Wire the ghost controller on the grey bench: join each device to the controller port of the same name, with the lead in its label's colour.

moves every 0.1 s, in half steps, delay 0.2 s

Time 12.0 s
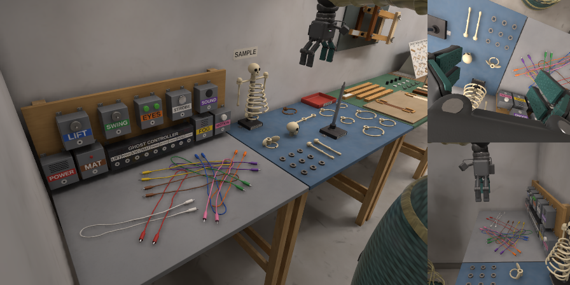C531 R594566513500600500420500440112e616505394

hold
R500496500
R500484500e500486500
R500470500e500468500
R501458498e500458500
R500450497e503458500
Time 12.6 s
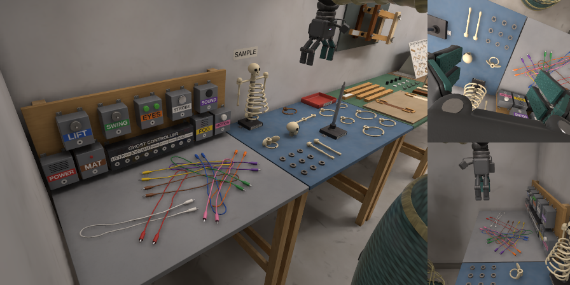C531 R594563513500600500420500440112e616504394

R498450499e503460500
R500456500e500460500
R500460500e499458502
R500458500e500458500
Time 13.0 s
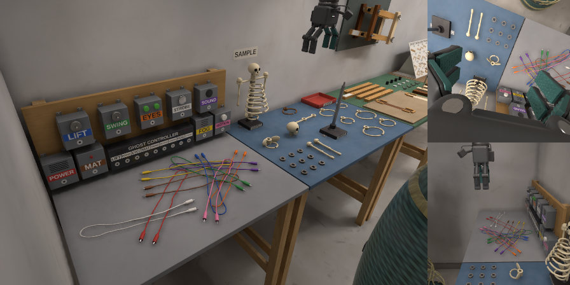C531 R594553513500600500420500440112e616495394

R500458500e500458500
R500458500e500458500
R498460499e500458500
R498460499e500458500
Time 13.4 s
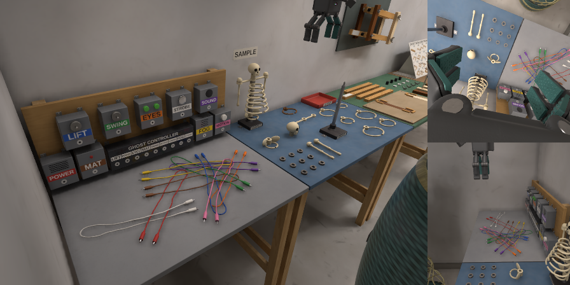C531 R594543513500600500420500440112e616486394

R501460498e500458500
R501466498e498460499
R500480500e497470500
hold
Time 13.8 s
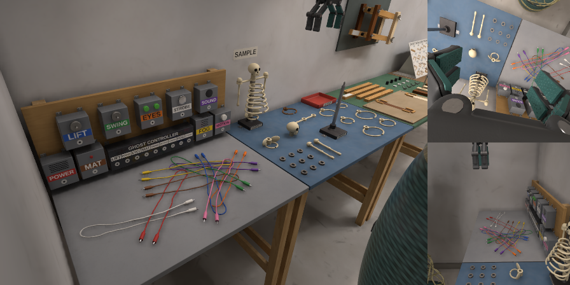C531 R594535513500600500420500440112e616477394

hold
hold
hold
hold
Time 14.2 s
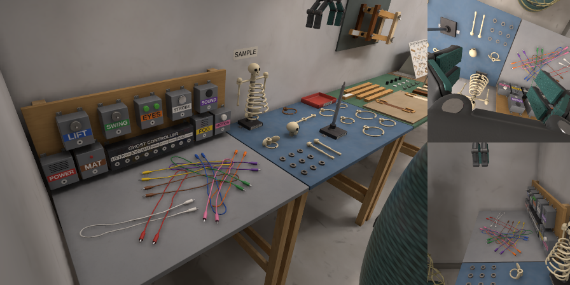C531 R594534513500600500420500440112e616473394

R498500499
R498504499
R501510498498502499500e506498505
R504516495494504498500e511498512
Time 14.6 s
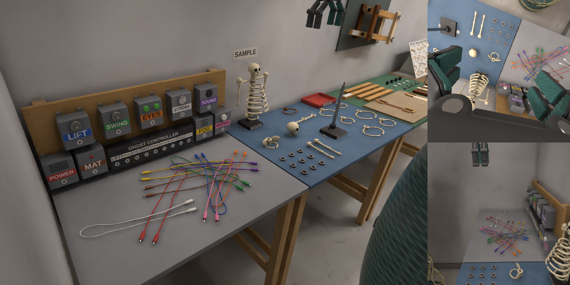C531 R594534513500600500420500440112e616473394

R504524495493504496500e513498516
R502534494491506495500e516496518
R505540491490508494500e519496521
R505546488490508494500e524496525
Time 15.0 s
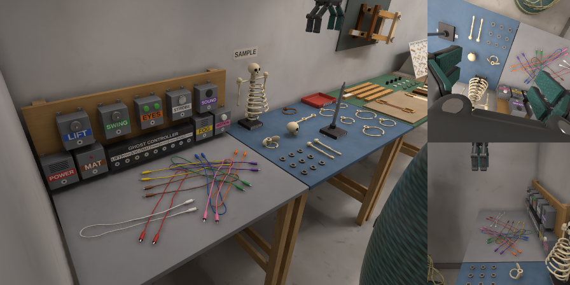C531 R595538512502600496419499442112e618472396

R506550487488508493500e528494529
R507556482486508491500e533494535
R505558478485508490500e535496537
R505560475486508488500e539498541
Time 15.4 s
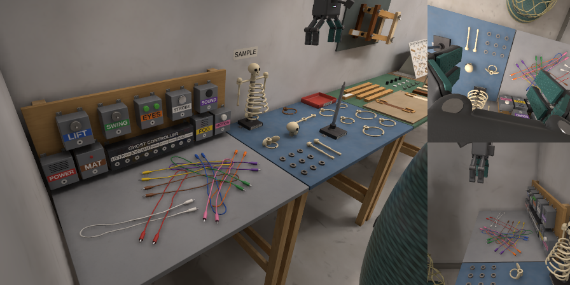C531 R596549509507599487415499447112e623471401

R503560471486508486500e542498543
R504560467486508486500e545498546
R503560466489506485500e550500547
R504558461490504484500e553502549
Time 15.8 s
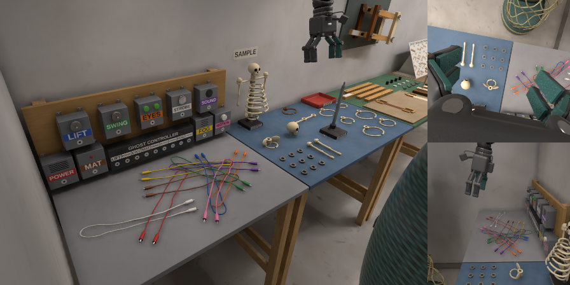C531 R597562504516596476412502453112e631471410

R503554459493504484500e555504549
R500550456494504485500e559506552
R500544456497502485500e560510550
R499540455502500486500e563514553
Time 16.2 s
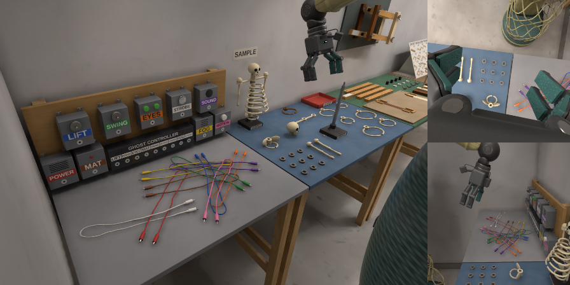C531 R598575495526592469411510456112e642471420

R498536456505498488500e566516552
R498530456506498490500e566518552
R499524457509498492500e566520552
R498518459512498495500e570524551
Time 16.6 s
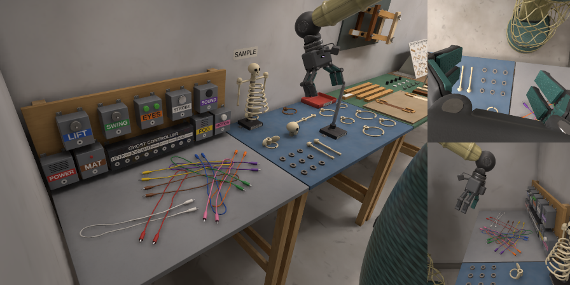C531 R598584485536589471413521455112e655474431

R495512462515498497500e568526549
R494508464518498500500e567530548
R493504468520498504500e568532546
R494500469520500507500e566534542
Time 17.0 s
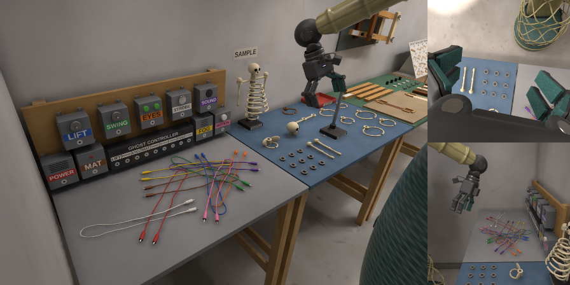C531 R597587477540590482415529457112e669478441

R499496467522502508500e565536541
R499496467521502510500e562540541
R499494470521502512500e558542540
R499490473521504512500e556542536
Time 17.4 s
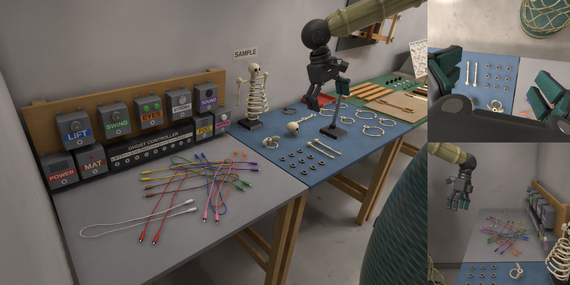C531 R596587470536593497413532462112e683485451

R501488474521504515500e553540534
R501486477520506517500e552540531
R501482483519506518500e551540527
R502482486517506520500e548540524
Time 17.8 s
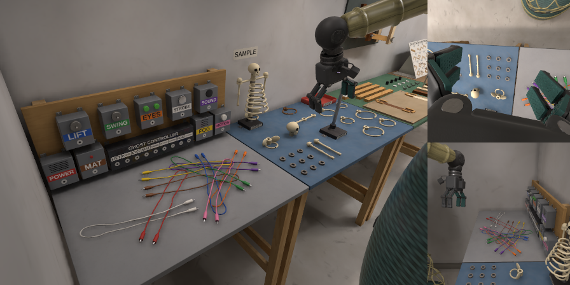C531 R596585464526596512409528470112e695494458

R502482486517508520500e545538522
R502482488516508518500e537534518
R502482488516506518500e534532515
R502482491513506519500e531530513
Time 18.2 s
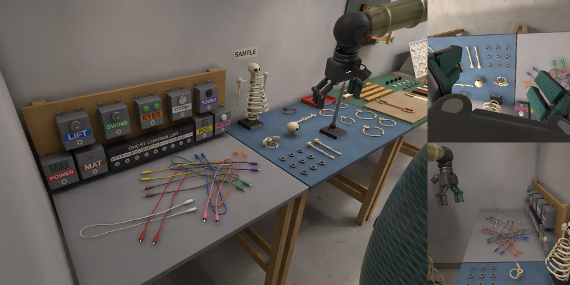C531 R597581461512596524404518478112e706502464

R504484493510506516500e528526510
R502486494508506515500e524522509
R501488496508506512500e519520508
R501490496505504509500e515516504
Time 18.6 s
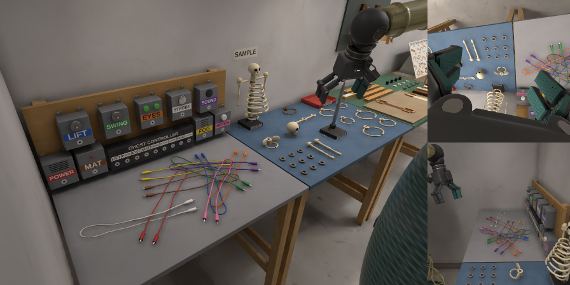C531 R598577459501594533401507484112e713509466

R501492496505502507500e512512505
hold
R500498500502500501500
hold
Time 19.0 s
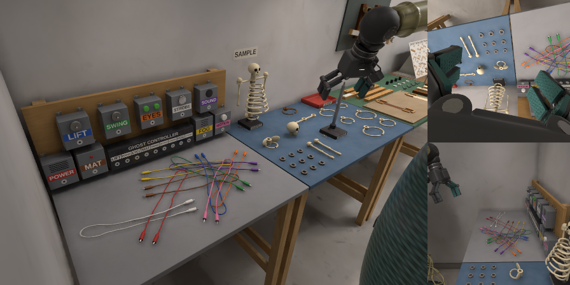C531 R598575459496593537401500487112e716512468

hold
hold
R498500499 B500500505
B500500513
B500500523
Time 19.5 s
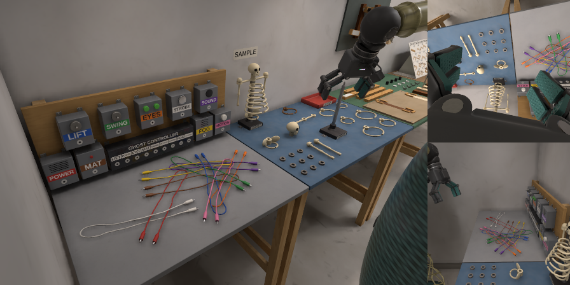C531 R598575459495593537401500487112e717513468

B500500533
R496500499 B500500542
B500500549
B500500556
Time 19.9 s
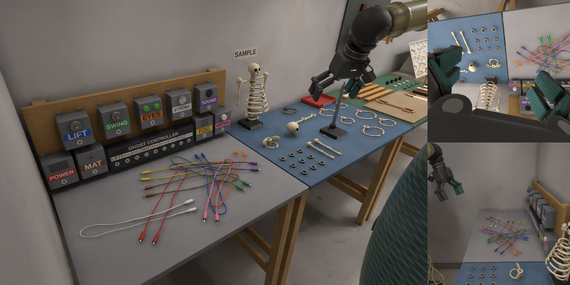C531 R588575456492593537402500479112e707513473

B500500564
B500500569
B500500573
B500500577
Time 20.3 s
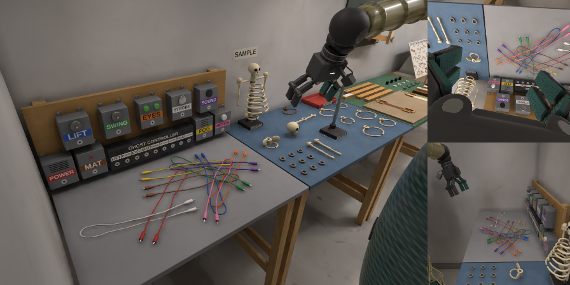C531 R566575446486593535408500462112e682512484

B500500579
R498500496 B500500580
B500500581
B500500579
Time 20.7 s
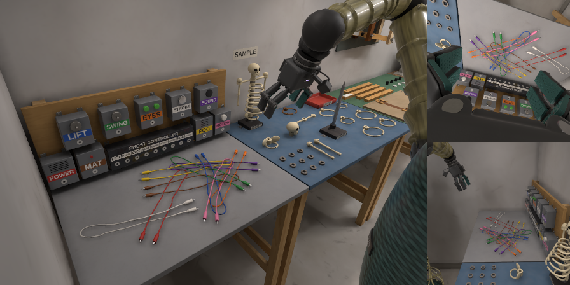C531 R541575428478593531419500441112e646512492

R500498500 B500500578
B500500573
B500500569
B500500563
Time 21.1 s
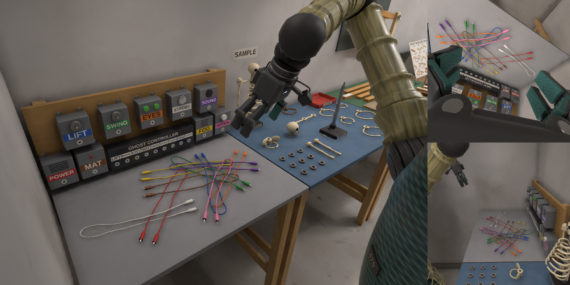C531 R521575404472593525435500424112e607512490

R503500500 B500500557
B500500549
B500500541
B500500533
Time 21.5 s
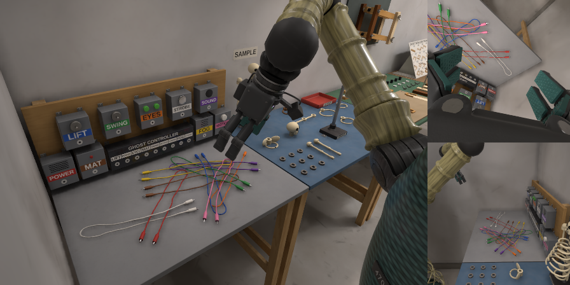C531 R510575382468593519450500413112e577512483

B500500523
R502498501 B500500514
R502498504 B502500506
B510500504
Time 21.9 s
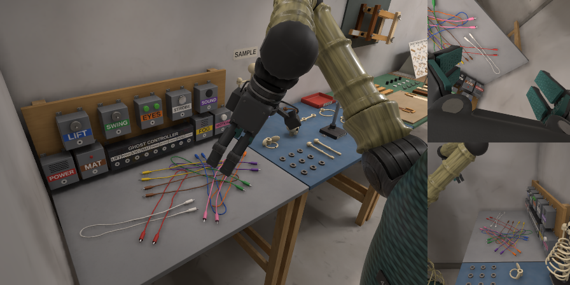C531 R506575371466593516458500409112e562512477

B524500507
R493504496 B538500511
B549501515
B556501518
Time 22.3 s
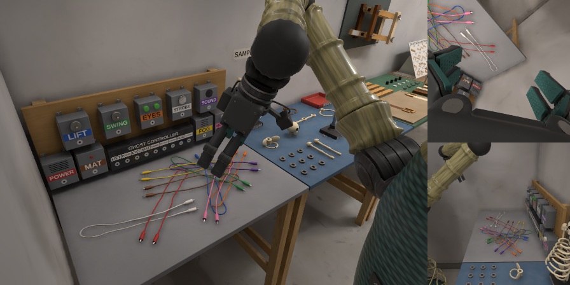C531 R499575369465593515460500408112e554513475

B558501517
B556501516
B549501515
B537500511
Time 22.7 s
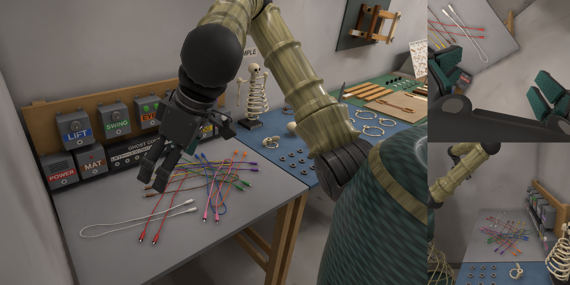C531 R473575359465593513465500406112e524512469

B523500506
B510500502
B502500493
B500500479
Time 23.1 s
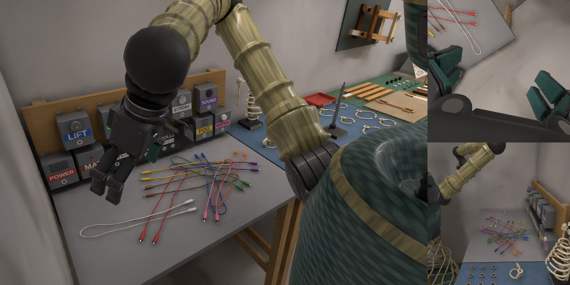C531 R458575353465593512468500405112e504512463

B501500465
R500500503 B502500453
B502500443
R503498500500502500500 B502500435
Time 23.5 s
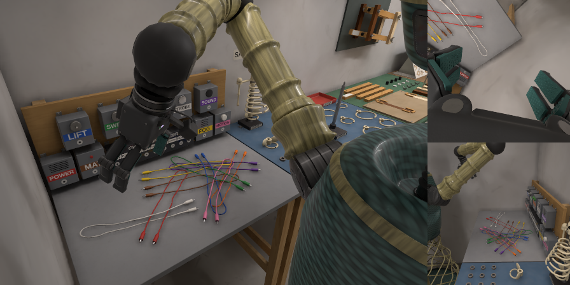C531 R460575362466593515461500408112e511512467

R503498500 B502500429
B503500426
B503500425
R500500500 B503500426
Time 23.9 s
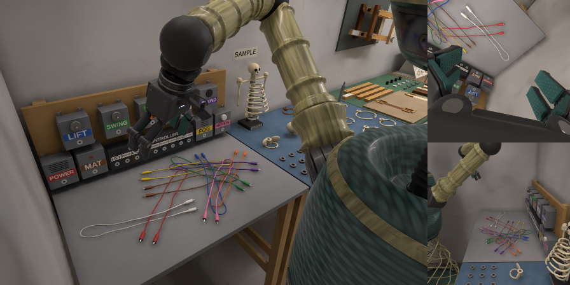C531 R469575387470593522442500418112e538512479

B503500432
B502500439
B502500447
B502500458
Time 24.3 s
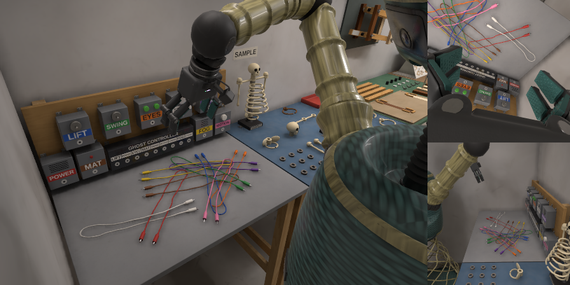C531 R484575411475593528426500433112e572513486

R498500496 B501500471
B500500485
R495498496
R497498497
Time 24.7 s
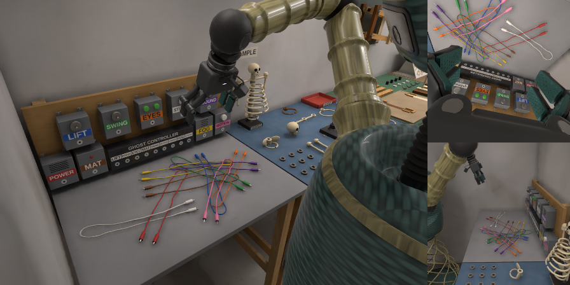C531 R494575421478593530419500441112e592513486

R498500499
hold
hold
R489516509498492499496e486530523
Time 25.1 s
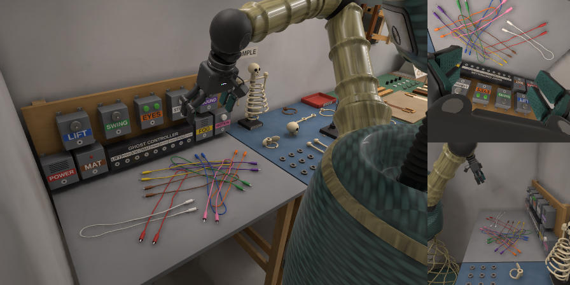C531 R493575421478593531419500442112e593512486

R475536524497484497489e476560545
R460560542494476495500e476572550
R448578553492468494491e481576547
R440590556491462492500e484578544
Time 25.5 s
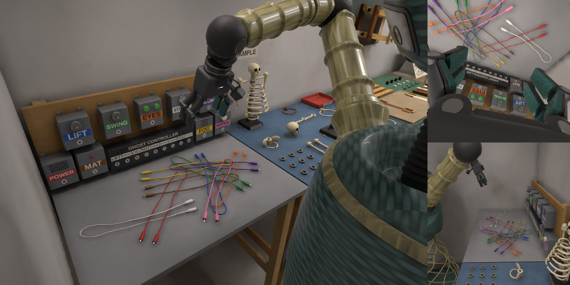C531 R490580425477594527424501435101e590518491

R437594560492460491490e482576540
R435598565492458491500e479570535
R435598565494458492491e473564527
R433598564495458491500e466554521
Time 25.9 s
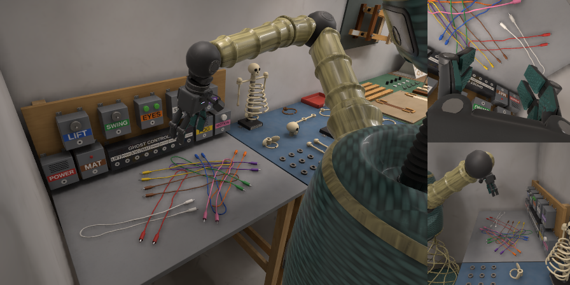C531 R477600438478597515445501416082e586534500

R433598564496458489490e460548516
R435598565498458490500e454542511
R435598565498458490491e447540508
R435596565498458490500e439536504
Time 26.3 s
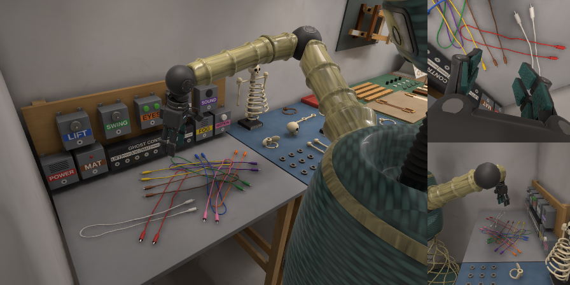C531 R462622452484599505474500403063e578547505

R435598563499460489494e432536500
R441594555502464491500e432536498
R452590545502470494500e440536497
R470572527503482497500e460528498
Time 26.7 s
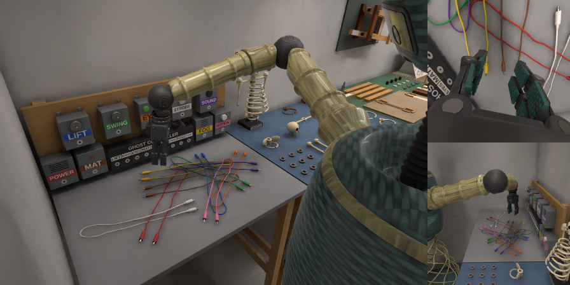C531 R449644466492600499505499400049e565555506

R485554511501492498500
R493526502
R498506499
hold
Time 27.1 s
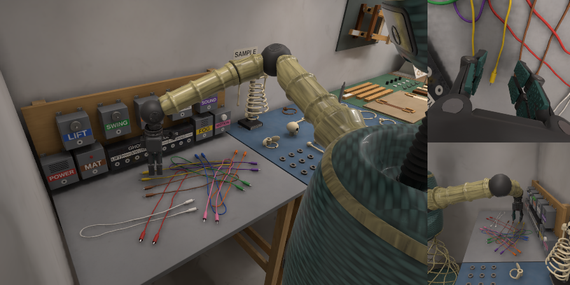C531 R443658472496600499517499401049e555561506

hold
hold
hold
R497520500502500501475
R496540502502498501471
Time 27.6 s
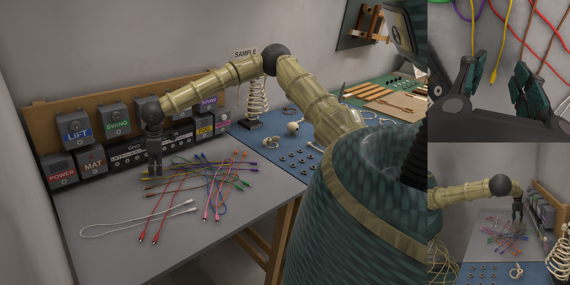C531 R443658471495600499516500401049e555562505

R496546502
R499538502
R498520499499500502500e496514502
Re500512503
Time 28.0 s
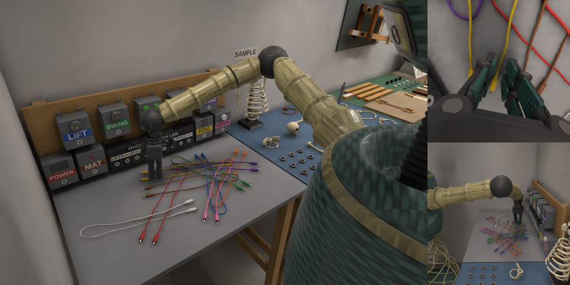C531 R442666472495600500517500401020e552564505

R500500497
hold
hold
hold
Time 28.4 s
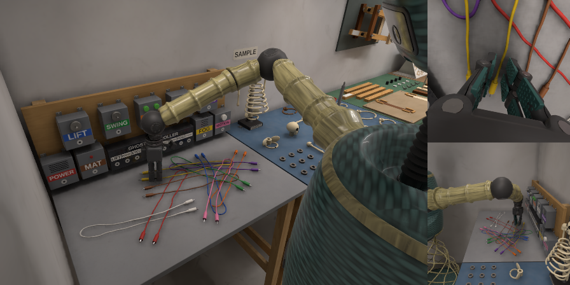C531 R442668472494600499517500401020e552566506

R500498500
R500496500
hold
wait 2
R501502498
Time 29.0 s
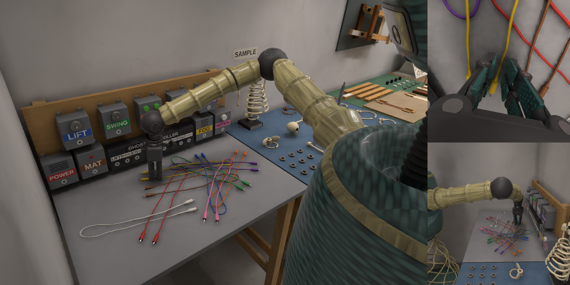C531 R442668472494600499517500401020e552565506

R501506498501500498500
R500508497
R500508497
R501506498
R500500500
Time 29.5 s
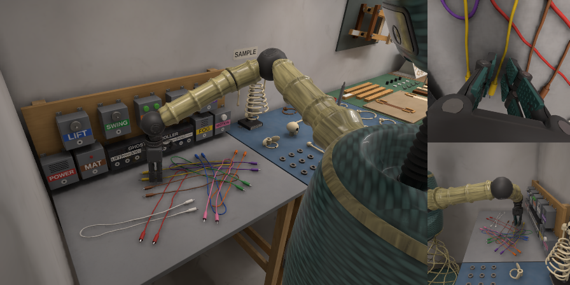C531 R442669472495600499517500401020e551566506

hold
R501500498
hold
hold
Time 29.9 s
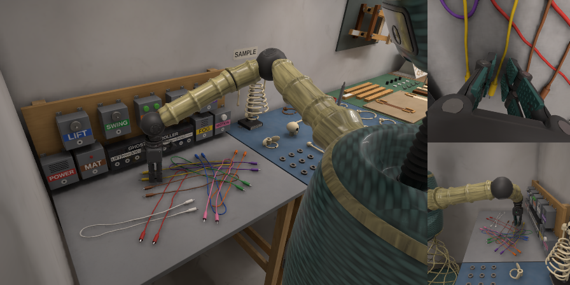C531 R442669472495600499517500401020e551566505

hold
R500500500500500500480
hold
hold
hold
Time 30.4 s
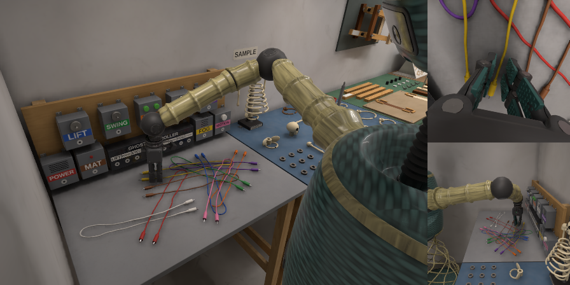C531 R443669472495600499517500401014e551566506

R501500498
hold
hold
hold
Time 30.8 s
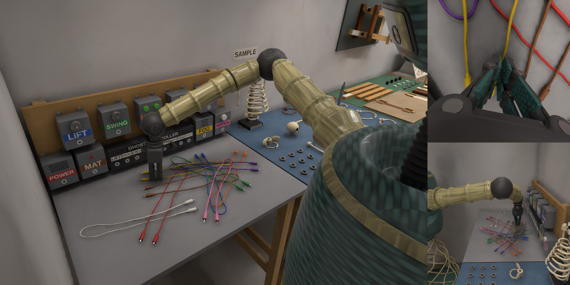C531 R443669472495600499517500401005e552566506

hold
hold
R498502499
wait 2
R501478498
R506452502
R526434516500510500500e543480507
R550436531500524500500e575486516
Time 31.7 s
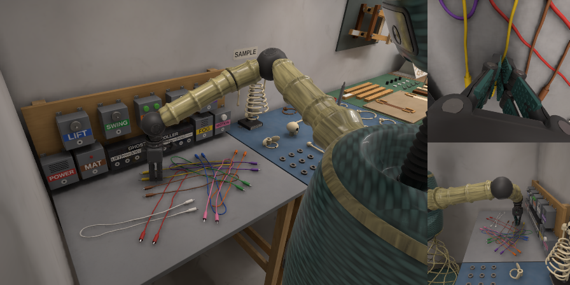C531 R443668472495600499517500401005e552565506

R581460552500540500500e600498521
R603484570501552498500e617512522
R613496577501556498500e625522519
R613498577501558498500e629532514
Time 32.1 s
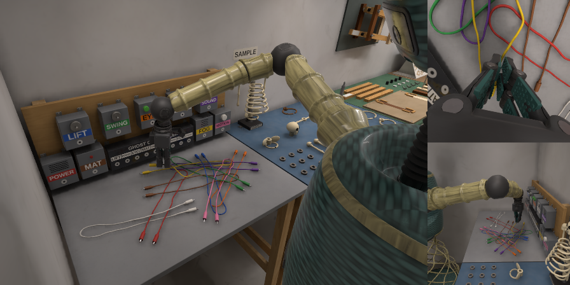C531 R453656479494600501500501400005e567562508

R612500575501558498500e629544508
R613500577503558497500e626548501
R613498577503558497500e622558495
R612498578503558497500
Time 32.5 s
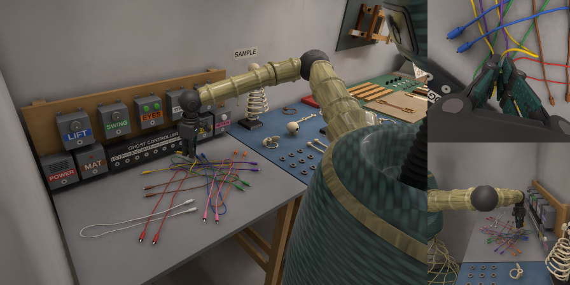C531 R478655496495600503458501409005e596569512

R594504581501552496500
R568510581501542496500
R526516566503526497500
R496518549501512498500
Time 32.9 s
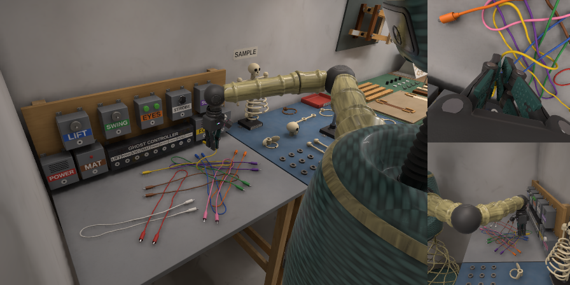C531 R501655513498600505425502434005e621582510

R488508524
R493502505503500500500
hold
hold
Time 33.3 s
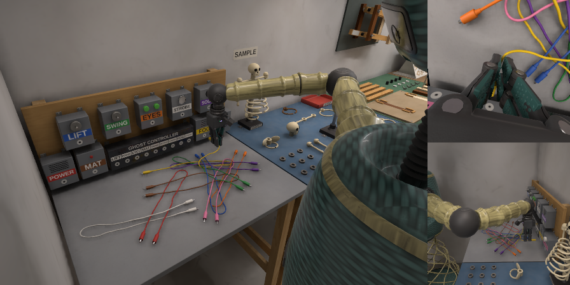C531 R503659524500600505417503444005e622583510

hold
hold
R502500501
R496500507
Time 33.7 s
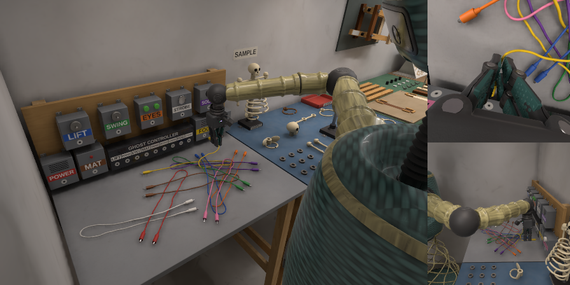C531 R503658523500600506417503444005e622583510

R484500513500502500500
R478498513
R483498511
R489498509
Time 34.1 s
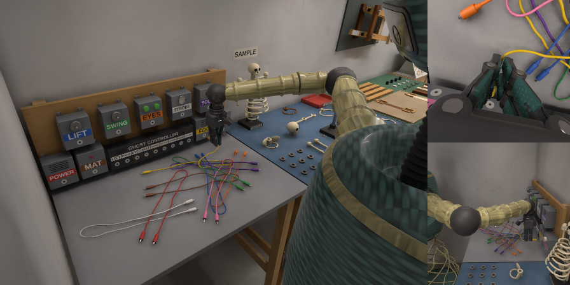C531 R502659525500600506417503444005e620582510

R492498509
R495498509
hold
hold
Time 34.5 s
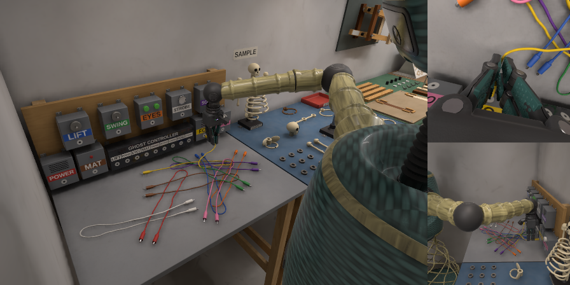C531 R499658528500600506417503444005e617580511

hold
hold
R499500502
R497500503
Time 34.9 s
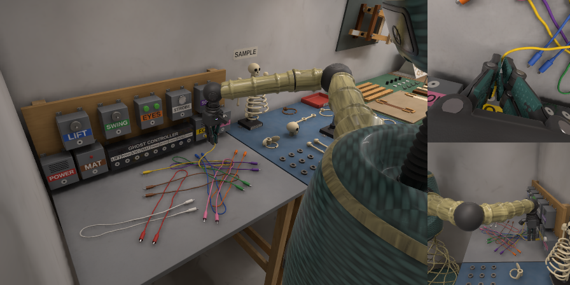C531 R499659528500600506417503444005e616580511

R495500506
R494500508
R491500511
R490500512
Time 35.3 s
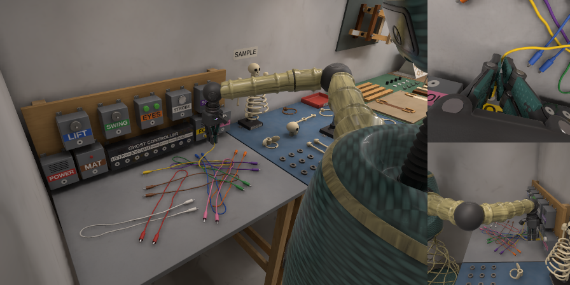C531 R498659529500600506417503444005e616579511

R488500514
R493500512
R493500512
hold
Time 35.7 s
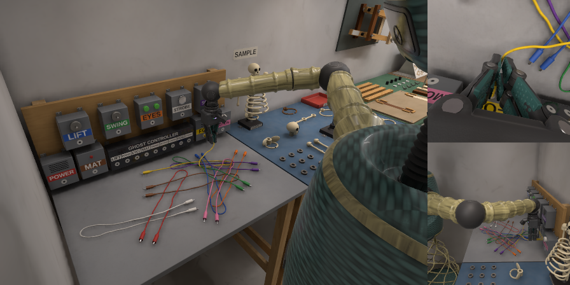C531 R497658530501600505417503444005e614578511

hold
hold
R495500506
R499500502503500503514
hold
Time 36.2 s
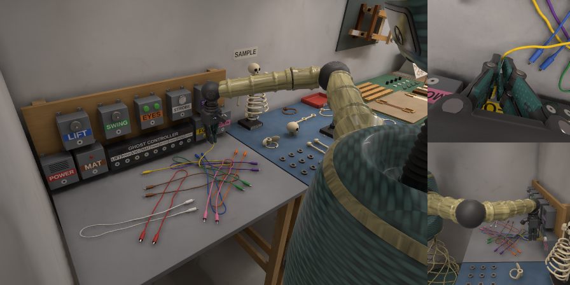C531 R497658530501600505417503444005e613578511

R500502500
hold
R501494496
R502474491
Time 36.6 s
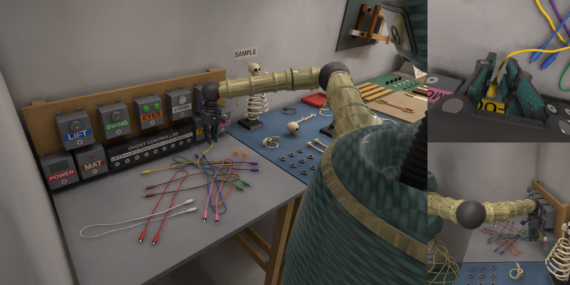C531 R497659530500600506417503444020e614578511

R503454484500498500506
R496448455500488500500
R483454423500472500506
R453474403500454500500
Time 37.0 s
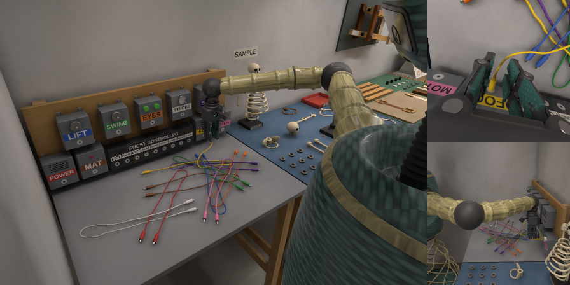C531 R498652528500600506418503443026e616578511

R424494395500438500505e427456507
R409506390498432499500e404454506
R408508389497430500504
R410504393496430502500
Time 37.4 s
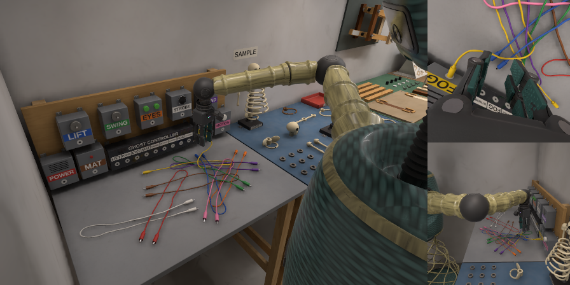C531 R486648507497600505445503417035e608572511

R411504394496430502504e391464493
R413508396496432502500e390472489
R413510396497432500503e388476484
R417514402497438500500e390484481
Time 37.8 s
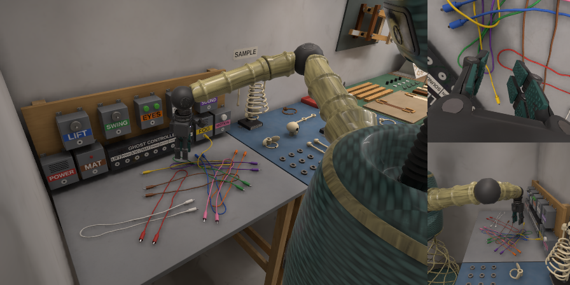C531 R467649484496600502494501400044e585562510

R429524417497446500500e402494480
R453536447497466503500e435506487
R478542476499484502500e467514496
R494526492499494502500
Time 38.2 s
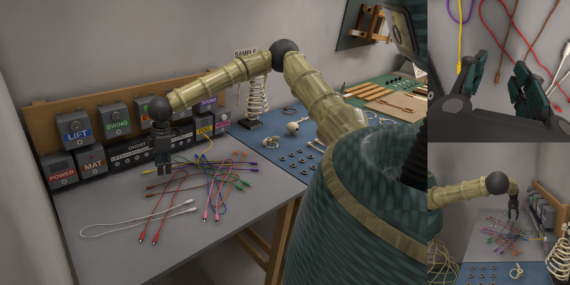C531 R450654464497600498536500407047e561558506

R497510497
hold
hold
R487518494500500503476
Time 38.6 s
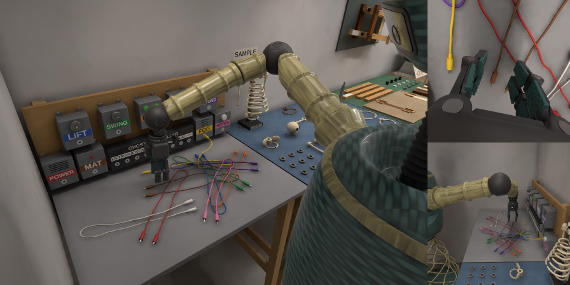C531 R449659463496600498540500408047e556560505

R475536487500500503473
R479544488
R492542494
R510530503e503516505
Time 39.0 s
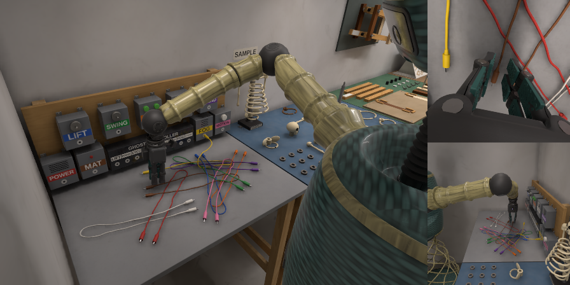C531 R445664461495600498540500408020e553561505

R522516508e522514511
R518506507
hold
hold
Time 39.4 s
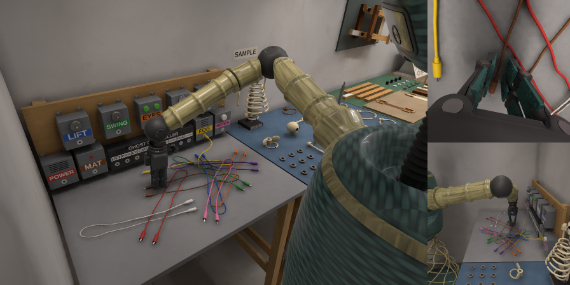C531 R448669462495600498540500408020e552564505

hold
hold
R500504500500500500480
hold
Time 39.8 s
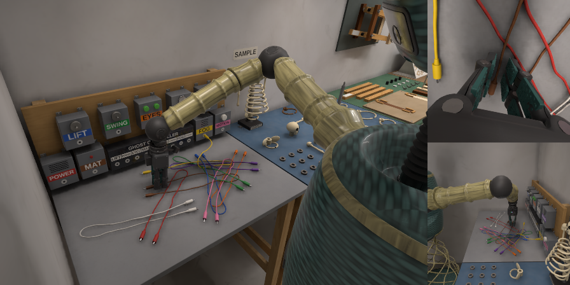C531 R448669462495600498540500408020e553564506

hold
hold
hold
hold
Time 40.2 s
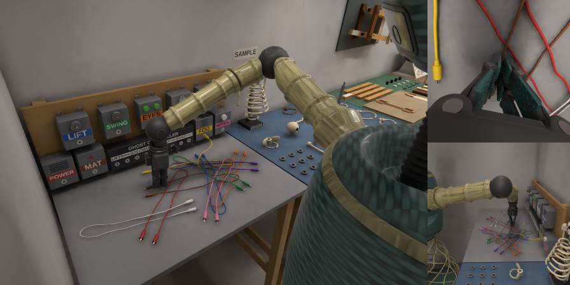C531 R448669462495600498540500408006e553564506

R501480498
R501456498500502500500
R485436493500514500500e502474494
R466434485500532500500e480472486
R437456473498558499500e442470473
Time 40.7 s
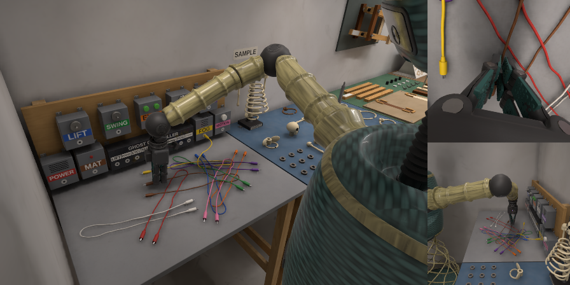C531 R448663462494600498538500407006e554562505

R410482464498580499500e408472460
R397494458497590500500e393478450
R398496457497592503500e399482447
R400496458499592504500e403484442
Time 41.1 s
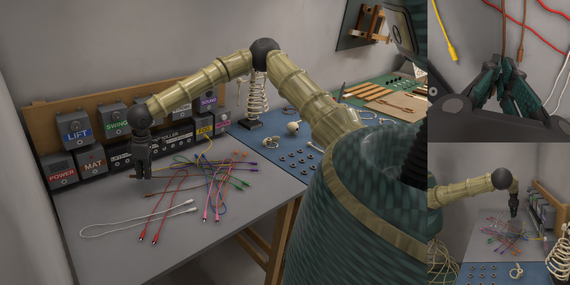C531 R432655456495600499491499400006e543556500

R400496463499588504500e405488439
R403502479497578503500e415496442
R413510498499562502500e429508451
R437516516500538503500e453518471
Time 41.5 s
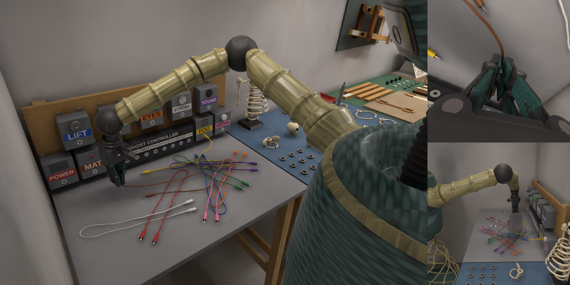C531 R410655448494600502431497428006e521552487

R463516526500516503500
R485508521
hold
hold
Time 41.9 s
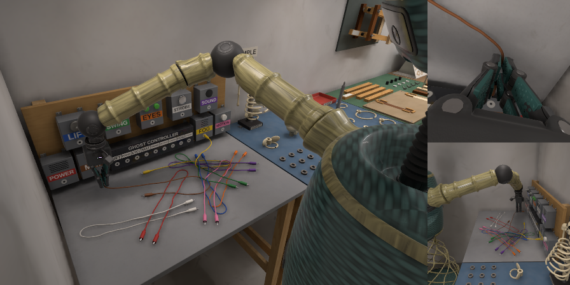C531 R398658451494600503415496447006e510555480

hold
R488500505
R475502511500502500500
R477502512
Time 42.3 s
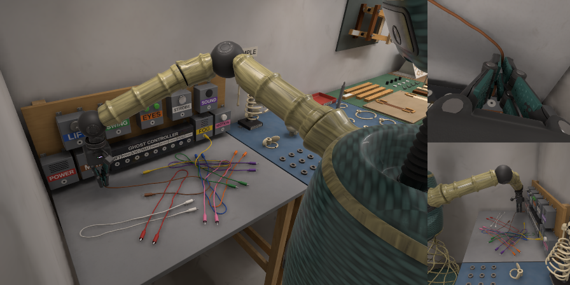C531 R398658452493600503416496446006e510556480

R488500511
R496500507
R499500502
hold
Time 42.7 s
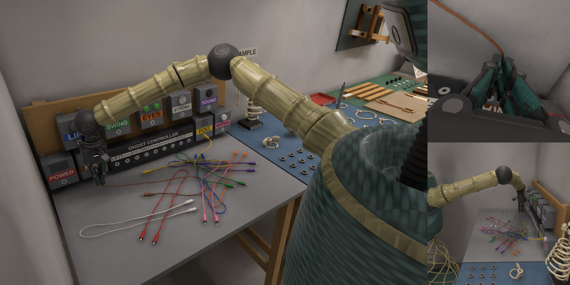C531 R394658454494600503415496447006e507557478

hold
hold
R499500502
R497500503
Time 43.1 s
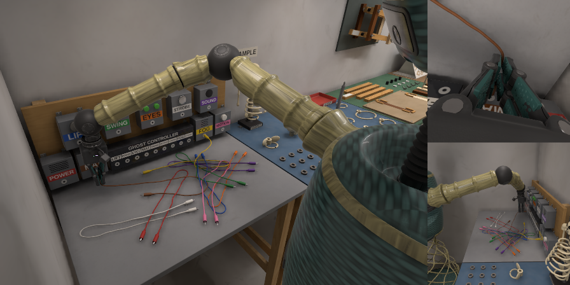C531 R394658454494600503415496447006e507557478

R495500506
R494500510502500501500
R493500512
R493500512
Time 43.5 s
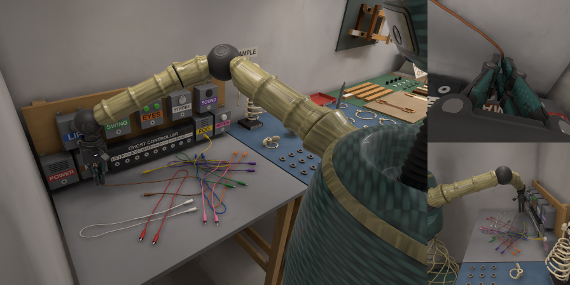C531 R394658455494600503415496447006e507557478

R490500515
R489500517
R492500516
hold
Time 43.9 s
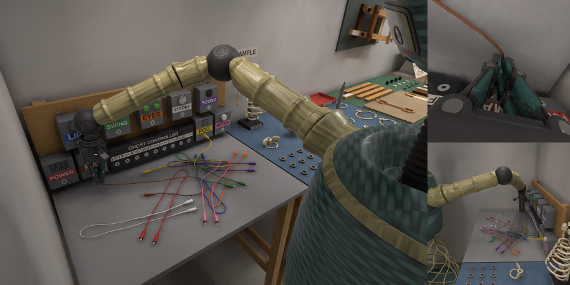C531 R393658456494600502415496447006e506558478

R494500510
hold
hold
R498500506
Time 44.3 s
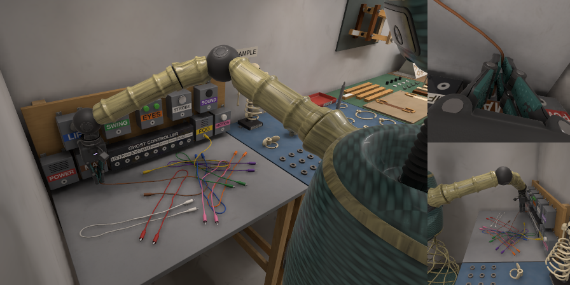C531 R393658456494600502415496447006e506558478

R502500501502502501514
hold
hold
hold
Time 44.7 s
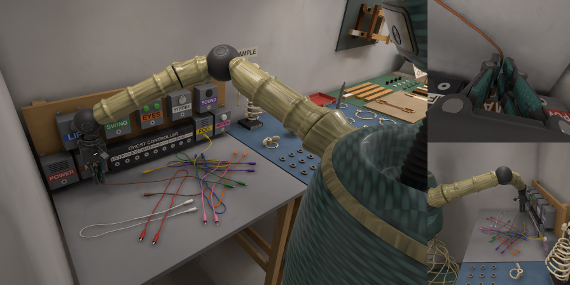C531 R393658457494600502415496448016e506558478

R501496496
R504480495
R509460492500500500507
R533446489e534466515
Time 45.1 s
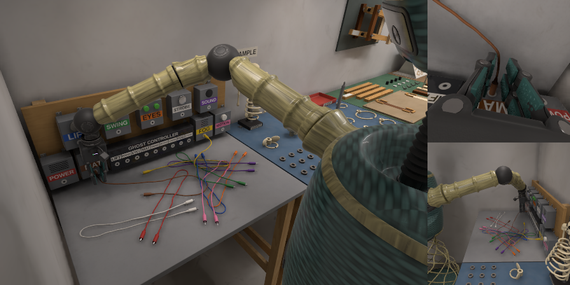C531 R393658457494600503415496448020e507557478

R563444487500500500517e555458528
R589460515501502498500e579462543
R606478544500504497509e596474554
R613490561500504497500e607484559
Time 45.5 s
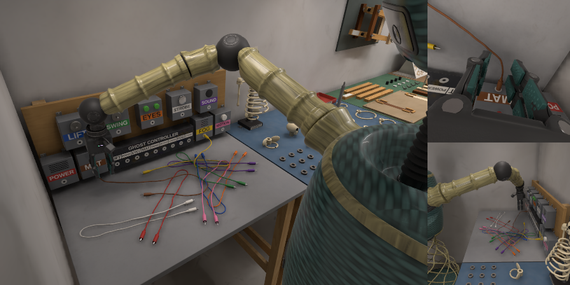C531 R402647455493600503415496448037e514550481

R615488565500504497508e612488557
R616488563500504497500e614492551
R615490562500504497503e615500547
R615498562500504497500e617510543
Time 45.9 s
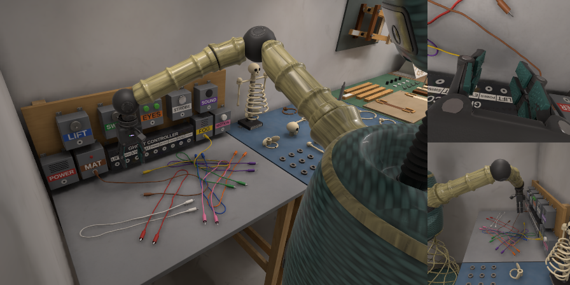C531 R426644468494600504413497450054e536545493

R615500565500504497500e618516539
R615504565501504496500e620522535
R616506563501504496500e621530530
R615508562500504497500e624538526
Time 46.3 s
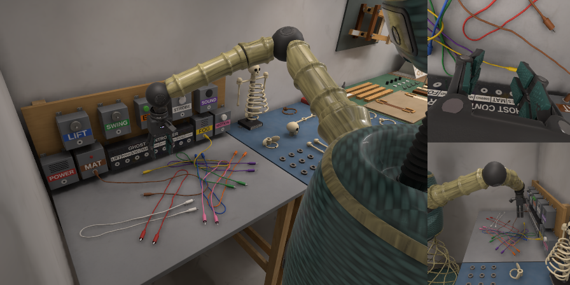C531 R451643482495600504412497453057e562547503

R614508564500506497500e625548521
R605516559e615552515
R593528551501504496500e593556510
R558536533
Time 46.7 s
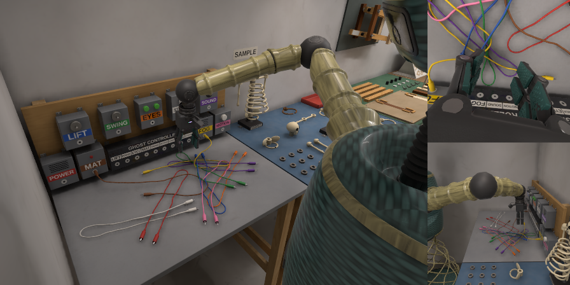C531 R476645495496600504410498456057e590555509

R527540517
R508528506
hold
hold
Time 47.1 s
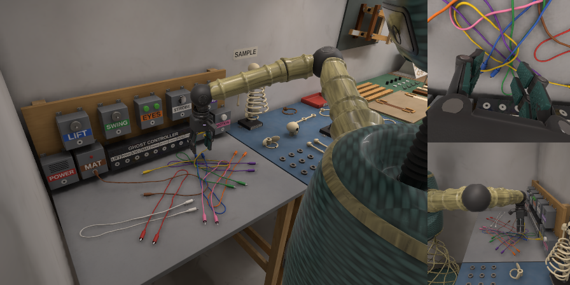C531 R486653502497600504410500457057e603564510

hold
R507508504500510500495
R518518507500522500491
R522522508500526500500
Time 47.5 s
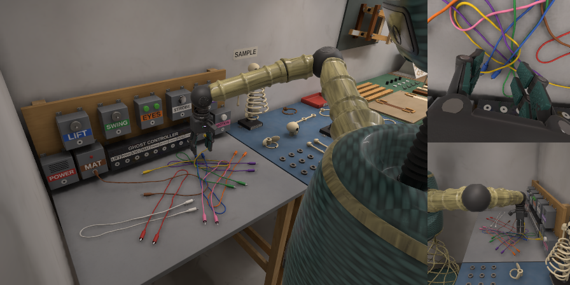C531 R487654502498600505409500458057e603564510

R518522507502522501500
R510514503503514500500
hold
R500498500500500500500
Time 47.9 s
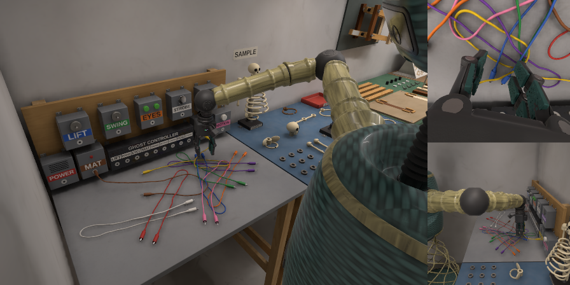C531 R491658504498600505404500474048e607567511

hold
hold
R503506481494502498469
R506514468488504495500
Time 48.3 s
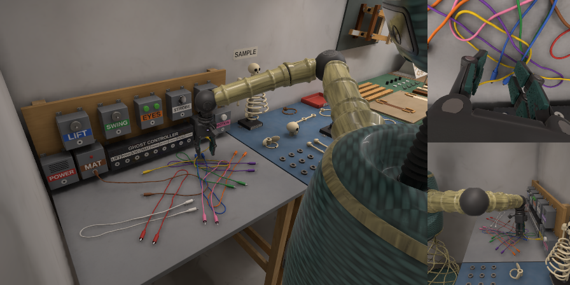C531 R491659504498600506403500474048e607567511

R504526483
R499532504e492512504
R494528516499500502500
R495522519
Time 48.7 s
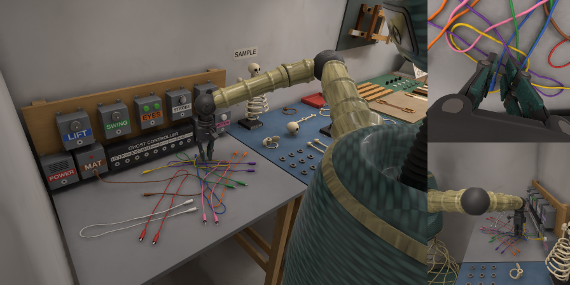C531 R492663501501600500403501476017e605568511

R497522513
R500524503
R500516500
R500512500500500500491
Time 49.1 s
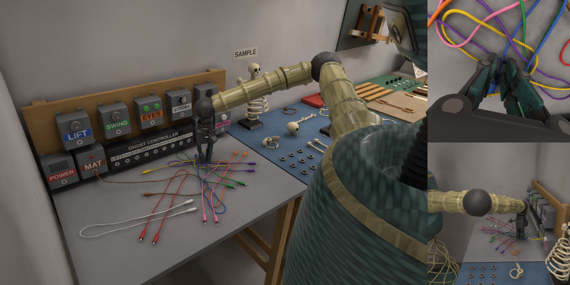C531 R491668504500600500403500476017e604569511

R500510500500500500491
R501510498501500498491
R501510498501500498495
hold
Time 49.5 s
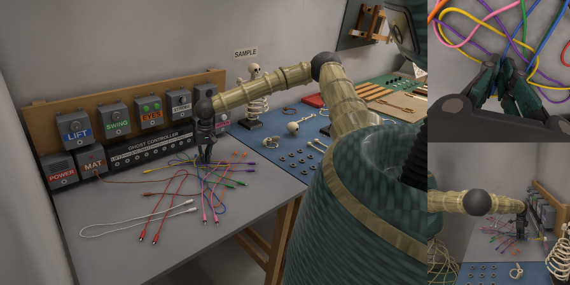C531 R491669504500600500403500476008e603569511

hold
hold
hold
R506498487
R509488474
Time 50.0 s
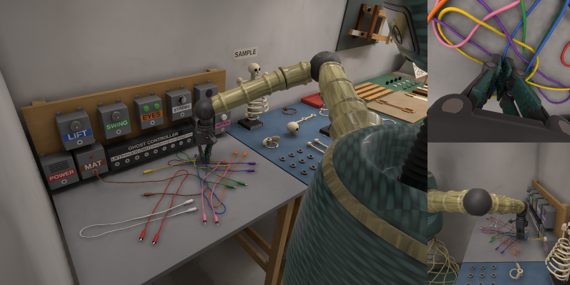C531 R491669504500600500403500476006e603569511

R509478461
R510472454
R508470462
R504468477
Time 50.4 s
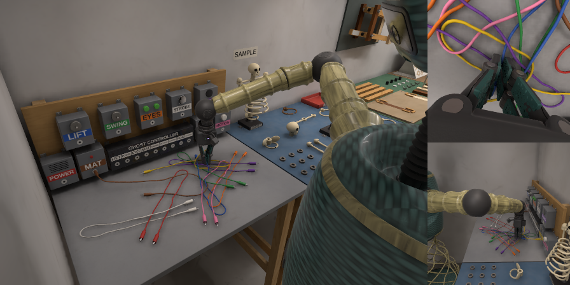C531 R492667499500600500403500476005e605569511

R502478488
hold
hold
hold
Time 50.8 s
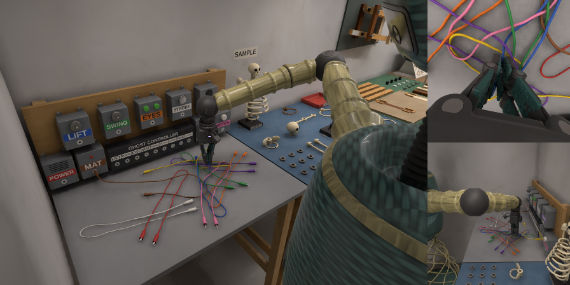C531 R493661493500600500403500476005e607568511

hold
hold
hold
hold
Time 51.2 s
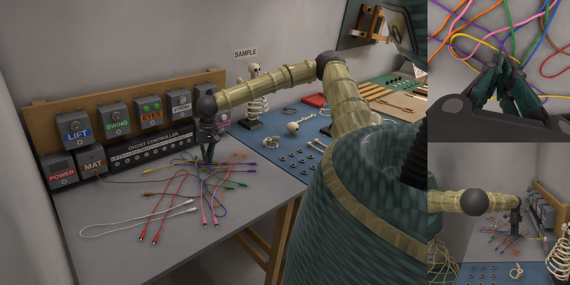C531 R493661493500600500403500476005e607568511

R497476497e506502499
R486454491500498500500
R454454474500492500500
R415466458501486498500
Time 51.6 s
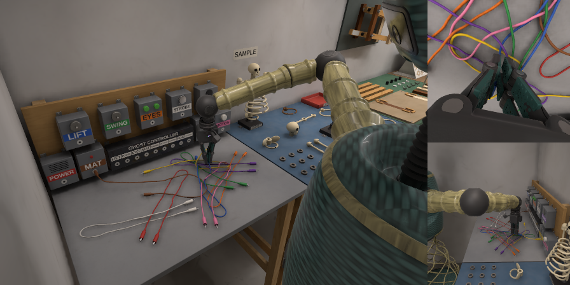C531 R493659493500600500403500476005e607568511

R389482446503482500500e367432488
R379492438503480500500e358448483
R378494437502480501500e354458475
R378496440502480501500e364466470
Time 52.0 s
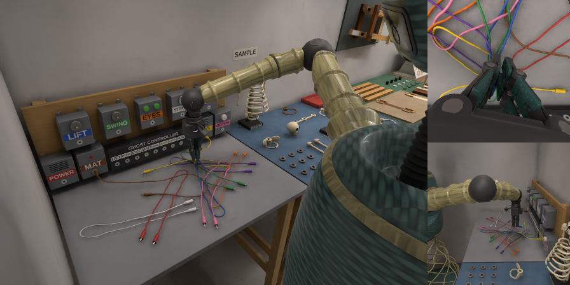C531 R477652486501600501406501467005e588556509

R378496440502480501500e366478464
R377496439500478503500e373484459
R377494439502478504500e377490454
R378498443503480503500e382498451
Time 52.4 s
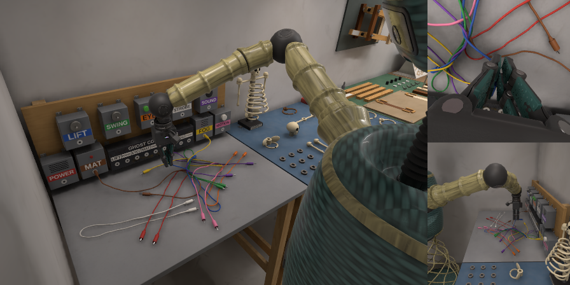C531 R451651473501600503412502453005e557548502

R388514466503484503500e397516458
R404532493500488503500e419530469
R436538517e449532483
R467534527500498503500e477528496
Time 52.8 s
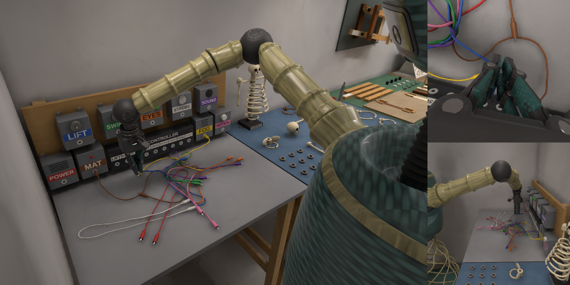C531 R425652461500600504420503441005e531548492

R489520519
R496506507
hold
hold
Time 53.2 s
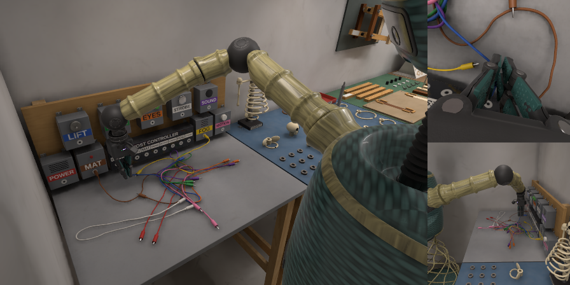C531 R416659465500600504421502438005e523554489

hold
hold
hold
hold
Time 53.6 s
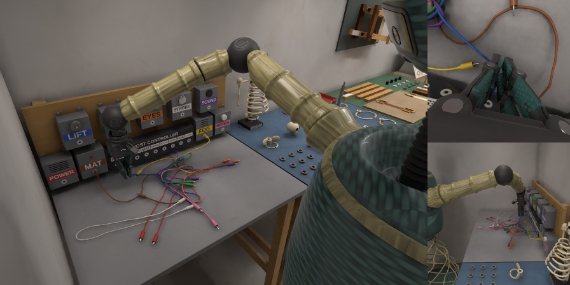C531 R415659465499600504421502438005e523554489

R489496507495500496500
R480492515492500494500
R482496516
R488498511
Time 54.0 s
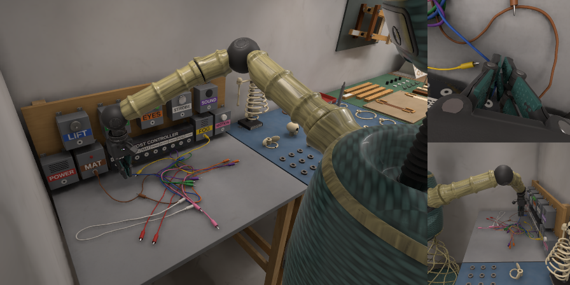C531 R415658466500600503421502438005e523555489

R493496505
hold
hold
hold
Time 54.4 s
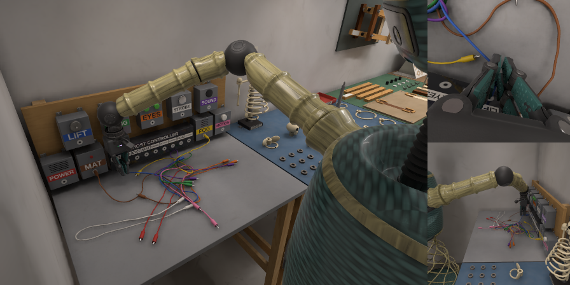C531 R412658468502600500421502438005e521556488

hold
hold
R499500502
R497500503506500505500
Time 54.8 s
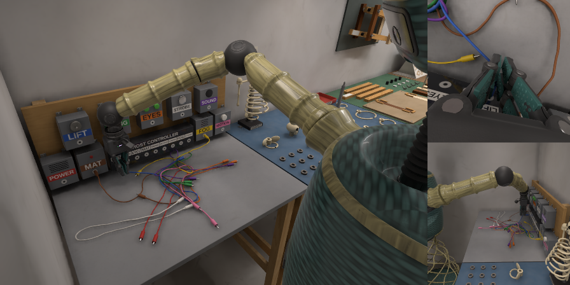C531 R412658468502600500421502438005e521556488

R496502505509500508500
R495500506
R491498511
R490498512503500503500
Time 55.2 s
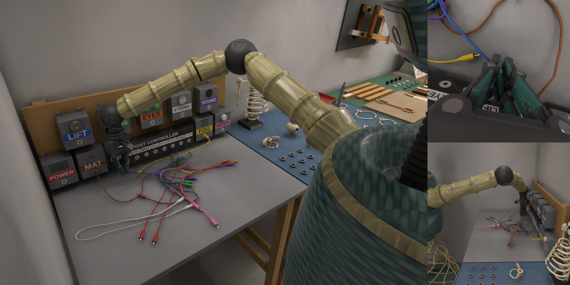C531 R412658468500600503421502438005e521555488

R491498514
R493496512
hold
R493498512
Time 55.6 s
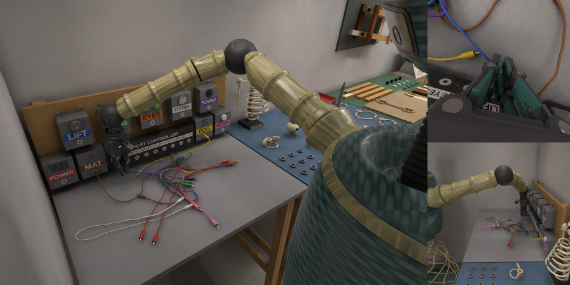C531 R411658469499600504421502438005e521555488

hold
R493498512503500503500
hold
R496498507
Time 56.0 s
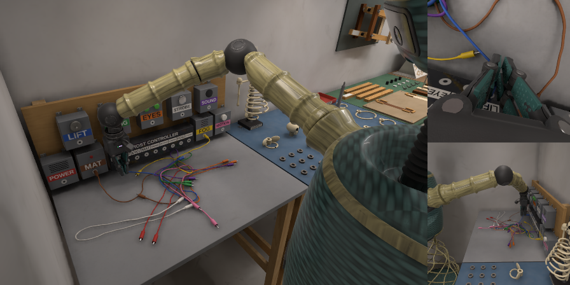C531 R411658469500600503422502438006e521555488

R502498501503500503514
hold
R500498500
hold
hold
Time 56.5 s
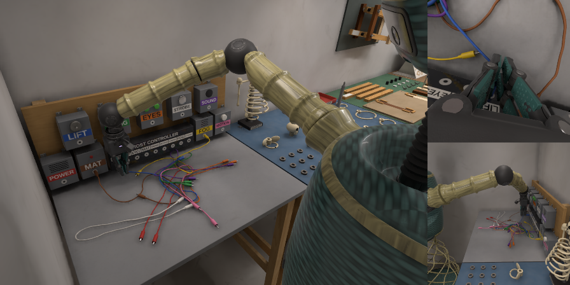C531 R411658469499600504422502438005e521555488

hold
R501498498
R504478495
R509456492500502500511
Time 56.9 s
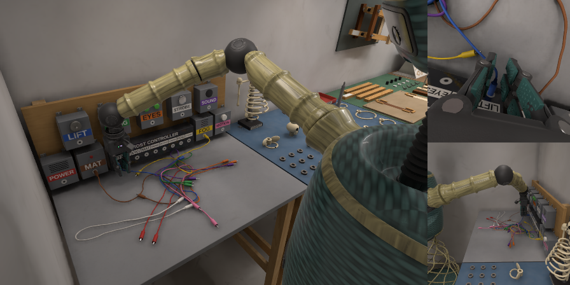C531 R411658470499600504422502438020e521554488

R533444486500516500500e536466510
R563446484497536500516e559462520
R590462508496562499500e581462528
R605480536494584498513e595472535
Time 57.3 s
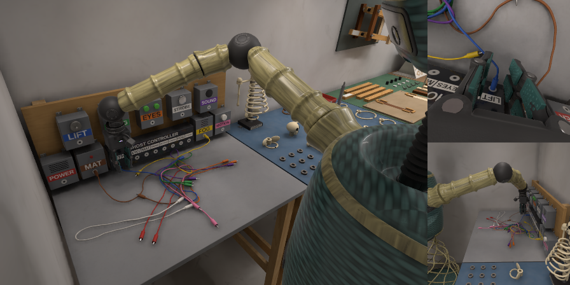C531 R414651468499600505419502442031e525549488

R606492557493596499500e604482538
R600496568493598499500e605490536
R592500577493598502500e602498533
R581504584493596502500e598504530
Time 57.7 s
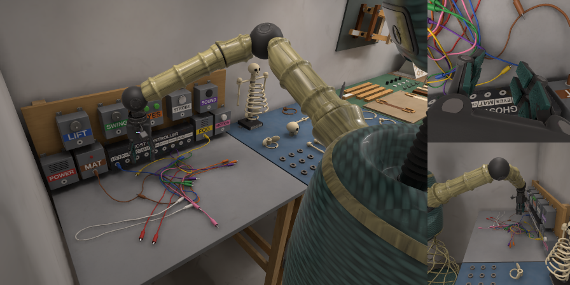C531 R435645474500600501400500495055e545543496

R570514585494588501500e582510524
R556524576496576502503e566514518
R536534548499550502500e537514512
R516540521500524500500e508514506
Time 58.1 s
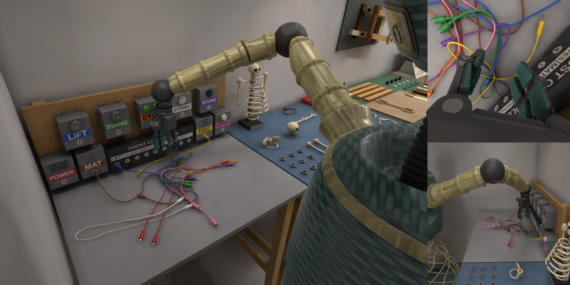C531 R453646492497600497421500562055e566544502

R503528505
R500510500
hold
hold
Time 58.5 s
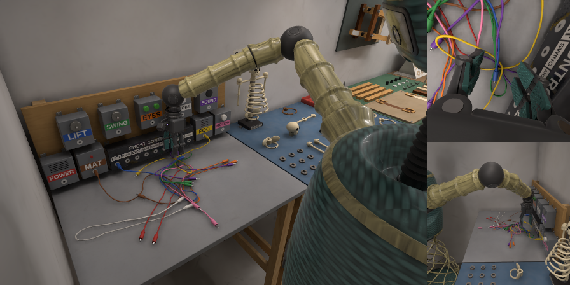C531 R458654499496600496438500579058e570547504

hold
hold
R498498499500502500500
R497498497
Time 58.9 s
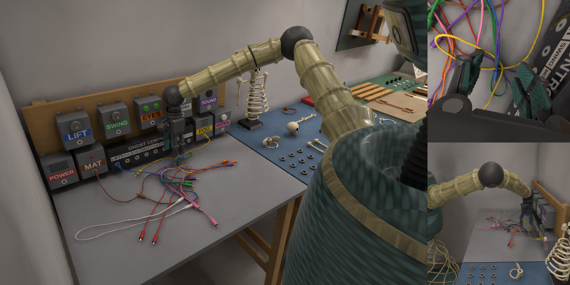C531 R458654499496600497438500578058e570547504

hold
hold
hold
R501514496501486498471
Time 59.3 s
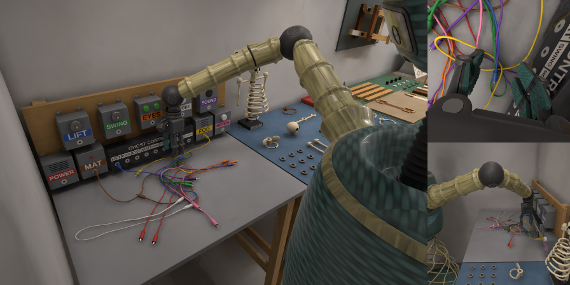C531 R458654499496600497439500579058e570546504

R499532492505474497460
R498542490505476497500e476514501
R498542493503484497500e479518503
R500540497501490498500e485516503
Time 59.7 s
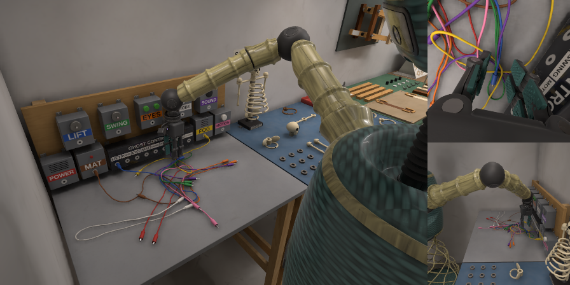C531 R458658498498600498430499571024e568547504

R498532499
R500520497
hold
hold
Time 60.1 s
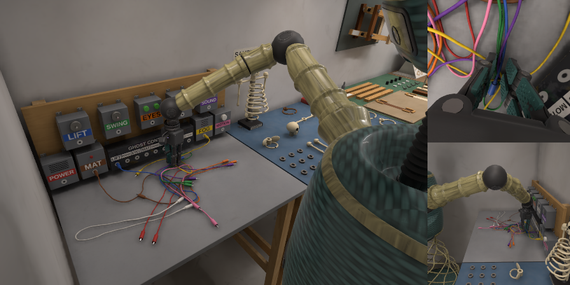C531 R457666497499600499425500567018e564550504

hold
hold
hold
R500500500500500500491
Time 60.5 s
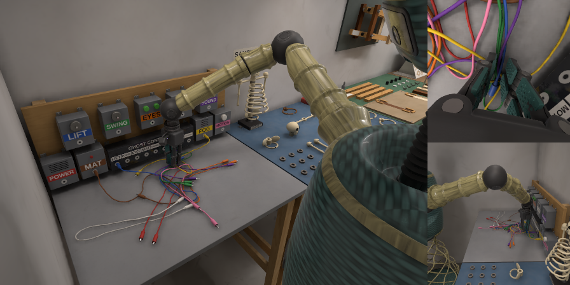C531 R457666497499600499425499567018e563550504

R500500500500500500491
R501500498499500502491
R500500497499500502491
hold
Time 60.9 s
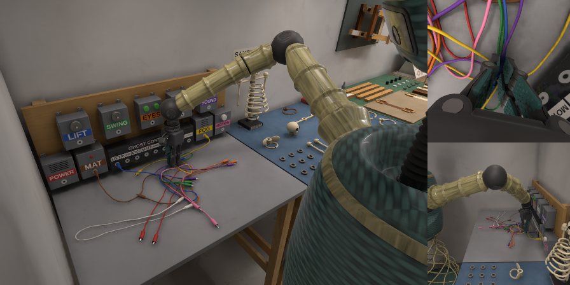C531 R457666497498600499425499567009e563550504

hold
hold
hold
R504484495
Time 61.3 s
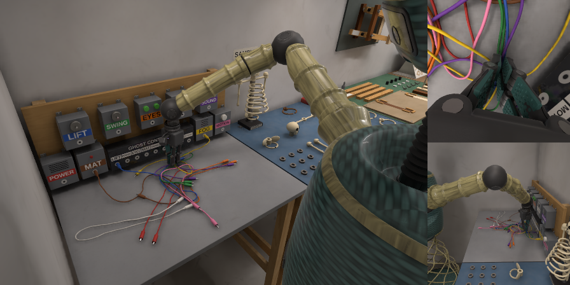C531 R457666497498600499425499567006e564550504

R508470491
R509462489
R506466490e514488499
R502480494500500497500e507498501
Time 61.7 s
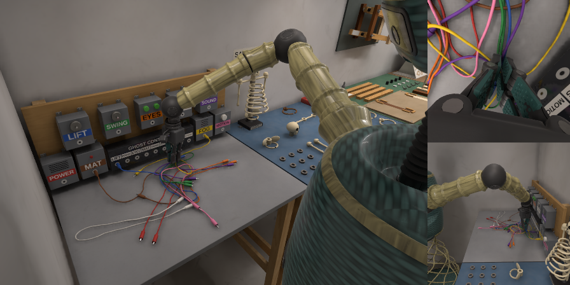C531 R459662496498600499425499567006e566549504

Re502502501
hold
hold
hold
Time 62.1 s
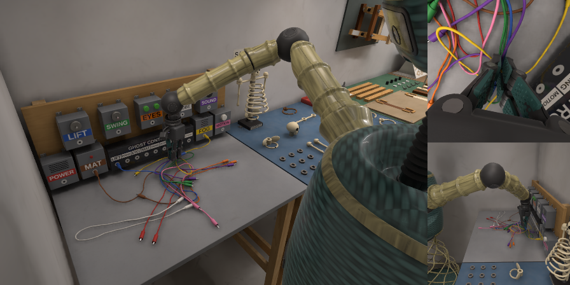C531 R459659495499600499425500567006e567548504

hold
hold
hold
R516502508500510500500
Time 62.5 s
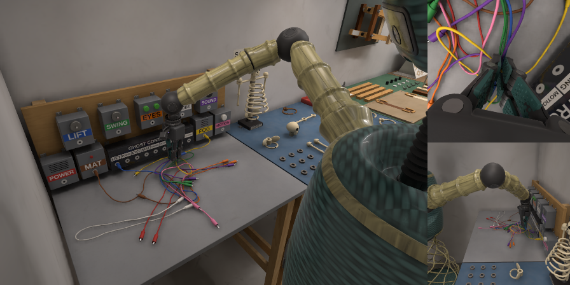C531 R459659495499600499425500567006e567548504

R536506520501520498500
R549510525501526498500
R552512525501526498500
R543520523501520498500e539514509
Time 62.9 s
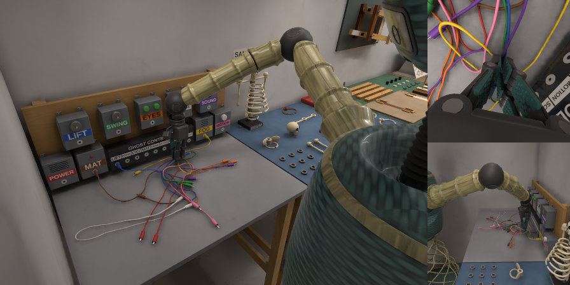C531 R464660498499600499432500574006e571548505

R531526516501512498500e524518509
R521530510501506498500
R513528506501502498510
R507518504500502500506
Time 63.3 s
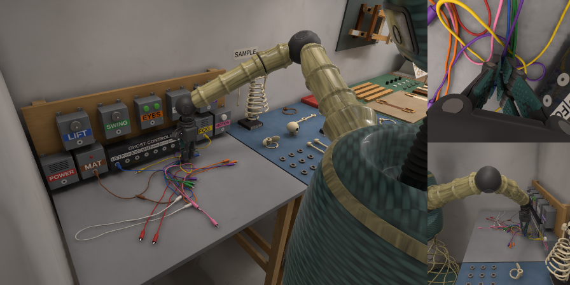C531 R472665503499600500442500582006e579550507

R502506501500500500500
hold
hold
hold
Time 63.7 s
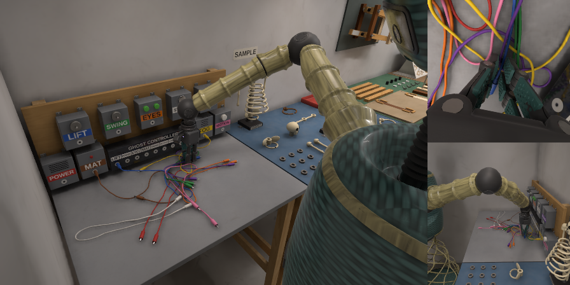C531 R474668503500600500443500582012e579552507

hold
hold
hold
hold
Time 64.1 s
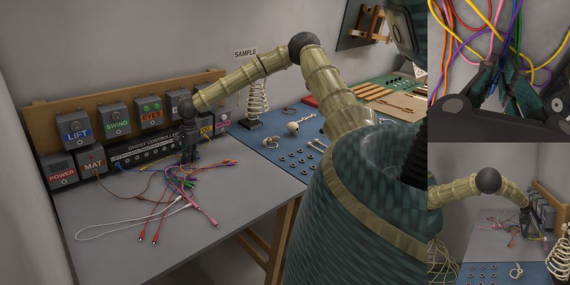C531 R474668503500600500443500582012e579552507

hold
hold
hold
hold
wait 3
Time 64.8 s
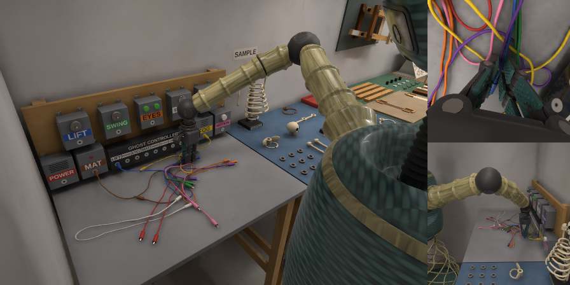C531 R474668503500600500443500582012e579552507

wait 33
R503498500500502500500
R516500506500510500500
R529500512500520500500
R537500515500524500500e540510505
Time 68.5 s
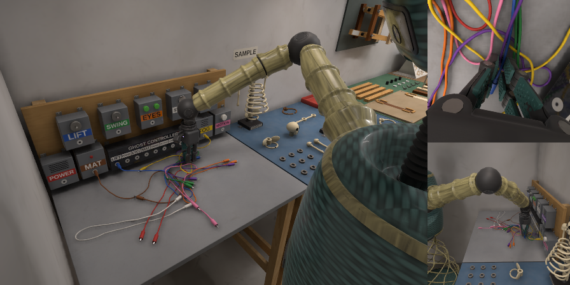C531 R474668503500600500444500583012e579552507

R540500515500524500500e546512504
R541500513500520500500e546514504
R541500511501518498500
R544502510501516498500
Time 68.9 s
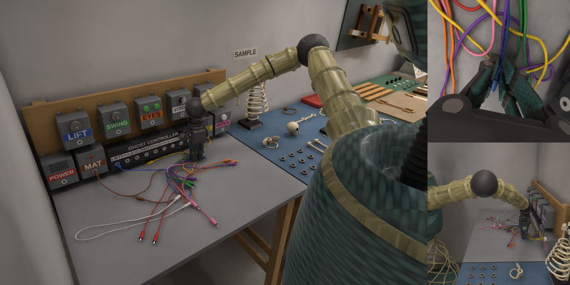C531 R482668507499600500459500591012e587553508

R542502509500514500500
R540502508500514500500
R536502507501514498510
R519498503e520510501
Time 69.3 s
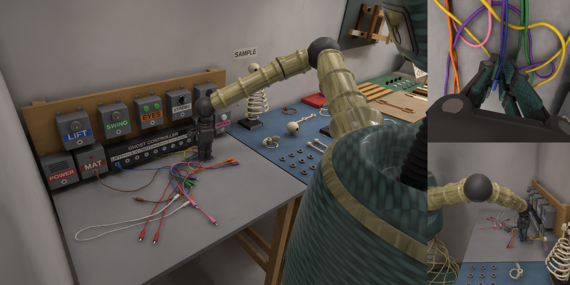C531 R491669509499600500470500595012e598556509

R501492498500502497517
R494476498
R496458499500500497517
R500450497502500494500
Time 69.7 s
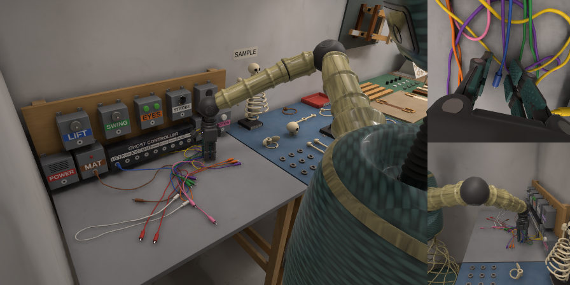C531 R494667510500600500475500597032e603558509

R500454497503500490500e488474493
R498474499
hold
R500498500
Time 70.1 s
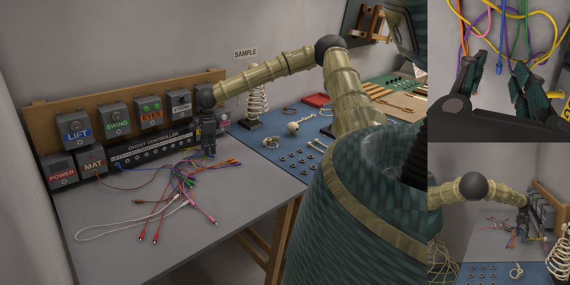C531 R494658509504600501475500597048e603553507

hold
hold
hold
hold
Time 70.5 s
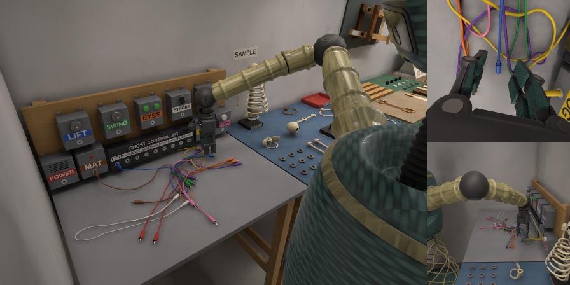C531 R494658510505600501475500597048e602553507

hold
hold
hold
hold
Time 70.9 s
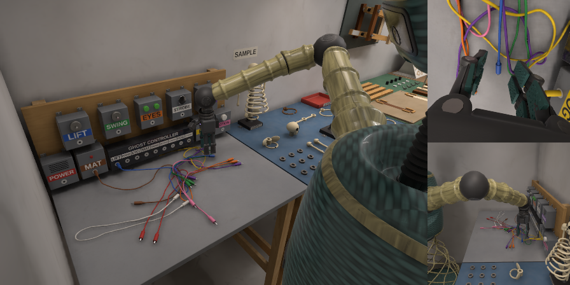C531 R494658510505600501475500597048e602553507

R495500493496480515484
R489504488490462528470
R489514485486456532500
R484524484486460530500
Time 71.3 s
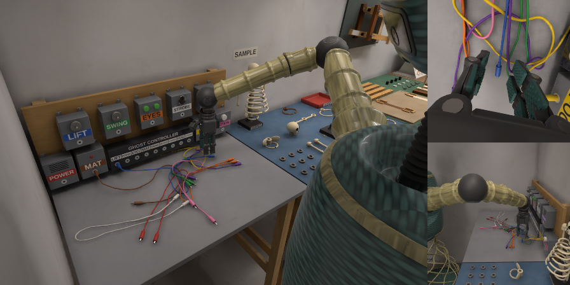C531 R493658509498600499465500594032e605555508

R486532486490474518500
R492532491e496516505
R495520493e492508504
Re499504502
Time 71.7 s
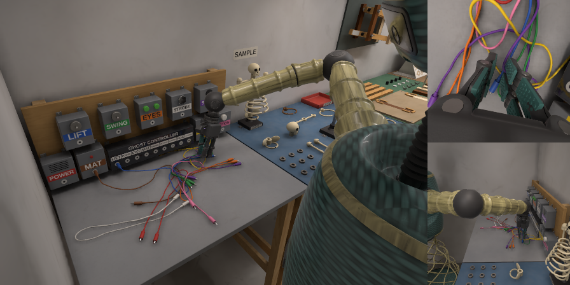C531 R490664506483598488444500583018e614567509

hold
hold
hold
R500500500
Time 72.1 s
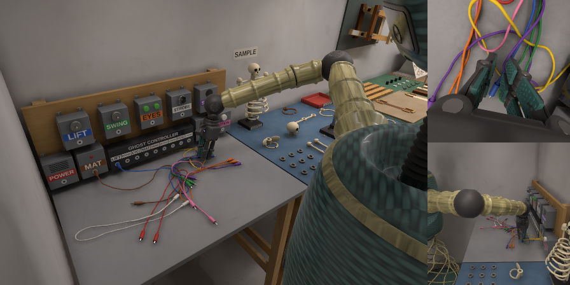C531 R490665506482598488444500583018e613568510

hold
R500498500
hold
hold
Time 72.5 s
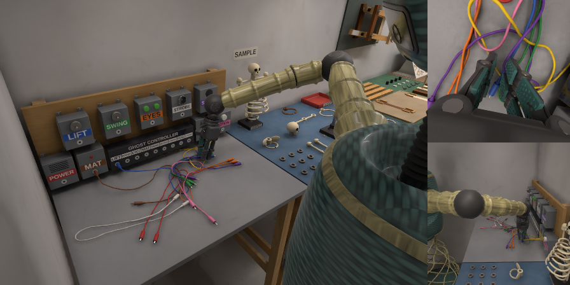C531 R490665506482598488444500583018e613568510

hold
hold
R501500498500500500482
hold
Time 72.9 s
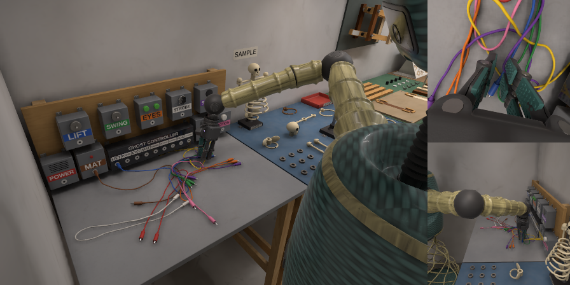C531 R490666506482598488444500583018e613568510

hold
hold
hold
R498498499
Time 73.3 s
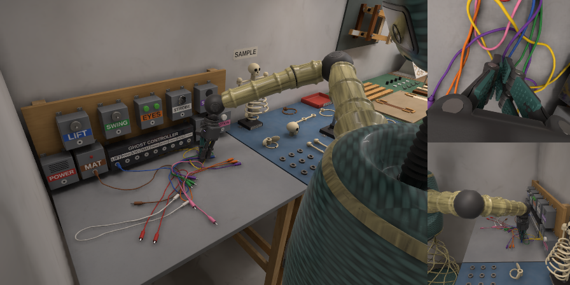C531 R490666506482598488444500583003e614568510

hold
hold
hold
hold
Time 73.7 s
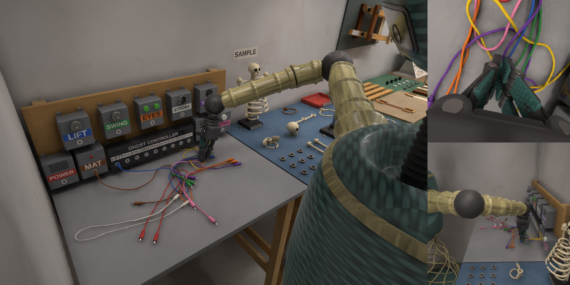C531 R490666506482598488444500583003e613568510

R502484504506496492500
R502472510510492485500
R492476516511494483500
R479486519510496488500
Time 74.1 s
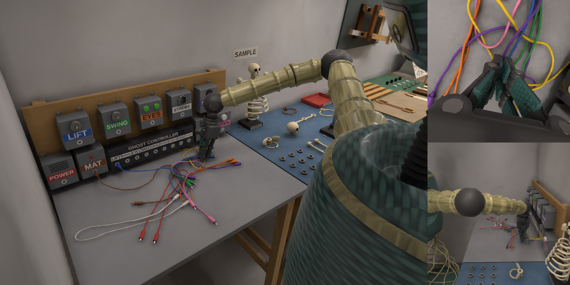C531 R491664507486599491442500582003e612566510

R472494521508498491500
R475500521505500494512
R487502513503500497500
R495500503
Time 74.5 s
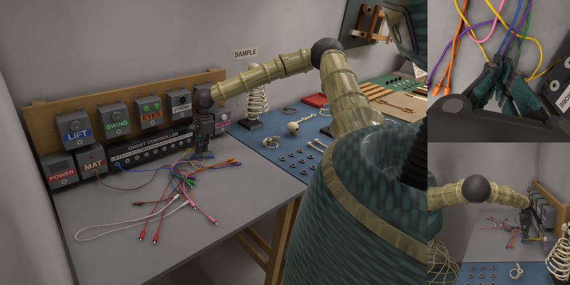C531 R486661512495600496440500580003e601557509

hold
R500494497e504506501
R501478498503500497500e504496498
R501460496505500494511e498480493
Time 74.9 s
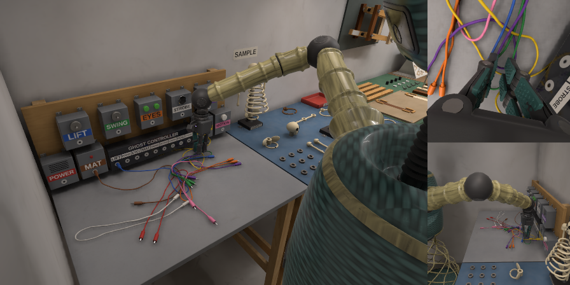C531 R485662513496600497440500580015e597555508

R506458477506500492500
R513470459508500491520
R519484453506500492500
R517496457504500493500
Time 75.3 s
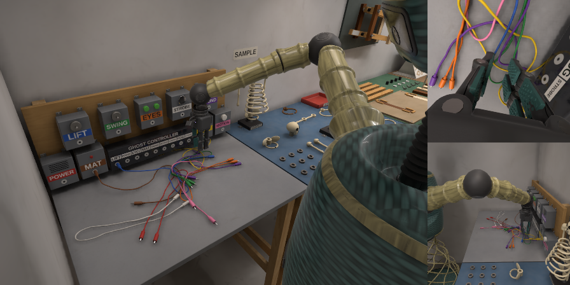C531 R486655510500600501440500580029e597552507

R511500475
hold
hold
R501498498
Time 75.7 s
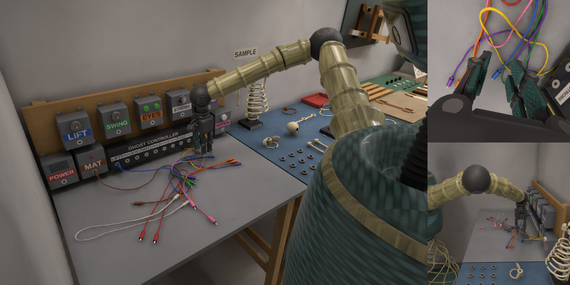C531 R489653503504600503440500580036e597548506

R501500498499502502486e507510504
R504502501495518509500e530526507
R509510505490534515482
R509524505491532514500
R502538504495522512500
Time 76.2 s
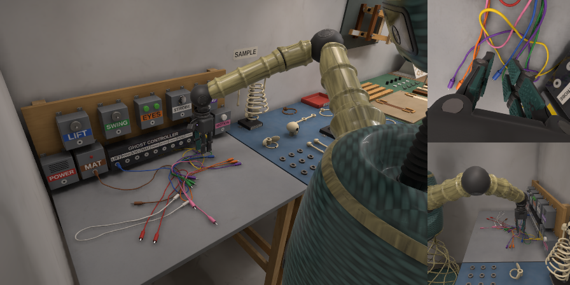C531 R489654503502600502445500583021e600550507

R496542505498512506500e505524507
R494538508e489516507
R491526514
R490520518
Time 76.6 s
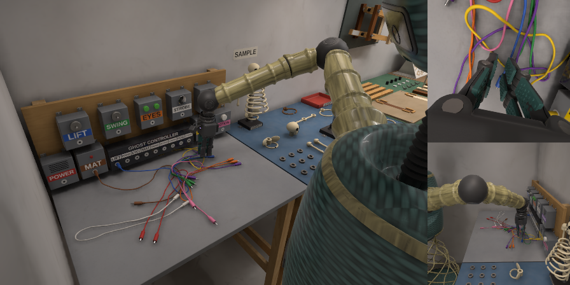C531 R490661504494600497460500592016e605556508

R493520512
R496522502500500500484
R498514499
hold
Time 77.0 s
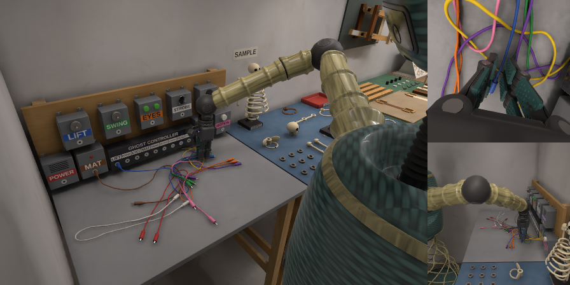C531 R488667507494600497461500592016e601557509

hold
hold
R501504498500500500500
hold
hold
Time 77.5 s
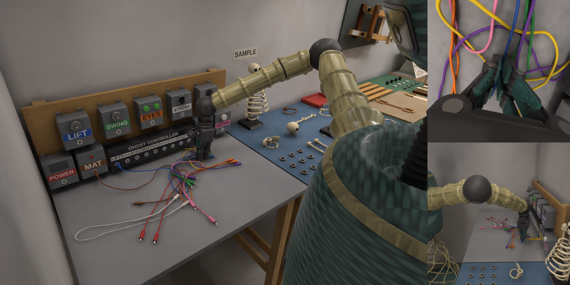C531 R488668508494600497461500592005e600557509

R510484501500496500500
R526466506500490500500e548516499
R552462515500480500500e584542500
R574470523500472500500
R572478523500472500500
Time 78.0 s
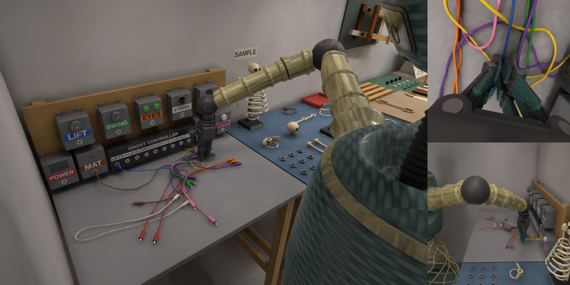C531 R491665508494600497457500591005e605558509

R561484520500474497500
R551482517501476496500
R527460502503474497500e538568495
R498432483503472497500e502520501
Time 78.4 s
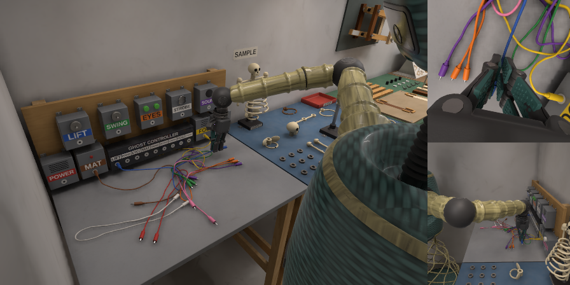C531 R505660513493600496440499580005e626575508

R466436469503472497500
R441458456503472497500
R428470445503472497500
R418470436501470498500e405400499
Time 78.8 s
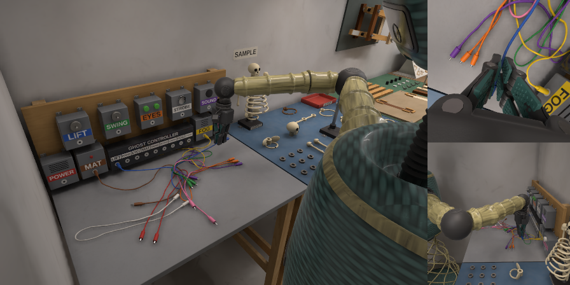C531 R506649512495600496425500567005e627579508

R404468430503466500500e395414495
R395466426503462500500e386424490
R390466423503458500500e381432484
R388466425503456500500e380442478
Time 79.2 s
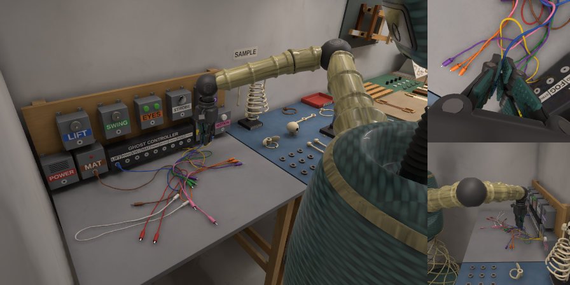C531 R489643500499600497412500548005e605554507

R390468429502458501500e380452472
R391472435502458501500e381458468
R389474430503458503500e382468464
R384472421503456503500e378474458
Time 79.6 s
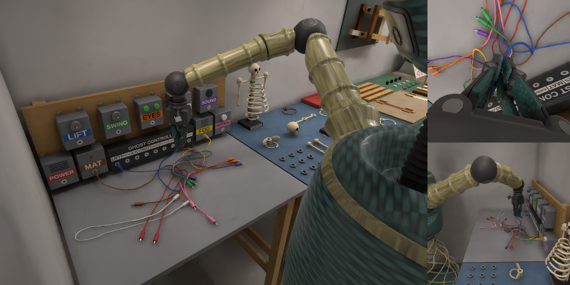C531 R464635482501600500402501517005e577539502

R383474418504456501500e379480454
R385476422505458504500e386486452
R384478424505458504500e390492447
R384478424503456503500e393500444
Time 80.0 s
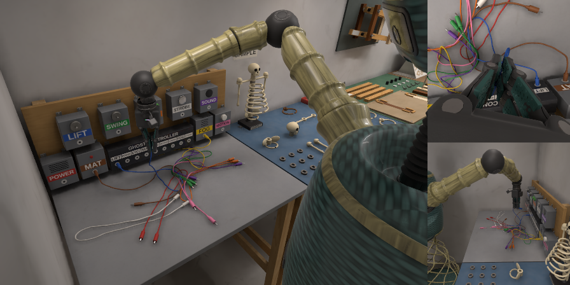C531 R440630466501600502401501485005e550533493

R384478421503456503500e395504441
R383480434503460505500e402500436
R387482460503466505500
R404488493502474504500
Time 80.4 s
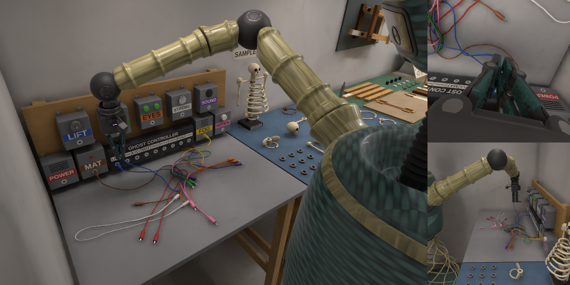C531 R415626449499600505411501454005e526533480

R434496523500486503500
R463500532
R486500523
hold
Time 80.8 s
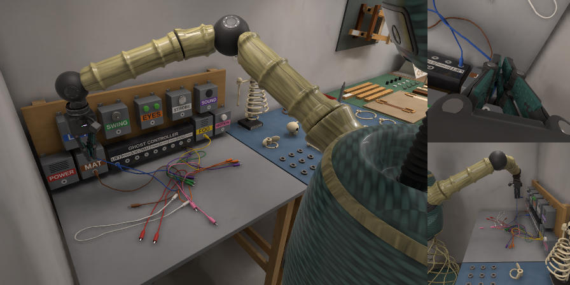C531 R395624445497600505422501438005e510536470

R500496500502500501500
hold
hold
hold
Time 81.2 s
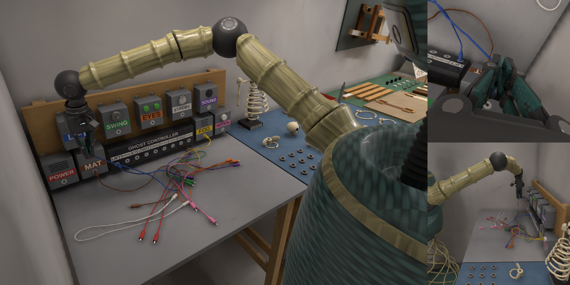C531 R393624448496600505422500438005e510537470

R491500508
R482500516502502501500e488514498
R479500516
R483500514
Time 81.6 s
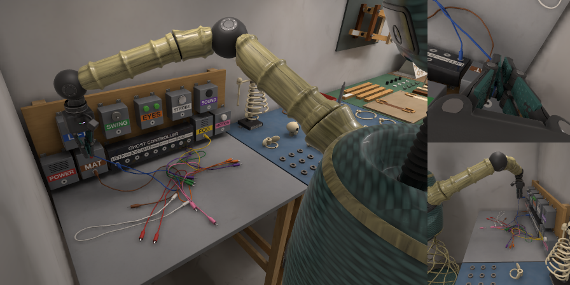C531 R392624449496600505422500438005e509537470

R488498511
R494500508
hold
hold
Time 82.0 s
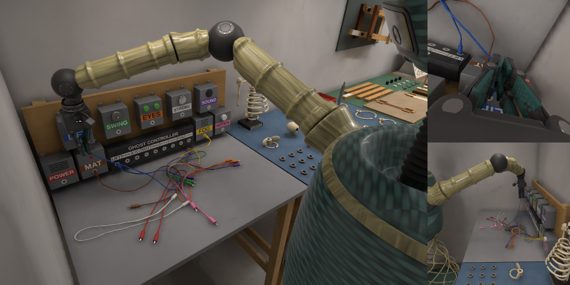C531 R389624452495600506421500438005e507539469

hold
R500498503
R504498501
R502498504
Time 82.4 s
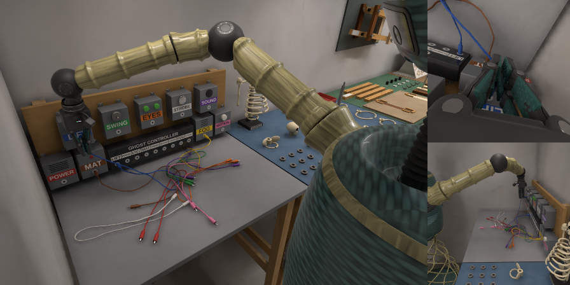C531 R389624452495600506421500438005e507539469

R498498506
hold
hold
hold
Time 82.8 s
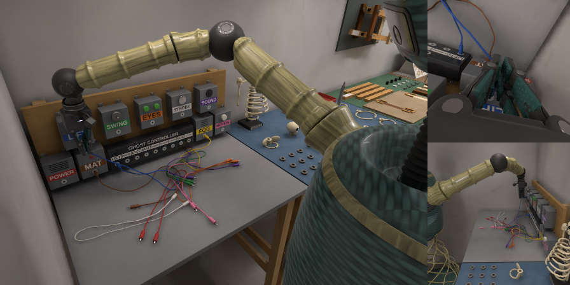C531 R389624452495600506421500438005e507539470

hold
R496498505
R496498507
R493500512
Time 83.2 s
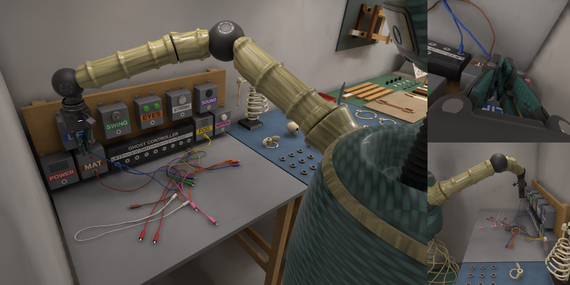C531 R389624452495600506421500438005e507539469

R490500515
R489500517502502501500
R489500519
R492500516
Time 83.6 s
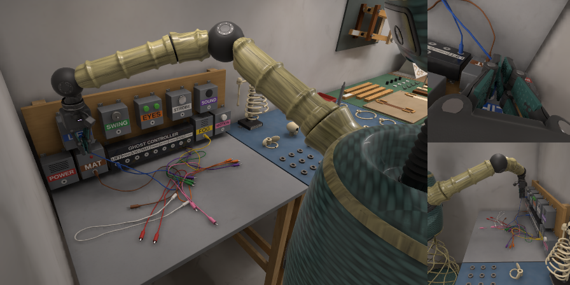C531 R389624453496600505421500438005e507540469

hold
hold
R498500509
R503500503503500503514
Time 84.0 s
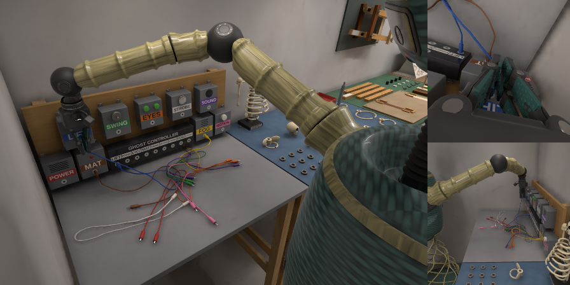C531 R388624453496600504421500439005e506540469

hold
R503500500
hold
R500496497
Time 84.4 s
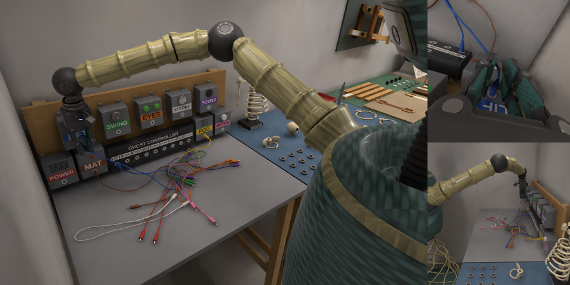C531 R389624454495600505421500439020e507539469

R503476497
R511456491500498500506
R536458470500488500500e531472510
R563478453500474500512e548476527
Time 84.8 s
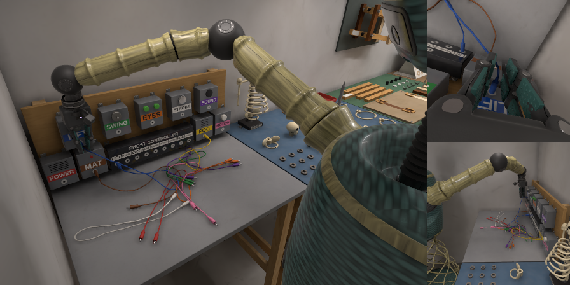C531 R389621453495600506421500438020e507538469

R586524457498454499500e558494546
R599564466498438499505e565514560
R607586469500430497500e564530564
R608586470498428496506e559536560
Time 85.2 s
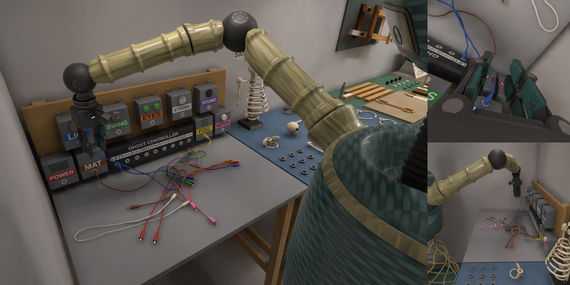C531 R404621445494600505440500420035e517533474

R608586468498428496500e556538555
R605586468500430497504e551542551
R593584473500438497500
R575582479497450497500
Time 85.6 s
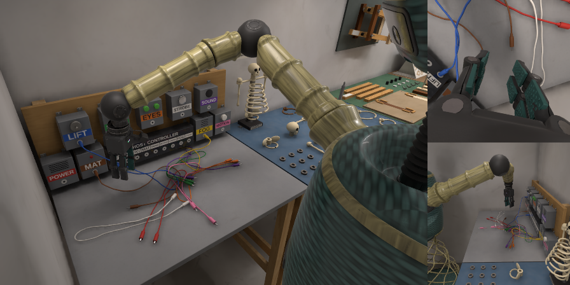C531 R427640438494600501489501401046e530540487

R546572486497468497500e509538521
R519554493500486497500e495528509
R505530497
R500508497500500500500
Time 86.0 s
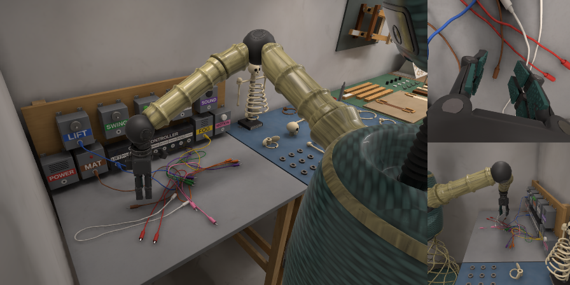C531 R440656435495600499521500402048e536548494

hold
hold
R497516503500492500479
R495532506500486500466
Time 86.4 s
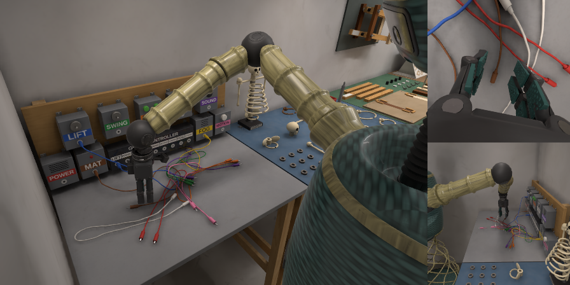C531 R441658434495600499521500402048e535550494

R495540503500486500500
R496538502500490500500e487524503
R497532500500494500500
R497526500
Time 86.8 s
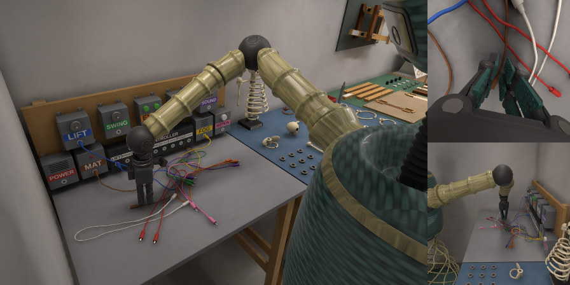C531 R440665435495600498530500405014e533553494

R498514499
hold
R501504498500500500493
R501504498500500500493
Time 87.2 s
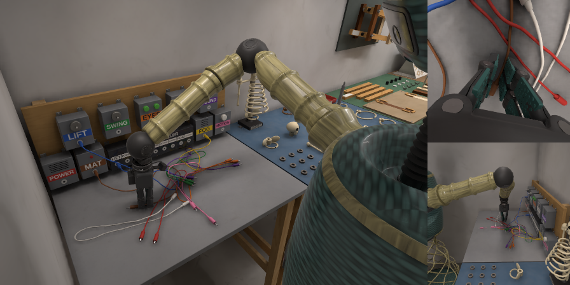C531 R439669435495600498532500405014e531556494

R501504498499500502493
hold
hold
hold
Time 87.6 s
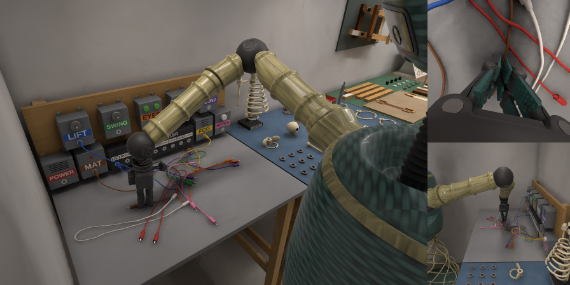C531 R440669435495600498532500405006e531556494

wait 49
R502482501
R503456503e517480501
R505422504500504500500e529468503
R507400511500512500500e537460502
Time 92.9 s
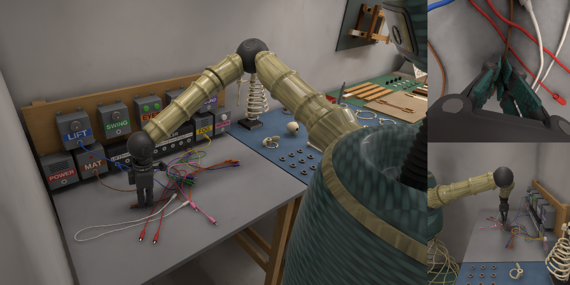C531 R440668435495600498532500405006e532555495

R508396538500540500500e555454506
R510404569501568498500e560460509
R511418587501584498500e562466510
R510434597500590500500
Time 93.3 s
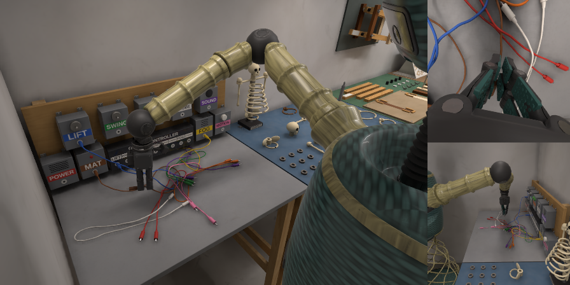C531 R441649439494600499518500402006e541547496

R511460603500590500500
R511486608501590498500e539492509
R509528601501580498500e525512513
R505568588500564500500e505526512
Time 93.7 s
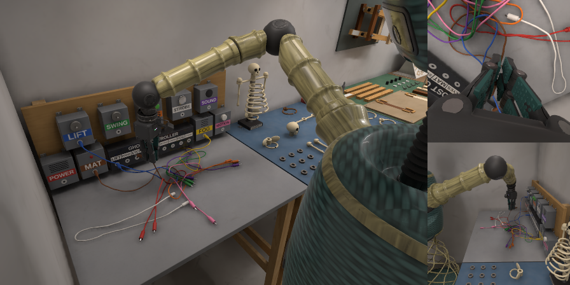C531 R443635460495600502455499411006e554540498

R497592560502536501500e484536510
R490594534503512500500e471536507
R485574521e469530503
R483548520
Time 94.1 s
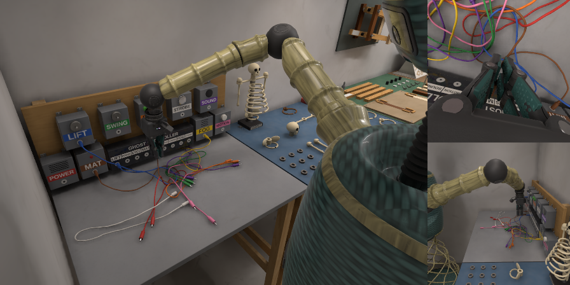C531 R444647478497600503420499440006e556545500

R490522512
hold
hold
hold
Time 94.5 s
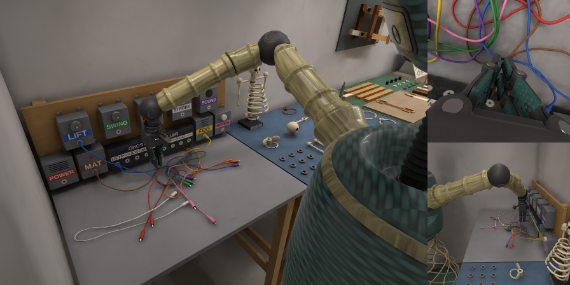C531 R442658483497600504419500441006e551550501

hold
hold
hold
hold
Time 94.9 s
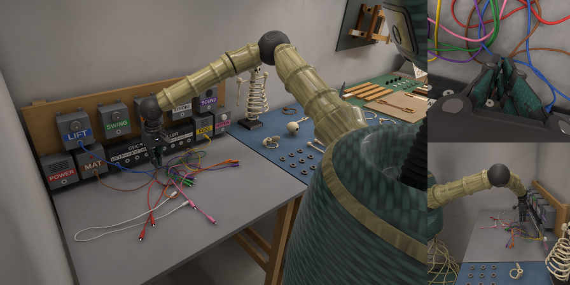C531 R441658483497600505419500441006e551550501

hold
hold
hold
hold
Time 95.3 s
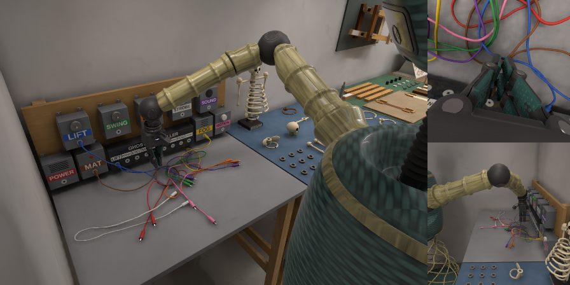C531 R441658483497600505419500441006e551550501

hold
hold
hold
hold
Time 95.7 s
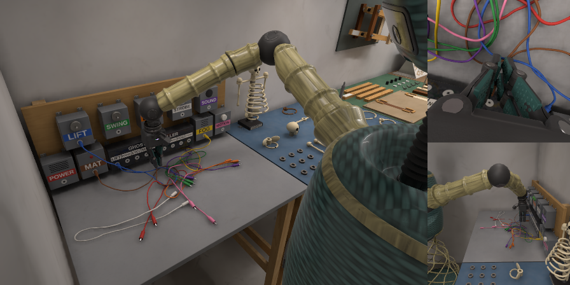C531 R441658483497600505419500441006e551550501

hold
hold
hold
hold
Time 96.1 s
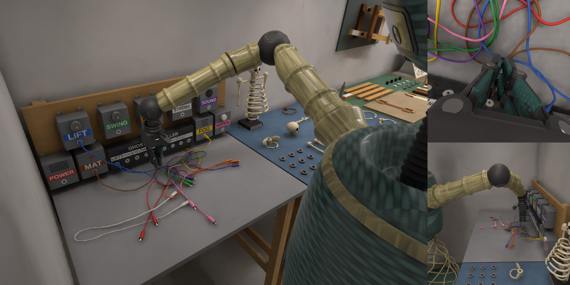C531 R441658483497600505419500441006e551550501

R491500505
R481500510
R483500511
R490500512500502500500
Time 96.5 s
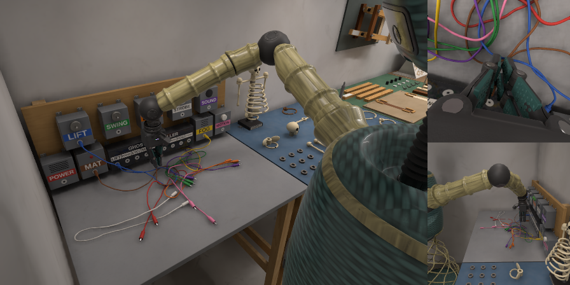C531 R441658483497600505419500441006e550550500

hold
R499498502
R497498500500500500500
hold
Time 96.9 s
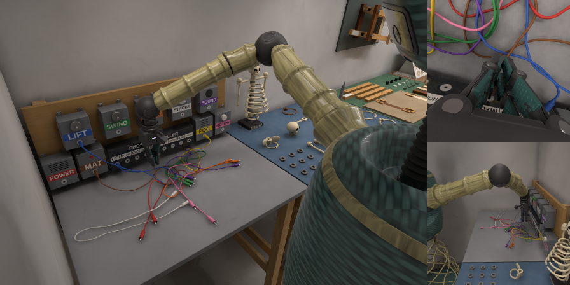C531 R438658485497600504419500441006e548551500

hold
R497498503
R498498506
R495498509
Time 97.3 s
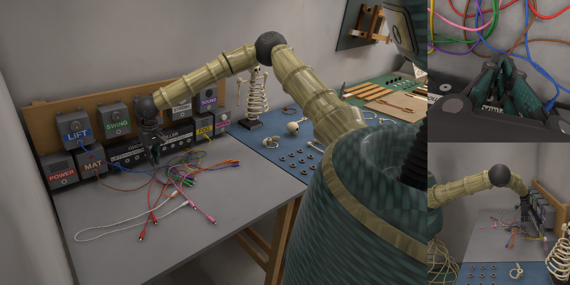C531 R438658485498600504419500442006e548551500

R493498512
R491500514
R491500514
R490498515
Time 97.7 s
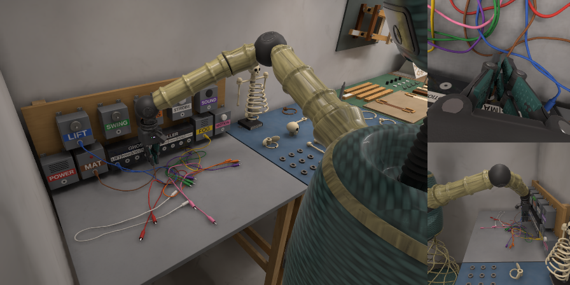C531 R437658486498600503419500441006e547551500

R488498514
hold
hold
R495498509
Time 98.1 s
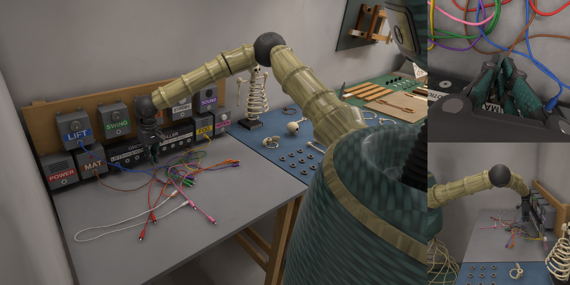C531 R437658487498600503419500441007e546551500

hold
hold
hold
R497498503
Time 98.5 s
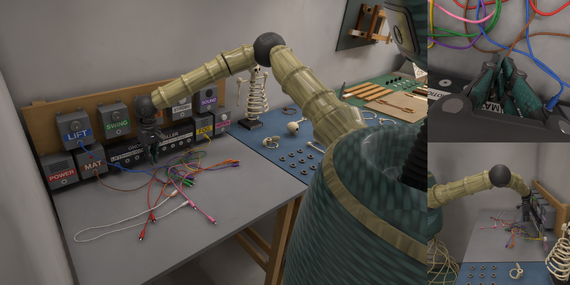C531 R436658488498600503419500441007e546551500

R500498500503500503513
hold
hold
hold
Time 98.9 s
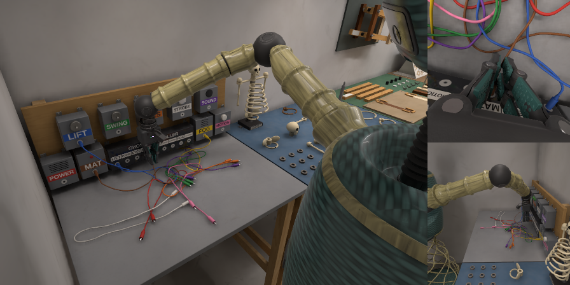C531 R436658488498600503419500441013e547551500

R500494497
R502476494
R506452490500500500507e518482500
R518426476e531472500
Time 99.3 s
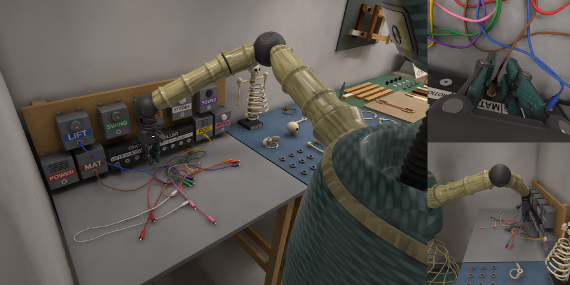C531 R436658488497600504419500441020e547551500

R531414469500502500512e543462499
R555426494498510499500e565470507
R578450526497520497500e585488517
R600486552497528497500e603512526
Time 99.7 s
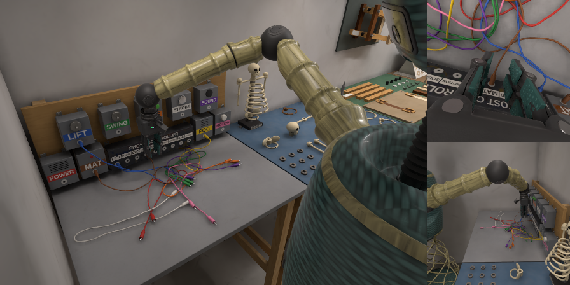C531 R440644484497600504419500442032e553544499

R611516561497532497500e611530530
R615530562495534496500e615540528
R612532560495534496500e614546522
R603536555497530497500e605552518
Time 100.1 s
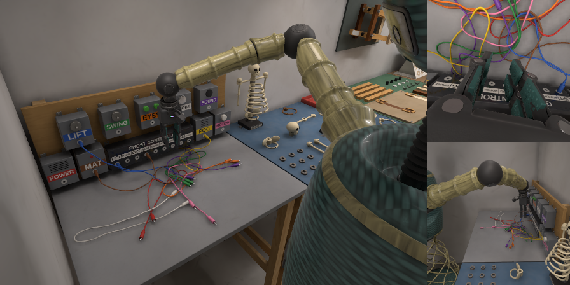C531 R460639493498600503409499458032e575546505

R588544548498524499500e588554513
R554548529498516499500e548538509
R524546512500508497500e513522506
R506526502e497510503
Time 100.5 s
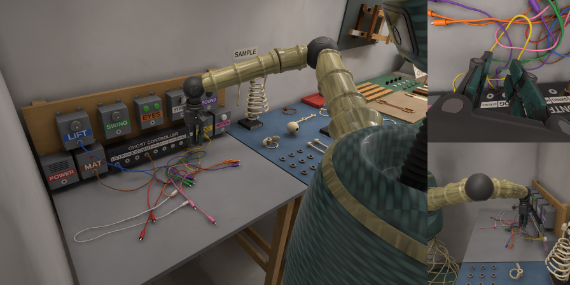C531 R482647505499600500402499479032e598557509

Re497502500
R500498497500500500500
hold
R499504502500500500492
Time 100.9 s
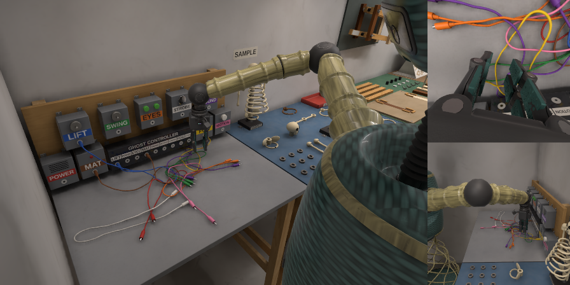C531 R485653506500600500402500482032e600560510

R499516504500498500500
R499530510500496500488
R500540513500496500500
R498544512
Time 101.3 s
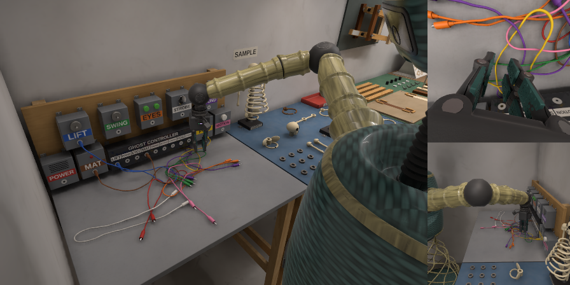C531 R485655507500600500402500482024e600560510

R498538509500498500500
R497532503
R499528502
R499524502
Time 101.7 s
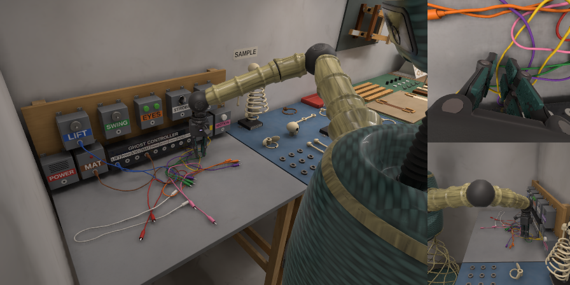C531 R485664510500600499402500480018e596562510

R500514500
hold
R500504500500500500482
hold
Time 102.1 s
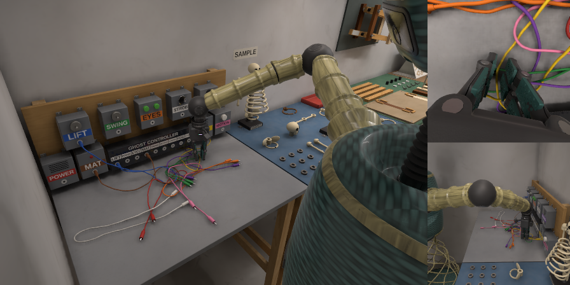C531 R484669510500600500402500479018e594562510

R498504499
Re503510503
R498502499
hold
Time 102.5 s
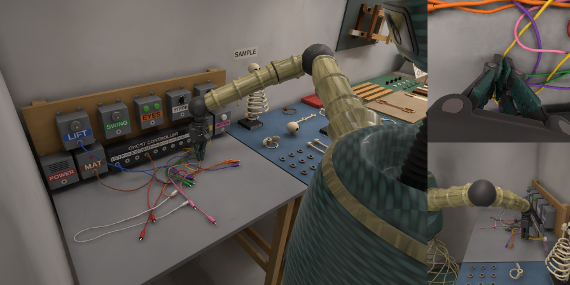C531 R485669510500600500402500480003e594562510

hold
hold
R501486496500498500500
R506470490500494500500
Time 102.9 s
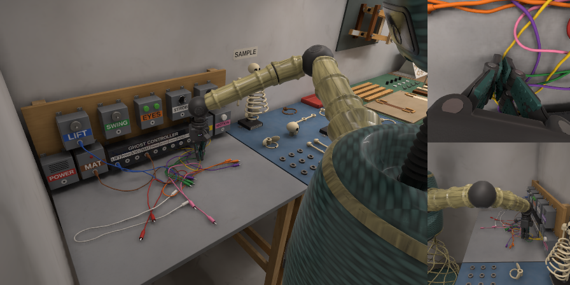C531 R484669510500600500402500479003e595563511

R518466476500486500500
R530474465500480500500
R536482460500476500500
R537488458500474500500
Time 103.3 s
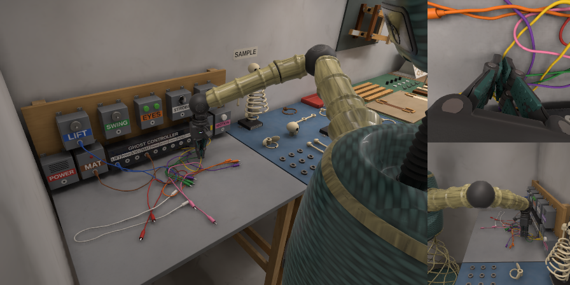C531 R486664508500600500403500474003e598563510

R536490457500478500500e543524499
R534492456498484499500e540526499
R534498453498488499500
R533500452500492500500
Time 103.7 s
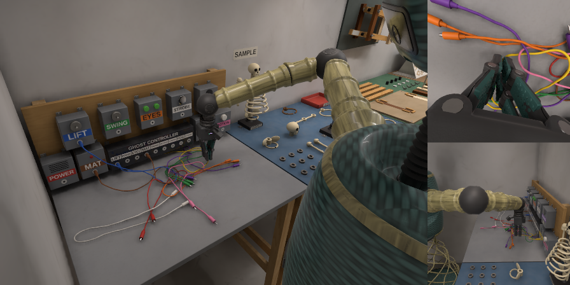C531 R494661499499600500410499457003e608567510

R534502453500494500500
R534500453498494499500
R533502452498494499500
R533500452501494498500
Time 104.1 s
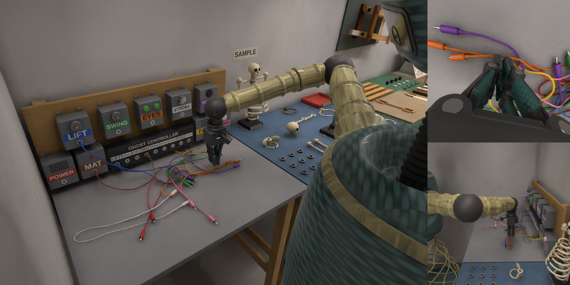C531 R502661489499600500413499451003e616572510

R533502452501494498500
R533500452498494499500
R534502453498496499500
R533502454498496499500
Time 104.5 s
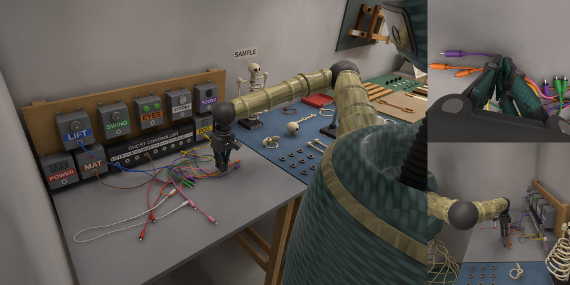C531 R509662479500600501415500447003e622577509

R529500456498494499500
R524500462500494500500
R515500479
R506500492
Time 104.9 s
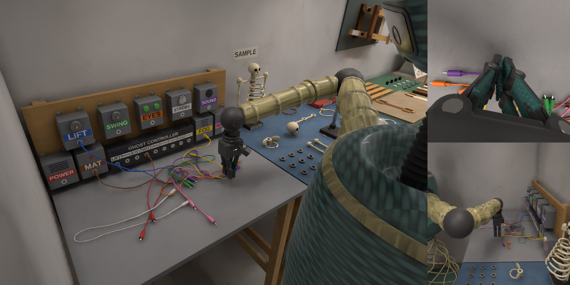C531 R516662469500600500417500444003e628584508

R500500497498500499500
R498500499
hold
hold
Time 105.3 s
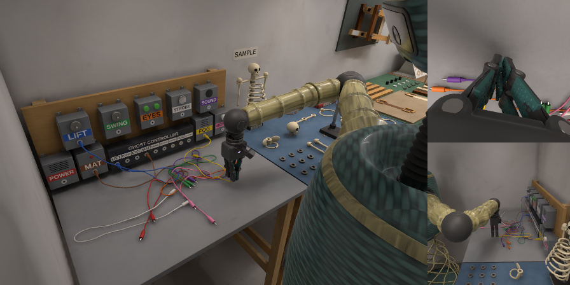C531 R518662466500600500418500443003e629586508

hold
R507504485
R514510470
R520512464
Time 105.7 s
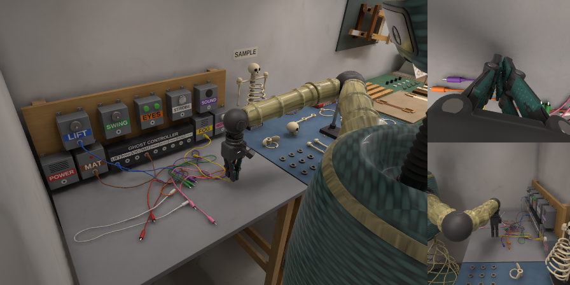C531 R518662466500600499418500443003e629586508

R520512464
R520514464
R517516467
R512518473
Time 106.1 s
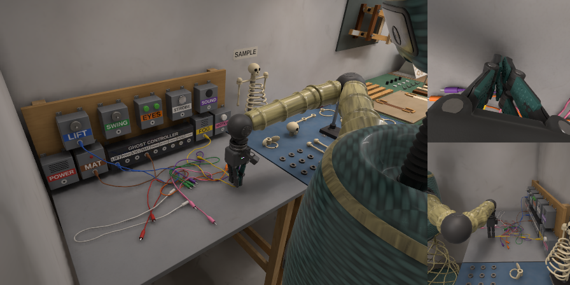C531 R521665460500600500418500443003e630588508

R510516479500500500515
R506510487
hold
hold
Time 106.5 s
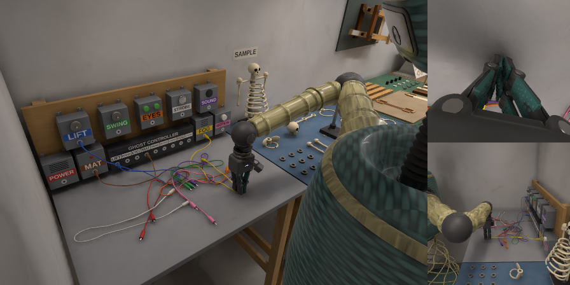C531 R524668454500600500418500443005e629587508

R498498499
R498482499
R499460502501500498507
R494444510
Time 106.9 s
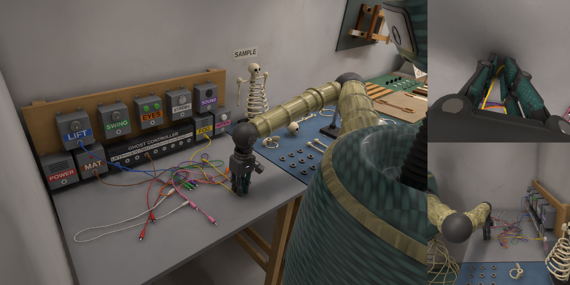C531 R525668453500600500418500443018e629587508

R482440521500498500512
R464456546502496501500
R449474570503496503505
R442482579503496503500e472464505
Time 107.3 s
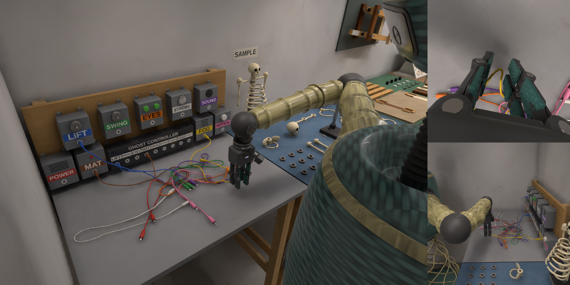C531 R523658456500600500418500443031e630587508

R442484579504496501505
R442486579504496501500
R443488577503498503504
R447492573503498503500
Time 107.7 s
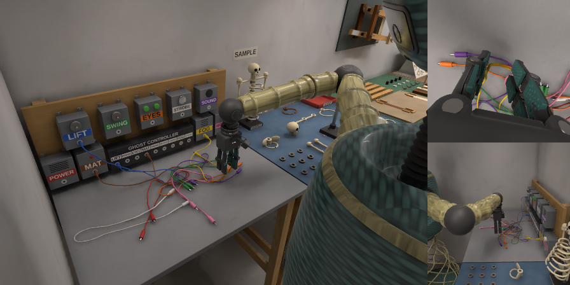C531 R511653472499600502420500440042e625579509

R453498565503498503500
R462502552
R472504539
R486502520
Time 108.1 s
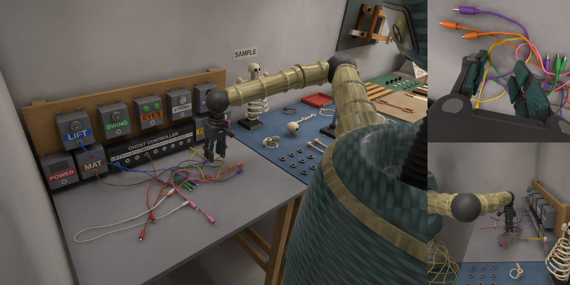C531 R500652488498600503421500439046e616570509

R496500505502500501503
R501500498502500501503
hold
hold
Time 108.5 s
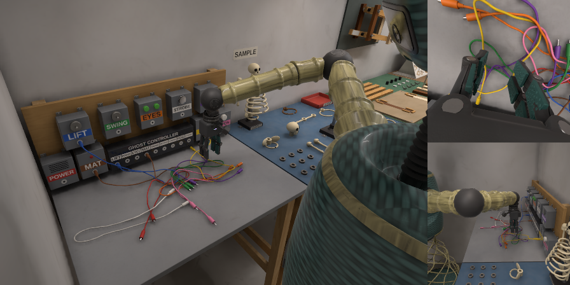C531 R496652493497600504421500438049e613567510

R498498499
hold
hold
hold
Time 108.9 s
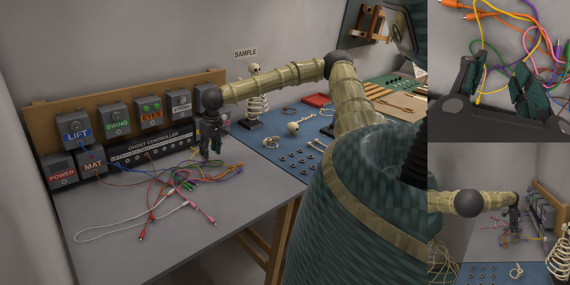C531 R496652493497600504421500438049e613567510

R483500511502500501493
R464502527502502501484e465480502
R447502542503502503500e448472500
R436504548503502503491e438466500
R434502551505502504500e433470499
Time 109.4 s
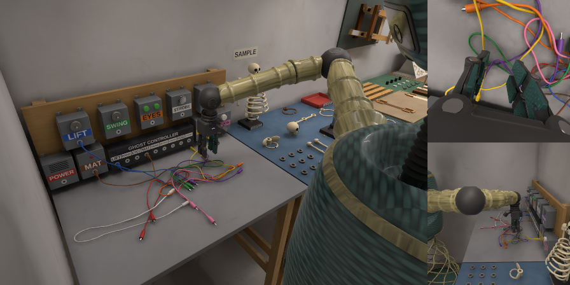C531 R492653496497600505421500439033e609565510

R435504550505504504494e436476499
R442514545505502504500e442484498
R451524537505502504500e450496500
R472538521e465504502
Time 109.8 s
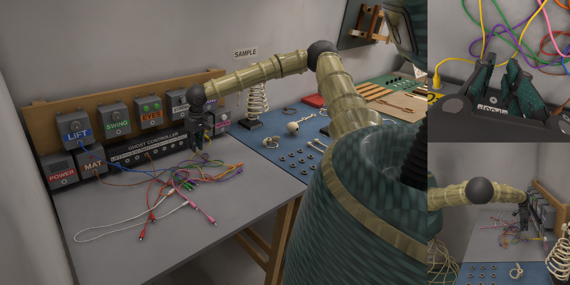C531 R479654507495600507420500441018e595558509

R492544509
R511536509
R523524514
R531512518
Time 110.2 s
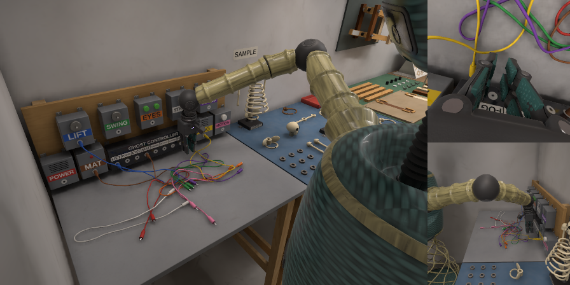C531 R472662513494599509419500441018e586558510

R536506522
R536506522498500499500
R529510519497500497500
R516516508495500496500e510516503
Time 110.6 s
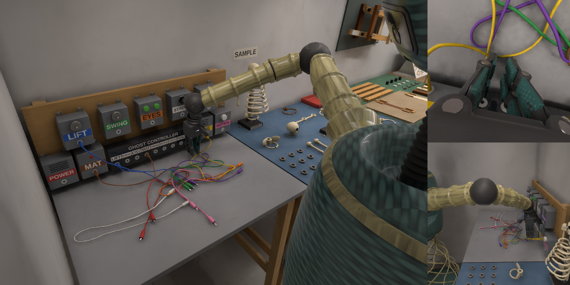C531 R478665517493599509419500441018e593561510

R507522501495500496500
R503518500
R501516498498500499482
hold
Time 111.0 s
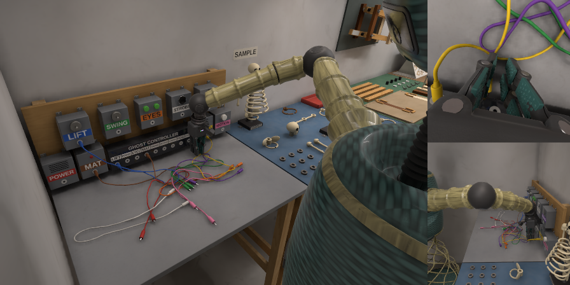C531 R482668519495600506419500441018e595564511

hold
hold
hold
hold
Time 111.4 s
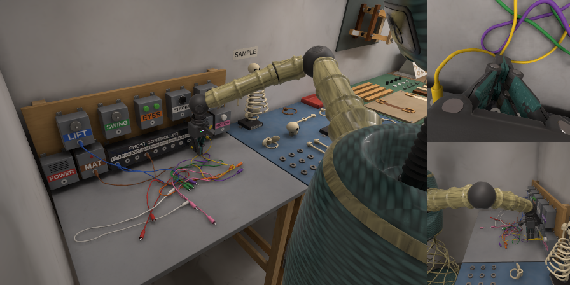C531 R482668520496600506419500441000e595564511

hold
R501490496498500499523
R504468493498500499534
R505452491
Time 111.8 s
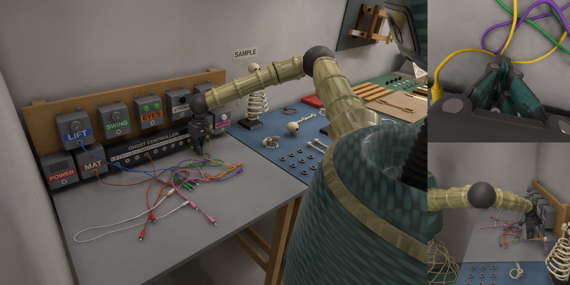C531 R482668520496600506419500441000e595564511

R506448490
R504468493
R500490497500500500500
hold
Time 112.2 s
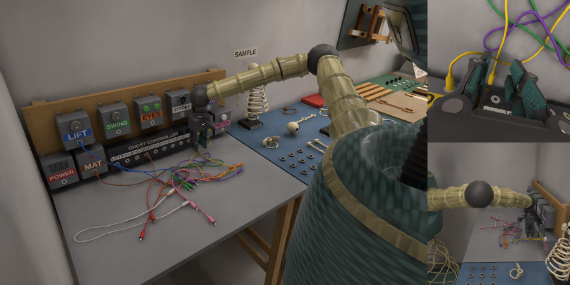C531 R483659518496600506419500441034e599562510

hold
hold
hold
hold
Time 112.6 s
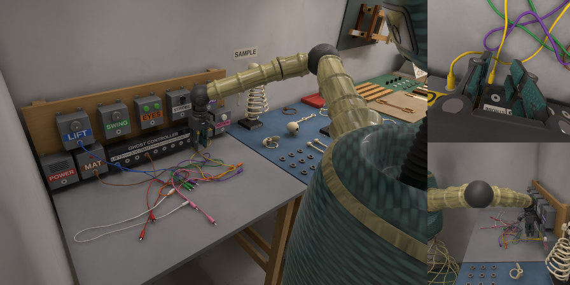C531 R483659518496600506419500441034e599562510

R500498497
hold
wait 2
R494504513509498508491e507508501
R485508527520498514486e514514502
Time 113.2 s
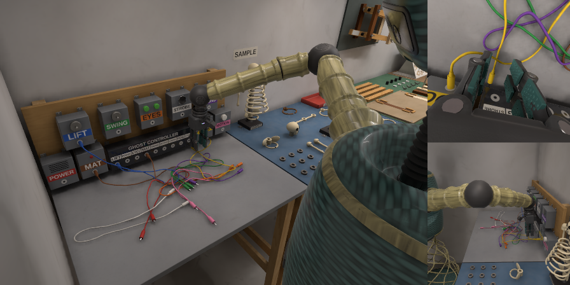C531 R483658518496600506419500441034e599562510

R487514528520498514500
R489522522515500510500
R493530512509500508500
R497532503503500503500
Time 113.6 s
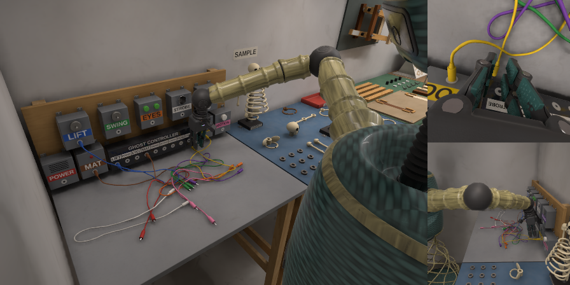C531 R481661523488598517420500440020e601564510

R506528492492500494500
R510520485482500487500
R511514481479500485500
R513512482480500486500
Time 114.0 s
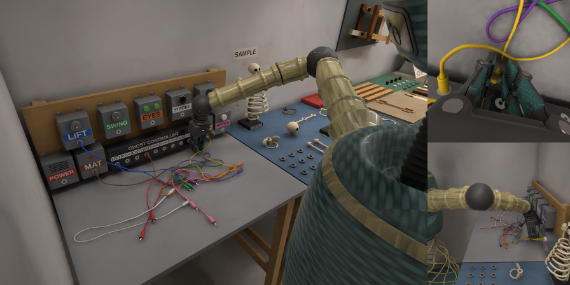C531 R481668523489598515420500440020e599565511

R509508489488500490500
hold
R503504497498500499480
hold
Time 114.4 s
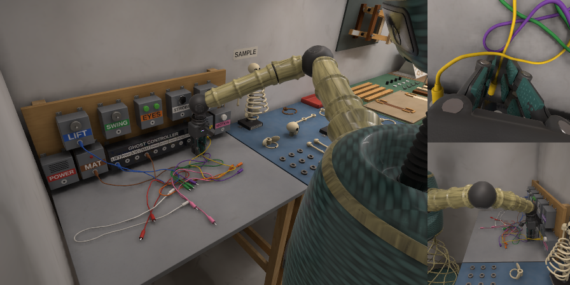C531 R483669520498600504420500440020e595564511

hold
hold
hold
hold
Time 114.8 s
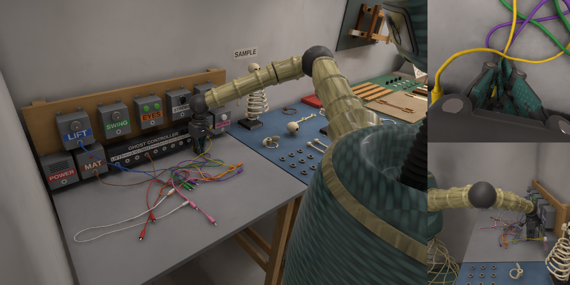C531 R483669520498600503420500440006e595564511

R510500485
R520496470e530512502
R526488462
R525474464
R516442474
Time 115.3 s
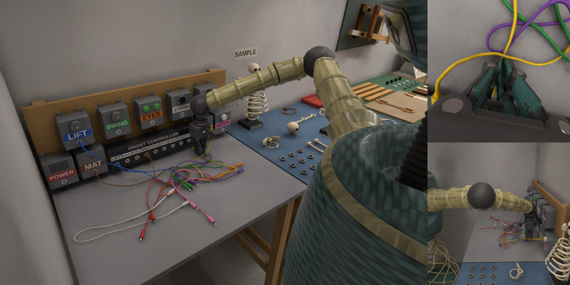C531 R485669517498600503420500440006e598565511

R503412481
R480402462504504495500e484460492
R458420441506508490500e441436490
R443478453507510488500e407438490
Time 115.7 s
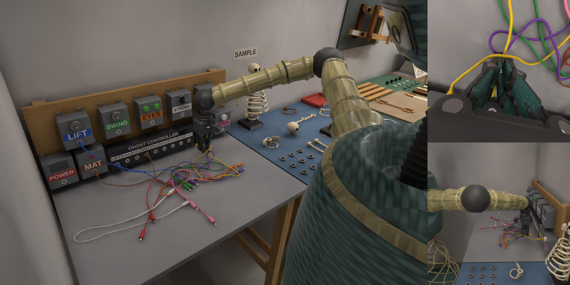C531 R489658512497600503420500440006e605564510

R440530481505508491500e400462492
R456554505e429494498
R479546522500502500500e465510502
R495526519
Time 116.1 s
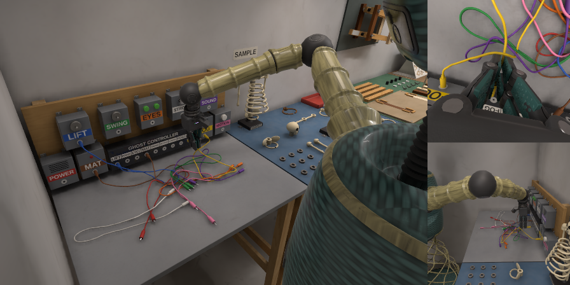C531 R478652503505600508417509445006e588553508

hold
hold
hold
hold
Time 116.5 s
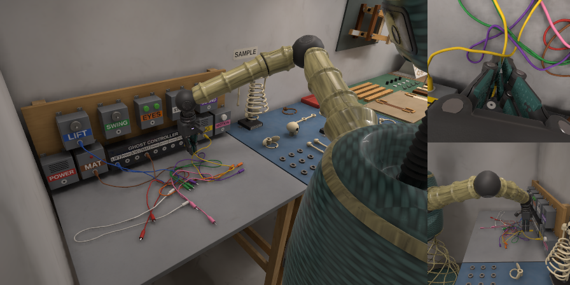C531 R476659507505600508416509446006e583554508

hold
R502502504
hold
R500500500
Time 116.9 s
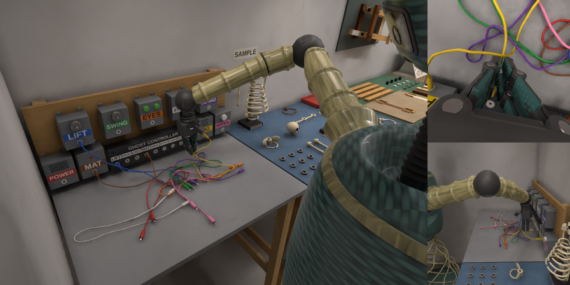C531 R475658506505600508416509446006e583554508

hold
hold
hold
R490498502
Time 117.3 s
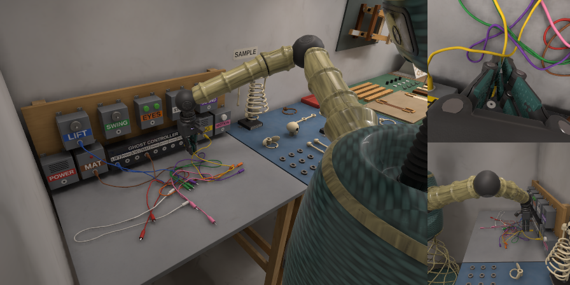C531 R475659507505600508416509446006e583554508

R481496507
R481498510
R488500511500498500500
R495498506
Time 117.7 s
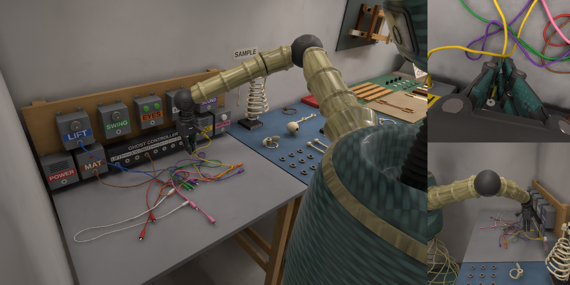C531 R473658508505600508416509446006e581554508

R499498502500500500500
hold
hold
R497498500502500501500
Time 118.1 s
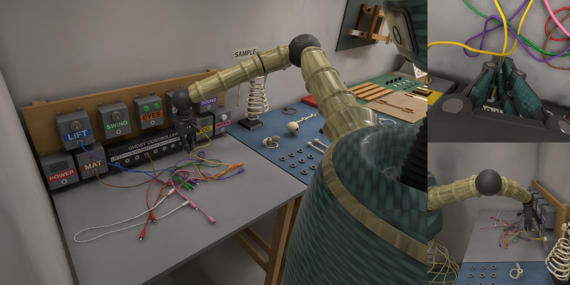C531 R472658509505600507417509445005e579554508

hold
R496500505
R494500508
R491498511502500501500
R491498511
R490498512
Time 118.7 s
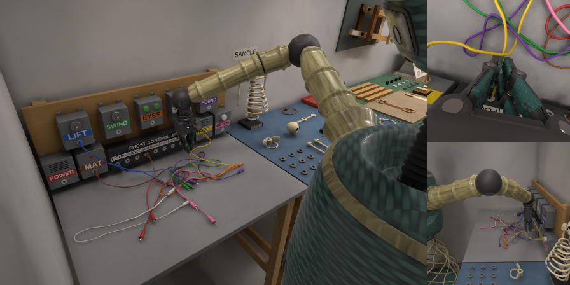C531 R472659510505600508417509445005e579554508

R489500517
R489500517
hold
hold
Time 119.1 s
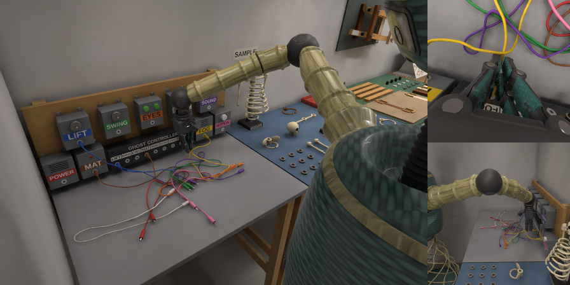C531 R471658511506600507417509445005e578553508

R496500505
R500500500503500503514
R501500498
hold
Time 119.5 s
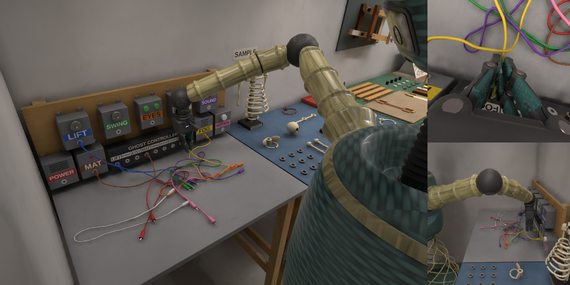C531 R470659511505600508417509446006e578553507

hold
R500494497
R501474493
R503454487500496500506
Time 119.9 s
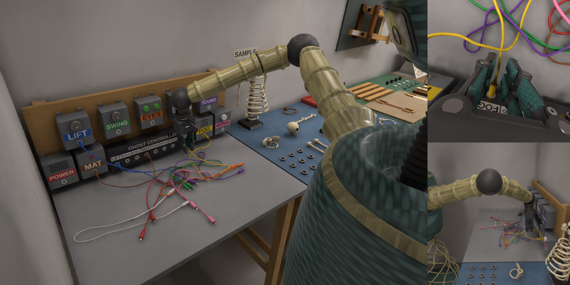C531 R471659511505600508417509445020e578553508

R510446466500476500500e525488498
R515452450500452500507e536496501
R510468451500428500500e531504503
R501486462497412500504e522514505
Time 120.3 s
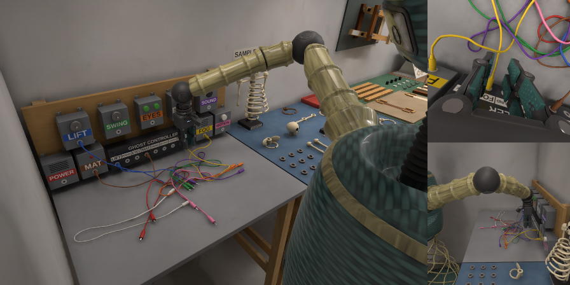C531 R472649506503600509424508435029e582551507

R494496466497404500500e515514504
R494498466497402500504e515512504
R496496468497402500500e512514505
R494494466497402500504e509514505
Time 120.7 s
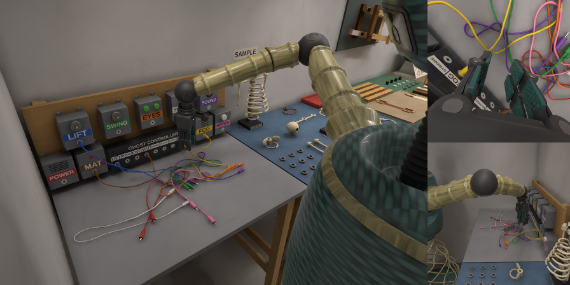C531 R472646498497600508480507402037e587552508

R494496466497402500500e503510503
R496496468497402497503e502512504
R496496468497402497500e495510503
R496496468498404499504e489506501
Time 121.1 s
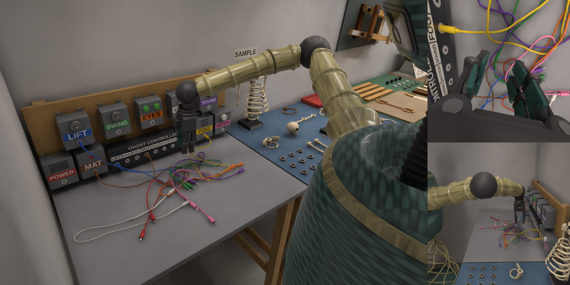C531 R471646491493600502552505415045e589555509

R496498468498402499500e489504501
R496496468498402499504e484502500
R496496468500402497500e479502500
R496496468500402497504e474502499
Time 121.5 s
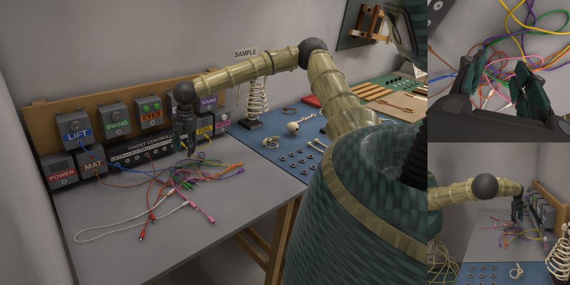C531 R470645484496600496596503472053e587557509

R494498466500402497500e473500498
R496502468500404497503e473500498
R497508469500404497500e473500498
R497516469501408498500e473502498
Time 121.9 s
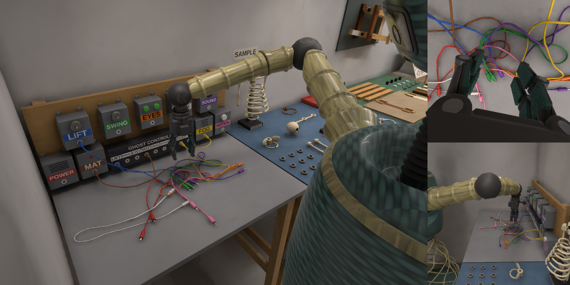C531 R469645477501600495590501544061e582557509

R498526477501434498500
R500532487500462500500
R501522493500484500500
hold
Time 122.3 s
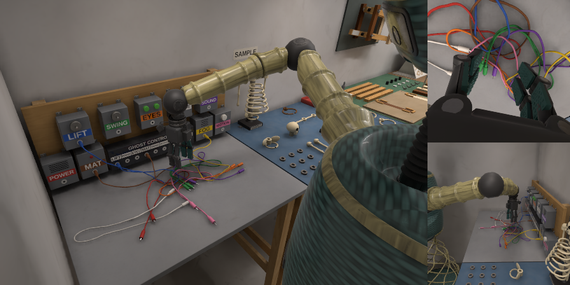C531 R469649472505600498551500586062e576557508

hold
hold
hold
R500500500
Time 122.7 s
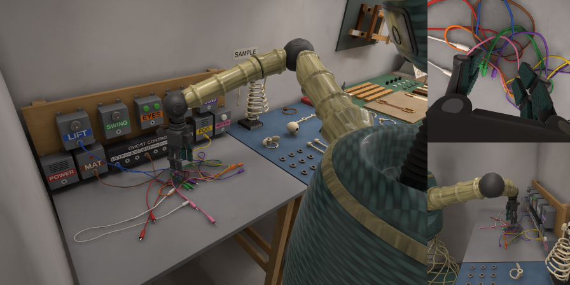C531 R469651471505600498548500588062e575558509

hold
R500498497
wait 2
R498500499
hold
R509500495500500500489
R527502486
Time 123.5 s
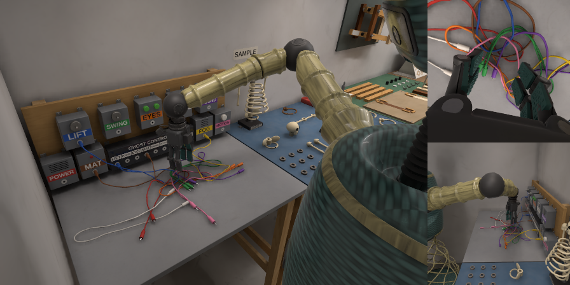C531 R469651471505600498548500588062e575558508

R543506476498498499469
R557508469e539516506
R560512469500500497479e540522508
R554520472
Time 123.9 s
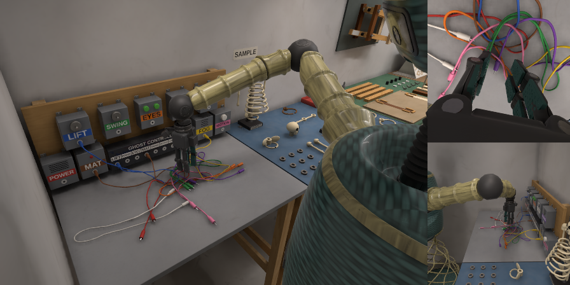C531 R476652468505600497547500588030e579558509

R538532480498500499500
R516542490
R503546497
R498546499
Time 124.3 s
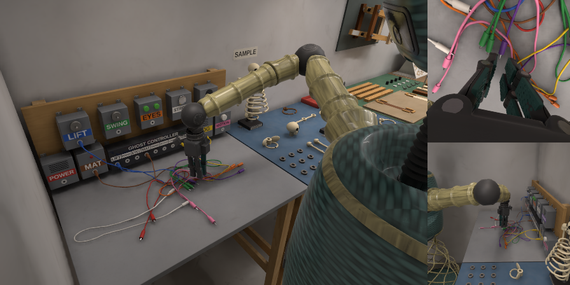C531 R486657463506600497547500588017e587562511

R500542500
R500534500
R500522500e492512501
R498510499e500510503
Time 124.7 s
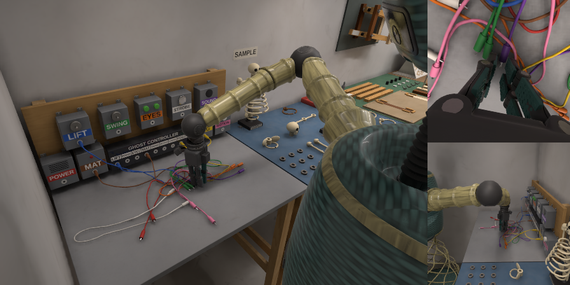C531 R486667463506600497547500588016e584564511

R501506498500500500483
R500506500
hold
hold
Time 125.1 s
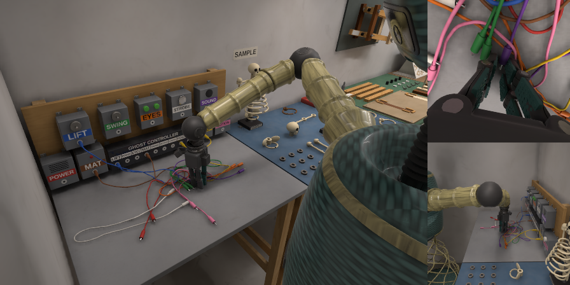C531 R486669463506600497547499588012e583566511

hold
hold
R512490489
R527476481498502499500
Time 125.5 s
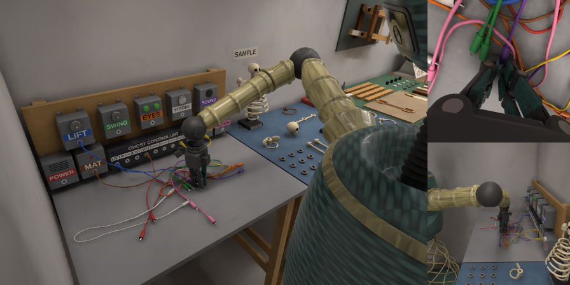C531 R486669463506600497547499588011e583566511

R544476472498506499500
R558484462500508500500
R564494457500508500500e548518501
R564498457500508500500e548522501
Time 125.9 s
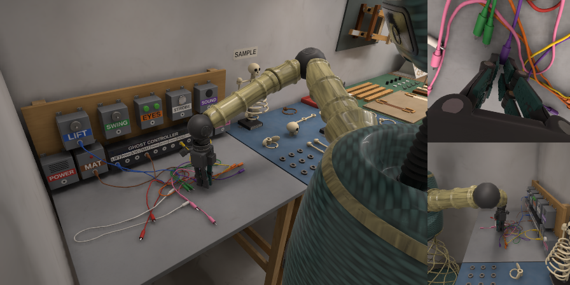C531 R493665458506600496550500587011e588566511

R564498457498508499500e548524501
R562500458498508499500e544524500
R545514468500506500500
R528524482501504498500
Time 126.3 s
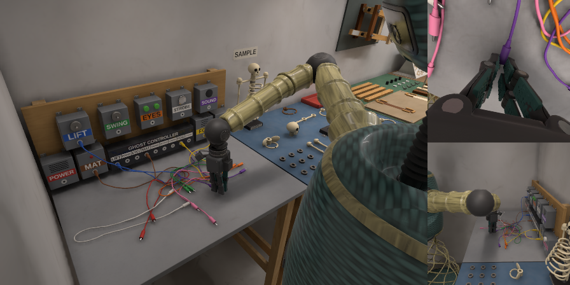C531 R507664449506600496555500584011e600570512

R512518492
R503506497498500499500
hold
hold
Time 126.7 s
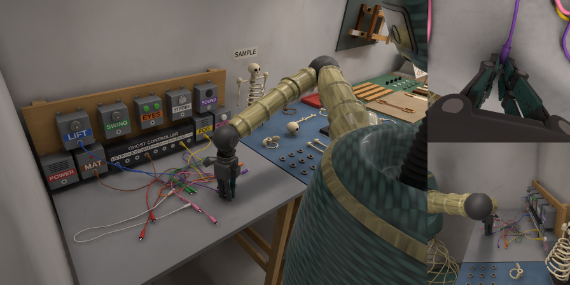C531 R512668446506600496557500582011e603573512

hold
hold
R488498508
R472498518
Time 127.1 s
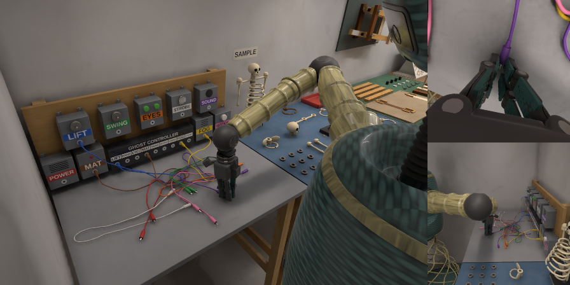C531 R512668446506600496557500582011e603573512

R462500523
R460500526
R465502523502502501500
R473506517500502503513
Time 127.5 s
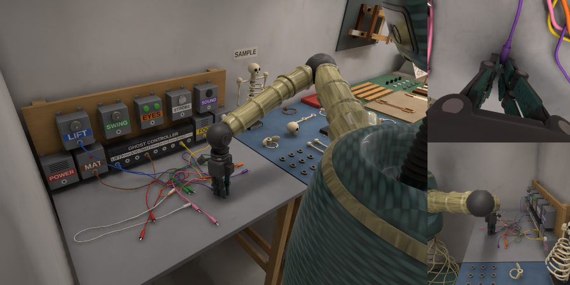C531 R506668450506600496557500582011e599571512

R485504508
Re500506500
hold
R500498500500500500506
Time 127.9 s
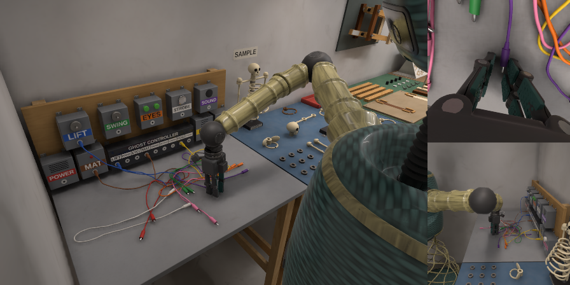C531 R501669453505600495558501582024e596569512

R499482502
R493464505500500500507
R476460516502500501500
R458466528502500501507
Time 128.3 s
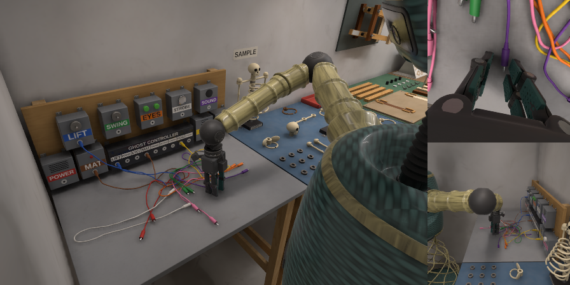C531 R501666453505600495558501582033e596570512

R449474533e473484498
R448478534502500501505e470486498
R455480532e476486498
R464482525e477488496
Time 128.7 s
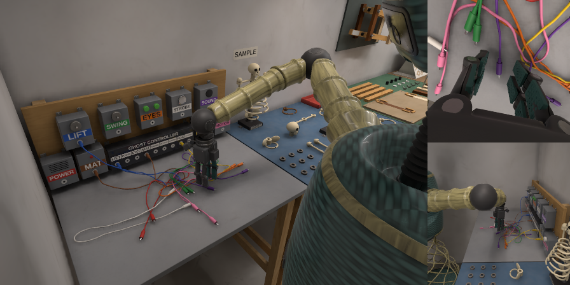C531 R492659460505600496558501582048e593566511

R480490512
hold
R500500500
hold
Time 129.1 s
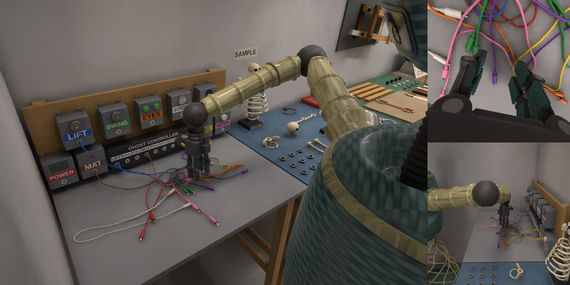C531 R486657464504600496558500582050e589564511

R500502497502496501472
R503512490505480504500
R510524482505464507462
R510540482505466507500
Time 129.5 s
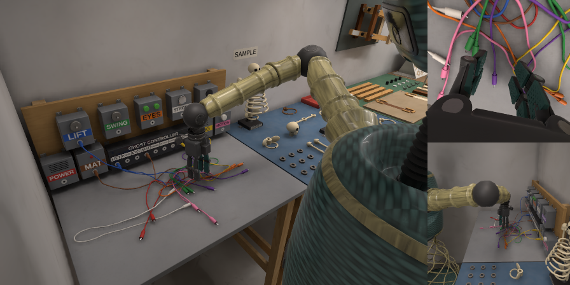C531 R486657464503600497555500583045e589564511

R506550490502478504500
R502548494e489518504
R501536498500498500488
R501520498
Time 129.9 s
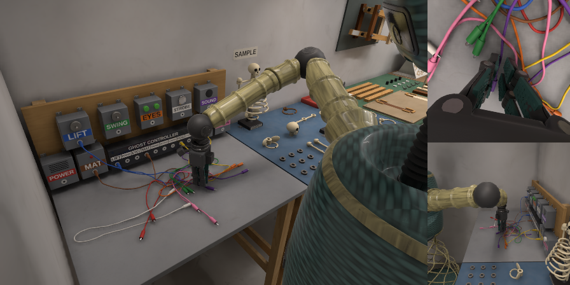C531 R487666461500600500536500593012e588565511

hold
hold
hold
hold
R501482498
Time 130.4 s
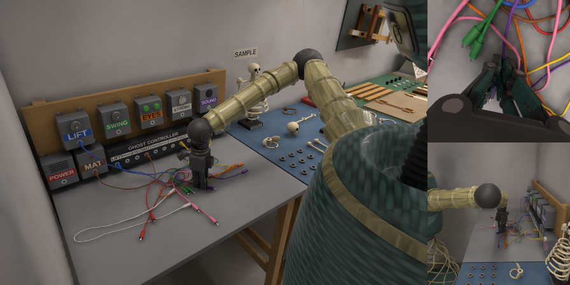C531 R487669461500600500536499593005e586567512

R501452498
R501414498e529482496
R500396500500508500500e531478494
R494410510500540500500e521478494
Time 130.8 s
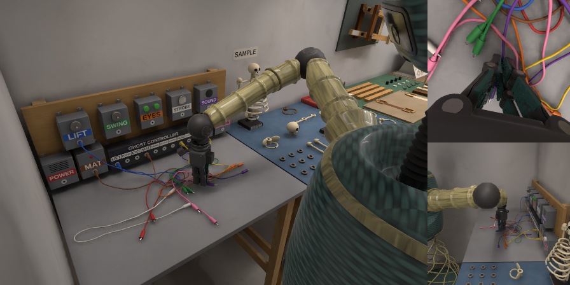C531 R488663461500600500536500593005e588566511

R488438521500574497500e508482496
R485464527500592497500
R485480527500596500500
R487490525500596500500
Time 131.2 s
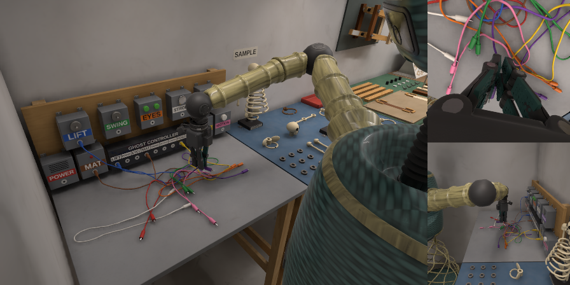C531 R486646464500600500568500573005e594562510

R487494525500596500500e500496500
R485496527500596500500
R487500528499596502500
R487498528499596502500e501498498
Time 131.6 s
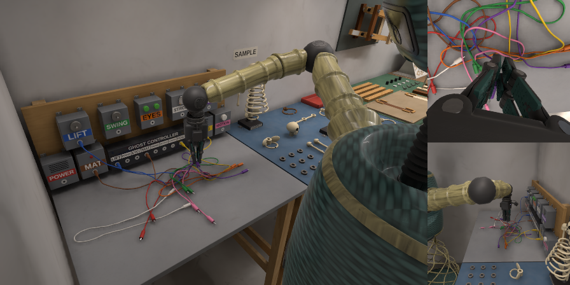C531 R483644470500600499600500509005e593559510

R487498525499598502500
R485498527502596501500
R485498527502596501500e496492499
R487498525502596501500e497498500
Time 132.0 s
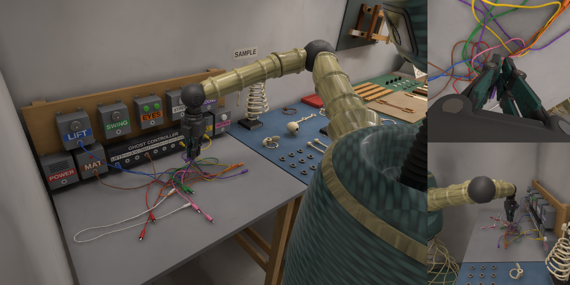C531 R480644476498600499580500440005e593559510

R487500528502596501500e496494499
R487498528502598501500e490488497
R485498527502598501500e490486497
R485500527503596503500e485486496
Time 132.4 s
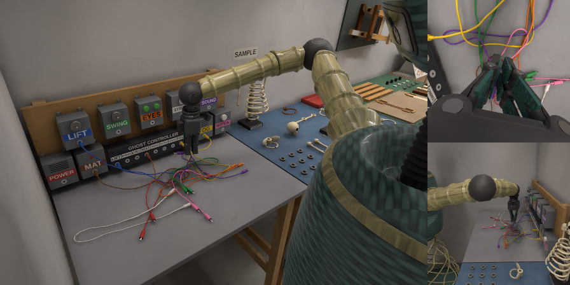C531 R477644483498600501520501402005e592557509

R486504530503596503500e485486496
R483510533502596504500e480490496
R480522536502592504500e476494498
R474544541500570503500e469502500
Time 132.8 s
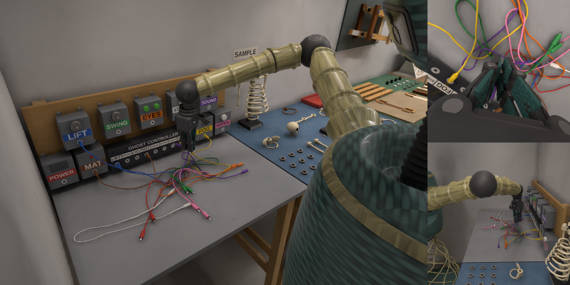C531 R474644489498600504450502414005e589554508

R473562542499544504500e462514502
R476562535500522503500e469516503
R484546526
R493524512499500502500
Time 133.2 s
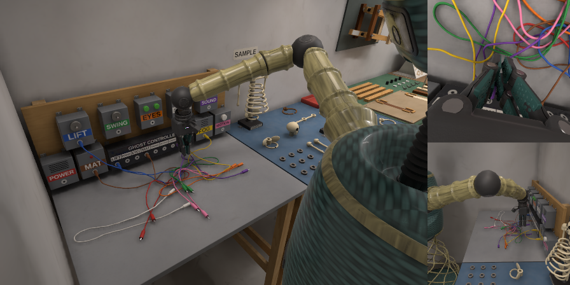C531 R468655498498600504417501445005e582554508

hold
hold
R500498497
hold
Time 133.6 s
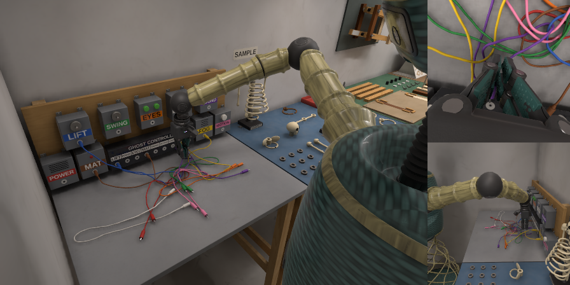C531 R467660501497600504416500446005e579556509

hold
hold
R500498497
hold
hold
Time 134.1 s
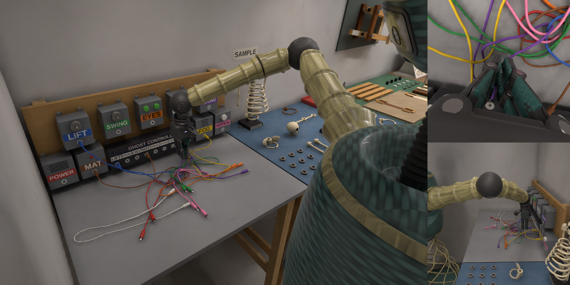C531 R467659500497600504416500446005e579556509

hold
R493496505494502495500
R487492510486504491500
R484494510488504493500
R489498509494502495500
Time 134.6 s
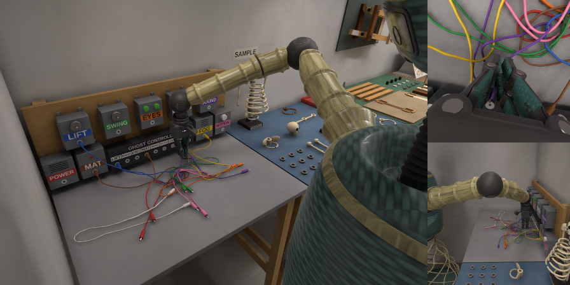C531 R466659501500600500415500447005e578556508

R494498508
R492498506
hold
R499498502
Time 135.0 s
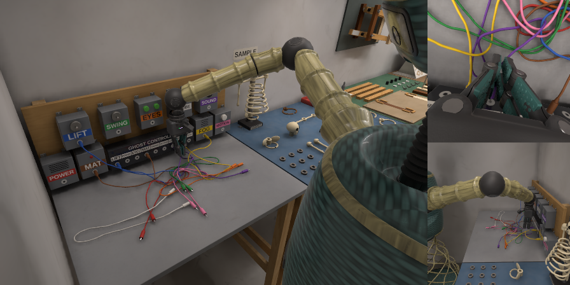C531 R464658503503600495415500448005e574556508

hold
hold
hold
R499498502505502504500
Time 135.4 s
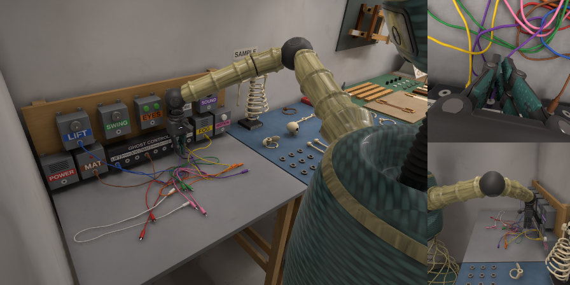C531 R463658503503600495415500447005e573556508

R497498503508500506500
R497498503509500505500
R497498500509500505500
R497498500510500506500
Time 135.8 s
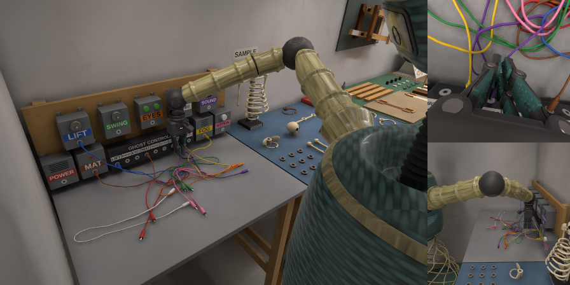C531 R463659504501600498415500448005e574556508

R499498502509500505500
hold
R499500502503500503500
hold
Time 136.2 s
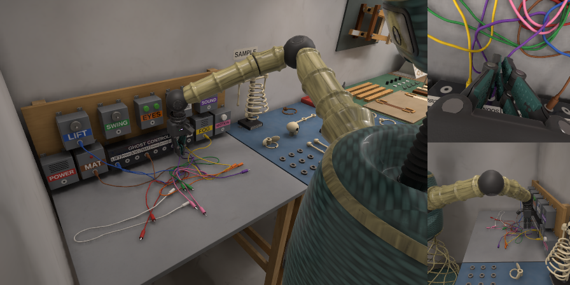C531 R463659504498600504415500448005e575555508

hold
hold
R497498503
R496500505
R494500508
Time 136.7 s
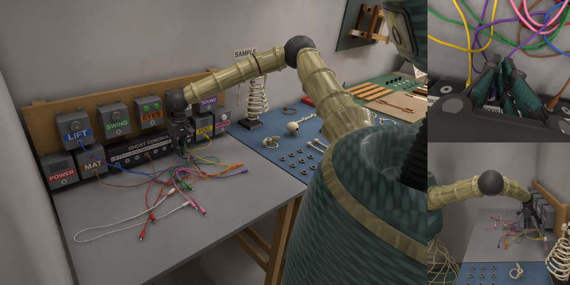C531 R463659504497600504415500448005e576555508

R493500512
R491498514
R491498514
R491500511
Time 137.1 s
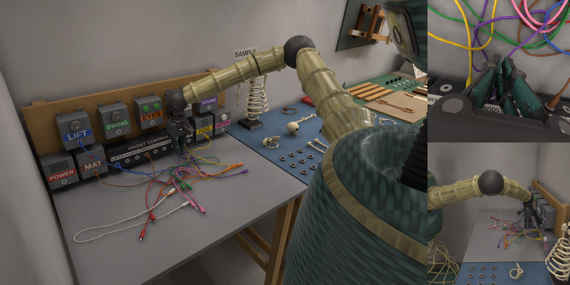C531 R462659505497600504415500447005e575555508

R491500511
hold
hold
hold
R496500505
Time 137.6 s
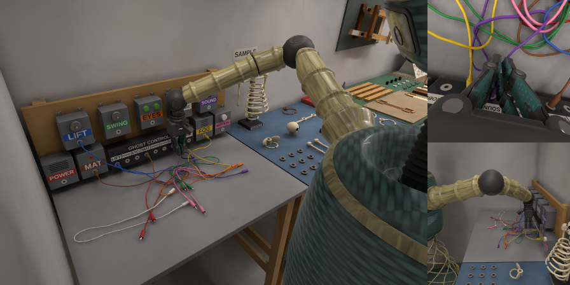C531 R462659505498600504415500448005e574555507

R500500500503500503514
hold
hold
R501498496
R501494496
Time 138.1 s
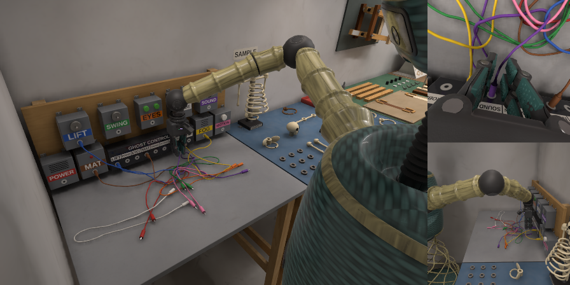C531 R462659505497600504415500448020e575555508

R501476496
R506456490500498500506
R514446470500480500500e527488499
R523450454501458498508e534496503
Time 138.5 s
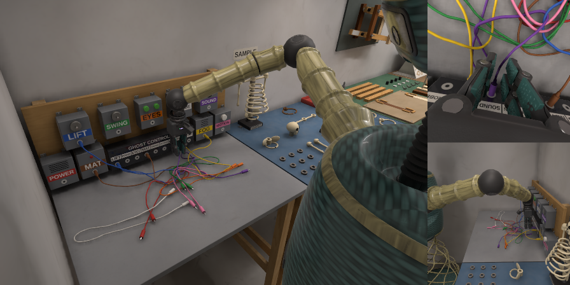C531 R462657505497600505415500448020e575554507

R516466453501432498500e526504503
R508486460498414499504e516508503
R501494464498408499500e507510504
R500496469500406500504e505510504
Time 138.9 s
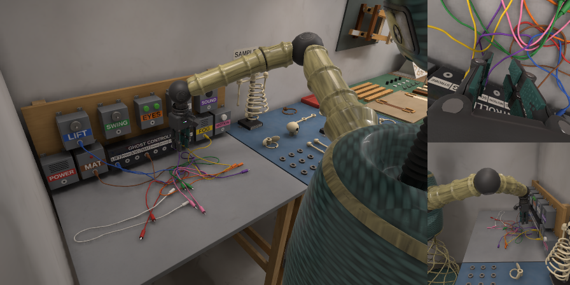C531 R466647497496600504434500425030e582552508

R501496467500404500500e500510503
R501496467501406498504e497512503
R500496469501406498500e496508502
R499496467498406499503e493508502
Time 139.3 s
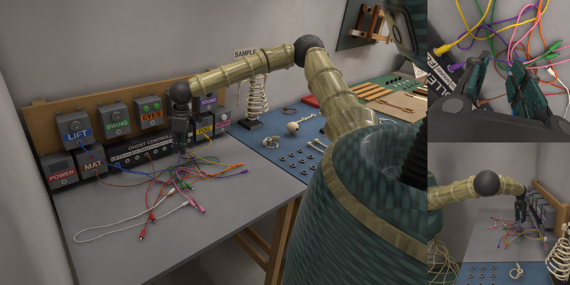C531 R466646490494600500500500400038e583554508

R500496466498406499500e493506502
R501496467500404500504e492504501
R503496469500404500500e492504501
R500496469500406500504e489506501
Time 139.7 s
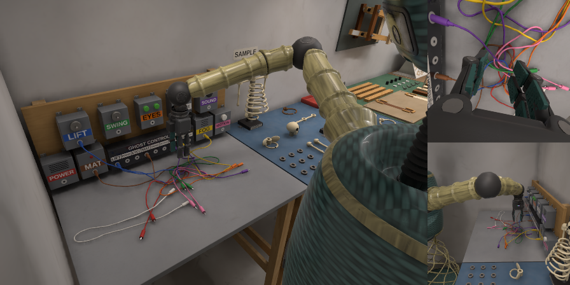C531 R466645483496600497565500424046e582556509

R499496467500406500500e484504500
R501498467500404500504e483502499
R501498467498406499500e483502499
R503502469498406499503e483502499
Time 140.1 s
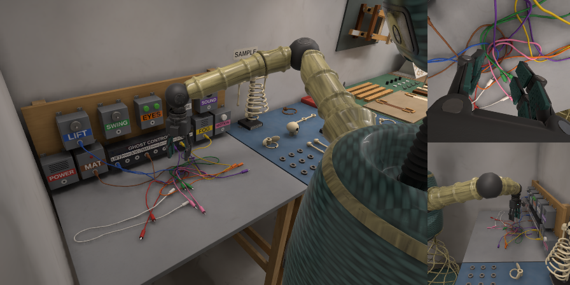C531 R466645476499600495599500486054e579557509

R502510470500408500500e480506499
R502516470500414500500e477508499
R501526477500438500500e482510500
R502530486500464500500e486512501
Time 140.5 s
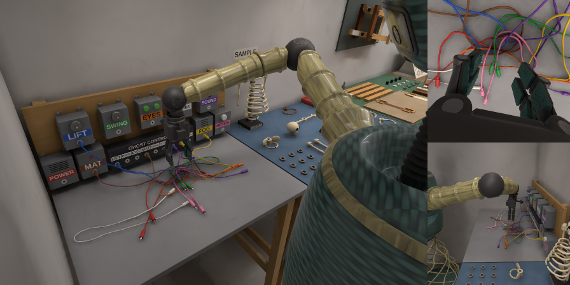C531 R467645469503600496584500554061e575557509

R502522494500484500500
hold
hold
hold
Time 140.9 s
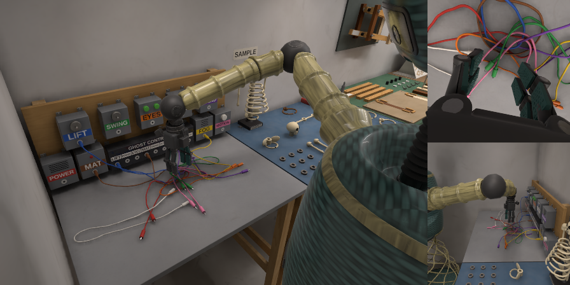C531 R467651466504600497562500578061e572559509

R516502487500498500490
R532504474498496499472
R548506464498492499500
R553508458498492499477
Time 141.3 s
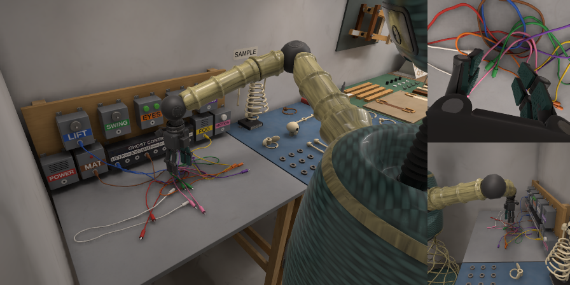C531 R468651465504600497562500579060e573559509

R551516461498492499500e525516505
R543526468498494499500
R525536479498496499500
R509544492
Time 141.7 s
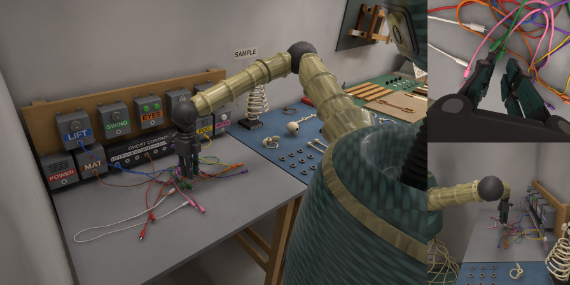C531 R479653457505600496557500582020e579561510

R500546497
R498546499
R500538500e486518501
R500528500
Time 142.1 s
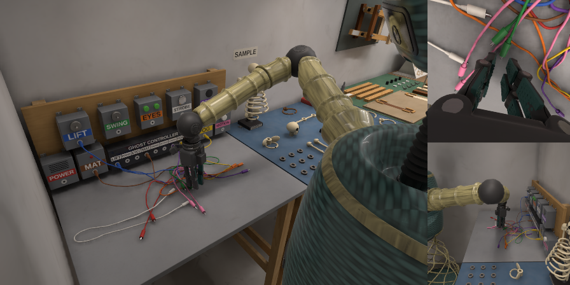C531 R482663455506600496556500583020e578564511

R500514500
R500506500
R500508500501500498480
hold
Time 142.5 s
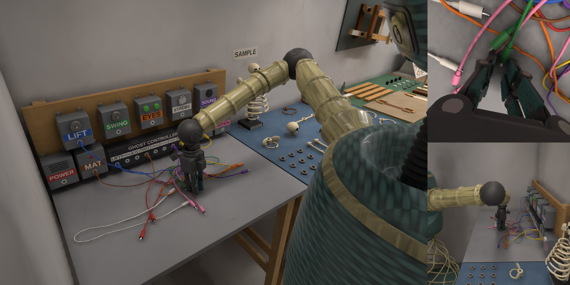C531 R482668455505600496555501583020e577566511

hold
R502506501
hold
hold
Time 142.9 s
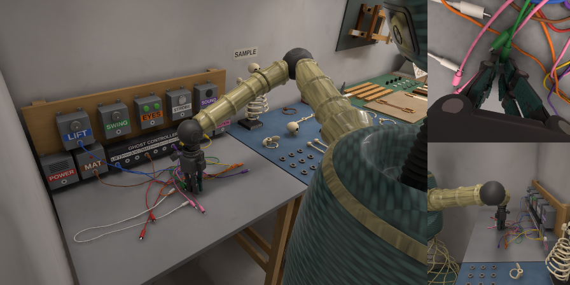C531 R482668454505600496555500583011e577566511

hold
hold
R514492502500498497500
R528480500501494498500
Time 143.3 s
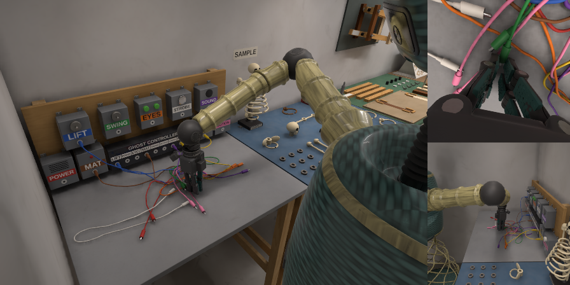C531 R482668454505600496555501583011e577566511

R545478496500488500500
R559484495500482500500
R568492494500480500500e567526504
R570498494501478498500
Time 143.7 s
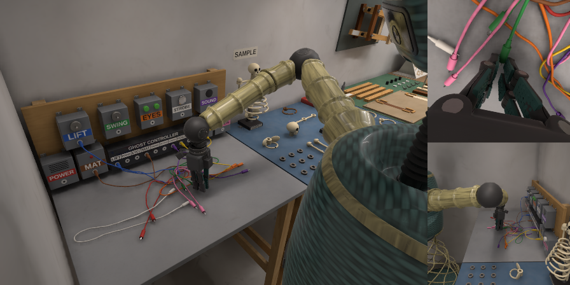C531 R489665454505600496550500587011e583566511

R570500494500478497500
R563502493498480499500
R546514494500486500500
R527524496501492498500
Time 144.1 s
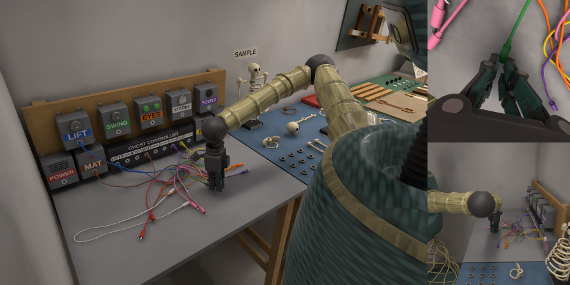C531 R504665453506600497535500594011e599572512

R510518498
hold
hold
hold
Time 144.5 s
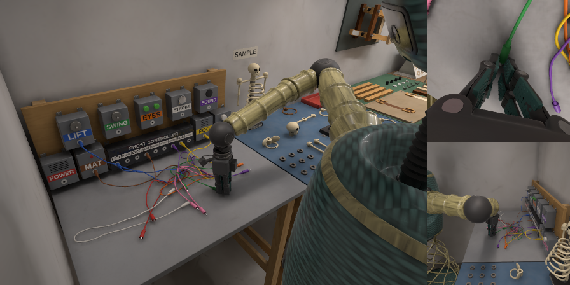C531 R509668453507600498530500595011e605576512

hold
R500504500500498500500
R500506500500498500513
hold
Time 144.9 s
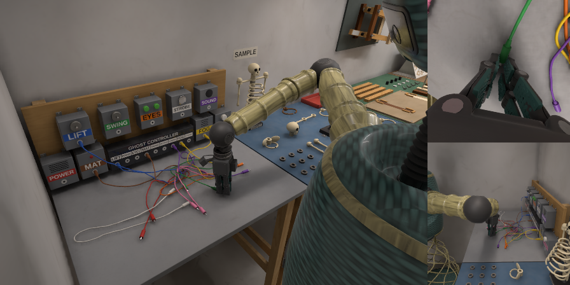C531 R510668453507600498530500595011e605576512

R500504500
hold
R500498500500500500506
R497482500
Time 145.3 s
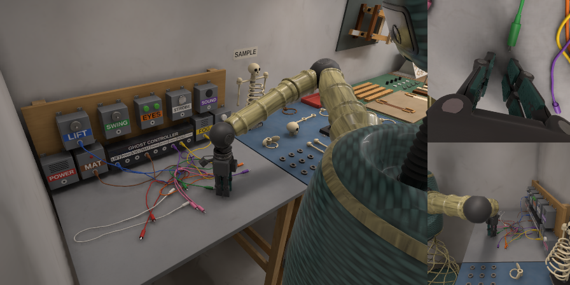C531 R510669453507600498529500596024e605576512

R490464502500500500507
R470460508e484484500
R449468515502500501507e465478502
R439476517
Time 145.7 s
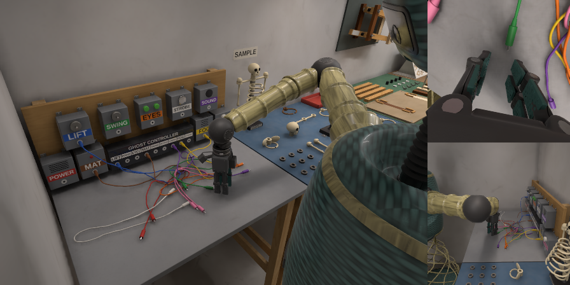C531 R508664454506600498529500596037e605575512

R439476517500500500505
R446478515500500503500
R456484512
R475492508
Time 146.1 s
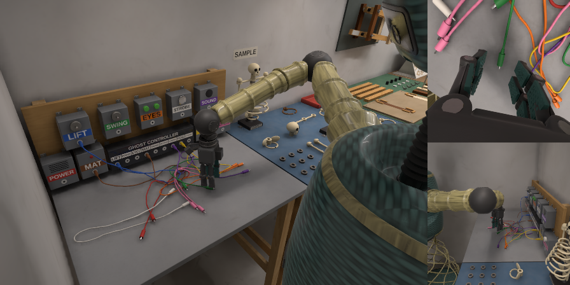C531 R495658457506600498529500596050e596569512

R490496502
hold
hold
R484514500500490500475
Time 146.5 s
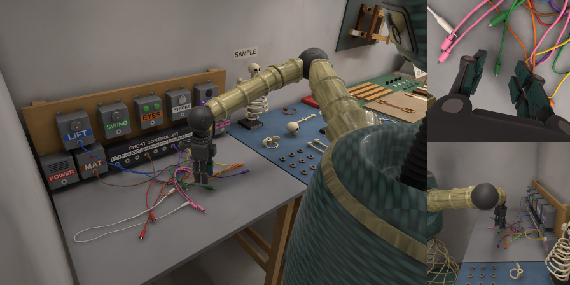C531 R491657459505600498529500596050e591566511

R471530504500480500470
R476542504501484498500e463506500
R489548501500492500500e473514501
R497542500e483516502
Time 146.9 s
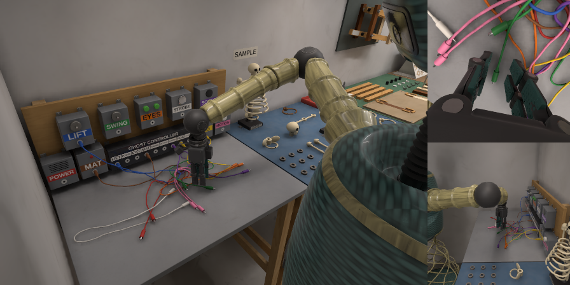C531 R487661459505600499520500598022e587565511

R500532500
R501518498
hold
R501506498500500500490
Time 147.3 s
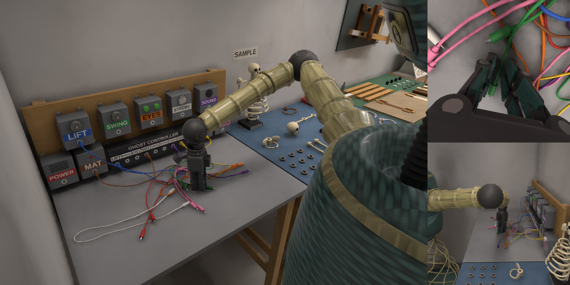C531 R486669459505600499519500598020e583568512

R501506498501500498490
R501504498500500497490
R500504500498500499489
hold
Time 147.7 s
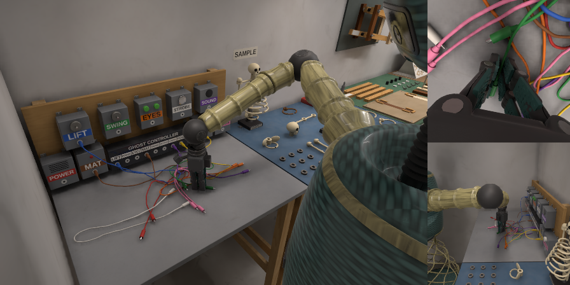C531 R486669459505600499518500598010e583568512

hold
R501502498501500498500
hold
hold
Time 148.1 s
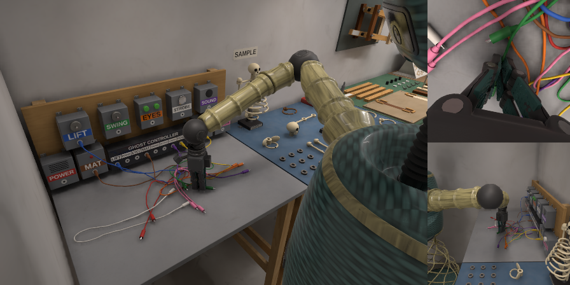C531 R486669459505600499518500598005e583568512

hold
R500480500
R500452500
R497418500e521478497
R494398498500506500500e521474494
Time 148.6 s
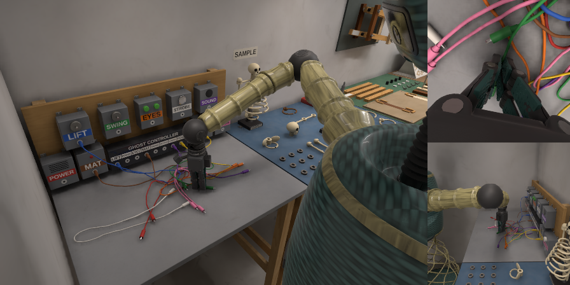C531 R486668459505600499518500598005e583568512

R486408504501536498500e511470493
R481432513503570497500e498472493
R476456519503588497500e492474494
R476478519504592498500e488482495
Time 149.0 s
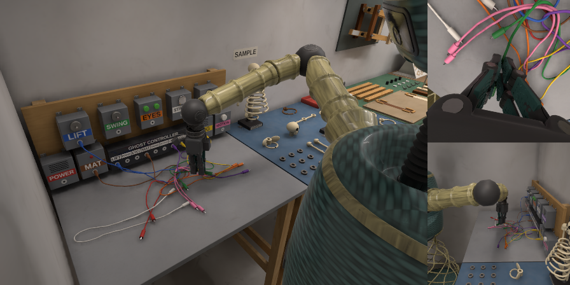C531 R485649460505600499529500596005e587562511

R475488521504594498500e485486496
R475490521503594497500e485486496
R476494519503594497500e485488496
R478496520503592497500e488488495
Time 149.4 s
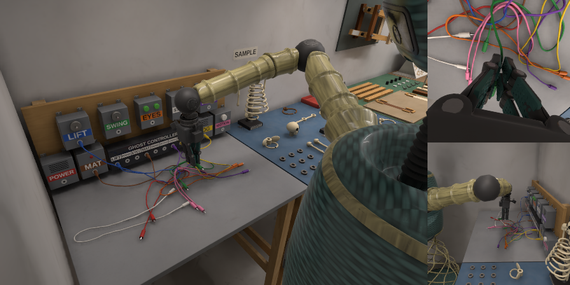C531 R479643464505600498583497556005e585558509

R478496520500592497500e493488496
R476494519500594497500e494490498
R476494519500594497500
R476496519500594497500
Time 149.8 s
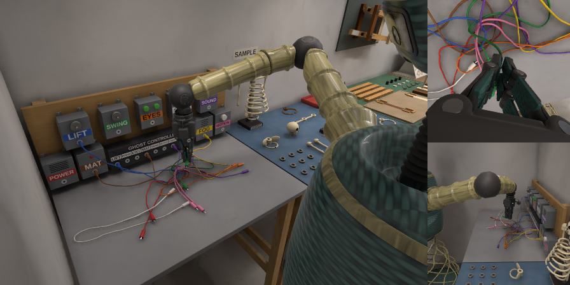C531 R474642469505600494599494489005e582555508

R476496519500594500500e500490497
R478494520502594501500e500492497
R476496522505592504500e501486496
R475496521509594505500e494478492
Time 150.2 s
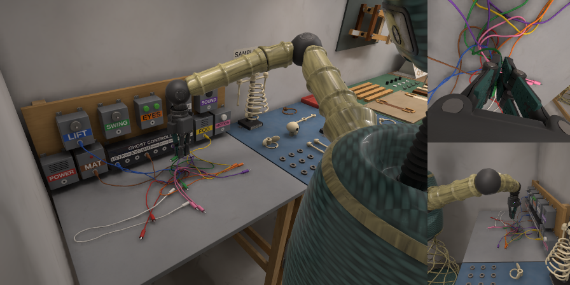C531 R469641473502600491567492426005e581553508

R476496519509594505500e492476491
R476496519505594507500e489478491
R476498522499594507500e491482492
R475502521495596506500e487488494
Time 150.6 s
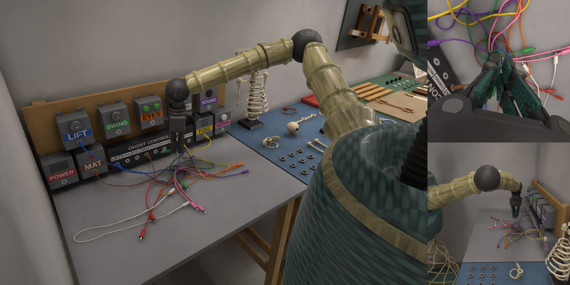C531 R464640478494600497503497400005e580548506

R473514519491594508500e485492496
R472530518491586508500e481498497
R470558517489560507500e472516503
R470582514488528505500e465534507
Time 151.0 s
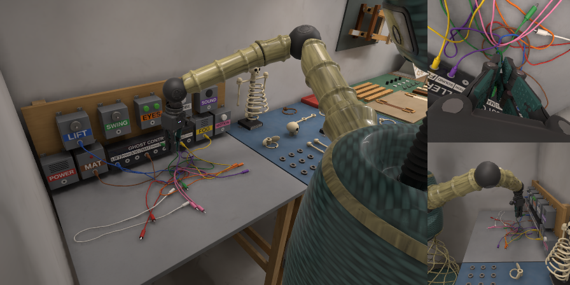C531 R458641483489599500437493422005e577545505

R473572517492510504500e470534508
R476546519
R488520511499500502500
hold
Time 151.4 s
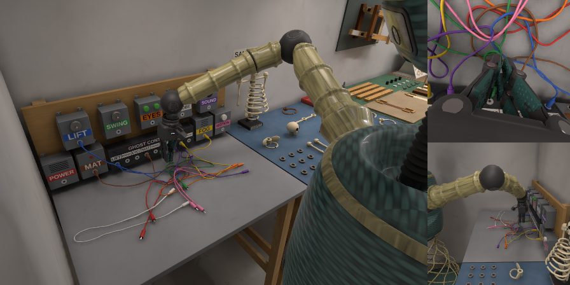C531 R452656487485599496418486445005e570551506

R500498500
hold
hold
hold
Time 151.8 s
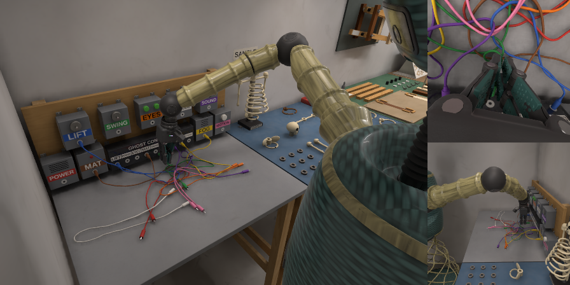C531 R450658489485599496418485445005e568552506

R492498504500502500500
R481500510
R481500510502502501500
R488500508
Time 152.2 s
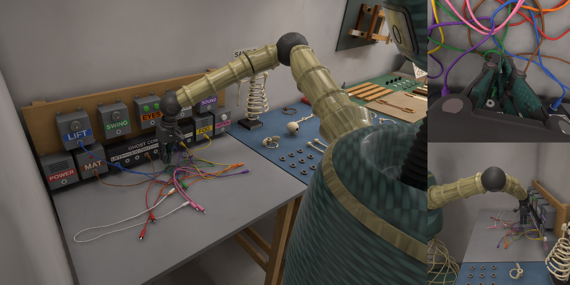C531 R450658489485599496418485445005e567552506

R492498509
R494500508
hold
R499500502
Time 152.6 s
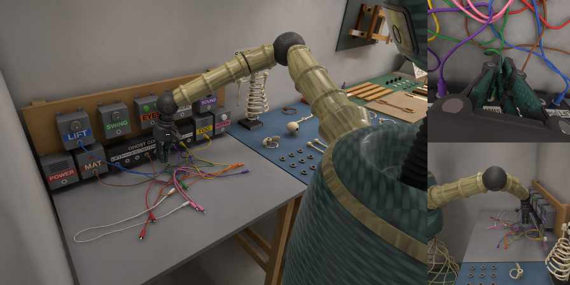C531 R447658492484599496417485446005e565552505

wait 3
R497498503
R496498505
R494498508
R491500511
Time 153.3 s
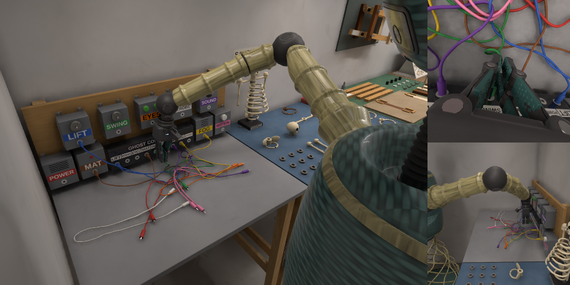C531 R446659492484599496417485446005e564552505

R490500512
R489500517
hold
hold
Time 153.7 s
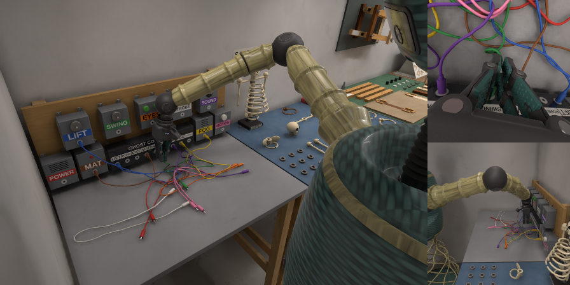C531 R446658493485599495417485446005e563552505

hold
R497498503
R498498499502502501514
R500498497
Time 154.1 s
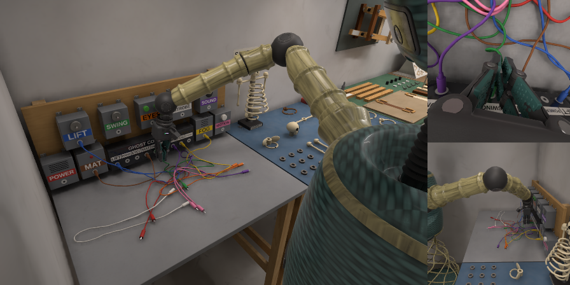C531 R445659493485599495417485446005e563552505

R501498498502500501500
hold
R501494498
R505476497
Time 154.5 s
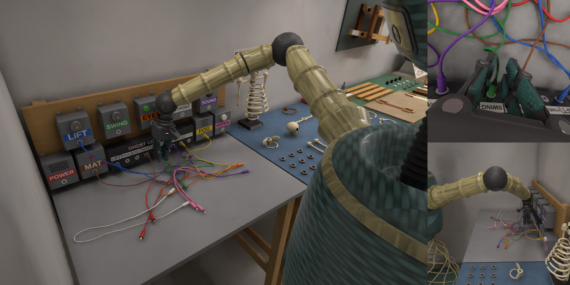C531 R445659494484599496417484446020e564552505

R514452493500500500527e528486500
R527424481500498500500e547478500
R536412470500490500538e554474498
R531428469501458498500e543488502
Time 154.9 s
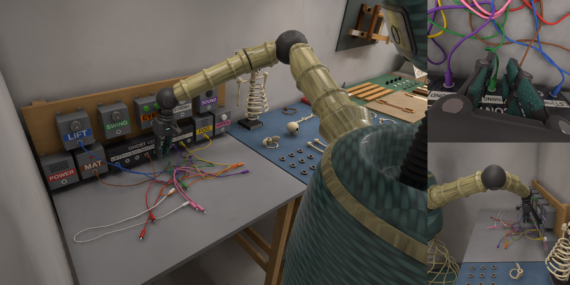C531 R447651493484599496417484446028e567550505

R523458472504422495500e519508505
R516484477504404495503e502516507
R514494477504402495504e498516506
R515494476504402498500e492514504
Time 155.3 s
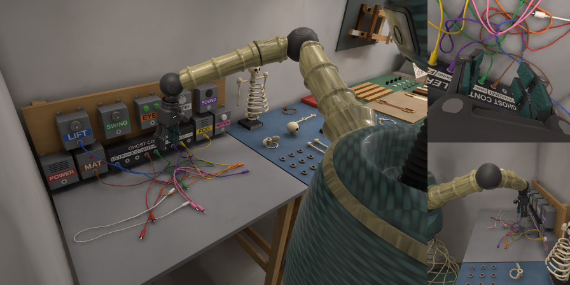C531 R454638486488599492445487418061e575548505

R515498476506402499500e490512502
R514498477506404499500e490510502
R514500477504402501500e490512502
R514500477504402501500e493510502
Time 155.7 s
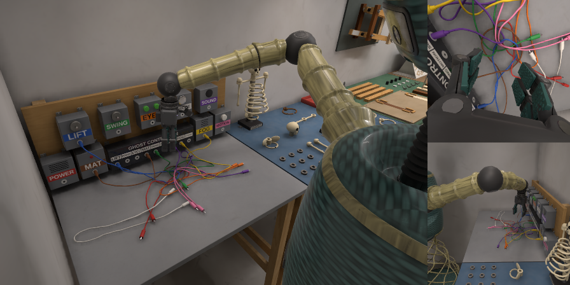C531 R457638482496599490515491402063e575551506

R514500477503404503500e496508502
R512500476503402503500e497508503
R512502476503402503500e499512504
R511502478502404504500e502512504
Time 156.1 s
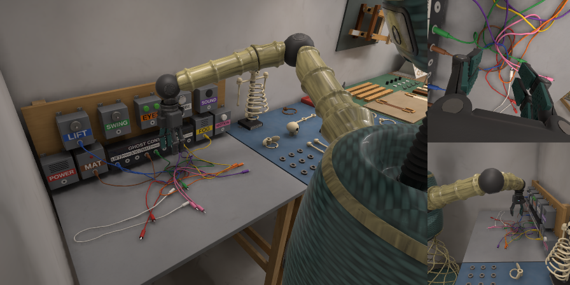C531 R460638477501600492578494437063e574553507

R512504479502402504500e505510504
R514504477501402506500e505512504
R514508477499404504500e506514505
R511526481497418503500e499518504
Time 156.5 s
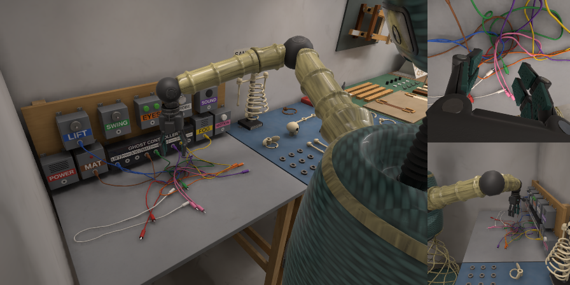C531 R463639473503600495600498506063e574555508

R507544485499438502500e498520506
R505554491499466502500e493522505
R502548494e492518504
R503530497
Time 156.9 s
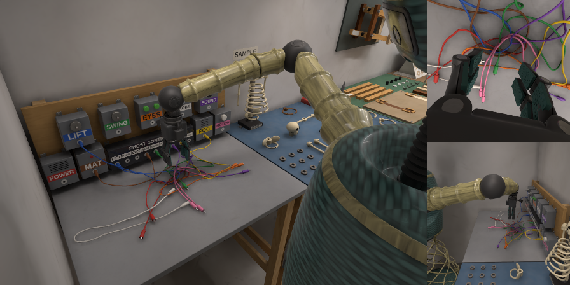C531 R465646469503600496582500557063e574559509

hold
hold
hold
R511502483500496500487
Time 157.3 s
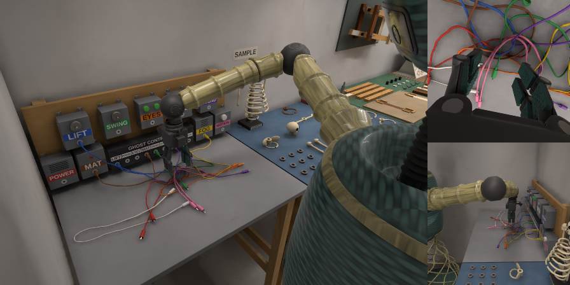C531 R465651469503600496581500559063e573562509

R523504467500494500468
R534506453500492500500
R541508448500490497467
R540516450500490497500e506508502
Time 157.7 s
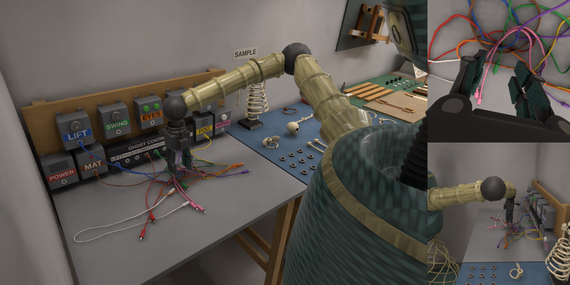C531 R469652464503600496579500561037e574561509

R533526457498492499500
R519538474
R506544492
R501546498498500499500
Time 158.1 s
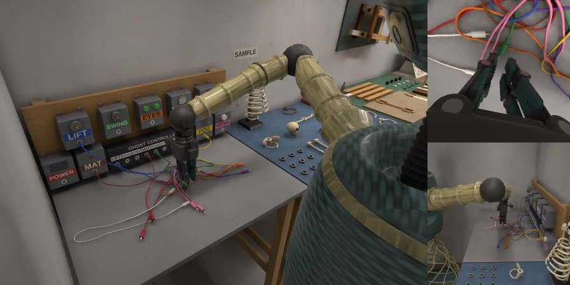C531 R476656454504600496575500566016e576563510

R500544500
R498536499e492518504
R500530497
R500516500
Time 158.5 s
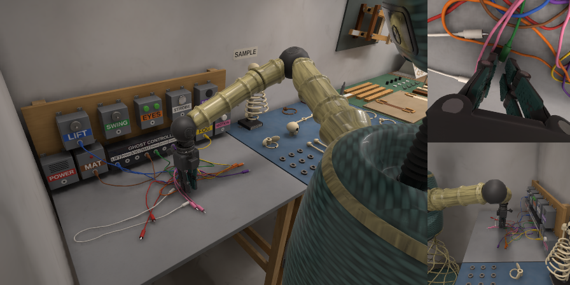C531 R477666454505600495575500566016e573565510

hold
R500506500500500500484
hold
hold
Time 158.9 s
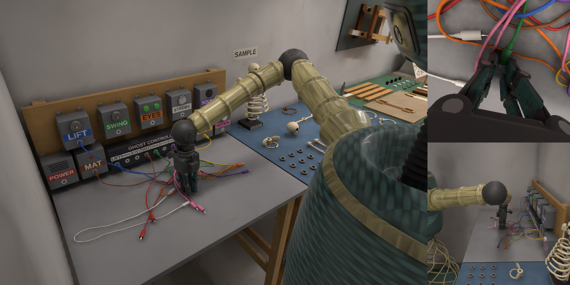C531 R477668454504600495575500566016e572567511

hold
hold
hold
R519492495500496497500
R540480489500492497500
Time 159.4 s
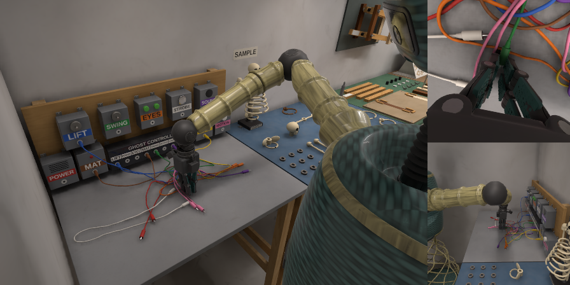C531 R476668454503600495575501566011e572567511

R561478483501486498500
R574484481500480500500e563512506
R580492479500478500500e570524507
R582498480500478497500
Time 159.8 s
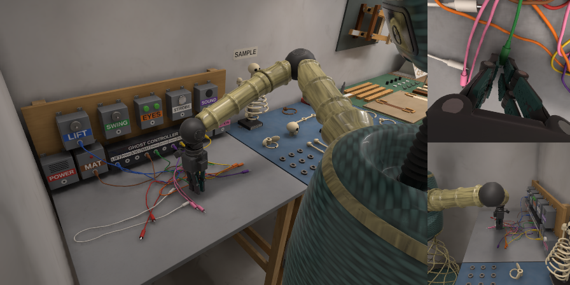C531 R486665451505600496569500572011e579567511

R583500478500476497500
R583498478498476499500
R583498478500478500500
R579502480501478498500
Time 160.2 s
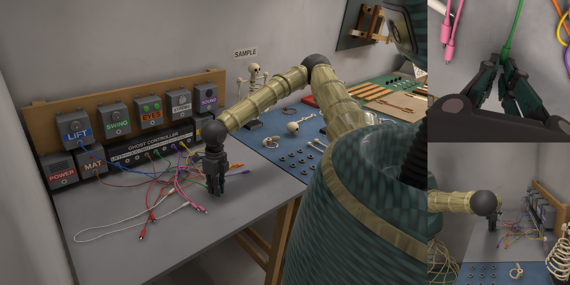C531 R504665447505600496555500583011e595572512

R559514482500482497500e549534497
R536524488500490497500
R518520494
R505506497500498500500
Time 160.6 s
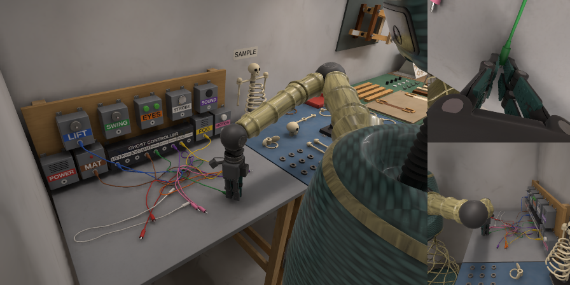C531 R519666443506600497543500590011e610579512

hold
hold
R486500507
R471500512
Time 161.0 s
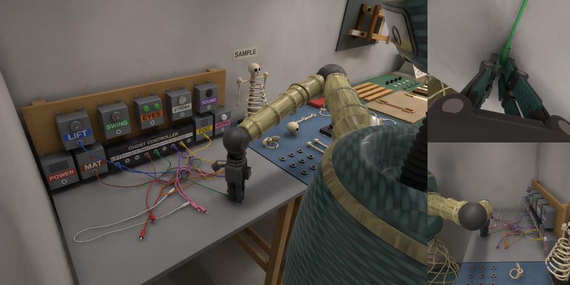C531 R521668443506600497542500591011e612581512

R460500516500502500500
R459500518
R466502516
R474504512500500500513
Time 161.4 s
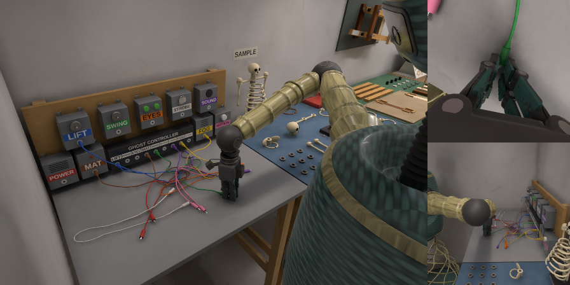C531 R514668446506600497542500591011e607578512

R485504506
hold
hold
R500498500500500500506
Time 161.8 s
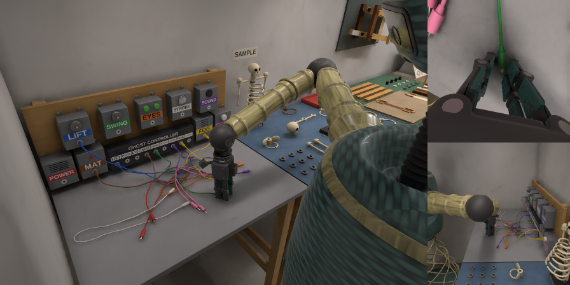C531 R509669448507600497542500591024e602575513

R497482500
R492464504500500500508
R474462512e494490501
R455470520502502501507
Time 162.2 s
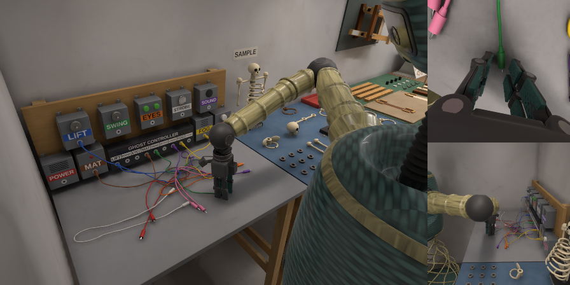C531 R509666448506600497542500591033e602575512

R445476525
R443476525502500501504
R450478523
R459484518
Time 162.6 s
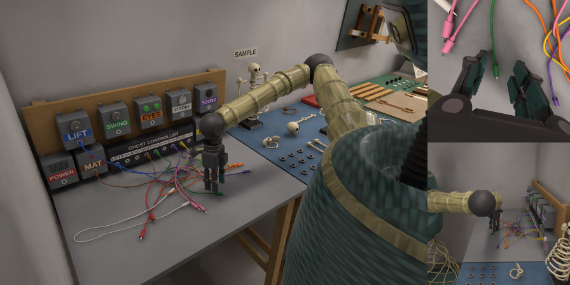C531 R499660453506600497543500590048e597571512

R477490509
R493496502
hold
hold
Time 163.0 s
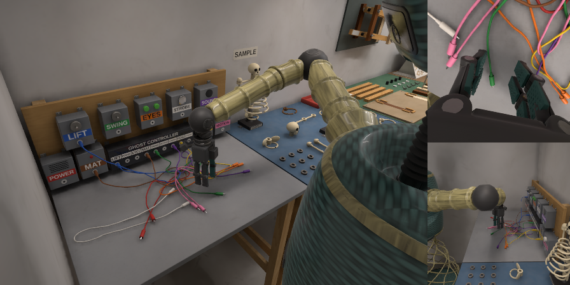C531 R492657456506600498543500590049e591567512

R498482499
R498460496500502500500e508498499
R491440482500512500500e500484497
R481438466500524500500
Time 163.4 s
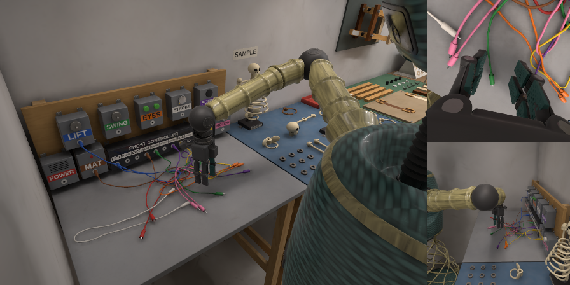C531 R492654456505600498543500590049e592567512

R465460439502544501500
R455492420500560500500
R463532432500552500500e420480490
R477562460499532502500
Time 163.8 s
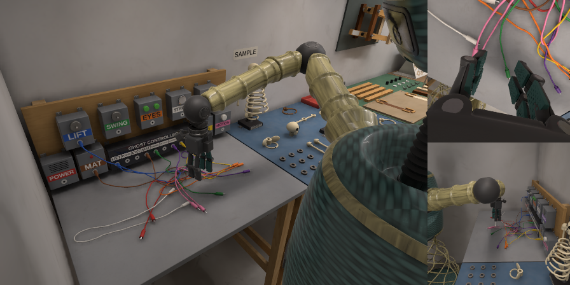C531 R487644446504600497564500577049e586560510

R492564485499514502500
R498548496
R500526497
hold
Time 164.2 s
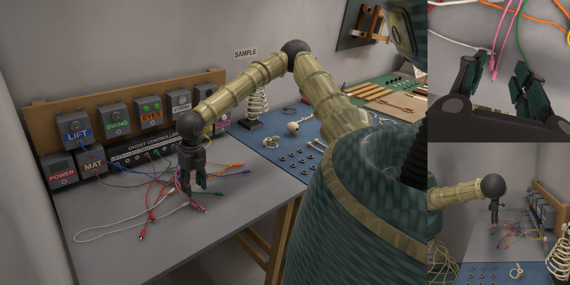C531 R482655439503600496579500561049e573558508

hold
hold
hold
R517502480498500499489
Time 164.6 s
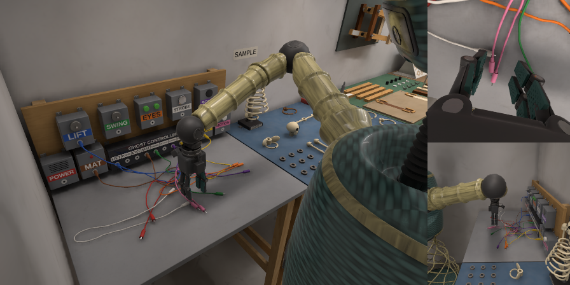C531 R482657439503600496579500562049e571559509

R535506459498500499473
R547510443498498499500e500504503
R550514440498498499483e492510501
R536530457
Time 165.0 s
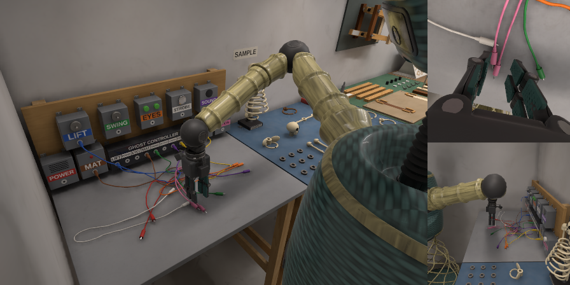C531 R487658433503600495579500562025e571559508

R519544474498500499500
R507546488
R503536497
R500520500
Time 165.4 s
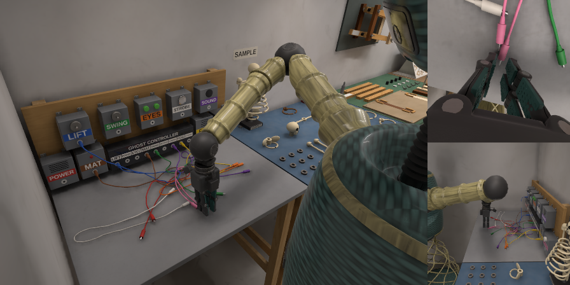C531 R494666425504600495578500562019e568561509

hold
hold
R500504500498500499491
R500504500498500499491
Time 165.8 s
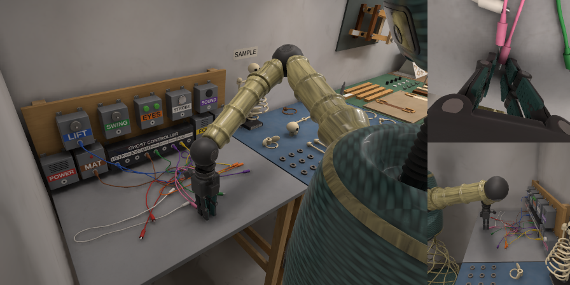C531 R494669425504600495578500562019e566563509

R500504500500500500485
hold
hold
hold
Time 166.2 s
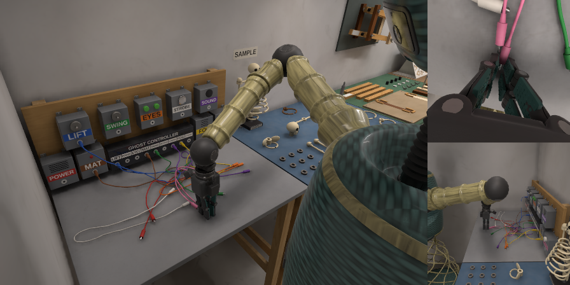C531 R494669425504600495578500562011e566563509

hold
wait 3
R513486503498488499500
R530472507498474499500e548502509
R555474512500458500500e568512512
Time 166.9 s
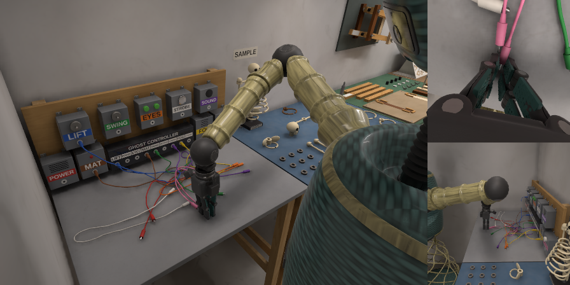C531 R494669425504600495578500562010e566563509

R568490515500444500500e573518512
R555512512500452500500
R533524507501470498500
R514518502501486498500
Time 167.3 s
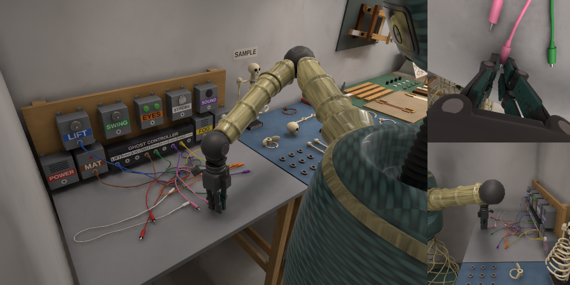C531 R505665427505600495556501583010e580565511

hold
R501500498
hold
hold
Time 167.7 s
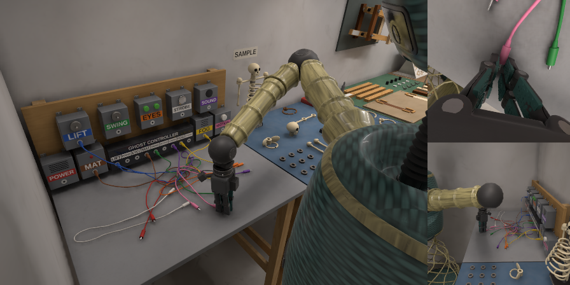C531 R509668428506600497544500590010e583567512

hold
R500502500
R499504502500498500513
hold
hold
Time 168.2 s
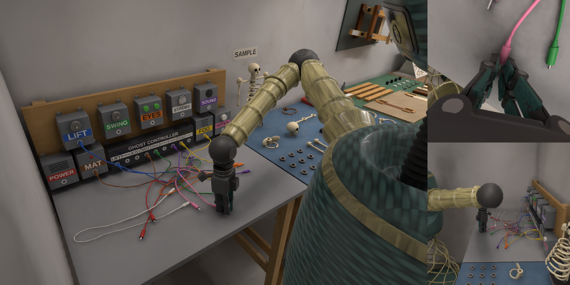C531 R509669429506600497544500590010e583567512

hold
R500498500501500498506
R497482500
R490464502500502500508
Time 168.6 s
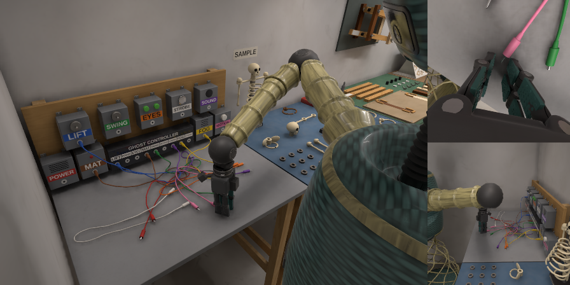C531 R509669429506600497543500590024e583567512

R473460511
R455468522502500501507e488490495
R443474528
R443478525499500502504
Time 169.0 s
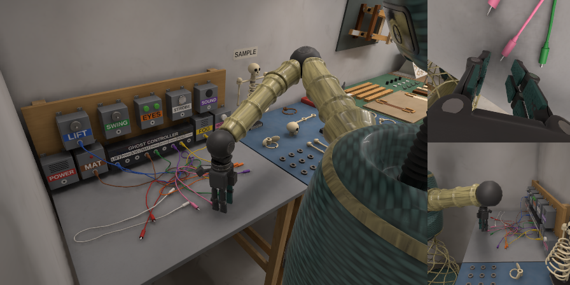C531 R506663430506600497544500590038e583564511

R450480523500500503500
R459484518
R477492509
R492498504
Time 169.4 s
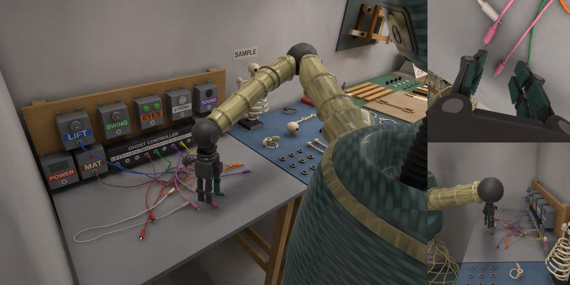C531 R494658436505600497544500590049e579561510

hold
hold
R502510510500520500479
R505524522500538500471e519522505
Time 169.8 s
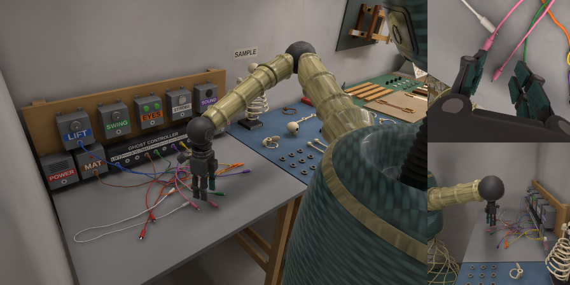C531 R491657437505600498544500590049e578560510

R508540522500536500500e513528506
R507550514500524500500e503522505
R502546504502512501500e495516503
R501534498502504501480e489512501
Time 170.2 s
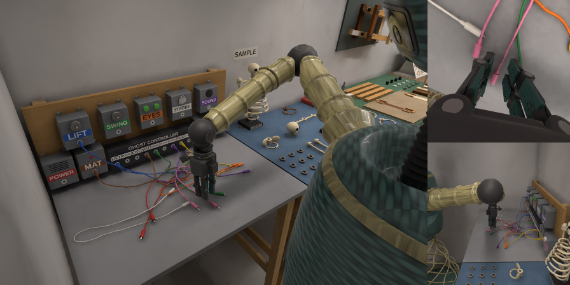C531 R492662441504600496561500579020e580564511

R501518498e490506499
Re496502499
hold
R501504498
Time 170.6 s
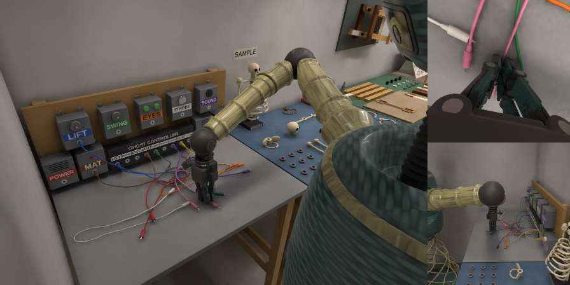C531 R493669441504600497565500576006e579566511

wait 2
R500482500
R500456500
R498420499e527476496
R497400500501504498500e528472495
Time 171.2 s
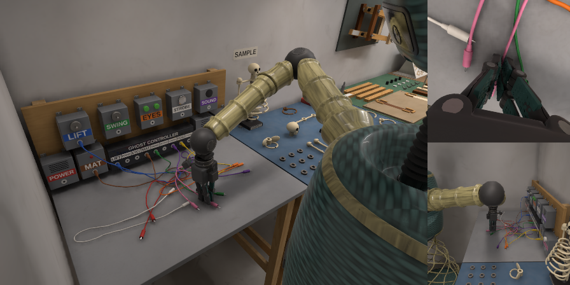C531 R493668442504600497565500576006e579566511

R487404513500532497500e525474495
R480424527498562499500
R475454536498580499500
R475476539500588500500
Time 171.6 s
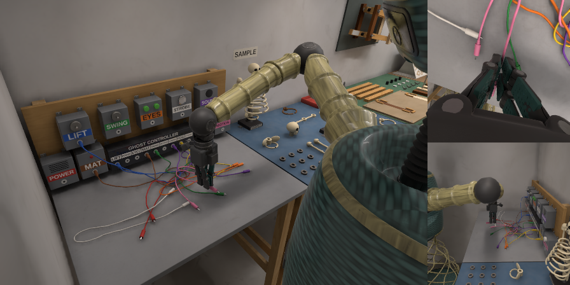C531 R492649443503600497573500569006e586560510

R472490539500592500500e508500499
R472494539500592500500e507502501
R474496541500592500500e503500500
R474496541502590501500e501498498
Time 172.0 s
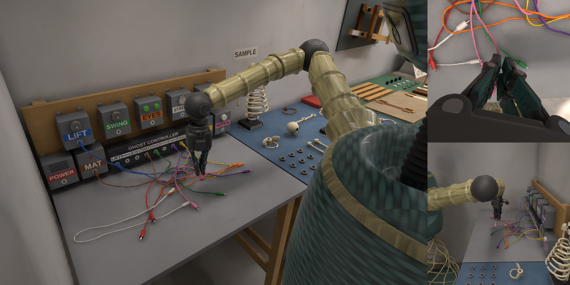C531 R486642451501600494599500511006e589558510

R472496539502592501500e501494498
R472496539500592500500e497492497
R474496541500592500500e497490497
R474496541502592501500e494490498
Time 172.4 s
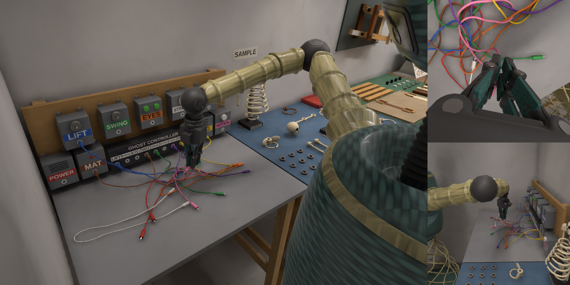C531 R480642460497600495583500445006e590558509

R474494541502592501500e493488496
R474494541502592501500e488486495
R474496541502592501500e484484494
R474496538502590501500e480480493
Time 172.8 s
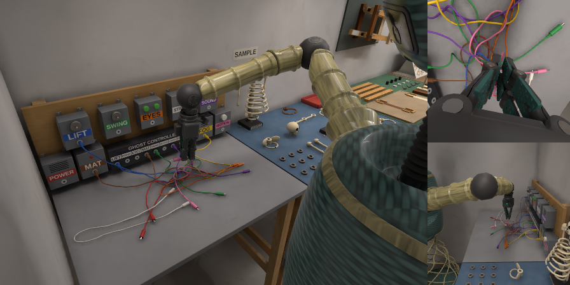C531 R474641470494600498528500404006e588556509

R472498539502590501500e475480492
R473502542503592500500e470482493
R470516548503588500500e465488495
R468534551502576501500e460494495
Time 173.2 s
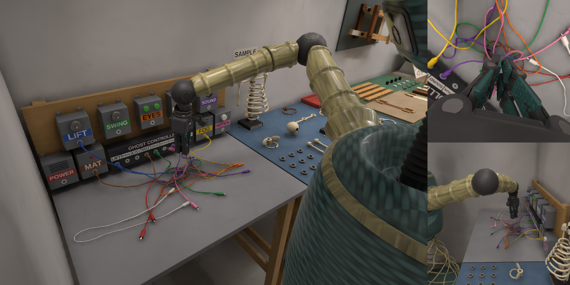C531 R468641479494600503461500408006e584552507

R469556547500548503500e457508498
R472570539500520503500e463520503
R478564529e471524504
R486546520e482518503
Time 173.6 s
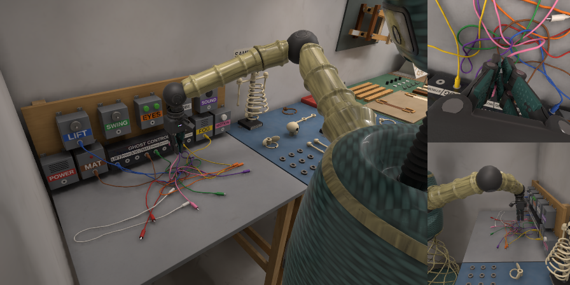C531 R462648489497600506419501441006e575551506

R494524508502500501500
hold
R500498497
hold
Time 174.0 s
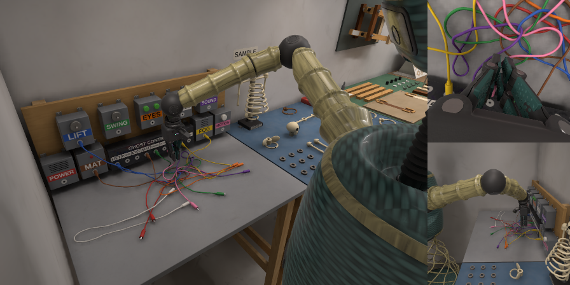C531 R458658494496600506417500444006e570554507

R497500500
R491500505500502500500
R482502509498506499500
R483502511
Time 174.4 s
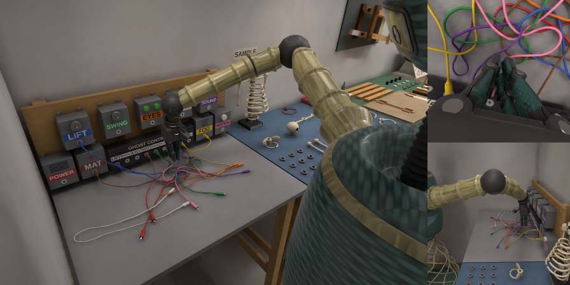C531 R458658494496600507418500443006e570554507

R488500511
R495498506
hold
R500498500502500501500
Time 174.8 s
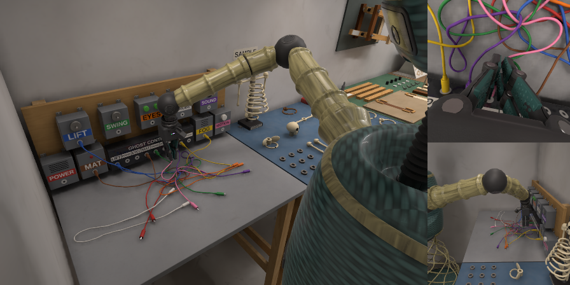C531 R455659497497600506416501446006e567554506

hold
hold
R497498500
R495498503
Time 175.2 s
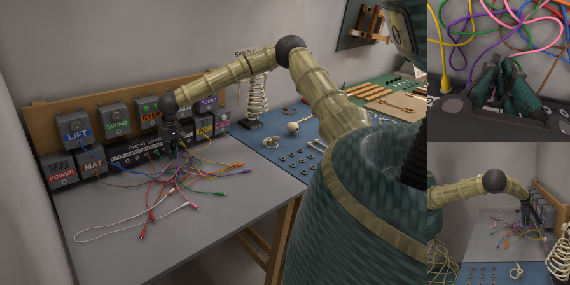C531 R455659497497600506416500445006e567554506

R494498508
R492498509
R492498509
R491498511
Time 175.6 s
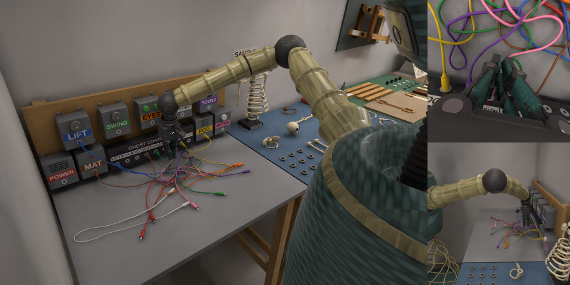C531 R454659498497600506416500446006e566554506

R490498515
R489500517
hold
hold
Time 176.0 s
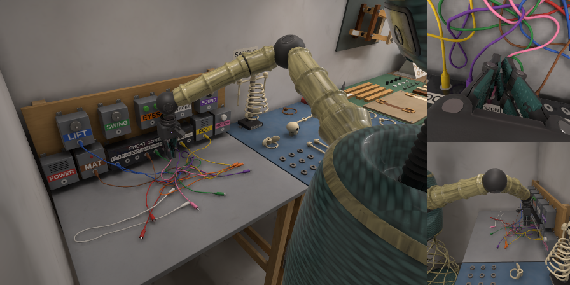C531 R454658499497600505416501446006e565554506

R495500503
R497500500503500503514
R498500499
hold
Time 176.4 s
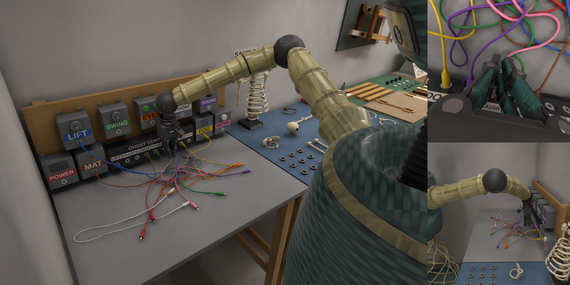C531 R453659499497600505416501446006e565554506

hold
R501496498500500500500
R503478497
R506456490500500500531
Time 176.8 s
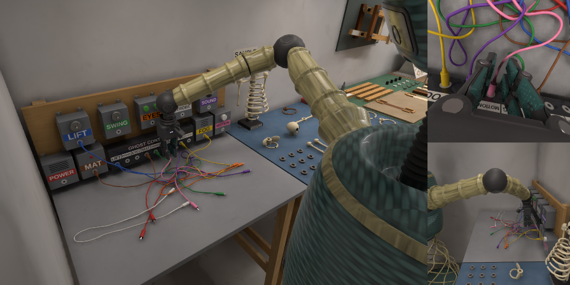C531 R453659499496600506416500446020e565554506

R516432472e533478499
R525420451500508500540e537474497
R516432419498536499529e509460486
R500454393498562499500e471442473
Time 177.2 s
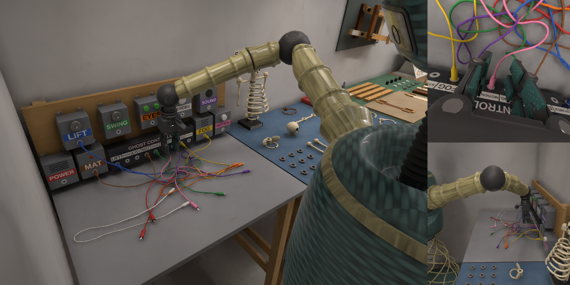C531 R456648495496600506416500446046e569551506

R491470383500574497500e445416454
R492478381498578499500e438414446
R494492380497580500500e437434450
R494508383497580500500e433452452
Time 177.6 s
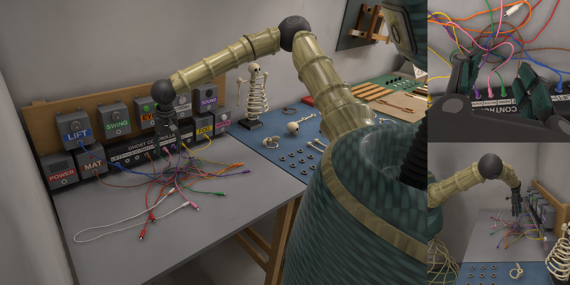C531 R456638473499600507401500489063e566538500

R492532397497570500500e431468458
R492550415497558500500e433484465
R497556445497538500500e445498478
R501550474497518500500e465510492
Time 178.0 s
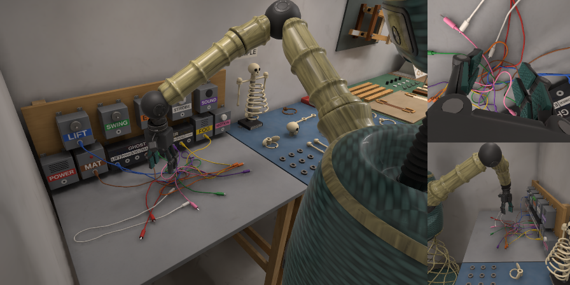C531 R454642450502600505410500543063e552526489

R502532491497506500500e483512502
R501514498e496508505
Re502500501
hold
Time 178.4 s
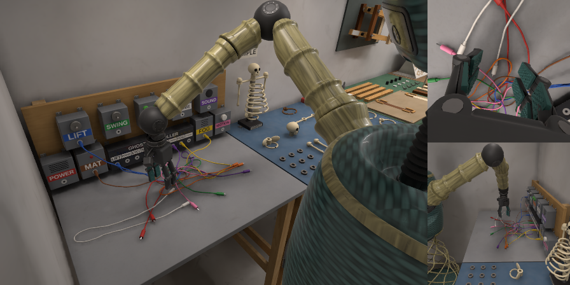C531 R454651444503600504416501555063e543526486

R501498498500500500465
R496508489493498505500
R488518474481494513460e518538531
R488530471478494513469e517548535
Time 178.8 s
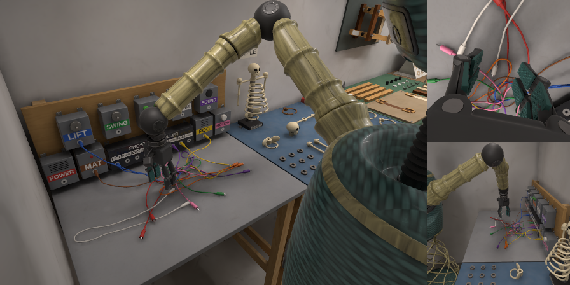C531 R454651444502600503416500554055e543526486

R493538481484496510500e507542526
R495542488492498506500e494532516
R498540493
R500540500
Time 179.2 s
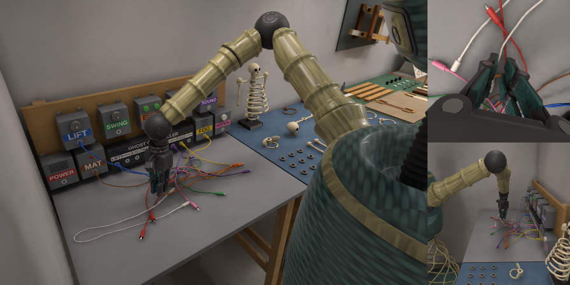C531 R452658439495599490414500551013e545534491

R499540502
R505532507504500498500
R511520517509500495500e490502497
R513512522514500493500e486492488
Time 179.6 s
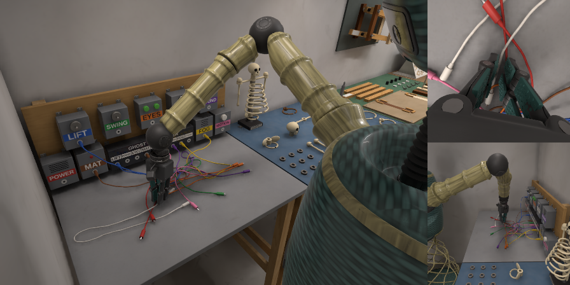C531 R452667439494599490414500551013e541538492

R513510522516500490500e472482477
R508508515513500490500e475484479
R505508507508500494487
hold
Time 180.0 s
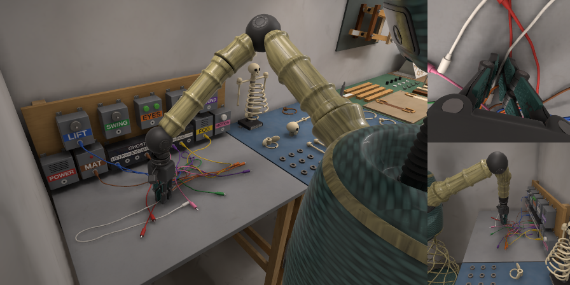C531 R454669443499600500414499551013e538536489

hold
hold
hold
hold
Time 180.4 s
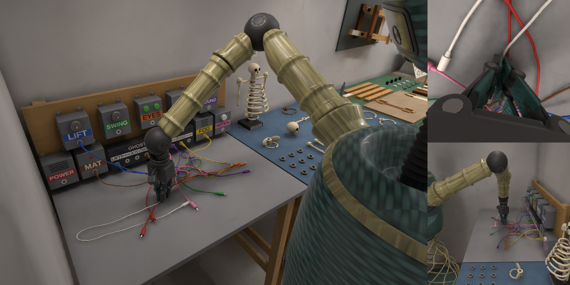C531 R454669444500600501414499551003e536535488

hold
hold
hold
hold
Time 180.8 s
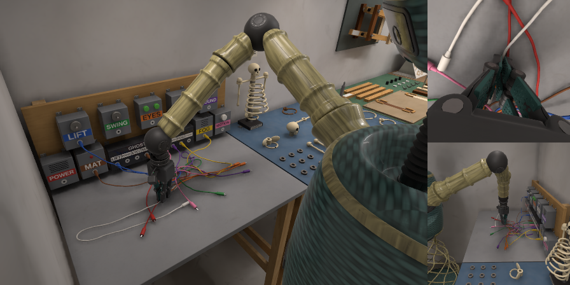C531 R454669444500600502414499551003e536535488

hold
hold
hold
hold
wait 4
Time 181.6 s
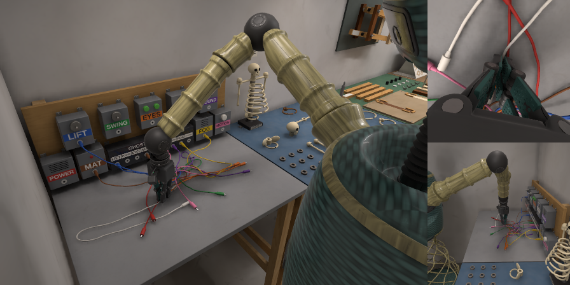C531 R454669444500600502414499551003e536535488

hold
hold
hold
hold
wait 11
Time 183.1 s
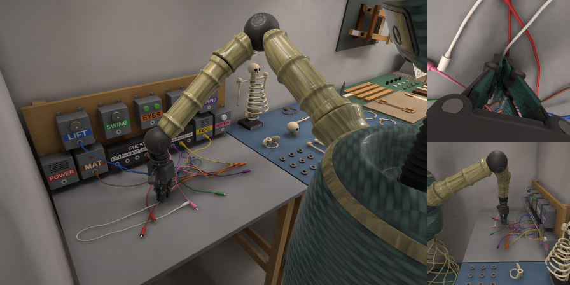C531 R454669444500600502414499551003e536535488

hold
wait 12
R496496489
R489484475
R477480460e473488480
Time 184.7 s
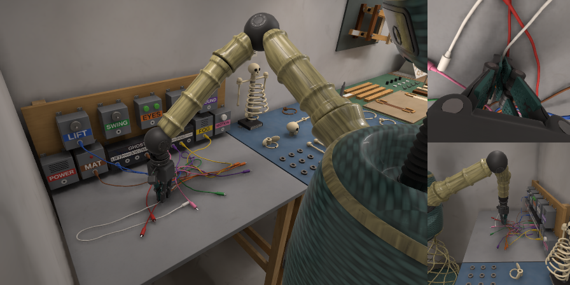C531 R454669444500600502414499551003e536535488

R471482450500502500500e465492476
R473488448499516502500e462488471
R477492452499530502500e466488472
R490496471499532502500e480486478
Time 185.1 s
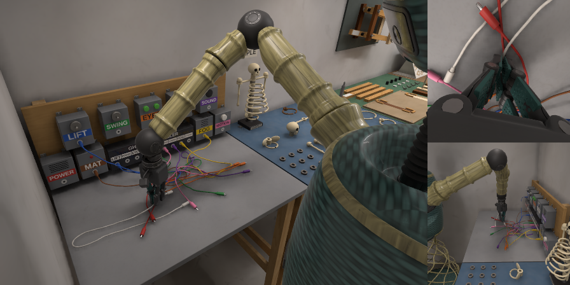C531 R450665435501600502415500553003e531533483

R501502490499528502500e490476478
R507504498497526500500e478442442
R507504498497524500500e463412404
R505500497500524500500e460414391
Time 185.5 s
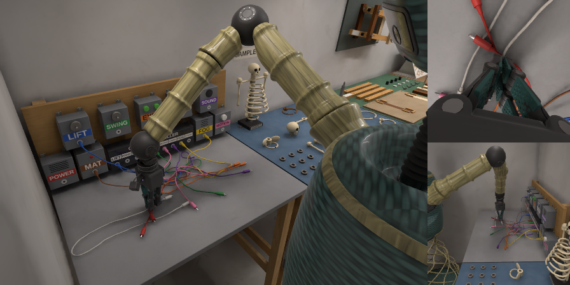C531 R448665430501600501429500571003e525529478

R507502501502522501500e466436406
R517516511502514501500e473464436
R518522515e481484463
R511514509e490494484
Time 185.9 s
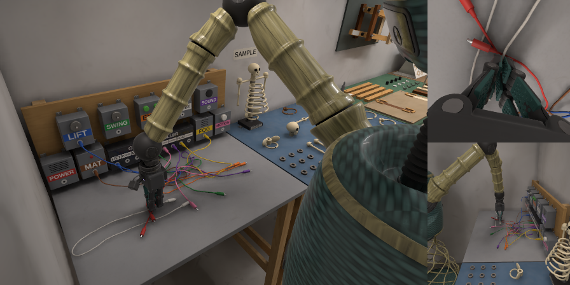C531 R450666430500600500442500581003e518513457

Re497498495
hold
hold
hold
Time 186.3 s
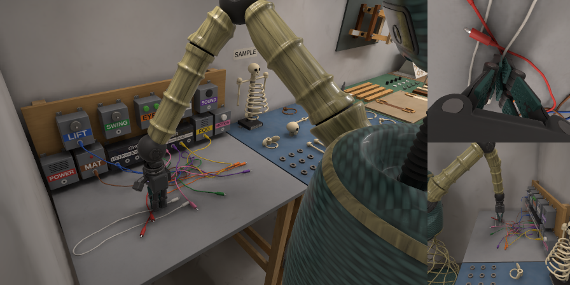C531 R452668431500600500443500582003e515510452

hold
R502502501
hold
hold
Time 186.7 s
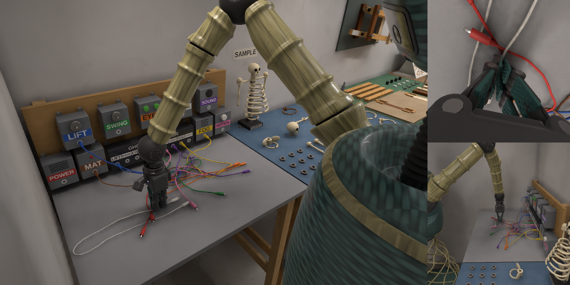C531 R452668431500600500443500582003e515510452

hold
hold
R500504500e494500492
R500508500500502497520e489500485
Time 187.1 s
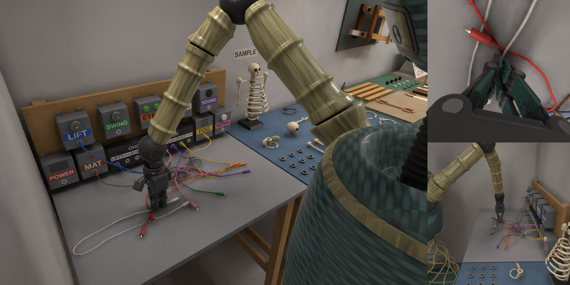C531 R452669432500600500443500582003e515511453

hold
hold
R500508503500500500500
R502502501500500500509
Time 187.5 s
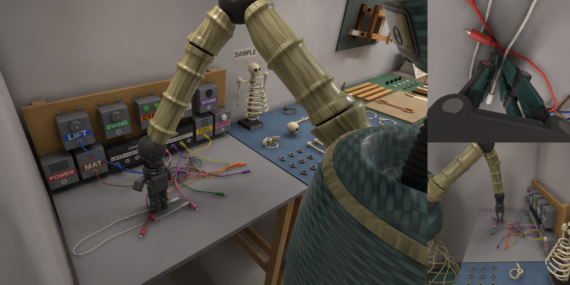C531 R452669431500600500443500582022e515510451

R504480501501500498500e502478478
R503456503503500497516e509456455
R507442504505500494500e513448443
R513444506505500491500e513452441
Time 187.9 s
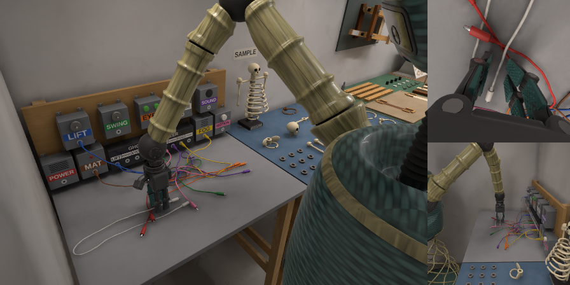C531 R452666432500600500443500582036e515508449

R509466505
hold
R499502502501500498500
hold
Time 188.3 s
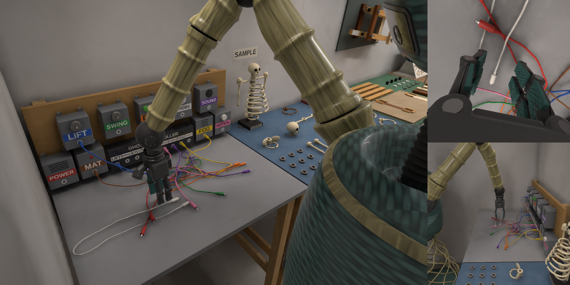C531 R454657433504600503443500582050e518499439

hold
R501500498
hold
R502500501
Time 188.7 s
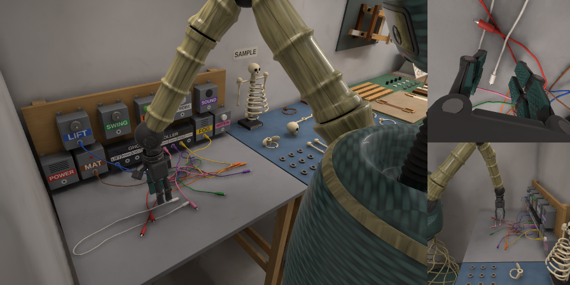C531 R454657433505600503443500582050e517499438

hold
hold
hold
R504520501500500500480e483504486
R509538502500502500468e468510473
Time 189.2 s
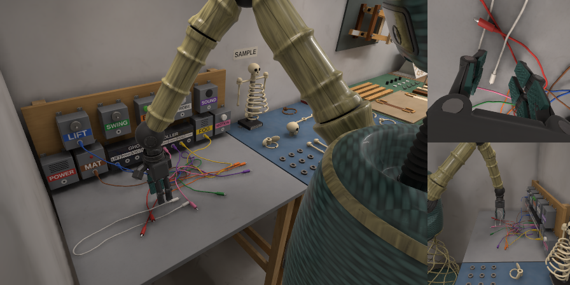C531 R454657433505600503443500582050e518499438

R510546503e462514468
R507542504e462516471
R506536502499500502500e468516476
R503528500e476514482
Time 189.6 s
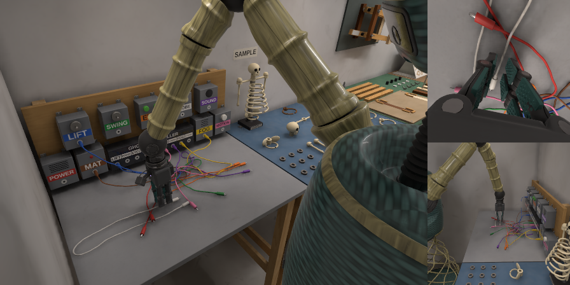C531 R456665434505600503444500583018e512501434

R500514500e485508490
R500508500500500500491e493504496
R500508500501500498491e496504499
R500508500501500498491e496504499
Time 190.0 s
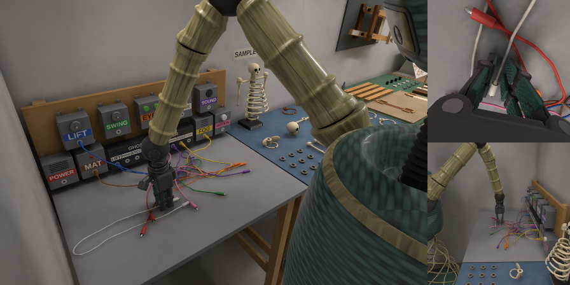C531 R456669434504600502444500583018e507503430

R500506500501500498490e494504501
Re494504498
hold
hold
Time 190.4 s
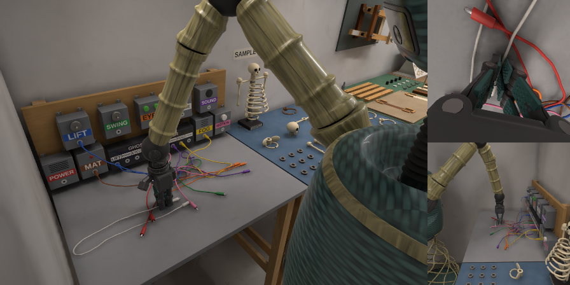C531 R456669434504600503444500583006e507503430

hold
R498484499
R498456499500500500500
R497420497497500500500
R500400503493496502500e582450532
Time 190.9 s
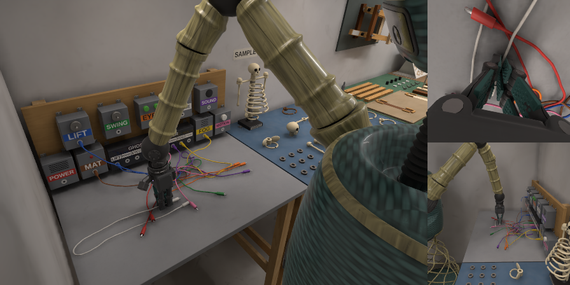C531 R456668434504600503444500583005e508503430

R515408536492476504500e605464574
R532426571492452504500e620484609
R547452599494436501500e617506616
R554472613501428498500e605518606
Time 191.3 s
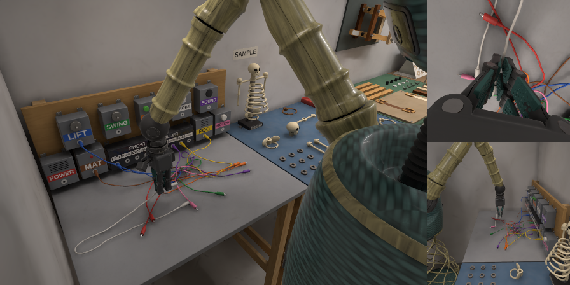C531 R457649437502600500438501578005e525493437

R556484614505426497500e594526597
R556488614505426491500e584532586
R557494618504424483500e566538574
R557500618506426474500e542538556
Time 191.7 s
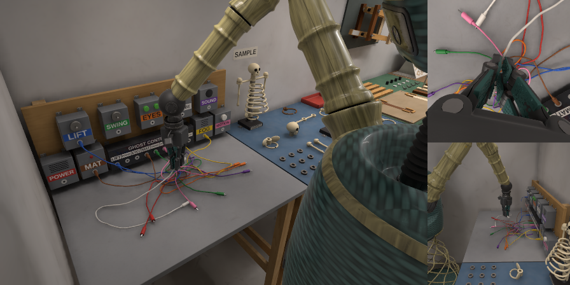C531 R468642460502600500407502537005e549496461

R559504620512426471500e523530538
R557508618513426475500e519522527
R548516614509432486500e542528537
R533530604500442503500e564544554
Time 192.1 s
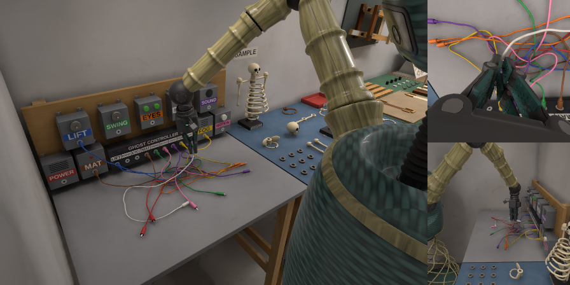C531 R481641486516598508403517483005e561504475

R510554581489462519500e573570572
R488570555480484527500e568590578
R479564535481496526500e551584564
R482548521486500520500e535564542
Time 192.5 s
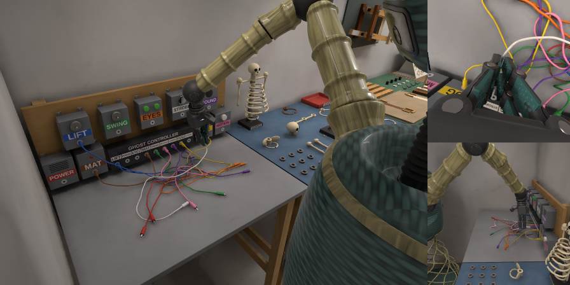C531 R488648508510599514418516445005e574514487

R489524509494500510500e518534523
R496506502499500504500
hold
hold
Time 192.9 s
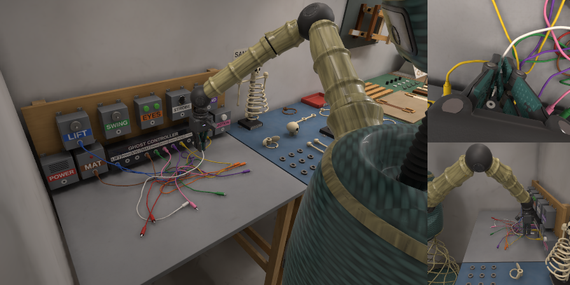C531 R484659513496600503418499443005e581528497

hold
hold
R497498497
R497496495
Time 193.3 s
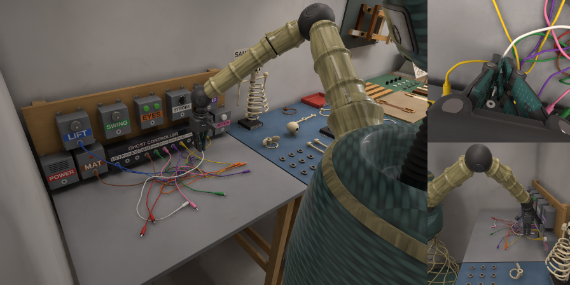C531 R484659513496600503418498443005e582528497

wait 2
R500500500
hold
R495500503
R487500510500498500500
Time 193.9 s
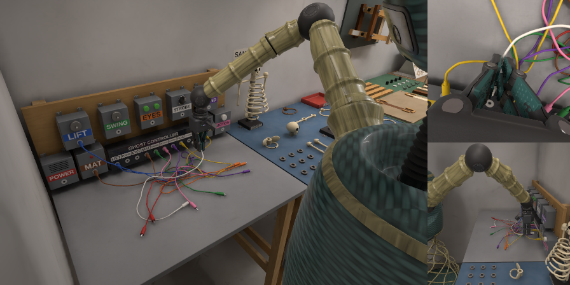C531 R484659513496600503418498443005e581528497

R484500513
R487500513
R489498509
R492498506
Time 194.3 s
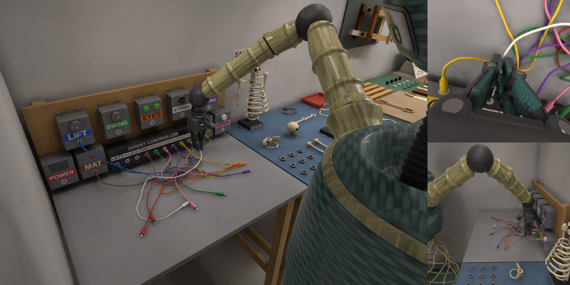C531 R482659515496600503418498442005e579529497

R495498506
hold
hold
R499500502
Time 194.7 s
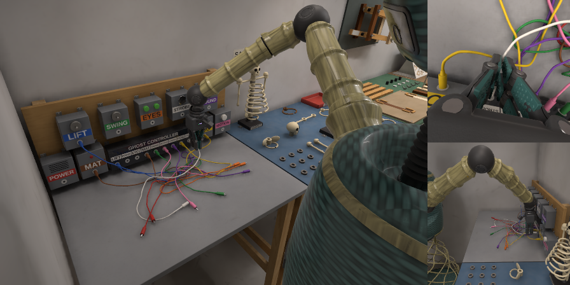C531 R480659517496600503418498442005e578530497

hold
R497500503
hold
R495500506
R492500509
R491500514
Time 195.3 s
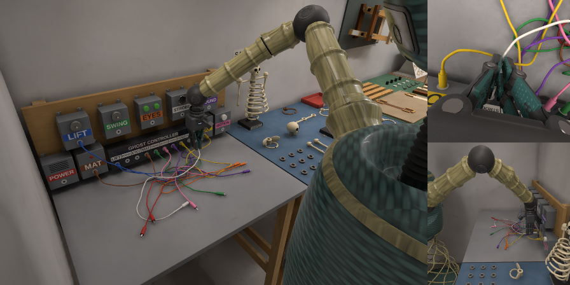C531 R480659517496600503418498442005e578530497

R491500514
R491500511
R490500512
hold
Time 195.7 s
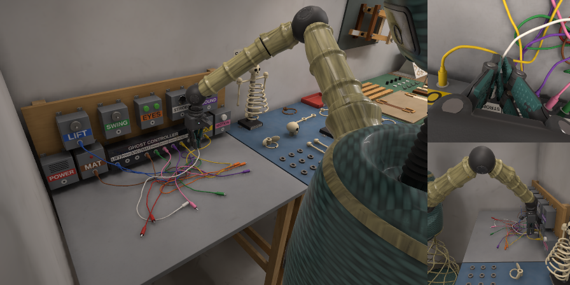C531 R479659518497600502418498442005e577531498

hold
R495500506
R499500502503500503514
R500500500
hold
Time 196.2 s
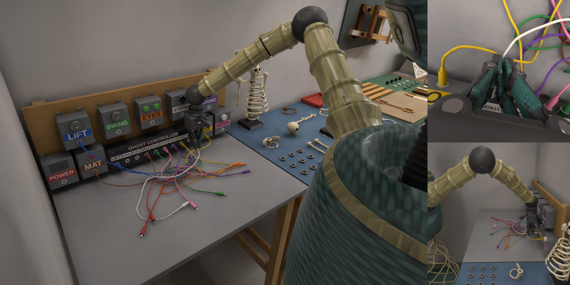C531 R479659518497600502418498442005e577531498

hold
R500494497
R504476495
R507452488500498500527e530482492
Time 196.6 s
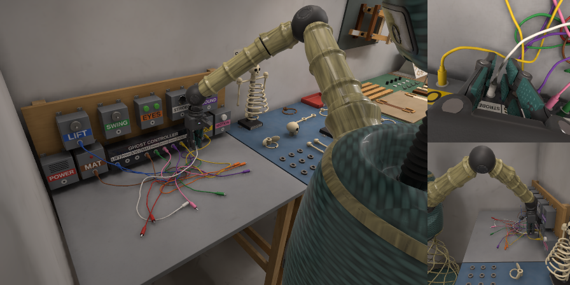C531 R479659518496600503418498442020e577530497

R514428468500492500500e546472486
R514418446500480500529e549466481
R492440423500448500500e526482491
R466468406501418498500e496502502
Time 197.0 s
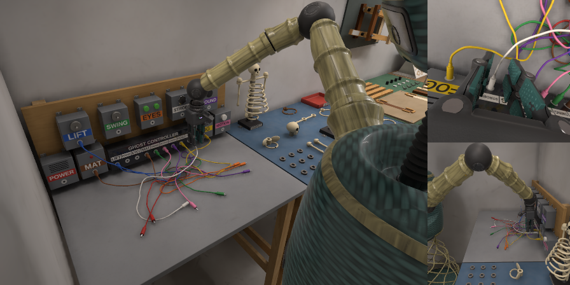C531 R481650515495600503420498440038e583526496

R453488403501406498500e474512507
R452492402498404499500e465516507
R453490401500402500500e458516507
R453490401500402500500e452514504
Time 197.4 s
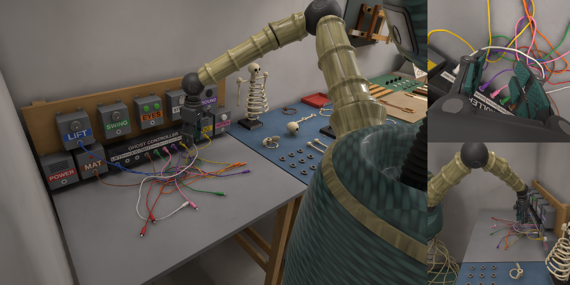C531 R475641497495600501461499408050e584524495

R451494399500402500500e446512502
R450500401499402502500e440514500
R453506403499402502500e434516497
R455512405499402502500e429518495
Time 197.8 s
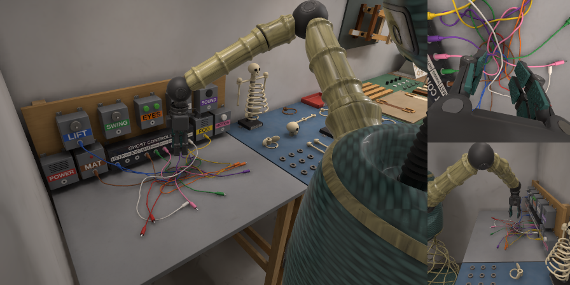C531 R465639475496600498533500406050e574527495

R453518403499402502500e423520493
R453524403497404500500e418524489
R453530403497402500500e413528485
R455534407499404502500e413530482
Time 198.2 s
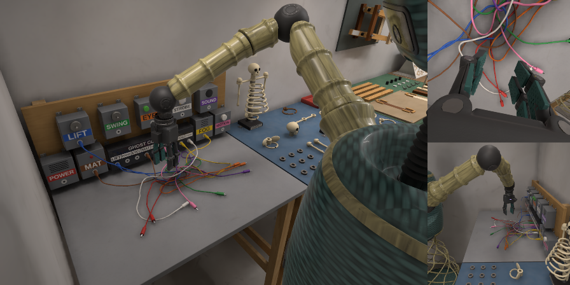C531 R455641455498600496588500452050e558530493

R460540414499412502500e416532482
R465546426499426502500e423534483
R477548452499454502500e445530488
R491546477499478502500e467526496
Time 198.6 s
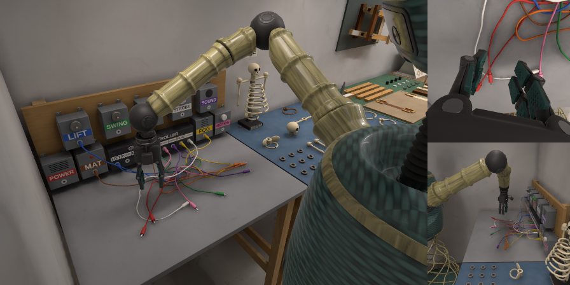C531 R446648435502600495598499522050e539535489

R499528492499492502500
hold
hold
hold
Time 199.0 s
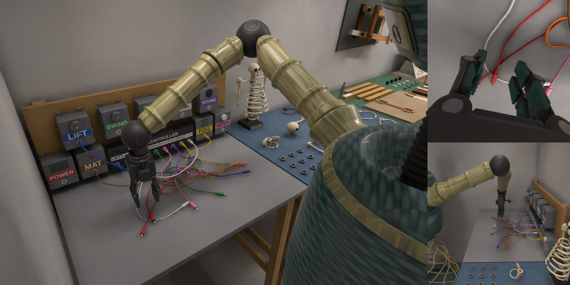C531 R443657428503600495590500544050e530541487

hold
hold
R500500500
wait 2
R503516500500498500474
R504532498500498500468
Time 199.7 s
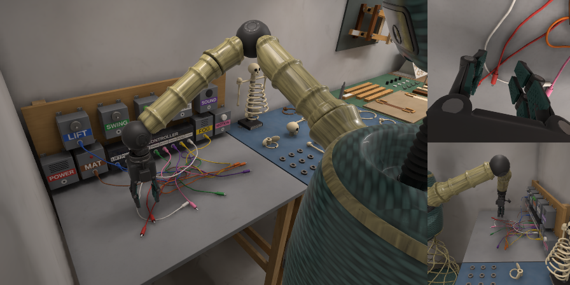C531 R443657428502600495590500543050e530541487

R505538497
R503536497
R501534498
R501530498e489518501
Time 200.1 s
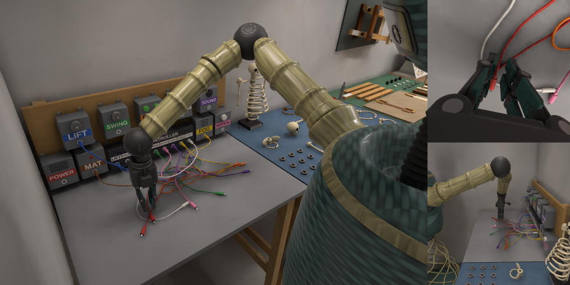C531 R444664428502600495590500544018e528543487

R500518497e493514502
hold
hold
hold
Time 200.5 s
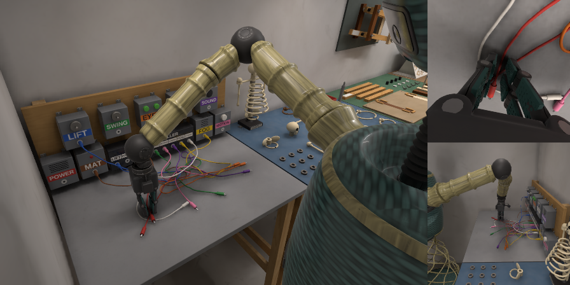C531 R444668427502600495590500544018e526545487

R501502498500498500482
hold
R498502499500500500500
hold
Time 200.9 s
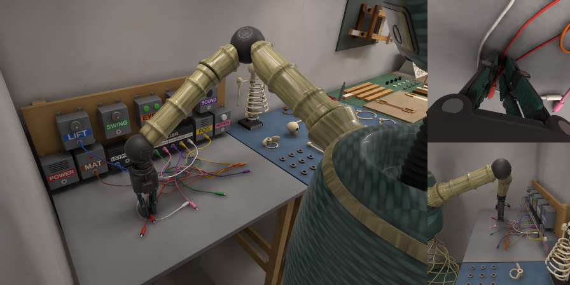C531 R444668427502600496589500545007e526545487

hold
R501500498
hold
hold
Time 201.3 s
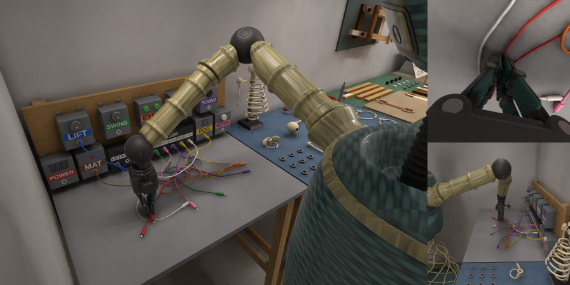C531 R444669427503600495590500545005e526546487

hold
R500486500
R499470502
R499464502
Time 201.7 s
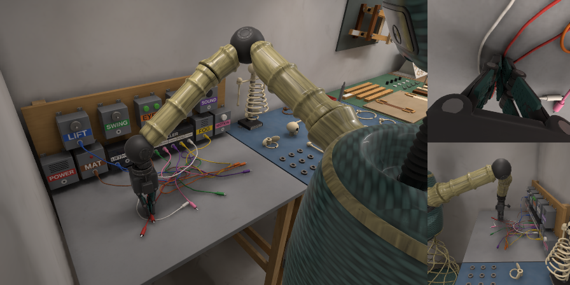C531 R444668427503600495590500545005e526545487

R500468500
R500480500
hold
hold
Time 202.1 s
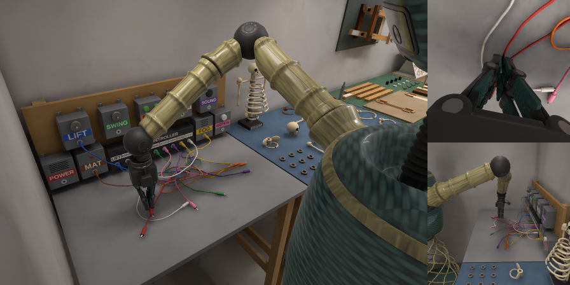C531 R444661428502600496589500545005e528542487

R499478502500504500500e512496505
R499454504500512500500
R501436511500538500500
R502432520501564498500e534456494
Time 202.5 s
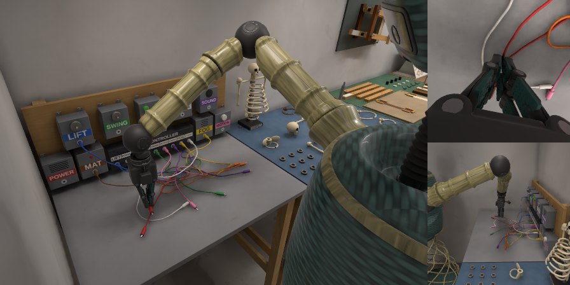C531 R444658428502600495591500542005e529541487

R499442526501582496500e530458492
R497456531499590494500e525460489
R493462536500594497500e522460487
R489466538500594497500e518460484
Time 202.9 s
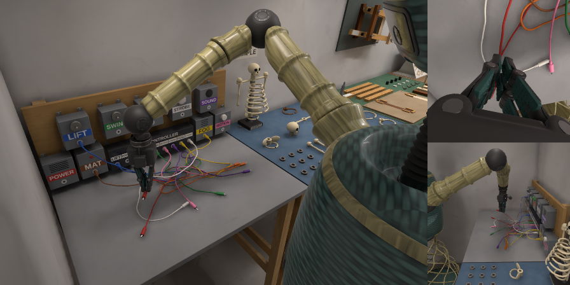C531 R444645433501600495600498493005e536533486

R488466539500594497500e515460482
R487468541500594497500e514462480
R484472544500596497500e511462478
R484474544498594499500e508464475
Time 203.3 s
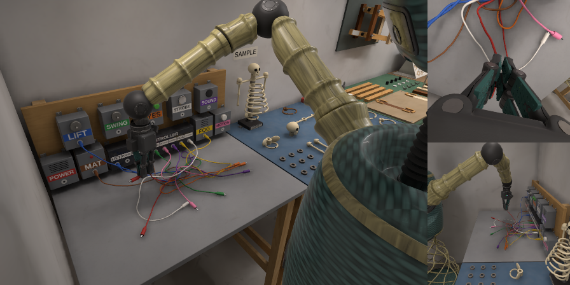C531 R441638441499600493571496430005e541524483

R483476543498594499500e505462473
R481478544498594499500e500462469
R480482546498594499500e494462466
R477484546499596502500e490464463
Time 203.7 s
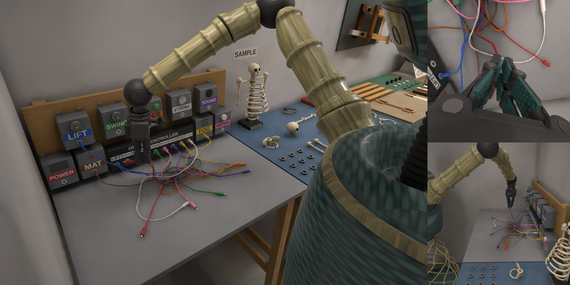C531 R438632451496600493507494400005e543516478

R477496546499594502500
R476512545499590502500
R476552535499570502500
R478594523500546500500e436526486
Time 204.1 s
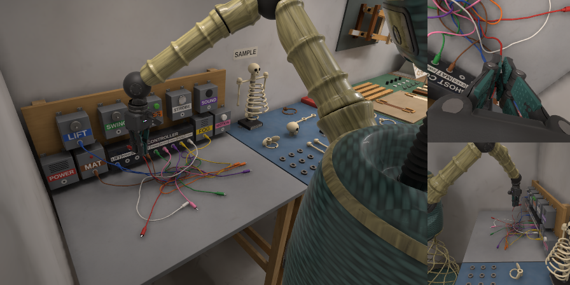C531 R433630461492600496441492420005e540509471

R479614516500522500500e433548502
R478608513e441556508
R482580516e457550511
R483552517e473538511
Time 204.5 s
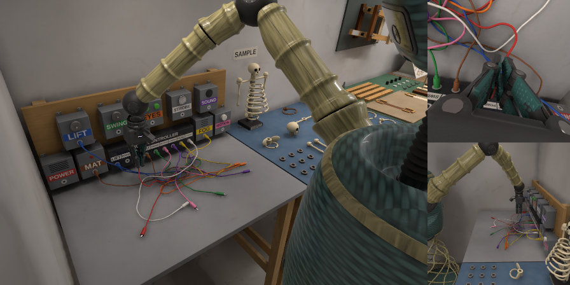C531 R428650467491600498419491442005e527513466

R489524509e486520507
R496508502e496506502
hold
hold
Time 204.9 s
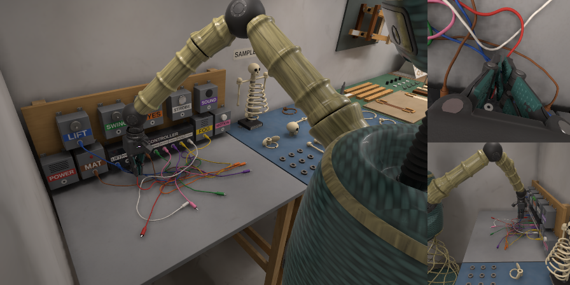C531 R425660470491600498420491441005e520522469

hold
R491500508498502499500
R480498515497502497500
R479498516497502497500
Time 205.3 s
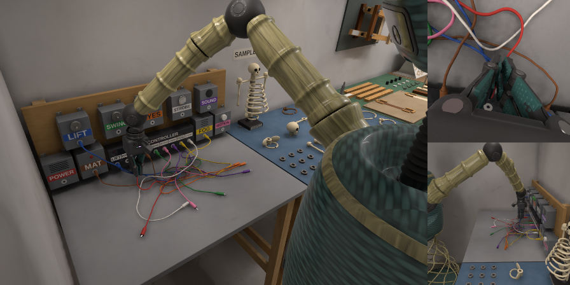C531 R425660470491600498420491441005e520522468

R484498513
R489498509
R491498511
R490498512
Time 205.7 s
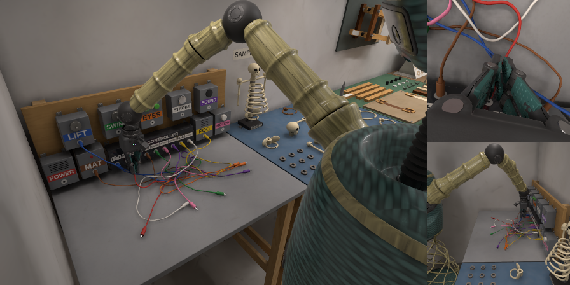C531 R421659473493600495419491442005e519526470

hold
hold
R498500506502500501500
R500500500
R501498498
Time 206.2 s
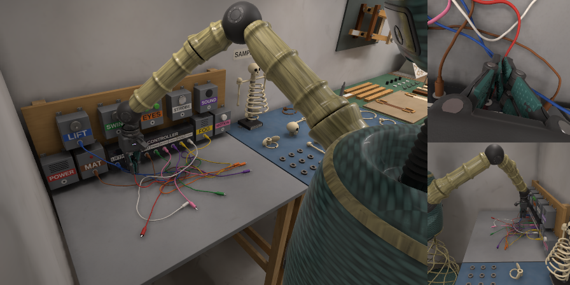C531 R421659472493600495419491442005e518527471

R502494501503500503500
R499494504
R495496509
hold
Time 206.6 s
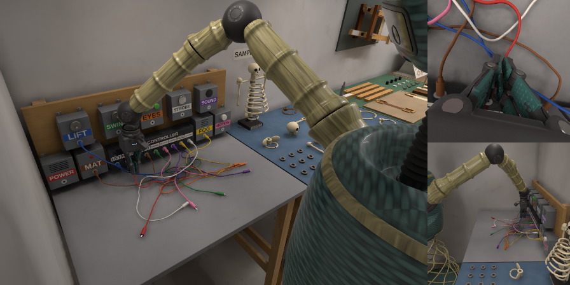C531 R421659472492600496419491442005e519525470

hold
hold
hold
R499498502
hold
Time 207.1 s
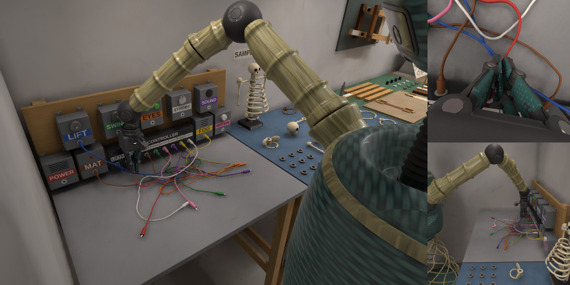C531 R421659473492600495419491442005e519526470

hold
R499498502503500503500
R497498503505502504500
R496496505505502504500
R494496510505500504500
R491496514
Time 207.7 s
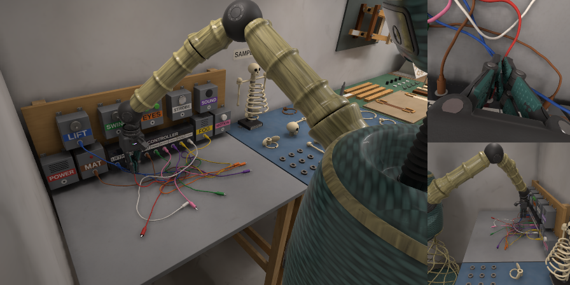C531 R421659473491600497419491443005e519525469

R490496515
R487498518
R487498518
R487498518
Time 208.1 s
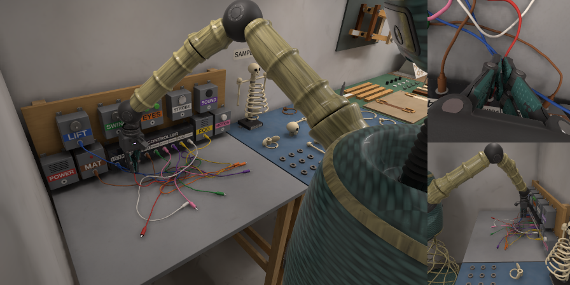C531 R420659474491600497419491442005e518525469

hold
hold
R495500506
R500500500503500503514
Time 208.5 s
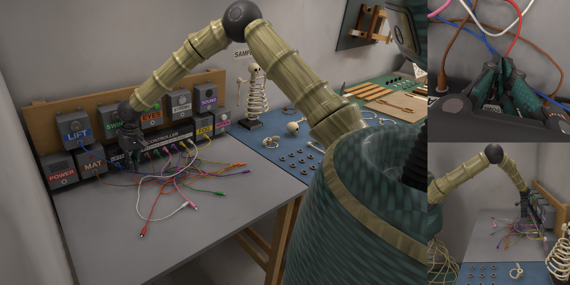C531 R420658474491600497419491442005e518526470

hold
hold
R500498497
R501494496
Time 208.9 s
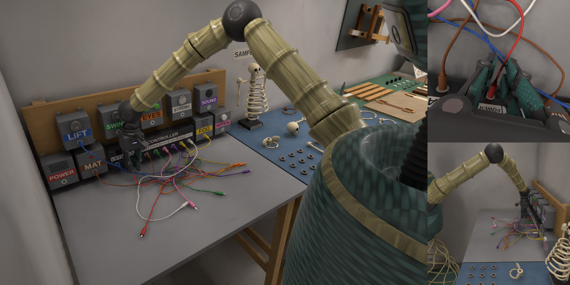C531 R420659475490600498419491442020e519525469

R504474495
R509450495500500500511
R523420482e543448489
R534400466500498500527e557436485
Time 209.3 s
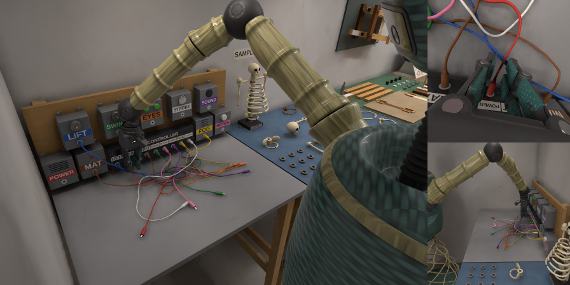C531 R420655474490599498419491442020e519523468

R533390460501482498500e567440491
R532398459501460498503e567458504
R533438444503432497500e554482519
R536484426503412497500e532508530
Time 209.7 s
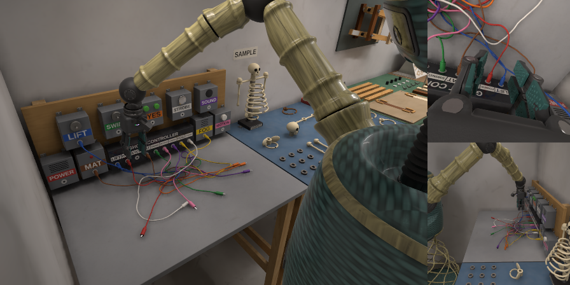C531 R427634467490599498425491435048e531511466

R534514419503402497500e517522533
R530526418503400497500e506530531
R528530419504400498500e497534529
R527536421503402500500
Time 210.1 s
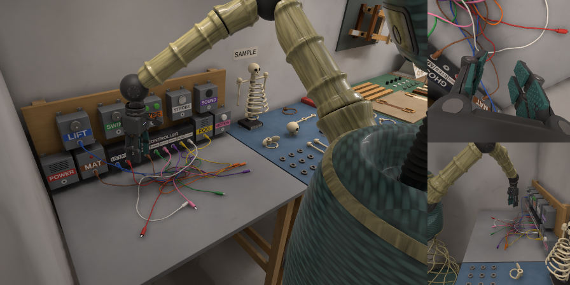C531 R434631452494600495481494402048e539510471

R524542421502402501500
R522544424502402501500e476540519
R520546426502402501500e472544518
R519548427500404503500e468542513
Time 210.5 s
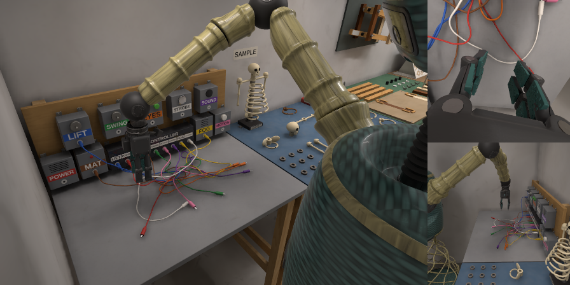C531 R440639435497600495553497415048e537517476

R519554430500410503500e462542508
R517558439500422503500e461542504
R512556458499448502500e465536502
R505548478499476502500e473528501
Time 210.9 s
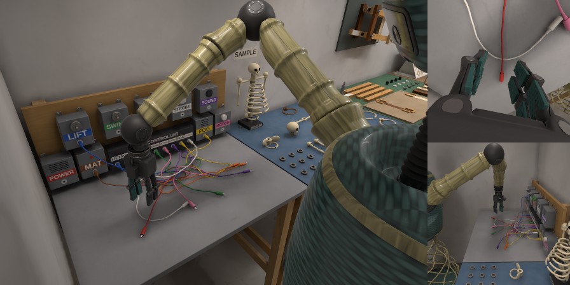C531 R444650419499600495595499469048e530526478

R501528493499492502500
R501510498
hold
hold
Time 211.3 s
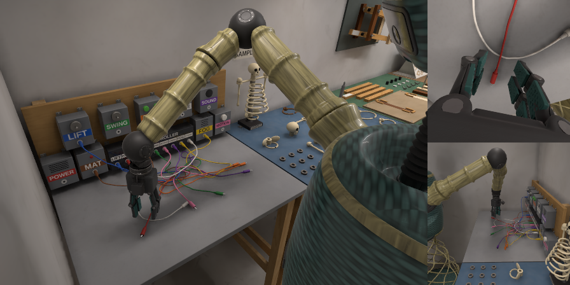C531 R445659415499600495599500487048e524532478

R498516496504502498481
R498534493508502499472
R499540492508500499500
R501538496506500499500
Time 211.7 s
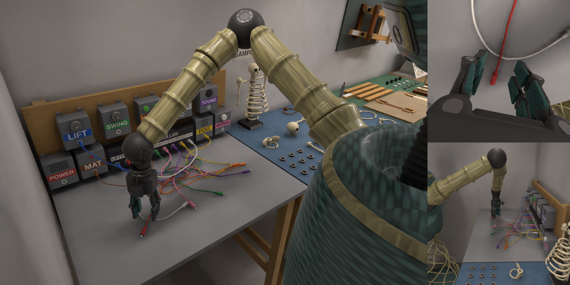C531 R445661415500600496599500486045e522531477

R501532498503500500500e478514492
R500526500e486516498
R500514500e493508499
R500512500500500500490e496506499
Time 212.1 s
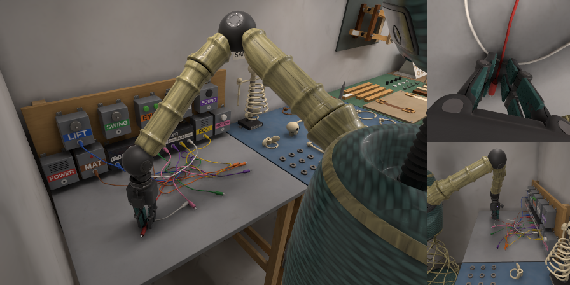C531 R445668414500600500599500486020e516533473

R500512500500500500490e496506499
R500512500500500500490
R500512500498500499493
R501510498497500500495
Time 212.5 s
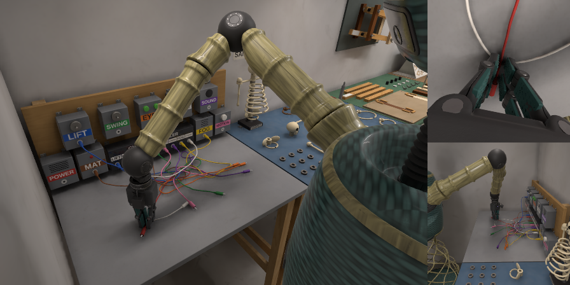C531 R445669414500600501599500486011e515533472

hold
hold
hold
R500510500
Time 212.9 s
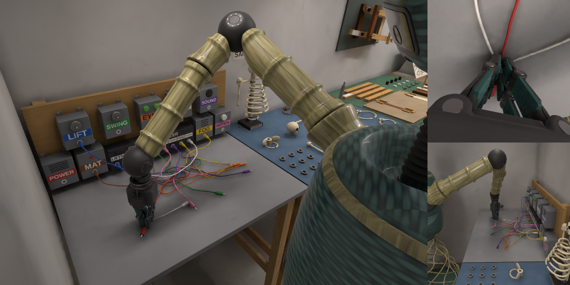C531 R445669414500600501599501486006e515533473

hold
hold
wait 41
R501488498
R498464499498502499500
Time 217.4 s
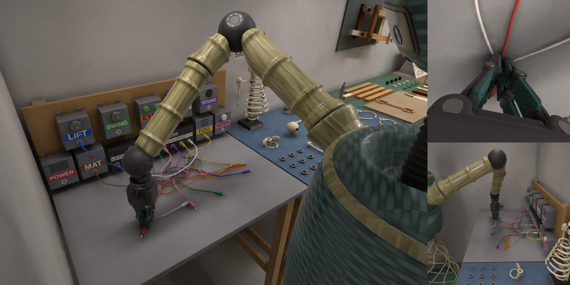C531 R445669414500600501599500486006e515533473

R485442503500516500500e522478502
R468434507500534500500e516470493
R443454512499560502500e494476479
R423480517499580502500e470488467
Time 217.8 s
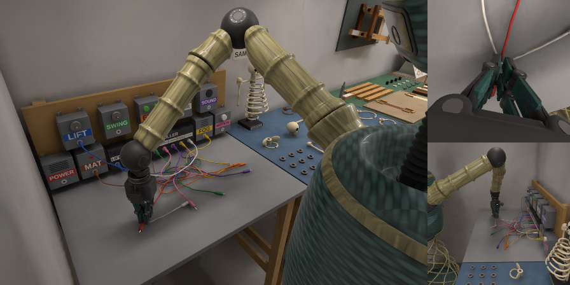C531 R444662414500600501598500481006e518530473

R416494519497588500500e459494458
R415494518499592502500e458494454
R415494518499592502500e456496453
R415494518499590502500e455498452
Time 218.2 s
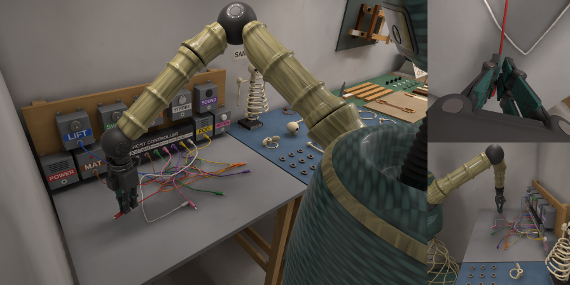C531 R429655418500600499574500433006e513526466

R414494519499590502500e455502452
R415494520497592503500e456506453
R416494519496592505500e456508453
R416496519496590505500e456512453
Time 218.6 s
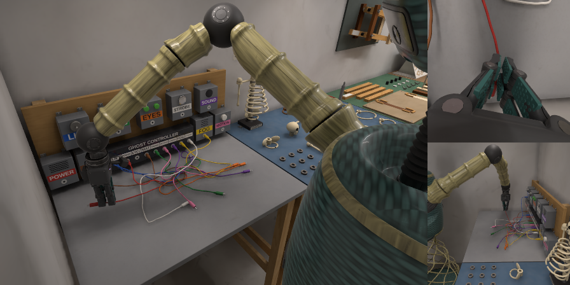C531 R410654422499600499514499401006e503527456

R414496519497590503500e453516447
R414498522499588502500e449522442
R419508531503574500500e447534445
R430520540507556498500e448548454
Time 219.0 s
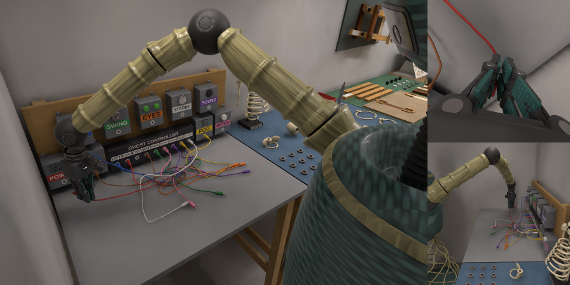C531 R391653426496600497447496415006e493530445

R448528540507534498500e459548471
R469526534507512498500e475538487
R488514521504502501500
hold
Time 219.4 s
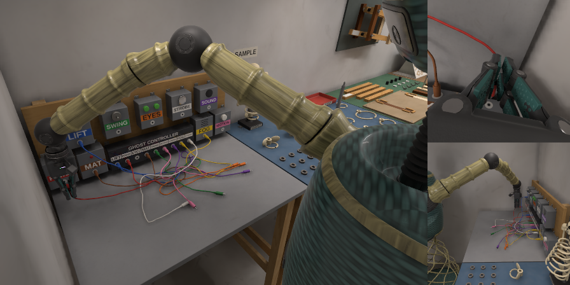C531 R376657434498600502416499445006e483539436

hold
hold
R488504505503502500500
R477506512503504500500
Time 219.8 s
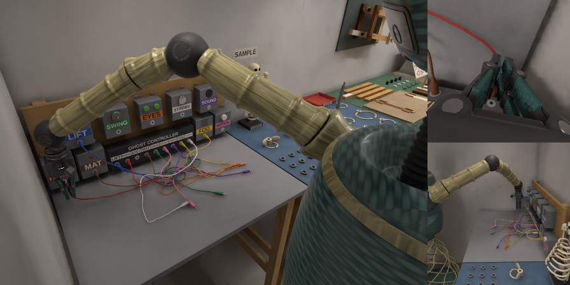C531 R375658436497600504416500446006e481542435

R478504513
R488502514
hold
hold
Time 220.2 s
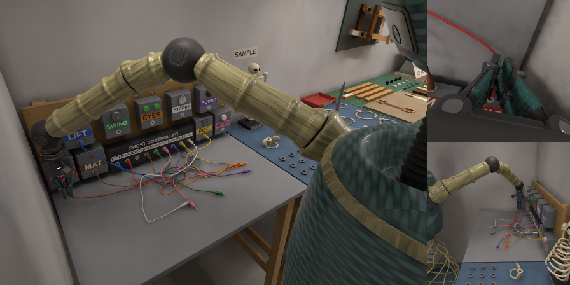C531 R371659438498600505415501448006e479545434

R497498503
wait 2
R497494503
R497492503
R497492503
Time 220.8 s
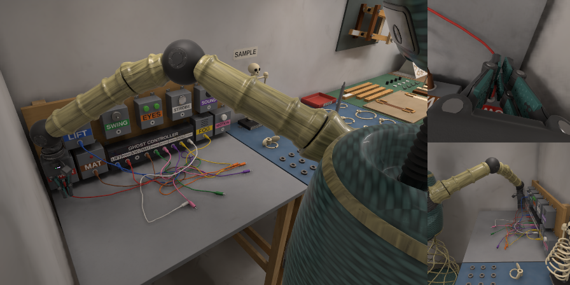C531 R371660439498600505415501448006e479546434

R498492506
hold
hold
hold
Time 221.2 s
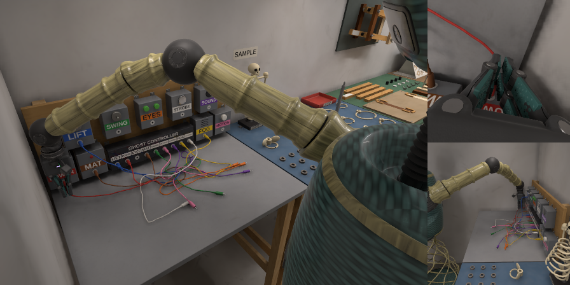C531 R371659439498600504415501448006e479546434

hold
R498496506502496501500
R499498507499492502500
R497498510
R494498513502496501500
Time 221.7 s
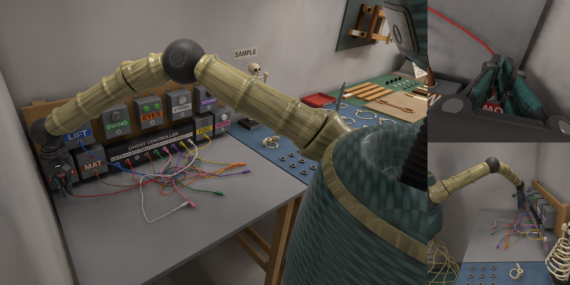C531 R371658439498600504416500446006e479546435

R492498516
R492498519
R492498519
hold
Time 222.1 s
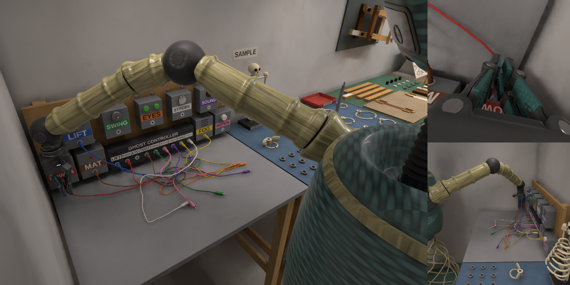C531 R370658440498600503417500444006e479547436

hold
R498500506
R502500501503500503513
R503498500
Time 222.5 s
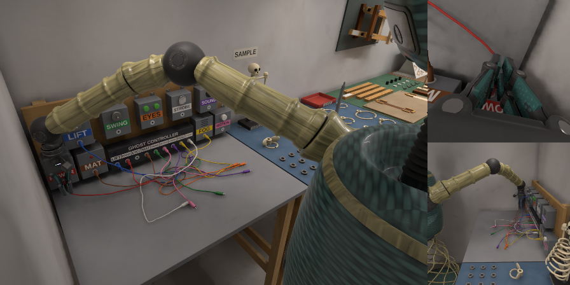C531 R370658441498600503417500444006e479548436

hold
hold
R501496498
R503478497
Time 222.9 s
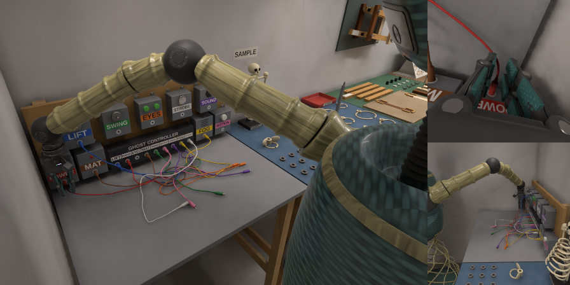C531 R370658441497600504417500444020e479546436

R511456491500502500508
R540444474500510500500
R575450464500522500517e548406493
R605466468500536500500e560396493
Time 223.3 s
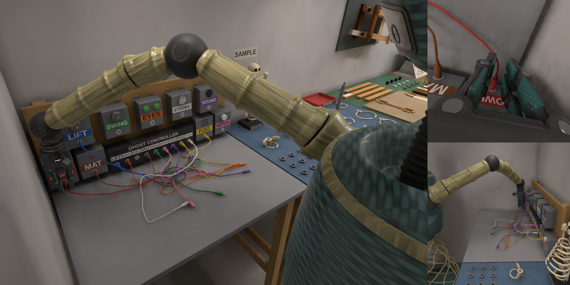C531 R372652439497600504416500445024e481542435

R626482477500548500509e564396486
R636490484500554497500e565400479
R638492485500556497505e563408469
R636496484500556497500e559416461
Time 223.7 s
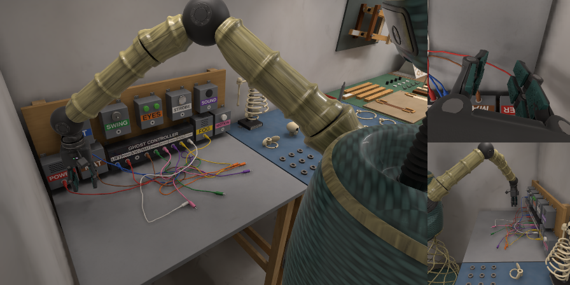C531 R396646433498600505404499472046e493520433

R636498484500556497500e556424455
R635502485501556498500e551432454
R638508485501556498500e548440452
R636512484500554497500e544448448
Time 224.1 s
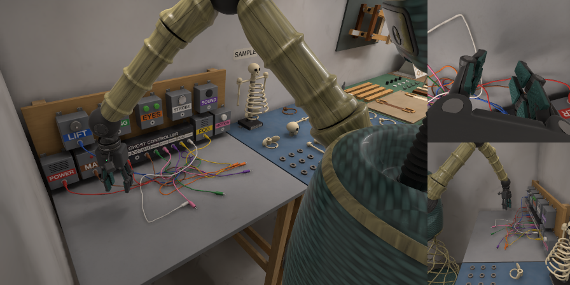C531 R425645430500600505401499513051e506501425

R633514484500554497503e538456448
R624520486500550497500
R604528488498542499500
R568540494498528499500
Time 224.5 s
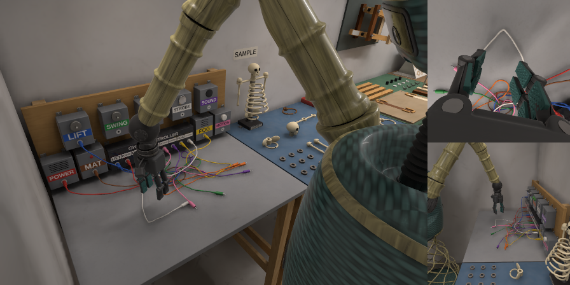C531 R454647427502600505414499551054e517489414

R531542497500512497500
R510528501
hold
hold
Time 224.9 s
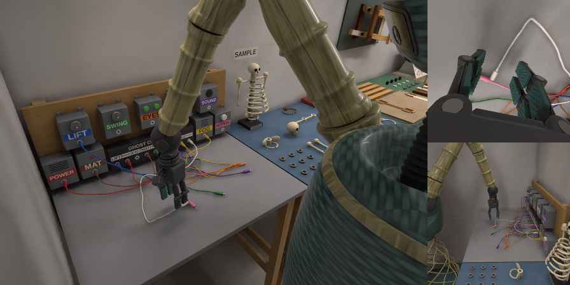C531 R467655426504600504424500565054e516489409

hold
R496520505500512500481
R494540510500522500466
R495550512500524500500
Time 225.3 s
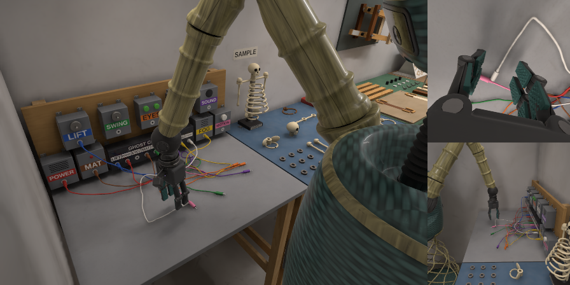C531 R467656426504600504425500566054e515489409

R495550512500520503500e460534514
R499542507502512501500e470530514
R500530503e478522508
R501516498e489510501
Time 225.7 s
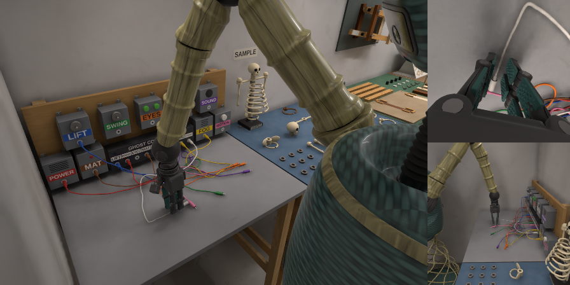C531 R466667428504600503436500577020e507496411

Re493504499
R501506498500500500490
R500506500500500500490
R500506500500500500490
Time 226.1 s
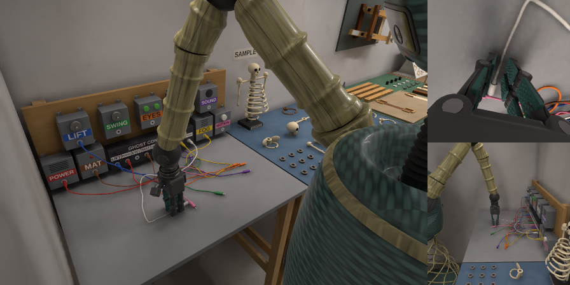C531 R466669429504600504437500578020e504499413

hold
hold
hold
R500506500501500498494
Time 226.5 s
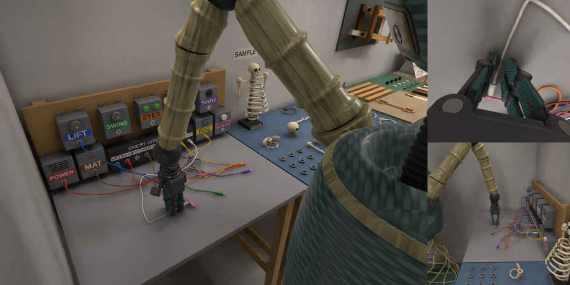C531 R466669429503600503437500578018e505499414

R500506500501500498495
hold
R500504500
hold
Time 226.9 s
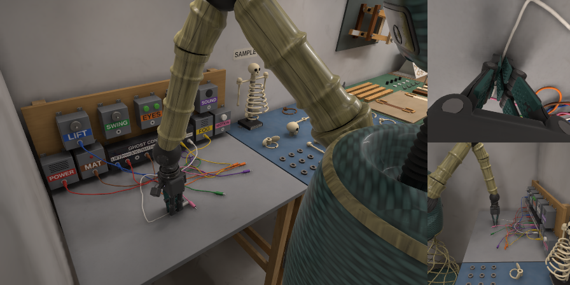C531 R466669428504600503437500578006e504499413

hold
R488490490
R479470482
R480436483499500502500
R493410496496496502500
R512408539493474499500
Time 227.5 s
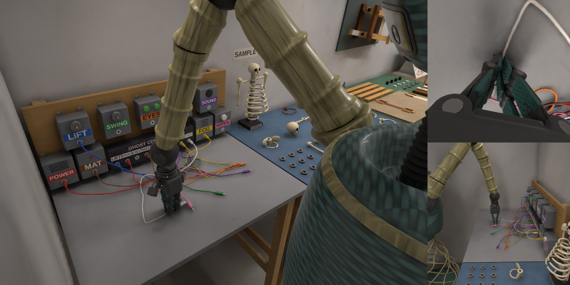C531 R463667427504600503437500578006e505497411

R524422583493450496500
R533438611495436496500e601480616
R538446623498430496500e600492615
R541448626499426494500e596502609
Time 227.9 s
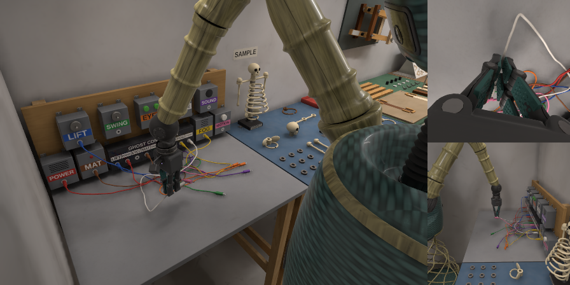C531 R465648434503600500423503564006e523487420

R540450627501426490500e594510602
R538454626500426484500e584520593
R540452627500426479500e571524580
R541452626505428475500e550520555
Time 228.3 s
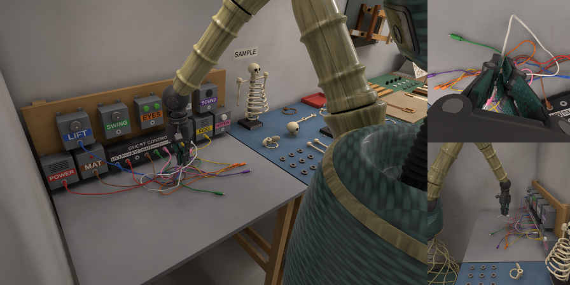C531 R473636461507600501402507516006e545486445

R538452626509428476500e537514536
R519462620509438489500e540516539
R497476610505454504500e547524550
R485492587498474512500e543534554
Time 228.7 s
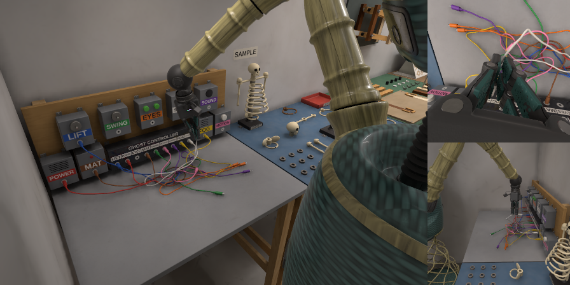C531 R481626489520597511410522463006e559491459

R478500557493490515500
R483502527
R494500508499500504500
hold
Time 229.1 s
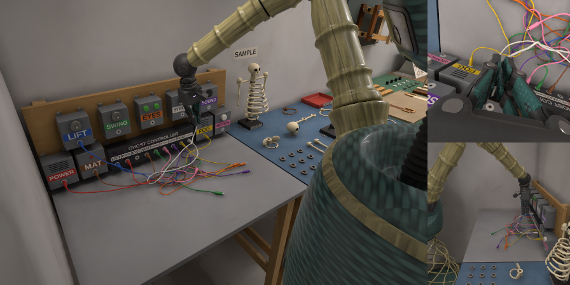C531 R479623507510599513419515444006e568498470

hold
hold
hold
R498500499
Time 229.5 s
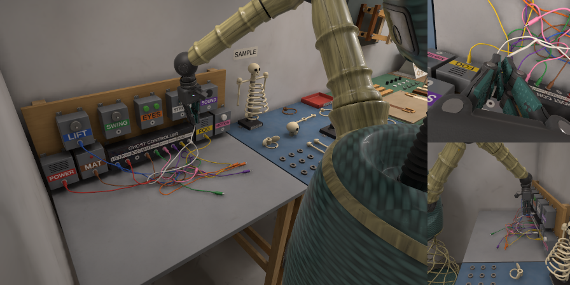C531 R478623508508599512418514444006e569498471

R498500496
hold
hold
hold
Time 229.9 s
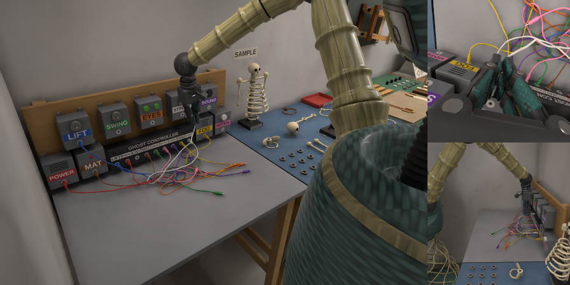C531 R478623508508599512418514444006e569498471

R492500506498496499500
R483500514498494499500
R482502516498496499500
R487500513
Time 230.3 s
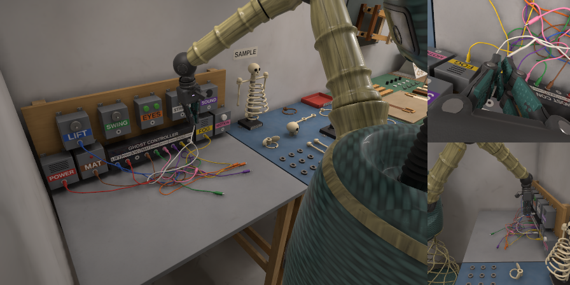C531 R477623509509599512419514442006e568499472

R492498509500498500500
R494498508
hold
hold
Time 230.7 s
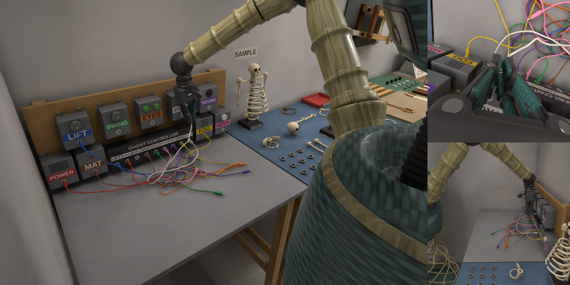C531 R474623512509599511421514441006e566501473

R499500502
R500502497
R499502502
R495500506
hold
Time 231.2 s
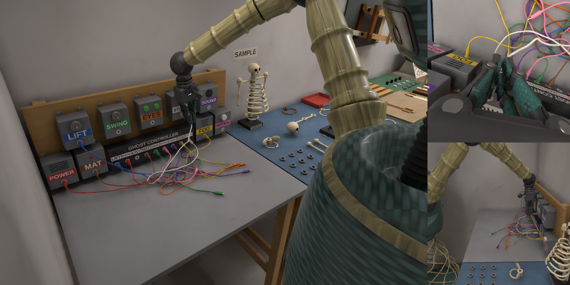C531 R474624512509599511420514441006e566501473

R495500506
hold
hold
R499500502
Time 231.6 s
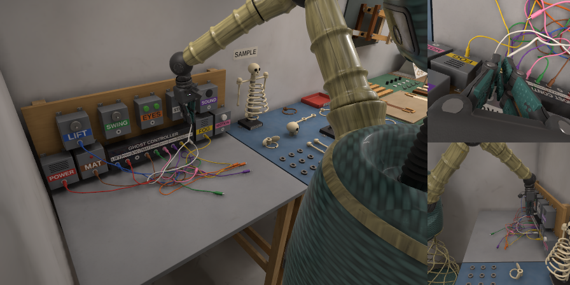C531 R474624512509599511421514441006e565502474

hold
R498500499
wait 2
R500498500
R499498502
R496498505
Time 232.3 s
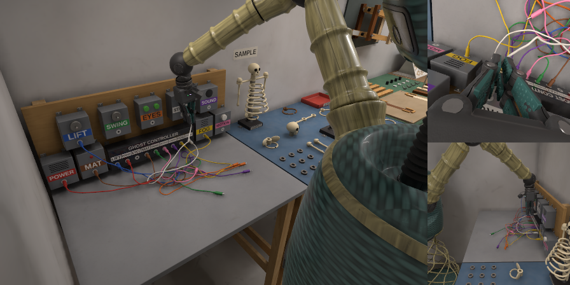C531 R474624512509599511420514441006e565501473

R494498508
R491498511
R488500514
R486500517
R486498520
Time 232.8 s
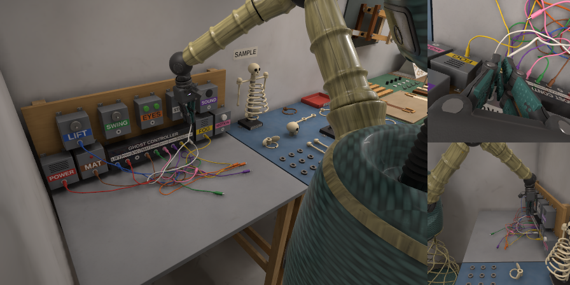C531 R474624512509599510421514441006e564502474

hold
R500504500500500500500
R501506496
hold
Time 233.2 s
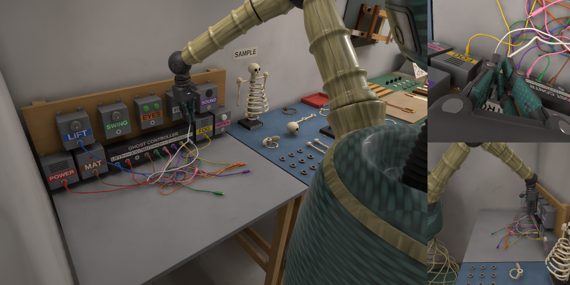C531 R473624514510599510420514441006e564503474

hold
hold
R499502502
R495500506502500501500
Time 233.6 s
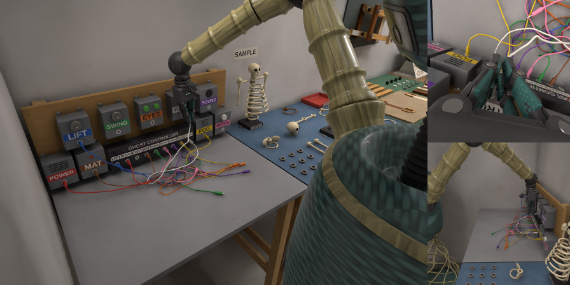C531 R473624514510599510420514441006e563502474

R491500511
R490498515503498503500
R489498517
R490500515503500503500
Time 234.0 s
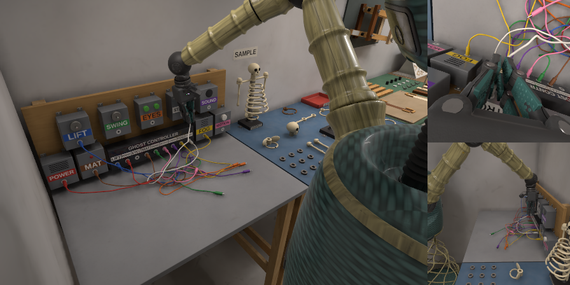C531 R473624514510599510420514441006e563503474

hold
hold
R495502506
R501502498503498503513
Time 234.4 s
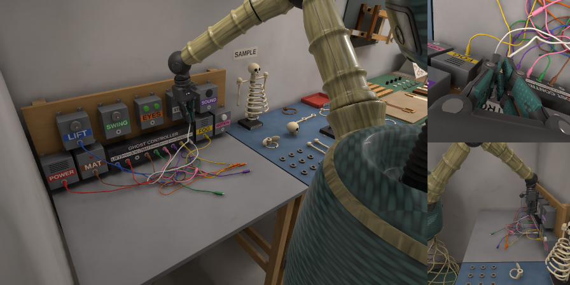C531 R473624514510599510420514441006e563503474

R503502497
hold
R500498497502500501500
R500494497
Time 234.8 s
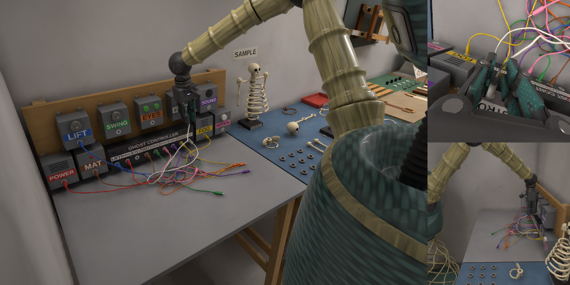C531 R473624514509599511421514441019e564502473

R499476494e511494496
R502458486500502500510e519484490
R512458455499512502500e525470474
R523478423499522504520e522460461
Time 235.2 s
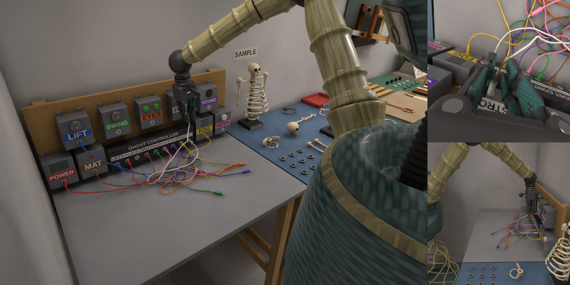C531 R473621513509599511420514441019e565501473

R522520401498540506500e500462456
R516556394495556509515e473468454
R512576392497562510500e454472449
R512578395498562512511e444474443
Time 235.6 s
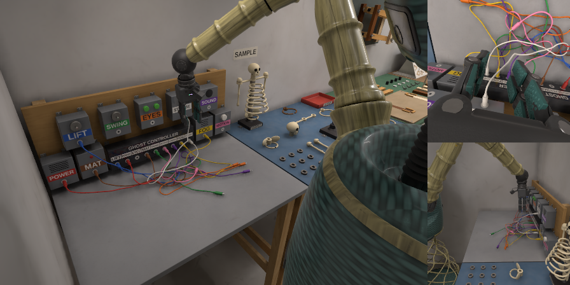C531 R477620496507599508408509461046e568493465

R513576404499556510500e436482446
R510572425499544507500e432492456
R505564457499526504500
R501552483497512503500
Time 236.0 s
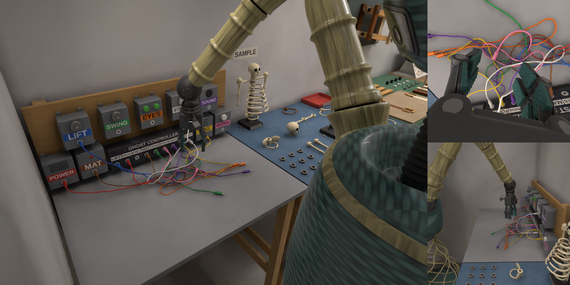C531 R480637474502600506400502503065e556488453

R502528494
hold
hold
R500500500
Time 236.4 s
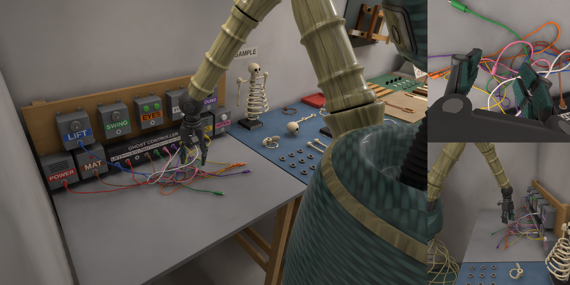C531 R480646471501600505401500512065e546489450

hold
hold
hold
R500498500
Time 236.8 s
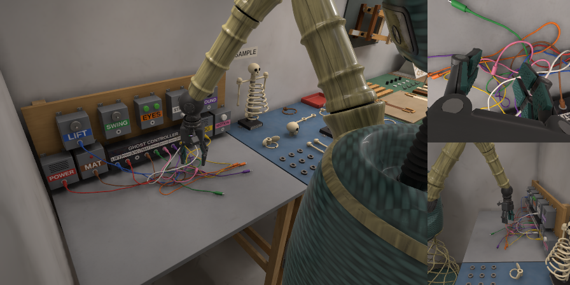C531 R480646471501600505401500512065e546489450

hold
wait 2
R498520499502508501484
R498540499502516501462
R496554499501520498500
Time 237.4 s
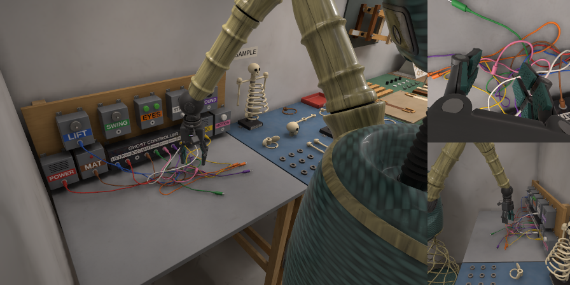C531 R480647471501600505401500512065e546489450

R496560499500520500483e440530500
R496556499502514501500e451532506
R500546500502508501500e461526504
R500538500500504500500
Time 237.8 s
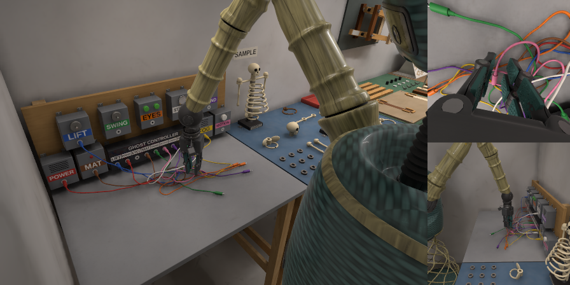C531 R480659471501600505404500526022e535494449

R500532500
R502518501
R503506500
hold
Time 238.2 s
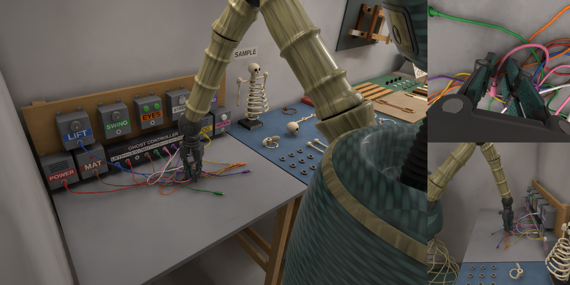C531 R480667471502600505404500529022e527500450

hold
hold
R500500500
hold
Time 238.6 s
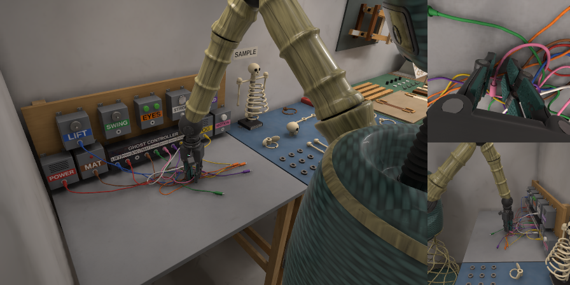C531 R480667471501600505404500529022e527500450

hold
R501506498
R503510500500500500478
R503506500
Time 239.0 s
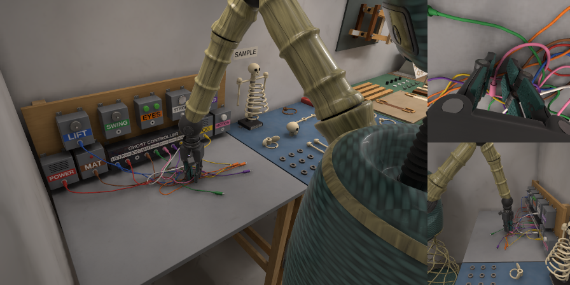C531 R480667471501600505404500529022e527500450

hold
hold
hold
hold
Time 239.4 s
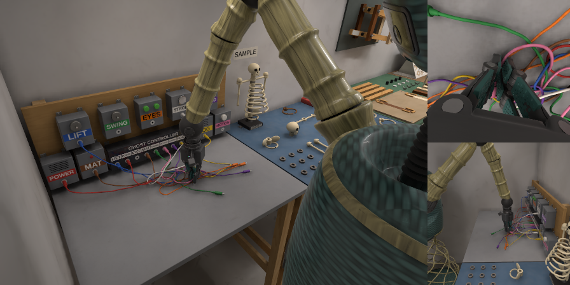C531 R480668471502600505404500529005e526500450

R498486499
R498472499
R500466497
R500468497
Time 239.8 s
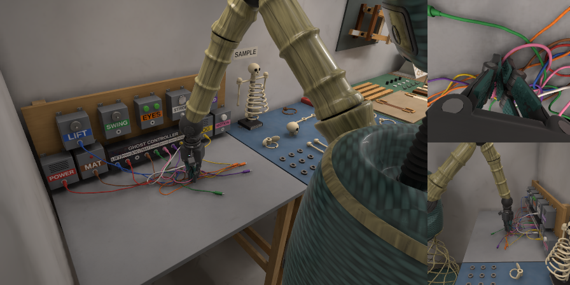C531 R480666471501600505404500529005e527500450

R498480499
hold
hold
R498476499
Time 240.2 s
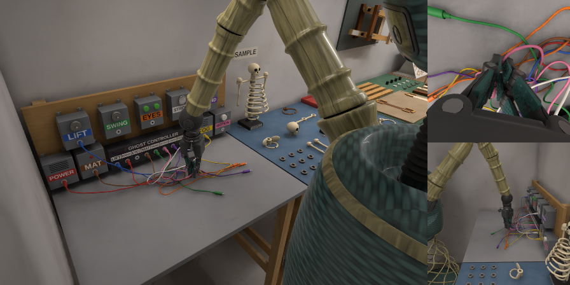C531 R480661471501600505404500529005e531496448

R500448497e544472495
R503416497496498492500
R513402506491496482500
R538424542492484472500e562488523
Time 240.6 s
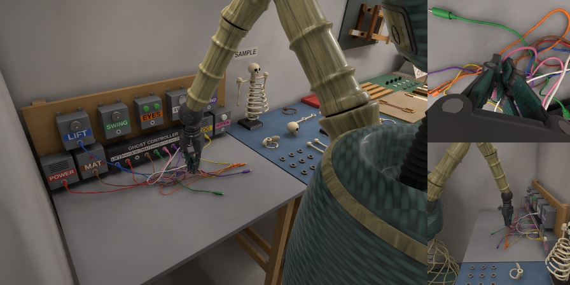C531 R480654470502600505404501529005e535493448

R567456579495470465500e542506537
R581486599500462469500e525514536
R585500605505460475500e519512527
R586510603505460488500e540512536
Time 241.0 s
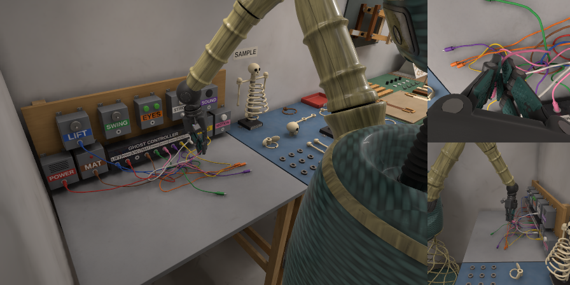C531 R490639482521598503403521513005e549490452

R584520602502462501500e571514552
R584532602495462512500e601526569
R584538602492462516500e626540580
R583540601492462519500e641554581
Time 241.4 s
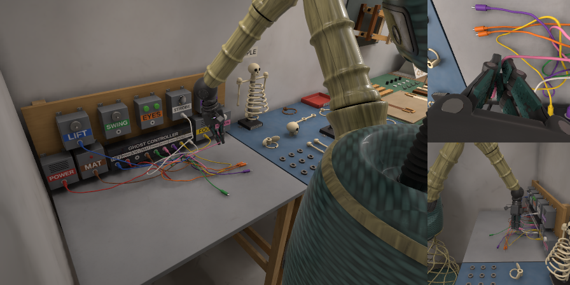C531 R508643505524597511404525486005e560493462

R577542598493464518500e642566577
R555546596495468519500e599564562
R529550590499476520500e557556547
R502542569504486517500
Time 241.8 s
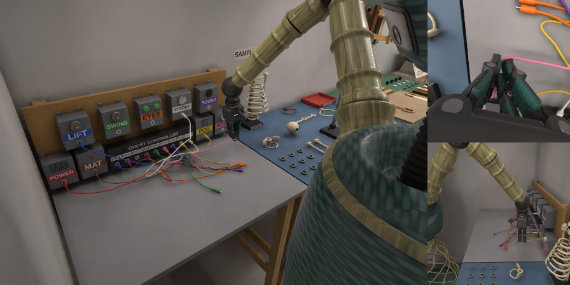C531 R524651526507599508409510459005e589504479

R488530545505494512500
R489514522505498507500
hold
hold
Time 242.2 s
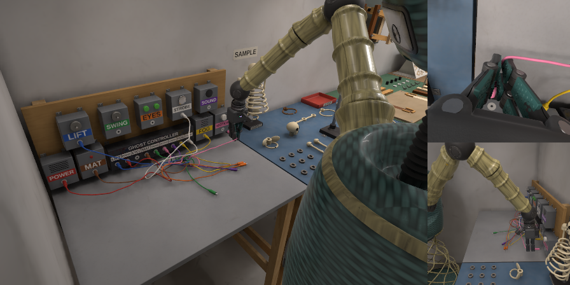C531 R525660540495600509413500451005e598515488

hold
hold
hold
hold
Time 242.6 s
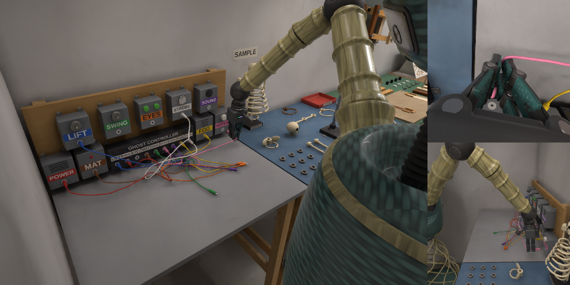C531 R525660540495599509413500451005e598515489

hold
R491498505502496501500
R481500513
R483500514500496500500
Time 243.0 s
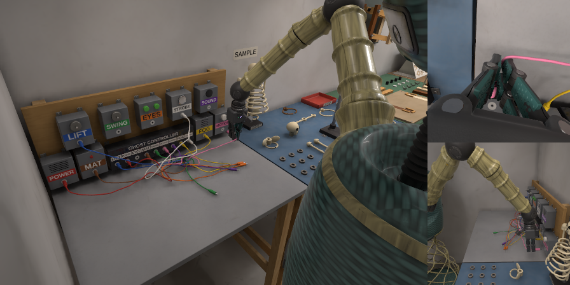C531 R524660540495599510413500451005e598515489

R488500511
R492498509
R494498508
R496498505
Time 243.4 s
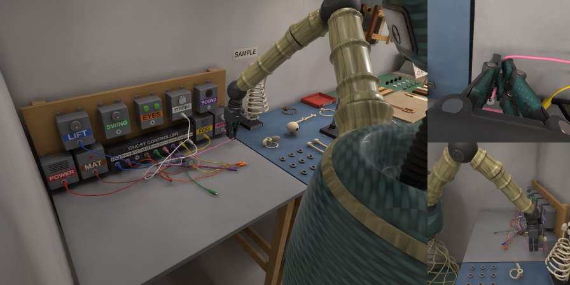C531 R521660543494599509414500449005e596518490

hold
hold
hold
hold
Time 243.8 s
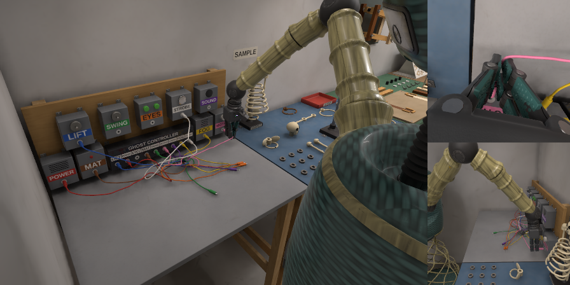C531 R520660544494599509414500449005e596518491

R499498502
R496498505
R494500508
R492500509
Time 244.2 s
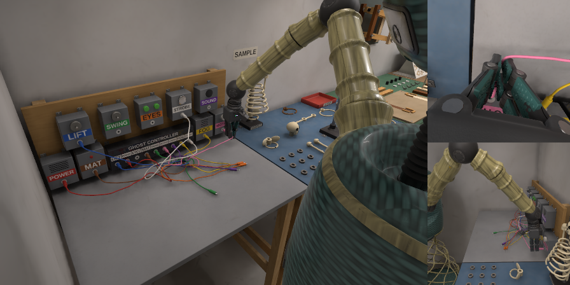C531 R520660544494599509414500449005e596518491

R492498509
R490498512
R487498515
R488498514
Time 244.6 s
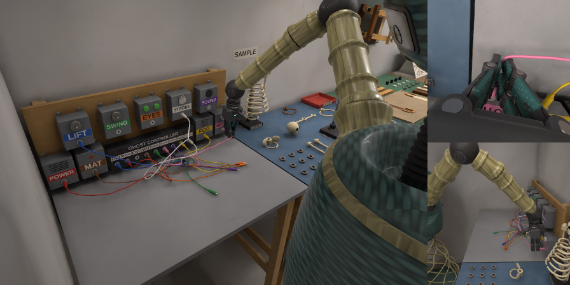C531 R519660545495599509414500449005e595519491

hold
hold
hold
R496498505
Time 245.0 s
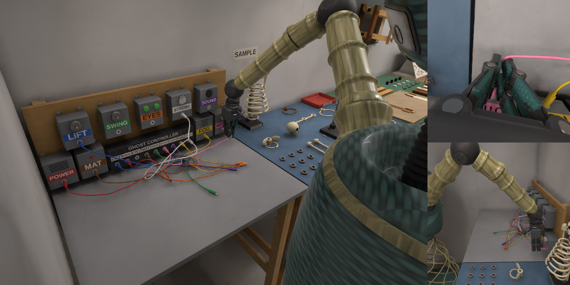C531 R519660546495600508414500449005e595520492

R500500500503498503514
hold
R500500497
R500498497
R500494497
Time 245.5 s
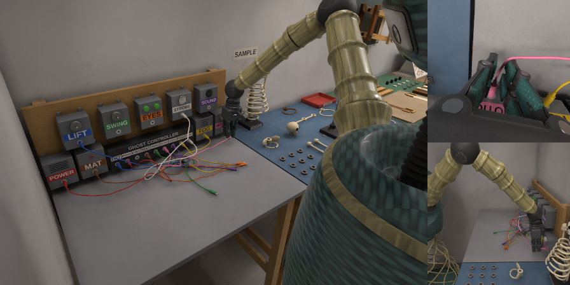C531 R519660546494599509414500449020e595520492

R502476494
R505458488500502500505
R514442468500510500500
R522438443498522499510e486422439
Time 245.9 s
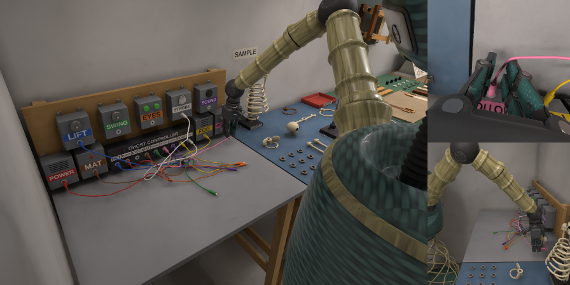C531 R519658546494599510414500449020e596518491

R511450421497548497500e439412426
R494460398494574498505e411422426
R482456381494586498500e413444435
R473452368494588495505e429470454
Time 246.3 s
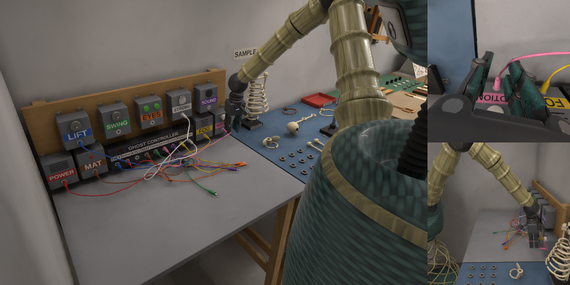C531 R522652542495599512406499467030e588503478

R464448356493588496500
R456444346491586498503
R498476456505500497500e566558608 B500500500
R495472496507456495500e607566637
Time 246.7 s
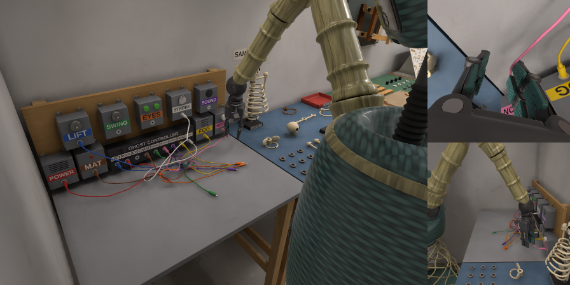C531 R523652533501599512407497537043e558486451

R460472482498466496500e589558611
R437486494494482501500
R504520532492496501500
R569536576491506505500
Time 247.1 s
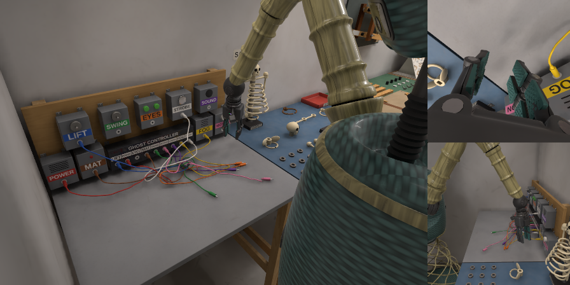C531 R516646522503598518407496536043e553487451

R588546579489508507500
R552532544493504505497
R504500498500500500497
R474474463
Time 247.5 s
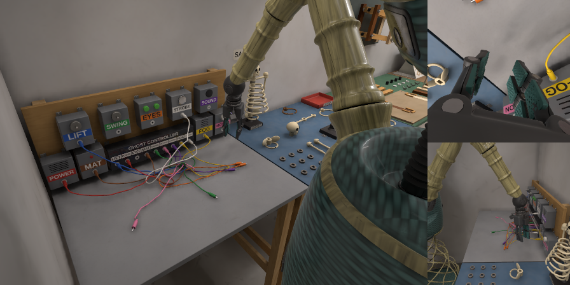C531 R524649527502599514407497537043e566494464

hold
R472464446
hold
R485488487501498498515
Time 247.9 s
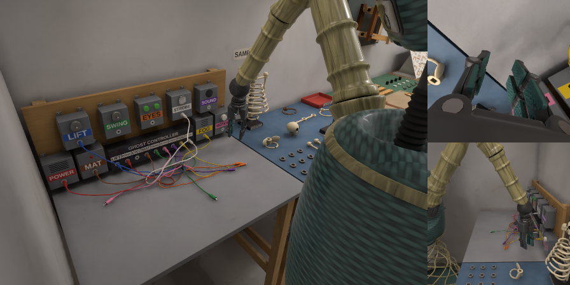C531 R526652532501599512407497538040e560488455

R486498504497488500500
R484502513495476503500
R475502511493460505500e575526560
R463504495491442505500e567512535
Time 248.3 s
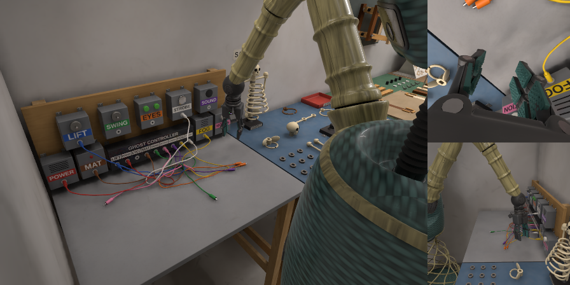C531 R519644520504599517406498534056e561488456

R433480455493426505500e561506520
R401446409499416502500e557506516
R390438385502412501503
R384440383502410501503
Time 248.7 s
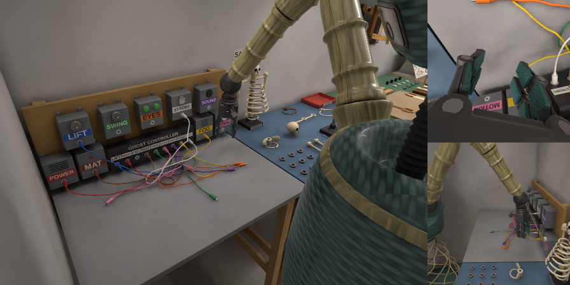C531 R511643520494599510400495493055e574490463

R384448390500410500500e547560581
R386458405500410500500e539578597
R390472423499410502500e519586599
R395484438497410500500e495588590
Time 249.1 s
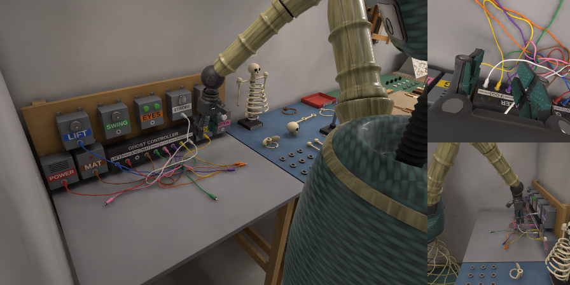C531 R488632498489599505427495432058e577491465

R400494458496412502500e468582575
R402504470494410501500e441572555
R393506460496410502500e417564537
R378498437502410501500e402558520
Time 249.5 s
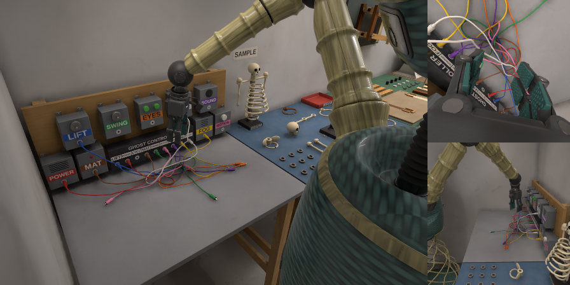C531 R462625479490599499485497401058e571505478

R370496428504408501500
R372504432504412501500
R389538446503424503500
R417576465503444503500
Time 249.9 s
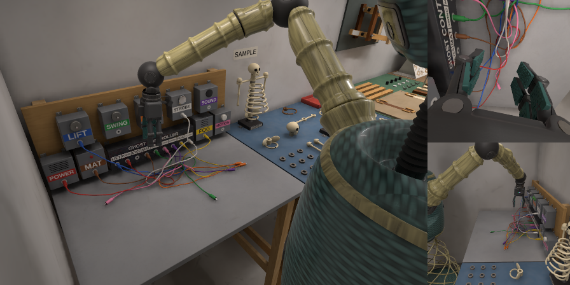C531 R439625471493599492551496414058e549516482

R458602488500468503500e440566510
R491612505e462558515
R500594497
R496562486
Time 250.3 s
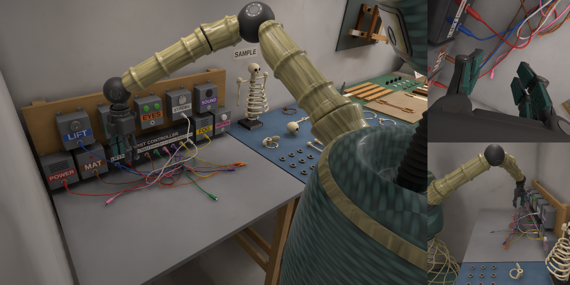C531 R419638461497600492583498444058e529530481

R497530487
hold
hold
hold
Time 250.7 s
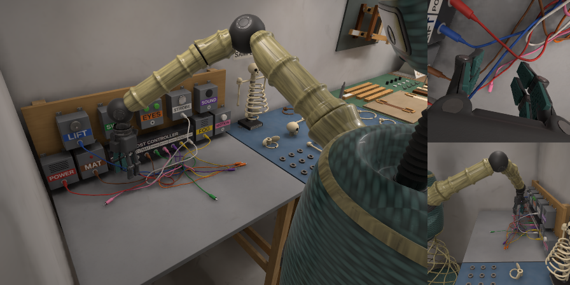C531 R419653460497600492583498445058e524536481

hold
hold
hold
R500498497
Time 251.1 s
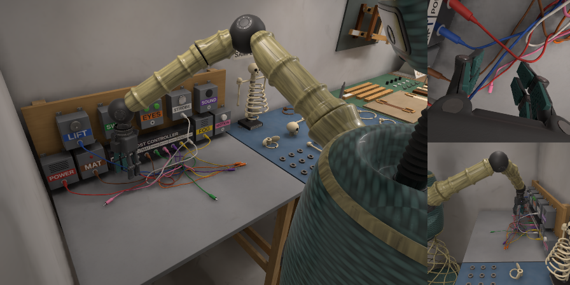C531 R419653460496600492583498444058e525536482

hold
R500498497
hold
hold
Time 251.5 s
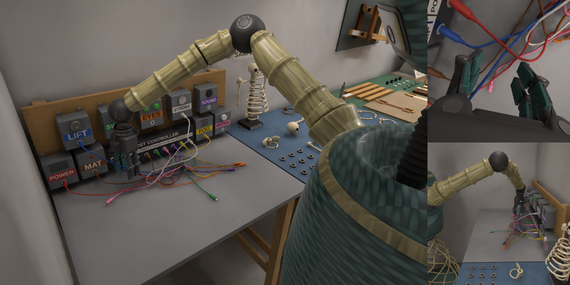C531 R419653460496600492583498444058e524536481

hold
R490500481500498500493
R478502461502498501483
R467504443502498501500
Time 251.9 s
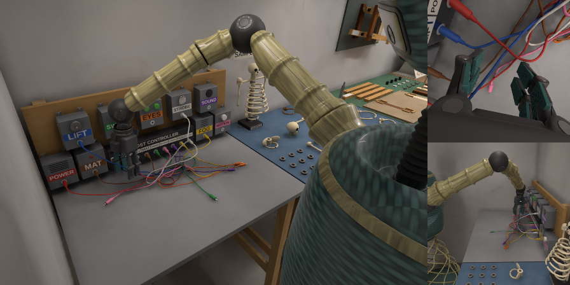C531 R419653460496600492583498444058e525536481

R463506435503496500490e454504467
R461506434503496500500
R460506435502496501490
R460504435502496501500
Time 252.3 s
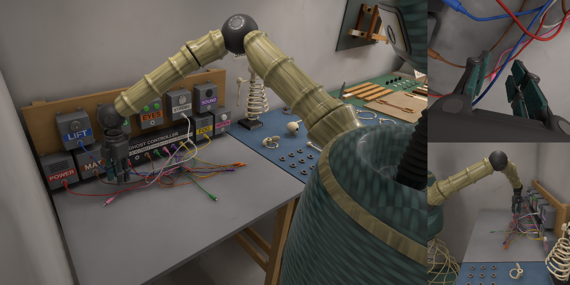C531 R413654449496600493584499446032e517535476

R466510435500496500496
R476526451
R487546468
R498558480503496500500e472528490
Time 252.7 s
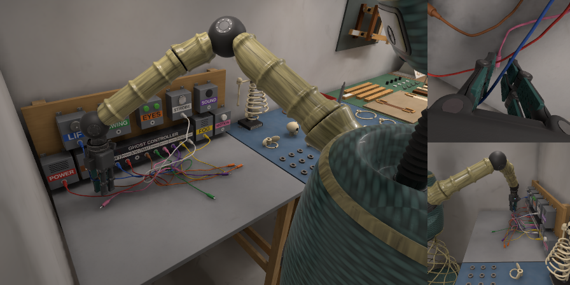C531 R404655436496600493585500448020e507536467

R503562481e474528491
R505560481504494495507e473526488
R508558481505492494490e470524483
R510550479e473516480
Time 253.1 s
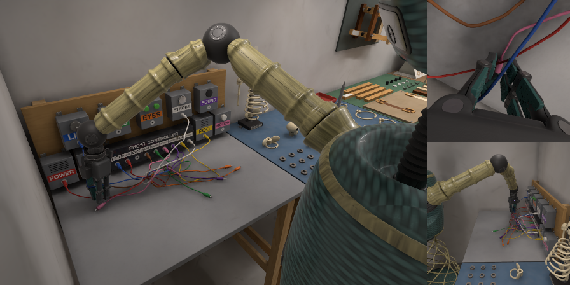C531 R401662434493599491584501446018e503541467

Re472512477
hold
hold
R514540477
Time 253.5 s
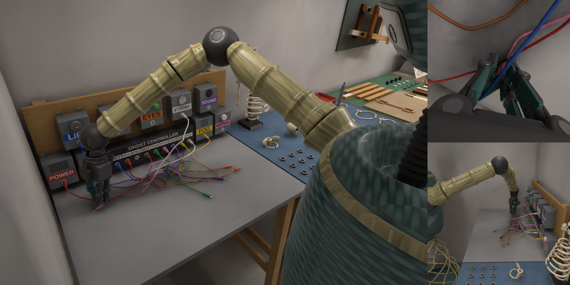C531 R401664435491599490584502445016e503543468

hold
hold
hold
hold
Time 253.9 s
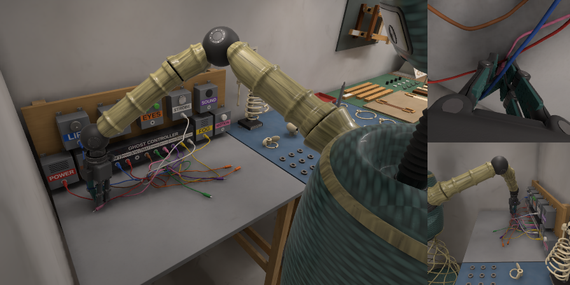C531 R401664435491599490584502445016e503543468

hold
hold
hold
hold
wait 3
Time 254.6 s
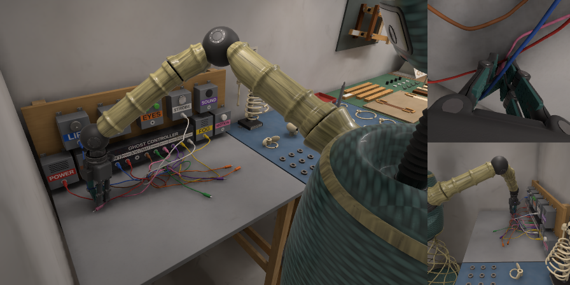C531 R401664435491599490584502446016e503543468

hold
hold
hold
hold
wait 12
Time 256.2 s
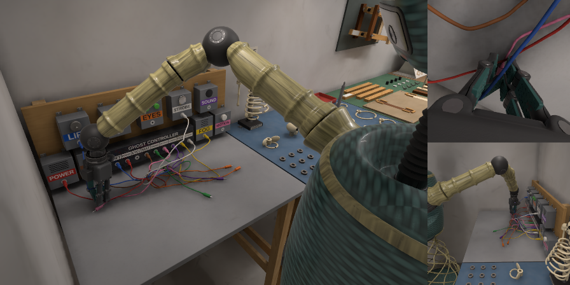C531 R401664435492599490584502446016e503543468

hold
hold
hold
hold
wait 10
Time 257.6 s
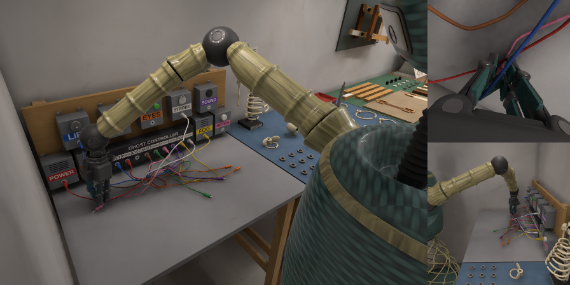C531 R401665435492599490584502446016e503543468

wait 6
R512536479
R508528484506494492500
R506520490504496495510
R504514493503496497505
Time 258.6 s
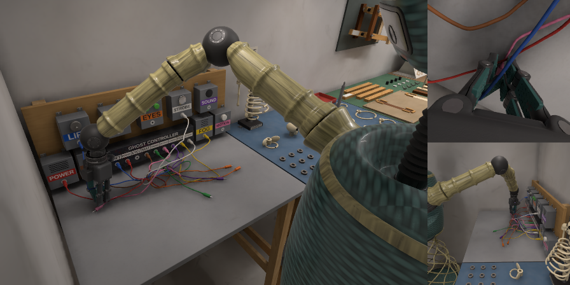C531 R401664435492599490584502446016e503543468

R502506494503496497503
R502486494505496497500
R505470494507496495518
R504460495512496492500e495472478
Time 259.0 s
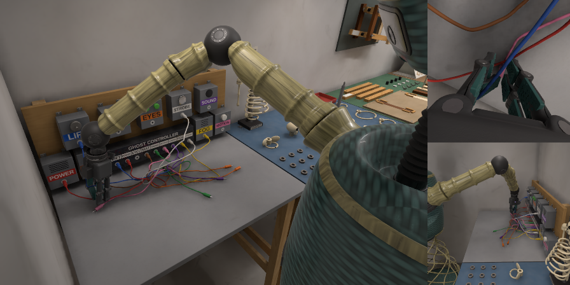C531 R400662435490599488583502444023e505542469

R503460500515496489500
R500474503511498493500
R500488503
hold
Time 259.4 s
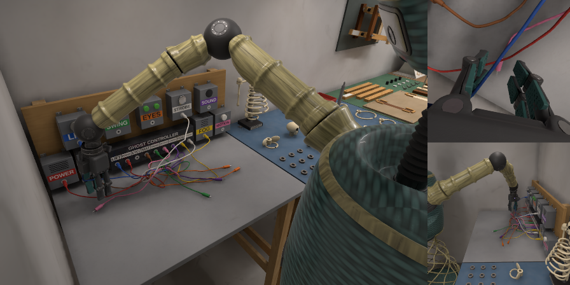C531 R401654434495600495584501446046e505537465

R498500499
hold
hold
hold
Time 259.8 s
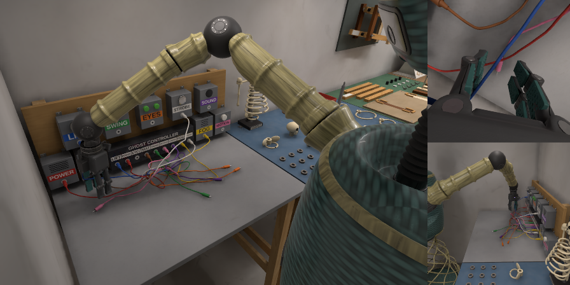C531 R401654435495600496584502446048e504535464

R511494515
R521488528
R529482534
R530480536
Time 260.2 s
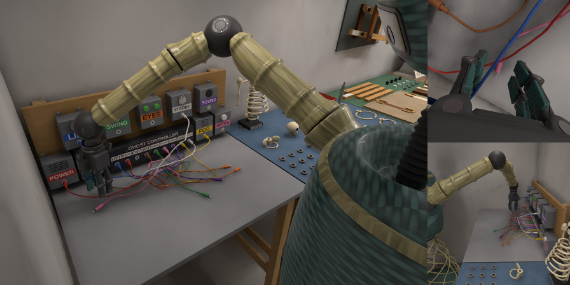C531 R402653437495600496584502446048e505535465

R524472531
R520464522
R514456512e525482511
R509452502e522482505
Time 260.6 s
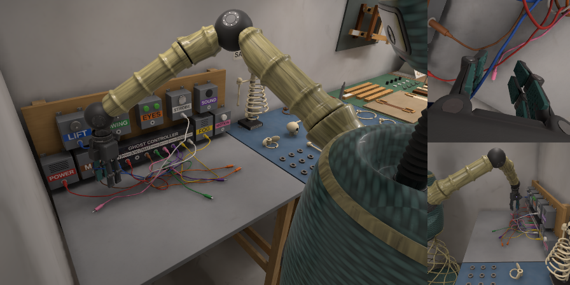C531 R408648444495600496584502446048e513531469

R504450498e517480498
R504448498e517478496
R504452498e515480497
R504460498e513484497
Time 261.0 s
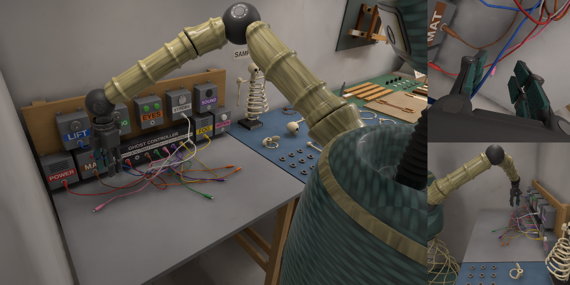C531 R410637445495600496584502446048e518527471

R501476498
hold
hold
hold
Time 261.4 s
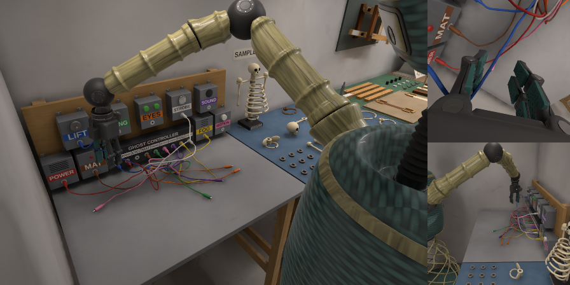C531 R411630445495600496584502446048e521523470

R500498500500500500474
hold
hold
hold
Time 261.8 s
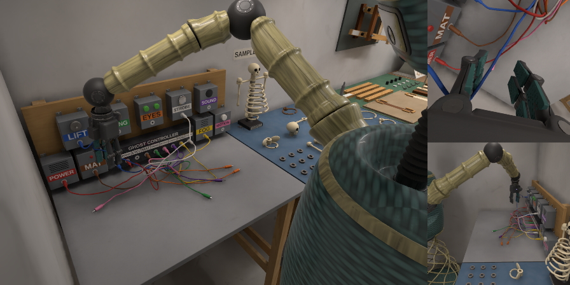C531 R411630445495600496584502446043e521523470

hold
hold
R508498509500520500500
R516494521500544500500
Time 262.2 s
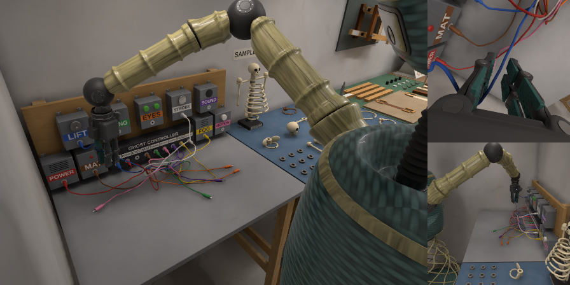C531 R411630445495600496584502446022e521523470

R524488531500558500503
R529488534501568498500e523466488
R526490537501570498500
R526490537500570500500
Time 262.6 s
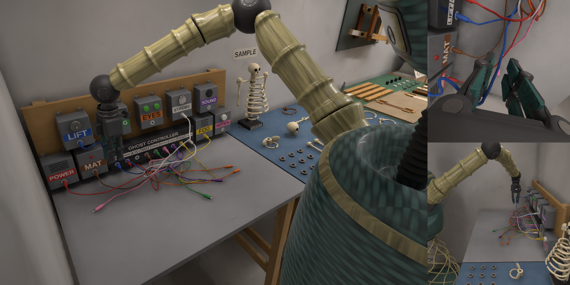C531 R415629450494600498561502421025e524519469

R524490531500560500500
R520490522500548500500
R510496513501528498500
hold
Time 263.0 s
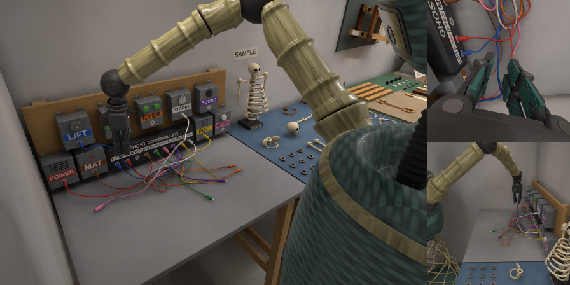C531 R420627457494600500517501401025e528511465

hold
hold
hold
R503478497
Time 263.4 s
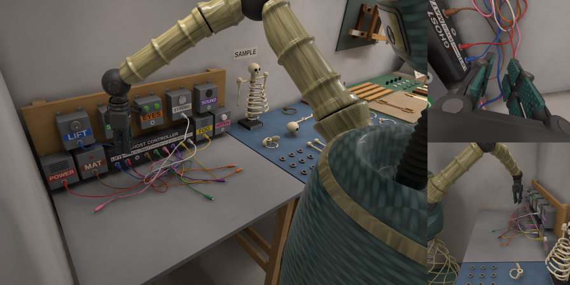C531 R421626459495600501509502400025e529509463

R505456497e523484501
R508440496e528480500
R509440492500498500503e527478496
R508460465500488500500e519482493
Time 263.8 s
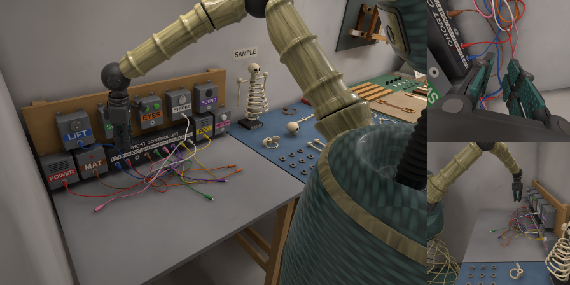C531 R422620458494600501509502400025e531507463

R510482432500478500500
R513502407498468499500
R509514396498464499504
R498532399498460499500e468512491
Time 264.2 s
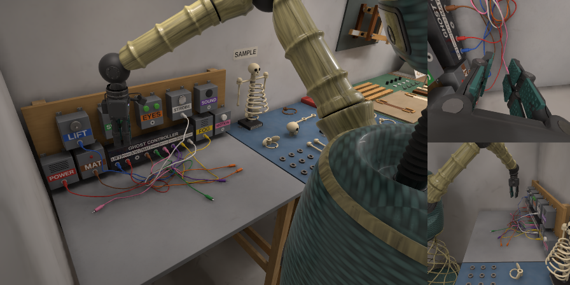C531 R424613448494600501520502402028e535503461

R482548409498456499500
R462566430498456499500
R446576447497458500500
R438580456497458500500
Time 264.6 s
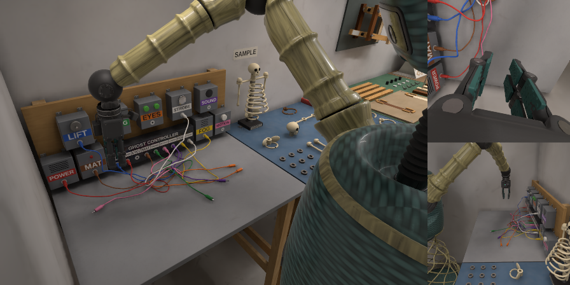C531 R422621428495600499550501413032e528505458

R437582463500458500500
R441580477500466500500e430574499
R446576489499474502500
R455570510499482502500
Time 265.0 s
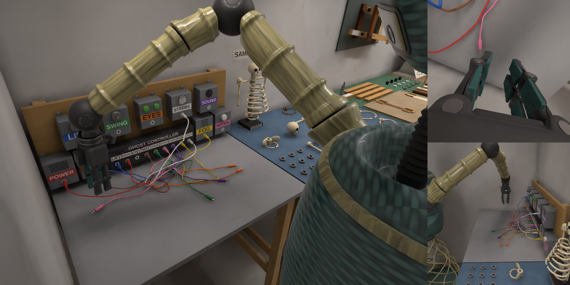C531 R409638418497600497574500433032e511518456

R464562525500490503500
R471552528500494503500
R478542523
R487524515
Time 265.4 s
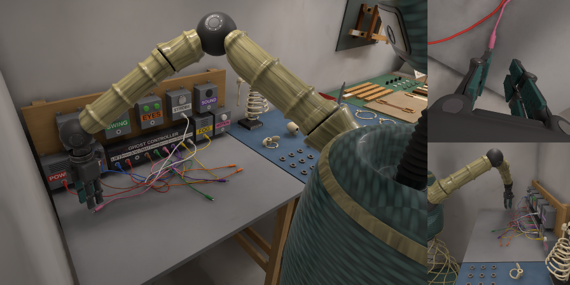C531 R400653421497600496582500442032e500532456

hold
hold
hold
hold
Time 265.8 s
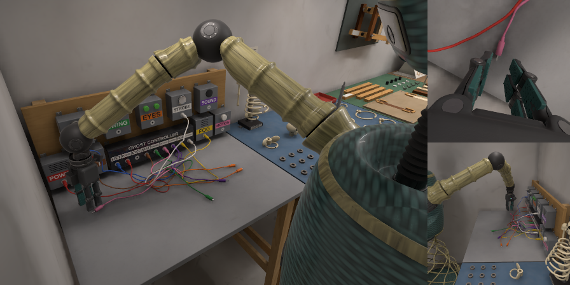C531 R398657423497600496582500443032e497537457

hold
R500500500
hold
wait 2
R494516501497498500488
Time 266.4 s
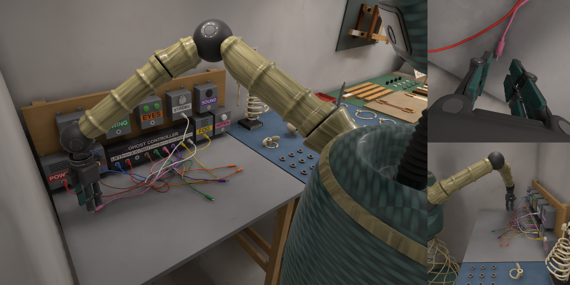C531 R398657424496600496582501443032e497537457

R492532501497498500487e489532509
R493544502497498500500
R496542502
R500534500
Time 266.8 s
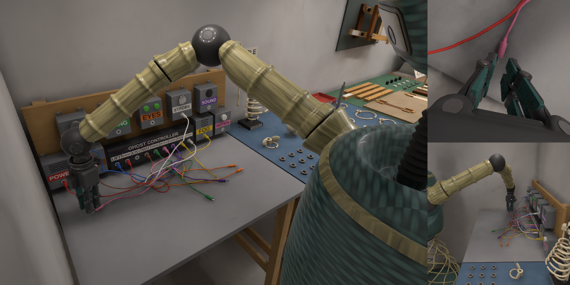C531 R396662424497600494582500443018e496540458

R500526497
hold
R500506500
R500504500500500500481
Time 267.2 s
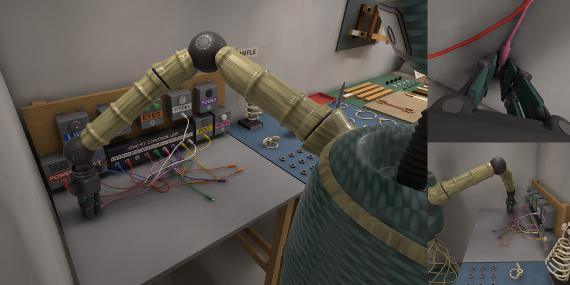C531 R396669424496600494583500444019e494545458

hold
hold
hold
hold
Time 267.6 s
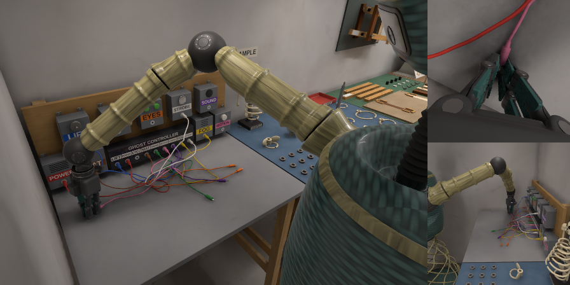C531 R396669424496600494583500444011e494545458

hold
R515488492
R531474482
R549474473
R562484463500498500500e525462505
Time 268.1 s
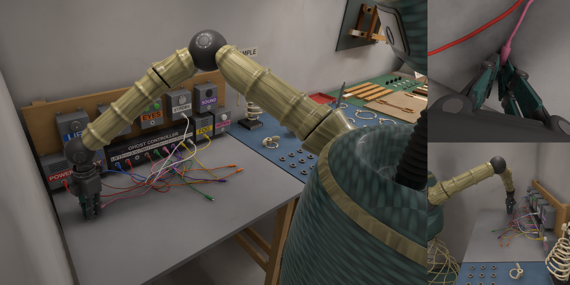C531 R398668423496600494583500444011e494544458

R569496458e525464505
R568500463500498497500
R550512471
R531524482498498499500
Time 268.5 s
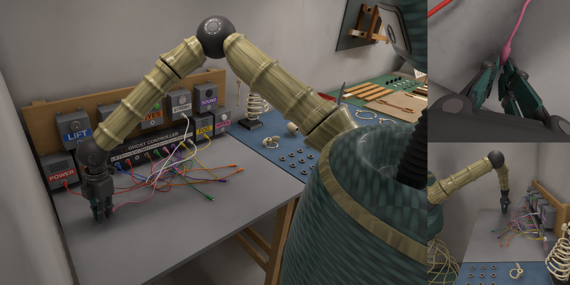C531 R412665415496600494583500445011e500535458

R514520493
R504506498
hold
hold
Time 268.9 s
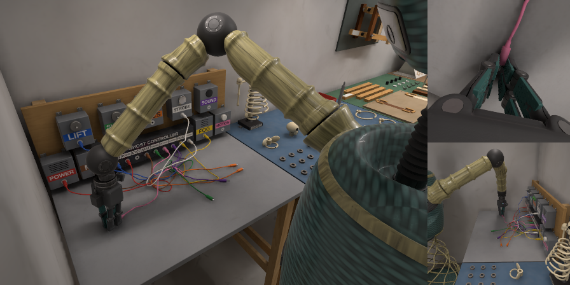C531 R417669412497600494584499446011e501532458

hold
R499504502502500501500
R498506499502500501513
hold
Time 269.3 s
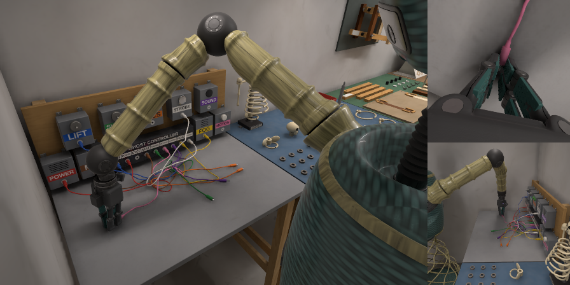C531 R417668411496600494584499446011e501532458

hold
R500502500
R500498500500500500506
R502482501
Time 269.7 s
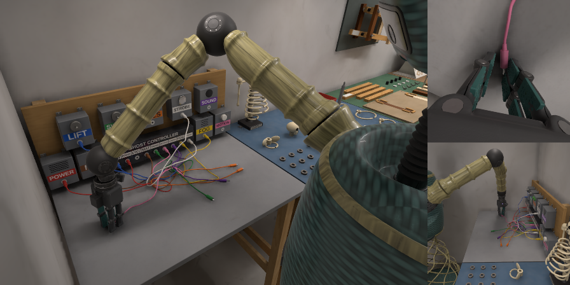C531 R417669411496600494584500446024e500532457

R505464507500500500508
R516460524
R529468543503500500507e542480530
R534474552
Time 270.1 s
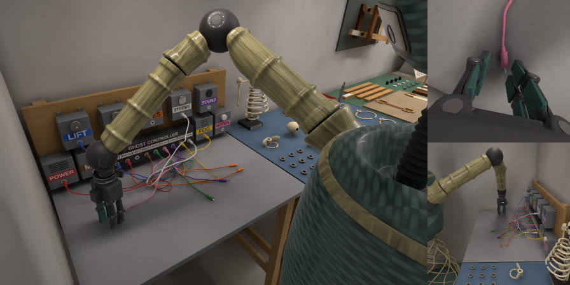C531 R418664413496600494584500446038e502530457

R534478552501500498504
R530480546
R525484536
R516492521
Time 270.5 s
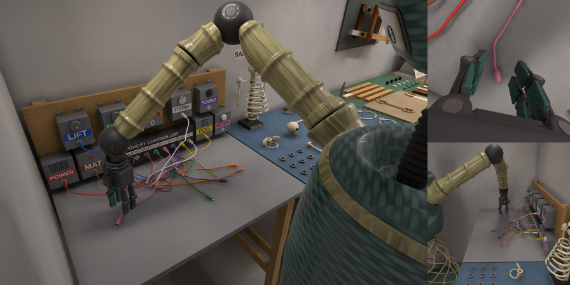C531 R425658424496600496584501446049e512526464

hold
R498500499501500498500
hold
R498500499500498500486
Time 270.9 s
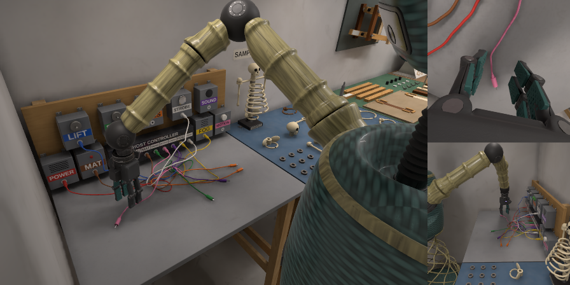C531 R428657428497600496584501446049e517524467

R492504494500488500500
R485512487500474500467
R479526485501466498500e475538508
R479536485501464498500
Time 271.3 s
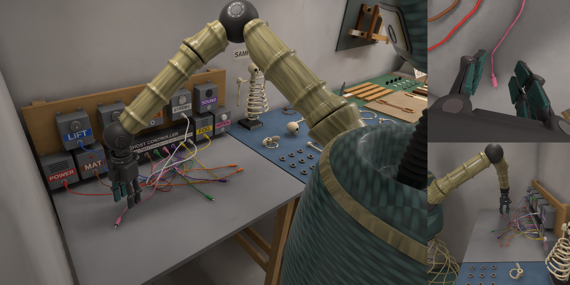C531 R427657427497600496587500451049e516525467

R485538490500478500500
R495538493499492502500
R500532497
R500524500500500500483
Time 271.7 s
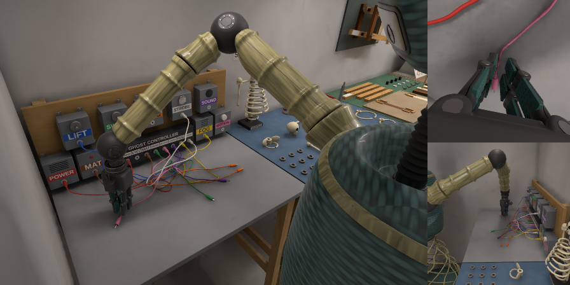C531 R423665424499600496595500470016e510533468

R500514500
hold
hold
hold
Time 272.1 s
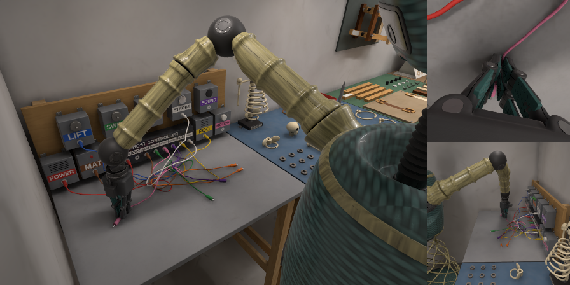C531 R423669424499600495595500470006e508536468

hold
R505482497500502500500
R509456492500506500500
R521430475500514500500e530452492
R537420465498522499500e539440488
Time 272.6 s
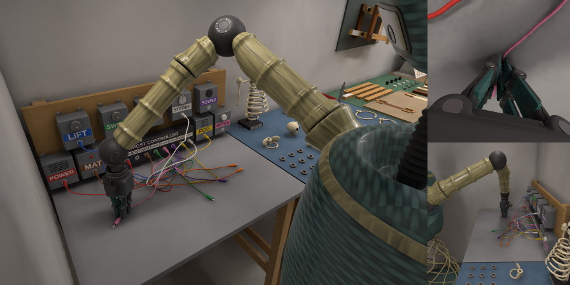C531 R423668424499600495595500470006e508535468

R551424488498532499500e560436500
R566432521494540498500e580444520
R574444546490544497500e596460541
R576450559487544497500
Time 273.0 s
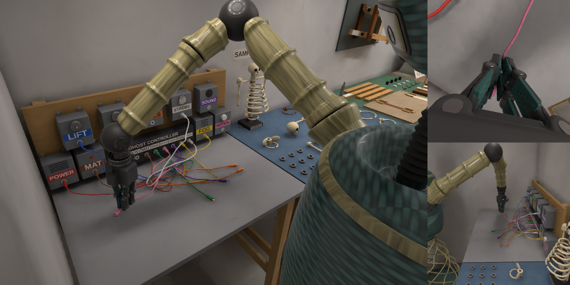C531 R430652420497600495589500455005e518522466

R578456563491544495500
R575456563497544495500
R575454563502546494500e596458507
R577454564508546494500e590452495
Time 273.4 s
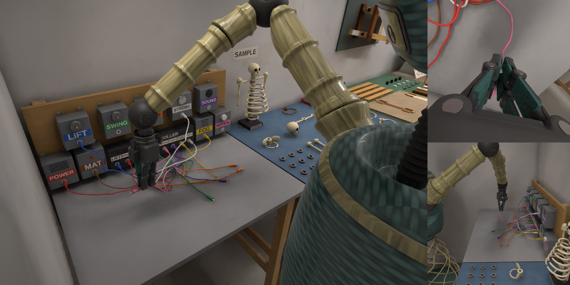C531 R447641431496599488570494429005e540514475

R580460567509546495500
R578466568511546496500
R577480573510544498500
R578494575507544498500e576474488
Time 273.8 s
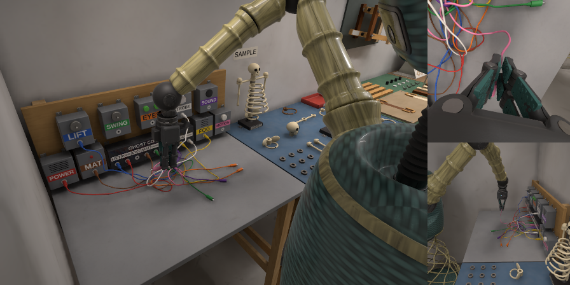C531 R463632445495600493542496409005e560504475

R579502577504544498500e575484495
R579504577503544500500e570486494
R578502575501544498500e566486493
R578502575501546498500e563488490
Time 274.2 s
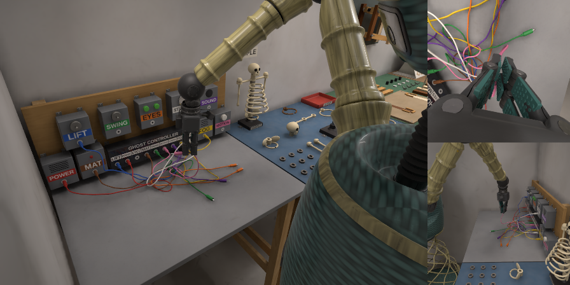C531 R480630461495600499510499400005e578498473

R576504577501546498500e560490488
R576506577503544497500e556492487
R575508578503542497500e547494487
R571512580501540498500e527484481
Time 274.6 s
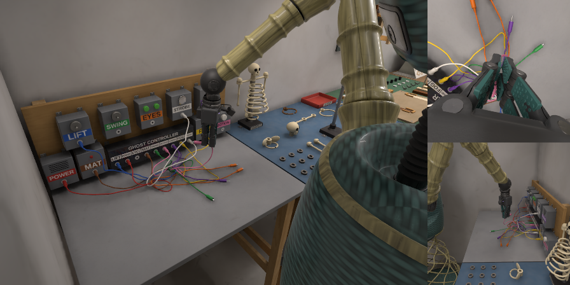C531 R497630478494600501476499403005e593496472

R563518584501536498500e509486486
R555526590501532498500e500496497
R554532592501530498500e474492494
R551532592503528500500e453486487
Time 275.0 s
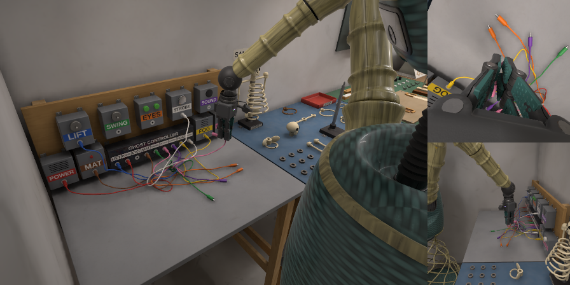C531 R512633495495600502449500414005e601495469

R551530589503528500500e459496499
R551530589501528498500e462504508
R552532590501528498500e472516518
R542536587501528498500e481528529
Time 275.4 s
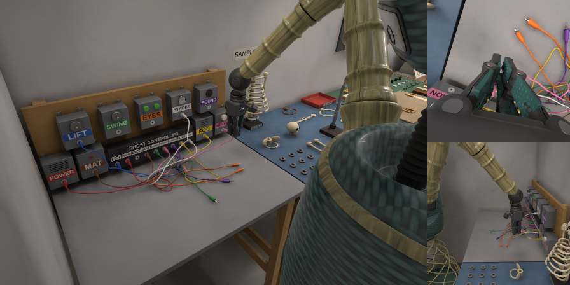C531 R523640515496600503432500427005e595494469

R509550570501528498500e461538540
R476564550503526500500e436544545
R462554539503516500500e441540537
R467530533503506500500e465532526
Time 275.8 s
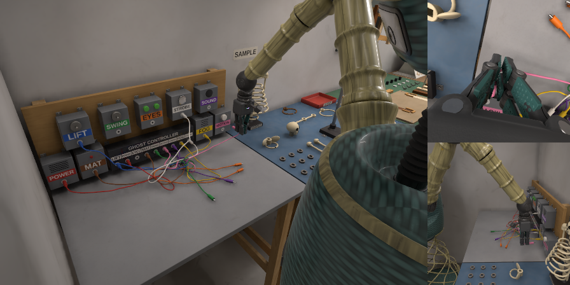C531 R531649533497600503418500443005e590501476

R483510517e486518514
R495500503e496504505
R498498499
hold
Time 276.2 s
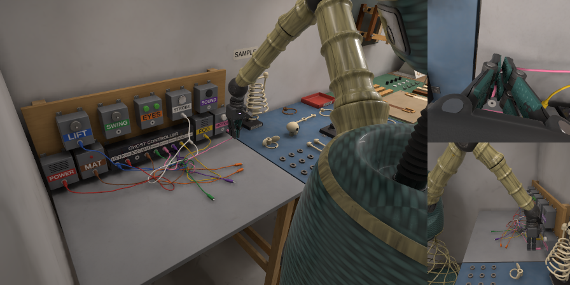C531 R525657540498600504414501450005e581508482

R498500499
R491502505
R482506509498498499500
R484506510
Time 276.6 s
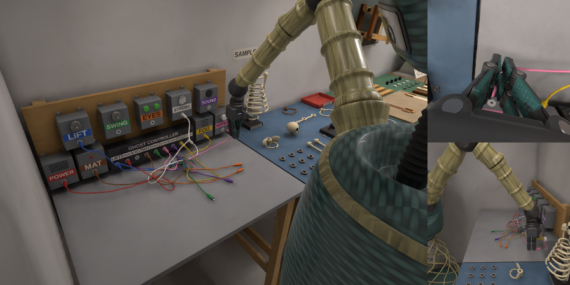C531 R524657540498600505414501449005e581508482

R489504509
R492498509
R494496508
hold
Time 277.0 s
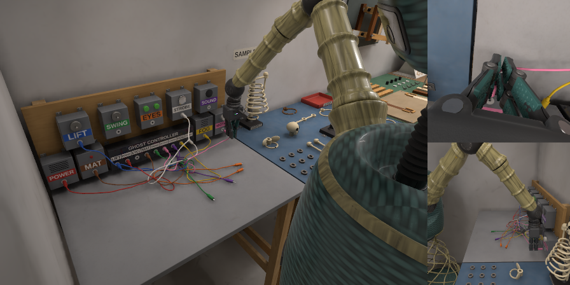C531 R521659543499600504414501449005e579510484

R499500502
hold
hold
hold
R499498502
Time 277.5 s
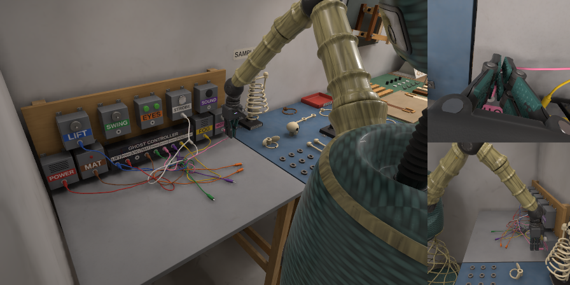C531 R520658543498600504414501449005e579511485

R496498505
R494498508
R492498509
R492498509
R490498512
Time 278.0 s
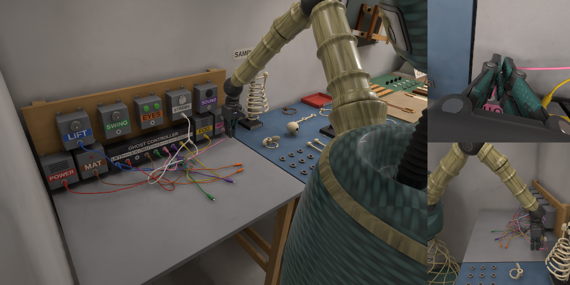C531 R520658544499600503414501449005e578511485

R488498514
R487500515
R489500517
hold
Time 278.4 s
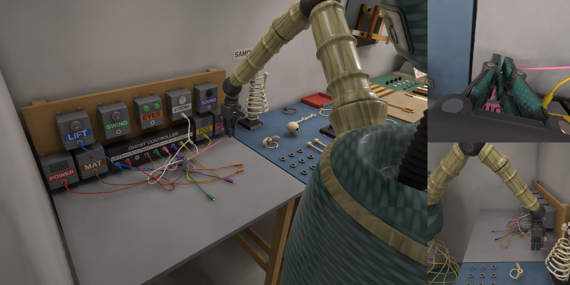C531 R519658545500600502414501449006e578512486

R491500511
hold
R492500506
R496500502
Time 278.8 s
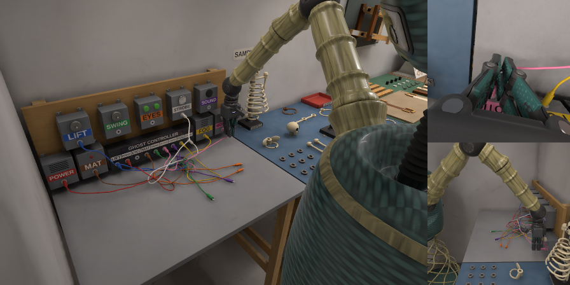C531 R519658546500600503414501449006e577513486

R498500499503498503514
hold
hold
R500498497500500500500
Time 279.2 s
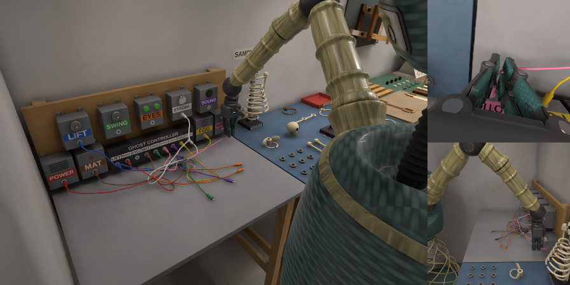C531 R519658546499600504414501448017e577512486

R501492496
R501476496
R502460494
R502454494
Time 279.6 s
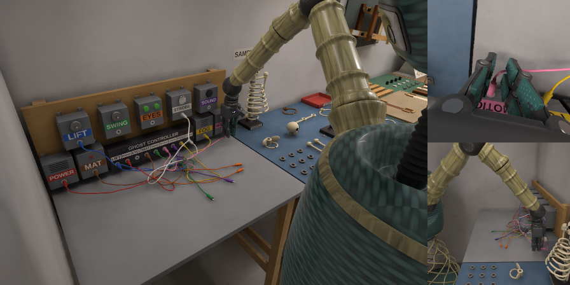C531 R519657545499600504414501448020e578511485

R501460496
R501478498
hold
hold
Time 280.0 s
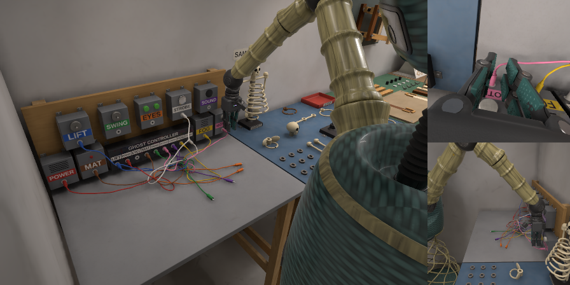C531 R519649545498600504414501448020e580507482

hold
R498494483500514500503
R497490466500532500507e478474474
R495492444500552500500
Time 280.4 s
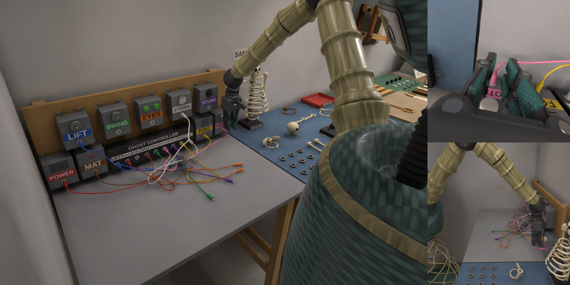C531 R519649545499600504414501449020e581506481

R495500425500572500505
R494504414500584500500
R492504407500590500505
R495504407500590500500
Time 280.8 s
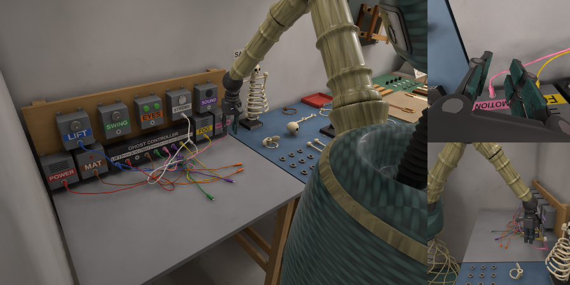C531 R518648531500600504400500492032e571499472

R493506408500590500505e412474421
R495506407500592500500e416480422
R493508408498592499504e421486423
R494514417498584499500e429496435
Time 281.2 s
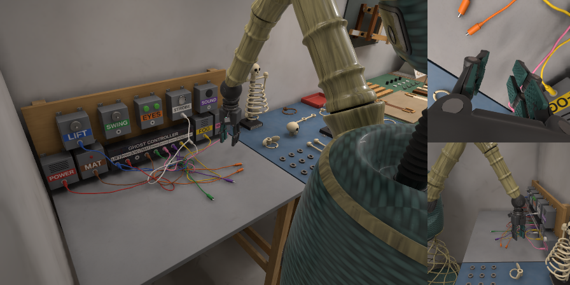C531 R517650511503600504418500557043e550491454

R496526427500572500500e438506453
R497536453500548500500e456514484
R501538480498522499500
R502526494
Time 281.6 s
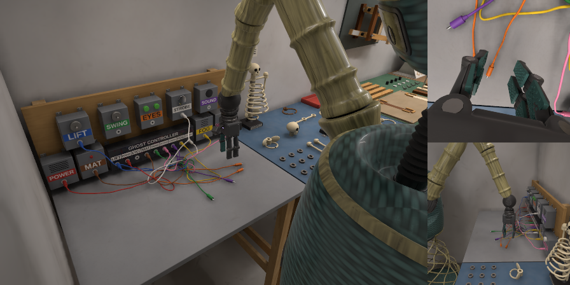C531 R516654494505600503464499593047e534489440

hold
hold
R498496499502500501500
R500500500
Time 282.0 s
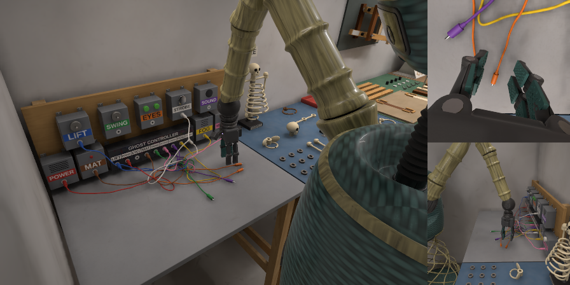C531 R516659493505600501469500595047e530492441

hold
R500502500500500500482
R502516501
R503532505498502499473
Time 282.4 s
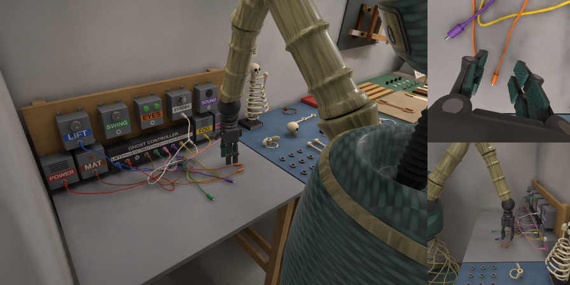C531 R516659493505600502469500595047e530492441

R505540507
R503538505
R504532501
R503524500
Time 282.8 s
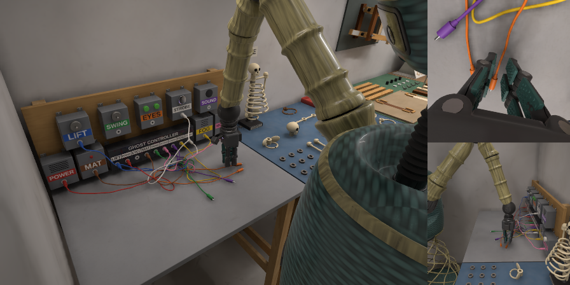C531 R517666494506600501470501595019e528496446

R501514498
R500508500500500500490
R500508500500500500490
R500508500500500500490
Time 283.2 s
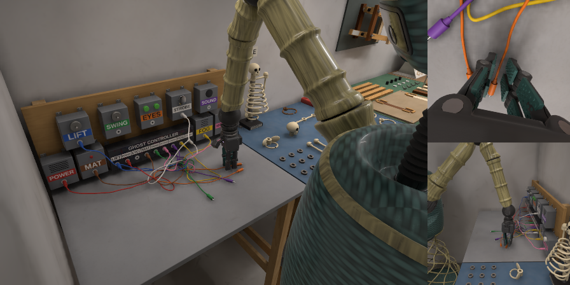C531 R517669494505600501470500595019e527499450

R501506498498500499490
hold
hold
hold
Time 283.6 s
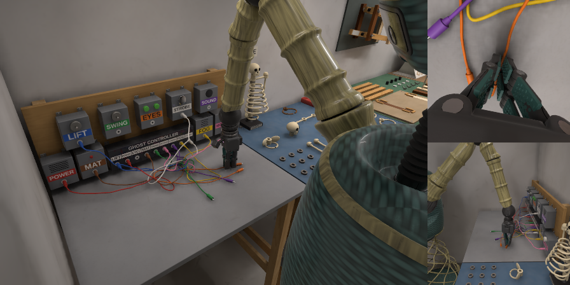C531 R517669494504600501470500595006e528500451

hold
R503480497501498498500
R504454495500492497500
R509422492500478497500
R509406486498464496500
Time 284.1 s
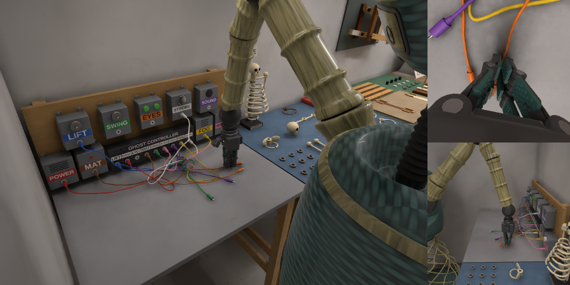C531 R518667494505600501469500595006e528498449

R476416475493452489500e512454432
R439438464490444481500e474480431
R411450460485440477500e452498436
R407454456481442476500e455506454
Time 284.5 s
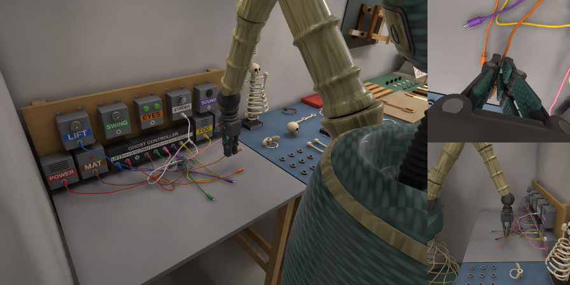C531 R515649490510600500442505581006e534487437

R408454457477444481500
R408458457471446488500
R403466460467448501500
R398472467469448516500
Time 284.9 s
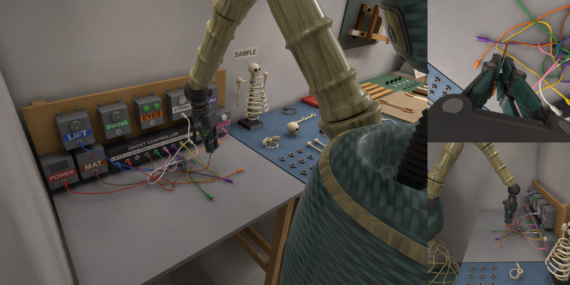C531 R495639481527596494416526548006e525487425

R394482474470446532500
R390490476473444545500e573522613
R386494480479440553500
R385492482487438559500
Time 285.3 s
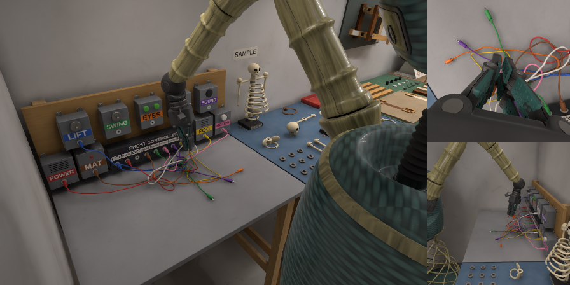C531 R473633474518597483402519504006e532489437

R381486484498440558500
R383490491509446549500
R402528502518460531500
R429576511524476512500
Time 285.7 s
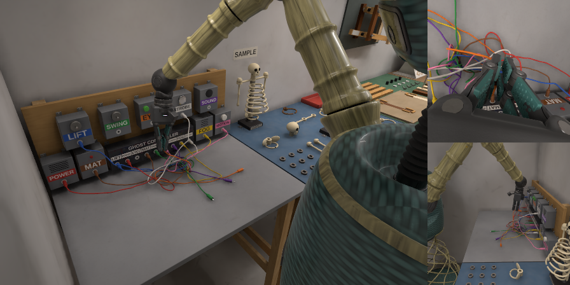C531 R448631470489597478411480459006e543496458

R457606517526490493500e385538456
R478610520529498480500e366538430
R486588523525500479500e386538436
R484556523517502486500
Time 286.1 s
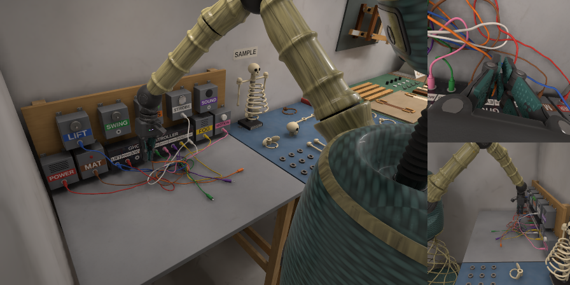C531 R435648473489599493419487442006e528504457

R492526516
R498508506
hold
hold
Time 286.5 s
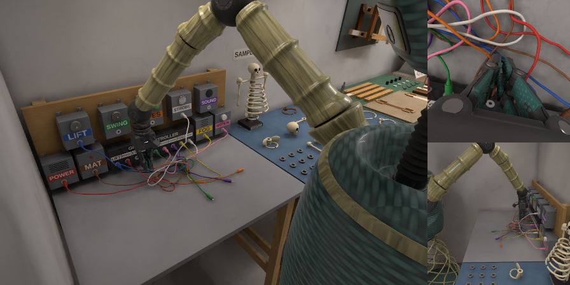C531 R433658477498600503418500442006e510511447

hold
hold
R492502506502498501500
R483502511
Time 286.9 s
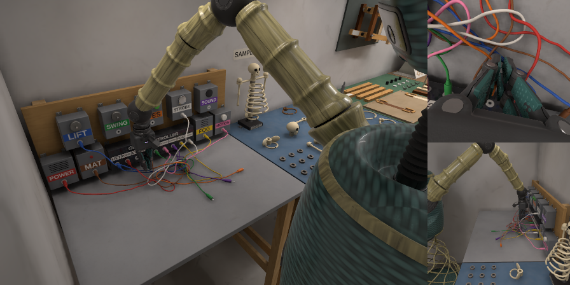C531 R432658477497600503418500442006e510511447

R483502511502498501500
R488502511
R492500509
R494498508
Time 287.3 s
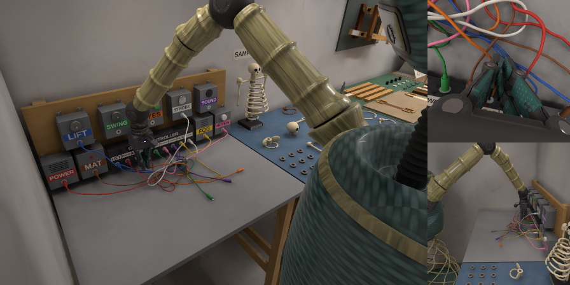C531 R430659479497600504419500441006e509513448

hold
hold
R497500503
hold
hold
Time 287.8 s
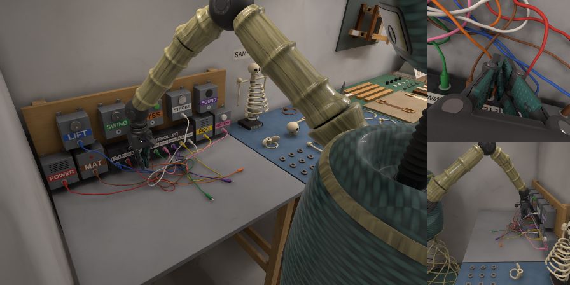C531 R429659480497600504419500441006e509514449

hold
R496500505
R492500509
R493500512
R490500515
R489498517502500501500
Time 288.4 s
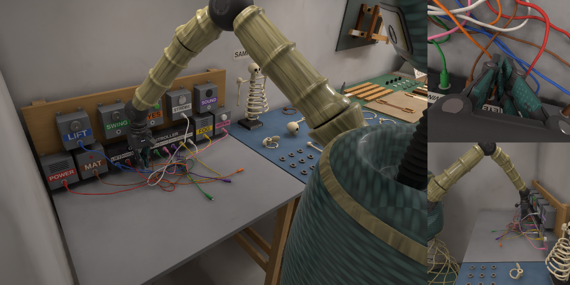C531 R428659480497600503419500441006e509514449

R489498517
hold
hold
R495500506
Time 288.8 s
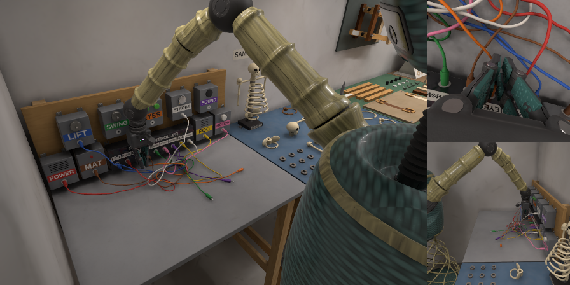C531 R428659481498600502419500441006e508515450

R499500502503500503514
R500500500
hold
hold
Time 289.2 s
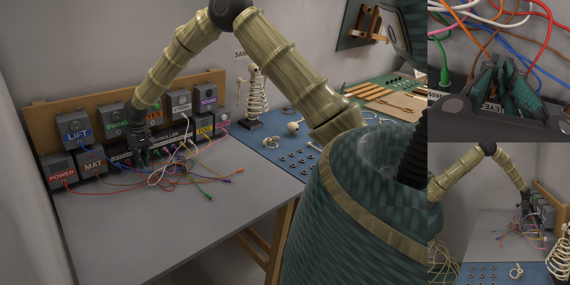C531 R428659482497600503419500441017e508515450

R501496498
R504478495
R508452491502500501511
R516420477
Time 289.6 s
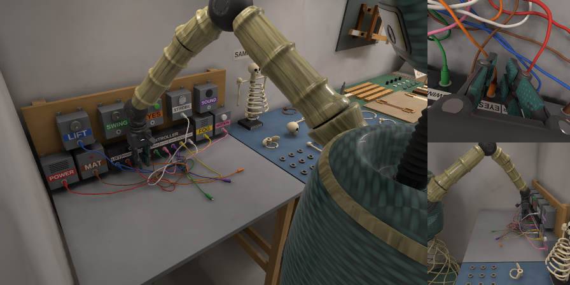C531 R428658481497600503419500441019e509514449

R526402462500496500526
R531394466500480497500
R534402479500460497505e582446508
R544438482498434499500e590468542
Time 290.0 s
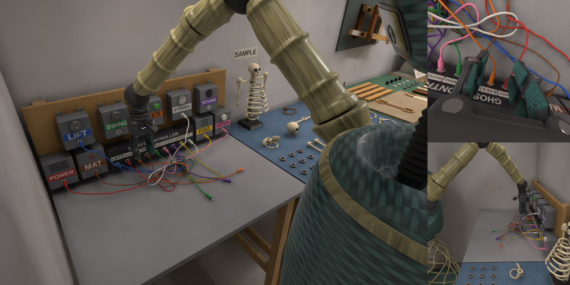C531 R432640476496600504421499438046e516503444

R555480481498414499500e585490563
R559506479498404499500e580506572
R558512478500402500500e576514574
R559514476500404500500e573522574
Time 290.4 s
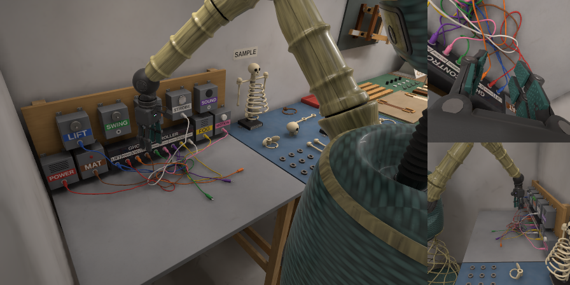C531 R442630472495600502463500407048e534495450

R559514476498404499500e570528572
R559514476498404499500e570534569
R559514476500404500500e568536565
R560514478501404498500e565540562
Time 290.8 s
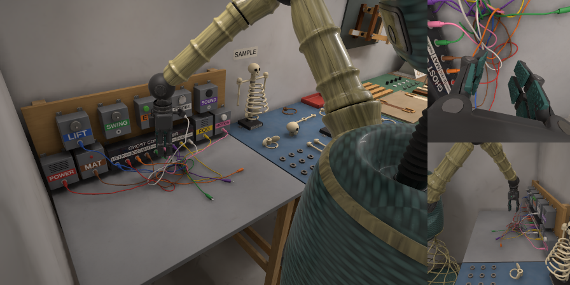C531 R455633467495600498535500406048e550499466

R559514476500404497500
R558514478498406499500
R558514478498406499500
R558514478500404500500e554546548
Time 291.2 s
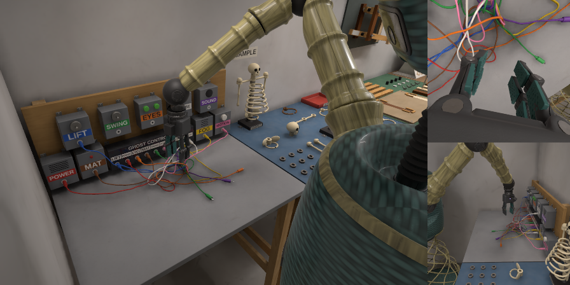C531 R468636462498600496589500454048e565508479

R558514478500404500500e552548544
R560520478498404499500e546546538
R556530479500410497500e534544534
R541558482500432497500e505542528
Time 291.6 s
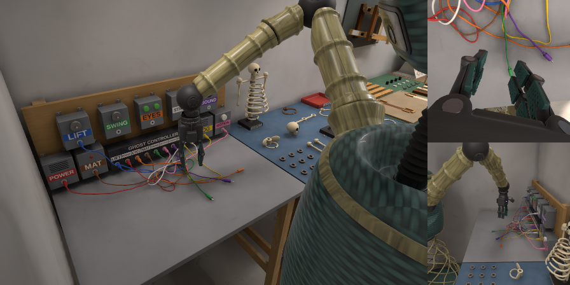C531 R481639457501600496597500524048e577517490

R523582488498460499500e478538520
R511578493500482500500e467528514
R505558497
R503528497500500500500
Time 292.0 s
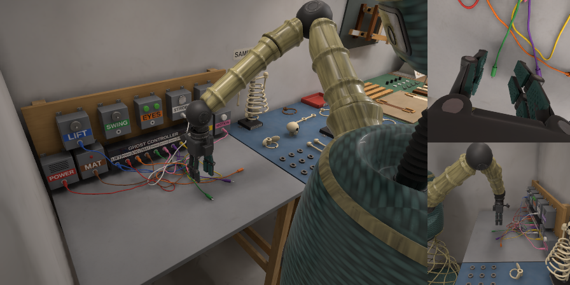C531 R489653454504600496577500563048e579526496

R501508498
hold
hold
R497516497500498500478
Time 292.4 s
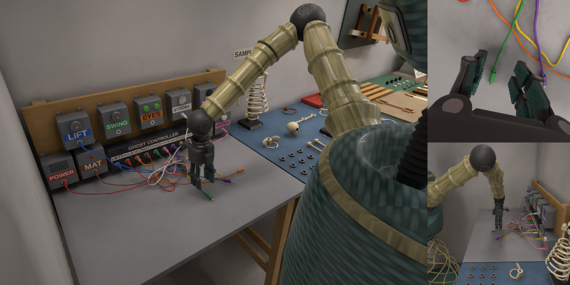C531 R490659454504600496577500564048e575529497

R495532496500496500467
R497538497499496502500
R500536497
R501530496e483516504
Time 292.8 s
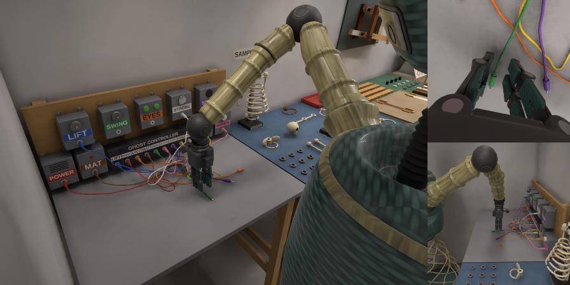C531 R489663454504600496576500565016e572530497

R500522497e486514504
R500512497
R501504498
R501504498500498500484
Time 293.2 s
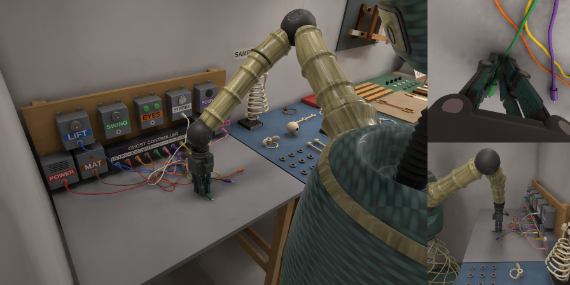C531 R489669453503600496575500566015e568533498

hold
R501504498498500499500
hold
hold
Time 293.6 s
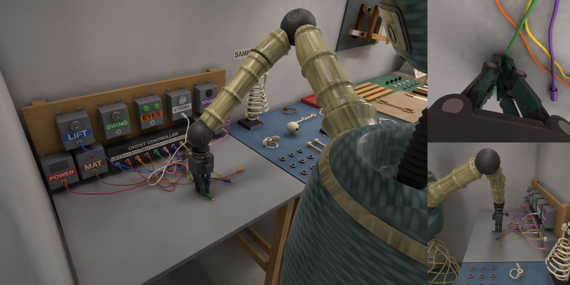C531 R489669453503600496575500566006e568533498

hold
R498484496498504499500
R495464491498512499500
R488452474495530496500
R481450458492548494500e491474482
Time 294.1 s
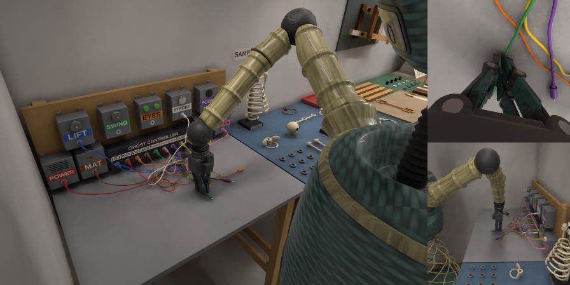C531 R489667453503600495577500564005e568532498

R472452453492560491500e481472479
R465452458492566491500e475470477
R463452464493570489500e474468475
R460456467492570488500e475470474
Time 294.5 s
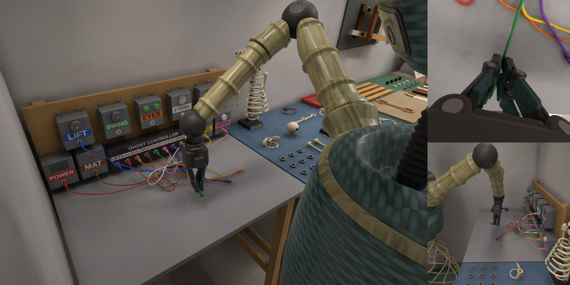C531 R484657445505599489595498531005e567526494

R460458469491570489500e479472475
R459460474489566491500
R468468479491552492500
R479478485494536495500
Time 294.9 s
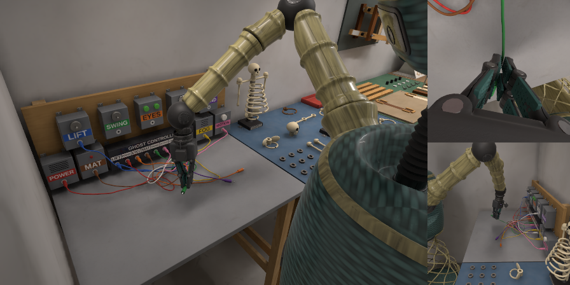C531 R475647438505598480597490479005e561519488

R489488491496520499500
hold
hold
hold
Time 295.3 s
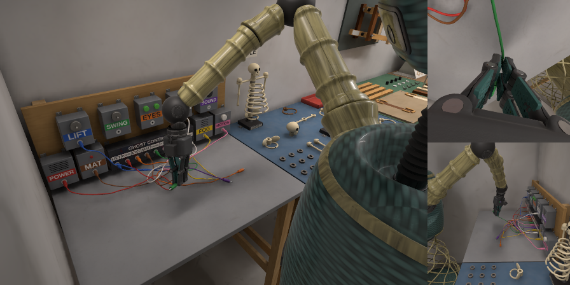C531 R471643435503597475589486457005e560516485

R491490498500516497500
R480476502499536492500
R466462506496556489500
R454454508495572488500e493466468
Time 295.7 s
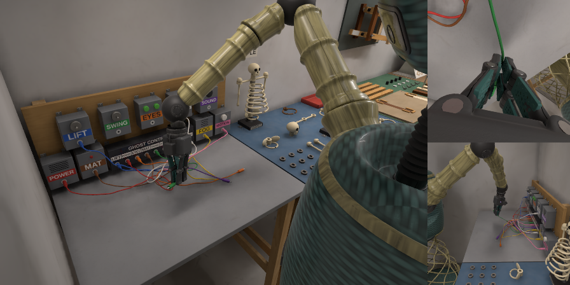C531 R470641436502597475585485450005e560515484

R449448512493584486500e492462462
R446448515492588488500e491460458
R438454521491590489500e489460457
R434462529491590492500e482464456
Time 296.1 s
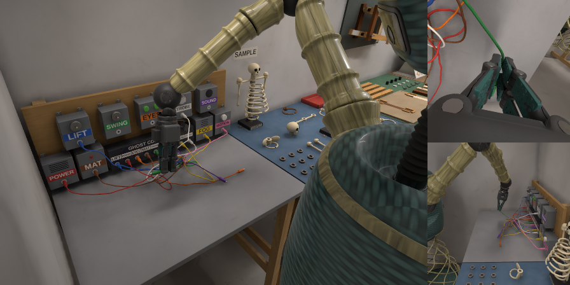C531 R460632439496596471543475413005e558507477

R431472539492590494500e474466453
R428480549492590494500
R423486558494590495500
R418490564495588496500
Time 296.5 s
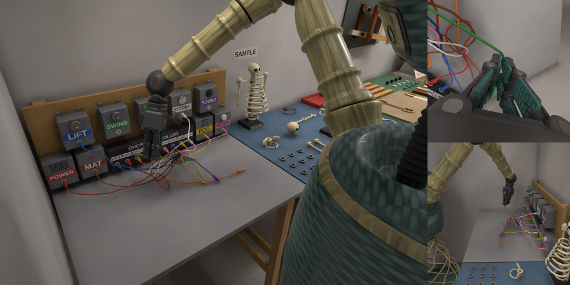C531 R446625446483594472479468407005e553499467

R422496568497572497500
R431500570497552500500
R447502560499530502500
R464504546
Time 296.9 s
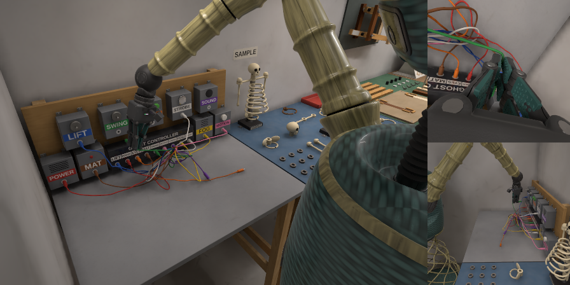C531 R429623460472594481431467436005e541495455

R482502524
R495500506
R500498500500500500500
hold
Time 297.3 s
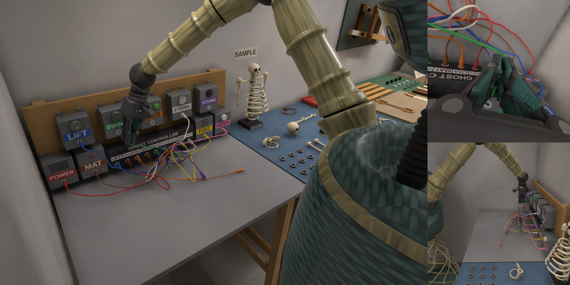C531 R422624468470594483426466442005e535499456

hold
hold
hold
hold
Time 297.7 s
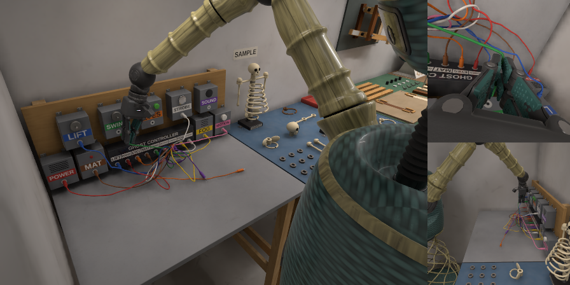C531 R422623469471594483425466443005e535499455

R491500505502502501500
R484500513502504501500
R484500513
R487500513500502500500
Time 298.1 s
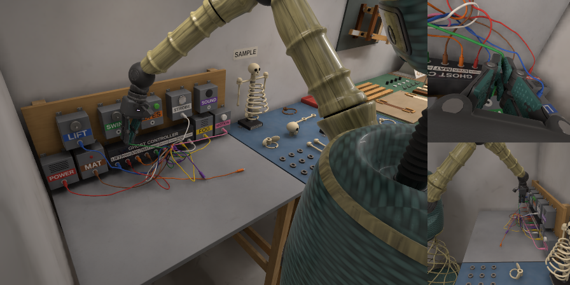C531 R421623469470594484425466444005e534499455

R492500509
R494500508
hold
hold
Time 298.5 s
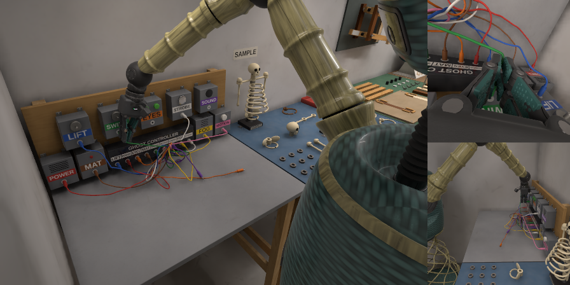C531 R419624472470594484424466445005e532501455

hold
hold
R497500503
R495500506
R494500510
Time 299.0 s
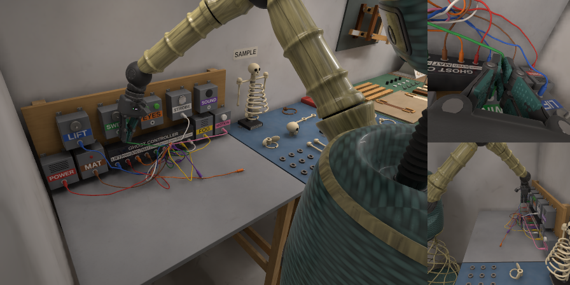C531 R418623472470594484424466445005e532501456

R491500514
R490500515
R489500517
R489500517
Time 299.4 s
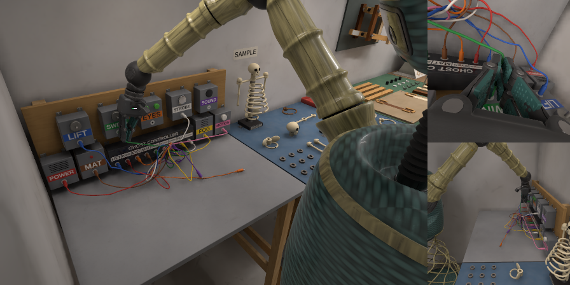C531 R418623473471594483424466445005e531502456

hold
hold
hold
R499500504
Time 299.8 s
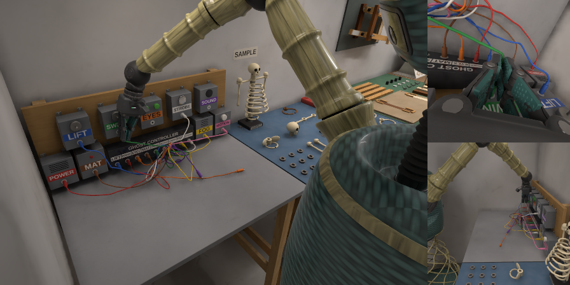C531 R417624474471594483424466445005e531502457

R502500501503500503514
hold
R501500498
hold
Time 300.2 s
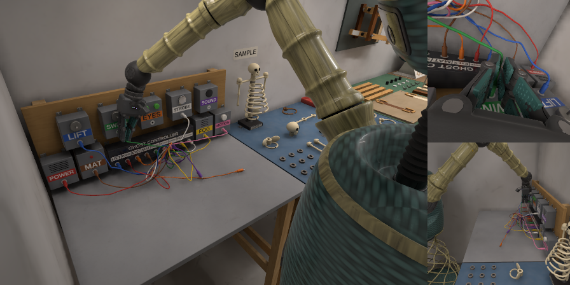C531 R417624474470594484424466444018e531502457

R503496497
R510478501
R521460500500502500505
R546456486500516497500
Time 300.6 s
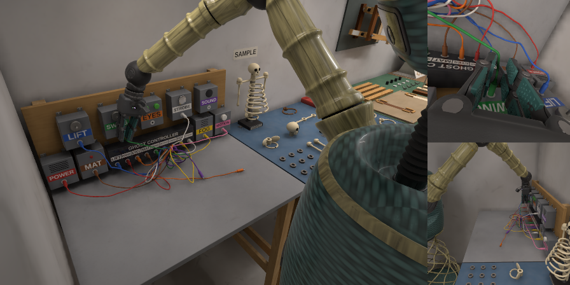C531 R418623474470594484424466444020e531502456

R566462474498534493504
R581482471495556488500
R576502490495576488503
R570524504493588486500
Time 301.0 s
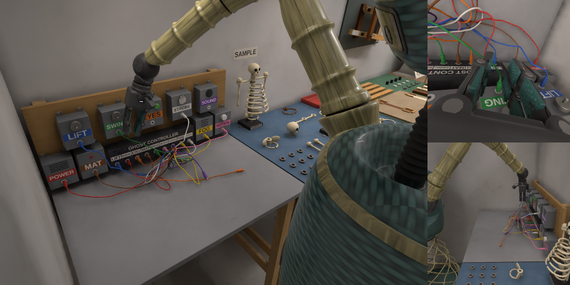C531 R427615471469595489415467459027e538492449

R567528507490588487500
R570522501488588490500
R572518501486588491505
R571522502487588494500
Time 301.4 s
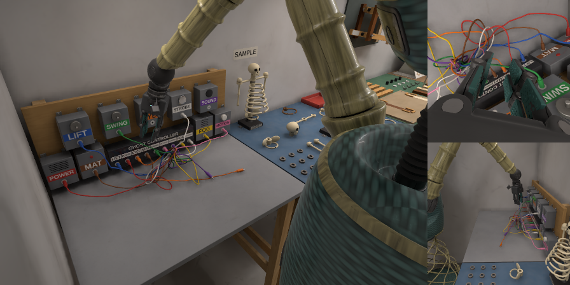C531 R443619471475597501406475521030e535483427

R567524501485586496500e475496440
R567524501486588498500e480498449
R568522502486590501505e483500455
R570522501486588504500e486500460
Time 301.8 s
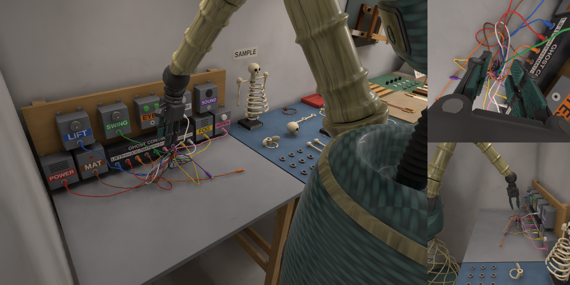C531 R458624472480598505439484578035e530481411

R567520501486588507500
R568522502488588508500
R566526503491586511504
R553540508494580510500
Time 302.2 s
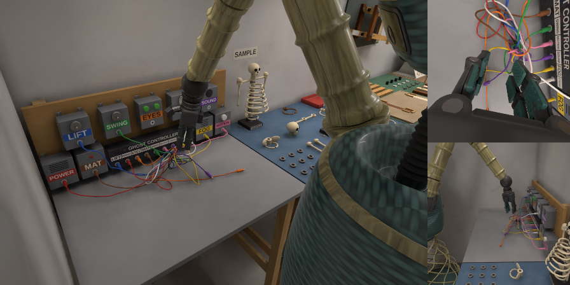C531 R473629472480598508503493600040e527480403

R540552515495568509500
R516554518498542506500
R497544516499516502500
R494524508
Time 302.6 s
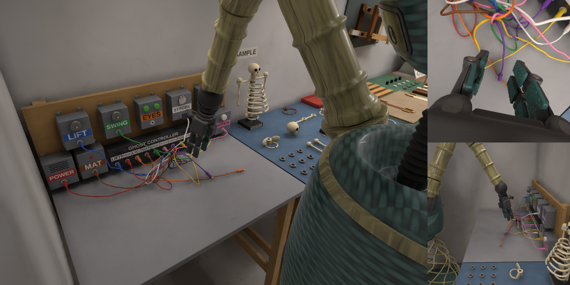C531 R484638475479597514556500583044e525482405

hold
hold
hold
R504508501503496505493
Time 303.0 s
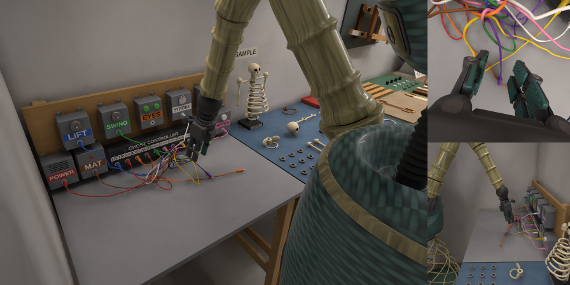C531 R483643476479597515558500581044e523484411

R510514501506492508500e564488582
R516518503506490508500
R514518499506490508489
R511518496505490509500
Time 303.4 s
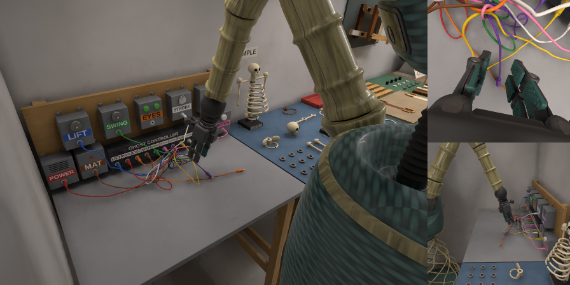C531 R485645477475595517555500583037e530483420

R514516499505492509500
R513516500505492509500
R510516498505490509500e596542606
R511516499505490509500e583546591
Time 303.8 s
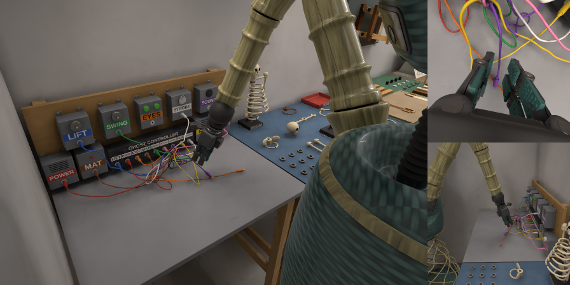C531 R488649477467593519550500587026e552485447

R511516499504490511500e572546579
R508522499504490511496
R503534503507492511500
R495540506505494509500
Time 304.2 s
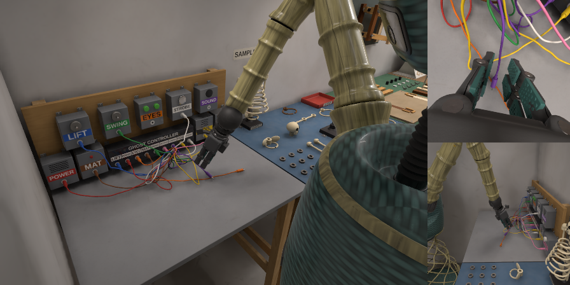C531 R490653476459589519543500590026e570495468

R488538508
R489526504
hold
R498500496
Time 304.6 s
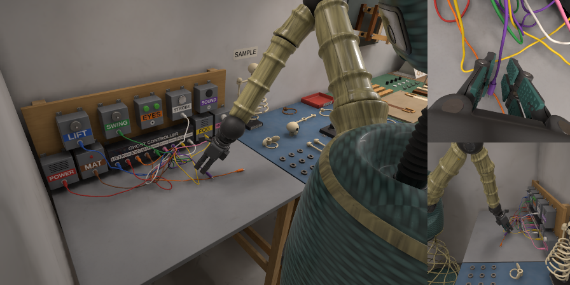C531 R489661478454586520540500592022e579509484

hold
hold
R500498500500500500478
hold
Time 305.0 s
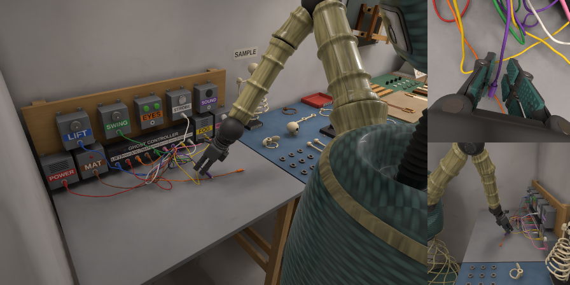C531 R488662478454586520540500592022e578511485

hold
hold
R498500499
hold
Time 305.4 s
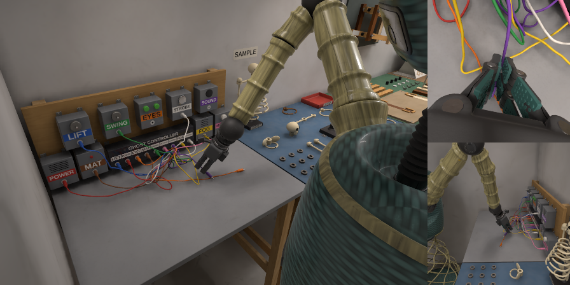C531 R488661478454586520540500592005e579511485

hold
hold
R505490504496490492500e474462463
R508480509494482485500e440424422
R507472511495480481500e413412396
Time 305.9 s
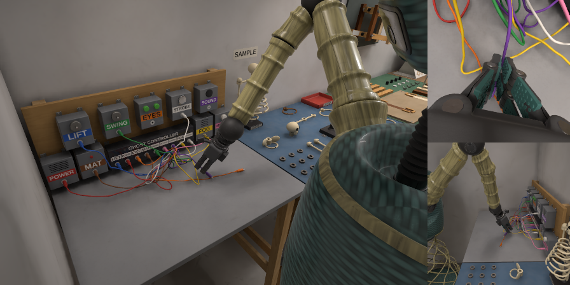C531 R488662478454586520540500592005e578511485

R508474515495478481500e398420386
R512476520495476481500e392436386
R515480523497474479500e400456398
R514480524497472479500e410472412
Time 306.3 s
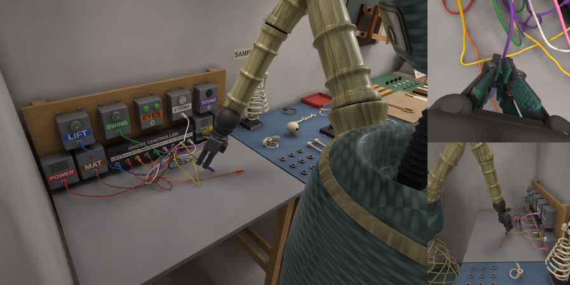C531 R490657480462592510525500597005e563495466

R523478535499464473500e406486413
R530474546501454467500
R531476550503450466500
R531478550506450468500
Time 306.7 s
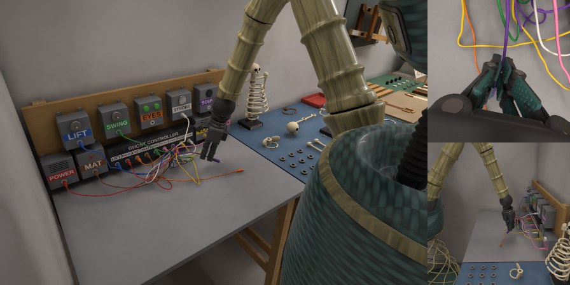C531 R494652487477597501502499600005e543488446

R528482544507458472500
R521486534507468480500
R510492516505482488500
hold
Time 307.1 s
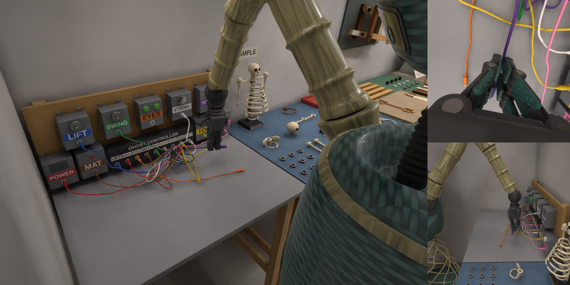C531 R500647497500600500467500594005e527490434

hold
R512490507497482497500
R523478516495462493500
R532466524495446488500
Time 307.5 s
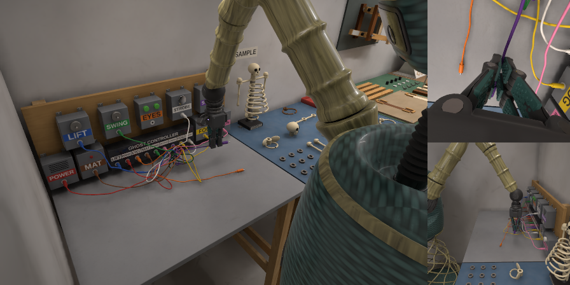C531 R502646499505600503459500591005e524491431

R538460526496434483500
R541458529497430482500
R541460529498432483500
R534466525500442487500
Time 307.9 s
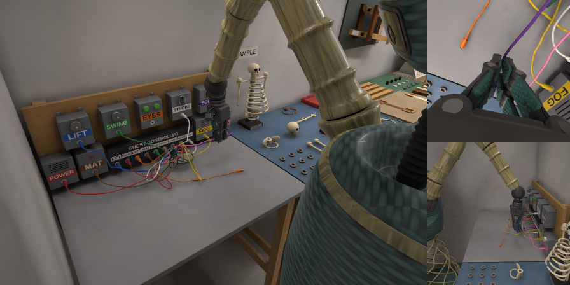C531 R508640504512599502428508569005e531488434

R524474518502456488500e524486496
R512484510501476493500e513492497
Re501498498
R500500500501498498500
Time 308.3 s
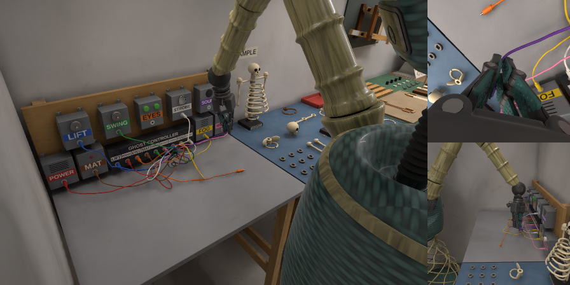C531 R515632510520598509407516532005e537484433

hold
hold
hold
hold
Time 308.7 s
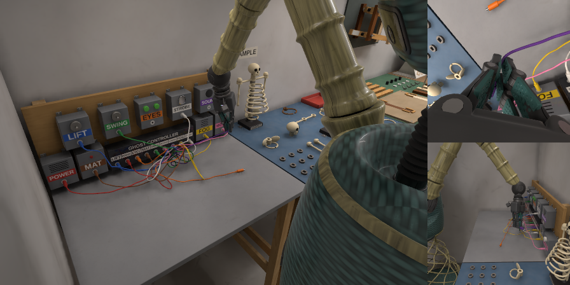C531 R516632510521597510406518529005e537484433

hold
hold
hold
R498494506498484496500
R494486513495466491500
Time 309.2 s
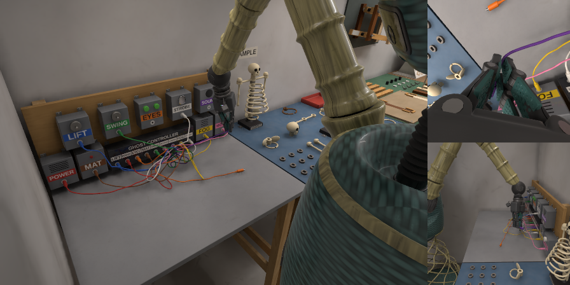C531 R516632510521597510406517529005e537484433

R492478519494448485500
R492474522497434479500
R494474523499426476500e502496491
R494476523502426476500e499494486
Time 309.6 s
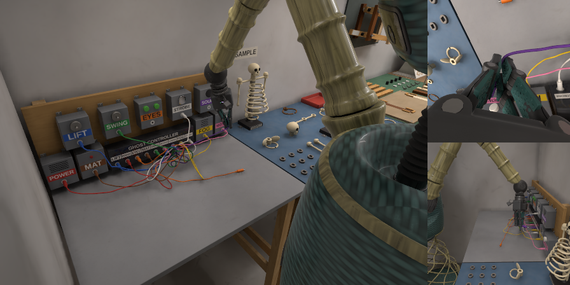C531 R514628514526596514403526499005e538484434

R483482536505436478500e486502491
R473490548506452484500e479512503
R469500547505472491500e480516515
R476504538e487516518
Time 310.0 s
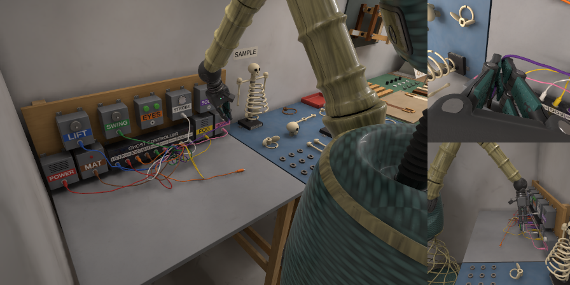C531 R511624520530590530421542454005e538484432

R489502519e493508512
Re497502503
hold
hold
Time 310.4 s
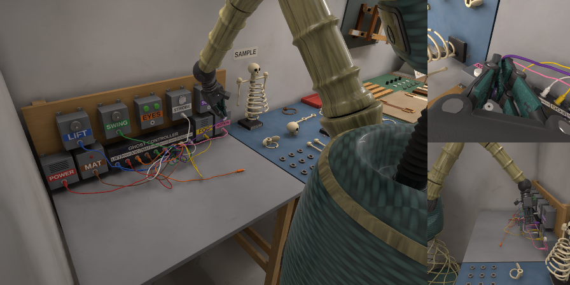C531 R507625527530589534426544449005e535487436

R491500508500496500500
R483502514500494500500
R483502514
R487500513502498501500
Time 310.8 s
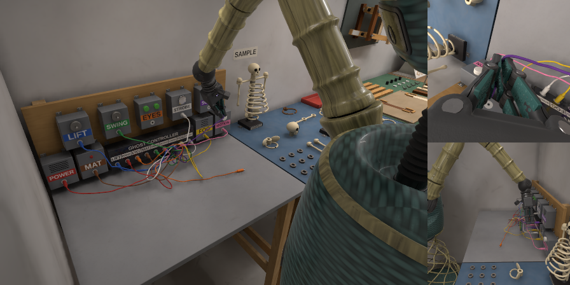C531 R506625528529589534427544448005e534487436

R491498511
R494498508
hold
hold
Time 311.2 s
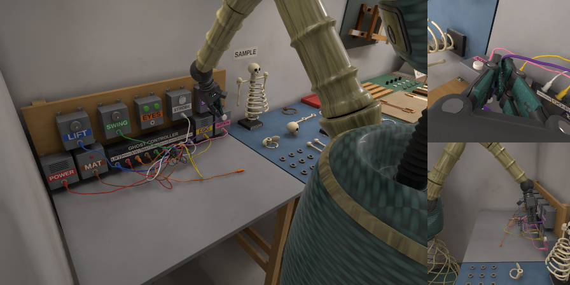C531 R503625531528589535427544447005e533489438

hold
R499500502
R497498503
R495498506
R492500509
R492500509
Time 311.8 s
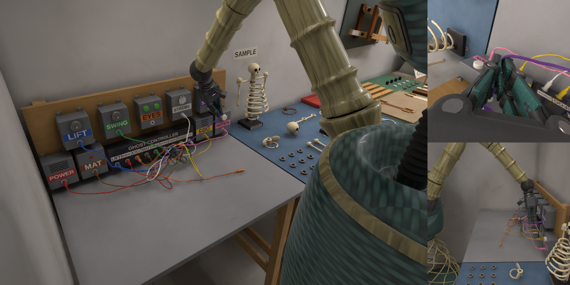C531 R503625531529589535427544447005e533489438

R491500511
R488500514
R487500518
R489502517
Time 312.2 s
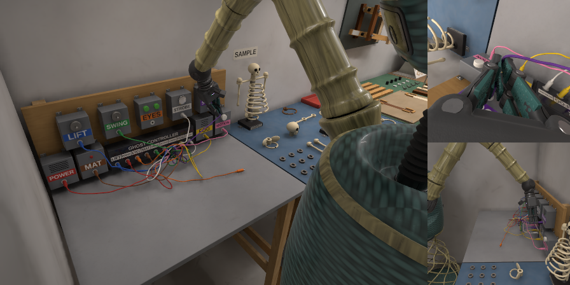C531 R502625532529589535427544447005e533490439

hold
hold
R495502506
R498502499502498501540
R498502499502498501540
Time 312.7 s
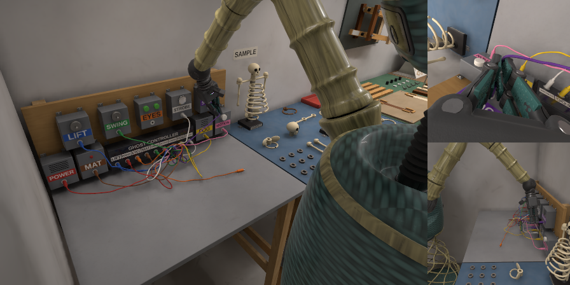C531 R502625533529589534427544447005e533490440

R498502499502498501540
R501500498502500501530
R504498495500500500500
hold
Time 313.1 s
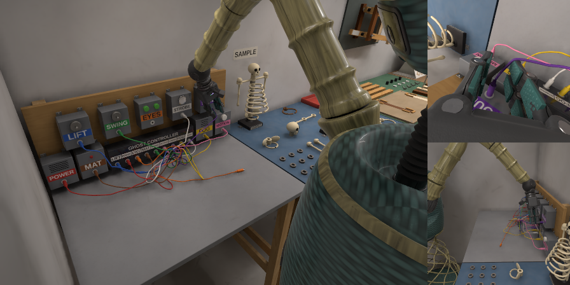C531 R501625533528589535428544447044e532490439

R501498496
R498486493496500505500
R499472489494500508500
R502462486491500511500
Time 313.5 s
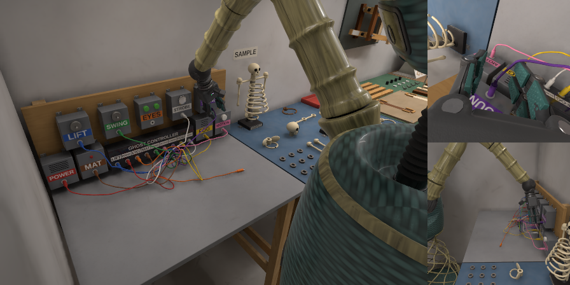C531 R502625533528589536428544447049e533490439

R500456484491500511500
R498458483491500511500
R498464480491500508500
R500472479493500505500
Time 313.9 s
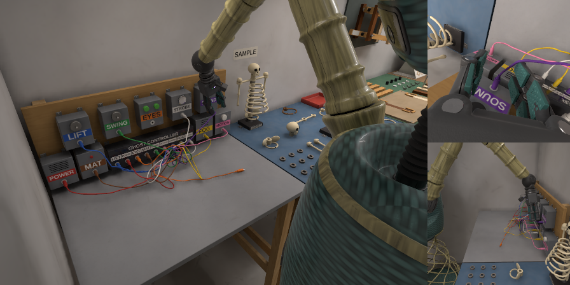C531 R501618532522592531425536445049e543485440

hold
hold
hold
R498480483506494515500
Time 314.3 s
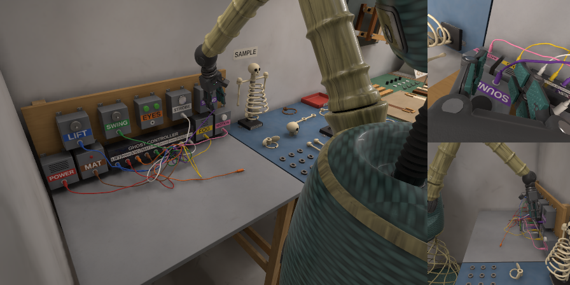C531 R501615533517594530423532445048e548483440

R499474489517490533500
R502464486520488538500
R502472491517490535500
R502492504510494522500
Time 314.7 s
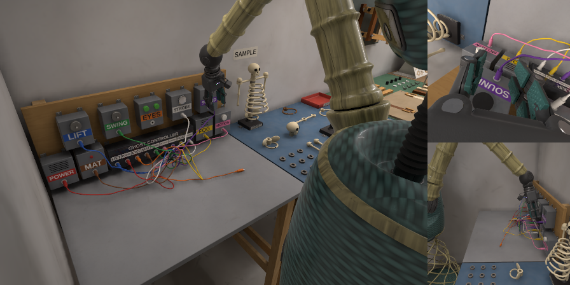C531 R501613532505593537422527444050e553479436

R508508515
R505506507499500502500
hold
hold
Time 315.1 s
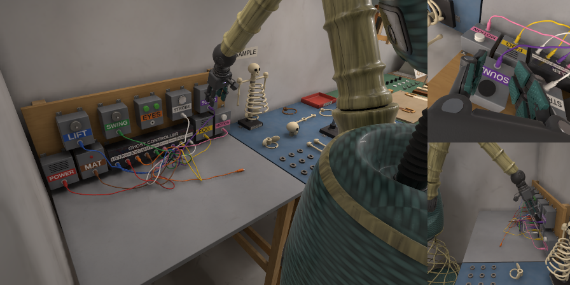C531 R502610532488588545421519442050e560476433

hold
R500502503
hold
R498496496
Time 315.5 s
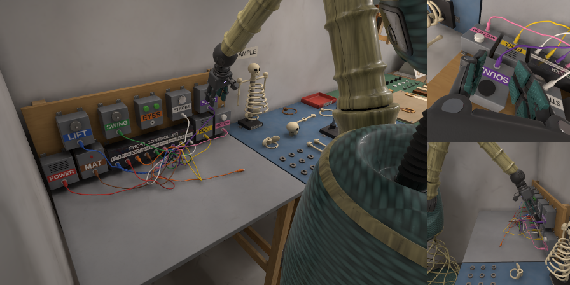C531 R501609531488588545421519442050e561476433

hold
hold
hold
R504512485497516500500e479502488
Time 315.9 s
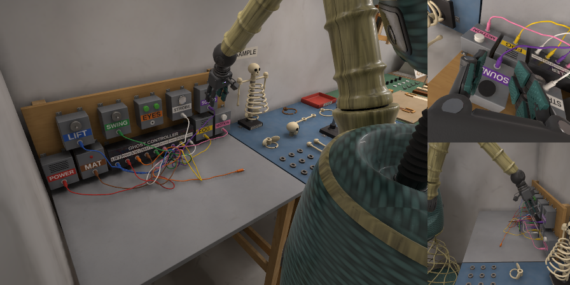C531 R501609531488589545421518442050e561476433

R510522466493534499500e451502475
R514538446487554500500e424506460
R521552431483570502503
R525564420481584505500
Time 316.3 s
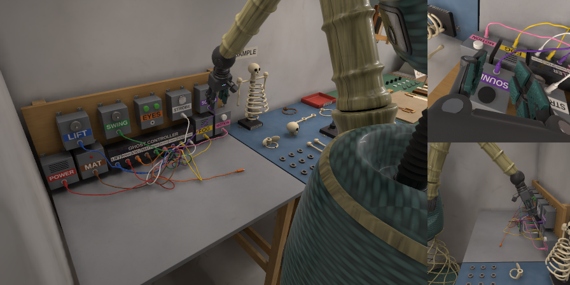C531 R503612528493590544414517452050e556476431

R529568412478592508504
R530570408478594513500
R530570408482594516500
R530570408483594517500e483512511
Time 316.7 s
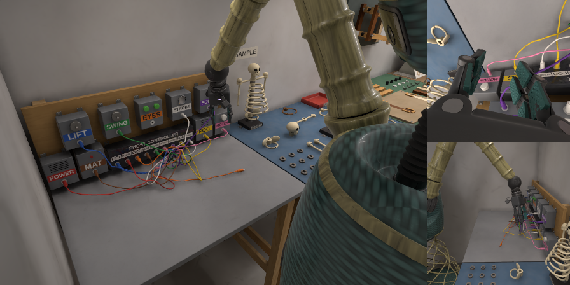C531 R508625511512595528401510508054e537480422

R526570410486592520500
R524572421490582521500
R521570437494566516500
R513562459497542510500
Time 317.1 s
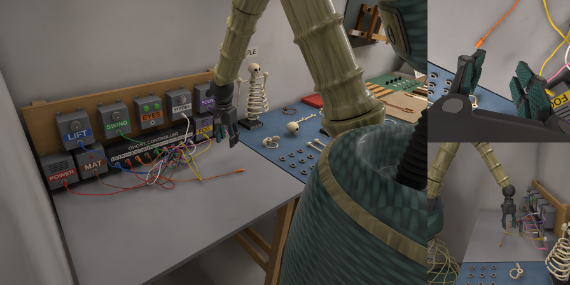C531 R514640491512599508429503570054e532483423

R505550481498518506500
R502528494499506502500
hold
hold
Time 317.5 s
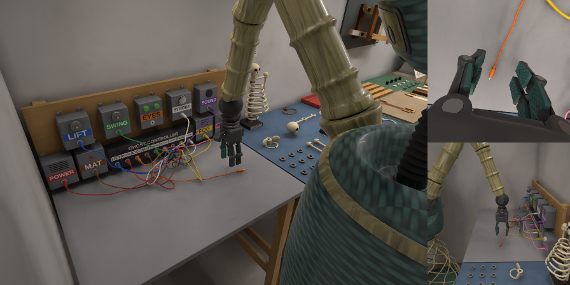C531 R517654482505600502456500590054e530487432

R501498498
hold
hold
R500500500
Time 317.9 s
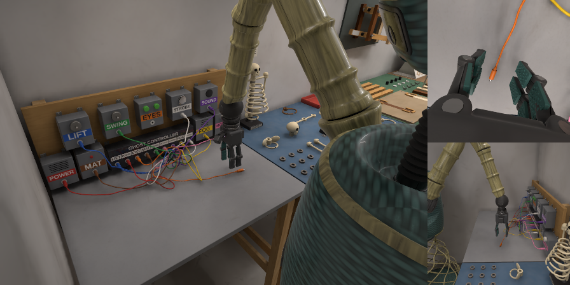C531 R517655482505600502457500590054e530488432

R500500503
hold
hold
hold
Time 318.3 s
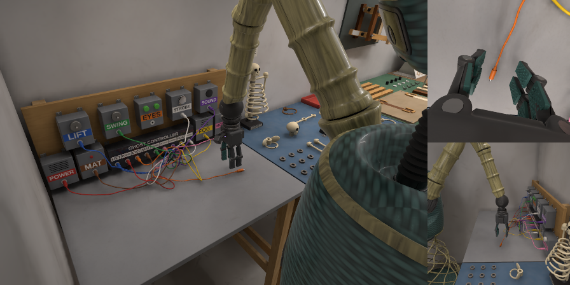C531 R517655482505600502456500590054e530488433

R503520497500504500482
R504542498500508500466
R503554500500508500500
R503552500502508501500
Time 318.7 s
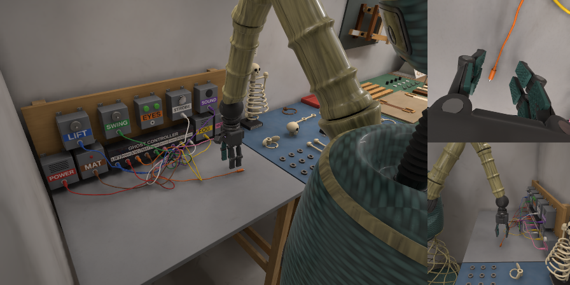C531 R518657482505600502458500591048e529489434

R503542497
R501530498
R500514500
R500506500
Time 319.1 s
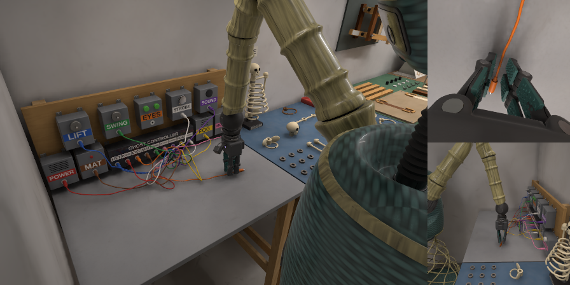C531 R518668482505600502463500593020e525496443

hold
R500506500500500500480
hold
hold
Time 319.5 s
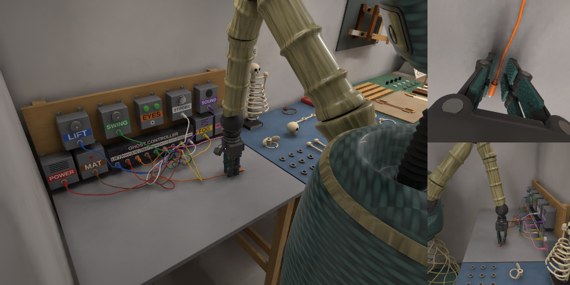C531 R518669482504600502462500593020e526497445

hold
hold
hold
R500506500
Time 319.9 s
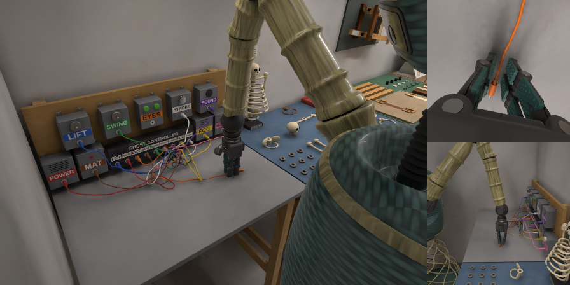C531 R518669482504600502462500593020e527497445

hold
hold
hold
R497482495501498498500
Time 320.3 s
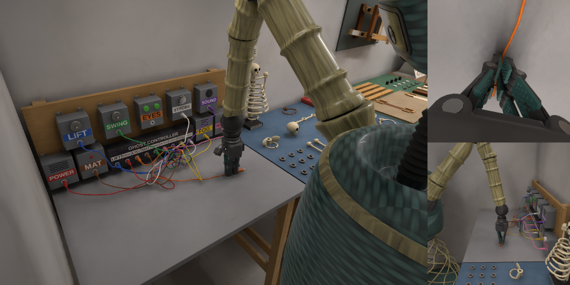C531 R518669482504600502462500593005e526497445

R493456486501494498500
R481436466500486500500
R468428447500476500500e516450419
R458428441498466499500e518450410
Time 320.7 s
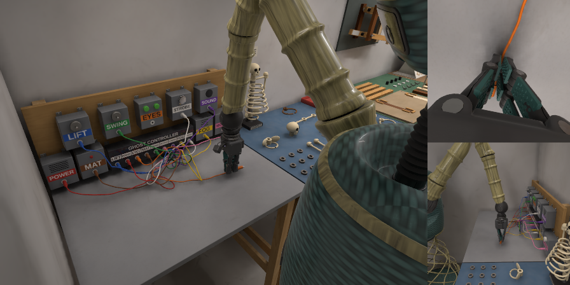C531 R517663480504600503459499591005e527494440

R453430440498458499500e523454413
R449428439500450500500e532456418
R445428438500442500500e540458427
R442428438498438499500
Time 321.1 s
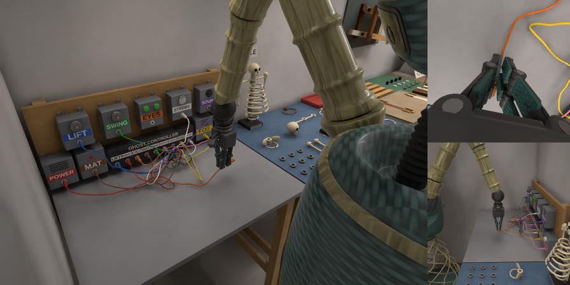C531 R508648468504600504436499577005e530483421

R439430442497436500500
R434430448497430500500
R430434462499426502500
R419442494499424502500
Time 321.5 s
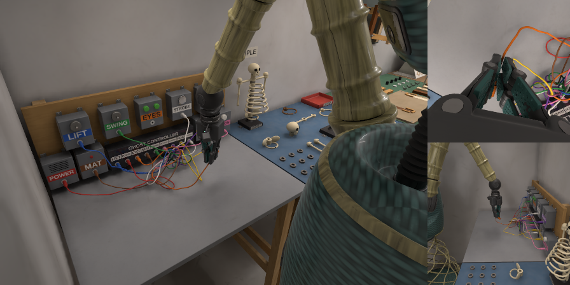C531 R495632454502600505408500539005e540474405

R410454526499422502500
R411468553498426499500e514518598
R414480569500432500500e504528608
R417494584499446502500
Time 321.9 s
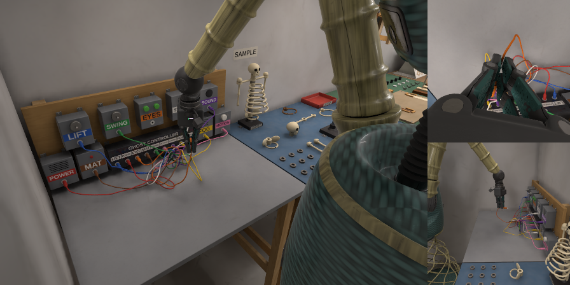C531 R477620455499600505402500482005e548472410

R420510592499462502500
R426520597500478500500
R435522594502490501500
R450516573
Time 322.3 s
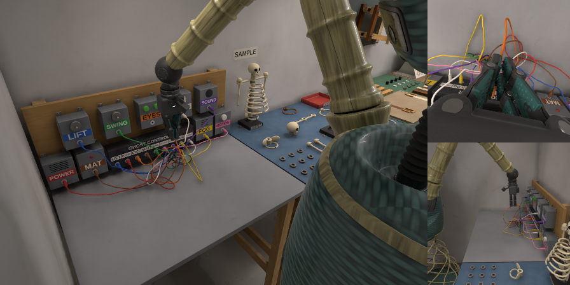C531 R460620473498600503415500448005e545481433

R467510548
R484504523502500501500
R495500506
hold
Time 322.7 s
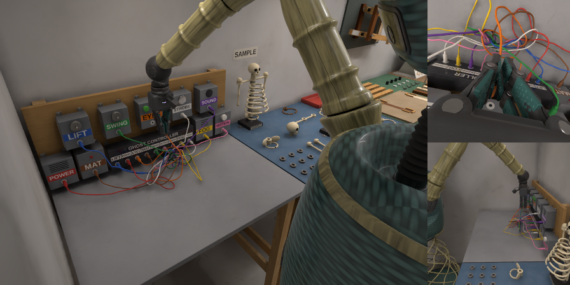C531 R450623488498600503416500446005e537490444

hold
hold
hold
hold
R500500497
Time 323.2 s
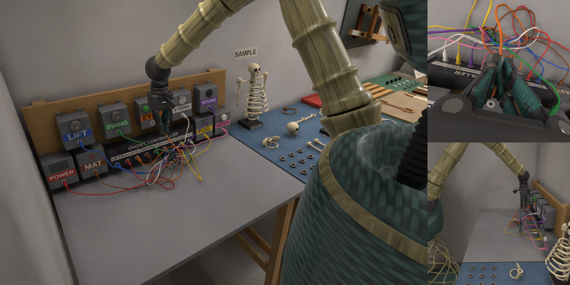C531 R450623488498600504416500446005e536490444

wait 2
R498498499
hold
R495500503
R488502511500498500500
R484502516
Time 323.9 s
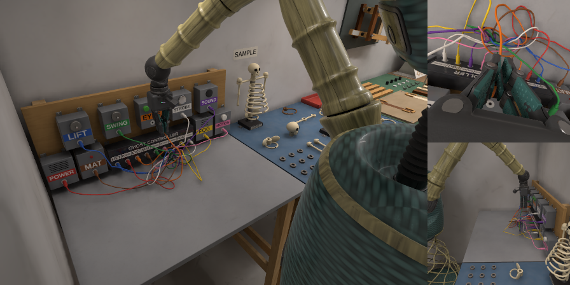C531 R450623488498600504416500446005e536490444

R486500514
R489500509
R491498508
R495498506
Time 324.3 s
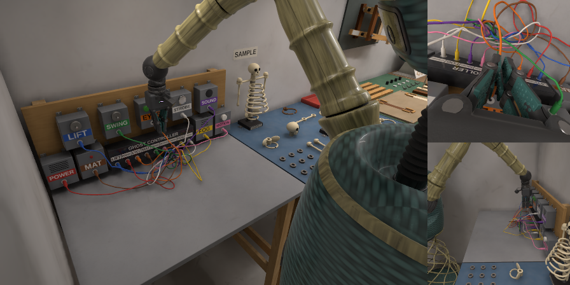C531 R447623491498600503417500445005e534493446

hold
R497500503
R497500503502500501500
hold
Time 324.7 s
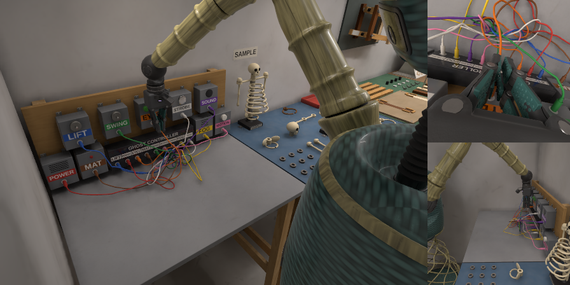C531 R446623492498600503417500445005e534493447

hold
R497498503
R496498505
R494498508
R493498512
R490498515
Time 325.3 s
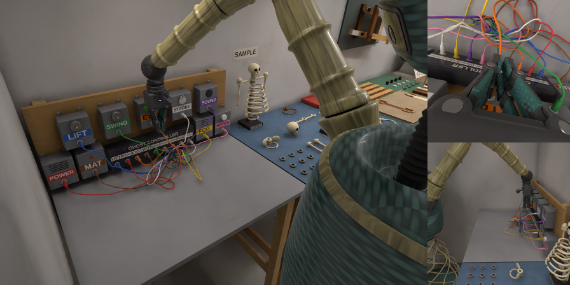C531 R446623492498600503417500445005e533494447

R489500517
hold
hold
R496500505
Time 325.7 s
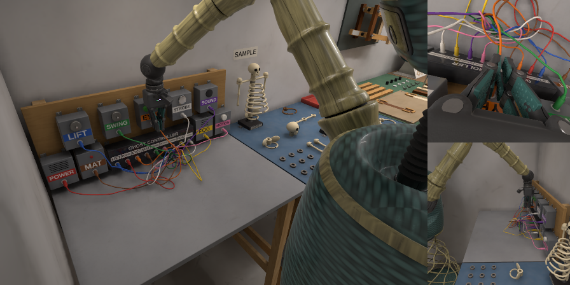C531 R445623493498600503417500445005e533495448

R500500500503500503514
hold
hold
hold
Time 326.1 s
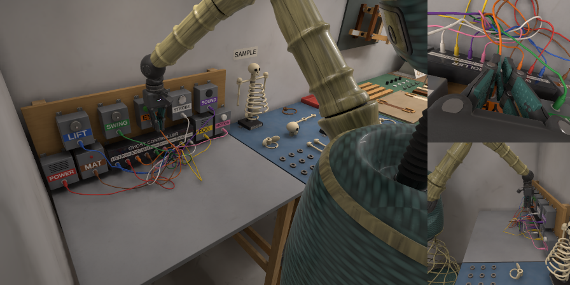C531 R445623493498600503417500445008e533494448

R500496497
R502478494
R505458488500500500504
R500444463
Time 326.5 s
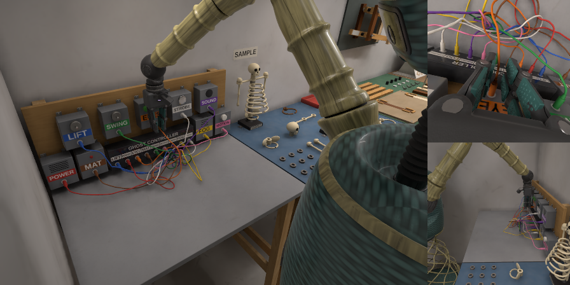C531 R445623493497600504417500445020e533494447

R487446437
R449468424
R413488420500498500500e445508459
R398500420e431520461
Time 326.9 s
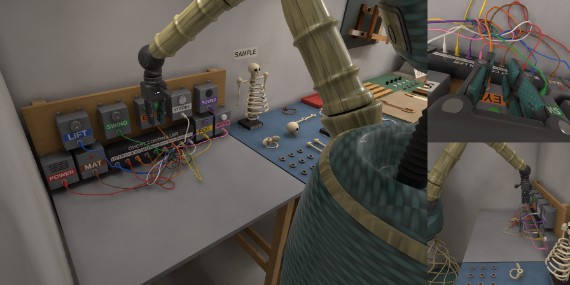C531 R444613486497600504417499445024e536488440

R398500420e429524457
R401496419500498500500e429526457
R399496418e431530455
R398498420e432534456
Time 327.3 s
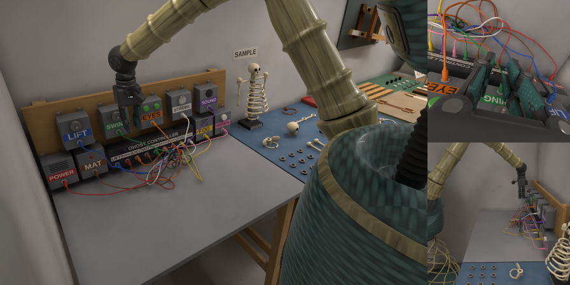C531 R424611468497600504417500444024e523491430

R398502425e432540459
R408512454e437546476
R421522486500498503500e441554495
R445524516e458546512
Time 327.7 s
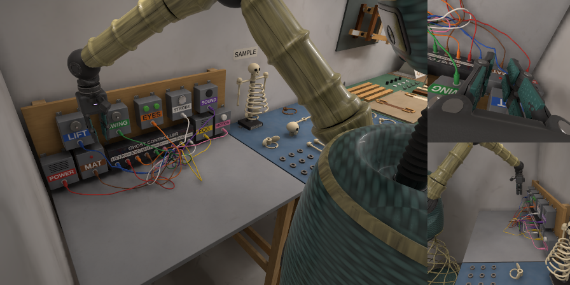C531 R402611451498600504418500443024e507499421

R469518531e476534519
R487506525e490518515
Re498504506
hold
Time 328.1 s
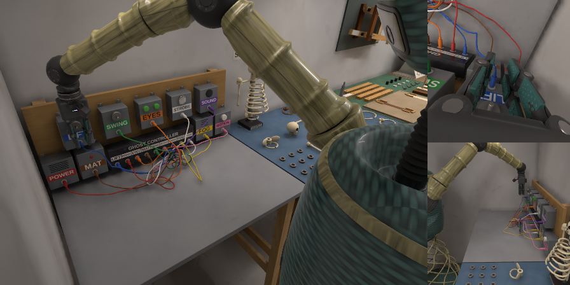C531 R389615452497600504418500443024e497509421

hold
hold
hold
hold
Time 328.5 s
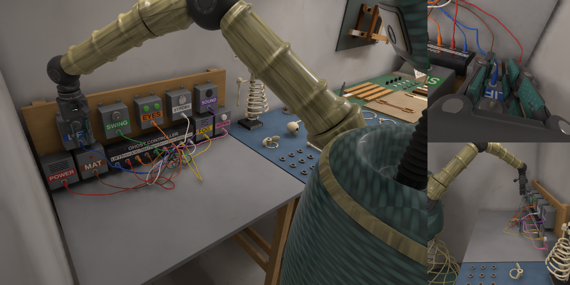C531 R388615453497600504418500443024e497510422

R500498500
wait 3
R501502498
R500506500
R500510500
R500512500
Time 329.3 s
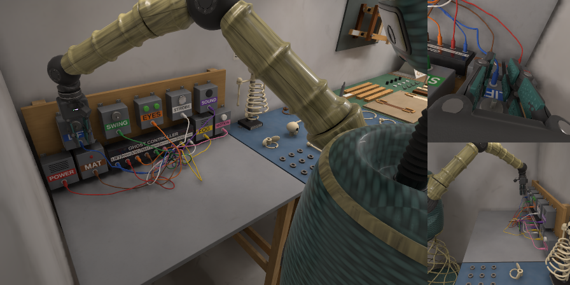C531 R388615453497600504418500443024e497509422

R501512498
R501512498
R500510500
R500510500
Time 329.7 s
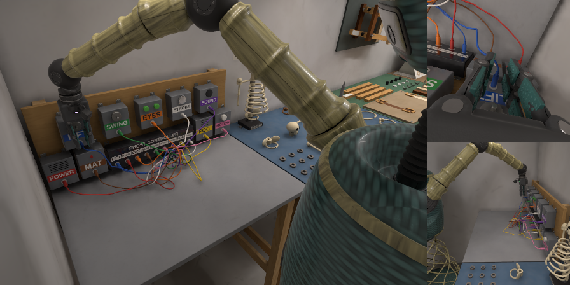C531 R388618453497600504418500443024e496510422

R500510500
R500512500501502498500
R498510499
R498510499500500500500
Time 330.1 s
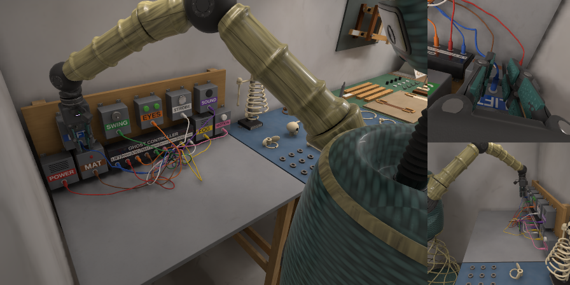C531 R388620453497600504418500443024e496511423

R500510500
R502510501
R500506500
hold
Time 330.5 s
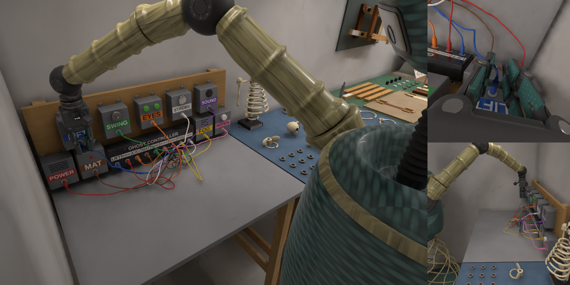C531 R388623453497600504418500443024e495513422

hold
hold
R500500500500500500476
hold
hold
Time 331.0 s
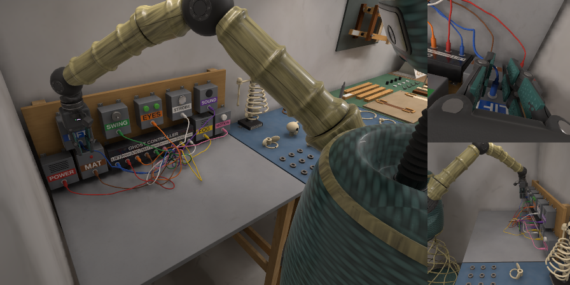C531 R388624453497600504418500443024e494513422

hold
hold
hold
R500498503
hold
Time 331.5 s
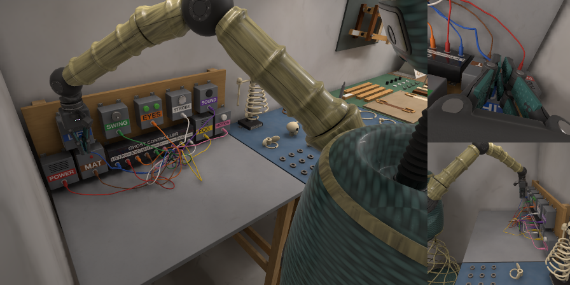C531 R388624453497600504418500443006e494513422

hold
R498498509
R497498513
R496498517
R493498520
R492498522
R491498526
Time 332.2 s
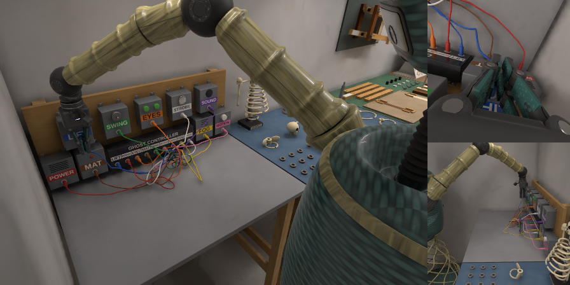C531 R388624453498600503418500442006e494514423

hold
hold
R496500520
R500500516
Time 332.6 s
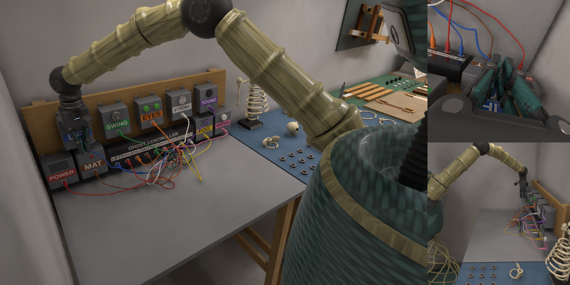C531 R388624453499600502418500442006e494515424

R505500509
R507498504
hold
R506498502
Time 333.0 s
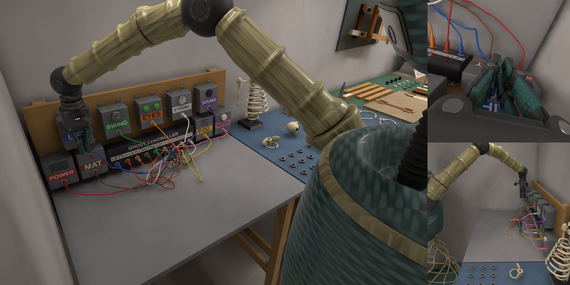C531 R388624453497600503419500442006e494513424

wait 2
R507498504
R509498502
hold
R507498501501502498500
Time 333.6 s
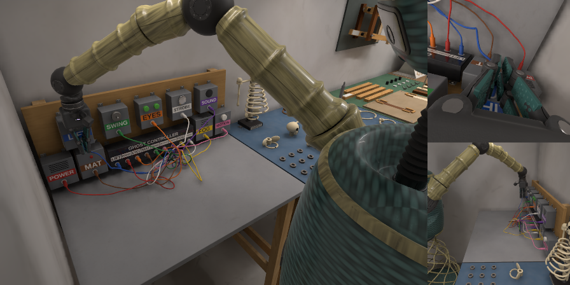C531 R388624453496600504419499442006e495513423

hold
hold
R508498499
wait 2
R503498500
R499498502
R498498506
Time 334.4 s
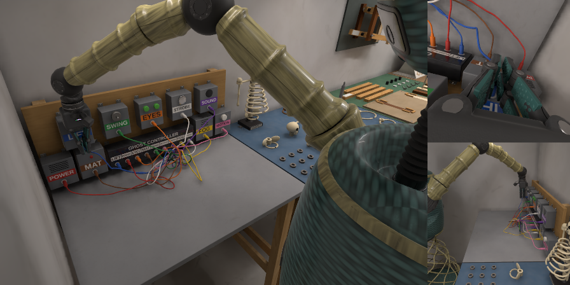C531 R388624453496600505419500442006e495512423

R495498509
R494498513
R492500519
R489500522
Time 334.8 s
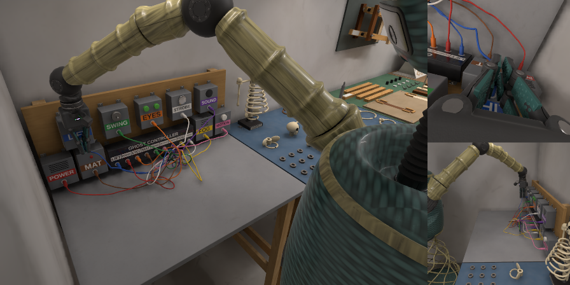C531 R388624453498600504418500442006e494514423

R487500525
R486500530
R486500532
R486500535
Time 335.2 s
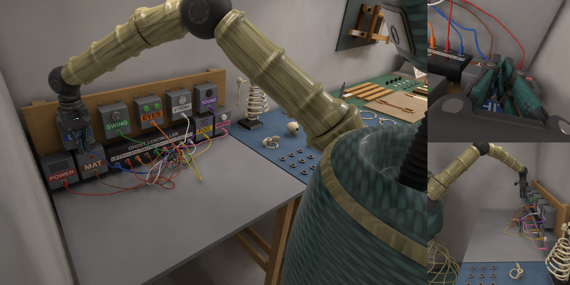C531 R387624453499600502418501442006e493515424

hold
hold
R491500526
R495500519
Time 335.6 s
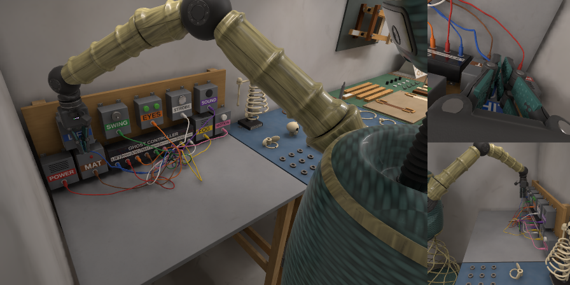C531 R387623453500600501419500442006e493516425

R501500511
R503500503
hold
R505498504
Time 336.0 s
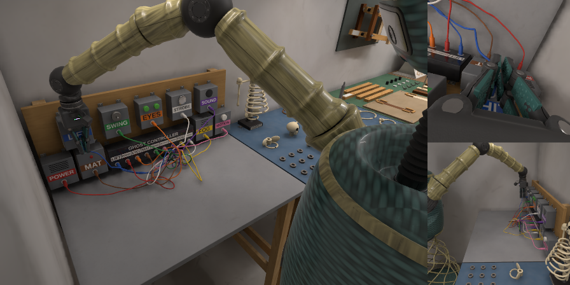C531 R388624453497600503419500442006e494514424

hold
R502498501
R502498501
hold
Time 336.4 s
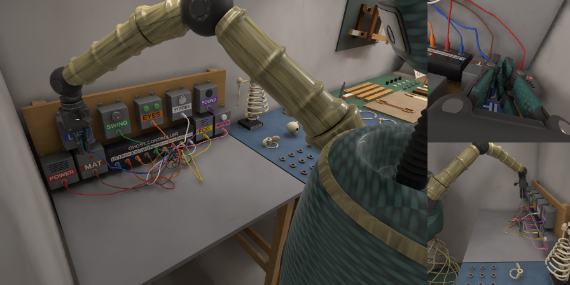C531 R388624453497600504418500442006e494513423

R502498504502502501514
hold
hold
hold
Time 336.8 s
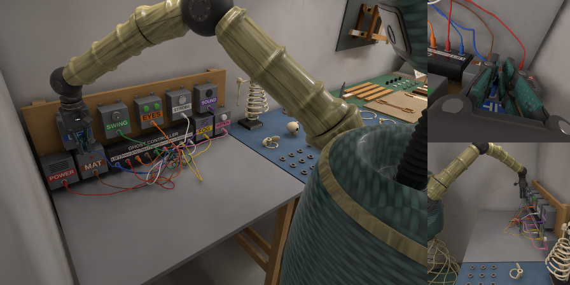C531 R388624454497600505418500443019e494513422

R500496500
R503476497
R506454490500500500504e518478497
R525444464
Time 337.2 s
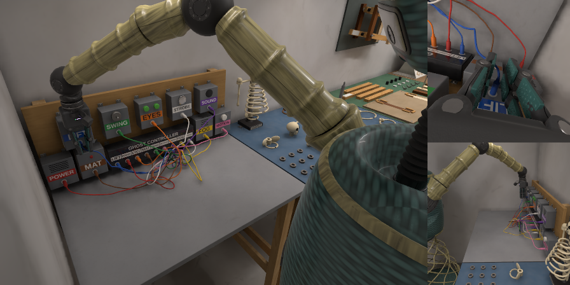C531 R388623454497600505418500443020e494513422

R544448438502500501505
R553466421504500501500
R556488417504500501519
R557502420504500501500
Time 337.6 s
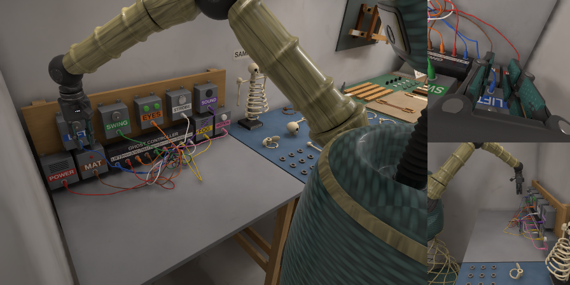C531 R394612444496600506418500443026e501503417

R558502421503500503522
R558498418505500504500
R555498421506500502518e539462441
R545500436e532472456
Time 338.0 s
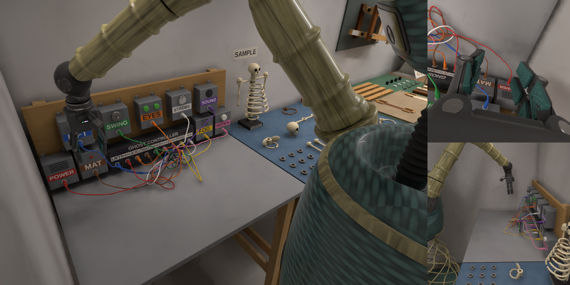C531 R407612427493599509418500443060e510492403

R532500456500500500500
R516502477500500500500
hold
hold
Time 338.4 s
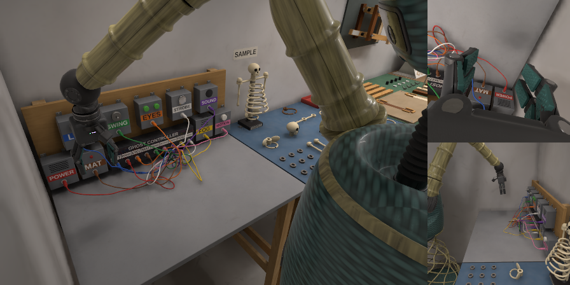C531 R416612414492599512418500443075e517485392

hold
hold
hold
hold
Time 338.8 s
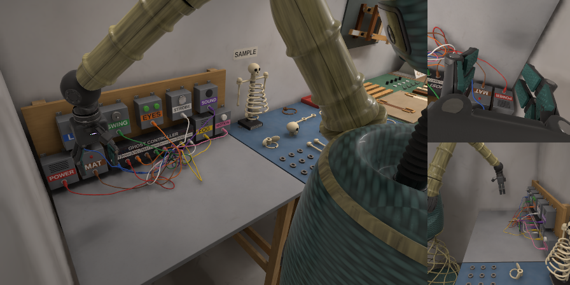C531 R416612414492599512418500443075e518485391

hold
hold
hold
hold
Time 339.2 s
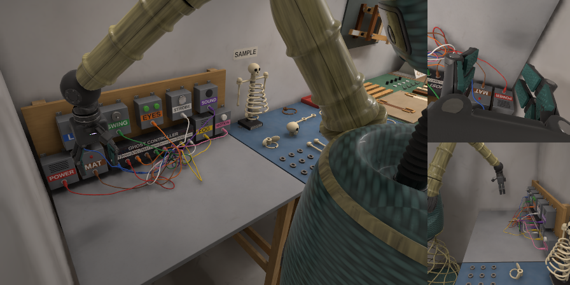C531 R416612414492599512418500443075e518485391

hold
hold
hold
hold
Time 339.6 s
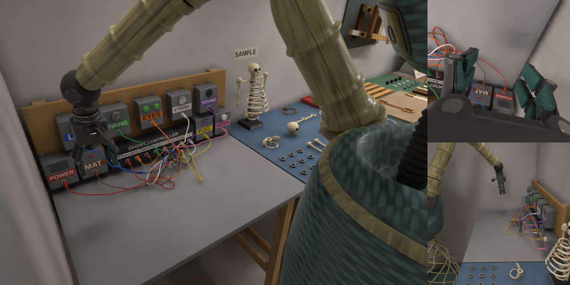C531 R416612414492599512418500443075e518485391

done
